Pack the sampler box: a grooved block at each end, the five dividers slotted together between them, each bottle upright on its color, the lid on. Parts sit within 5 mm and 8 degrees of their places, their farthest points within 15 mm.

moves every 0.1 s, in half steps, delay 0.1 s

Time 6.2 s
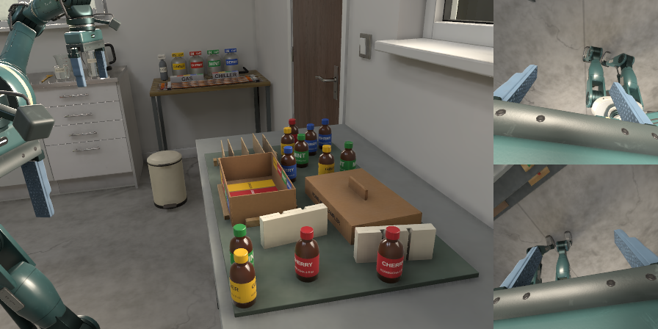C523 R430554342500600500486500401110e358512325 L393542517501600500486500401110e335501563

hold
R500494500 L500494500
R500480500e500482500 L500480500e500482500
R500464500e500464500 L500464500e500464500
R500456500e500454500 L500458500e500454500
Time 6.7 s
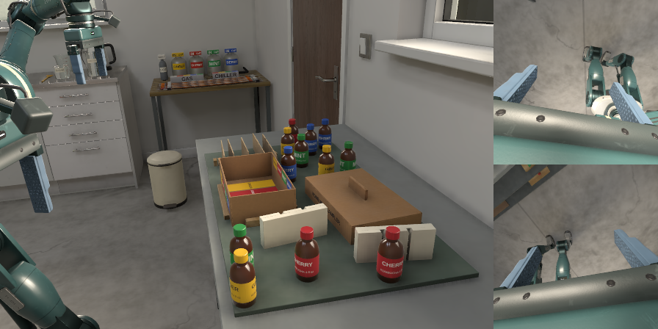C523 R430550342501600500486500401110e358508325 L393538517501600500486500401110e335497563

R500464500e500460498 L500464500e500460502
R500478500e500474498 L500476500e500474502
L500492500
R500500500
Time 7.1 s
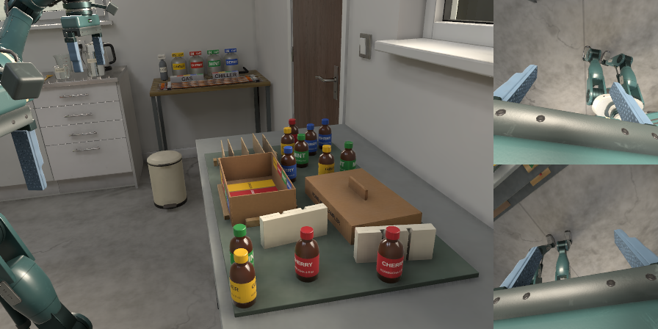C523 R430545342500600500486500401110e358503325 L393533517501600500486500401110e335492563

hold
hold
hold
B503500503
B510502512
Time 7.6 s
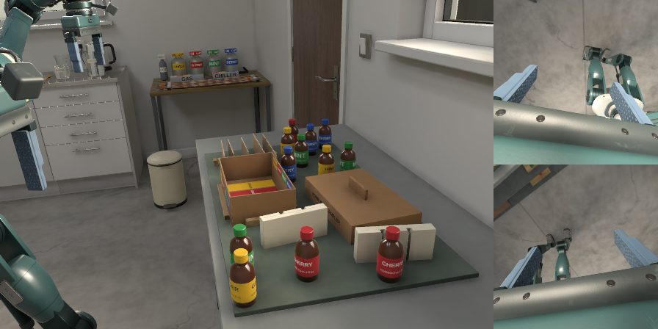C523 R431545342501600500486500401110e359503325 L393533517501600500486500401110e335492563

B521504525
B533507539
B543509551
B552512561
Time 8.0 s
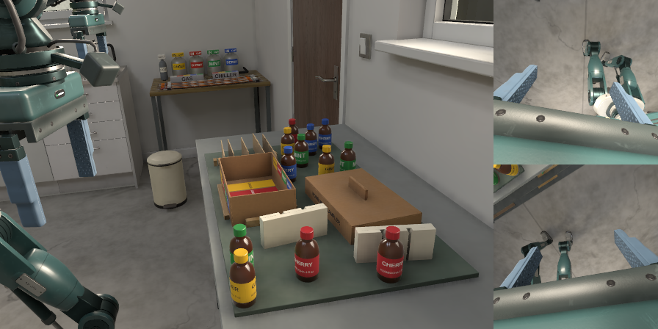C523 R453545355501600500496500400110e383503330 L398533525501600500497500400110e335492565

B558513569
B563515575
B566516579
B566517579
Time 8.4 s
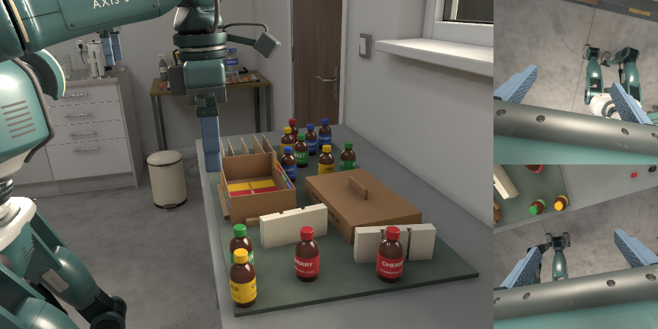C523 R495545388500600500517500401110e431503350 L405533543501600500518500402110e335492569

B565516578
B561515573
B556513567
B548511558
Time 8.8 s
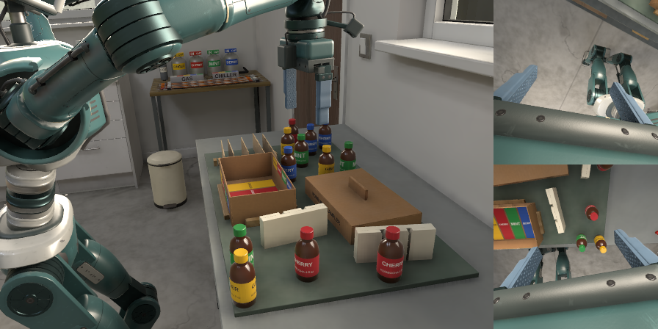C523 R529545431500600500538500407110e475503380 L408533563501600500538500408110e334492574

B539508547
B529506535
B518504522
B507501509
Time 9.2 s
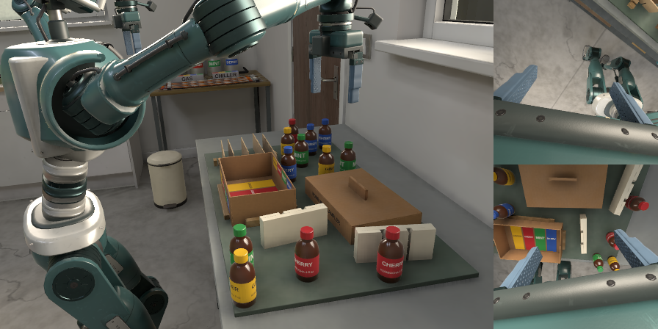C523 R543545455500600500548500412110e495503398 L408533574501600500548500412110e333492576

hold
hold
hold
hold
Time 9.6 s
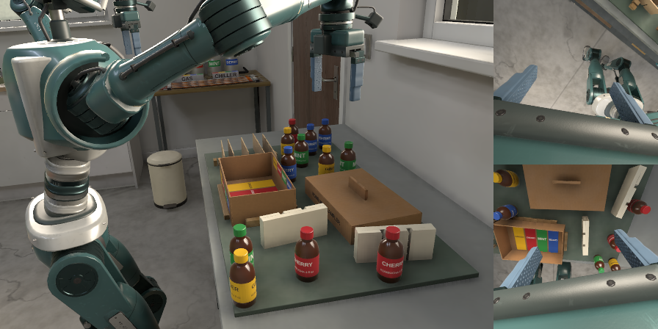C523 R542545455500600500548500412110e495503398 L408533573501600501548500412110e333492575

hold
hold
R500502498
R505510493
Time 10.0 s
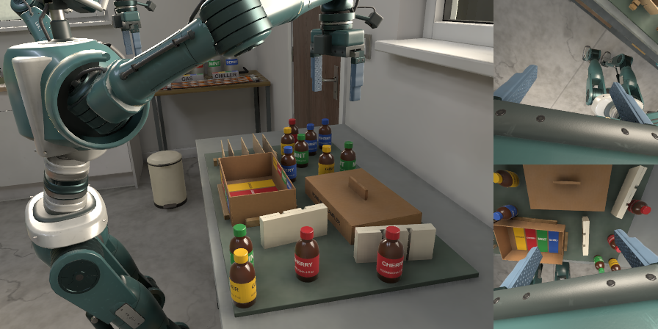C523 R542545455500600500548500412110e495503398 L408533573501600500548500412110e333492575

R508524483500502500488
R516542468500508500500
R523560456500514500478
R528574447500520500500
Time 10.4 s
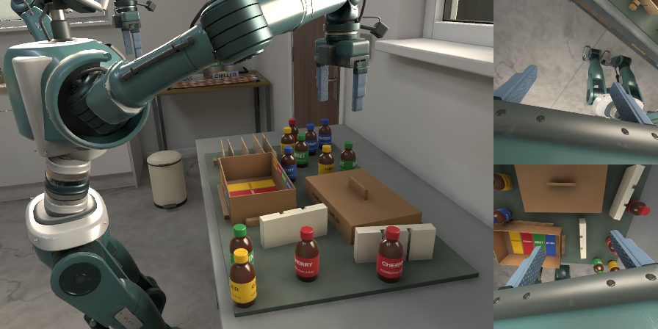C523 R546553449500600500543500410090e495507394 L408533574501600500548500412110e333492575

R531582441500524500483
R531582439500526500500e497532471
R531582439500526500484e497536473
R531582439500524500500e499536478
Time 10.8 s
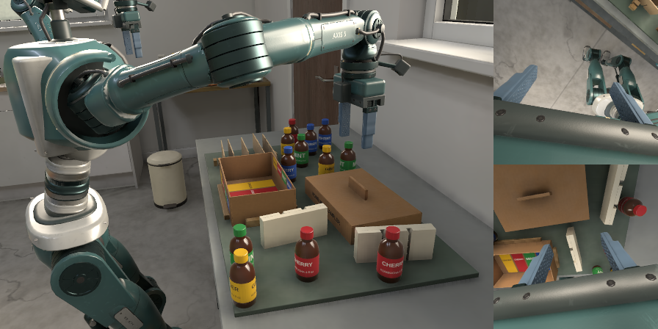C523 R552570437500600500527500404064e495515388 L408533574501600500548500412110e333492575

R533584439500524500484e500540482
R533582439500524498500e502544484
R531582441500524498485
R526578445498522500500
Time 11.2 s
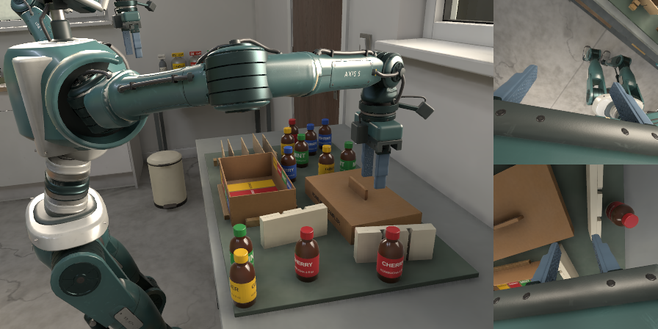C523 R559589423500600501507501400037e495524385 L408533574501600500548500412110e333492575

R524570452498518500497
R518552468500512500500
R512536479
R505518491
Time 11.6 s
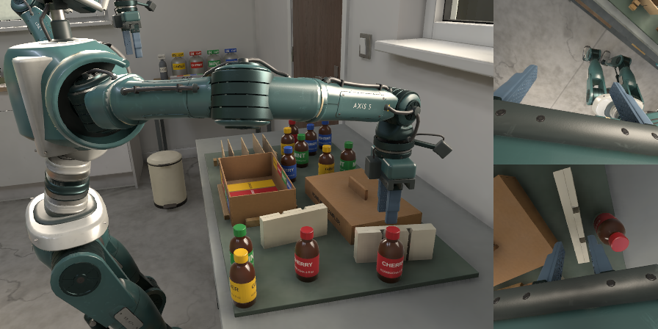C523 R562599417500600500500500400036e496528385 L408533574501600500548500412110e333492575

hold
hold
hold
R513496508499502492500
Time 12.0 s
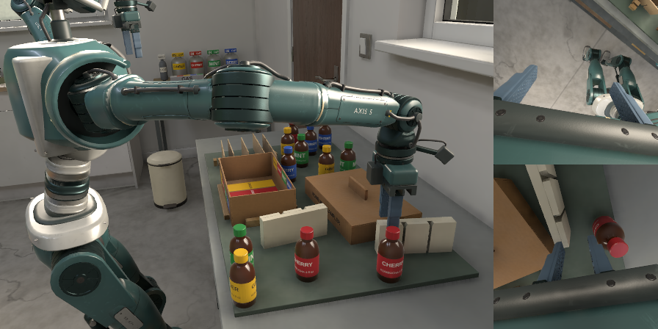C523 R563600416500600500500500400036e496528385 L408533574501600500548500412110e333492575

R527494513500502484500
R542494521501502474500
R550498524500502468500
R548500524499502470500
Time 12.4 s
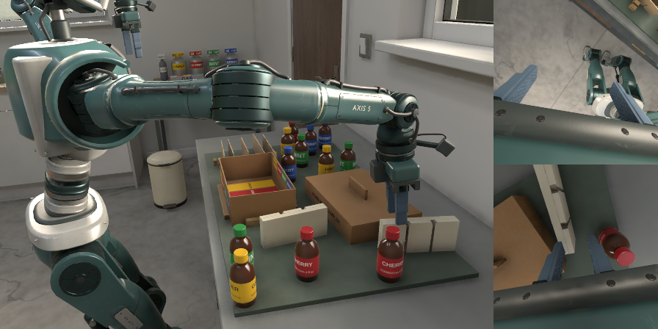C523 R570599420517599500498500400036e496528386 L408533574501600500548500412110e333492575

R536502518501500478500e507492511
R521508510e503496508
R510516503500500496500
R502528500
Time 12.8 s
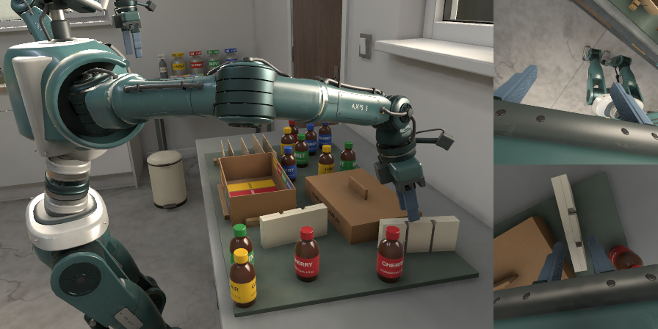C523 R575601422526597500498500400036e497528388 L408533574501600500548500412110e333492575

R500534500
R500532500
R500524500
hold
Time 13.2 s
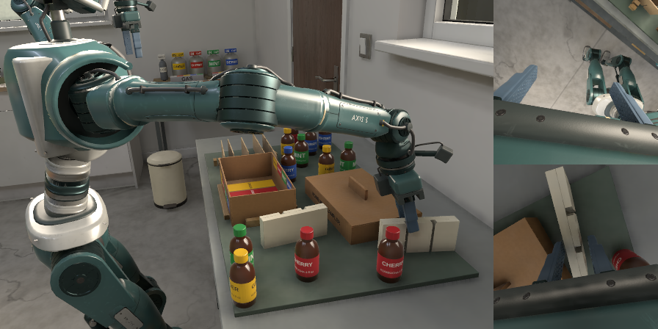C523 R575607423526596500498500400036e498531389 L408533574501600500548500412110e333492575

hold
R500500500
hold
R500500500500500500464
R500500500
hold
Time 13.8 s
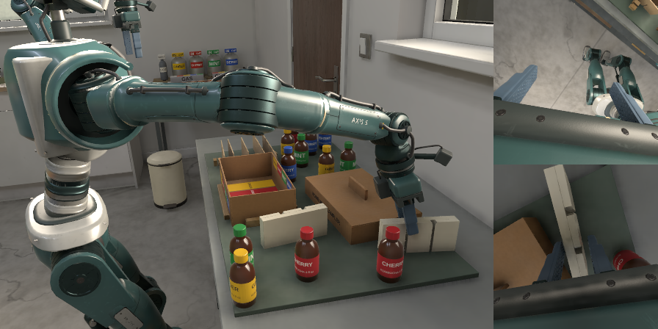C523 R575607423526596500498500400031e498531389 L408533574501600500548500412110e333492575

hold
hold
hold
R500498500
R500486500
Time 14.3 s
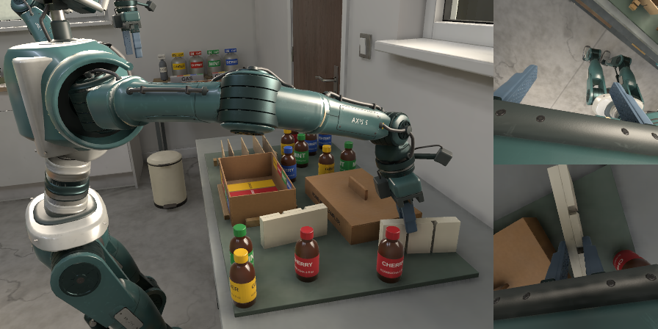C523 R575607423526596500498500400021e498531389 L408533574501600500548500412110e333492575

R500468500
R500440500
R498418504
R484408518e487466486
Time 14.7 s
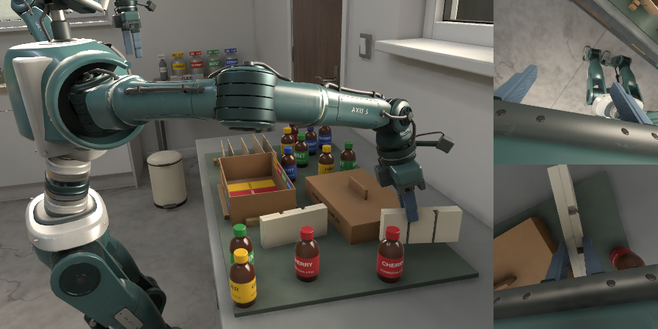C523 R575596423527596500498500400021e496528387 L408533574501600500548500412110e333492575

R466416536e485464486
R445440558498498500500e487470488
R431464573500496500500e491478493
R424480580500494500500
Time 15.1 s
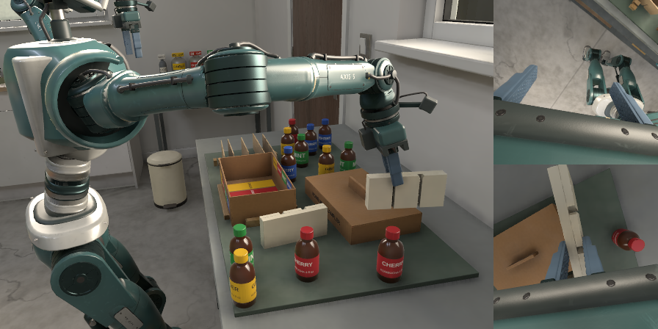C523 R565583433527596500499500400021e494521384 L408533574501600500548500412110e333492575

R422488580500494500500
R422496582500494502500
R422500582502494502500
R422502582e511482527
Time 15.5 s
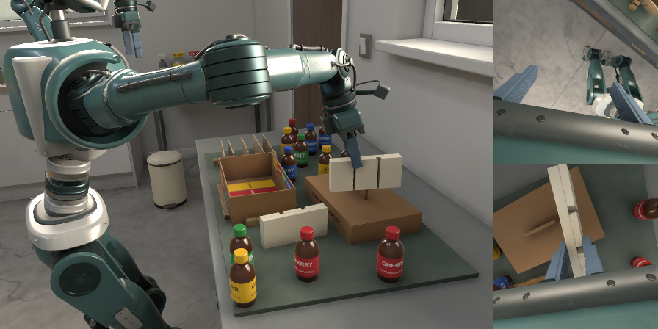C523 R549581450527596501504500400021e495519387 L408533574501600500548500412110e333492575

R422500580500496500500
R422498582500494500500
R422500582500494500500
R422502582500494502500e518478554
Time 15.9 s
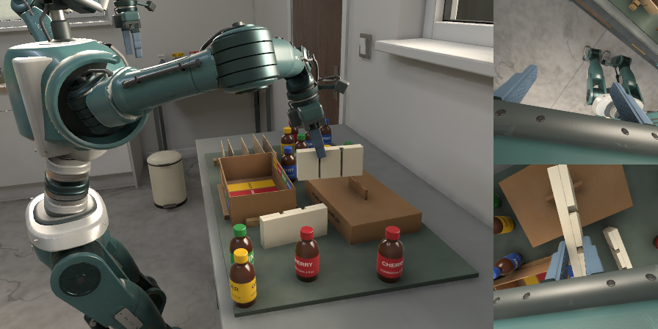C523 R533581467527596502507500400021e498515395 L408533574501600500548500412110e333492575

R422500580500494502500e517476564
R422498580502494500500e514476570
R422500582502496500500
R422500582502496500500
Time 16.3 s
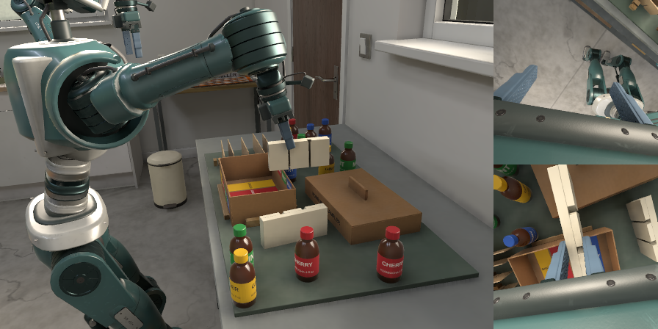C523 R517581484527596503511500401021e502511410 L408533574501600501548500412110e333492575

R422502582500494502500
R422500580500494500500e499482595
R422500580500494500500e495484594
R427502576e490488591
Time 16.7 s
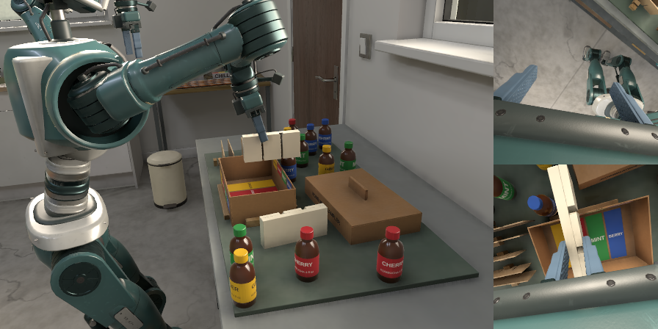C523 R501581501527596503515500401021e502507429 L408533574501600501548500412110e333492575

R436504569e488496583
R452506551502498502500e489500561
R468506533
R484506514
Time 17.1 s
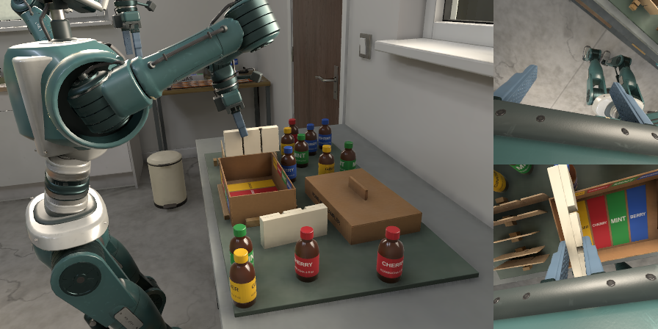C523 R490583512526597504516500401021e500507443 L408533574501600500548500412110e333492575

R495502506
hold
hold
R494506497
R490512497
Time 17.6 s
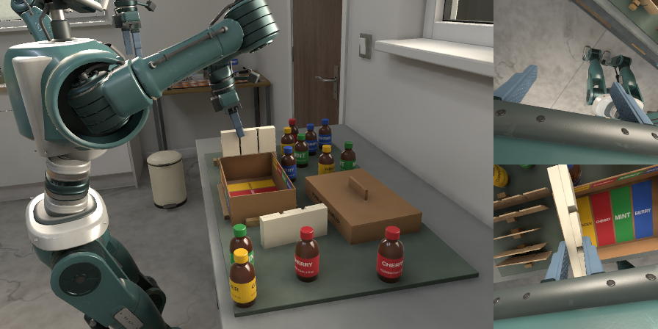C523 R490583513526597504516500401021e500507444 L408533574501600500548500412110e333492575

R490516497
R496518498
R500520500
R500522500
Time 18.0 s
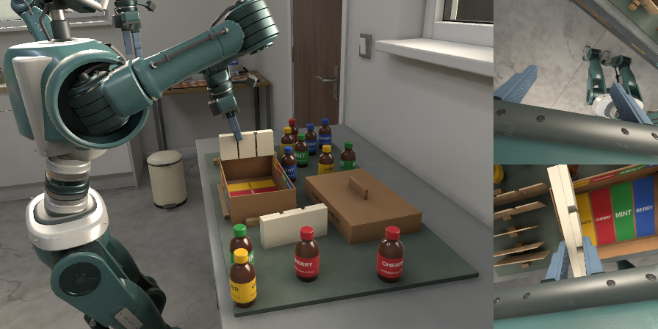C523 R488587513526597504516500401021e501509445 L408533574501600500548500412110e333492575

R500532500
R498542500
R500554500
R500558500e502526518
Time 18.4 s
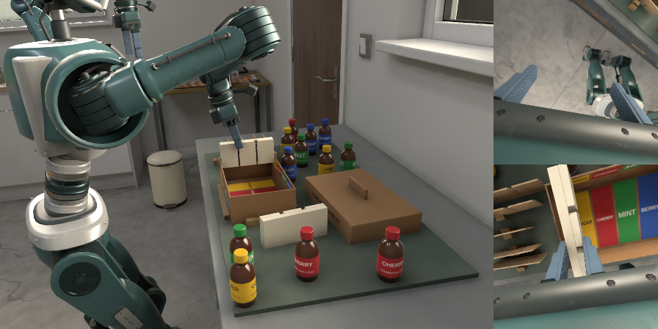C523 R488594513525597504516500401021e502514447 L408533574501600500548500412110e333492575

R500558500
R500548500
R500534500
R500518500
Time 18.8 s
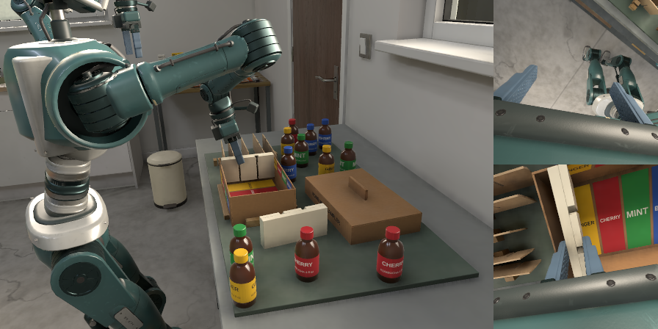C523 R488605513526597504516500401021e502519449 L408533574501600500548500412110e333492575

hold
hold
hold
hold
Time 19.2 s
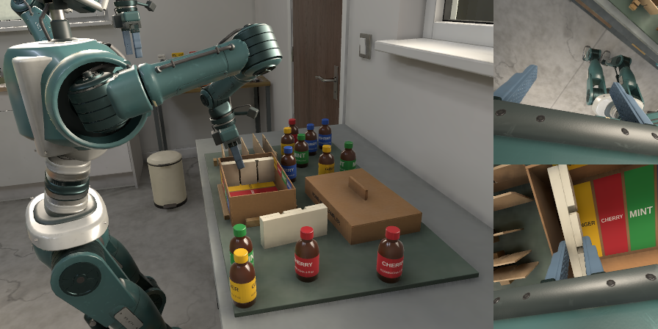C523 R488606513526597504516500401021e502519450 L408533574501600500548500412110e333492575

R500500500500500500510
R500500500500500500505
hold
hold
R500492500
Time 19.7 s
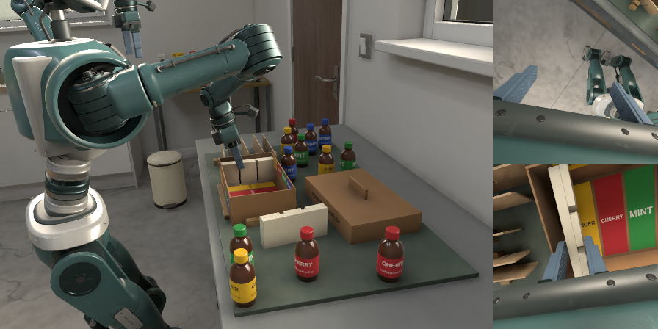C523 R488606513526597504516500401026e502519450 L408533574501600500548500412110e333492575

R500480500
R504470496502500500500
R509470489508500501500
R521478478518500502494
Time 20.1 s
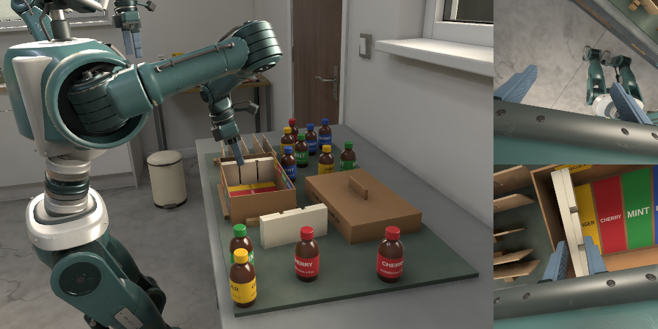C523 R489602512525597505516501401026e503517446 L408533574501600500548500412110e333492575

R532490463530500505500
R533514461536500506491e519518389
R521542472536500506500
R509562489526500505500
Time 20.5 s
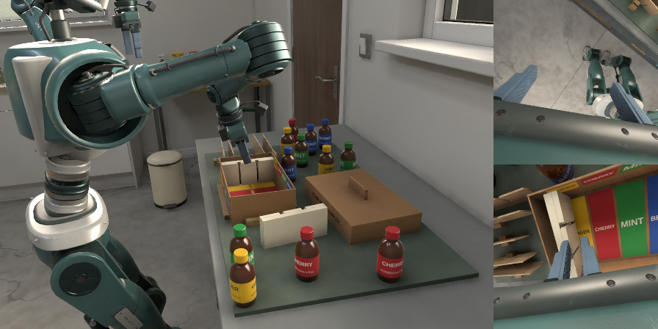C523 R494602506523594526516523404015e506521426 L408533573501600500548500412110e333492575

R502572498512500503500
R500564504
R497546510
R498524516
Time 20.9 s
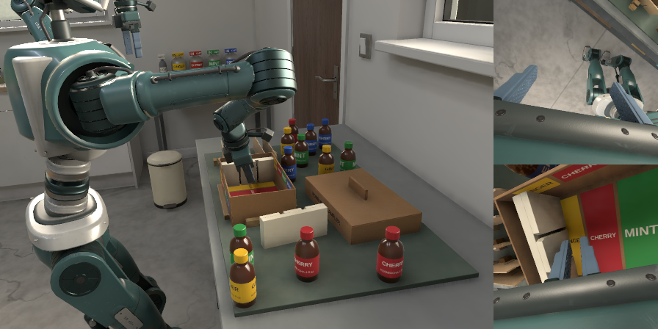C523 R495615505521592533515531406015e508531425 L408533574501600500548500412110e333492575

R496510522
R495500524e499498526
R495500524e499496524
R498500518e498500520
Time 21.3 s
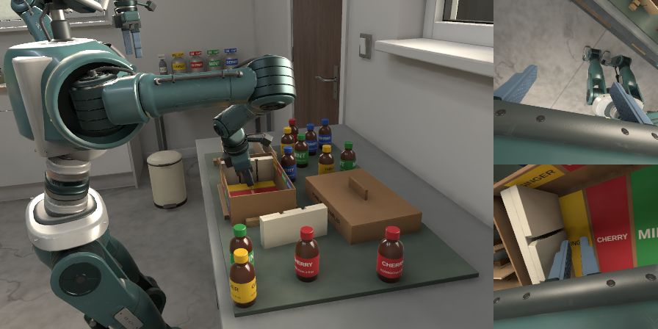C523 R494617510521592533515531406015e507531431 L408533574501600501548500412110e333492575

R499500510e499502510
Re500498504
hold
hold
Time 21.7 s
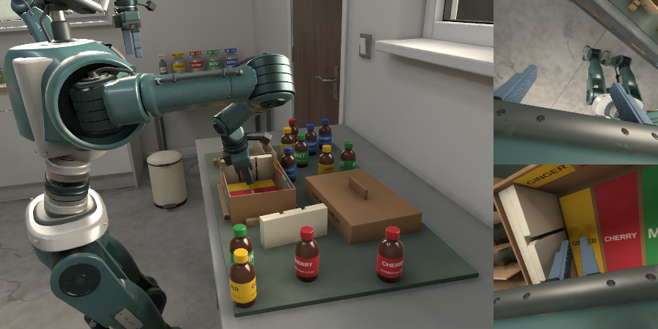C523 R494617511521592533515531406015e507531432 L408532573501600501548500412110e333492575

hold
L502500502498496498500
L506500505495492493500
L511502507489486489500
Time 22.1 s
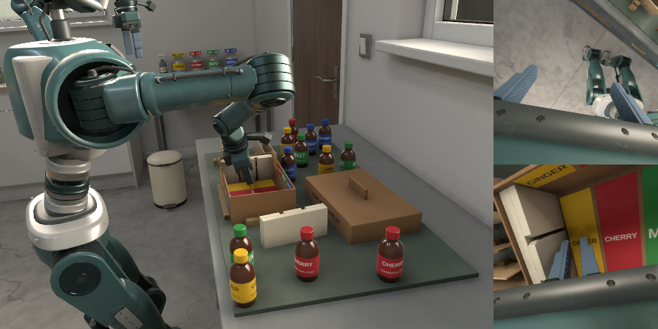C523 R494618511521592533515531406015e507531432 L408533574502600500550499413110e333493576

L517502512484480484500
L520502516480474482500e489542523
L526502519476468479500e491554529
L532504520470464476500e492560531
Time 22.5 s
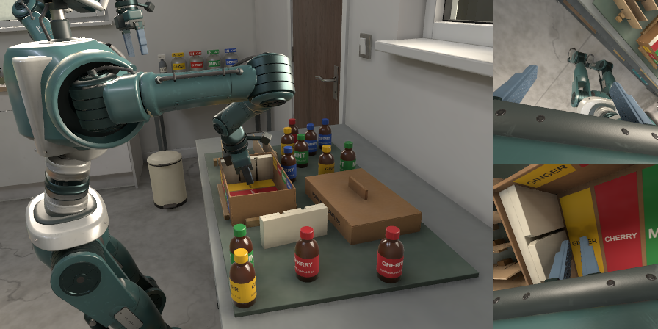C523 R494618511521592533515531406015e507531432 L412533576514598489562482423110e331501580

L540506523463460476500e496566534
L545506525456458477500e504574539
L553508526452458478500e512578540
L564508525446458482500e522580541
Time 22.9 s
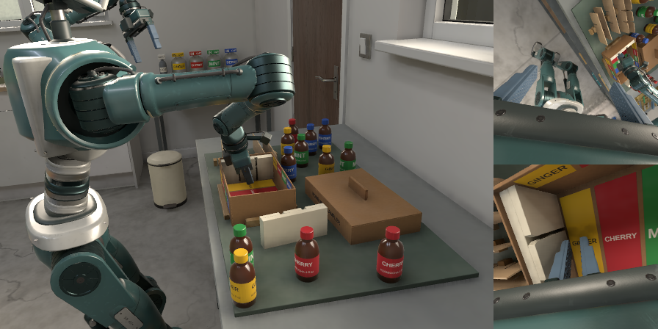C523 R494617511521592533515531406015e507531432 L420534581536588469575453453110e332516588

L572508522441458485500e533584542
L582508519437460491500e547586544
L593510513434464496500e562582541
Re498500500 L604514506431468504500e576576539
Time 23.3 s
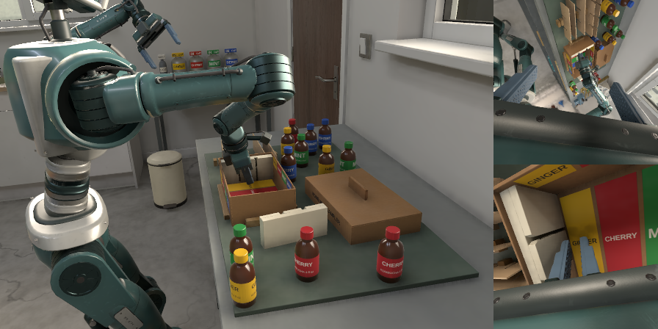C523 R494617511521592533515531406015e507531432 L436536585555566448577436501110e342533597

L611518495434474511500e587566534
L617522483442480517500e601552530
L618534471451486525500e608546522
L617550459466494530500e615532515
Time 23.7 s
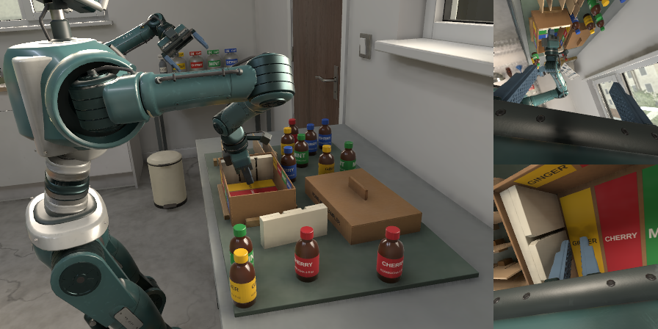C523 R494617511521592533515531406015e507531432 L459540583560544433579454540110e362546603

L611570446482500534500e618520507
L602584439500506536500e621514498
L588596438516510536500e622506490
L575600440530514536500e617490483
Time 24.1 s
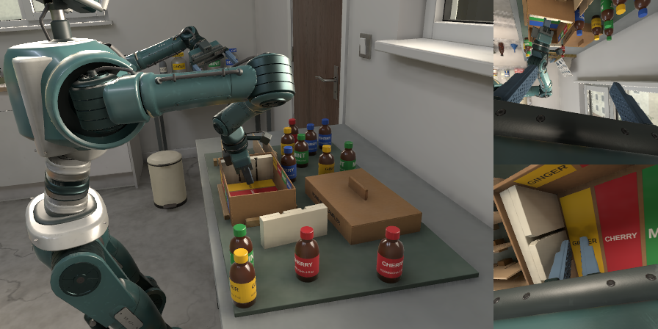C523 R494617511521592533515531406015e507531432 L481555571547551428588479542110e388549602

L560598449538516535500e609482476
L549592457545516533500e604476470
L540582466547514530500
L535566478549512526500
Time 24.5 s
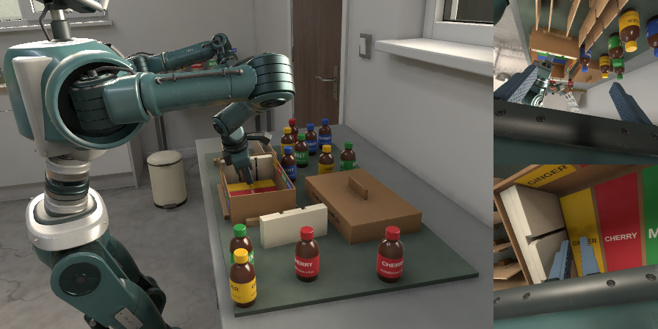C523 R494617511521592533515531406015e507531432 L493575560523578442596492528110e409545596

L530552487550510522500
L527540497548508518500
L522528502545506515500e557464462
L519518506539504512500
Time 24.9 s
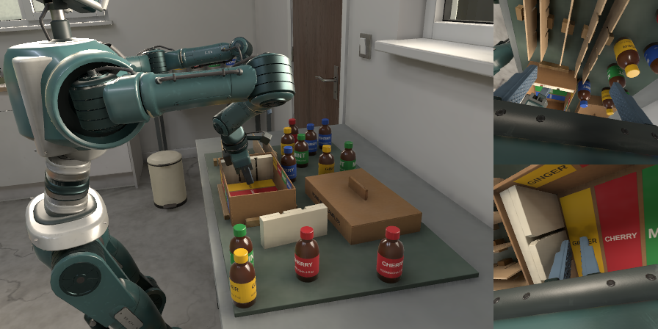C523 R494617511521592533515531406015e507531432 L500585558507596471598498519110e424539587

L517510508535504508500
L515506508530502505500
L511500507524502505500
L507500507516502504500
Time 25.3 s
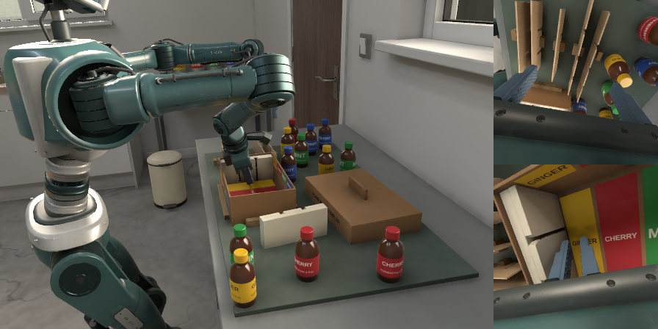C523 R494617511521592533515531406015e507531432 L503587559501600495599500517110e430534581

L504500504508500501500
hold
hold
R501488492
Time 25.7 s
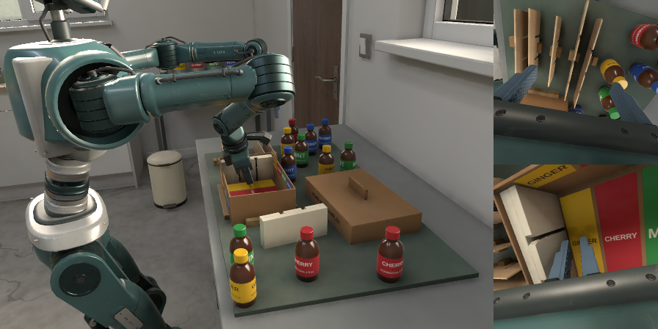C523 R494617511521592533515531406015e507531432 L504587560500600500599500517110e431534580

R502470484
R504442482500498500500
R506420479496498502500e494442465
R516422451491496505500e488438444
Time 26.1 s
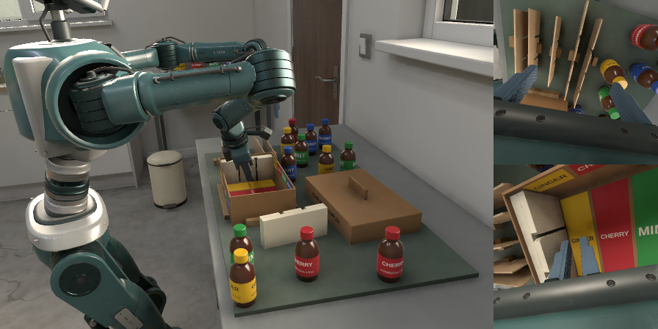C523 R495609509521592534516531406015e507524426 L504587560500600500599500517110e431534580

R523440420487494509505
R530464397483492510500
R533480389483492508504
R533492387483492508500e471496400
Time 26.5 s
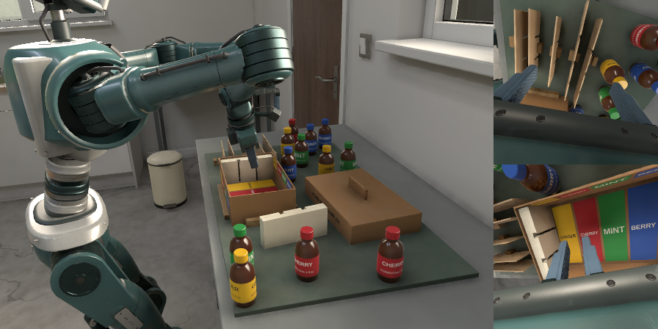C523 R500597489513596524519522404024e503518406 L504587560500600500599500517110e431534580

R533498385481492508504e469508404
R533500385481492508500e466530410
R533504385481492508504
R535504385481492508500
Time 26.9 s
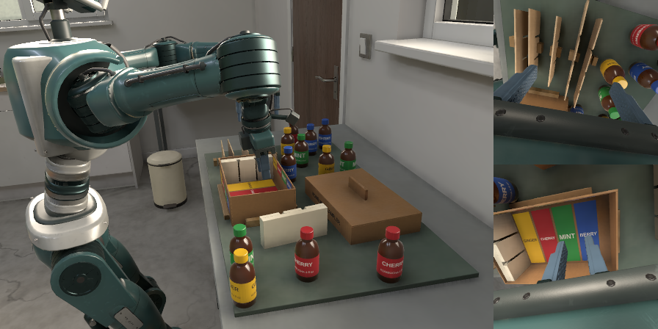C523 R506597468507599514523512404031e495522386 L504587560500600500599500517110e431534580

R535504387481492508504
R532504393483492506500
R529506401485494506500
R523508424
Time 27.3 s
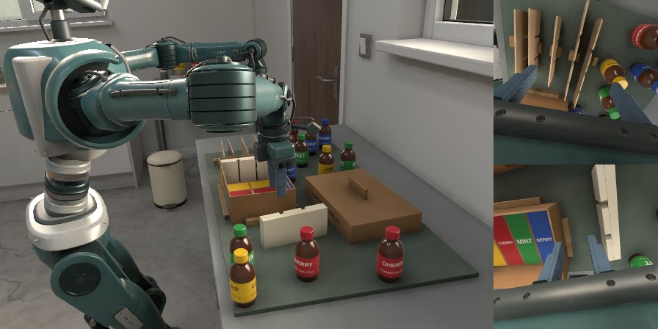C523 R512598446501600504529503404036e486528373 L504587560500600500599500517110e431534580

R516510451494498501500e479526473
R509508477e489516487
hold
L500500500
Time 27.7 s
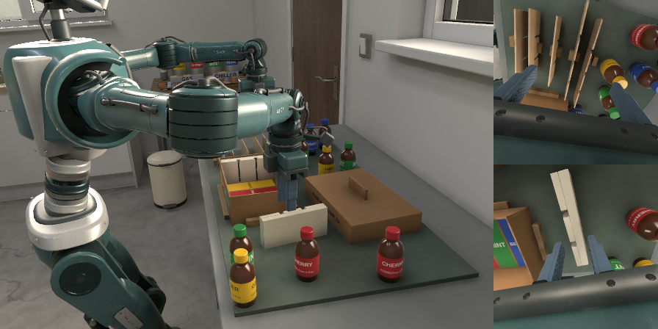C523 R515599436500600500530500405036e483531370 L504587560500600500599500517110e431533580

hold
R500502500
R500508502
R500518502500502500500
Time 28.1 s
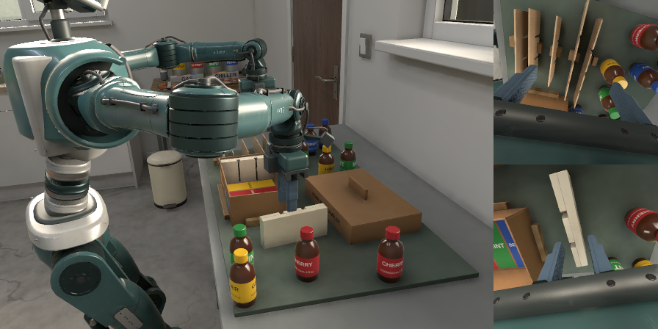C523 R515599437500600500530500405036e483531370 L504587560500600500599500517110e431533580

R500530502
R500536500
R500532500
R500522500
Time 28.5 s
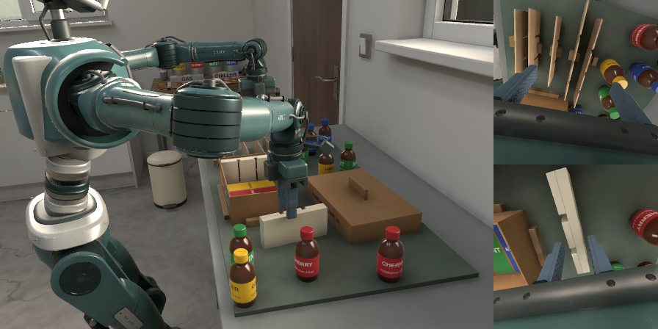C523 R515606437500600500529500404036e485532371 L504587560500600500599500517110e431533580

R500512500
hold
hold
hold
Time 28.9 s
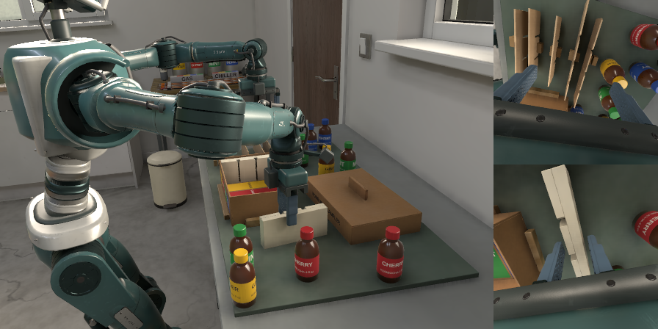C523 R515608437500600500529500404036e485532371 L504587560500600500599500517110e431533580

R500500500502500500464
hold
hold
hold
hold
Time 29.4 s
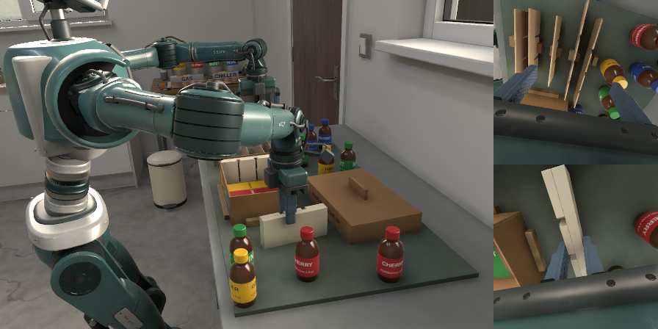C523 R515608437500600501529501404022e484532371 L504587560500600500599500517110e431533580

hold
R500492500
R500476500
R502450500
R500420500
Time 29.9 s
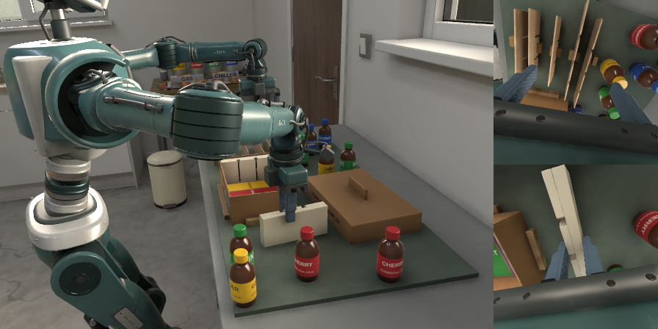C523 R515605437500600501529501404021e484532370 L504587560500600500599500517110e431533580

R493404511500502500500
R478404532498506500500e509470511
R463424558498510500500
R450454583498512500500
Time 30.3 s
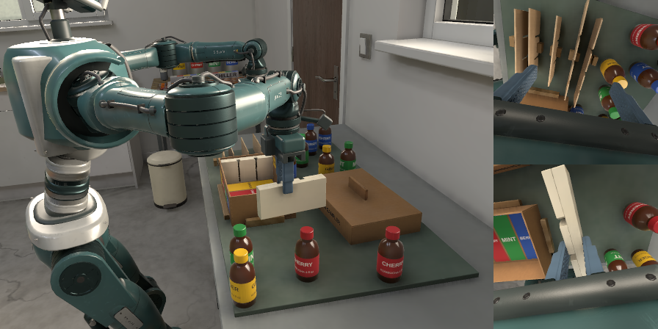C523 R512586441501600500526500403021e485526372 L504587560500600500599500517110e431534580

R441480594500514502500
R441496592500512502500
R451504577502510500500e537470565
R466508554502506500500
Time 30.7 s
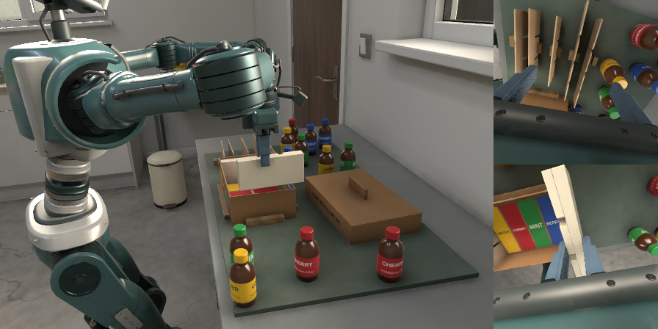C523 R501582459500600499518499402021e495519387 L504587560500600500599500517110e431533580

R480508530
hold
R498502502
hold
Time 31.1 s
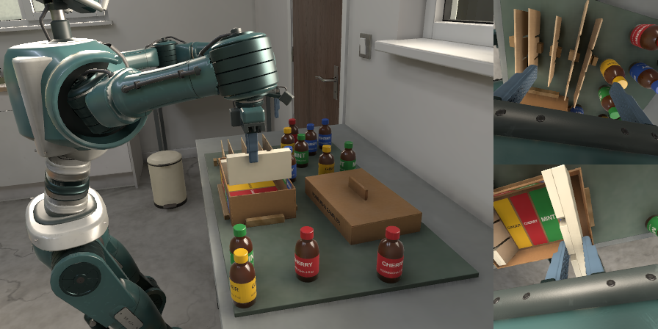C523 R497583465500600500516500401021e497518391 L504587560500600500599500517110e431533580

hold
R502508502 L500504500500500500460
R502514502 L500508500500500500460
R502518502 L500510500500500500460
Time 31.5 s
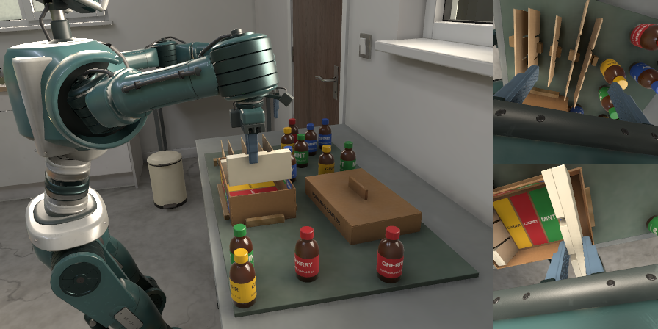C523 R497585465500600500516500401021e497519391 L504588560500600500599500517097e431534580

R500520500 L500508500500500500460
R500520500 L500508500500500500460
R500522500500500498500 L500510500500500500460
R500532500 L500510500500502500460
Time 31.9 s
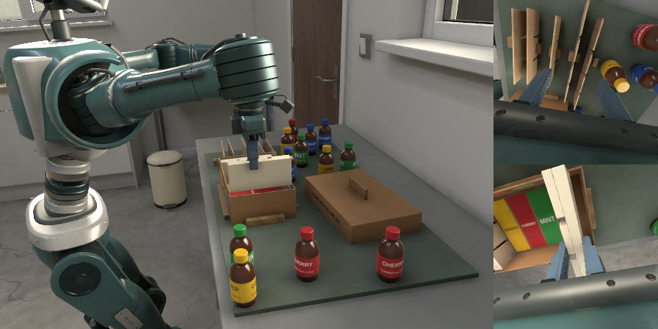C523 R497589466501600500516500401021e498520392 L504590560500600500599500517056e431535580

R500544500 L498510500500502500460
R500554500 L498510498500500500462
R500558500e507514507 L500510500
R498556500 L500510500
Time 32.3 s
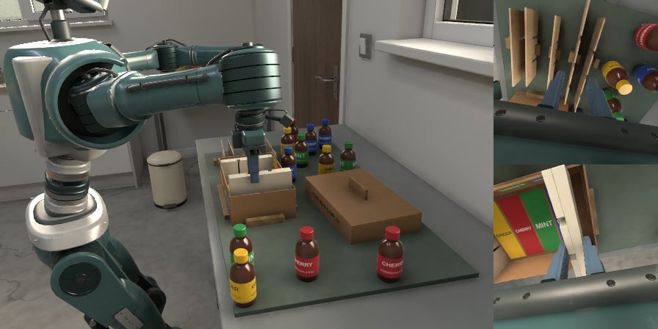C523 R497599466501600500516500401021e499524393 L504592560500600500599500516025e431536580

R500548500 L500508500
R500532500 L498508500
R500518500 L500510500
R500506500 L498512500
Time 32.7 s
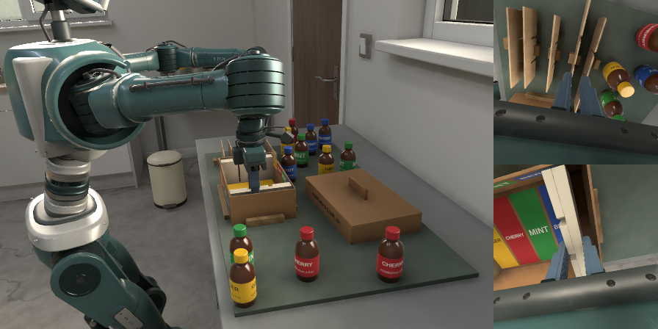C523 R497607466501600500516500401021e500527395 L503594559500600500599500516014e431537581

L500518500
L498536500
L498558500
L496572500
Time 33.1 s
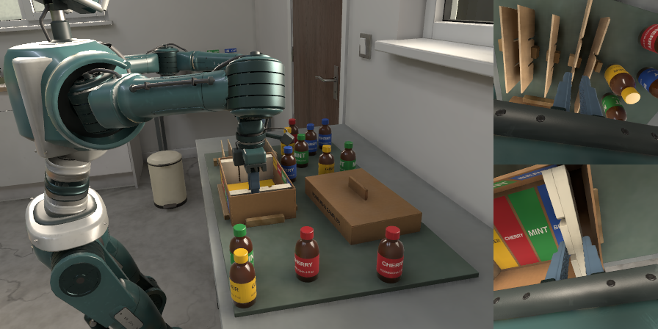C523 R497607466501600500516500401021e500527395 L503601559500600500599500516014e431540580

L498572500
L500556498
L500538498
L500518500
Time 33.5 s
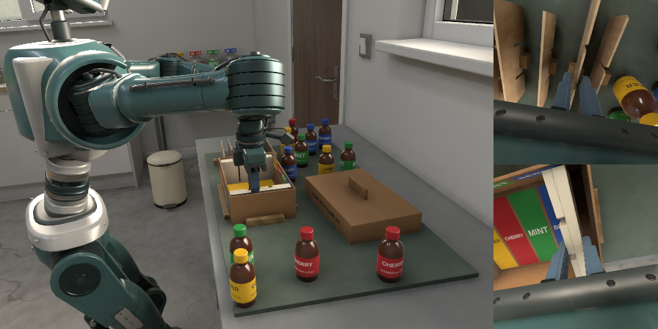C523 R497607466501600500516500401021e500527395 L503613559500600500599500516014e431546579

hold
hold
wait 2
R500500500500500500510 L500500500
R500500500500500500505
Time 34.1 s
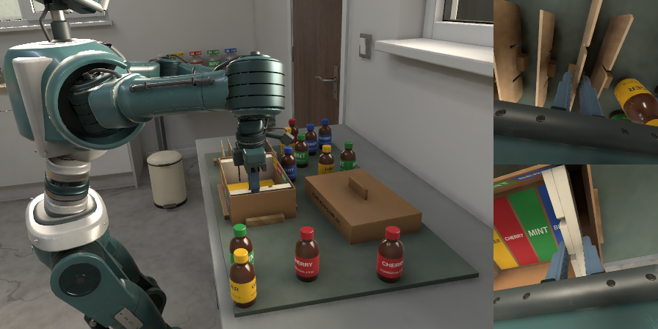C523 R497607466501600500516500401023e500527395 L503613559500600500599500516014e431547579

hold
hold
hold
hold
hold
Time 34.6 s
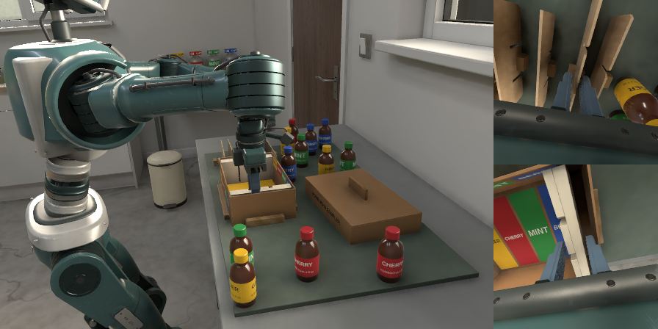C523 R497607466501600500516500401028e500527395 L503614559500600500599500516014e431547579

hold
R500494500
R500482500
R502472504498500500500
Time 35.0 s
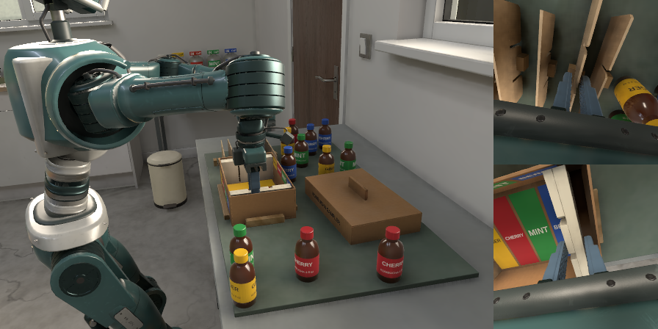C523 R497605466501600500516500401026e500526394 L503614559500600500599500516014e431547579

R503470512490500499500
R509478527480500498494
R513492546470500495500
R511516546466500494493
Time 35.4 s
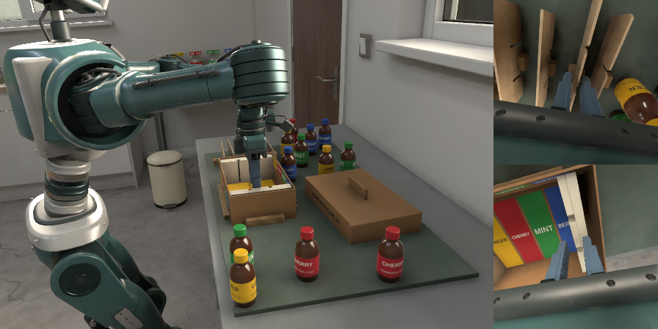C523 R499601471503599488515487402020e504522407 L503613559500600500599500516014e431547579

R505544529466500494500
R503564508474500495500e510520586
R502572500486500496500
R503562494
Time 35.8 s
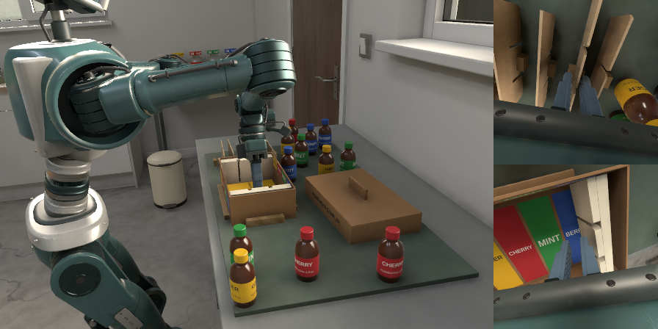C523 R500612474506595469515469406015e507526425 L503613559500600500599500516014e431546579

R501544490
R502524484
R502510480
R503502476
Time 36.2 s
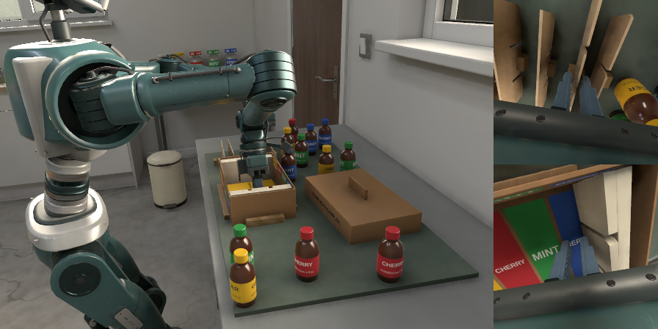C523 R500619472506595469514469406015e507529424 L503614559500600500599500516014e431546579

R505498476
R504498482
hold
hold
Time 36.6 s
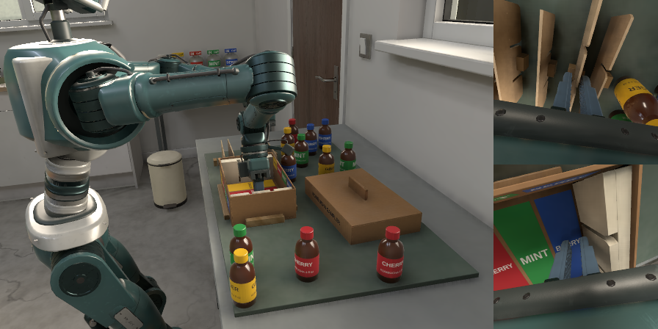C523 R501618468506595470515469406015e507529420 L503614559500600500599500516014e431547579

hold
L500500500500500500486
hold
hold
hold
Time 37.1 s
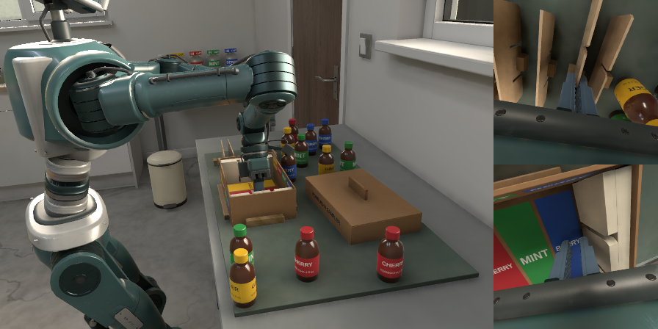C523 R501618468506595470514469406015e507529420 L503614559500600500599500516002e431547579

R500496502 L500492500
R499486510 L500476500
R498466514 L500448500
R499440510 L500420500
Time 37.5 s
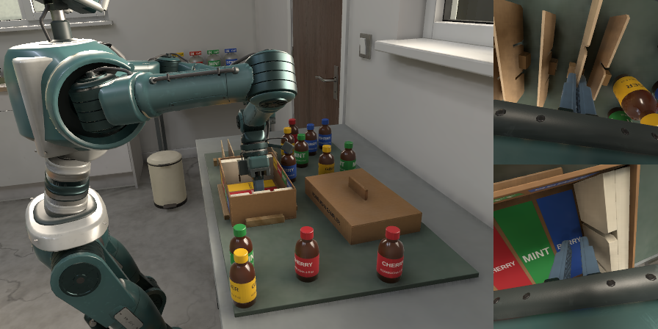C523 R501615470506595469514469406015e507528421 L503608559500600500599500516002e431544580

R500418504502500500500e492454481 L500406486
R500404500504502500500e489448473 L500404462
R514406487508504501500e486458450 L502422432
R532420467514508504500e479472417 L505448406
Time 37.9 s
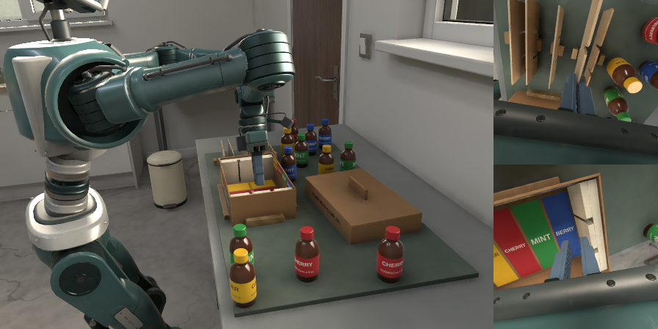C523 R502597470505596472513472405015e505518414 L503590552501600500599499516002e432535579

R552442448520510504500e472490396 L505474388
R564464437522510504500 L505486382
R570482432520510502500 L503494382
R573494428520512502500 L503498384
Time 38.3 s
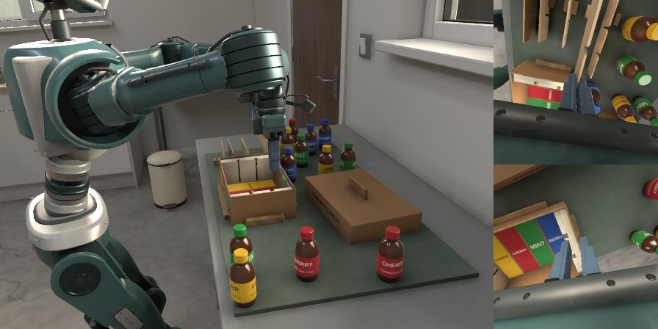C523 R516588455501599488506488401015e498519392 L503586525500600500599500516002e440533569

R570500430518512502500 L505502384
R566502435516510500500 L505502382
R554502450512506499500 L503502386
R536500464 L504504392
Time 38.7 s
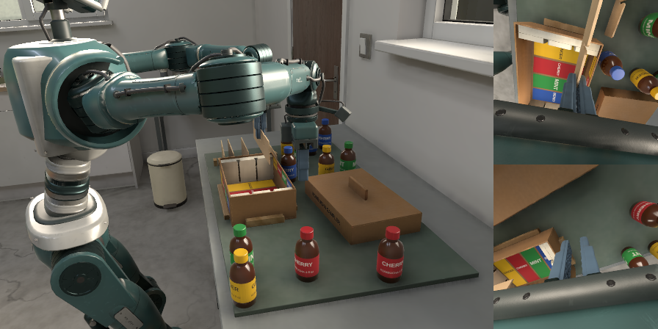C523 R527588444500600499500499400015e491525379 L504586504500600500599500516002e448533554

R520500480502500500500 L504506410
L501508438
R502500498 L500506466
hold
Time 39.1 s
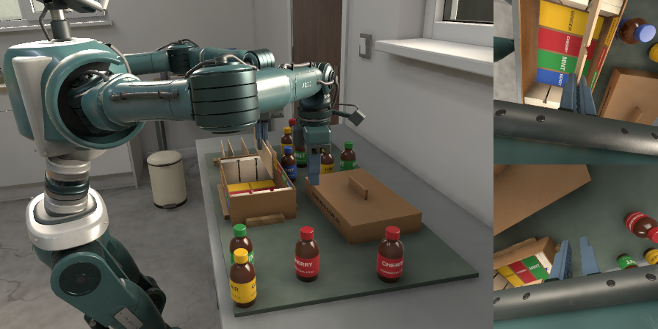C523 R530588441500600500500500400015e490526378 L504587490500600500599500516002e451533543

hold
L502500500
hold
L500500500
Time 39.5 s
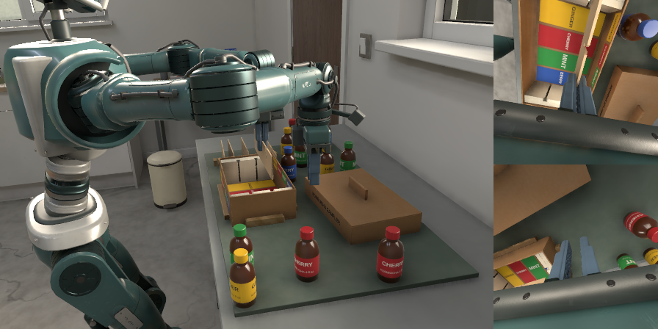C523 R530588441500600500500500400015e490526378 L504587489500600499599500516002e451533543

L500504502
L500514504
L500522504
L500526502
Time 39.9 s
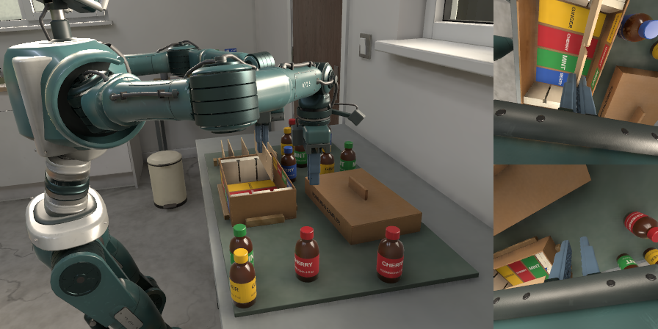C523 R529588441500600500500500400015e490526378 L504590490500600499599500516002e451535544

L498526500
L498524500
L500522500
L502520500
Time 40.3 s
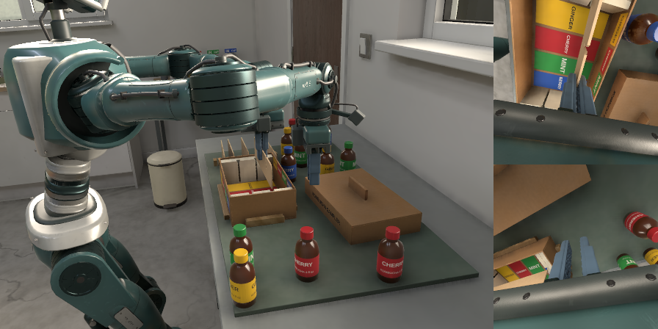C523 R529588441500600500500500400015e490526378 L504595490500600499599500516002e451537544

L500526500
L500534500
L500544500
L500550498
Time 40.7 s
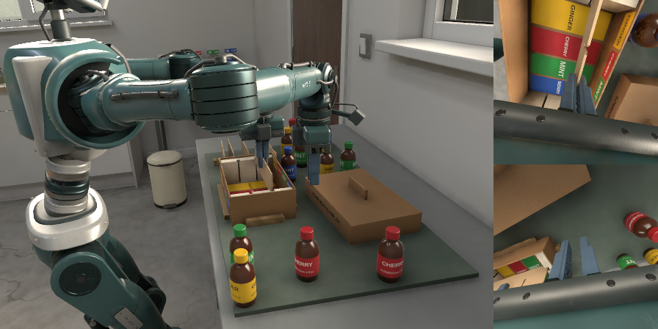C523 R529588441500600500500500400015e490526378 L504602490500600499599500516002e451541543

L500550500
L500546500
L500536500
L500524500
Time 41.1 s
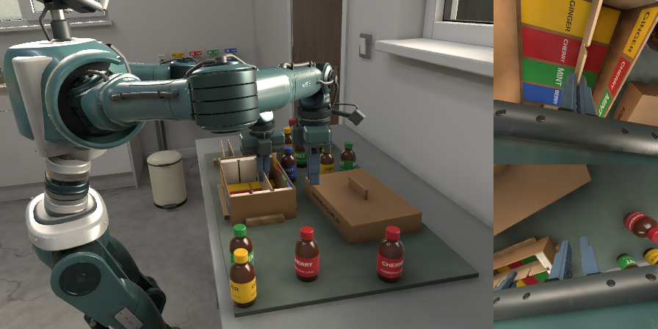C523 R529588441500600500500500400015e490526378 L504611490500600499599500516002e450546542

L502514502
L500508502
hold
L500504502
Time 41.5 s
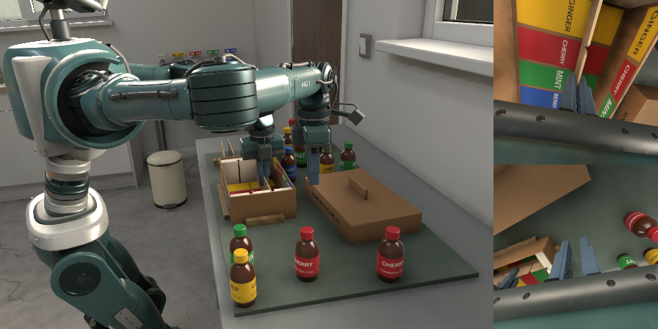C523 R529588441500600500500500400015e490526378 L504612490500600499599500516002e450546542

L500502502
hold
hold
L500502502500500500511
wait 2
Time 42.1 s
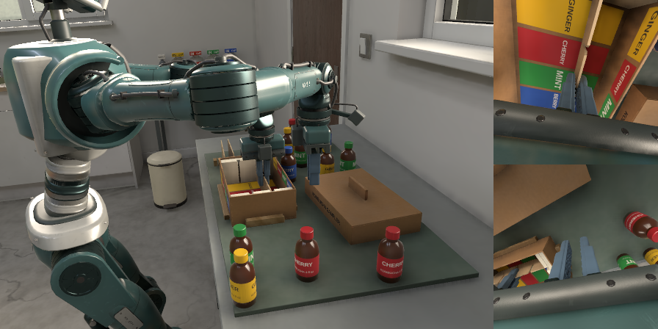C523 R530588441500600500500500400015e490526378 L504613490500600499599500516013e450547542

hold
L500492498
L500480498
L502458502
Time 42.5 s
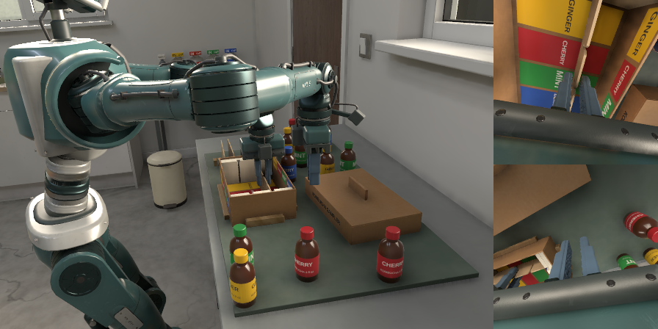C523 R530588441500600500500500400015e490526378 L504611490500600499599500516013e450546542

L501434510
L502428532
L505438565
L510456592
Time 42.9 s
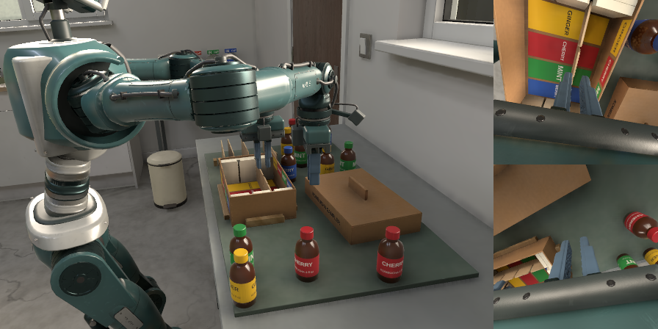C523 R529588441500600500500500400015e490526378 L505598497501600500599500516013e450539548

L511472602
L510486604
L510494606
L510498608
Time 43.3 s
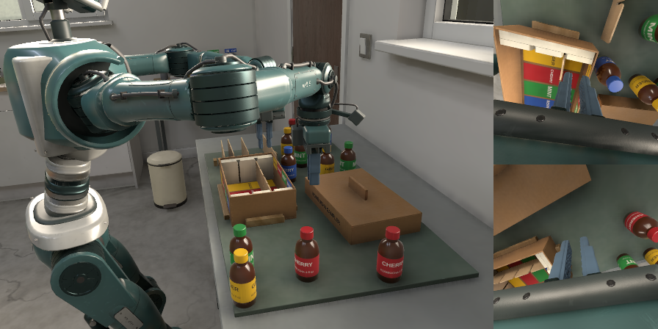C523 R529588441500600500500500400015e490526378 L507594518500600499599500516013e445536561

L510500608
L510504606
L512510606
L511518600500500500500
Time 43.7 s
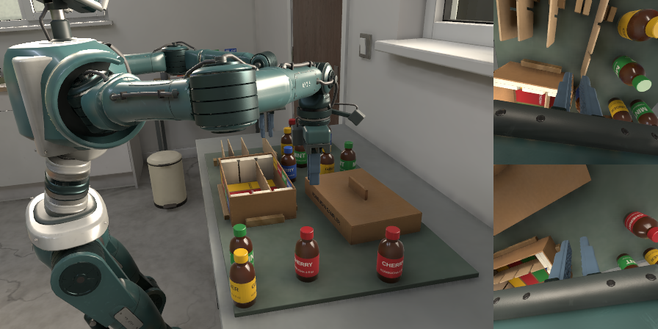C523 R529588441500600500500500400015e490526378 L510595540500600500599500516013e440537569

L510528592
L506534567
L504534539
L502524514
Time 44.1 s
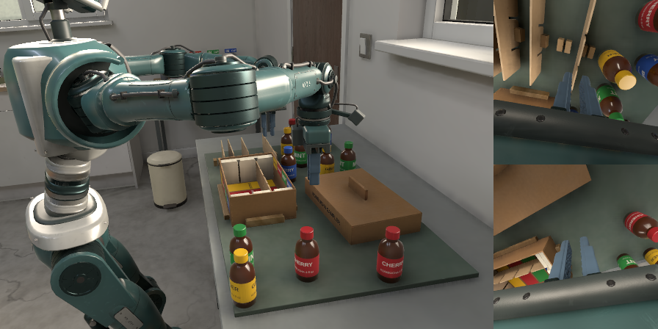C523 R530588441500600500500500400015e490526378 L511601555500600499599500516013e438540572

hold
L500502500
hold
hold
L500510500
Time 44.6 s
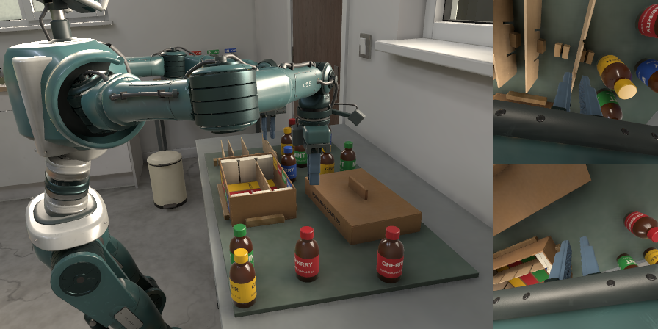C523 R529588441500600500500500400015e490526378 L511603556500600500599500516013e438541572

L498524498
L498540498
L500546500
L500542500
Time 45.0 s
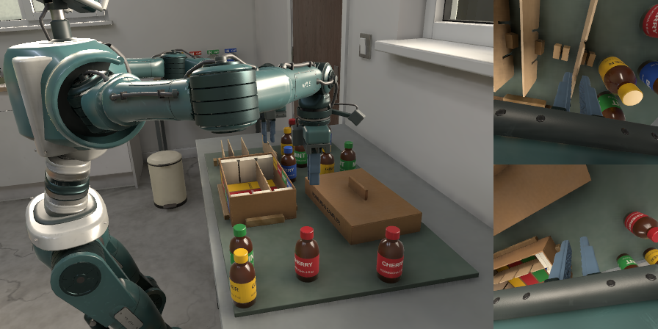C523 R529588441500600500500500400015e490526378 L511608555500600500599500516013e438544571

L500530500
L500516500
hold
hold
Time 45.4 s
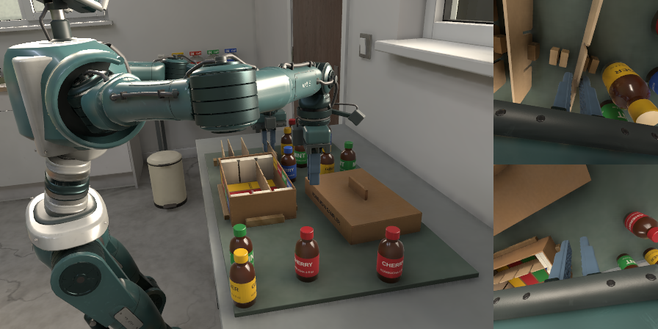C523 R529588441500600500500500400015e490526378 L511614555500600500599500516013e438546570

hold
L500500500500502500487
hold
L500500500500500500500
hold
L500490500
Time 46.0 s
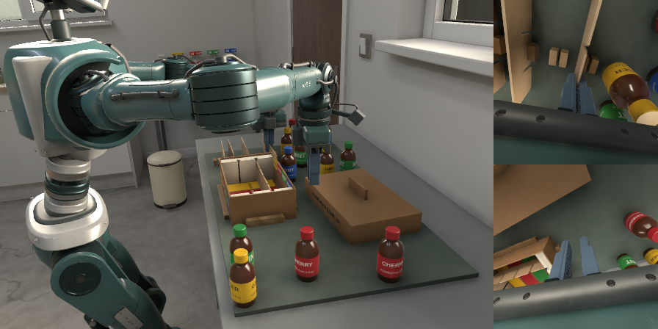C523 R529588441500600500500500400015e490526378 L511614555500600500599500516002e438546570

L500476500
L500448500
L500420500
L495404487
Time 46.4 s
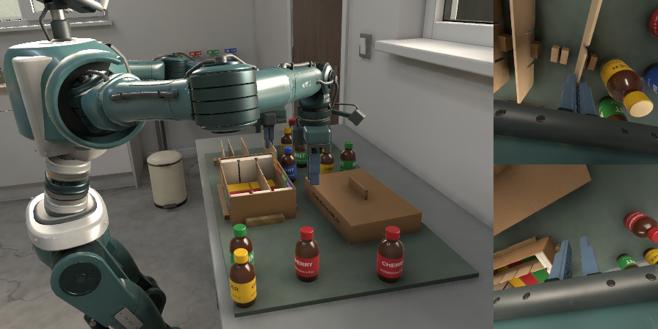C523 R530588441500600500500500400015e490526378 L511606555501600500599499516002e438541572

L488404462
L481424433
L474448408
L470474392
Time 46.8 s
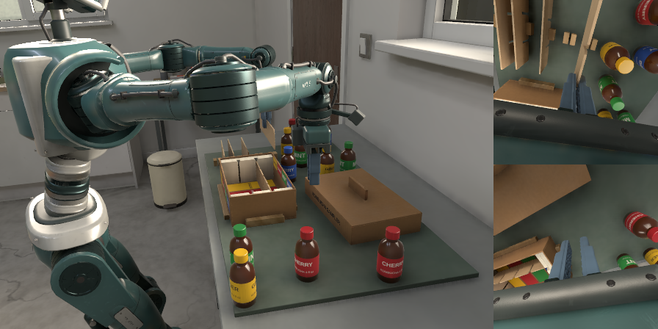C523 R529588441500600500500500400015e490526378 L508588546501600500599499516002e438533572

L469486386
L469496386
L469500386
L467502384
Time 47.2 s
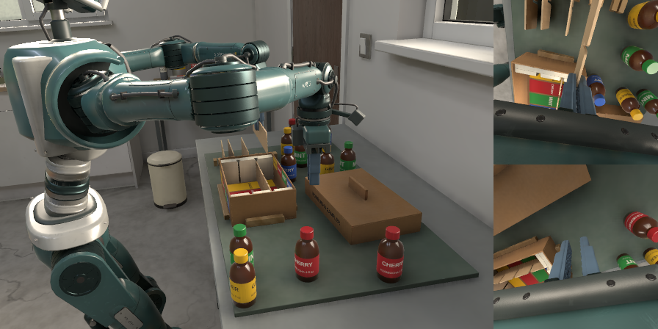C523 R529588441500600500500500400015e490526378 L502586523501600500599499516002e442532567

L467502384
L469502388
L472504394
L478506413
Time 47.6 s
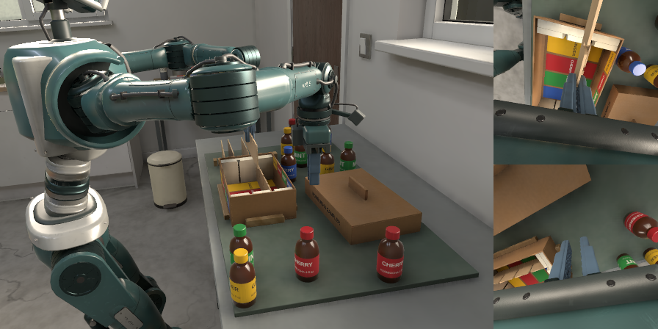C523 R529588441500600500500500400015e490526378 L494586499500600499599500516002e447532556

L483508438
L490506467
L495504487
hold
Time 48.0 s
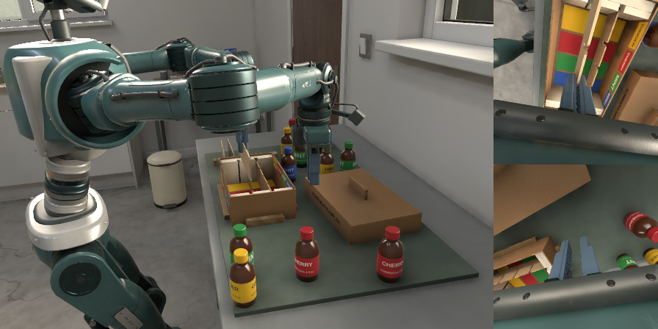C523 R529588441500600500500500400015e490526378 L491587487500600499599500516002e449533550

hold
hold
L500508500500498500500
L500518502
L500524502
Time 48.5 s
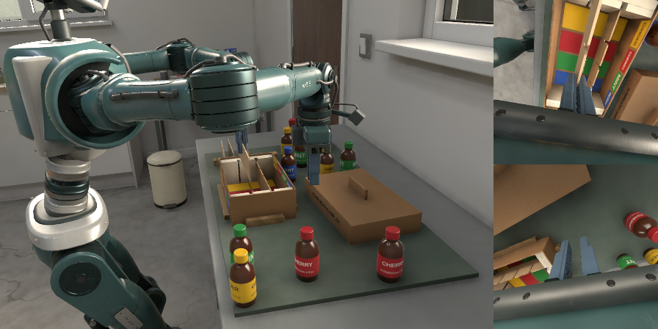C523 R529588441500600500500500400015e490526378 L491588487500600499599500517002e449534550

L500526502
L500524500
L500522500
L500520500
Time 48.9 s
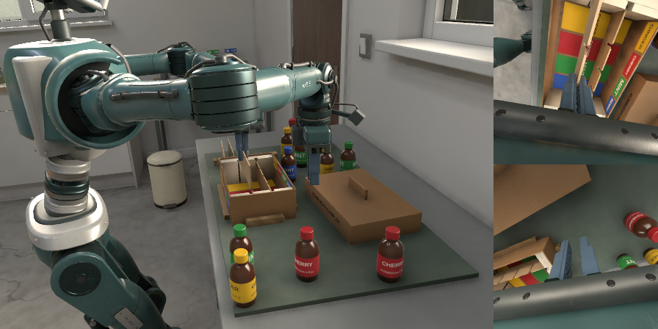C523 R529588441500600500500500400015e490526378 L491593488500600499599500517002e449536551

L500522500
L500528500
L500538500
L500548500
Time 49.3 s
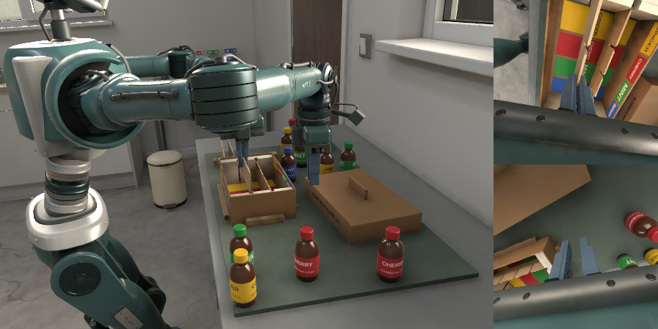C523 R529588441500600500500500400015e490526378 L491599487500600499599500517002e449539550

L500552500
L502550500
L500544502
L500530500
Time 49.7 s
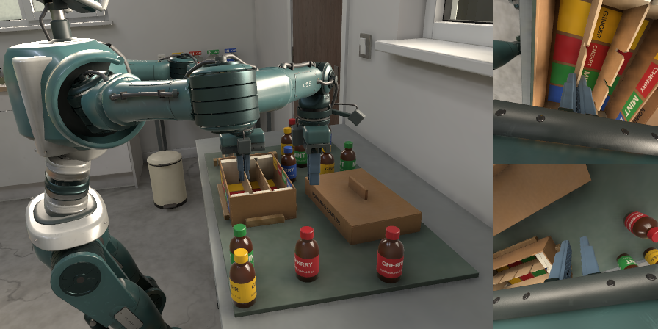C523 R529588441500600500500500400015e490526378 L491609487500600499599500517002e449545550

L500518500
L500510500
L500506500
L500504500
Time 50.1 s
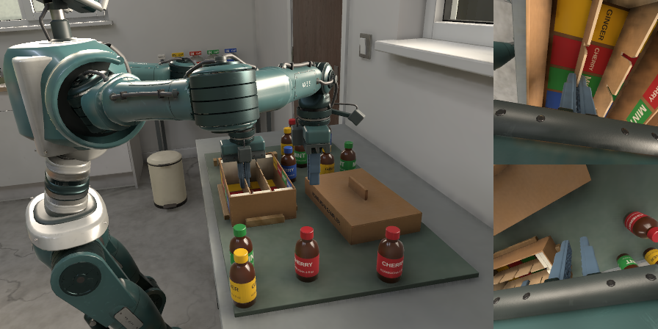C523 R529588441500600500500500400015e490526378 L491612487500600499599500517002e449546549

L500502500
hold
hold
L500502500500500500511
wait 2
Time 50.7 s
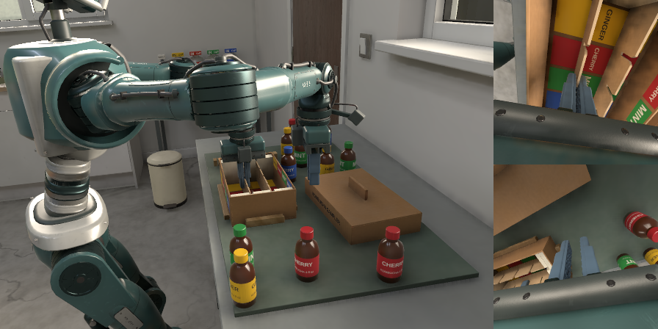C523 R529588441500600500500500400015e490526378 L491612487500600499599500516012e449546549

hold
L500490500
L500476500
L500454500
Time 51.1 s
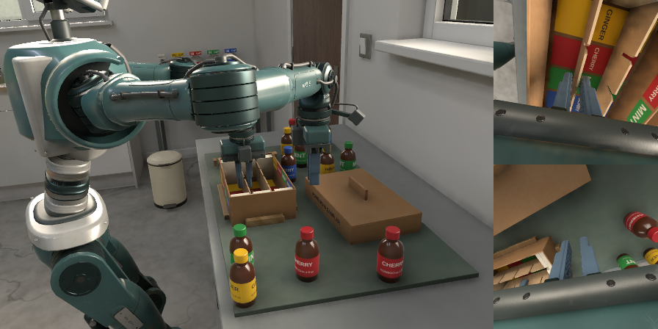C523 R530588441500600500500500400015e490526378 L491610487500600499599500517013e449545550

L500428500
R497500508500502500500 L494416517500502500500
R490502521e507490511 L483420544500506500500
R477504542500506500500e514486522 L472436573500510502500
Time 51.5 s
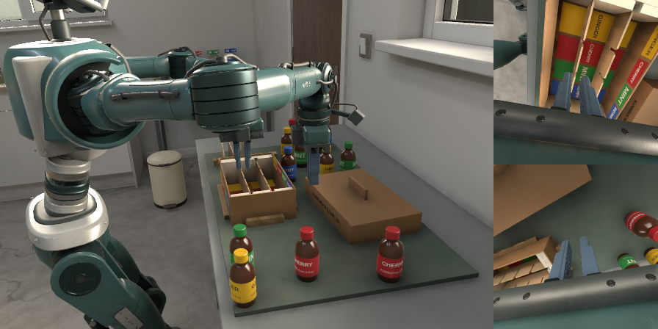C523 R529588443500600500499500400015e491525379 L490595491501600499599500515013e447536555

R466506567500514500500e522484535 L465458593500516502500
R456508584500524500500e531486550 L460478602500520502500
R453510591500532500500e533482560 L460490604500520500500
R451510591500536500500e532480568 L460496604502520500500
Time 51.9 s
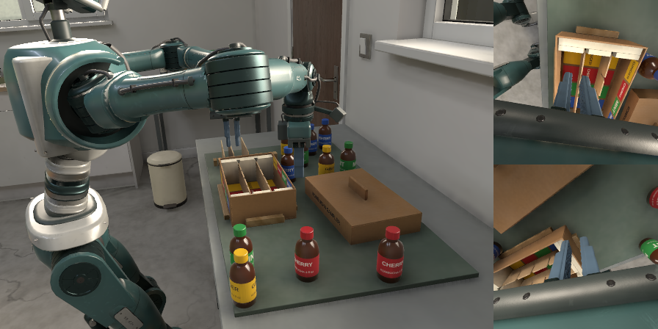C523 R521590459500600500484500401015e497522389 L482589512501600499600499502013e437533573

R451510593500538500500e532482576 L460498604502520502500
R451510593500540500500e529486582 L460500604500520502500
R453510593502540500500e524488585 L460500604500520502500
R453508591502540498500 L458500604500520500500
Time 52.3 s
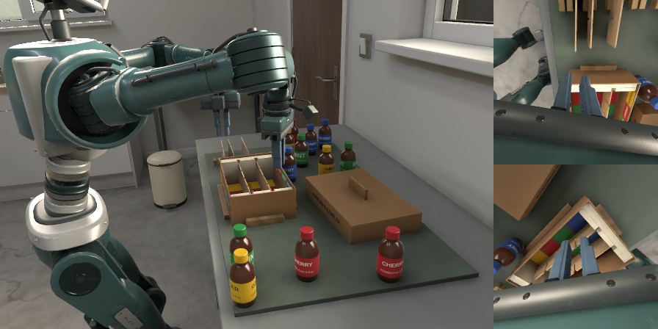C523 R511592478500600499458499409015e503518406 L474588534500600499599500488013e422533588

R451508591502540498500 L458500604500520500500
R451510591500540500500 L460500604500520500503
R453510593500540500500e503492599 L460500604502522502500
R453510593500540500500 L460500604502522502500
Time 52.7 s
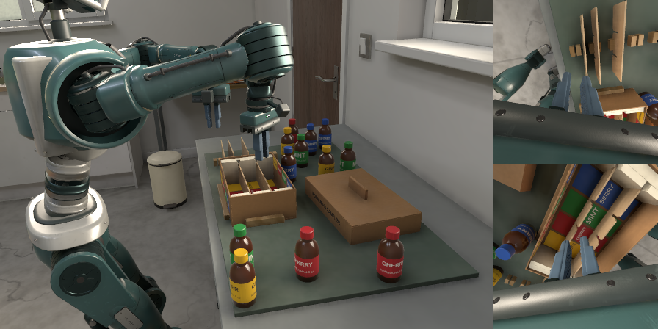C523 R501594497500600499434500425015e505517426 L466588556500600499596499473016e404534599

R453508591502540500500 L460500602500520500500
R451508591502540500500 L462500604500520500500e417494521
R451510591502540500500 L462500604500520500500
R454510587500536500500 L463500598500520500500
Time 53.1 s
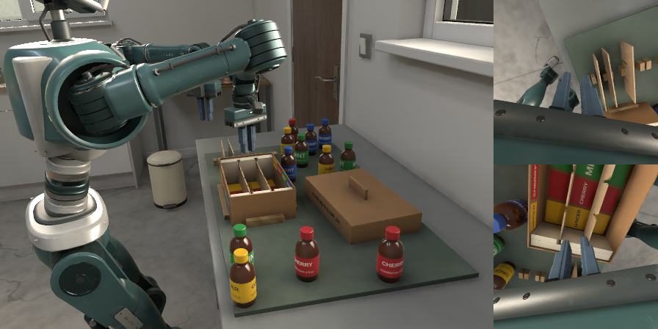C523 R491596516500600500415500447015e503518446 L458588578500600500591499459016e387534603

R461508578500532498500e470500583 L466500587500518500500
R460508570500530500500e448456587 L469500579500516500500
R459508574500532500500e409414606 L471500579500514500500
R458508586500536498500e380416617 L468500583500510500500
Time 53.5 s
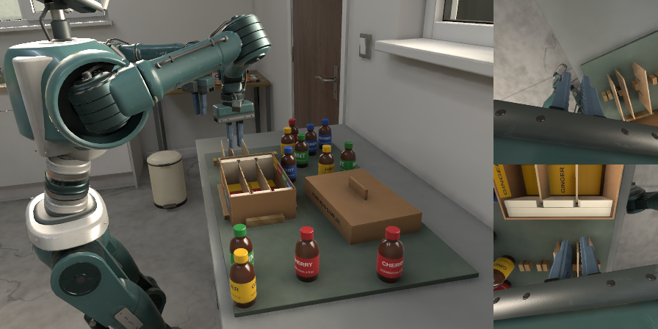C523 R483598532499600499405499468015e492510466 L452589595500600499586499449016e377534604

R457508592502534498500e383456609 L472500571502506500500
R456512588502526500500e401498589 L480500548
R464514566502516500500e434520563 L491500523
R477514544e468526535 L499500508500500500500
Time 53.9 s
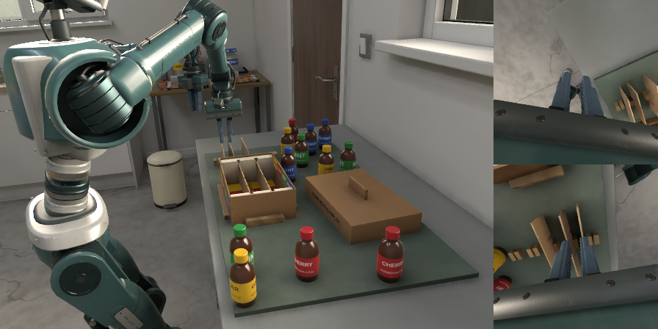C523 R475600550500600499401500487015e472507485 L448589606500600500584500446016e372534604

R490510519e490516513
R497504506
hold
R500500500500500502500 L500500500
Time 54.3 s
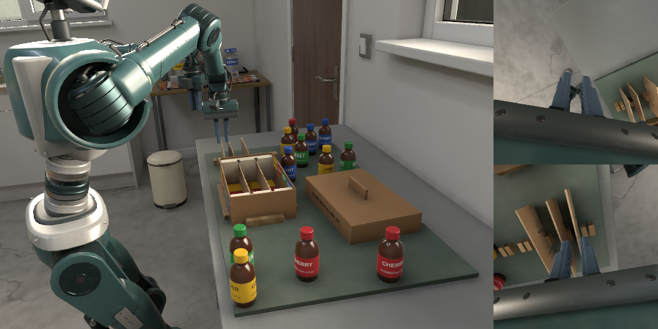C523 R473601552500600500401500487015e470509487 L448589606500600500584500446016e372534604

hold
hold
hold
hold
R498500500500490498500
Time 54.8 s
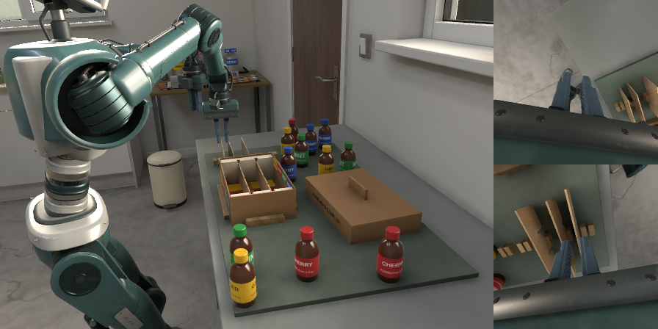C523 R473601552499600500401499487015e471510487 L448589607500600500584500446016e372534604

R498502500500476498500e517512494
R498502502500450500500e538532486
R500502500500428500500e553548480
R500500500500410500500e551556478
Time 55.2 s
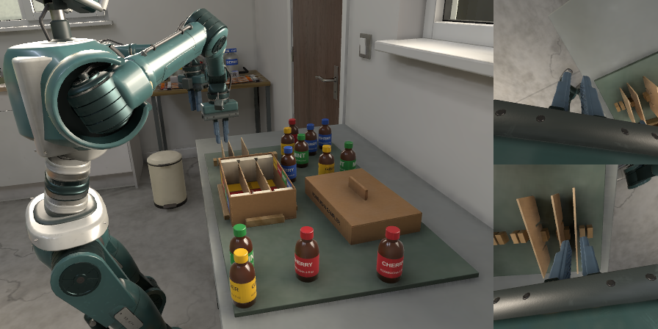C523 R473601553500600500410500456015e477515485 L448589607500600500584500446016e372534604

R500500500500398500500
R502500500500392500500
R502500500500390500500
R500500500500390500500e508514497
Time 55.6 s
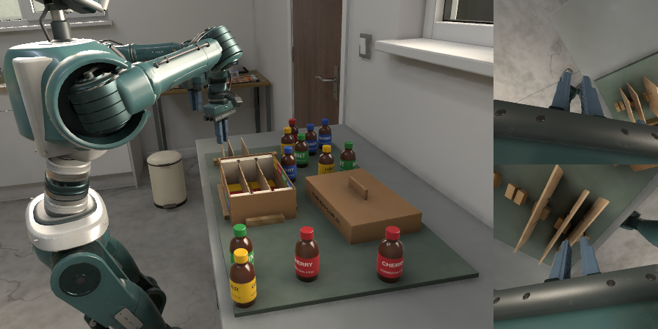C523 R473601552501600500464500407015e483522482 L448589607500600500584500446016e372534604

R498500500500390500500
R500500500500390500500
R500502500498392502500e504514496
R500500500498392500500
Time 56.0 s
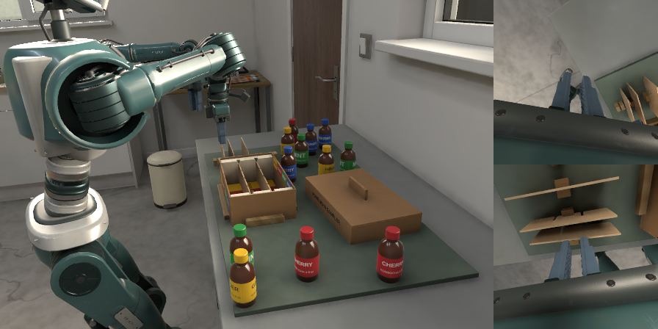C523 R473601552500600500540500409015e484525481 L448589607500600500584500446016e372534604

R498500500500390500500
R500500500500390500500e504510498
R502500500500392500500
R500500500500400500500
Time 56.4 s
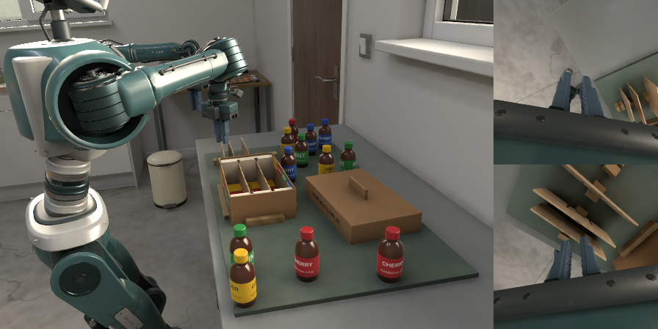C523 R473601553500600500593500463015e485528481 L448588607500600500584500446016e372534604

R498500500500414502500e502506498
R500500500500438500500
R500500500500462500500
R500500500500482500500
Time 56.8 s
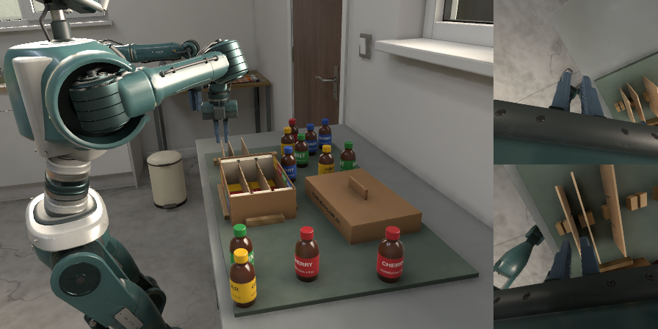C523 R473601552500600500600500510015e485529480 L448589607500600500584500446016e372534604

R500500500500494500500
hold
R500500500
R500502500
R500510498
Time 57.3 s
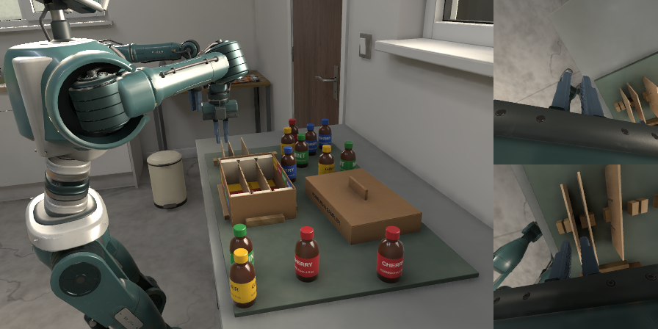C523 R473601552500600500599500512015e485529480 L448589607500600500584500446016e372534604

R500522496
R500534496
R500540498
R500536500
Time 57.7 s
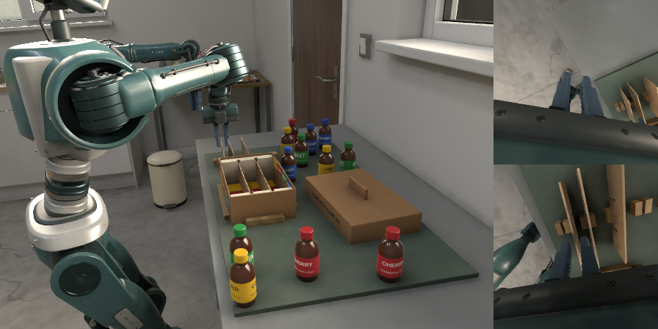C523 R473607552500600500599500512015e486532480 L448589607500600500584500446016e372534604

R500526500
R500514500
hold
hold
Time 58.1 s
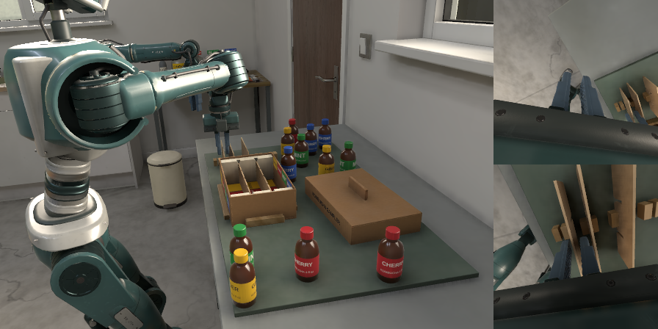C523 R473611552500600500599500512015e485535481 L448589607500600500584500446016e372534604

hold
R498500500500500500485
hold
R500500500
hold
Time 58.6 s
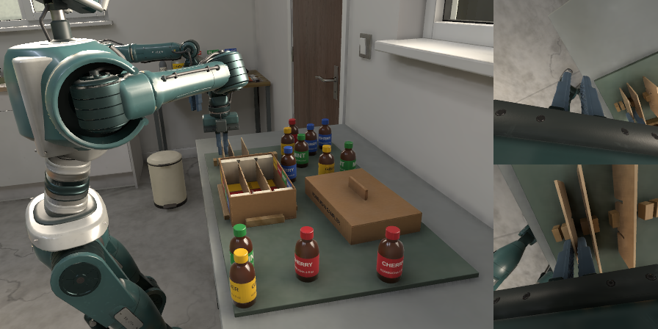C523 R473611552500600500599500512002e485535481 L448589607500600500584500446016e372534604

R500492500
R500476500
R500452500e503466494
R502424500e503452492
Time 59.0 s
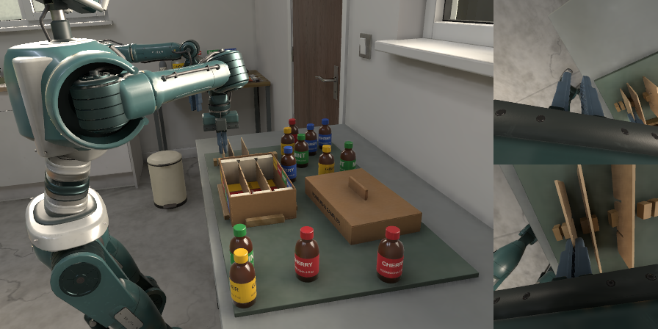C523 R473608552500600500599500512001e486532480 L448589607500600500584500446016e372534604

R505412491500506500500e510446481
R511414471500518500500e522446464
R516434451500528502500e529448455 L505500494
R521458442500534502500e534462446 L510502483
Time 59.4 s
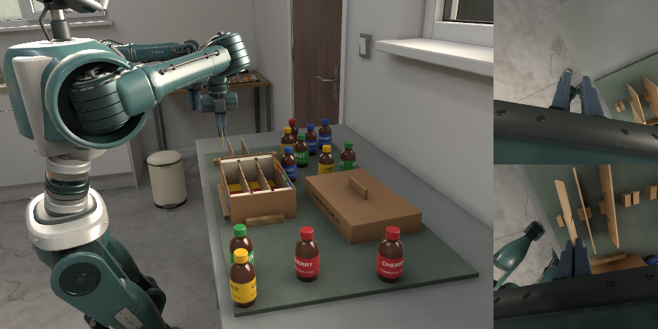C523 R474591548500600501600500504001e490520474 L448589607500600500584500446016e373534604

R521476440498538502500e532472445 L520508466500494500500
R521486438498540500500 L532514449500482500500
R521490436498540500500 L542516434500472500500
R523494436500540500500 L549516425500468500500
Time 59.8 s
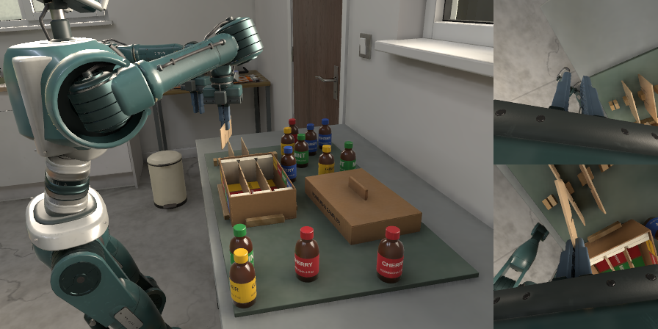C523 R478586535500600500597500477001e496515462 L453591598500600500589500454016e379535604

R523496436500540500500 L551516421500466500500
R521498438500538500500e519482442 L551516421500464500500
R521498438500538500500e515480441 L549518421500464500500
R521500436500540502500e513482441 L549518421500464500500
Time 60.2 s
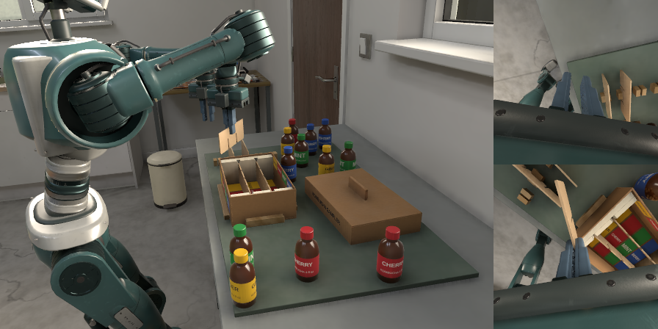C523 R483585522500600501587500451001e500511449 L463594582500600500597500477016e392537602

R523500436498540502500 L549518421500464500500
R523500436498540500500 L551520421500462500500
R521500438500540500500 L549522425500464498500
R521500436500540500500 L546520429500470498500
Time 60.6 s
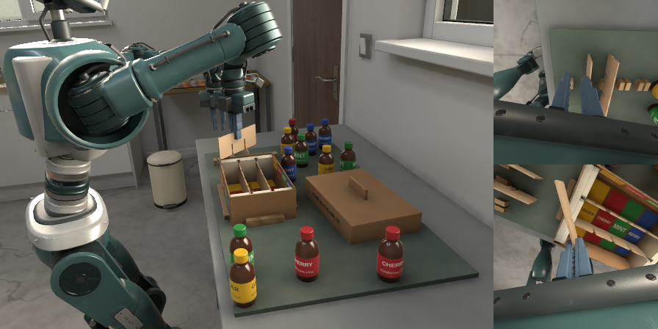C523 R487585509500600501569500428001e502509436 L473598565500600499600500503016e407539597

R523500436500538500500 L537518442500478498500e549504475
R523500436498538500500 L525518461500488500500
R521502436498540500500 L512512479
R521502438500540500500 L505506491
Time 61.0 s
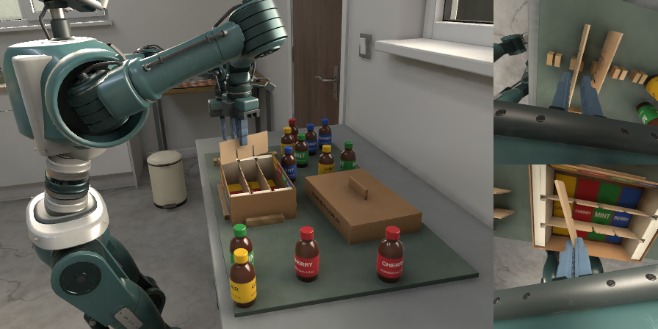C523 R492585496500600501546501411001e503508423 L480602554500600500599500516016e415540593

R521502436500538500500
R524502430500536500500e486498428
R521504436500528500500e485502434
R516506451500516500500
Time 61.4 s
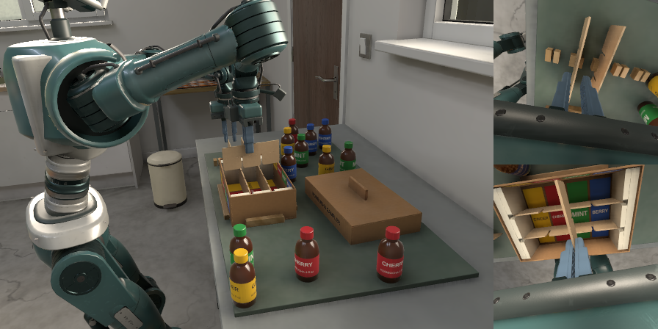C523 R497586482500600501521501402001e500509408 L480602554501600500599500516016e415541593

R509506471498506500500
R506504487
R502500496
hold
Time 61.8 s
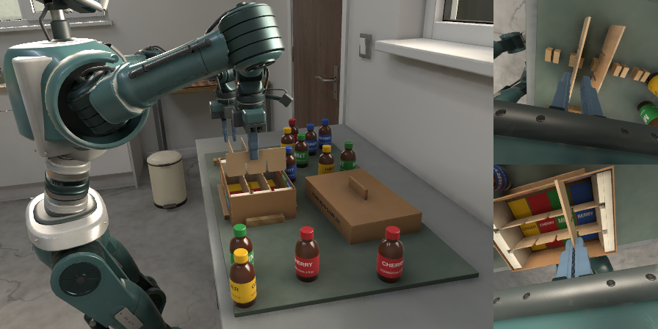C523 R498587476500600501516501401001e500510404 L480602554501600500599499516016e415540593

L500500500500498500500
hold
hold
R500508502500502502500 L500512502
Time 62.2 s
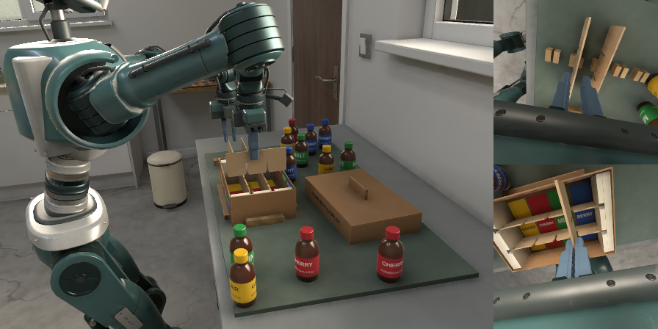C523 R498587476500600501516500401001e500510404 L480602554501600500599499517016e415540593

R500514504 L500526502
R500518502 L500540502
R500520502 L500546500
R498522500 L498542498
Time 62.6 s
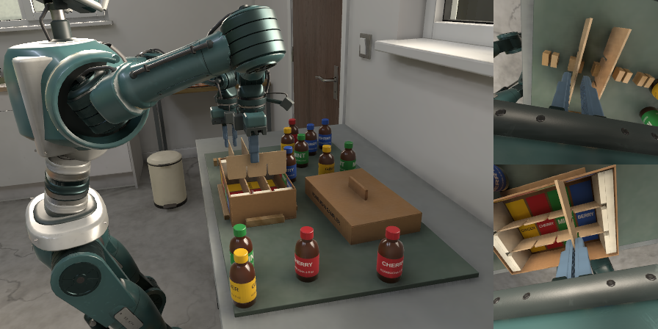C523 R498590477499600500515500401001e501511405 L480609554500600499599500517016e416544592

R500522500 L500530500
R500526500 L500516500
R500530500
R500538500
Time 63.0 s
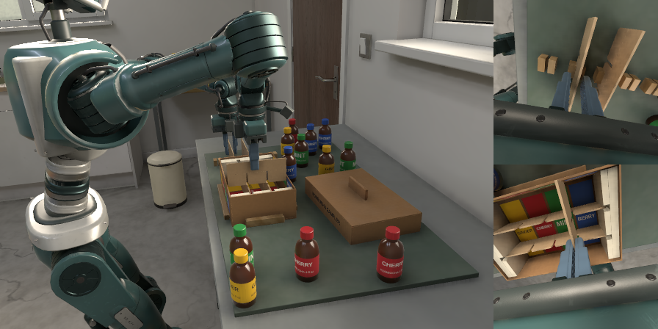C523 R498596477499600500515501401001e502514406 L480613554501600499599500517016e416546592

R500544500
R500548500
R500548500e509532505
R500542500e509536507
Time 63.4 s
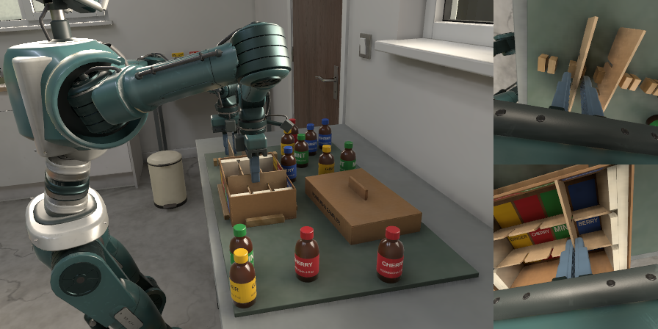C523 R498605477500600500516500401001e504519408 L480613554501600499599499517016e416546592

R500536500
R500528500
R500520498
R500512498
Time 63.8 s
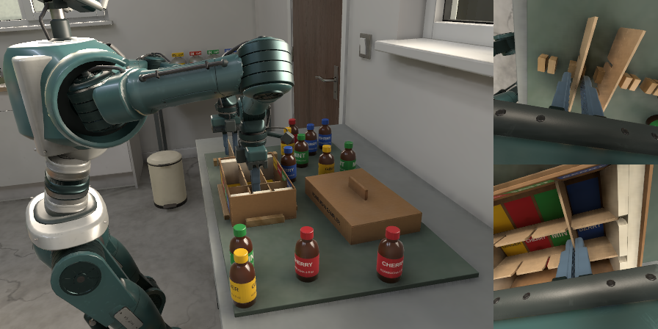C523 R498610477500600501515501401001e505523409 L480613554501600499599499517016e416546592

R500510498
R500508500
R500504500
R500502498
hold
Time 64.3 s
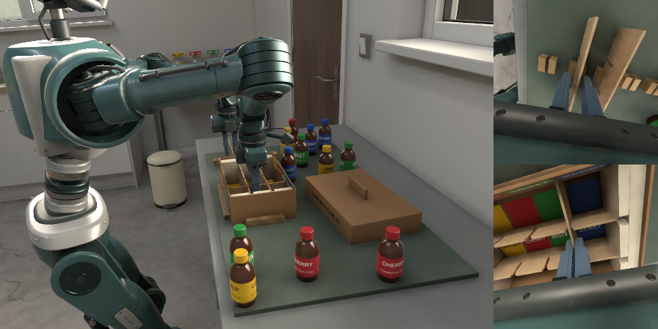C523 R498610477500600500515500401001e505523409 L480613554501600499599499517016e416546592

hold
R500502500498500500512 L500498500500500500484
hold
hold
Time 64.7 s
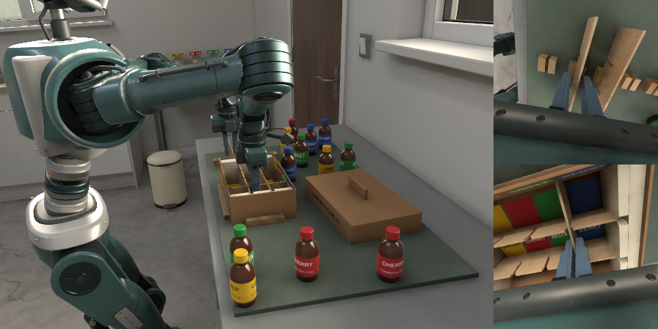C523 R498611477500600500516500401011e505523410 L480613554501600499599499517009e416546592

hold
R500492500 L500492500
R500480500 L500478500
R500460500 L500452500
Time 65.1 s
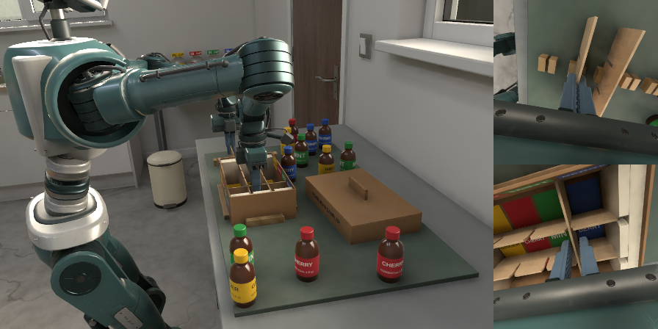C523 R498610477500600500515500401013e505522409 L480612554501600500599500517002e415545592

R500436500 L500424500
R503420488502498498500e482462468 L503410490500506500500
R511416471503494494500 L507416475500518500500
R520430446503490492507 L511436459500528502500
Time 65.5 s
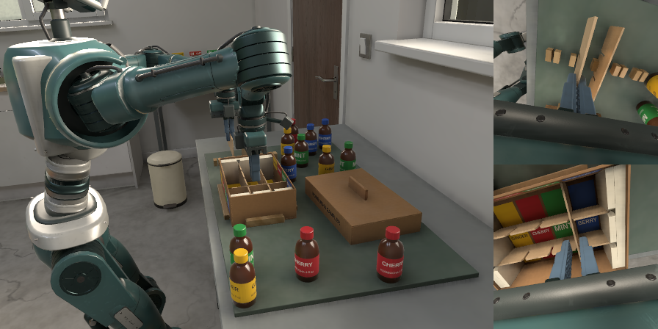C523 R499596475501600501516501401013e501515402 L480597553501600499599499514002e416538592

R529452423501488490500 L514458451500536502500
R535476407502488486511 L514478449500540500500e533484478
R535490403504488486500 L514486447500540500500
R533498407503488488508 L514490447500540500500
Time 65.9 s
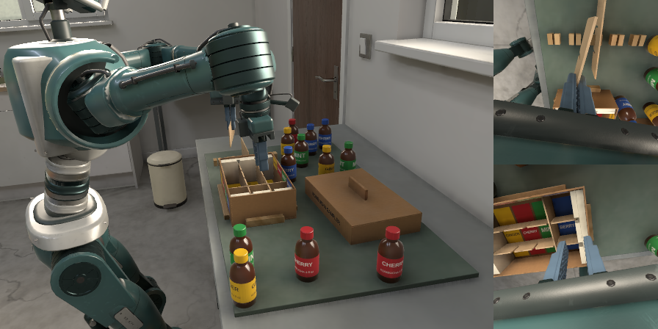C523 R505587459510599503525501403029e491519381 L483589543501600499599499488002e423534588

R532502411503488488500 L514494445500540500500
R528500429501490490500 L516494445500540500500
R518500450 L514496445500540500500
R511500473 L514496447498540498500
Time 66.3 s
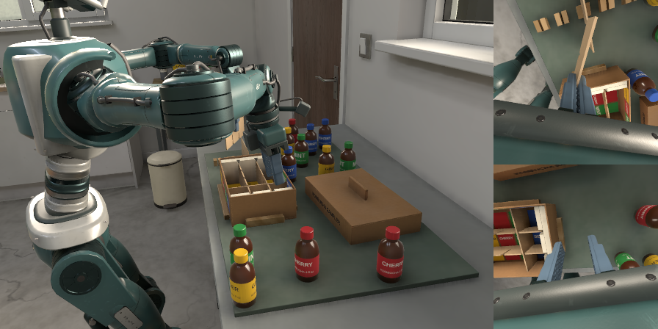C523 R510587442516598507532501405037e479529366 L485587531500600500592500460002e430533581

L516498447498540498500
R502500498 L516500445500540500500
L514502445500540500500
L514500445500540500500
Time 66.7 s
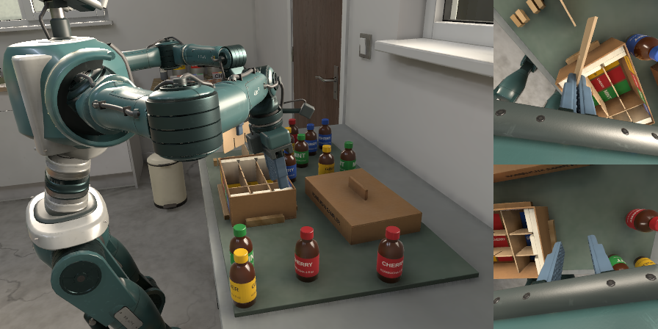C523 R511587440516598506532500405037e478530365 L488587520500600499576499435002e437533574

L514500447500540500500
L514500445500540500500
L514502445500540500500
L514502445498540500500
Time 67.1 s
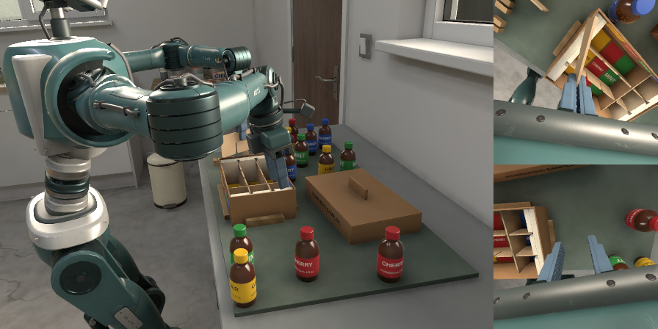C523 R511587440516598506532500405037e478530365 L491587509500600499554499416002e443533565

L514502447498540500500
L517502444500538500500
L517502440500538498500
L515504443500532498500
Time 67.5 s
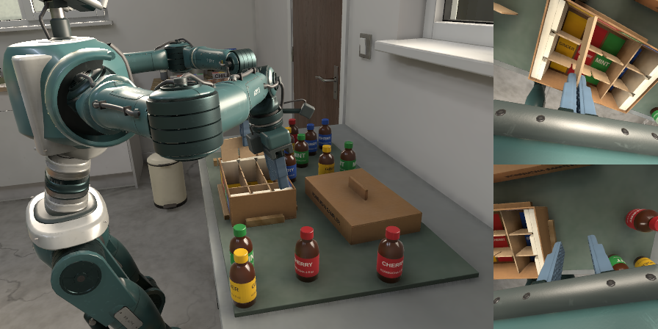C523 R511587440516598506532500405037e478529365 L494587497500600499529499404002e447534555

L513506455500518500500
L507506471500508500500
L504504486
L500500496
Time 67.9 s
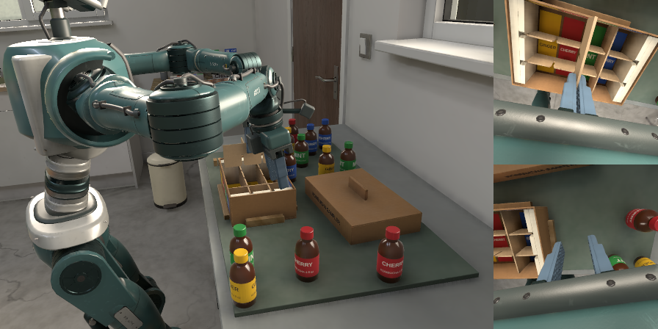C523 R511587440516598506532500405037e478529365 L496588489500600499516499401002e450534548

hold
hold
L500500500
L500502500
L500508500
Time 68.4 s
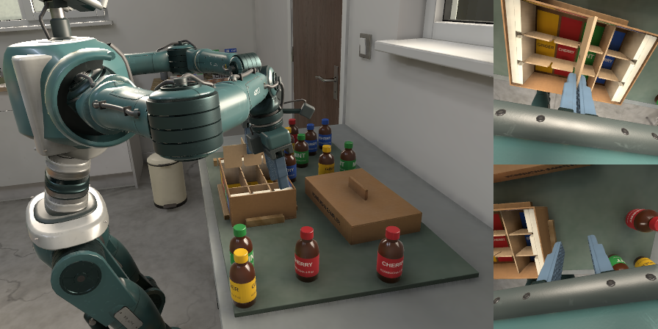C523 R511587440516598506532500405037e478530365 L496588488501600499516499401002e450534548

L500514498
L500520498
L500520498
L502520500
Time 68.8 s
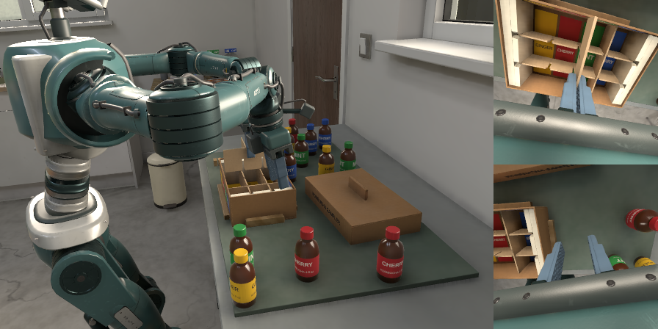C523 R511587440516598506532500405037e478530365 L496592488500600499516499401002e450536548

L502522500
L500526500
L500532500
L500538502
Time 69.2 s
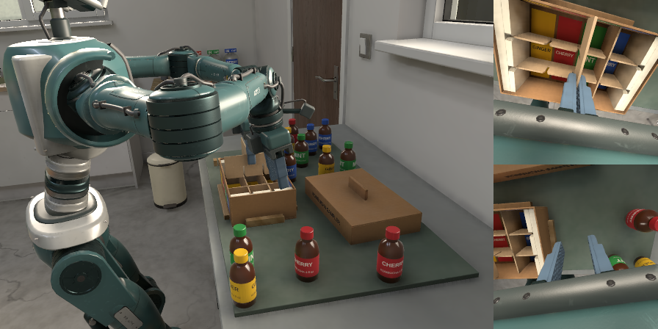C523 R511587440516598506532500405037e478530365 L496597488501600499516499401002e450539548

L500544502
L500548500
L500548500
R500500500 L500544500
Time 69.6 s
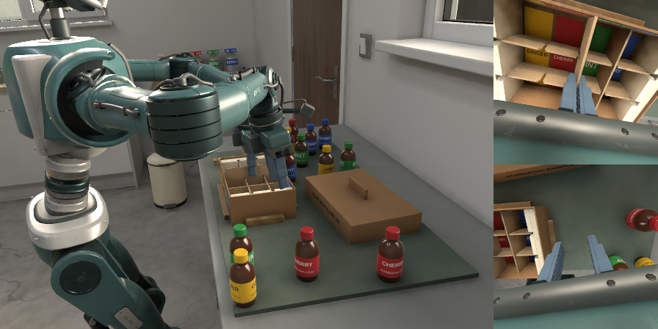C523 R511587440516598506532500405037e478529365 L496606488501600499516499401002e449543547

L500536500
L500528500
L500520500
L500514500
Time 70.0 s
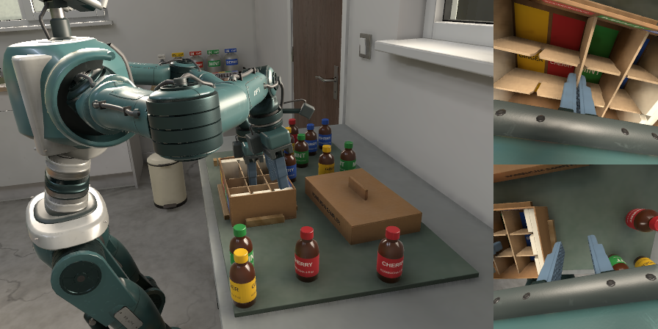C523 R511587440516598506532500405037e478530365 L496612488501600499516499401002e449546547

L500512500
L500508500
L500504500
hold
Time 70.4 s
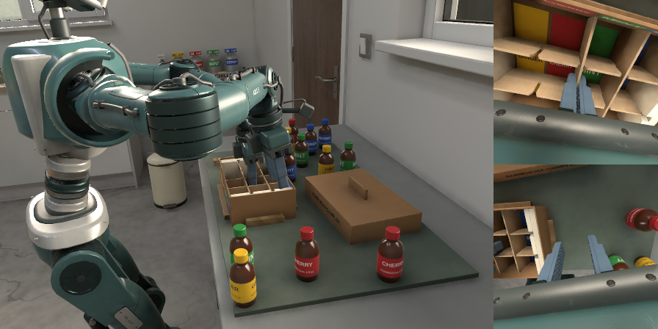C523 R511587440516598506532500405037e478530365 L496612488501600499516499401002e449546547

hold
L500500500
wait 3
L500500500500500500512
hold
hold
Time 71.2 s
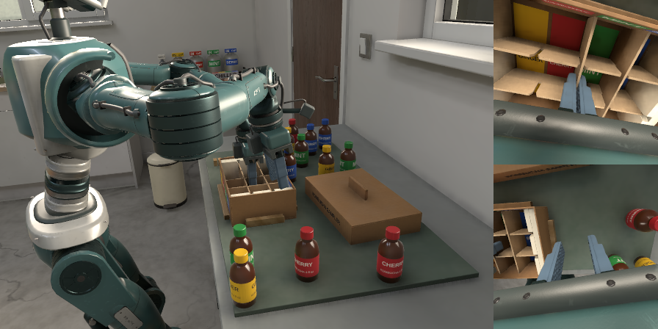C523 R511587440516598506532500405037e478530365 L496612488500600499516499401011e449546547

hold
hold
L500490500
L500476500
L499450506500496500500
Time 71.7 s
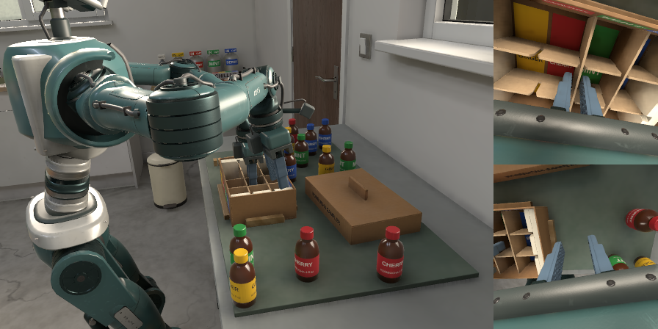C523 R511587440516598506532500405037e478530365 L496611488501600499516499401014e449545547

L498430514500492500500
L497434530500482500500
L497452544500470500500
L496472552500462500500
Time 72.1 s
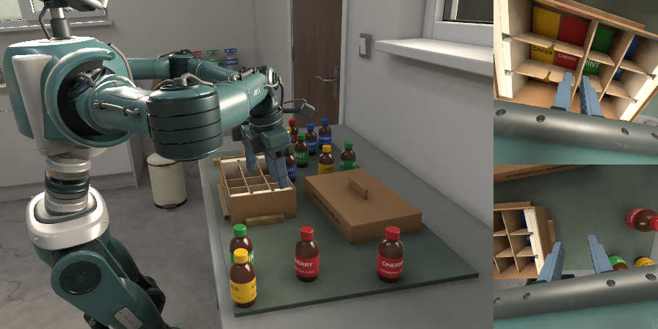C523 R511587440516598506532500405037e478530365 L496598494501600499528499404014e448538553

L496480554500460500500
L494486554500462502500
L494490556500462502500
L496494556500462500500
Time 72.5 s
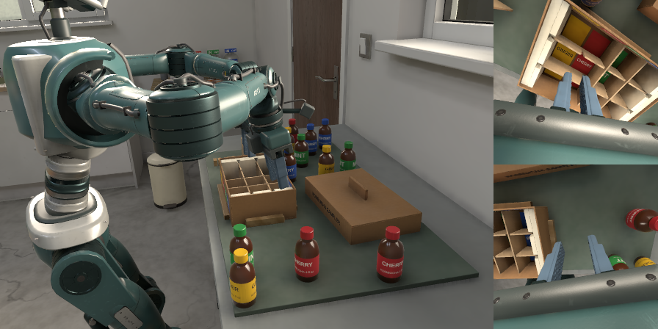C523 R511587440516598506532500405037e478530365 L495594504500600499551499414014e444537562

L496496556500462500500
L495496558500462500500
L495498558500462500500
L496498556500462500500
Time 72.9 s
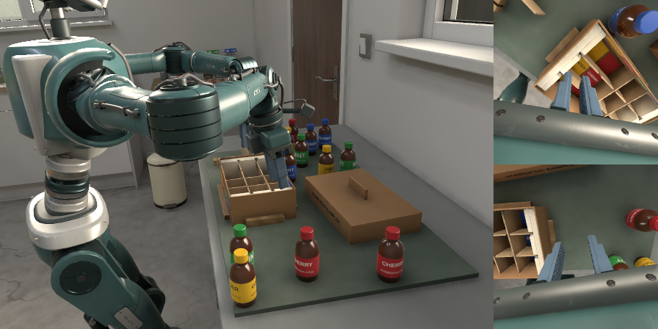C523 R511587440516598506532501405037e478530365 L494594515501600499573499431014e440536570

L496500556500462500500
L494500556500462500500
L496502556500462500500
L496502556502462500500
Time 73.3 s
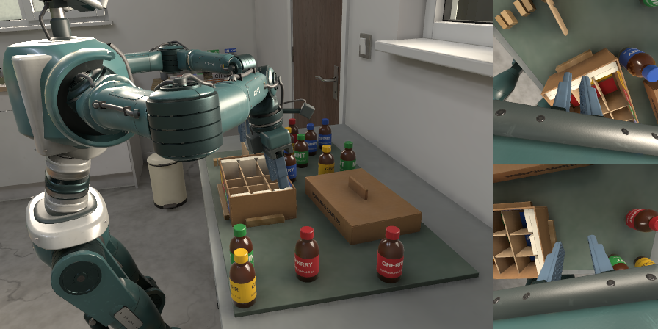C523 R511587440516598506532500405037e478530365 L493593527501600499589498454014e434536577

L496504556502460500500
L494504556500460500500
L494506556500462500503
L496508556500462500500
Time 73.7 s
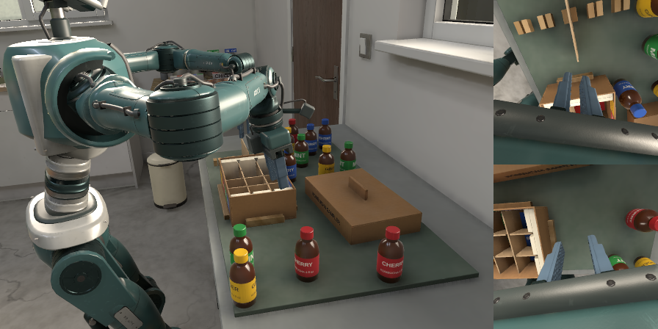C523 R511587440516598506532501405037e478530365 L493594539501600499598499481014e429537582

L496510556500462502500
L496518556500464502500
L495524558500466500500
L495530544500474498500
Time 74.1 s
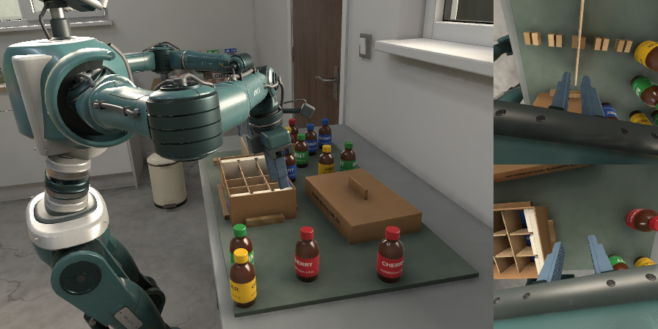C523 R511587440516598506532500405037e478530365 L492597551500600499600500507017e425538586

L497530528500486500500
L499522510
hold
hold
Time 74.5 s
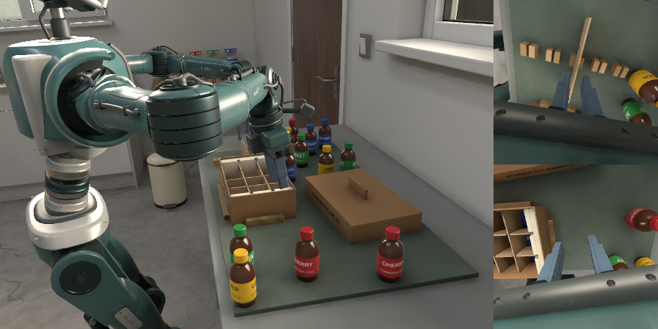C523 R511587440516598506532500405037e478530365 L491602556500600499599500516017e423541587

L500500500
hold
L500510500
L500522500
L498536500
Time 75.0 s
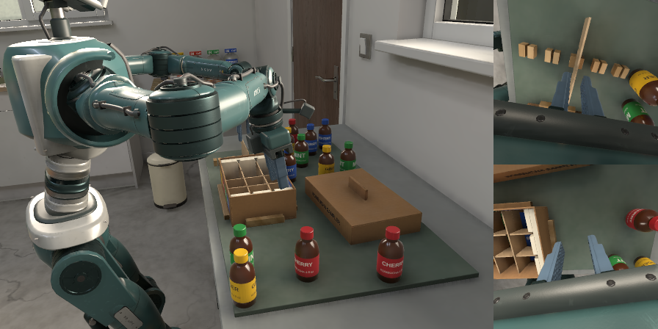C523 R511587440516598506532500405037e478530365 L491604556500600499599500516017e423541587

L500546500
L500542500502500498500
L500532500
L500516500
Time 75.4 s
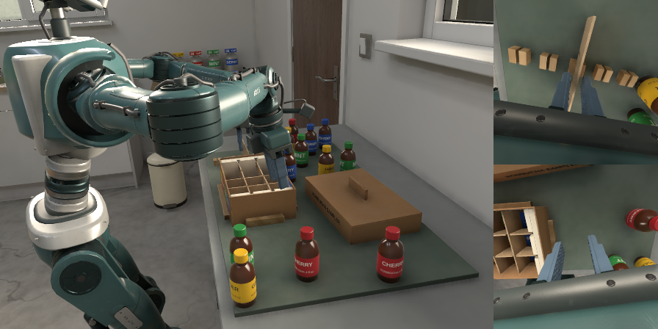C523 R511587440516598506532500405037e478530365 L491612556501600500599499516017e423545587

L500508500
hold
L500500500
L500498500500500500483
hold
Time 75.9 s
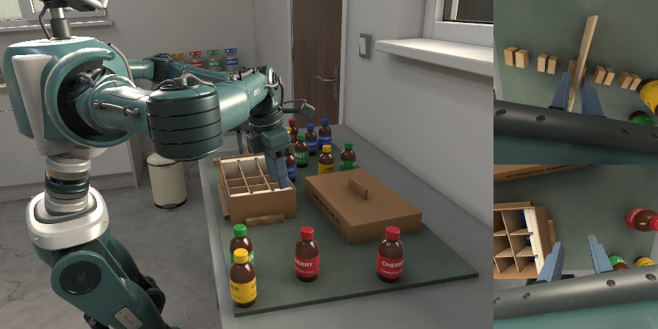C523 R511587440516598506532500405037e478530365 L491613556501600500599499516017e423546586

L500500500
hold
L500500500
L500488500
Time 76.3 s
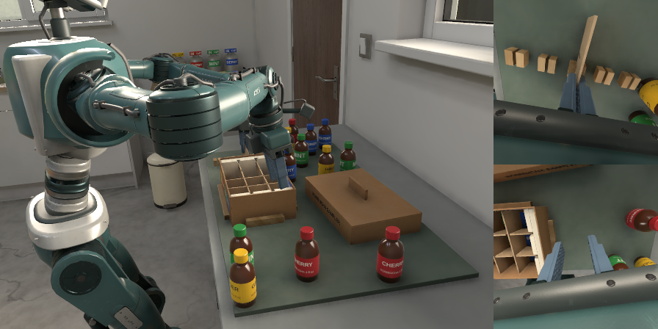C523 R511587440516598506532500405037e478530365 L491613556501600500599499516002e423546586

L500472500
L500442500
L500418500
L501412490498508500500
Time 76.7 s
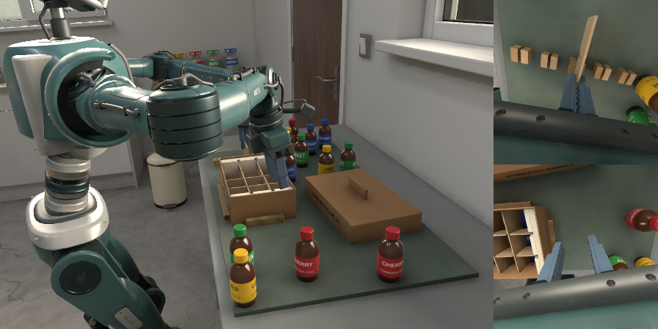C523 R511587440516598506532500405037e478530365 L491605556501600500599499516002e423541588

L501426478500520502500
L502448468500530502500
L502466462500536500500
L503480458500540500500
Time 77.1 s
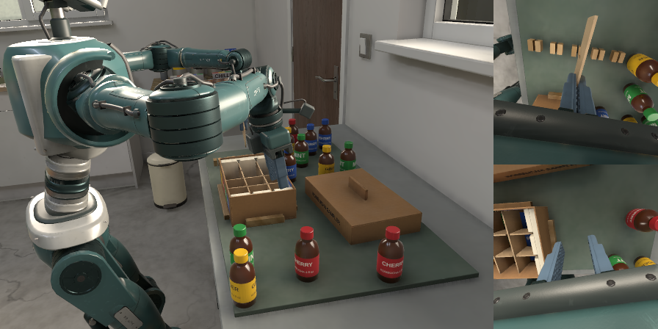C523 R511587440516598506532500405037e478530365 L492591551501600500600499501002e425535586

L503484456500540500500
L505488456500540500500
L503490454500540500500
L503494454500540500500
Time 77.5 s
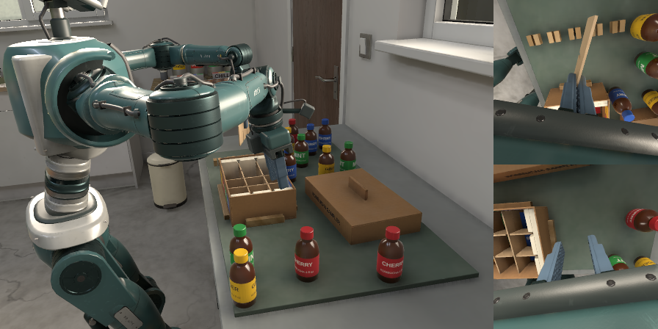C523 R511587440516598506532500405037e478530365 L492588542501600500596499472002e429534582

L503496454500540500500
L503498454498540500500
L503498454498540500500
L503498454500538500500
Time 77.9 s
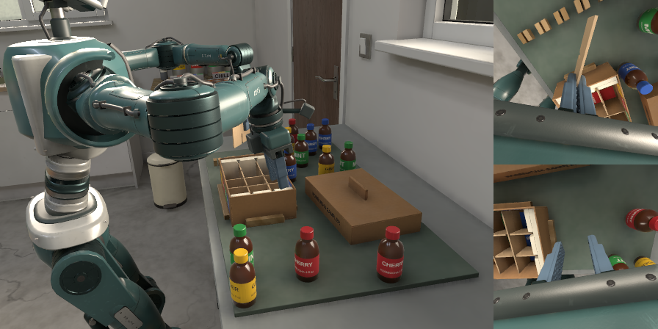C523 R511587440516598506532500405037e478530365 L493587532501600499584498445002e433534578

L503500454500538500500
L503500454500540500500
L503500454500540500500
L503500454500540500500
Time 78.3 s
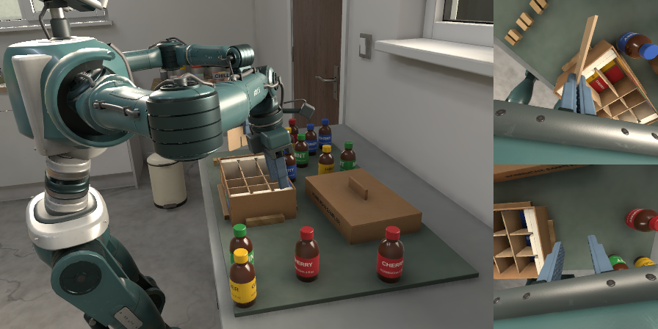C523 R511587440516598506532500405037e478530365 L493587523501600499565499424002e437534573

L503500454500540500500
L503502454500540500500
L503502454500538500500
L503502452500538500500
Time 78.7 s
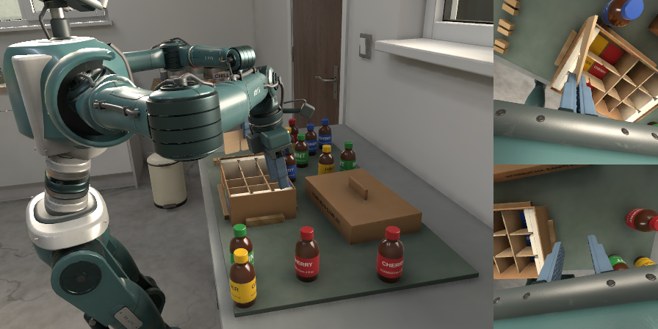C523 R511587440516598506532500405037e478530365 L494587513501600499541499409002e442534567

L504502450500538500500
L503506454500530500500
L503508460500518500500
L501506476
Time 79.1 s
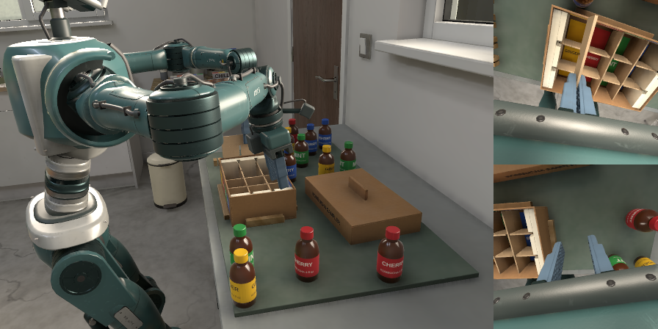C523 R511587440516598506532500405037e478530365 L494588503501600499518499402002e445534560

L501502490498502500500
hold
L500500500500500500500
hold
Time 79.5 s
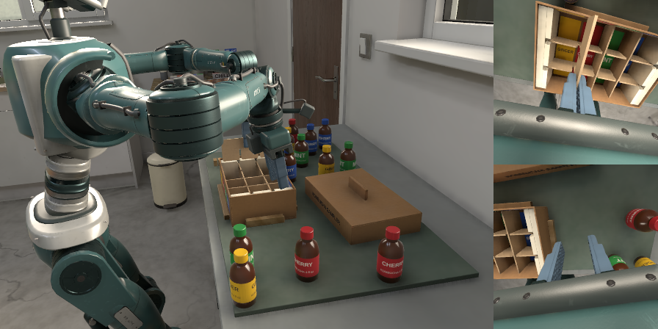C523 R511587440516598506532500405037e478530365 L494588501501600498516498401002e445535559

L500506500
L500512502
L498518502
L500520500
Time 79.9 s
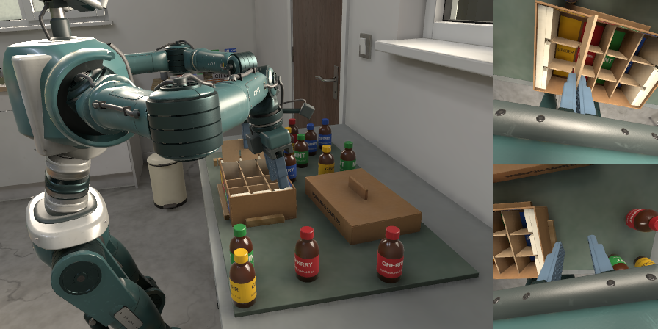C523 R511587440516598506532500405037e478530365 L494590501501600499516499401002e445536559

L500520500
L500522500
L500526500
L500530500
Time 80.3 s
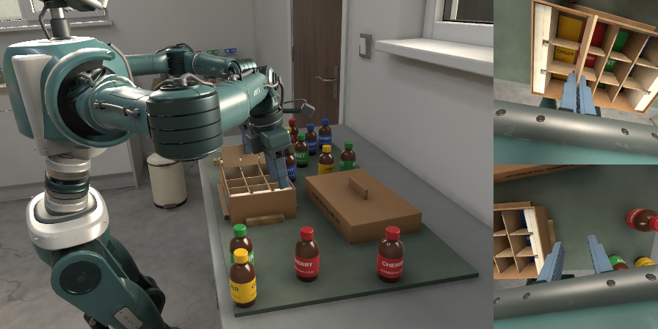C523 R511587440516598506532500405037e478530365 L494595501501600499516499401002e445538559

L500536500
L500544500
L500548500
L500548500
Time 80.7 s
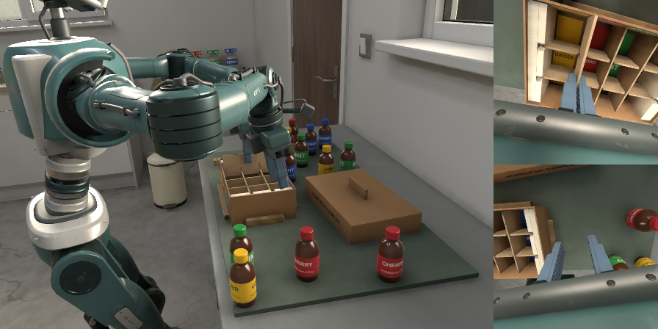C523 R511587440516598506532500405037e478530365 L494602501501600499516499401002e445542559

L500544500500500500500
L500538500
L500530500
L500522500
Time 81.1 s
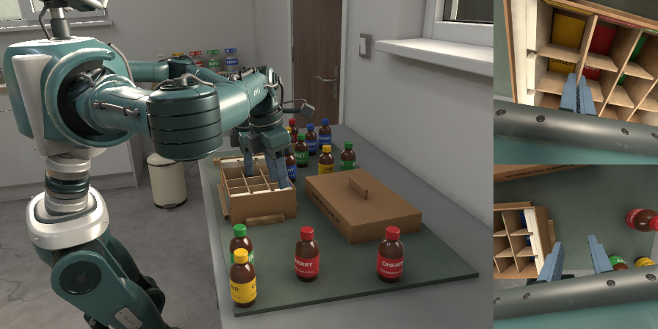C523 R511587440516598506532500405037e478530365 L494611501501600499516499401002e445546558

L500514500
L500510500
L500508500
L500504502
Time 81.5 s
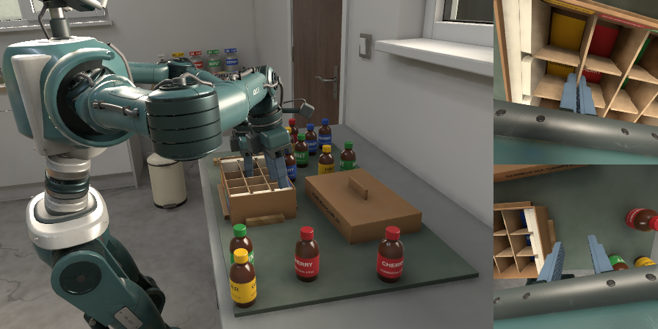C523 R511587440516598506532500405037e478529365 L494612501501600499516499401002e445547558

L500502502
hold
hold
L500502500500500500512
hold
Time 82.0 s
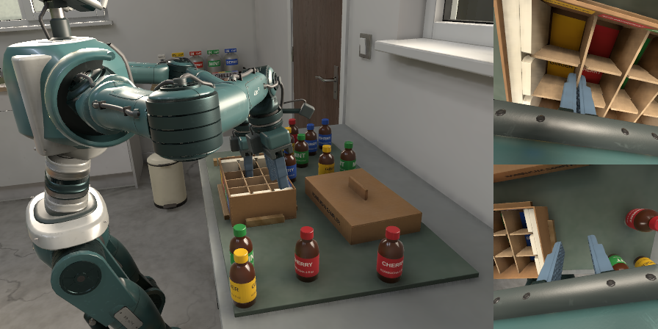C523 R511587440516598506532500405037e478530365 L494612501501600499516499401005e445547558

hold
hold
R498500504 L500494500
R491502511 L500480500
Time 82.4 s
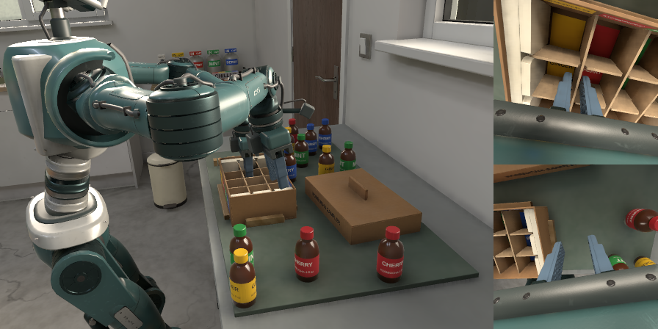C523 R511587440516598506532500405037e478529366 L494612501501600499516499401014e445547558

R484504520 L500458500
R474506531 L500432502
R472510535 L500416514500496500500
R478514530 L503418543500486496500
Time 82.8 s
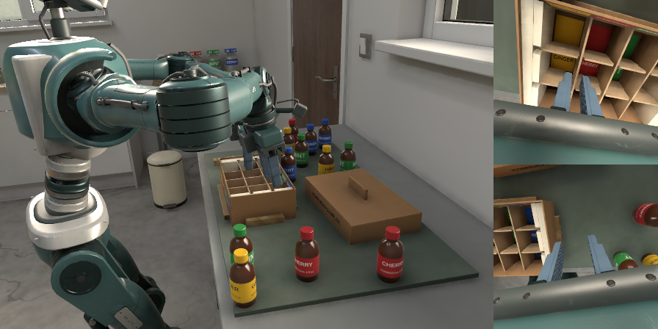C523 R507588446516598506532500405037e482527369 L494600502501600499517499401014e445540560

R486512519 L508434573503478494505
R493508507 L509456596503474492500
L510474606503472490512
L511488612503470490500
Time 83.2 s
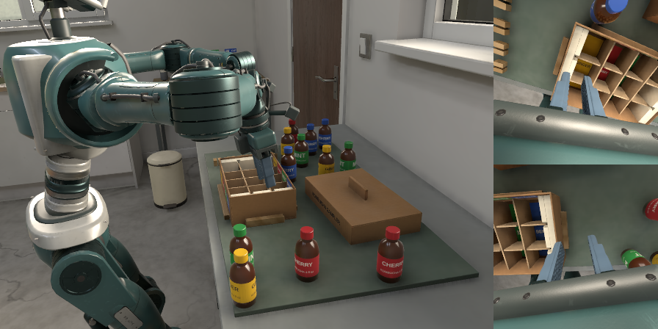C523 R505590448516598506532500405037e484526371 L496589520507600501534499406026e438534572

L511496612505468493506
L511500614505468493500
L512502610505470491505
L510504604505474493500
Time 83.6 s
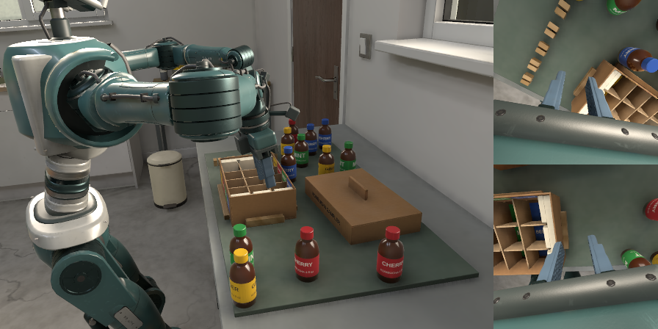C523 R505590448516598506532500405037e484526371 L499589543512599506554498416037e430534582

L510506590505480494500
L507508563504488496500
L504508537502494498500
L502506514
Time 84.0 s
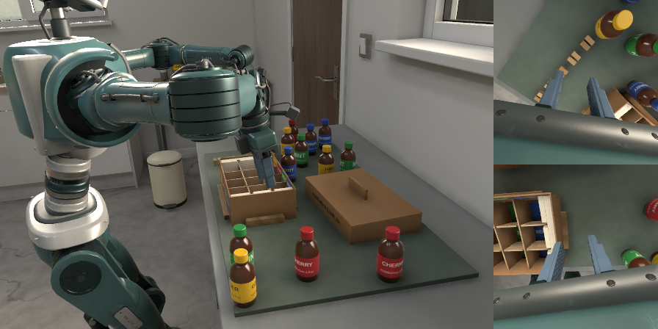C523 R505590448516598506532500405037e484526371 L501590557514598510562499422037e425534586

hold
hold
hold
B500500497
B500500487
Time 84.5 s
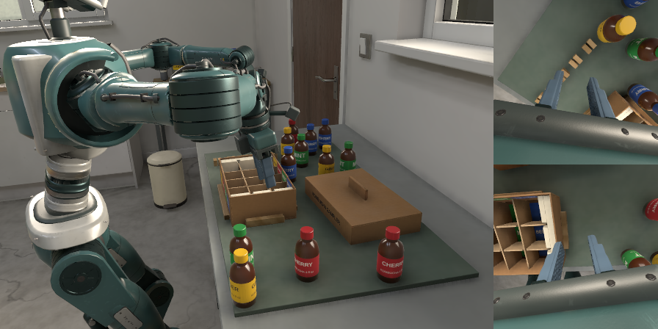C523 R505590448516598506532500405037e484526371 L501591558514598510562499422037e426534586

B500500470
B500500453
B500500440
B500500433
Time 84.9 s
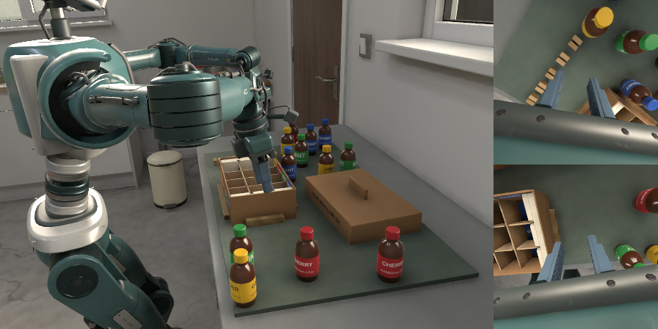C523 R502590437517598504523500403037e471526361 L509591547515598508555499416037e439534581

B500500431
B500500436
B500500446
B500500460
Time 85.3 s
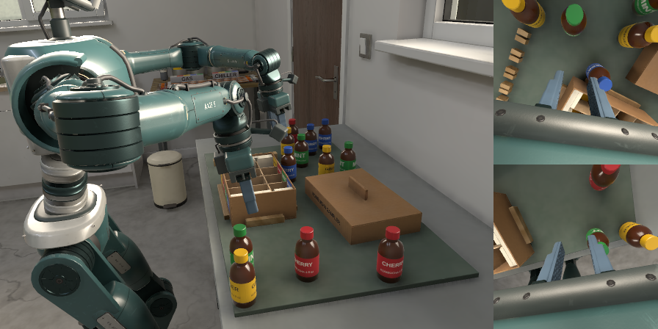C523 R494590417517598501504501400037e450526348 L521591523516598506538499407037e459534570

L500500502 B500500477
hold
hold
hold
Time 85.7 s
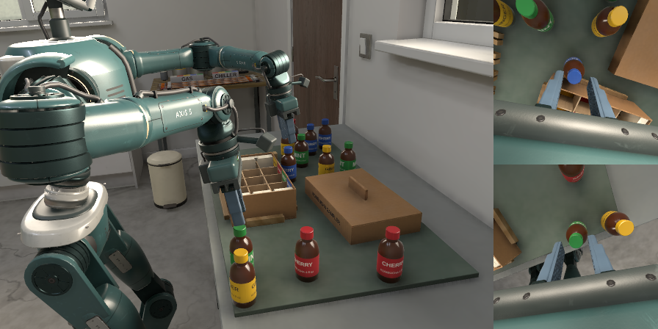C523 R491590411517598500498501400037e445526346 L524591515517598505532499405037e463534567

hold
hold
L498510498
L498522498
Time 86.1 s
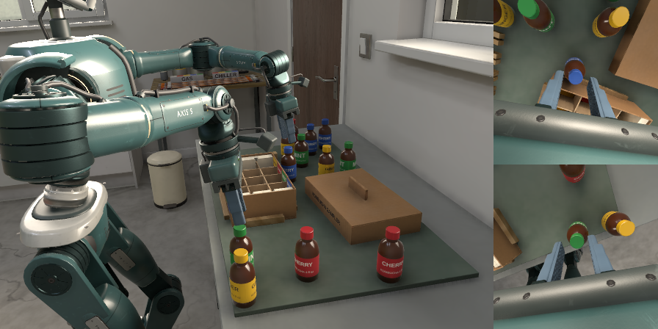C523 R491590411517598500498500400037e445526346 L524591516517598504532499405037e463535567

L498534496
L500538498
L500536500
L500526500
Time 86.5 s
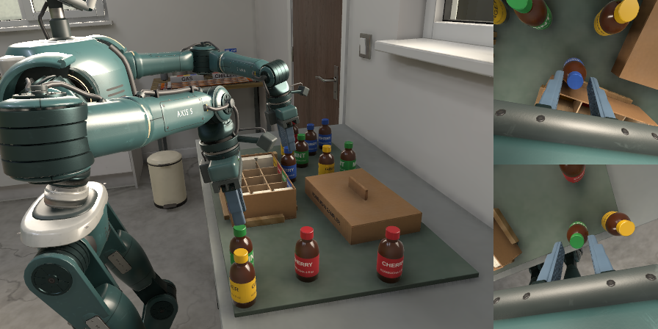C523 R491590411517598500498500400037e445526346 L524599515517598505532499405037e463538567

L500512500
L500504500
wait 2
L500500500500500500463
hold
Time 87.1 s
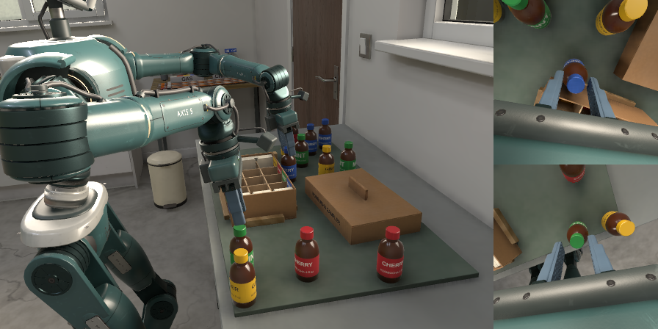C523 R491590411517598500498500400037e445526346 L524600515517598504532499405037e463539567

hold
hold
hold
hold
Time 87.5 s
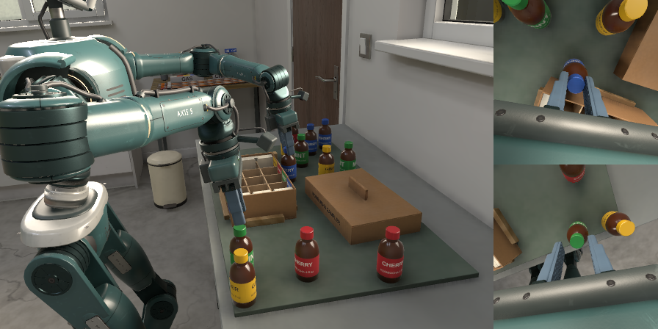C523 R491590411517598500498500400037e445526346 L524600515517598504532499405024e463539567

L500492500
L500476500
L500448500
L500418498
L498400486
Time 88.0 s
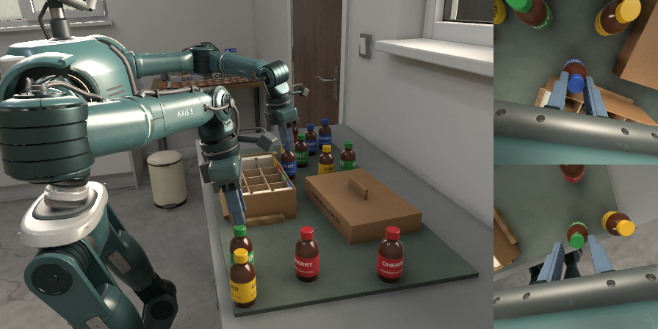C523 R491590411517598500498500400037e445526346 L524593515517598504532499405023e463535567

L492402461
L486422432
L481450405
L478474389
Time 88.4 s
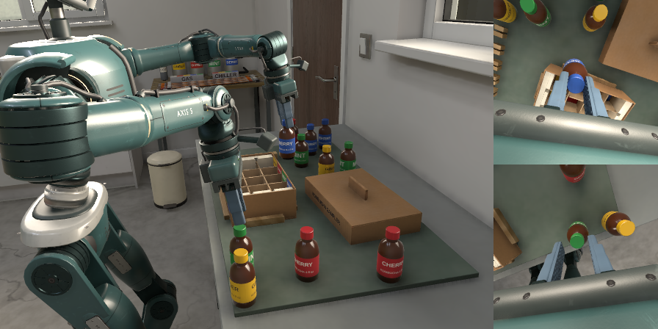C523 R491590411517598500498500400037e445526346 L521575505517598504532499405023e466527560

L477490385
L478500389
L478506395
L482512413
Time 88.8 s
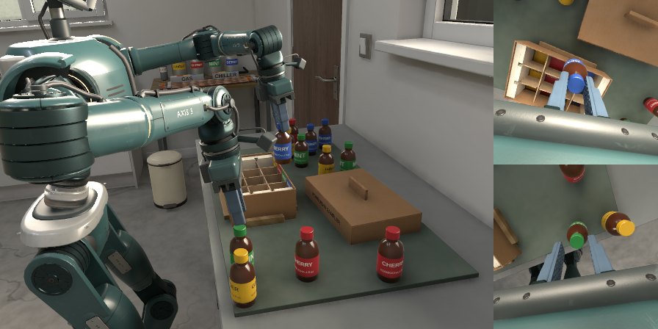C523 R491590411517598500498500400037e445526346 L516574482517599505532499405023e471525543

L488518442
L495518471
hold
L498502498
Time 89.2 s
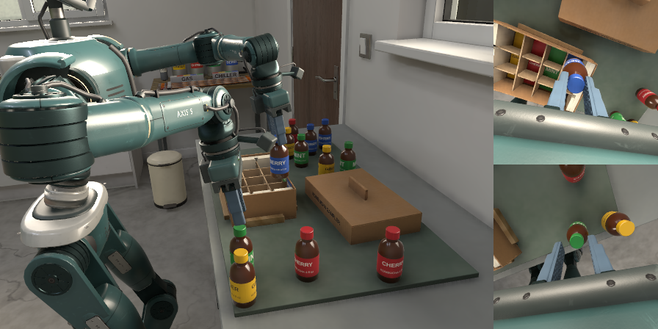C523 R491590411517598500498500400037e445526346 L514577471517599504532499405023e472527537

hold
hold
R498510500 L500508500
R498520500 L500518500500500502500
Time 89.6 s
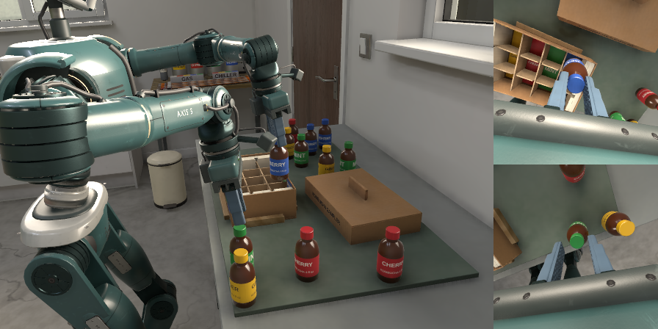C523 R491590411517598500498500400037e445526346 L514577471517599504532499405023e472527537

R498532498 L500526500
R500538498e504516500 L502526500
R500536500 L500526500
R498526500 L500526500
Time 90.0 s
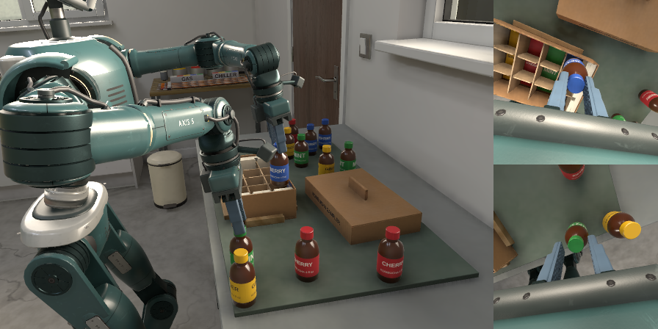C523 R490597411517599500498500400037e446529346 L514583471516599504532499405023e472530536

R500512500 L500528500
L500536502
R500500500 L500542500
L500546500
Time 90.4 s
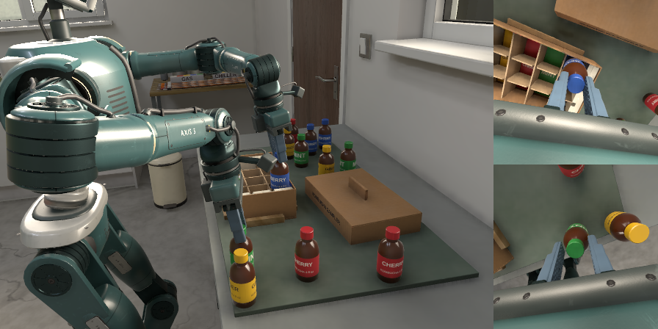C523 R491599411517598500498500400037e446529346 L514590471516599504532499405023e472534537

L500544500
L500540500
L500526500
L500514500
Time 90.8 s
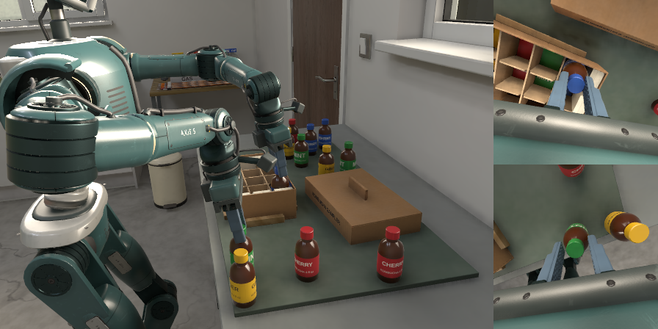C523 R490599411517598500498500400037e446529346 L514599471516599504532499405023e472538536

hold
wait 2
L500500500
hold
hold
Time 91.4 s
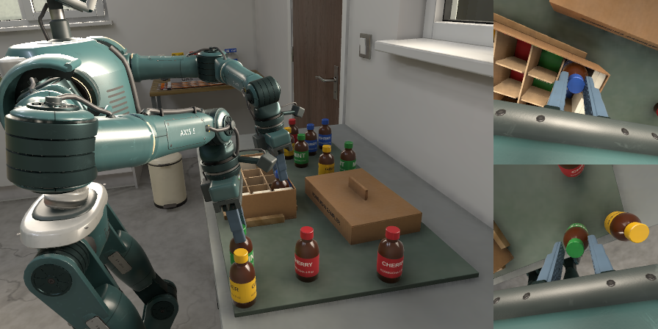C523 R490599411517598500498500400037e446529346 L514599471516599504532499405023e472538536

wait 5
R500500500500502500463 L500500500500500500510
hold
hold
hold
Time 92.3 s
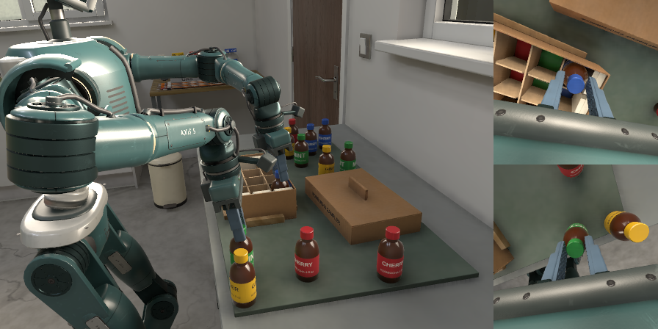C523 R490599411517598500497500400024e446529346 L514599471516599504532499405033e472538536

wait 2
R500496500 L500498500
R500484500 L500486500
R502462500 L502470504
R502432502 L505450523
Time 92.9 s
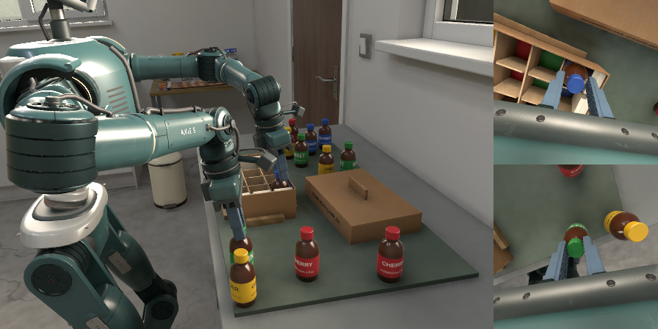C523 R490597411517598500497500400023e446529346 L514597471516599504532499405033e472537537

R501410510 L513440546
R503410541 L522448575
R508426573e563436547 L528466594
R513450600 L532480606
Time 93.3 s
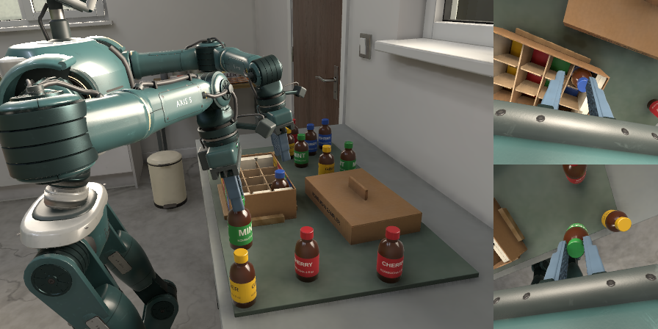C523 R491579418517598500497500400023e451521350 L518586485516599504532499405033e471532547

R513470612 L532488606500500500503
R513488616 L532494606
R513494616 L532498606
R513498618e568464608 L532500606
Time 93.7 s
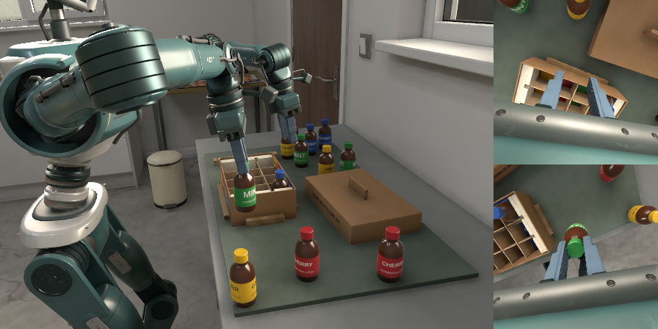C523 R494575439517599499497500400023e470510369 L525585504516599504532499405036e466531561

R513498618 L532502606
R513500616 L532506606
R513502616 L530510604502500498500
R513502612e532496608 L529516596
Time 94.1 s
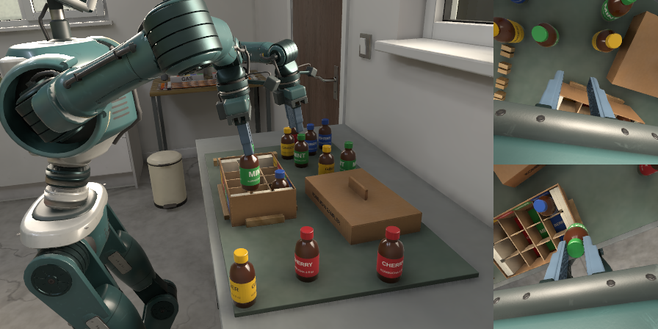C523 R497575463517599499497500400023e481506393 L532585527516599504532499405036e461532569

R511502600e521498597 L525522583
R508504571e512502570 L516526556
R505506545e507504543 L509524531
R504504519 L505514511
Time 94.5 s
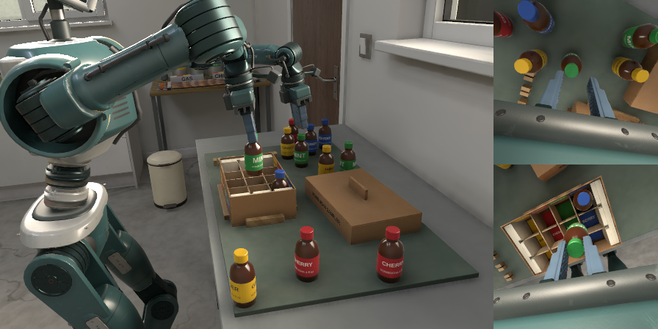C523 R499576482517599500497500400023e484506409 L537591542517598505532499405036e460535572

hold
hold
hold
hold
R502508500 L498508498
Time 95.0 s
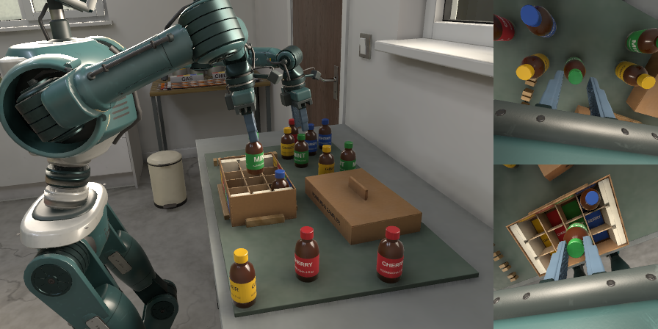C523 R499576483517599500497500400023e485507410 L537591542517598505532500405036e460535572

R502518498500500502500 L498520498
R500526498 L500534498498500500500
R500526500 L502538500
R500526500 L500534500
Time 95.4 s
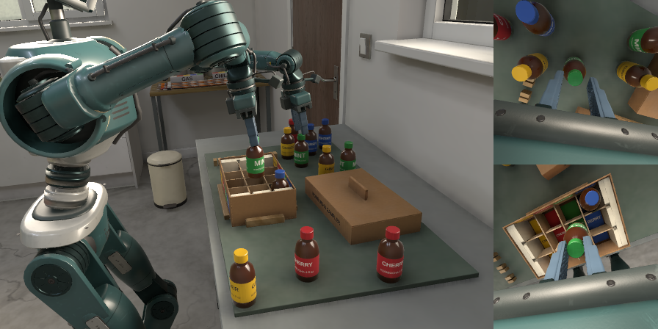C523 R499580483516599500497500400023e486509410 L537596542517598505532499405036e460538572

R500526500 L500524500
R500530500 L500512500
R498536500
R498542500e505516509
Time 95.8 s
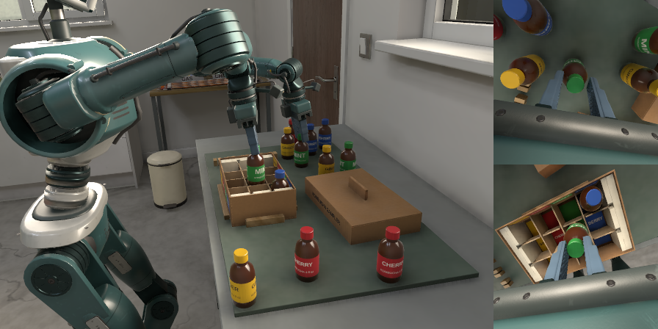C523 R499587483516599500497500400023e487513411 L537600542517598505532499405036e460539572

R500544500e505516511
R500544500
R500538500
R500526500
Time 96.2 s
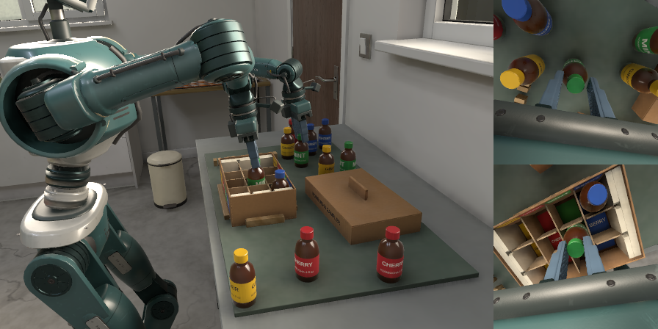C523 R499596483516599500497500400023e488517412 L537600542517598505532499405036e460540572

R500514500
hold
hold
hold
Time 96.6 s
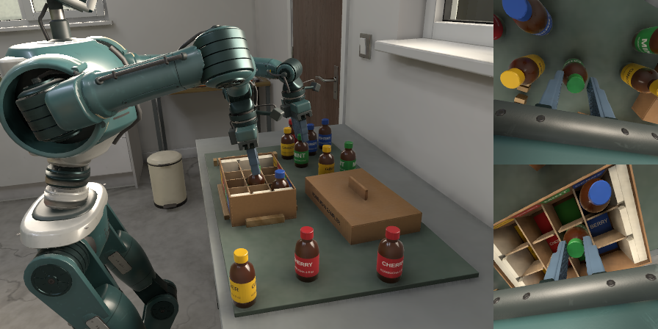C523 R499598483517599500497500400023e488517413 L537600542517598505532499405036e460539572

R500500500
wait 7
R500500500500500500510 L500500500500500500463
hold
hold
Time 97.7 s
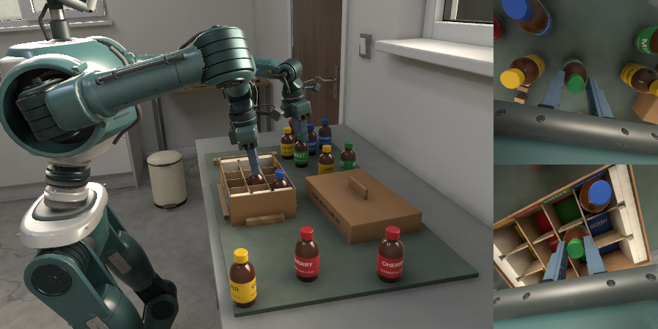C523 R499598483517599500497500400033e488517413 L537600542517598505532499405024e460539572

hold
R500496500 L500498500
R500484500 L500486500
R501468494 L500468500
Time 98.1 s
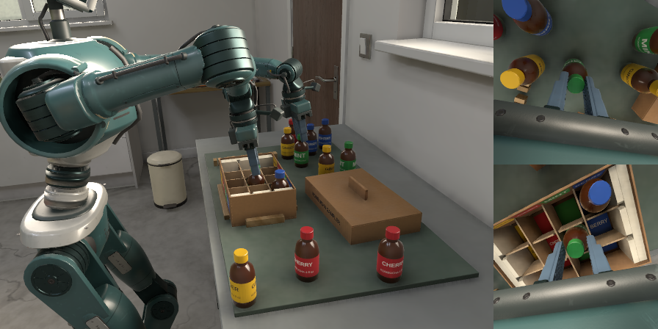C523 R499597483516599500497500400033e488517412 L537600542517598505532499405023e460539572

R507448473 L500438500
R516438445 L497418494
R526448416 L489410475
R530466399e473482402 L479420451
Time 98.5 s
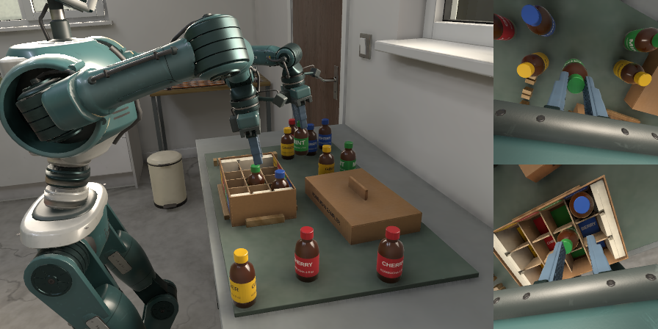C523 R502586473517599500497501400033e485512401 L536585540517598504532499405023e459533572

R533482389 L472442428
R533490387498500500503 L464464411
R533498385 L461480403
R535500385 L459488401
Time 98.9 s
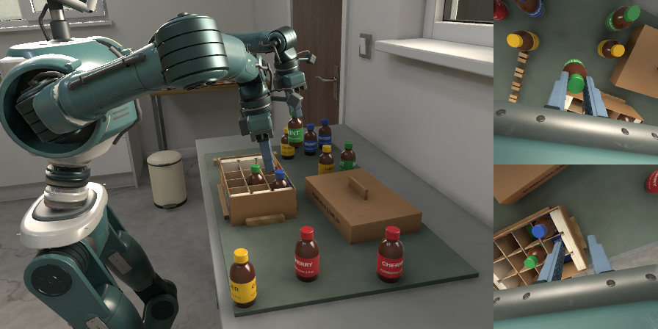C523 R509584449517599500497500400036e478513380 L529576523517598505532499405023e461528569

R533502387500500500500e451516416 L459496401
R533502387e448514424 L459500401
R535502387 L461500401
R535508389 L461500403
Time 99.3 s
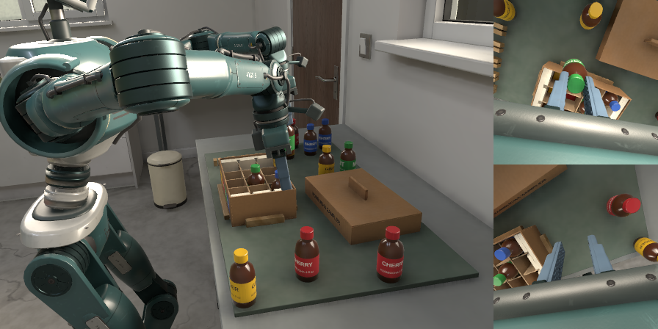C523 R516584426517599500497501400036e467517363 L520576503517598504532499405023e466527561

R532516395498500498500 L462502409
R527522408 L467504420
R517526438 L476506443
R510526465 L486506464
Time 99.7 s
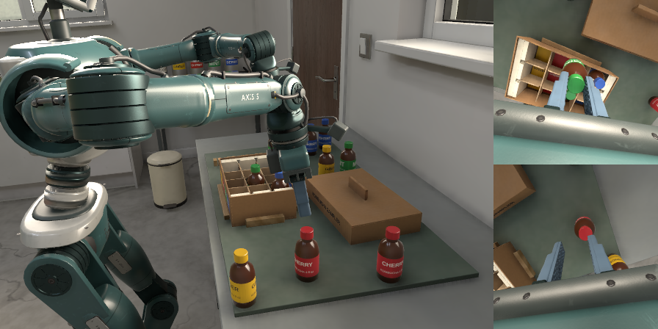C523 R521588407518598500497500400036e459522355 L513576486517598504532498405023e469527551

R505516489 L494504485
hold
hold
hold
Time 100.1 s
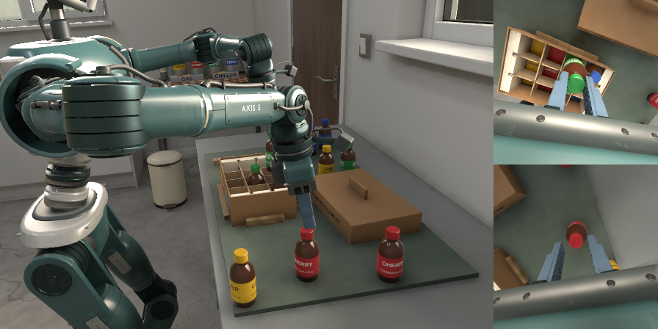C523 R522590406518598500497500400036e459523354 L512577484517598504532498405023e470527549

R500510500e502496502 L502510500
R500520500 L502520500500500502500
R500532500 L502526502
R500538500 L500524500
R498534500 L500524500
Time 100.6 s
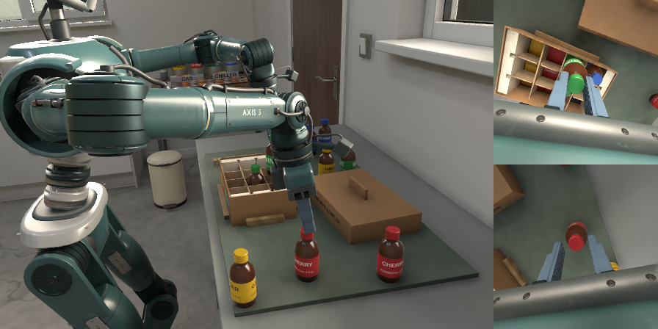C523 R522595406518598499497500400036e460524355 L512581484516599504532499405023e470529550

R500524500 L500526500
L500532500
R500504500 L500536500
L500542500
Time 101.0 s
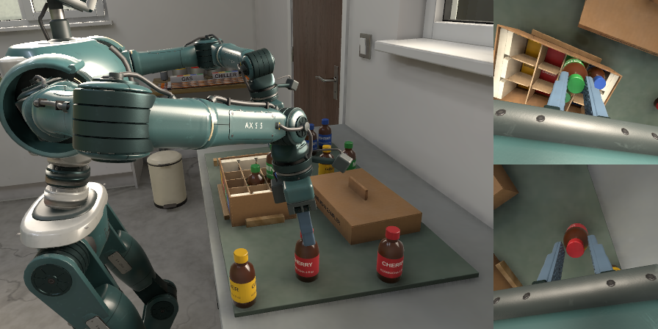C523 R522599406518598499497500400036e460525355 L512588484516599504532498405023e470533550

L498546500
L500544500
L500538500
L500526500
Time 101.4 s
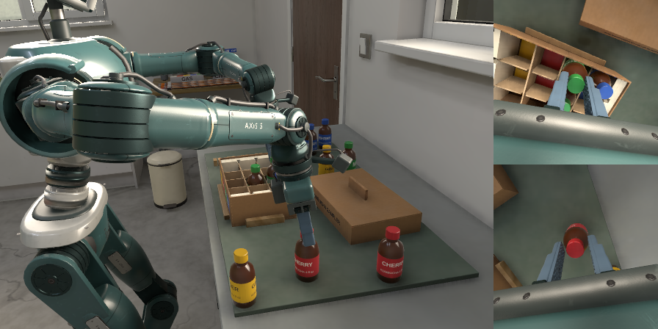C523 R522599406518598500497500400036e460525355 L512597484516599504532498405023e470537549

L500514500
L500504500
hold
hold
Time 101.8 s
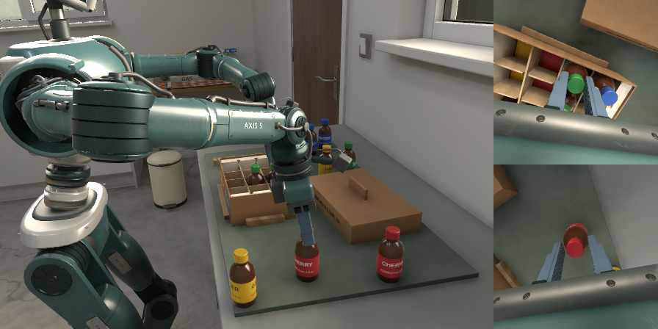C523 R522599406518598500497500400036e460525355 L512599484516599504532498405023e470538549

L500500500
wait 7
R500500500500500500464 L500500500500500500510
hold
hold
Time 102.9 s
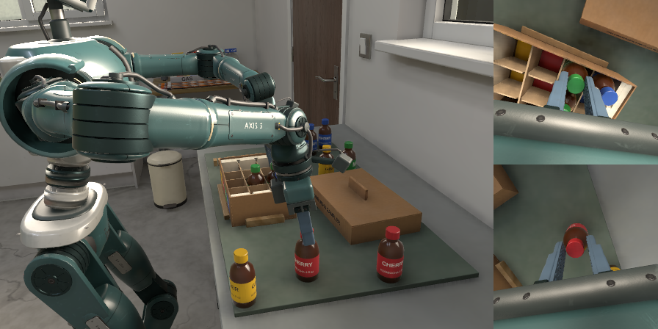C523 R522599406518598500497500400024e460525355 L512599484516599504532498405033e470538549

hold
R500498500 L500496500
R500484500 L500484500
R500464500 L501468506
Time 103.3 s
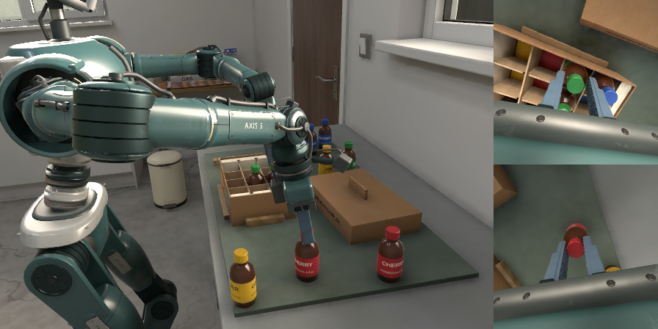C523 R522598405517598499497500400023e460525355 L512598484516599504532498405033e470537549

R500434502 L505450529500498500500
R500412502 L510440553500496500500
R502394502 L515448582500492500500
R499390506e494466503 L519466601500490500500
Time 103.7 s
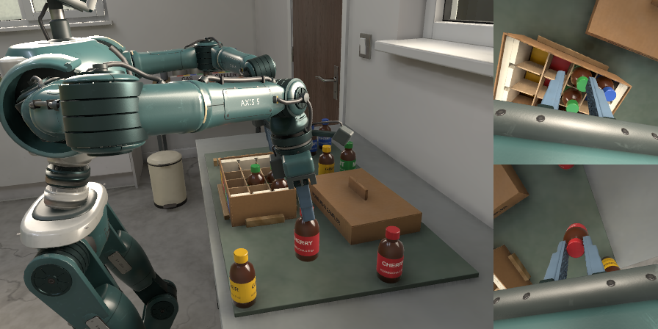C523 R522582406518598500497500400023e458521354 L514587494516599504535498406033e467532557

R493398525e503462512 L521484613500488500500
R486414551e513458524 L521492613500488500500
R479440578e526460535 L523496615500488500500
R473462598e535462546 L523498615502488500503
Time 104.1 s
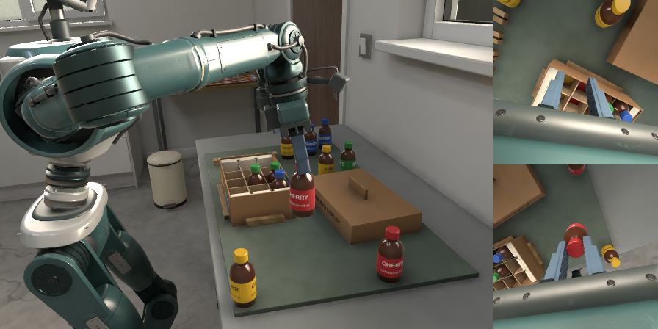C523 R519564415518598499497500400023e460513358 L519585518516599506543498410033e460531571

R470482607e540466553 L523500615502488500500
R469490609502500500500e542468559 L523500613502488500500
R469496609e541470565 L523500613500488500500
R469498609e540472573 L521500613500488500500
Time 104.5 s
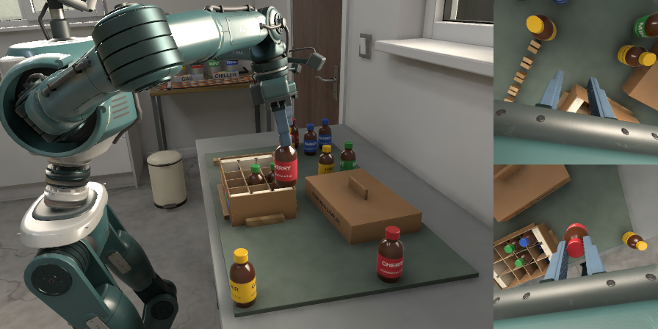C523 R513561438518598500497500400023e469506371 L525585542515599508550499414036e454531579

R470500607e539476579 L521500613500488498500
R469498609e537476585 L523500613502488498500
R467498609e532478590 L523504613502488500500
R470500607e528482594 L522508611500488500500
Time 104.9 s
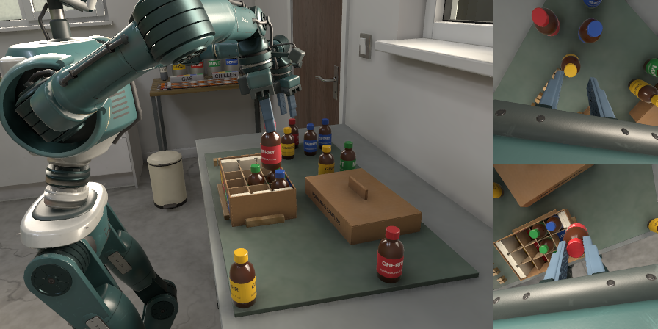C523 R506561463517598500497500400023e477501388 L530585568514599510559500419036e450532584

R470502607e523486597 L520514605500490498500
R470506607e519492599 L518520591502492498500
R470516607e513496600 L513526562
R472528602 L508526533
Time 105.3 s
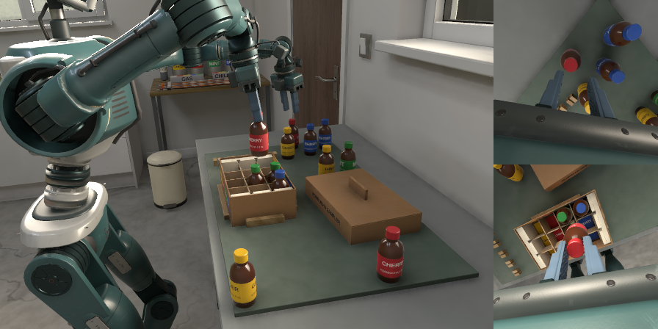C523 R501563483517599500497500400023e481499409 L533589584514598511562500422036e451534583

R477546580 L503516512
R483558556
R491554529
R497538510
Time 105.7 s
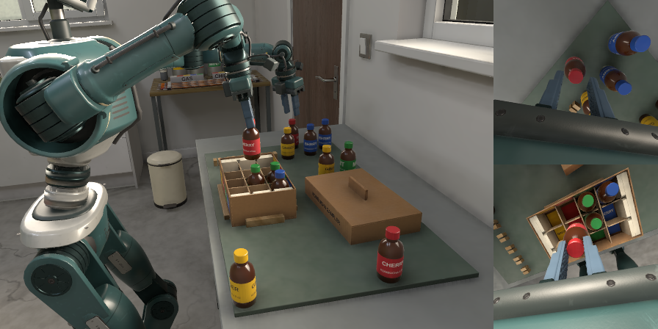C523 R497574496517598500497500400023e483504422 L534591586514598511562500422036e451535583

R500520500
R500506498
hold
hold
R500508498498500502500 L502510500
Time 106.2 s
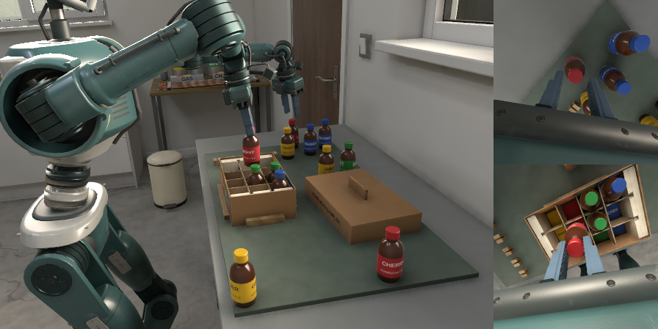C523 R497576496517598500497501400023e484505423 L534591586514598511562500422036e451535583

R502518498 L502520500498498500500
R500526500e503508506 L502534498
R500524500e501506506 L502538500
R500524500e502506504 L500534500
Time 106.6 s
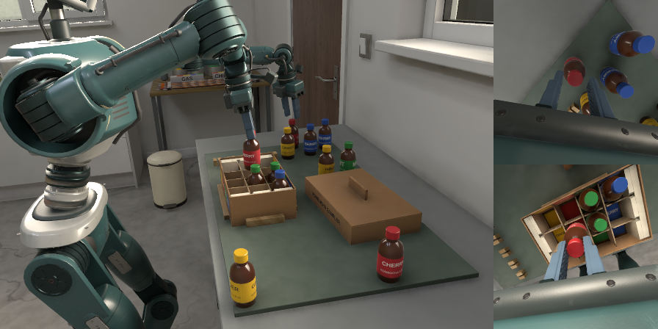C523 R497580496517599499497500400023e485507424 L534596585514598510563499422036e451538582

R500526500 L500524500
R500530500 L500512498
R498538500
R498542500
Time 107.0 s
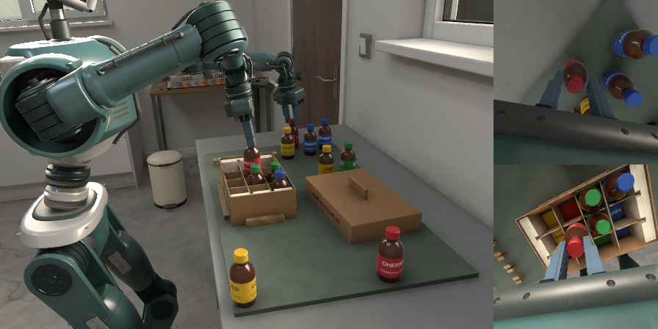C523 R497587496517599499497500400023e486510425 L534601585514598510563499422036e451539582

R500546500
R500544500
R500538500
R500526500
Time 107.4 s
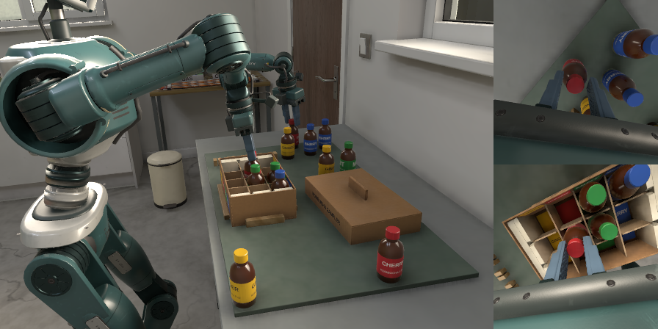C523 R497596496517599499497500400023e487515426 L534601585514598510563499422036e451539582

R500514500
hold
R500502500
hold
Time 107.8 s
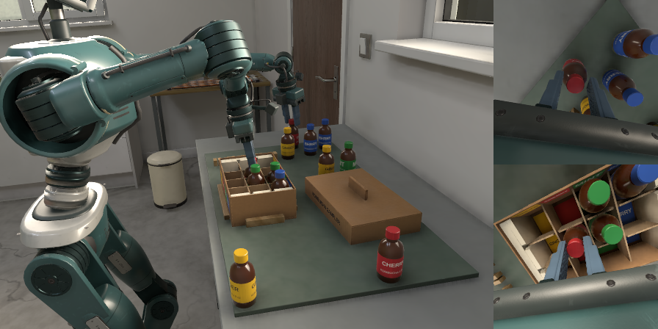C523 R497598496517599499497500400023e487516427 L534600585514598510563499422036e451539582

hold
R500500500
hold
hold
hold
R500500500500500500510 L500500500500500500463
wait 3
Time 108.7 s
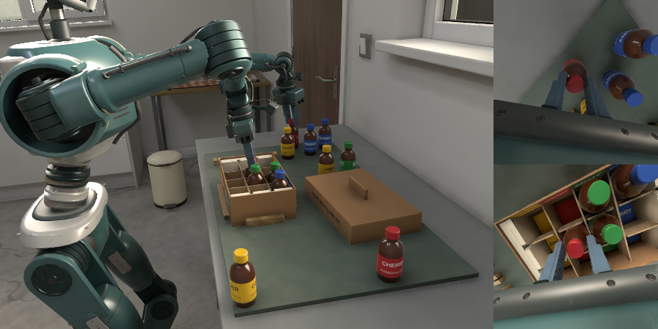C523 R497598496517599499497500400033e487516427 L534600585514598510563499422024e451539582

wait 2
R500496500 L500494500
R500484500 L500482500
R501464494500500502500 L500460500
R498442480 L500432500
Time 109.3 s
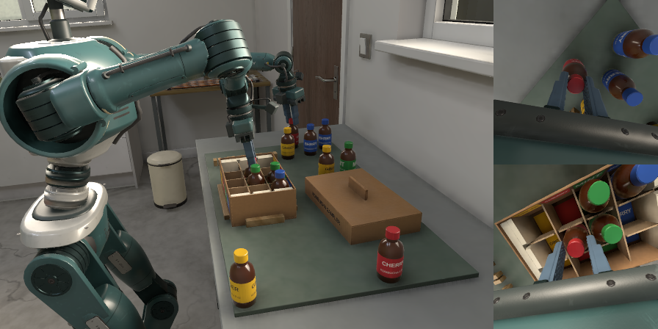C523 R497596496517599499497499400033e487514425 L534598585514598510563499422023e451538583

R497432457 L498408498
R496444427500500502500e491462422 L497394492
R497462405500500504500e489472402 L493398475
R494478393499500506500e486484392 L486422442
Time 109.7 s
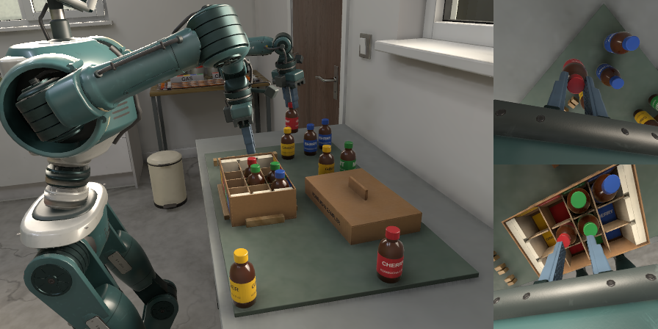C523 R497584485515599499497499400033e485507410 L534580585514598510563499422023e451529583

R495488389499500506500e480494389 L478448415
R495496389499500506500e475502388 L473470400
R495498389499500506500e466506391 L472482396
R495500389499500506500e458510391 L472490392
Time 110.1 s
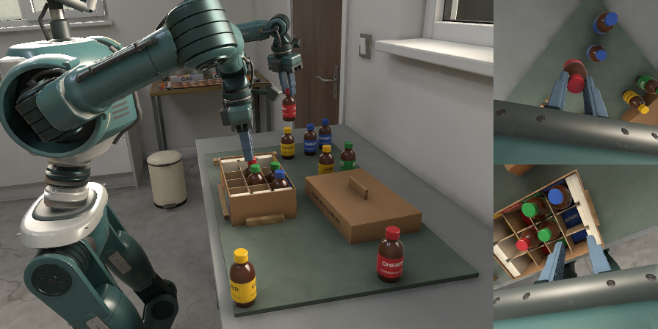C523 R495582462511599500498500400033e479507387 L529570567515598511563499422023e450525583

R495500389499500506503 L472496392
R494500391499500506500 L472498392
R494500391499500506500 L472500392
R495500389499500506500 L472500392
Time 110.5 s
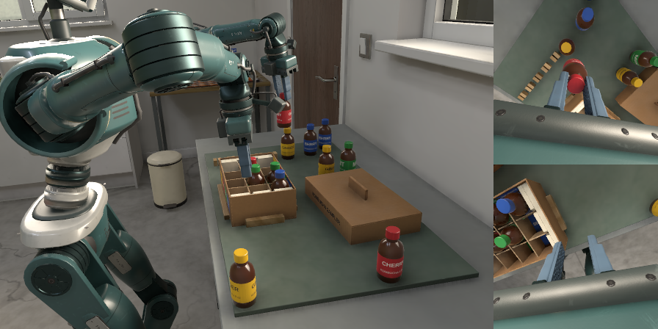C523 R494582439507600500498500400036e468512366 L523569545515598510563499422023e453525579

R495500389499500506500e423532417 L472500392
R495502389 L472500392
R494504391500502504500 L474502394
R495508389499502506500 L474506394
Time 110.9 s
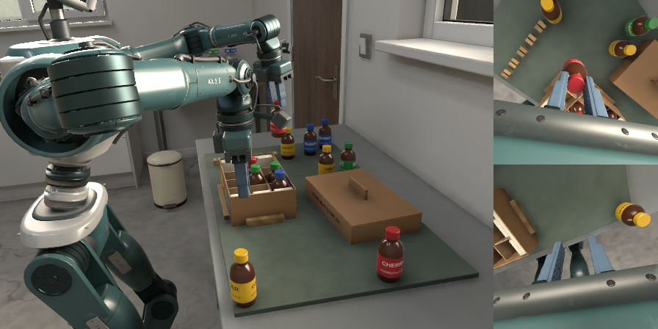C523 R492582416504600501498501400036e450521349 L517569522514598510563499422023e459524571

R494516393499500506500 L474514396
R495526403498500504500 L477524405
R497534423498500504500 L481530423
R497534453 L487532454500502500500
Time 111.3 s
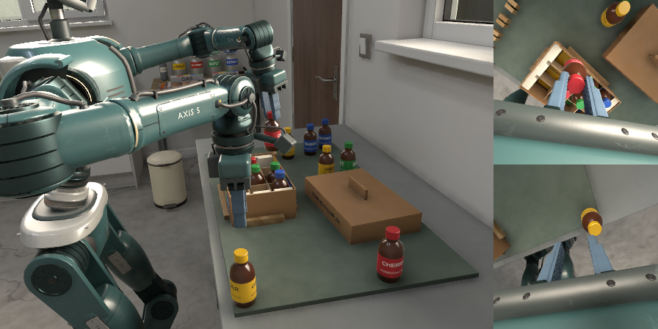C523 R491587393500600501498501400036e436531342 L511574500514599510563499422023e466525560

R501526478 L494526481
R501514494 L498514496
hold
hold
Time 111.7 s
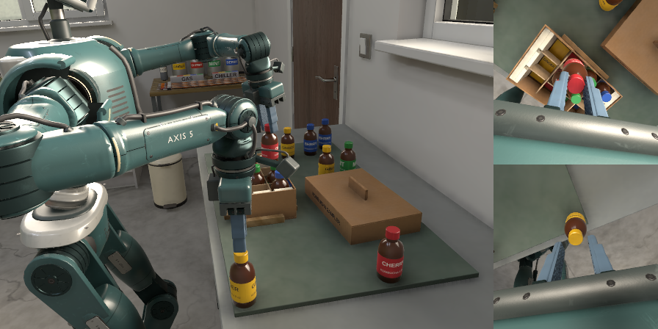C523 R491591390500600500498500400036e434533341 L510577497514599510562499422023e467527558

hold
R500508500 L502508500
R500518500500500498500 L502518500498500502500
R500530500 L500526500
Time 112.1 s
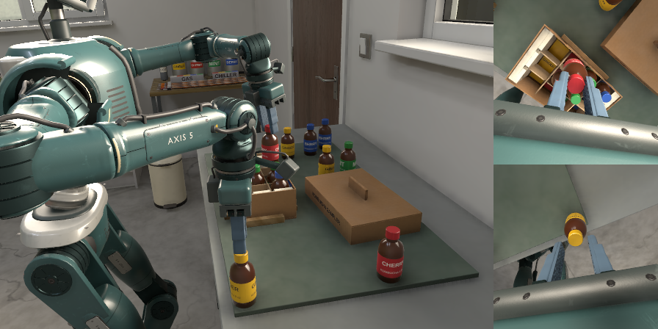C523 R491593390501600500498500400036e434533341 L510580497514599509562498422023e467528558

R500536502 L500526502
R500534500 L500526502
R500524500 L500526500
R500512500 L500530500
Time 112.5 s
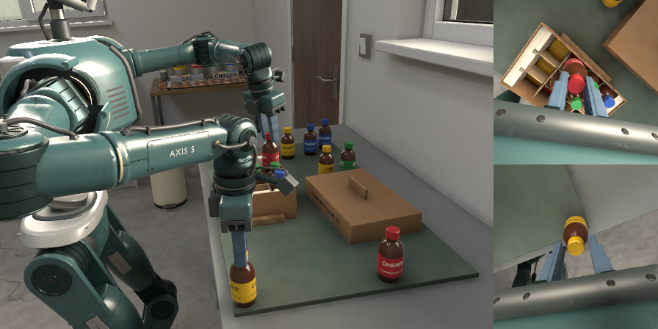C523 R491599390501600500498500400036e435534341 L510585497513599509562498422023e467531559

L500536500
L500542500
L500546500
L500544500
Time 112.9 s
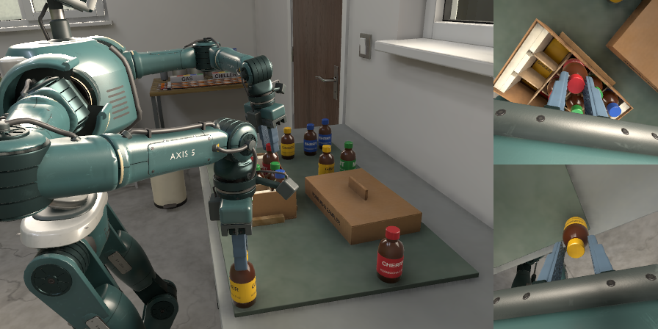C523 R491599390501600500498500400036e435534341 L510593497513599509562498422023e467535559

L500538500
L500526500
L500514500
hold
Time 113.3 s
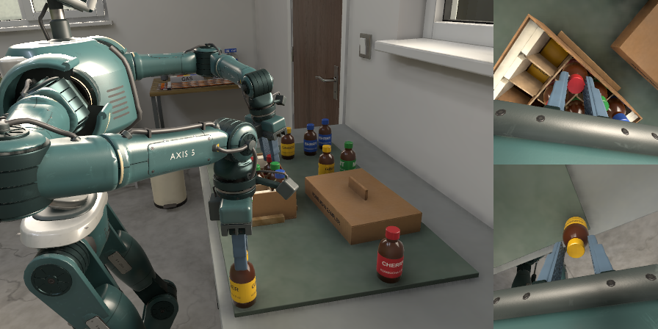C523 R491599390501600500498500400036e435534341 L510599497513599509562498422023e467538558

hold
R500500500500500500464 L500504500500500500510
hold
hold
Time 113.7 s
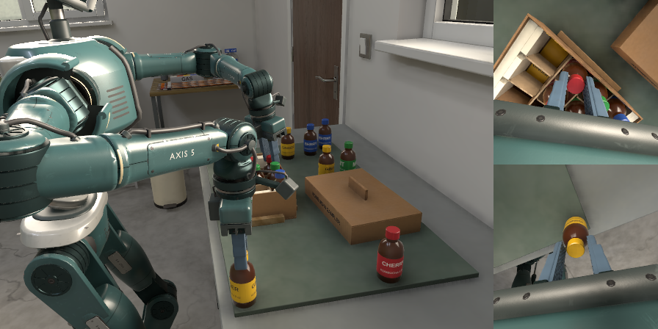C523 R491599390501600500497500400025e434534341 L510600497514599509562498422033e467538558

hold
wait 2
R500492500 L500492500
R500478500 L500478500
R500452500 L505460511500500498500
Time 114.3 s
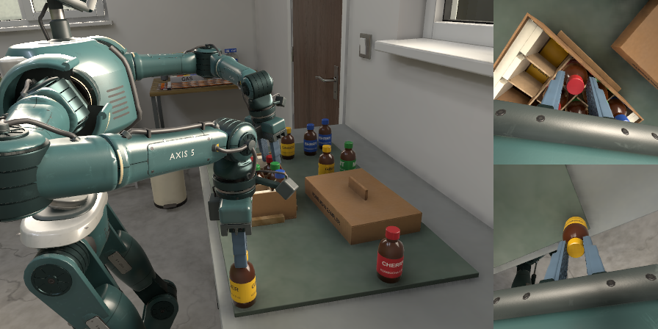C523 R491599390501600500497500400023e434534341 L510599497514599509562498422033e467537559

R502426500 L517446528502500496500
R502402500 L532448554505502494500
R502390500 L546460574509504491500
R500394514 L552476589512506487500
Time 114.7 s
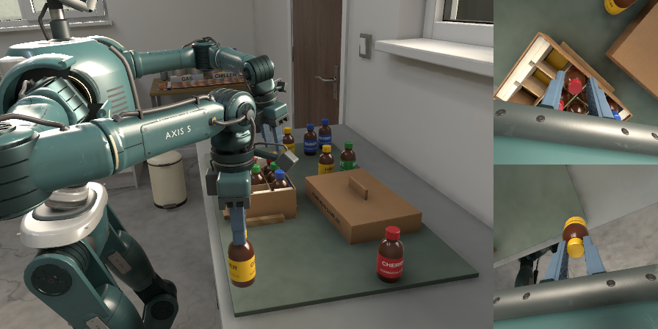C523 R491582390501600500498500400023e434532341 L515589505517598511562498421033e465532563

R501404540 L556486593512506485500
R502426569 L558492593512506485500
R503450593 L558498593512506485500
R502474607e571440546 L558500593512506485503
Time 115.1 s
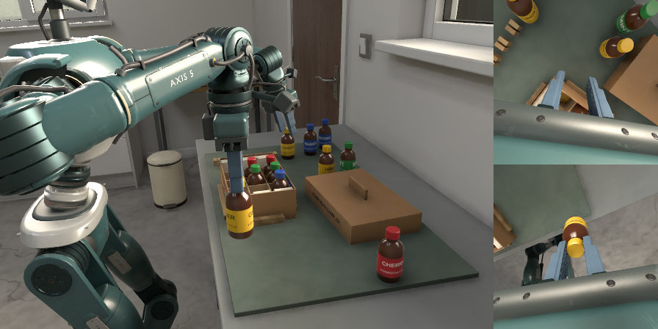C523 R491564400501600500498500400023e444523346 L527586524527594518558499418033e461530570

R501486613e572440555 L558500595512506485500
R503492613e571444563 L558500595510506483500
R503498615e572450573 L558500593510506483500
R503500615 L558500593510506483500
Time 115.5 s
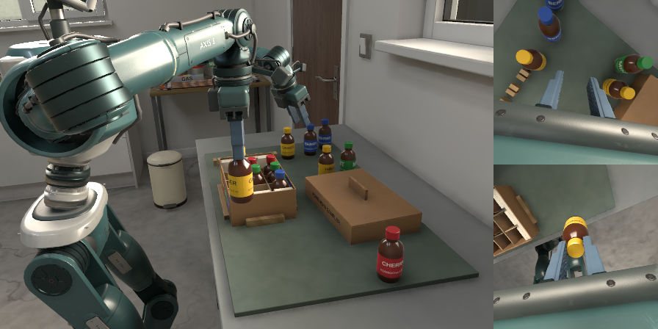C523 R492561423501600500498500400023e460511359 L539586543539589524554499416036e457531575

R503500615 L558498593512506483500
R503500615 L556500593512506483500
R503500613e553470597 L556502591510506483500
R503500613502500500500e547474602 L556506589508506485500
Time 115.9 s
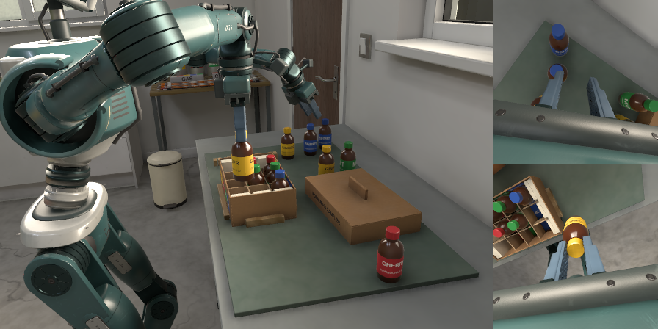C523 R493562447500600500498500400023e473504378 L552586562550582528550500414036e456534577

R503500613e541480603 L551510584507504489500
R503500615e534486607 L541512565505502491500
R503500615e527490612 L528516539503502494500
R503500615e520494609 L516514518
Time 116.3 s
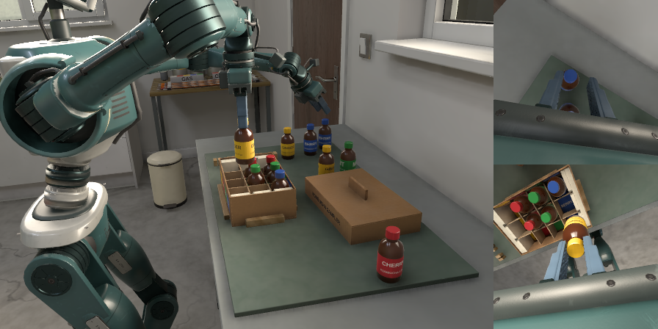C523 R493562471500600500498500400023e481501400 L561589578556577531548500412036e457537576

R503502613e514500608 L505506507
R503510611e508510610
R504518609e502516609
R503536597e501526597
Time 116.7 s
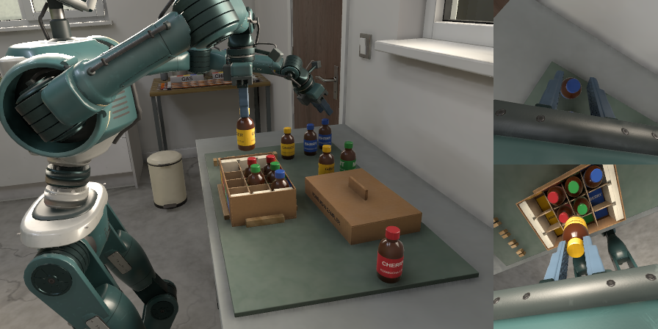C523 R494563494500600500498500400023e483502423 L562590580557576530547500412036e458538575

R503554577e501534577
R503560549e502536551
R504550521e503526523
R504532502
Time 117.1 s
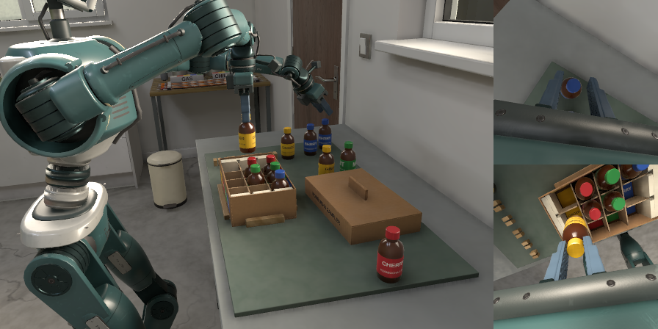C523 R494574509500600500498500400023e483509435 L563590580557576531548500412036e458538575

hold
hold
R500498500
hold
R500504500 L500506500
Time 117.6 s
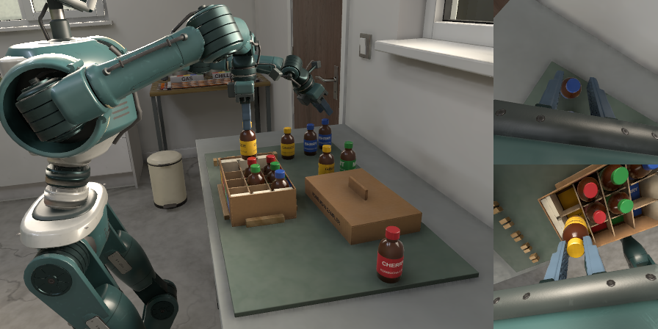C523 R495577509500600500498500400023e484510435 L562590580557576531548500412036e458538575

R500514502500500502500 L502514500
R500522502 L502526498
R500524500 L500536498
R500524500 L500538500
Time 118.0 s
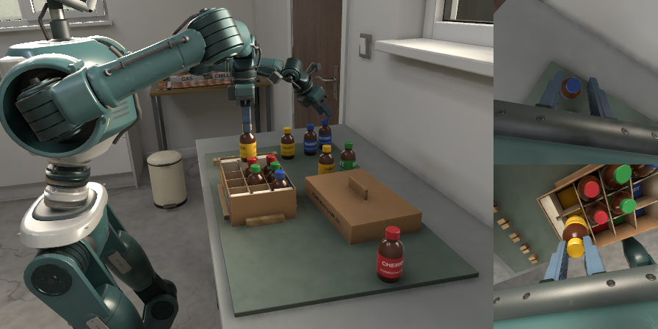C523 R495580509499600500498500400023e484512435 L563594580557576530548500412036e458540574

R500524500 L500532500
R500528500 L500520500
R500534498
R500540500
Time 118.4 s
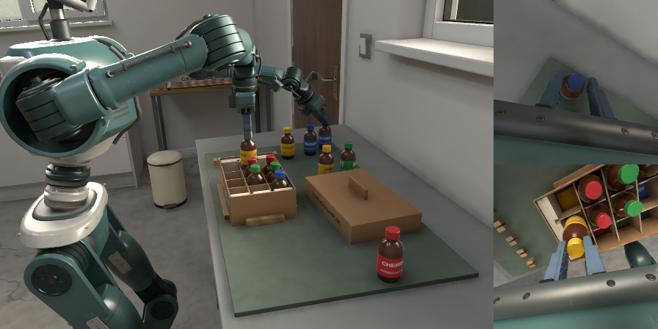C523 R495586509499600500498500400023e485515436 L563600580557576530548500412036e458542573

R500544500e503518508
R500544500e503520508
R500542500e502516504
R500534500
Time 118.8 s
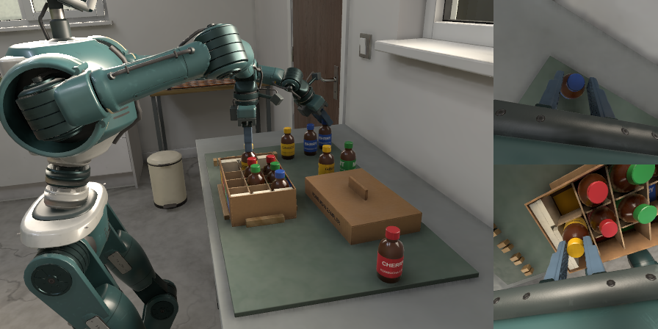C523 R495595509499600500498500400023e486520437 L563599580557576530548500412036e458542573

R500520500
R498508500
hold
hold
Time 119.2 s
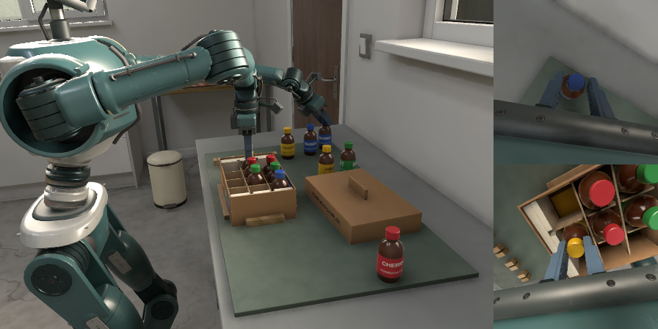C523 R495598509500600500498500400023e486521438 L563599580557576530548500412036e458542573

R500502500
hold
R500500500500500500500
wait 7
R500500500500500500510 L500500500500500500464
hold
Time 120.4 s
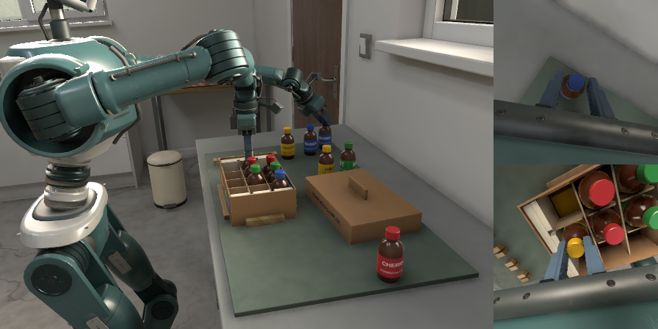C523 R495598509500600500498500400024e486521438 L563599580557576530548500412036e458542573

hold
hold
hold
hold
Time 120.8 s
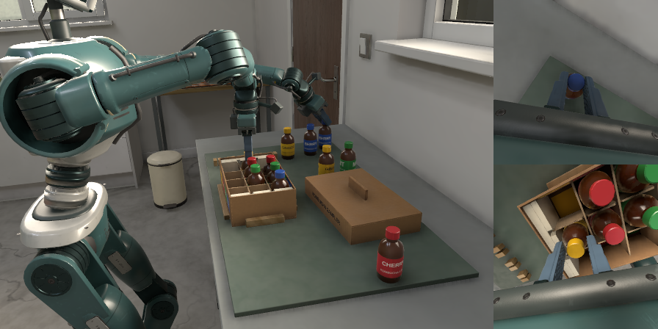C523 R495598509500600500498500400033e486521438 L563599580557576530548500412023e458542573

R500496500 L500496500
R500486500 L500484500
R503470494 L500462500
R513450477 L500432500
R527438457 L500406498
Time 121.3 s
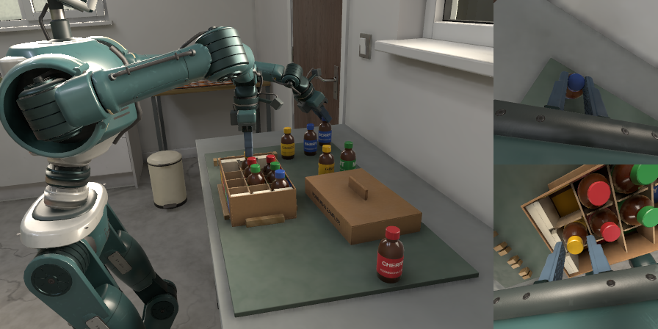C523 R496593507500600500498500400033e486518435 L563593580557576530548500412023e458539575

R544446431500500498500 L498390498
R554464414500500496500e505472420 L495388489
R559480404498500496500e504482416 L482404466500502500500
R559490404498500496500e501490418 L467424436
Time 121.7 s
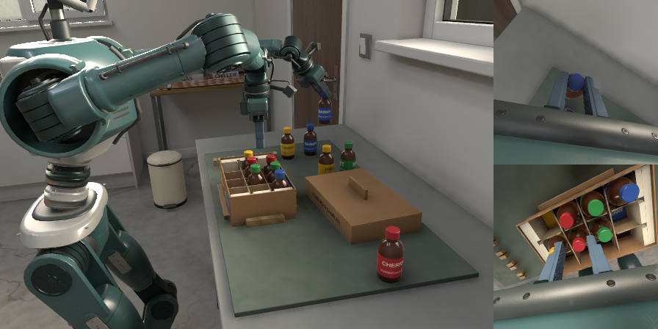C523 R506584491502600500498501400033e487512419 L561571577557576530547500412023e456529576

R559498402498500496500e499498419 L453452416500504500500
R561500402501500494500e495500421 L449472404500506500500
R561500402501500494500e492502427 L445488399500508500500
R561500402499500494500 L445496397500508500500
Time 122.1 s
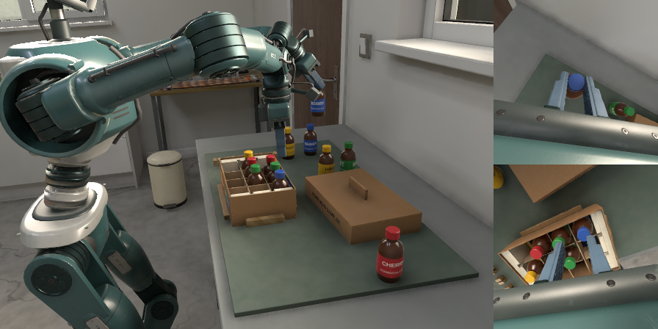C523 R518584470506600501498501400033e486512403 L551563558558576528543500410023e453524580

R561500402499500494500 L445500397500508500500
R559500402499500494503 L446502395500506500500
R559500402 L446502395498506500500
R561500402498500496500e484508450 L446502395498508502500
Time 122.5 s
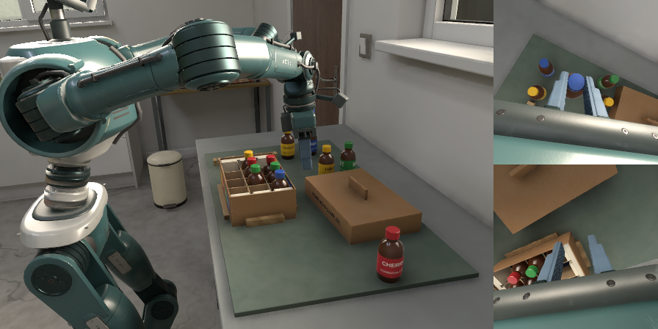C523 R531584450509600500498500400036e483515389 L539563537560576525539499408023e454522578

R561500402501500494500e483506454 L445500397500508502500
R561498402501500494500e484508460 L445500397500508500500
R561500402499502494500 L445500397500508500500
R561502404499502494500 L445502397500506500500
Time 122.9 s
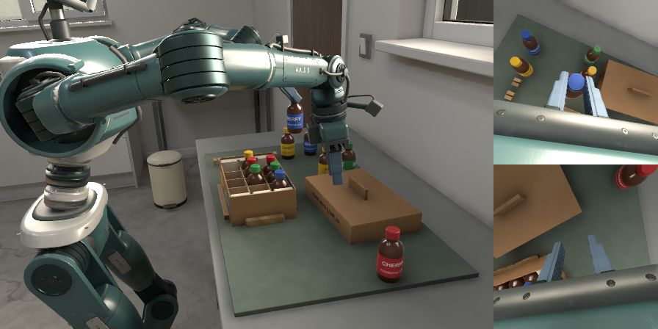C523 R543584429513599500497501400036e480517381 L527563516561577521533499406023e459520571

R559504404499500494500 L445500397500506500500
R559508404501500494500 L445500397500508500500
R557516410e501518494 L447500397500508500500
R549522423498500496500 L447506397500508500500
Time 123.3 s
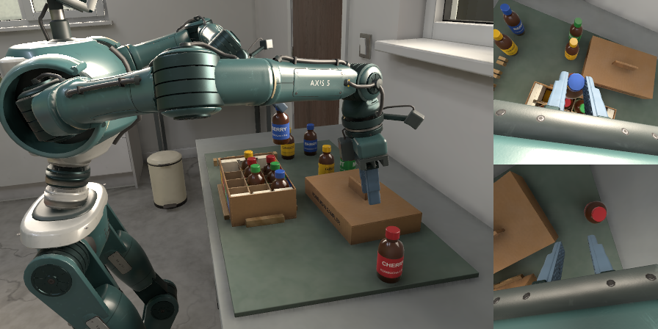C523 R555586409516599501497501400036e479521377 L515563494562577518529499404023e465518558

R532526447 L447512399500508500500
R517526472 L447522403500508500500
R507516491 L453536414
L464550431498504500500
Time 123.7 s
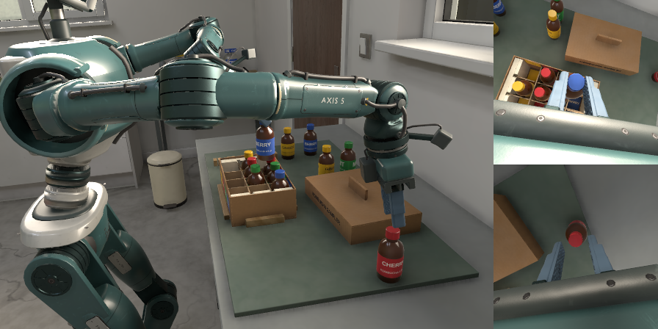C523 R560590402518598500497500400036e480525378 L504568475563577515524499403023e470518542

L480550462
L492538485
R500498500 L498520498
hold
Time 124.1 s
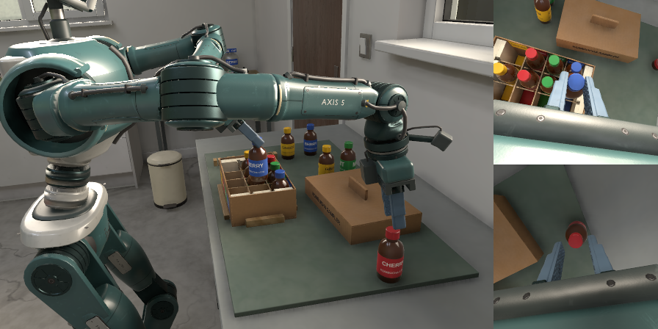C523 R560590402518598500497500400036e480525378 L502576469563577513523498403023e471522536

hold
hold
R500510502 L502508500500500502500
R502520502 L504518500
R502532502 L502524500
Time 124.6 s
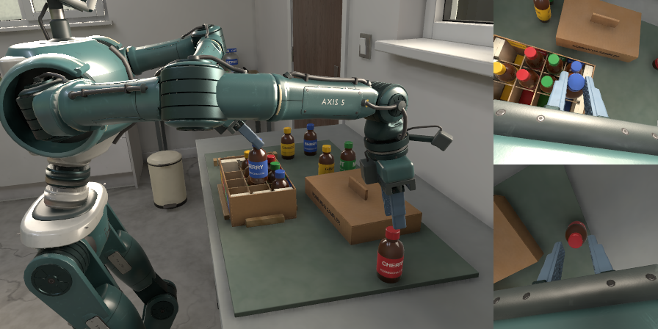C523 R560591402518598500497500400036e480526378 L502577469562577513523498403023e472524536

R500538502 L500526500
R498534500 L500526500
R500524500 L500526498
R500512500 L500530500
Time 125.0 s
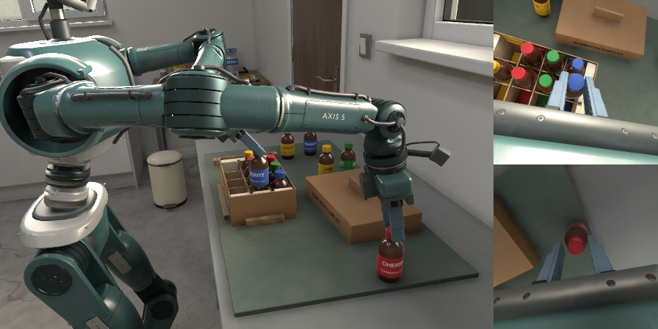C523 R560598402518598500497500400036e481529379 L502583469562577513523498403023e472526536

L500536500
L500542500
L498546500
L500544500
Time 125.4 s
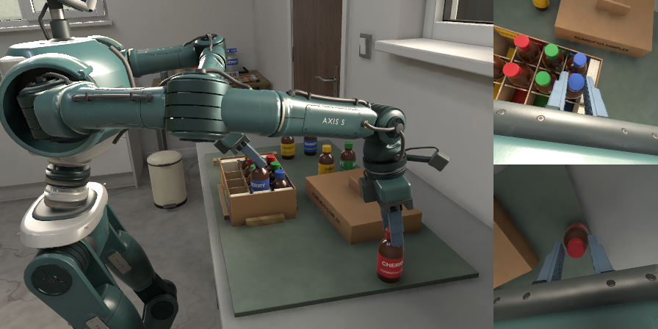C523 R560599402518598500497500400036e481529379 L502591469562578513523498403023e472531535

L500538502
L500526500
L500514500
hold
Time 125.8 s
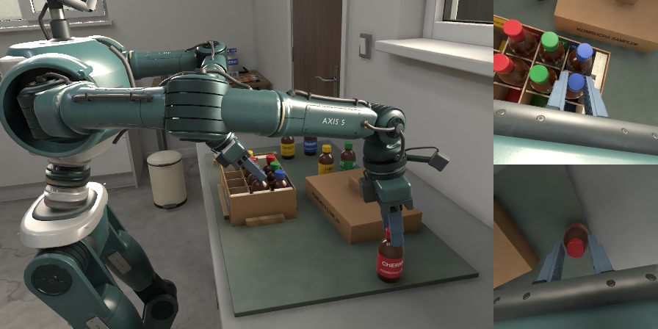C523 R560599402518598500497500400036e481529379 L502598469562578513523498403023e473534534

L498502500
hold
hold
R500500500500500500463 L500502500500500502510
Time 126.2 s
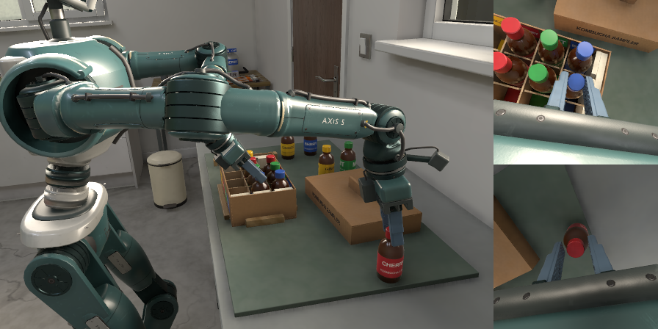C523 R560599402518598500497500400036e481529379 L502598469562577513523498403023e473534534

hold
hold
hold
hold
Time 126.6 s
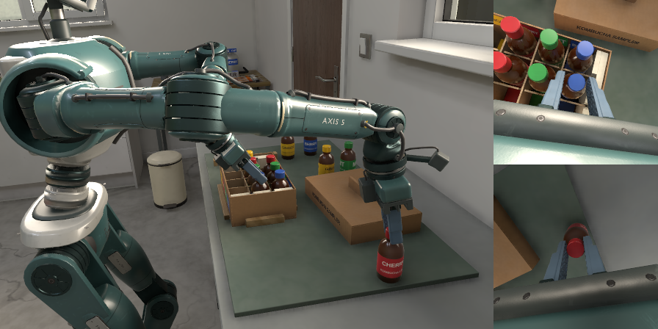C523 R560599402518598500497500400023e481529379 L502598469561578513523498403033e473534534

hold
R500492500 L500492500
R500476500 L500478500
R502450500 L501458510
R500420500e496462500 L505438525500500504500
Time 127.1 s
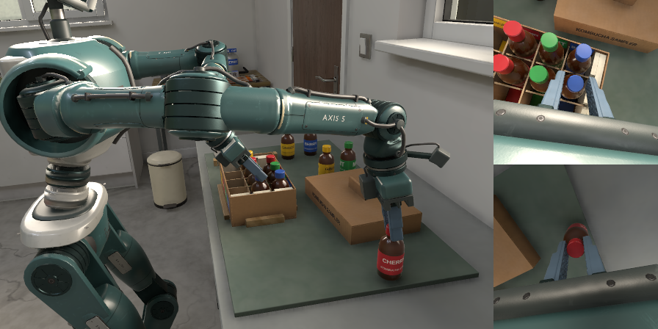C523 R560595402518598500497500400023e480527378 L502594470561578513523498403033e472532535

R500398504e492450501 L512436550499498508500
R495388507e490450501 L519450579497498512500
R481400524e486454496 L525468599496496516500
R458422552e483458490 L528482606496496518500
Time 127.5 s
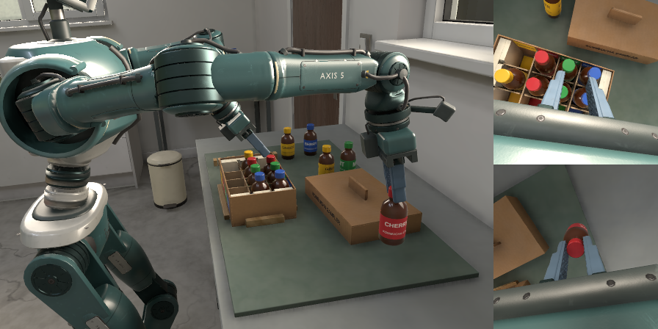C523 R557572406518598500497500400023e478517378 L507583487554583513525499403033e469525551

R439448574e481462488 L528490606496496518500
R428470582e483472488 L528496608496498518500
R426484588e489478495 L528498608494498517500
R423492590e494478503 L528500608494496515500
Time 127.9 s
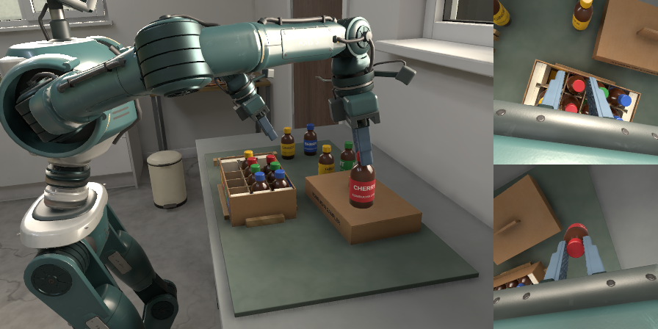C523 R545566421518598499497500400023e475511376 L513582507544589511526499404033e460525570

R423496590e497478510 L528502608496496516503
R424498588e502480516 L528500608496496518500
R425500590e505480525 L528500606494496517500
R425500590e508480533 L526502606494498517500
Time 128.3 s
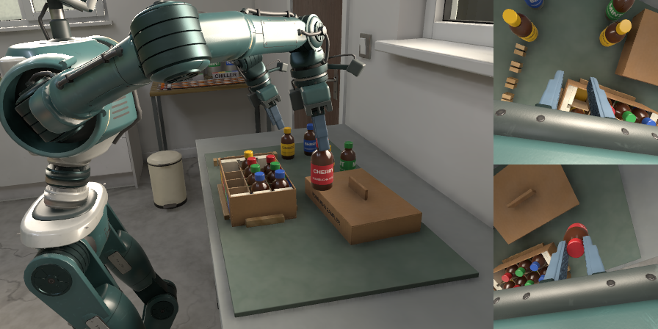C523 R529566439518598499497500400023e475506379 L519582529533594509529499404036e452526581

R425500590e510480537 L526506606494498515500
R426498588e511478546 L528508606494496515500
R426498588e512476552 L527516600496496516500
R426498588e511476560 L524528593496498514500
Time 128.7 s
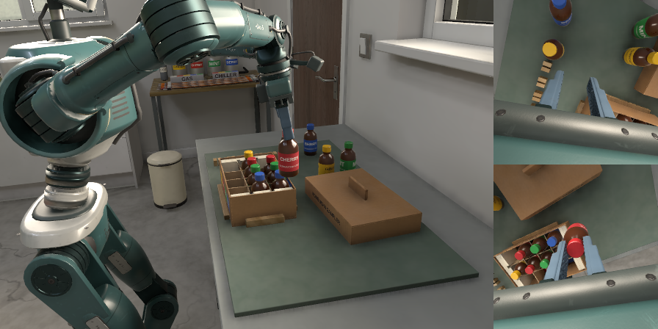C523 R514566458518598499497500400023e477502389 L525584551521598506532499405036e448529585

R426500588e511478566 L518532571
R424502588e508480571 L511534542500500504500
R423504590e507482577 L504524517
R426508588e505486583 L502512502
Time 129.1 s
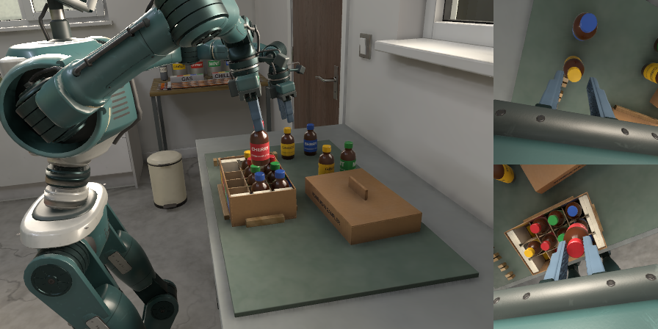C523 R498566477518598499497500400023e480497404 L528591561517598505532499405036e448532585

R430520583e503492583
R437532575e503500579
R451540557e505508563 L500500500
R472538531e506514539
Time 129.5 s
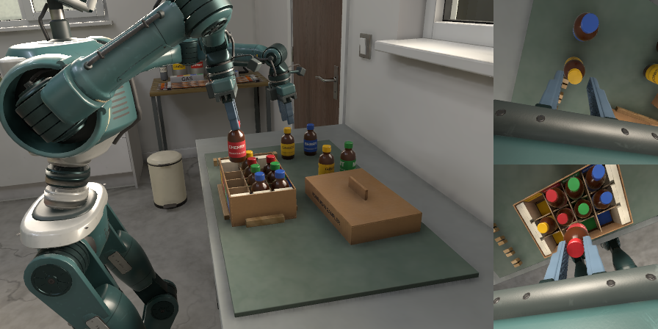C523 R486572492518598499497500400023e480497420 L528591561517598505532499405036e448532585

R489530511e504512515
Re502504504
hold
hold
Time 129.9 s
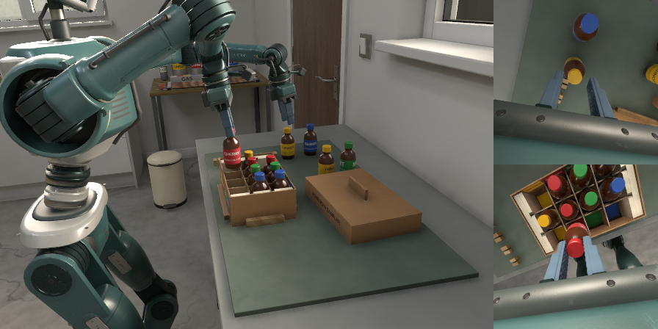C523 R484576494518598499497500400023e481499423 L528591561517598505532500405036e448532585

hold
R502510500502500502500 L498510500
R502520500 L498520500
R500528500 L500534500
R500526500 L502538500
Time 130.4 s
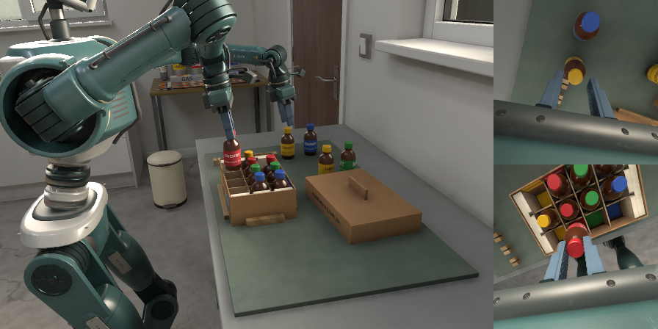C523 R484579494517599500497501400023e482501423 L528594561517598505532500405036e448533585

R498526500 L500534500
R500526500 L500524500
R500530500 L500512498
R500534500e503512512
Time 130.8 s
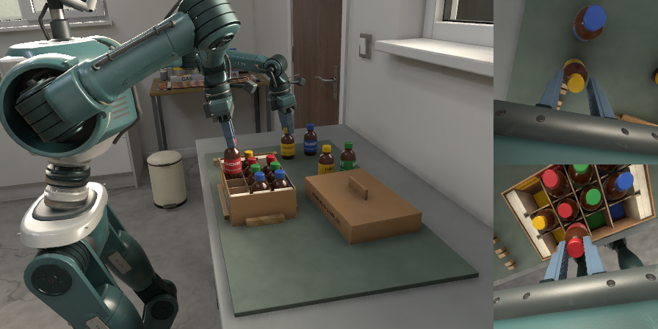C523 R484585494517599500497501400023e483504424 L528600561517598505532500405036e449536585

R498542500e504516515 L500500500
R498546500e506520515
R500544500e507522513
R500538500
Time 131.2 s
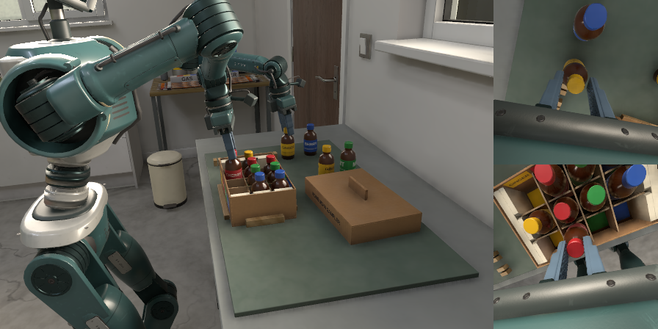C523 R484594494517599500497501400023e484508427 L528600561517598505532499405036e449536585

R500526500
R500514500
hold
hold
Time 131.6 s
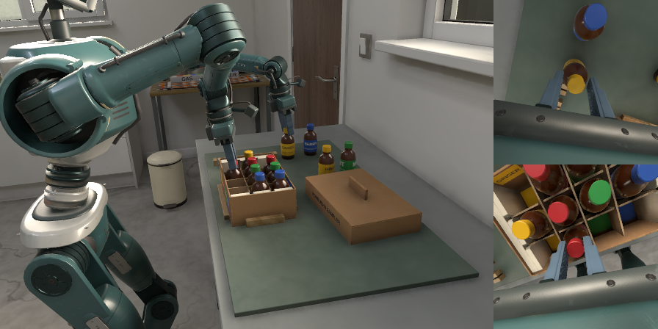C523 R484599494517599500497501400023e485509428 L528600561517598505532499405036e449536585

hold
R500500500
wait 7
R500500500500500500510 L500500500500500500463
hold
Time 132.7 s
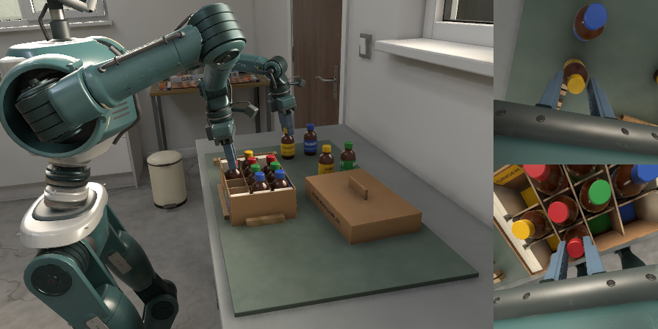C523 R484599494517599500497501400029e485509428 L528600561517598505532499405032e449536585

hold
hold
R500498500 L500496500
R500486500 L500484500
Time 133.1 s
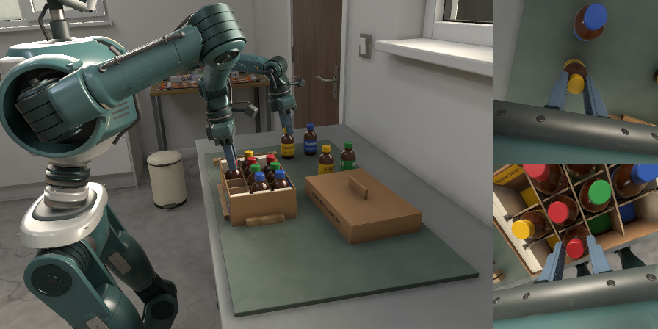C523 R484598494517599500497501400033e485509428 L528600561517598505532500405023e449536585

R504472498500498500500 L500464500
R523456493499494494500 L500436500
R548450485500490486500 L497416494
R571458482501484478500 L489410471
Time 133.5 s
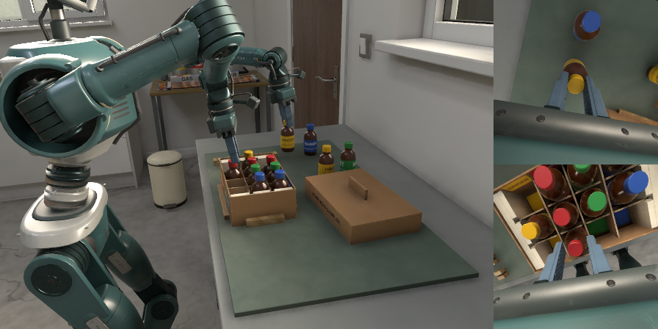C523 R489591492521598501501500400033e484505424 L528589561517598505532500405023e448531586

R581472477503480472500e494478465 L480420443
R587484476503478470500e496486465 L471444420
R587490476504478468500e498492464 L465468405
R587496476506478468500e500500462 L463484399
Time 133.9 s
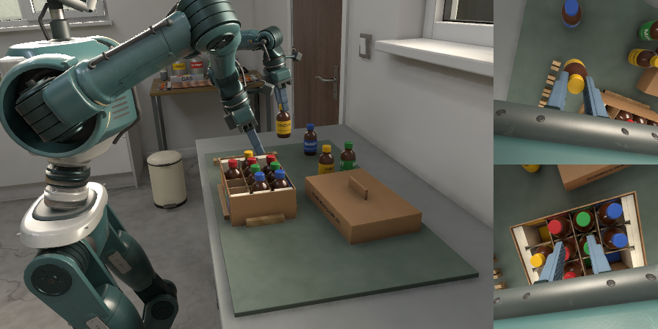C523 R507586487540591507516500401033e483502416 L522577546517598505532500405023e449525584

R589498476507478471503e501504458 L461492397
R589498476509476471500e503512454 L462498395
R589498478509478471500e503518452 L463500397
R587500478511478471500e508536447 L465500403
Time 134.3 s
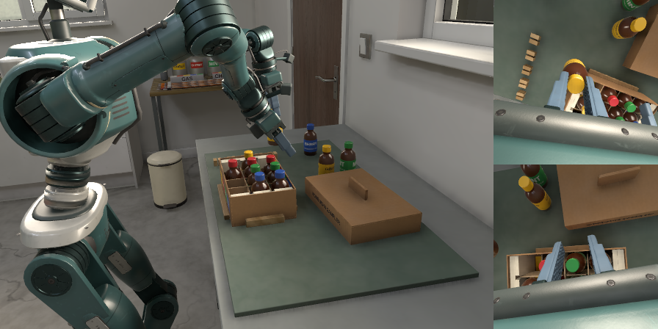C523 R527586482558579522534501406036e484504407 L513576522517598505532499405023e454524578

R587500478511478471500e509552437 L468504414
R585500476511480473500e507554438 L477506437
R579498477511482477500e503542456 L486508460
R560498485508488487500 L494504483
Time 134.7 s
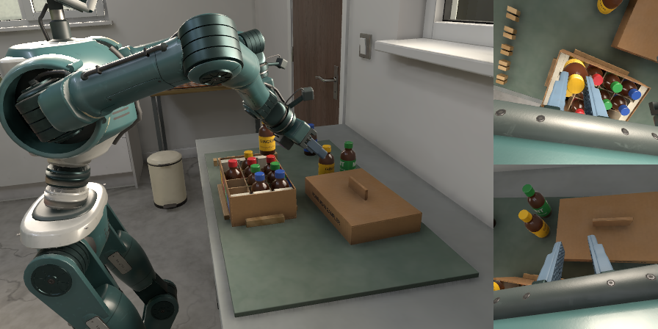C523 R543586477566567534546500411036e485514396 L508577511517598505532499405023e459523572

R539500490503496494500
R519500496
R506500499500500498500
hold
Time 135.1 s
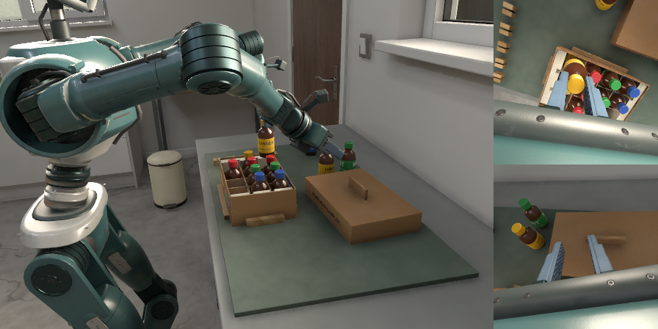C523 R548586476567564537548500412036e485516395 L508577510517598505532499405023e459523571

hold
L500508502
L502520502500500502500
L500526502
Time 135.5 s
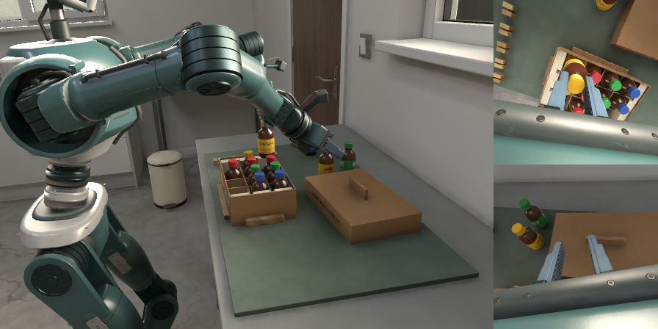C523 R548586476568564537548500412036e485516394 L508579510517599505532499405023e459524572

L500526500
L500524500
L500526500
L500530500
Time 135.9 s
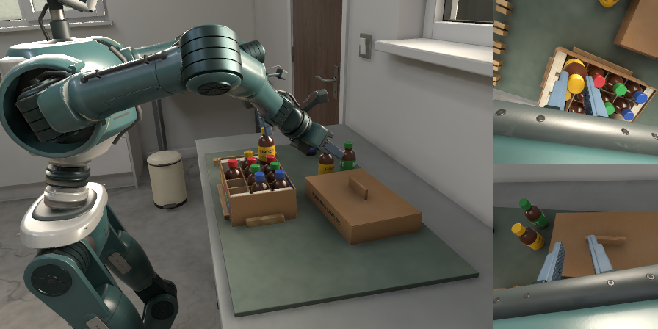C523 R548586476567564537548500412036e485516394 L508585510516599504532499405023e459527572

L500536500
L500542500
L500546500
L500544500
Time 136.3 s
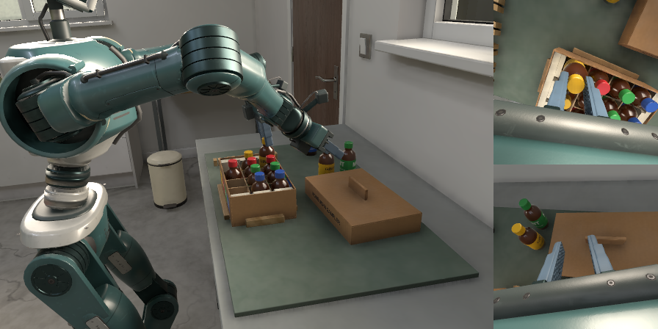C523 R548586476567564537548500412036e485516394 L508593510516599504532499405023e460531572

L500538500
L500526500
L500514500
hold
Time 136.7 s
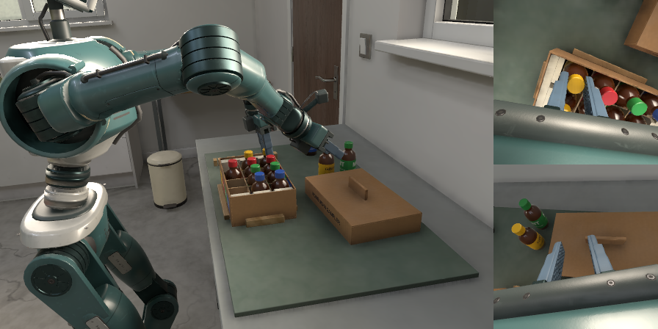C523 R548586476567564537548500412036e485516394 L508599510516599504532499405023e460534571

L500502500
R500500500
hold
L500500500
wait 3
L500500500500500500510
hold
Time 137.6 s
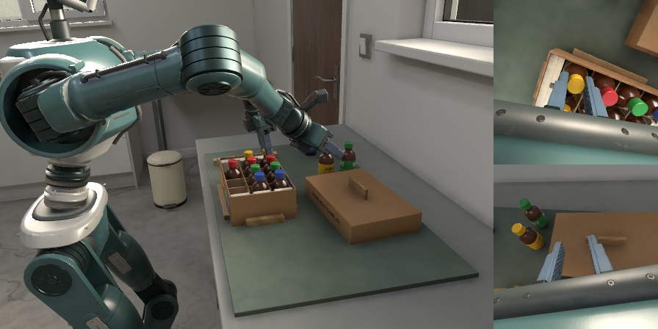C523 R548586476567564537548500412036e485516394 L508599510516599504532499405024e460534571

hold
hold
hold
L500490500
L500476500
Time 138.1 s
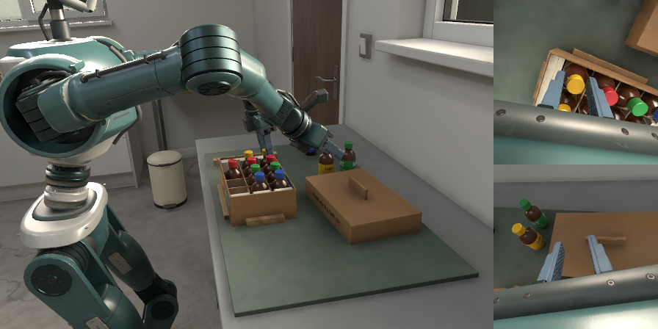C523 R548586476567564537548500412036e485516394 L508599510516599505532499405033e460534571

L511454511500500498500
L523438525500500496500
L545446547503500492500
L563468566503500490503
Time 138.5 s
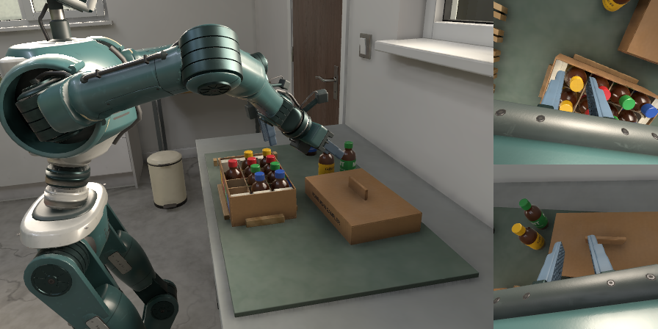C523 R548586476568564537548500412036e485516394 L515588517520598506532499405033e459529573

L584486560503500490500
L598496537503500488500
L604500502505500489500
L606500474505500489500
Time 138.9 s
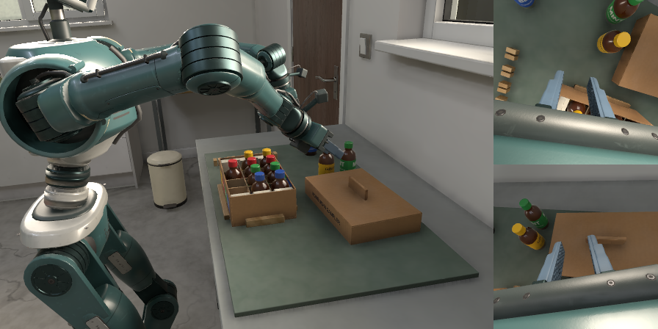C523 R548586476568564537548500412036e485516394 L532587523526596508532499405036e461530569

L598504455503500488500
L588510452503500488500
L563518463
L537524476
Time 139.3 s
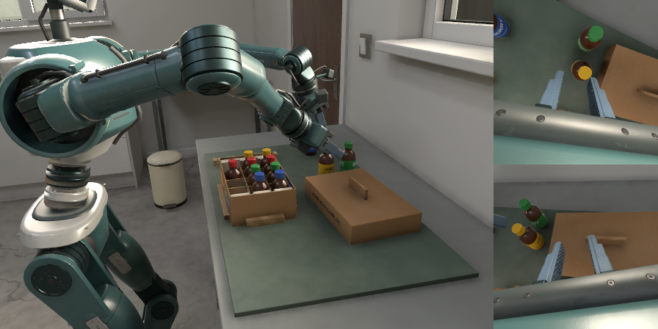C523 R548586476567564537548500412036e485516394 L549588515532594510532499405036e469532551

L515518488
L505510494500500498500
hold
hold
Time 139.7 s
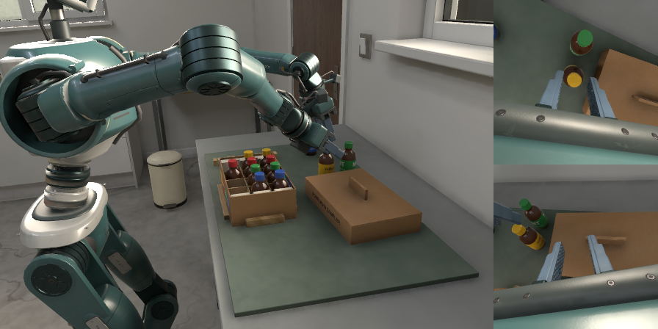C523 R548586476567564537548500412036e485516394 L551591514533594510532499405036e470534548

L500508500
L498520500
L498534498
L500538498
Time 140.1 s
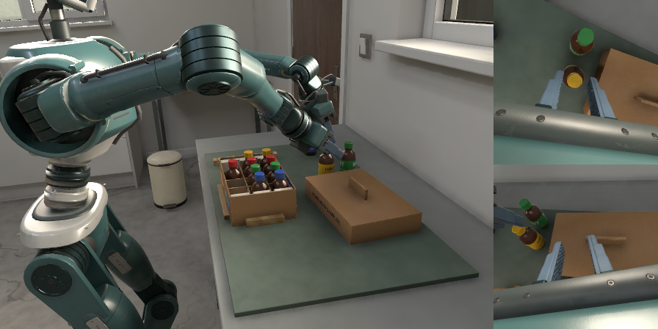C523 R548586476567564537548500412036e485516394 L551595513533594510532499405036e470535549

L500534500
L500526500
L500514500
hold
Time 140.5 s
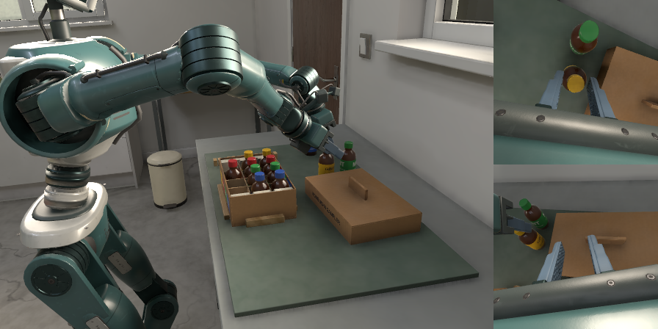C523 R548586476567564537548500412036e485516394 L551600513533594510532499405036e470538548

hold
hold
L500500500500500498464
hold
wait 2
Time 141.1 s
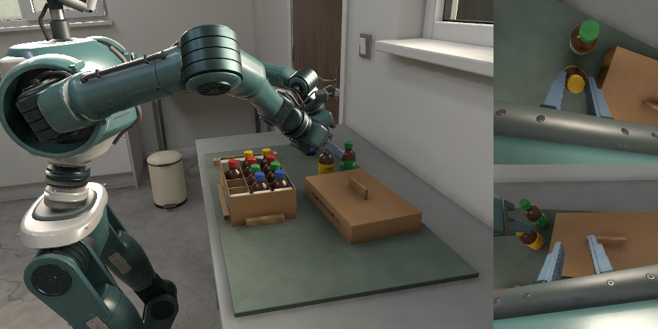C523 R548586476567564537548500412036e485516394 L551600513534594510532499405024e470538548

hold
hold
L500492500
L500478500
L500450500
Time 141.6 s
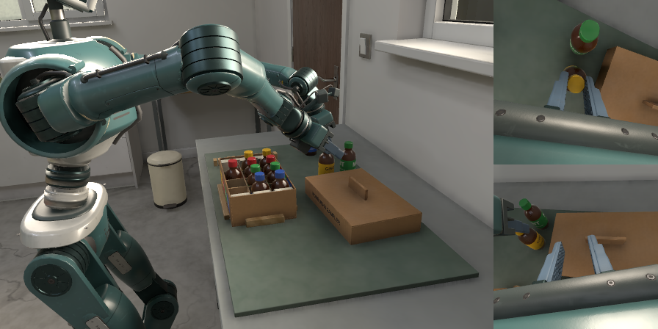C523 R548586476567564537548500412036e485516394 L551599513534594510532499405023e470537549

L500424500
L500402500
L498392500
L486392498
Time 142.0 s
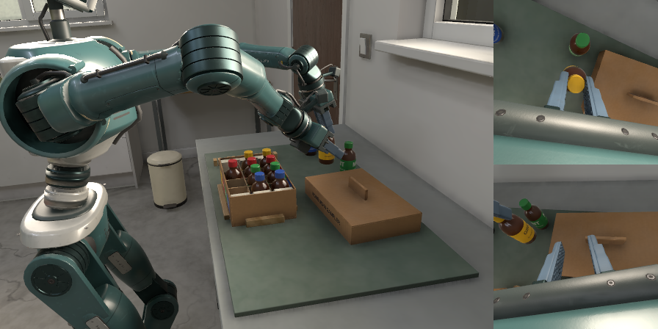C523 R548586476567564537548500412036e485516394 L551580513534594510532499405023e470528549

L466400496
L438422493
L413448490500500502500
R503500506 L397472488
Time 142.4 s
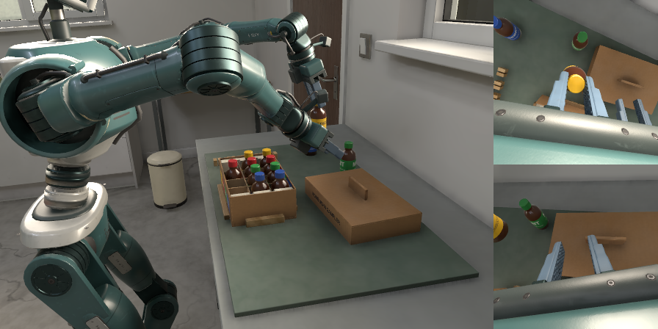C523 R548586476567564537548500412036e485516394 L540564512534594510532499405023e466519557

R508500519 L389486485
R518500540 L387496485
R527500563 L387498487
R535502581e514508586 L387502487e471486539
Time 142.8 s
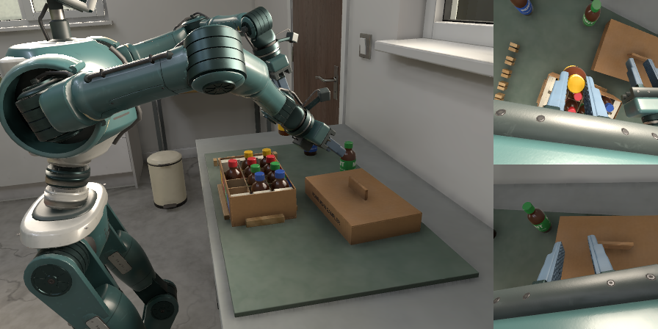C523 R552586483567564537548500412036e487517402 L517561510533594510532499405023e459516568

R540502593e511512600 L387506487e474486531
R543502598e506520605 L387514485e479492526
R545502600e500530607 L391522486e484498520
R543504596e494542606 L403538487
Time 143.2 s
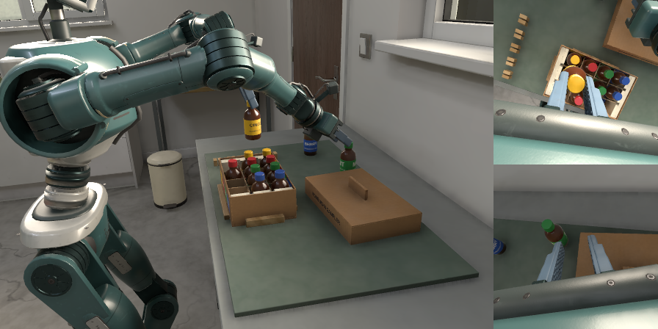C523 R561586503567564537548500412036e489521424 L494564507533594510532499405023e455514574

R540504589e487550599 L423556491
R532506572 L450562494
R523510549 L478552496
R513508526 L494534497
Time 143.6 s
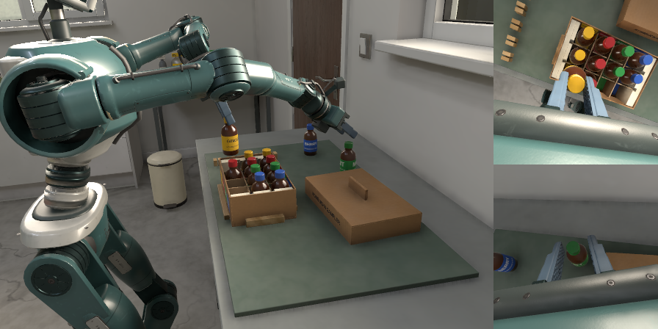C523 R567588518567564537548500412036e486531441 L483575506533594510532499405023e455518575

R507504509 L498514498
hold
hold
R500500500
R500504500 L500504500
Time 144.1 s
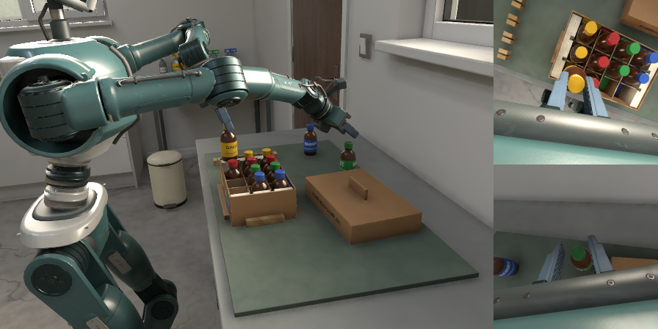C523 R568588519567564537548500412036e485533443 L482577506533594510532499405023e455519575

R500514502502500500500 L500514500
R500528504 L500522500
R500538502 L500526500
R500536500 L500526502
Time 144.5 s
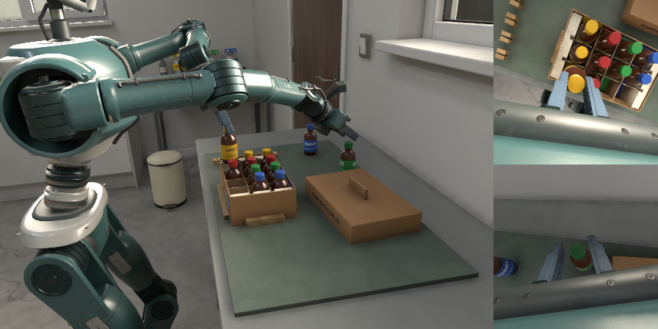C523 R568593520567564537548501412036e485537444 L482581506533594509532498405023e456522575

R500530500 L500526500
R500518500 L500526500
R500508500 L500532500
L500540500
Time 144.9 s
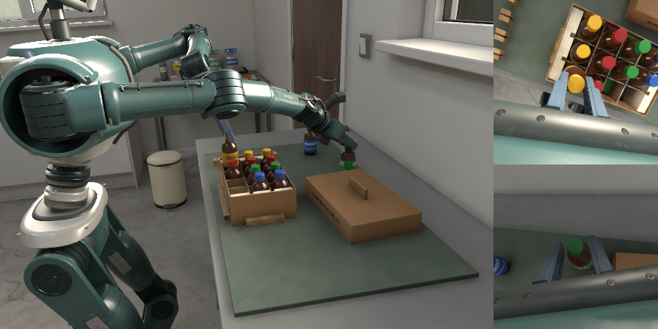C523 R568598520567564537548501412036e485540445 L483586506533594510532498405023e457525575

L500546500
L500546500
L500542500
L500532500
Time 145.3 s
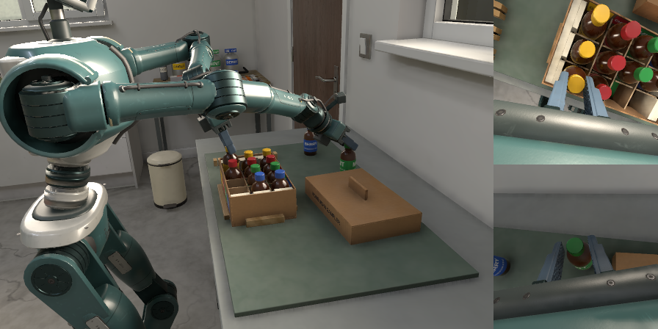C523 R568598520567564537548501412036e485540445 L483595506533594509532498405023e458531574

L498520500
L498508500
hold
hold
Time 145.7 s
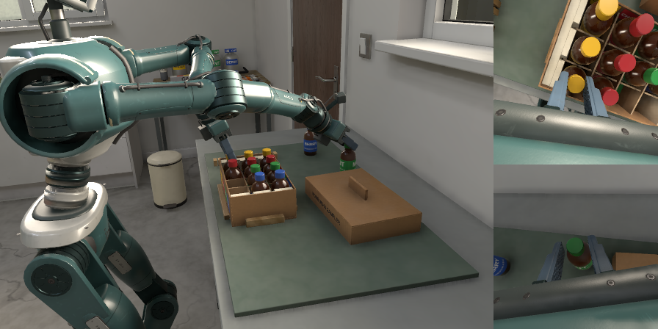C523 R568598520567564537548501412036e485540445 L482599506533594510532498405023e458532574

R500500500500500500463 L500502500500500500510
hold
hold
hold
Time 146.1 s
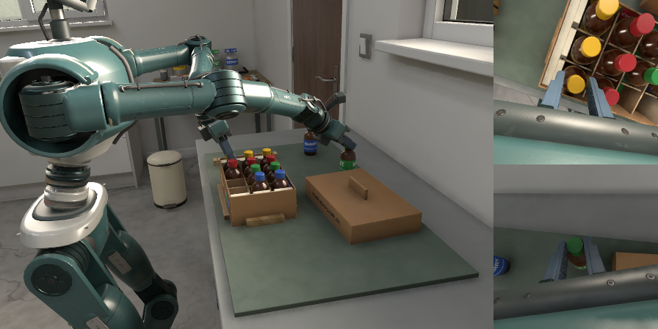C523 R568598520567564537548501412024e485540445 L482599506533594510532498405033e458532574

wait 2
R500494500 L500492500
R500480500 L500476500
R500454500 L509458509
R500426500 L525442525
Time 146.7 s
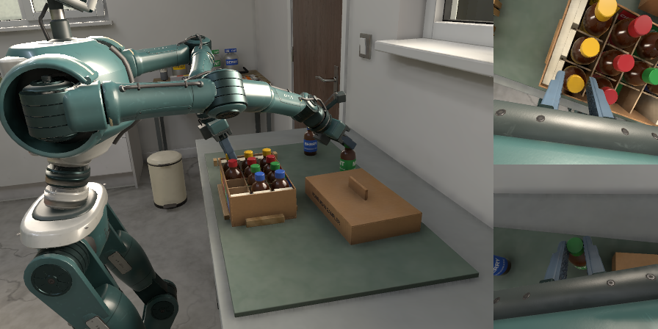C523 R568595520567564537548501412023e485537444 L483596506533594509532498405033e457530575

R500406500 L547442546500496500500
R500394500 L565456564500494502500
R491394495500498500500 L576472575500492502500
R471402487500494500500 L580484578500494500500
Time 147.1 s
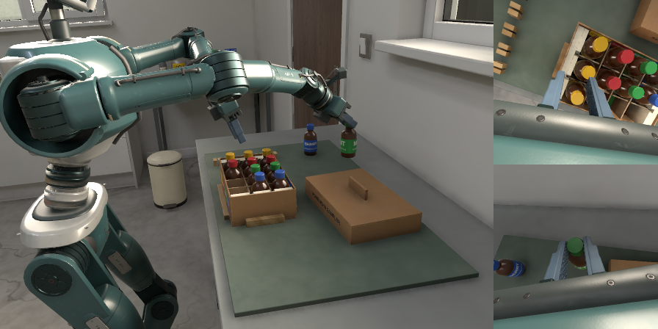C523 R568576520567564537548501412023e486526439 L494586516532594510535499406033e451526582

R449422474500488500500 L582492578500494498500e480496518
R424446463500480500500e503430406 L582498578500492498500
R408470455500474500500e498440395 L581498580500492500503
R401486452500470500500e494454395 L581500580500494500500
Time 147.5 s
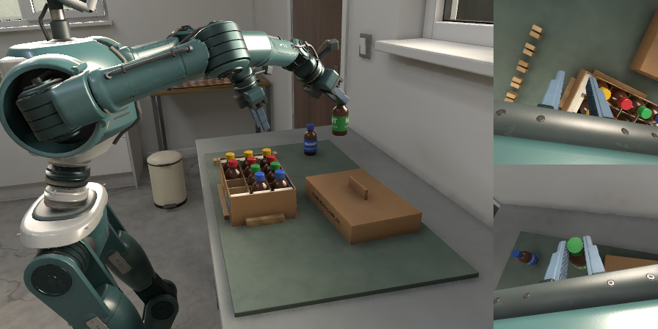C523 R556561514563564544557501418023e486511422 L511584532532594512539498408033e448526585

R399494452500470502500e489468400 L583500580502494498500
R399500452500470502500e487478406 L584502578502494498500
R399502452500470500500e482484411 L582502578502492498500
R399502452500472500500e479488415 L582504578500492498500
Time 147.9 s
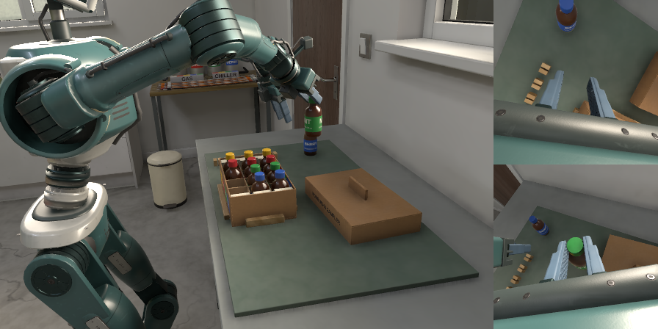C523 R535560504552564556573501431023e483506402 L528585549531594514543499410036e450527583

R397502452500472500500e475494419 L578510573500494498500
R399502454500470502500e473496422 L575516567500496498500
R399506452500470502500e470498426 L560524553
R399506452500470500500e468500430 L539528533500498500500
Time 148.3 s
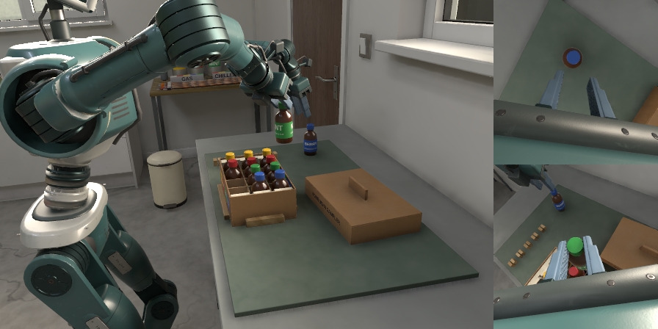C523 R514560495540564566585500448023e477505386 L544587564531594516547499412036e456531577

R399514452500470500500e467508434 L519522514
R399524454500472502500e469514438 L506512505
R412540460500476502500e478524449 L502502500502500498500
R431556468500482500500
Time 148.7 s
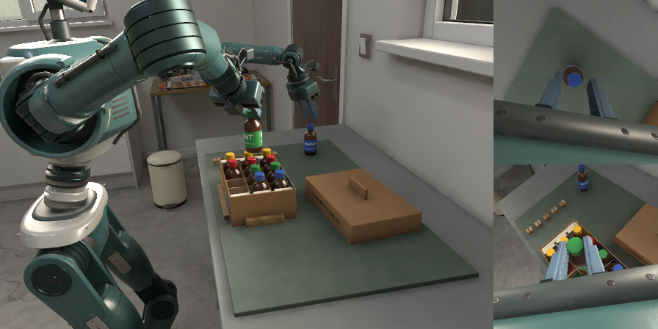C523 R493563485527564572594500465023e471507373 L548591567530594516548499412036e458533575

R456562481500490500500 L500500498
R481552492500496502500
R494532497
R500514500
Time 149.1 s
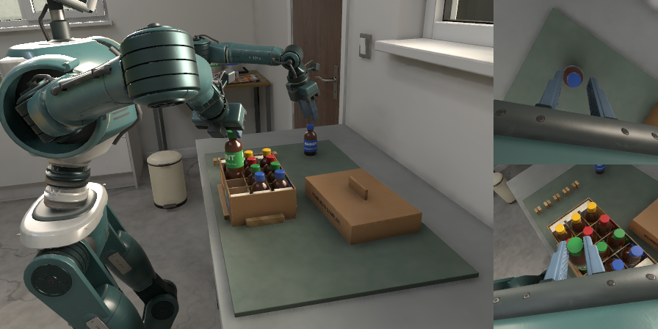C523 R486575482522564574596500472023e472516370 L548591567531594516548500412036e458533575

hold
hold
hold
R502506502 L500510500
R502516504498500502500 L498520500
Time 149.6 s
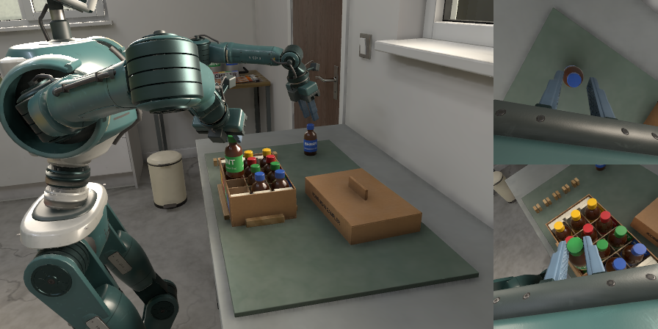C523 R486575482522564573596500471023e473516371 L548591567531594516548500412036e458533575

R502522504 L498534500
R500524502 L500538500
R500526500 L500534500
R500526498 L500524498
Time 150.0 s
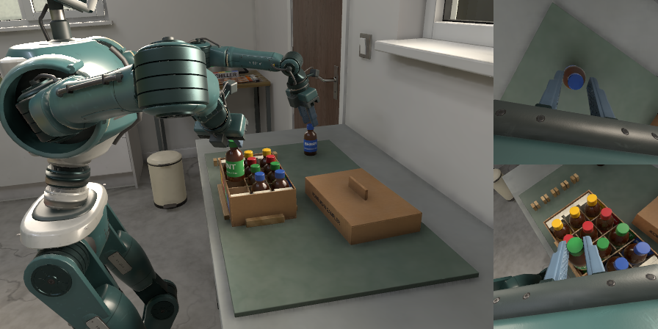C523 R486581483521565573596501471023e475520372 L548598567531594516548500412036e458536574

R500530498 L500514500
R500536500
R500542500
R498546500
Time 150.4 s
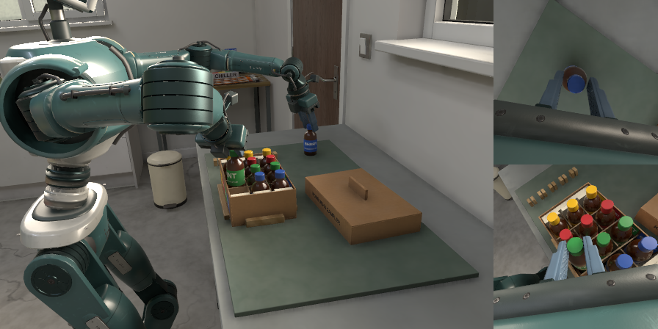C523 R486587483521565573596501471023e476527372 L548600567531594516548500412036e458537574

R498546500
R498540500e506526505
R500526500e504516504
R500514500
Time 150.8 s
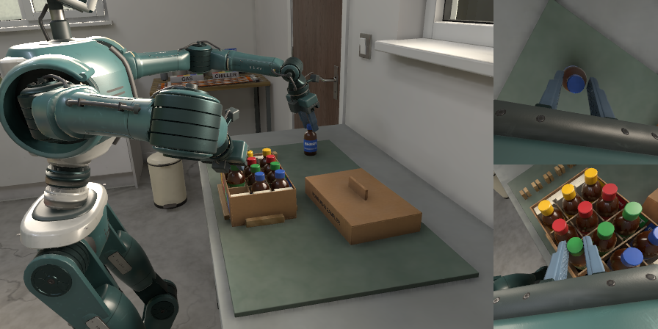C523 R486596483521565573596501471023e477533373 L548600567531594516548500412036e458537574

hold
hold
R500502498500500500510 L500500500500500500463
hold
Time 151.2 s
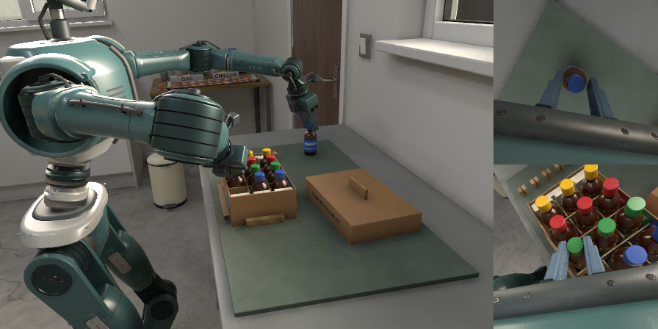C523 R486597483521565573596501472023e477534372 L548600567531594516548500412036e458537574

hold
hold
R500496500 L500498500
R500484500 L500484500
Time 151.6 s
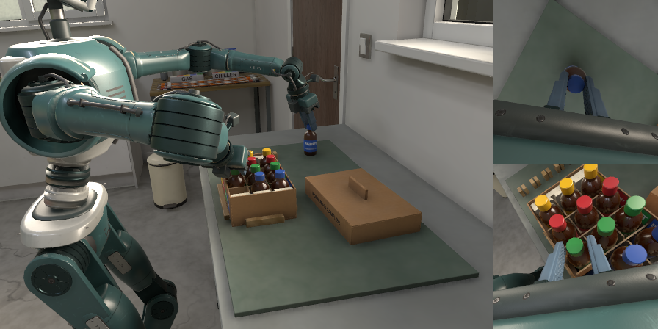C523 R486597483521565573596501472033e477534372 L548600567531594516548500412023e458537574

R502470498 L500464500
R512450487496498502500 L500432500
R521438472492498501500 L498410498
R530448463490498503500 L498410498
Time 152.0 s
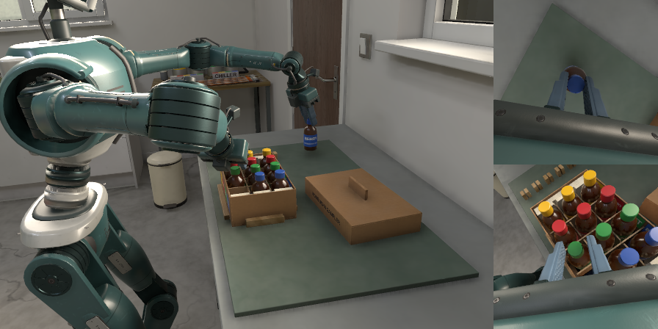C523 R488589481520567572596501472033e475522371 L548591567531594516548500412023e458531575

R535470458485496504500 L498424498
R543480457483498504500e473416509 L500434498
R552484450481498504497e476474483 L492434485
R560488432477496505500e481534458 L473434455
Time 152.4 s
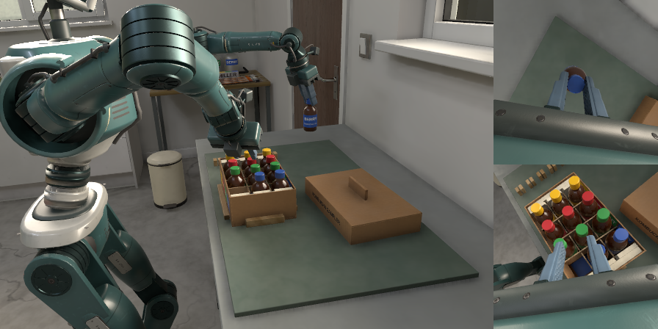C523 R496583472518574565596500473033e469507371 L548575567531594516548500412023e457525575

R568492419473492507496e487548456 L458440425
R570498413471492507500 L446460407
R572500416469492507500 L443480403
R574502416469494507500 L441492401498500502500
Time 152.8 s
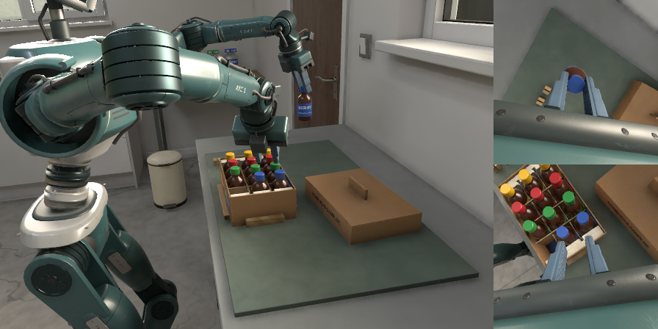C523 R510581455511586551598500478029e468514365 L538565551531594517548500412023e454519577

R574502416469494505497e512494517 L441496397
R574502416469494505500e515490524 L442500395
R576500416469494505500e521490531 L441500397
R576502416469494505500e525502531 L441500399
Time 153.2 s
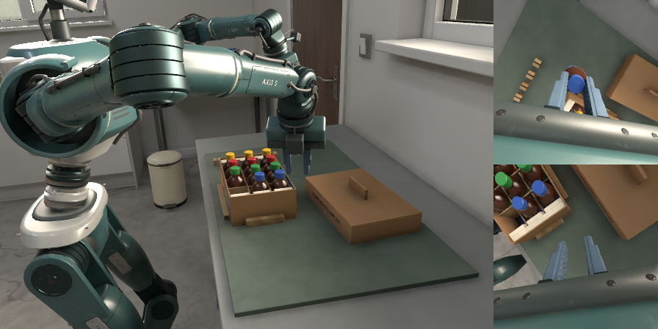C523 R525581438505595532598501482026e471513369 L526564530531594516548499412023e456517574

R574506414470494503496e529514531 L441500397
R574512414470494503500 L441502397
R572518418471494503500 L441500399
R565526427474496501500 L441500399
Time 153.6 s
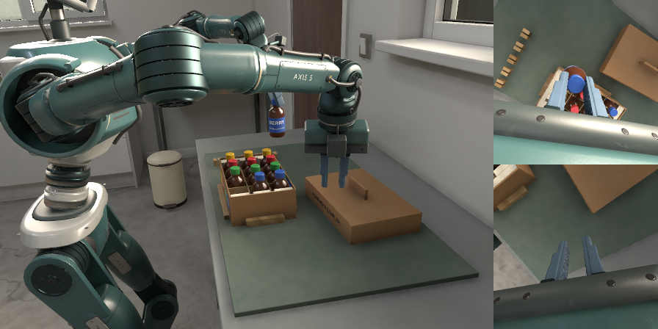C523 R540583420501599511599501487022e477516377 L513564509530594515548499412023e460514565

R551534443482498500500 L443500399
R532536463490498499500 L441502397
R516528484 L443504399
R504514496 L443512401e521488418
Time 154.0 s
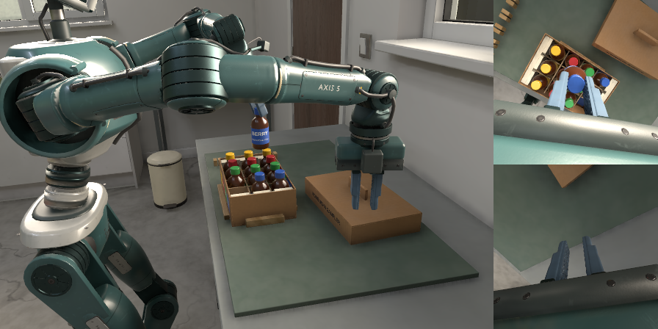C523 R549589410499600501599501489022e481521382 L501564488530594515548499412023e466512551

L446526407
R500500500 L453542418500500500500
L465550438
L482546468
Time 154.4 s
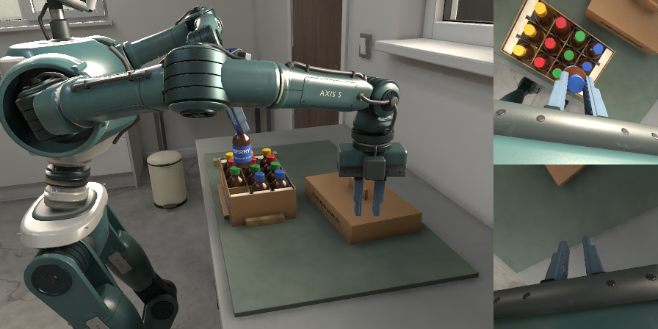C523 R549590409500600501599500489022e481521382 L490571470530594515548499412023e469513535

L495534491
L500518500
hold
hold
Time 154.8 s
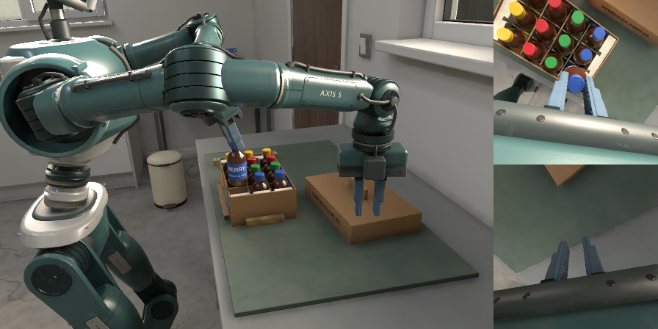C523 R549590410500600501599500489022e481521382 L488577467530594515548499412023e470515534

hold
L500508502
L500518502
L500524502
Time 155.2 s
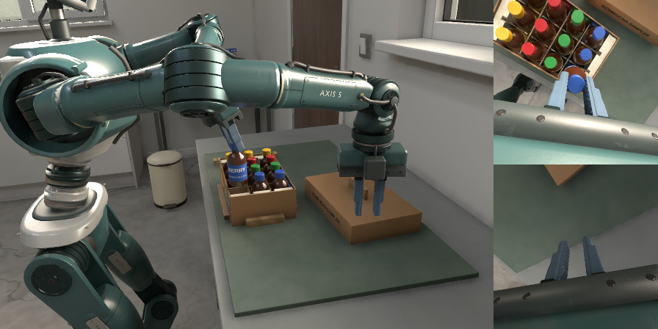C523 R549590409500600501599500489022e481521382 L488579468530594515548499412023e470516534

L498524500
L498524500
L500526500
L500532500
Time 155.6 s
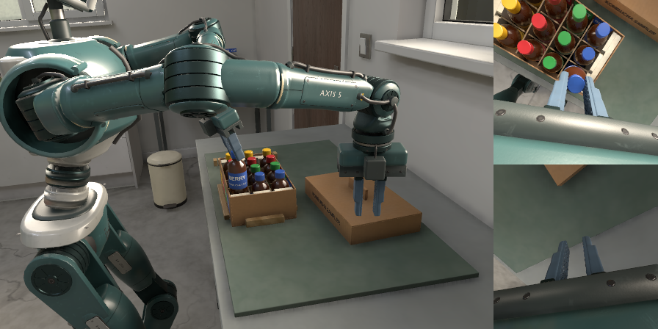C523 R549590409500600501599500489022e481521382 L488585468530594515548499412023e471519534

L500536500
L500542500
L500546500
L500544500
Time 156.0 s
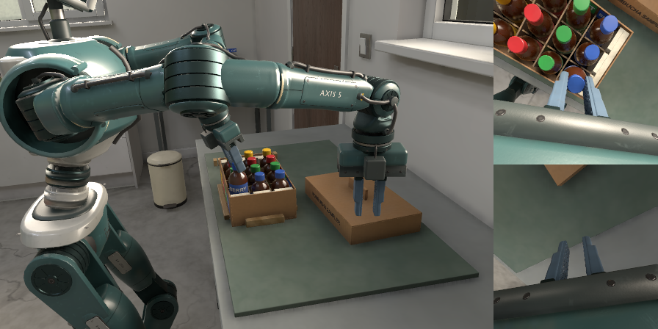C523 R549590409500600501599500489022e481521382 L488593468530594515548499412023e472523533

L500536500
L500526500
L500514500
L500506500
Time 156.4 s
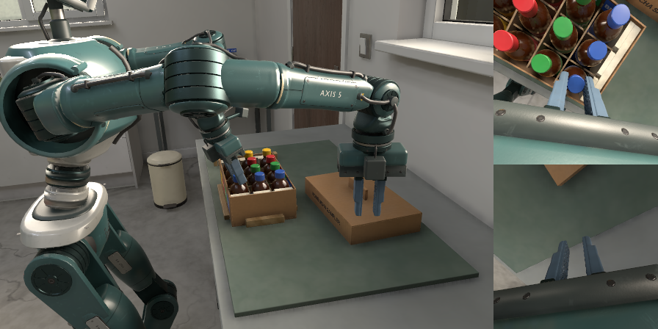C523 R549590409500600501599500489022e481521382 L488599467530594515548499412023e472527532

hold
hold
L500502500500500502510
hold
hold
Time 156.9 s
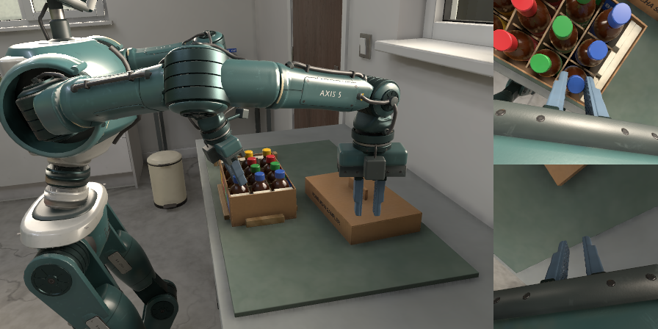C523 R549590409500600501599500489022e481521382 L488599467529594515548499412033e472527532

hold
L500492500
L500478500
L500454502
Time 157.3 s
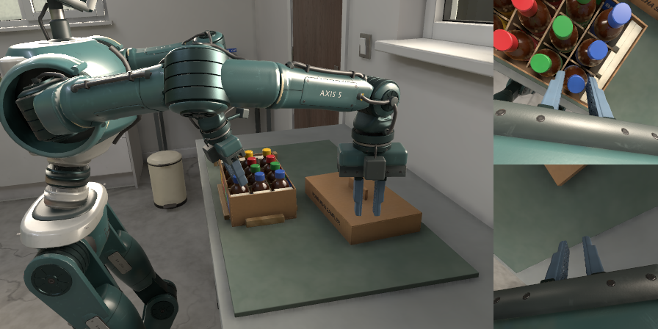C523 R549590409500600501599500489022e481521382 L488597468529595515548499412033e472526532

L499430506
L497420528498500502500
L493430562495500506500
L492450590495500509509
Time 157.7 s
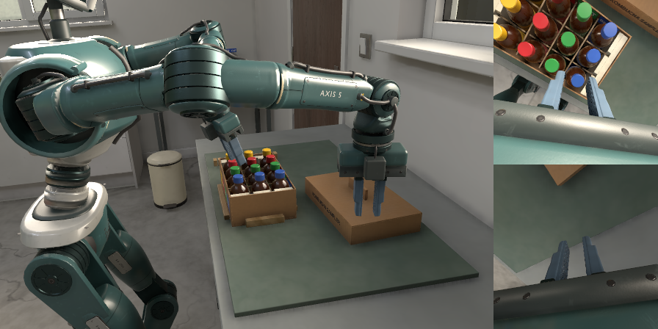C523 R549590409500600501599500489022e481521382 L488583474528595513548498412033e470518541

L490470604494500513500
L490484610494500513516
L489494612494500513500
L489498612494500513508
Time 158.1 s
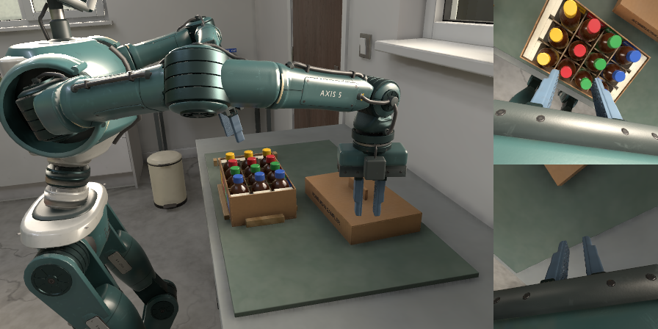C523 R549590409500600501599500489022e481521382 L486578496519598509548499412050e462518565

L490500610494498513500
L490500610492498513507
L490500610492500513500
L488500609495500511508e417512577
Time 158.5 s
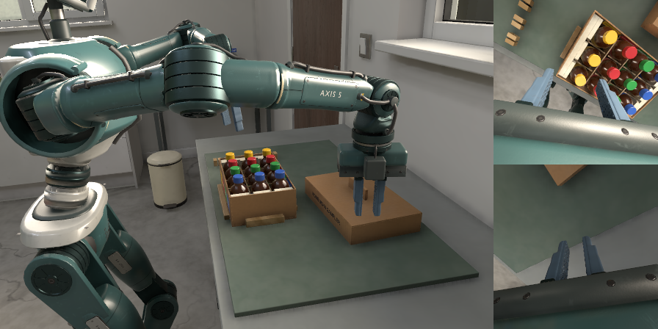C523 R549590409500600501599500489022e481521382 L485578519510599504548498412065e447523585

L488500609495500511500
L490500606495500511506
L490500602495500511500
L492500584497500508500
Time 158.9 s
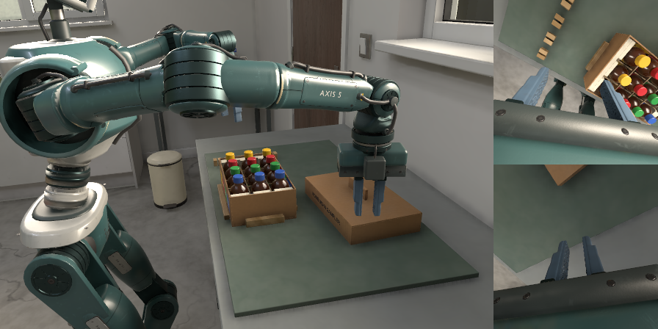C523 R549590409500600501599500489022e481521382 L483578541503600500548499412079e431526597

L495500558
L498500532
hold
L500500502
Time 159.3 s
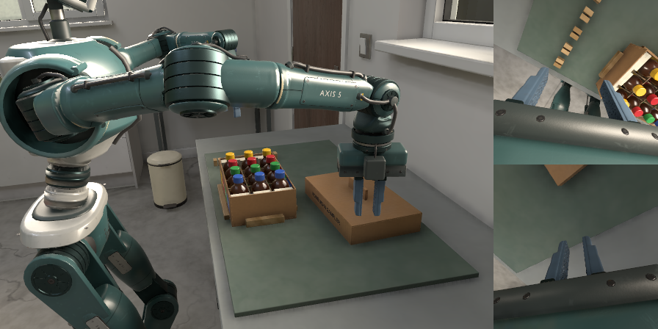C523 R549590409500600501599500489022e481521382 L482578550501600500548499412079e425527600

L500500500
hold
B500500504
B500500517
B500500534
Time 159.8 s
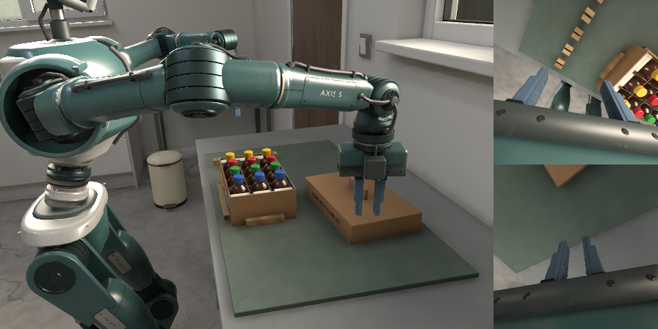C523 R551590412500600501600500490022e482521383 L481578551501600500550499413079e423527601

B500500551
B500500562
B500500568
B500500568
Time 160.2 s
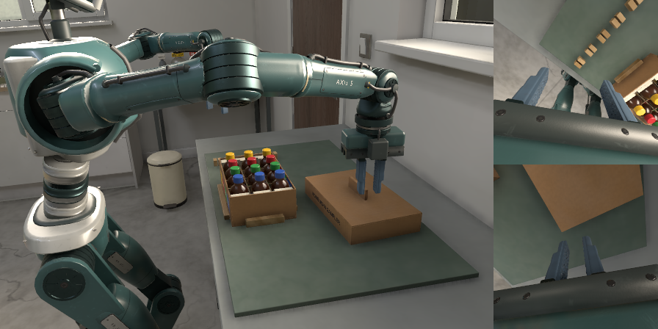C523 R559590444500600501600500510022e496521399 L464578567501600500565499424079e401527604

B500500562
B500500551
B500500536
B500500518
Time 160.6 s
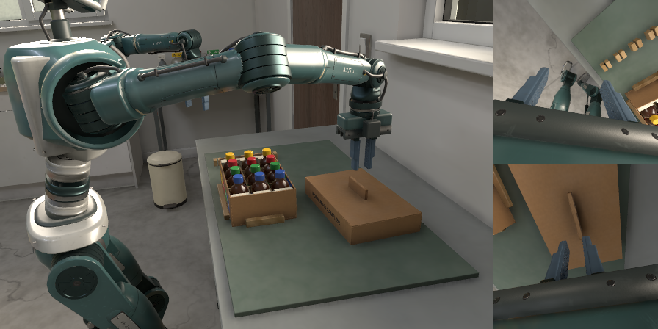C523 R561590465500600500597500522022e505521416 L451578575501600500574499433079e381527604

hold
R500500498500500500500
hold
hold
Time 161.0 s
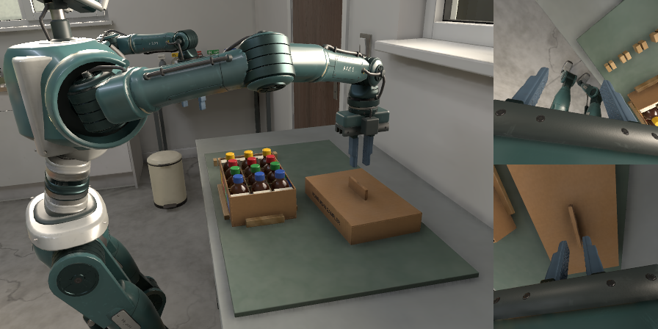C523 R561590466500600500597500523022e506521417 L450578576501600500575499434079e380527604

hold
R500510502
R500524502
R499544506
R501558506
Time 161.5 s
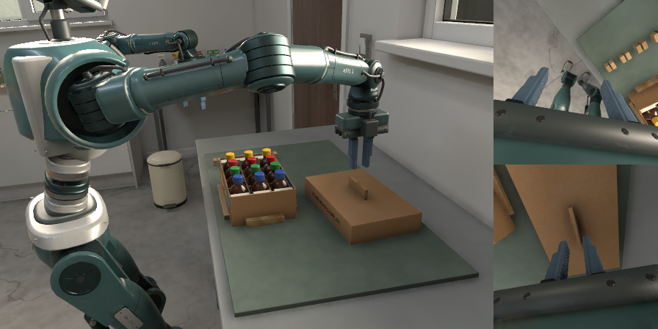C523 R561593467500600500597500523022e506523418 L450578576501600500575499434079e380527604

R499562506
R500554502
R500540500
R500528500
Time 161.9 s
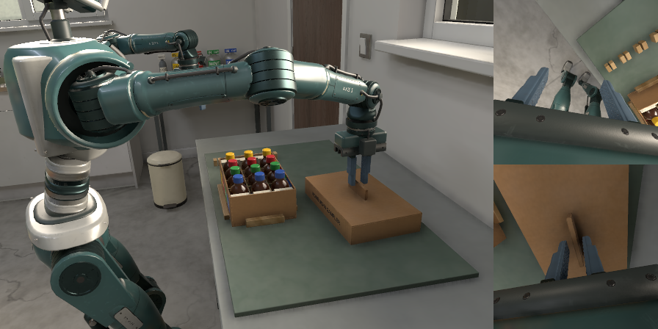C523 R561605467500600500597500523022e507529420 L450578576501600500575499434079e380527604

R500514500
Re500498502
R500500500
hold
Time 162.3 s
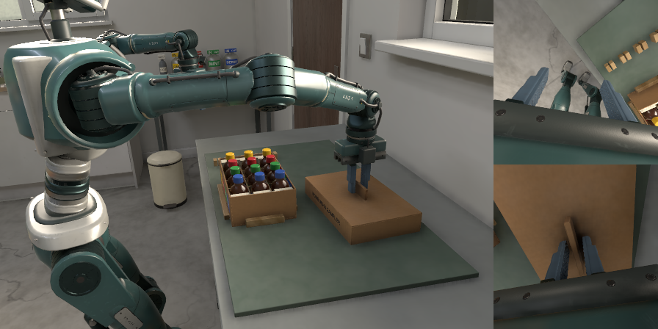C523 R561608467500600500597500523022e507530420 L450578576501600500575499434079e380527604

R500500500500500500478
R500500500
hold
hold
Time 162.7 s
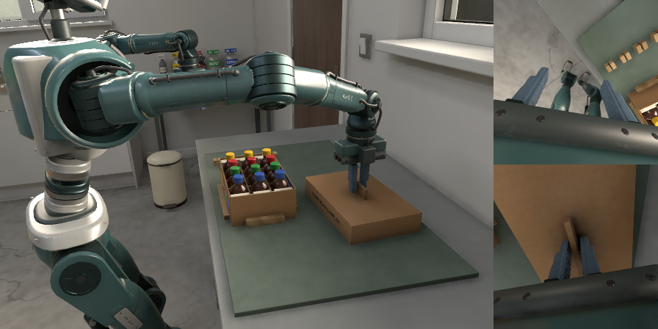C523 R561608467500600500597500523007e507530420 L450578576501600500575499434079e380527604

hold
hold
R500498500
R500486500
R500468500
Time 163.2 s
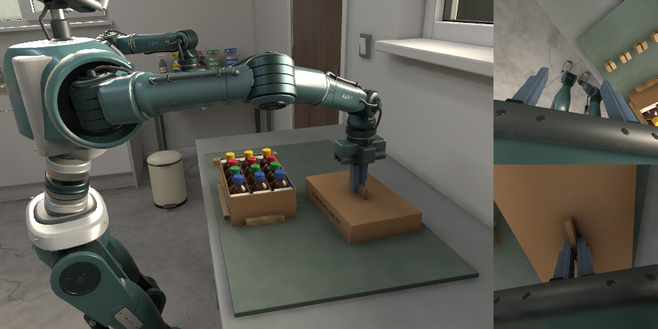C523 R561607467500600500597500523006e507529420 L450578576501600500575499434079e380527604

R500440500
R500416500e491454489
R500400500
R496394504
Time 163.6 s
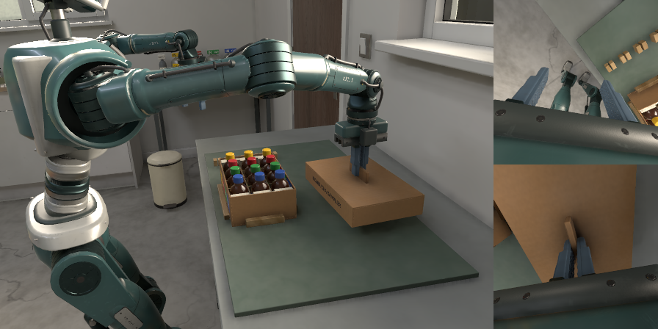C523 R561591467500600501597500523006e506521418 L450578576501600500575499434079e380527604

R473404511
R445420520500502500500e483450474
R418446527e481454470
R404466531500504500500e483464470
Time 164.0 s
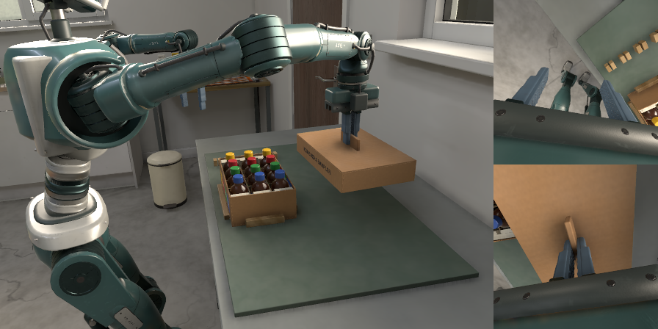C523 R551575471501600501598499522006e503512413 L450578576501600500575499434079e380527604

R397484535e487474476
R395490536502504502500e488476485
R393496536502504502500e491480493
R393500536500504502500e492480501
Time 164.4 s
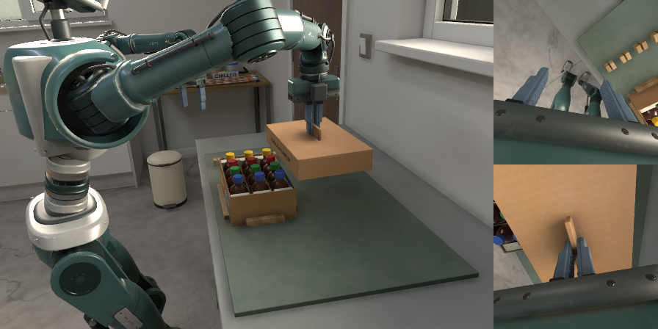C523 R529572478501600501598499519006e500506409 L450578576501600500575499434079e380527604

R395502536500504502500e493480509
R395502536e494480517
R401502535502502502500e496480522
R410504530502502500500
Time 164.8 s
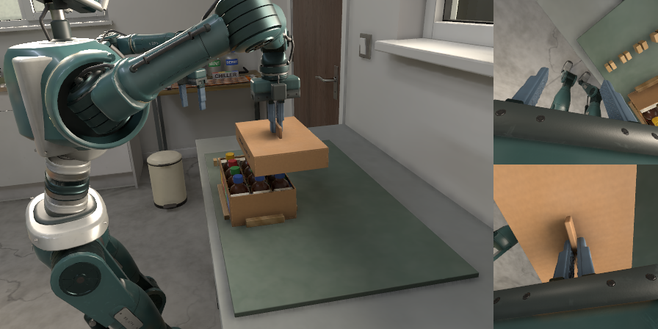C523 R506573487500600501599500517006e499502413 L450578576501600500575499434079e380527604

R433506523
R458506513
R481504508500500502500
hold
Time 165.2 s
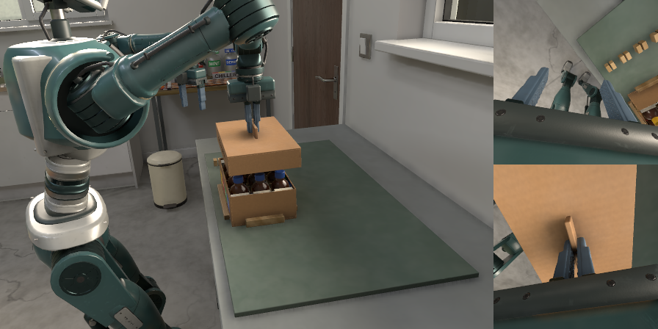C523 R498574489500600501599500516006e499500416 L450578576501600500575499434079e380527604

hold
hold
R498510498500500498500
R496522498502500496500
R494532495504500496500
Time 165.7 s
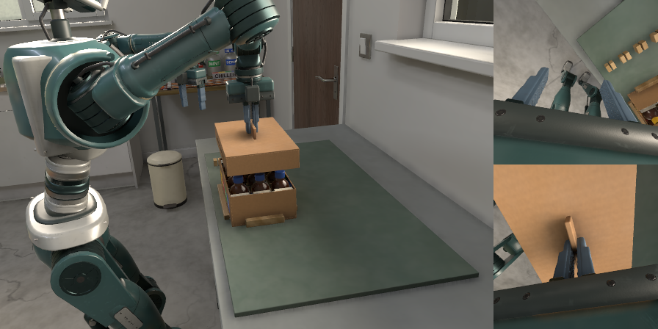C523 R497575489501600501599499516006e499501416 L450578576501600500575499434079e380527604

R496534496504502496500
R494536495505500494500
R494538497505500494500e502504502
R496534498502500496500e502504504
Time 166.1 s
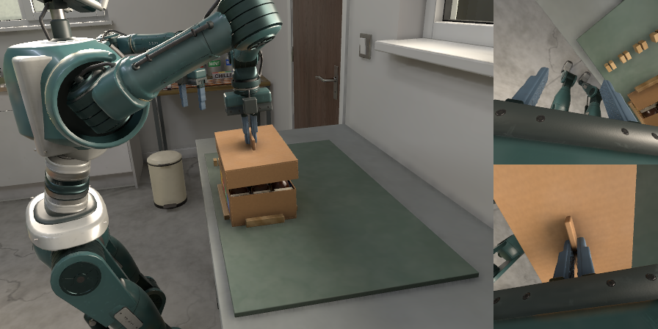C523 R496583489504600505599495516006e500503415 L450578576501600500575499434079e380527604

R500524500
R503514506
R507508511
R507510509495500506500
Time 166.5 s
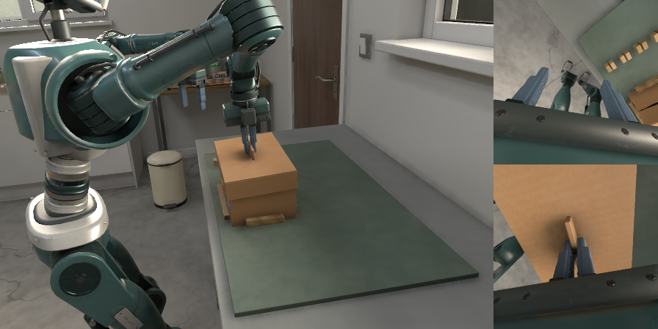C523 R497587489505600505599494516006e501504417 L450578576501600500575499434079e380527604

R505516507491500509500
R504518502493500507500
R500516498
R498512496
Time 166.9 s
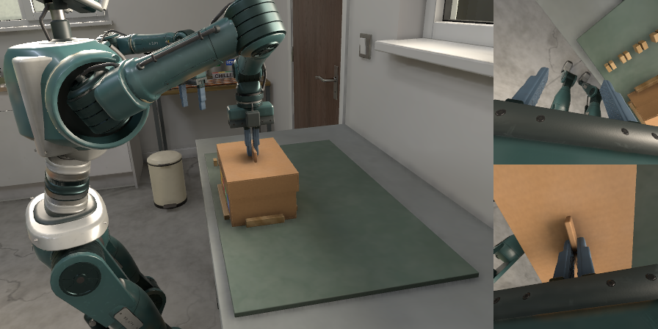C523 R498590490500600500599500516006e502507421 L450578576501600500575499434079e380527604

R498510498
hold
hold
hold
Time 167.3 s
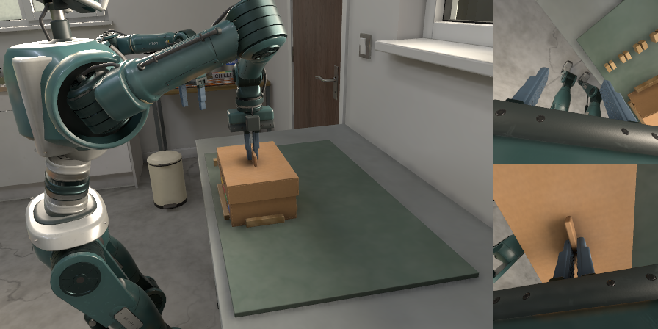C523 R497592490500600500599500516006e502507421 L450578576501600500575499434079e380527604

R500500500500500500511
hold
hold
hold
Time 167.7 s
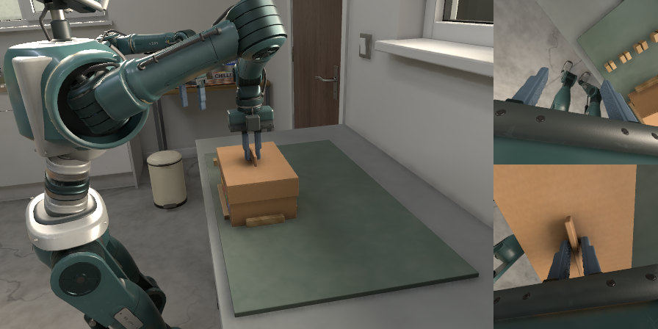C523 R497592490500600500599500516017e502507421 L450578576501600500575499434079e380527604

R500498500
R500488500
R500472500
R500448500
R502428496e484468480
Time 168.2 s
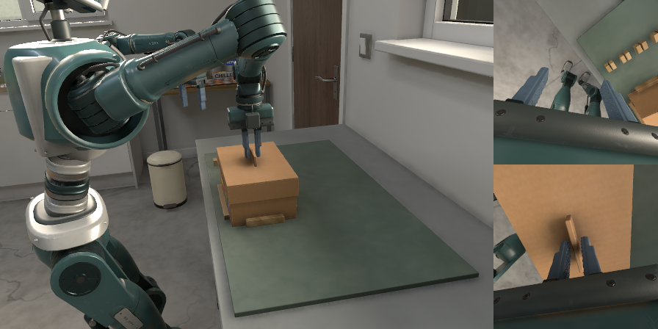C523 R497588490500600500599500516017e501505419 L450578576501600500575499434079e380527604

R515420476e480468460
R530426453500500500520e481480437
R542448430e483498422
R550472419500500500537e483514416
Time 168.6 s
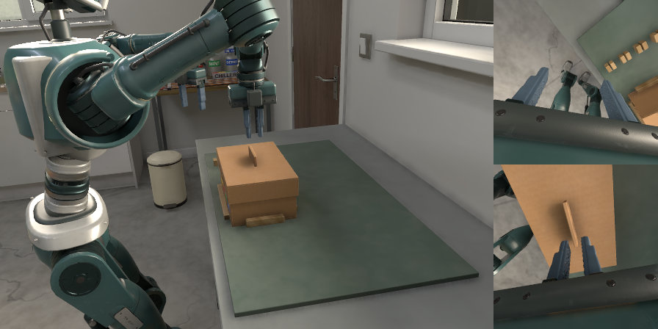C523 R501573483501600501599499516027e497501407 L450578576501600500575499434079e380527604

R552488411e481524415
R552496411498500500538e479528419
R548500417e482534429
R543500426500500500521e485544438
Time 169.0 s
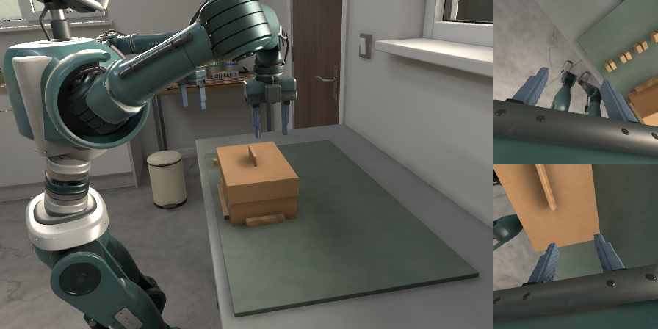C523 R512570465500600501599500516063e493507391 L450578576501600500575499434079e380527604

R532500445e489536456
R522502464
R510500485
hold
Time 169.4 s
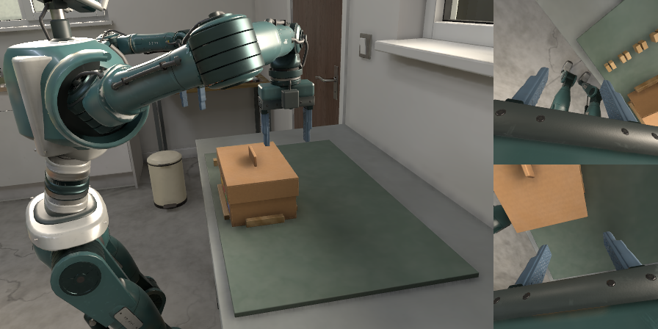C523 R517570455500600501599500516080e491513384 L450578576501600500575499434079e380527604

R500500500
hold
hold
hold
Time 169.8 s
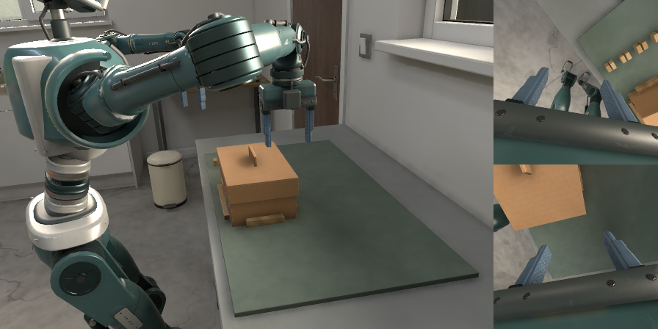C523 R518570455500600501599499516080e491512384 L450578576501600500575499434079e380527604

hold
hold
hold
hold
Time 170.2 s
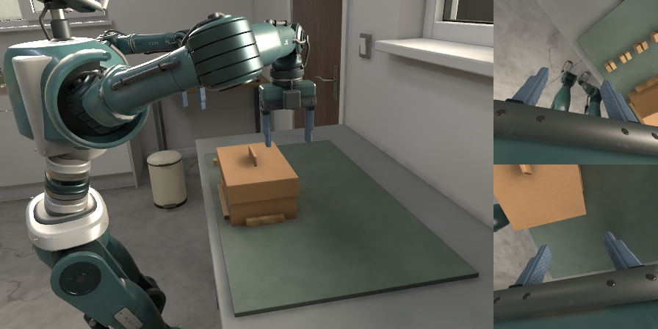C523 R518570455500600501599499516080e491512384 L450578576501600500575499434079e380527604

done
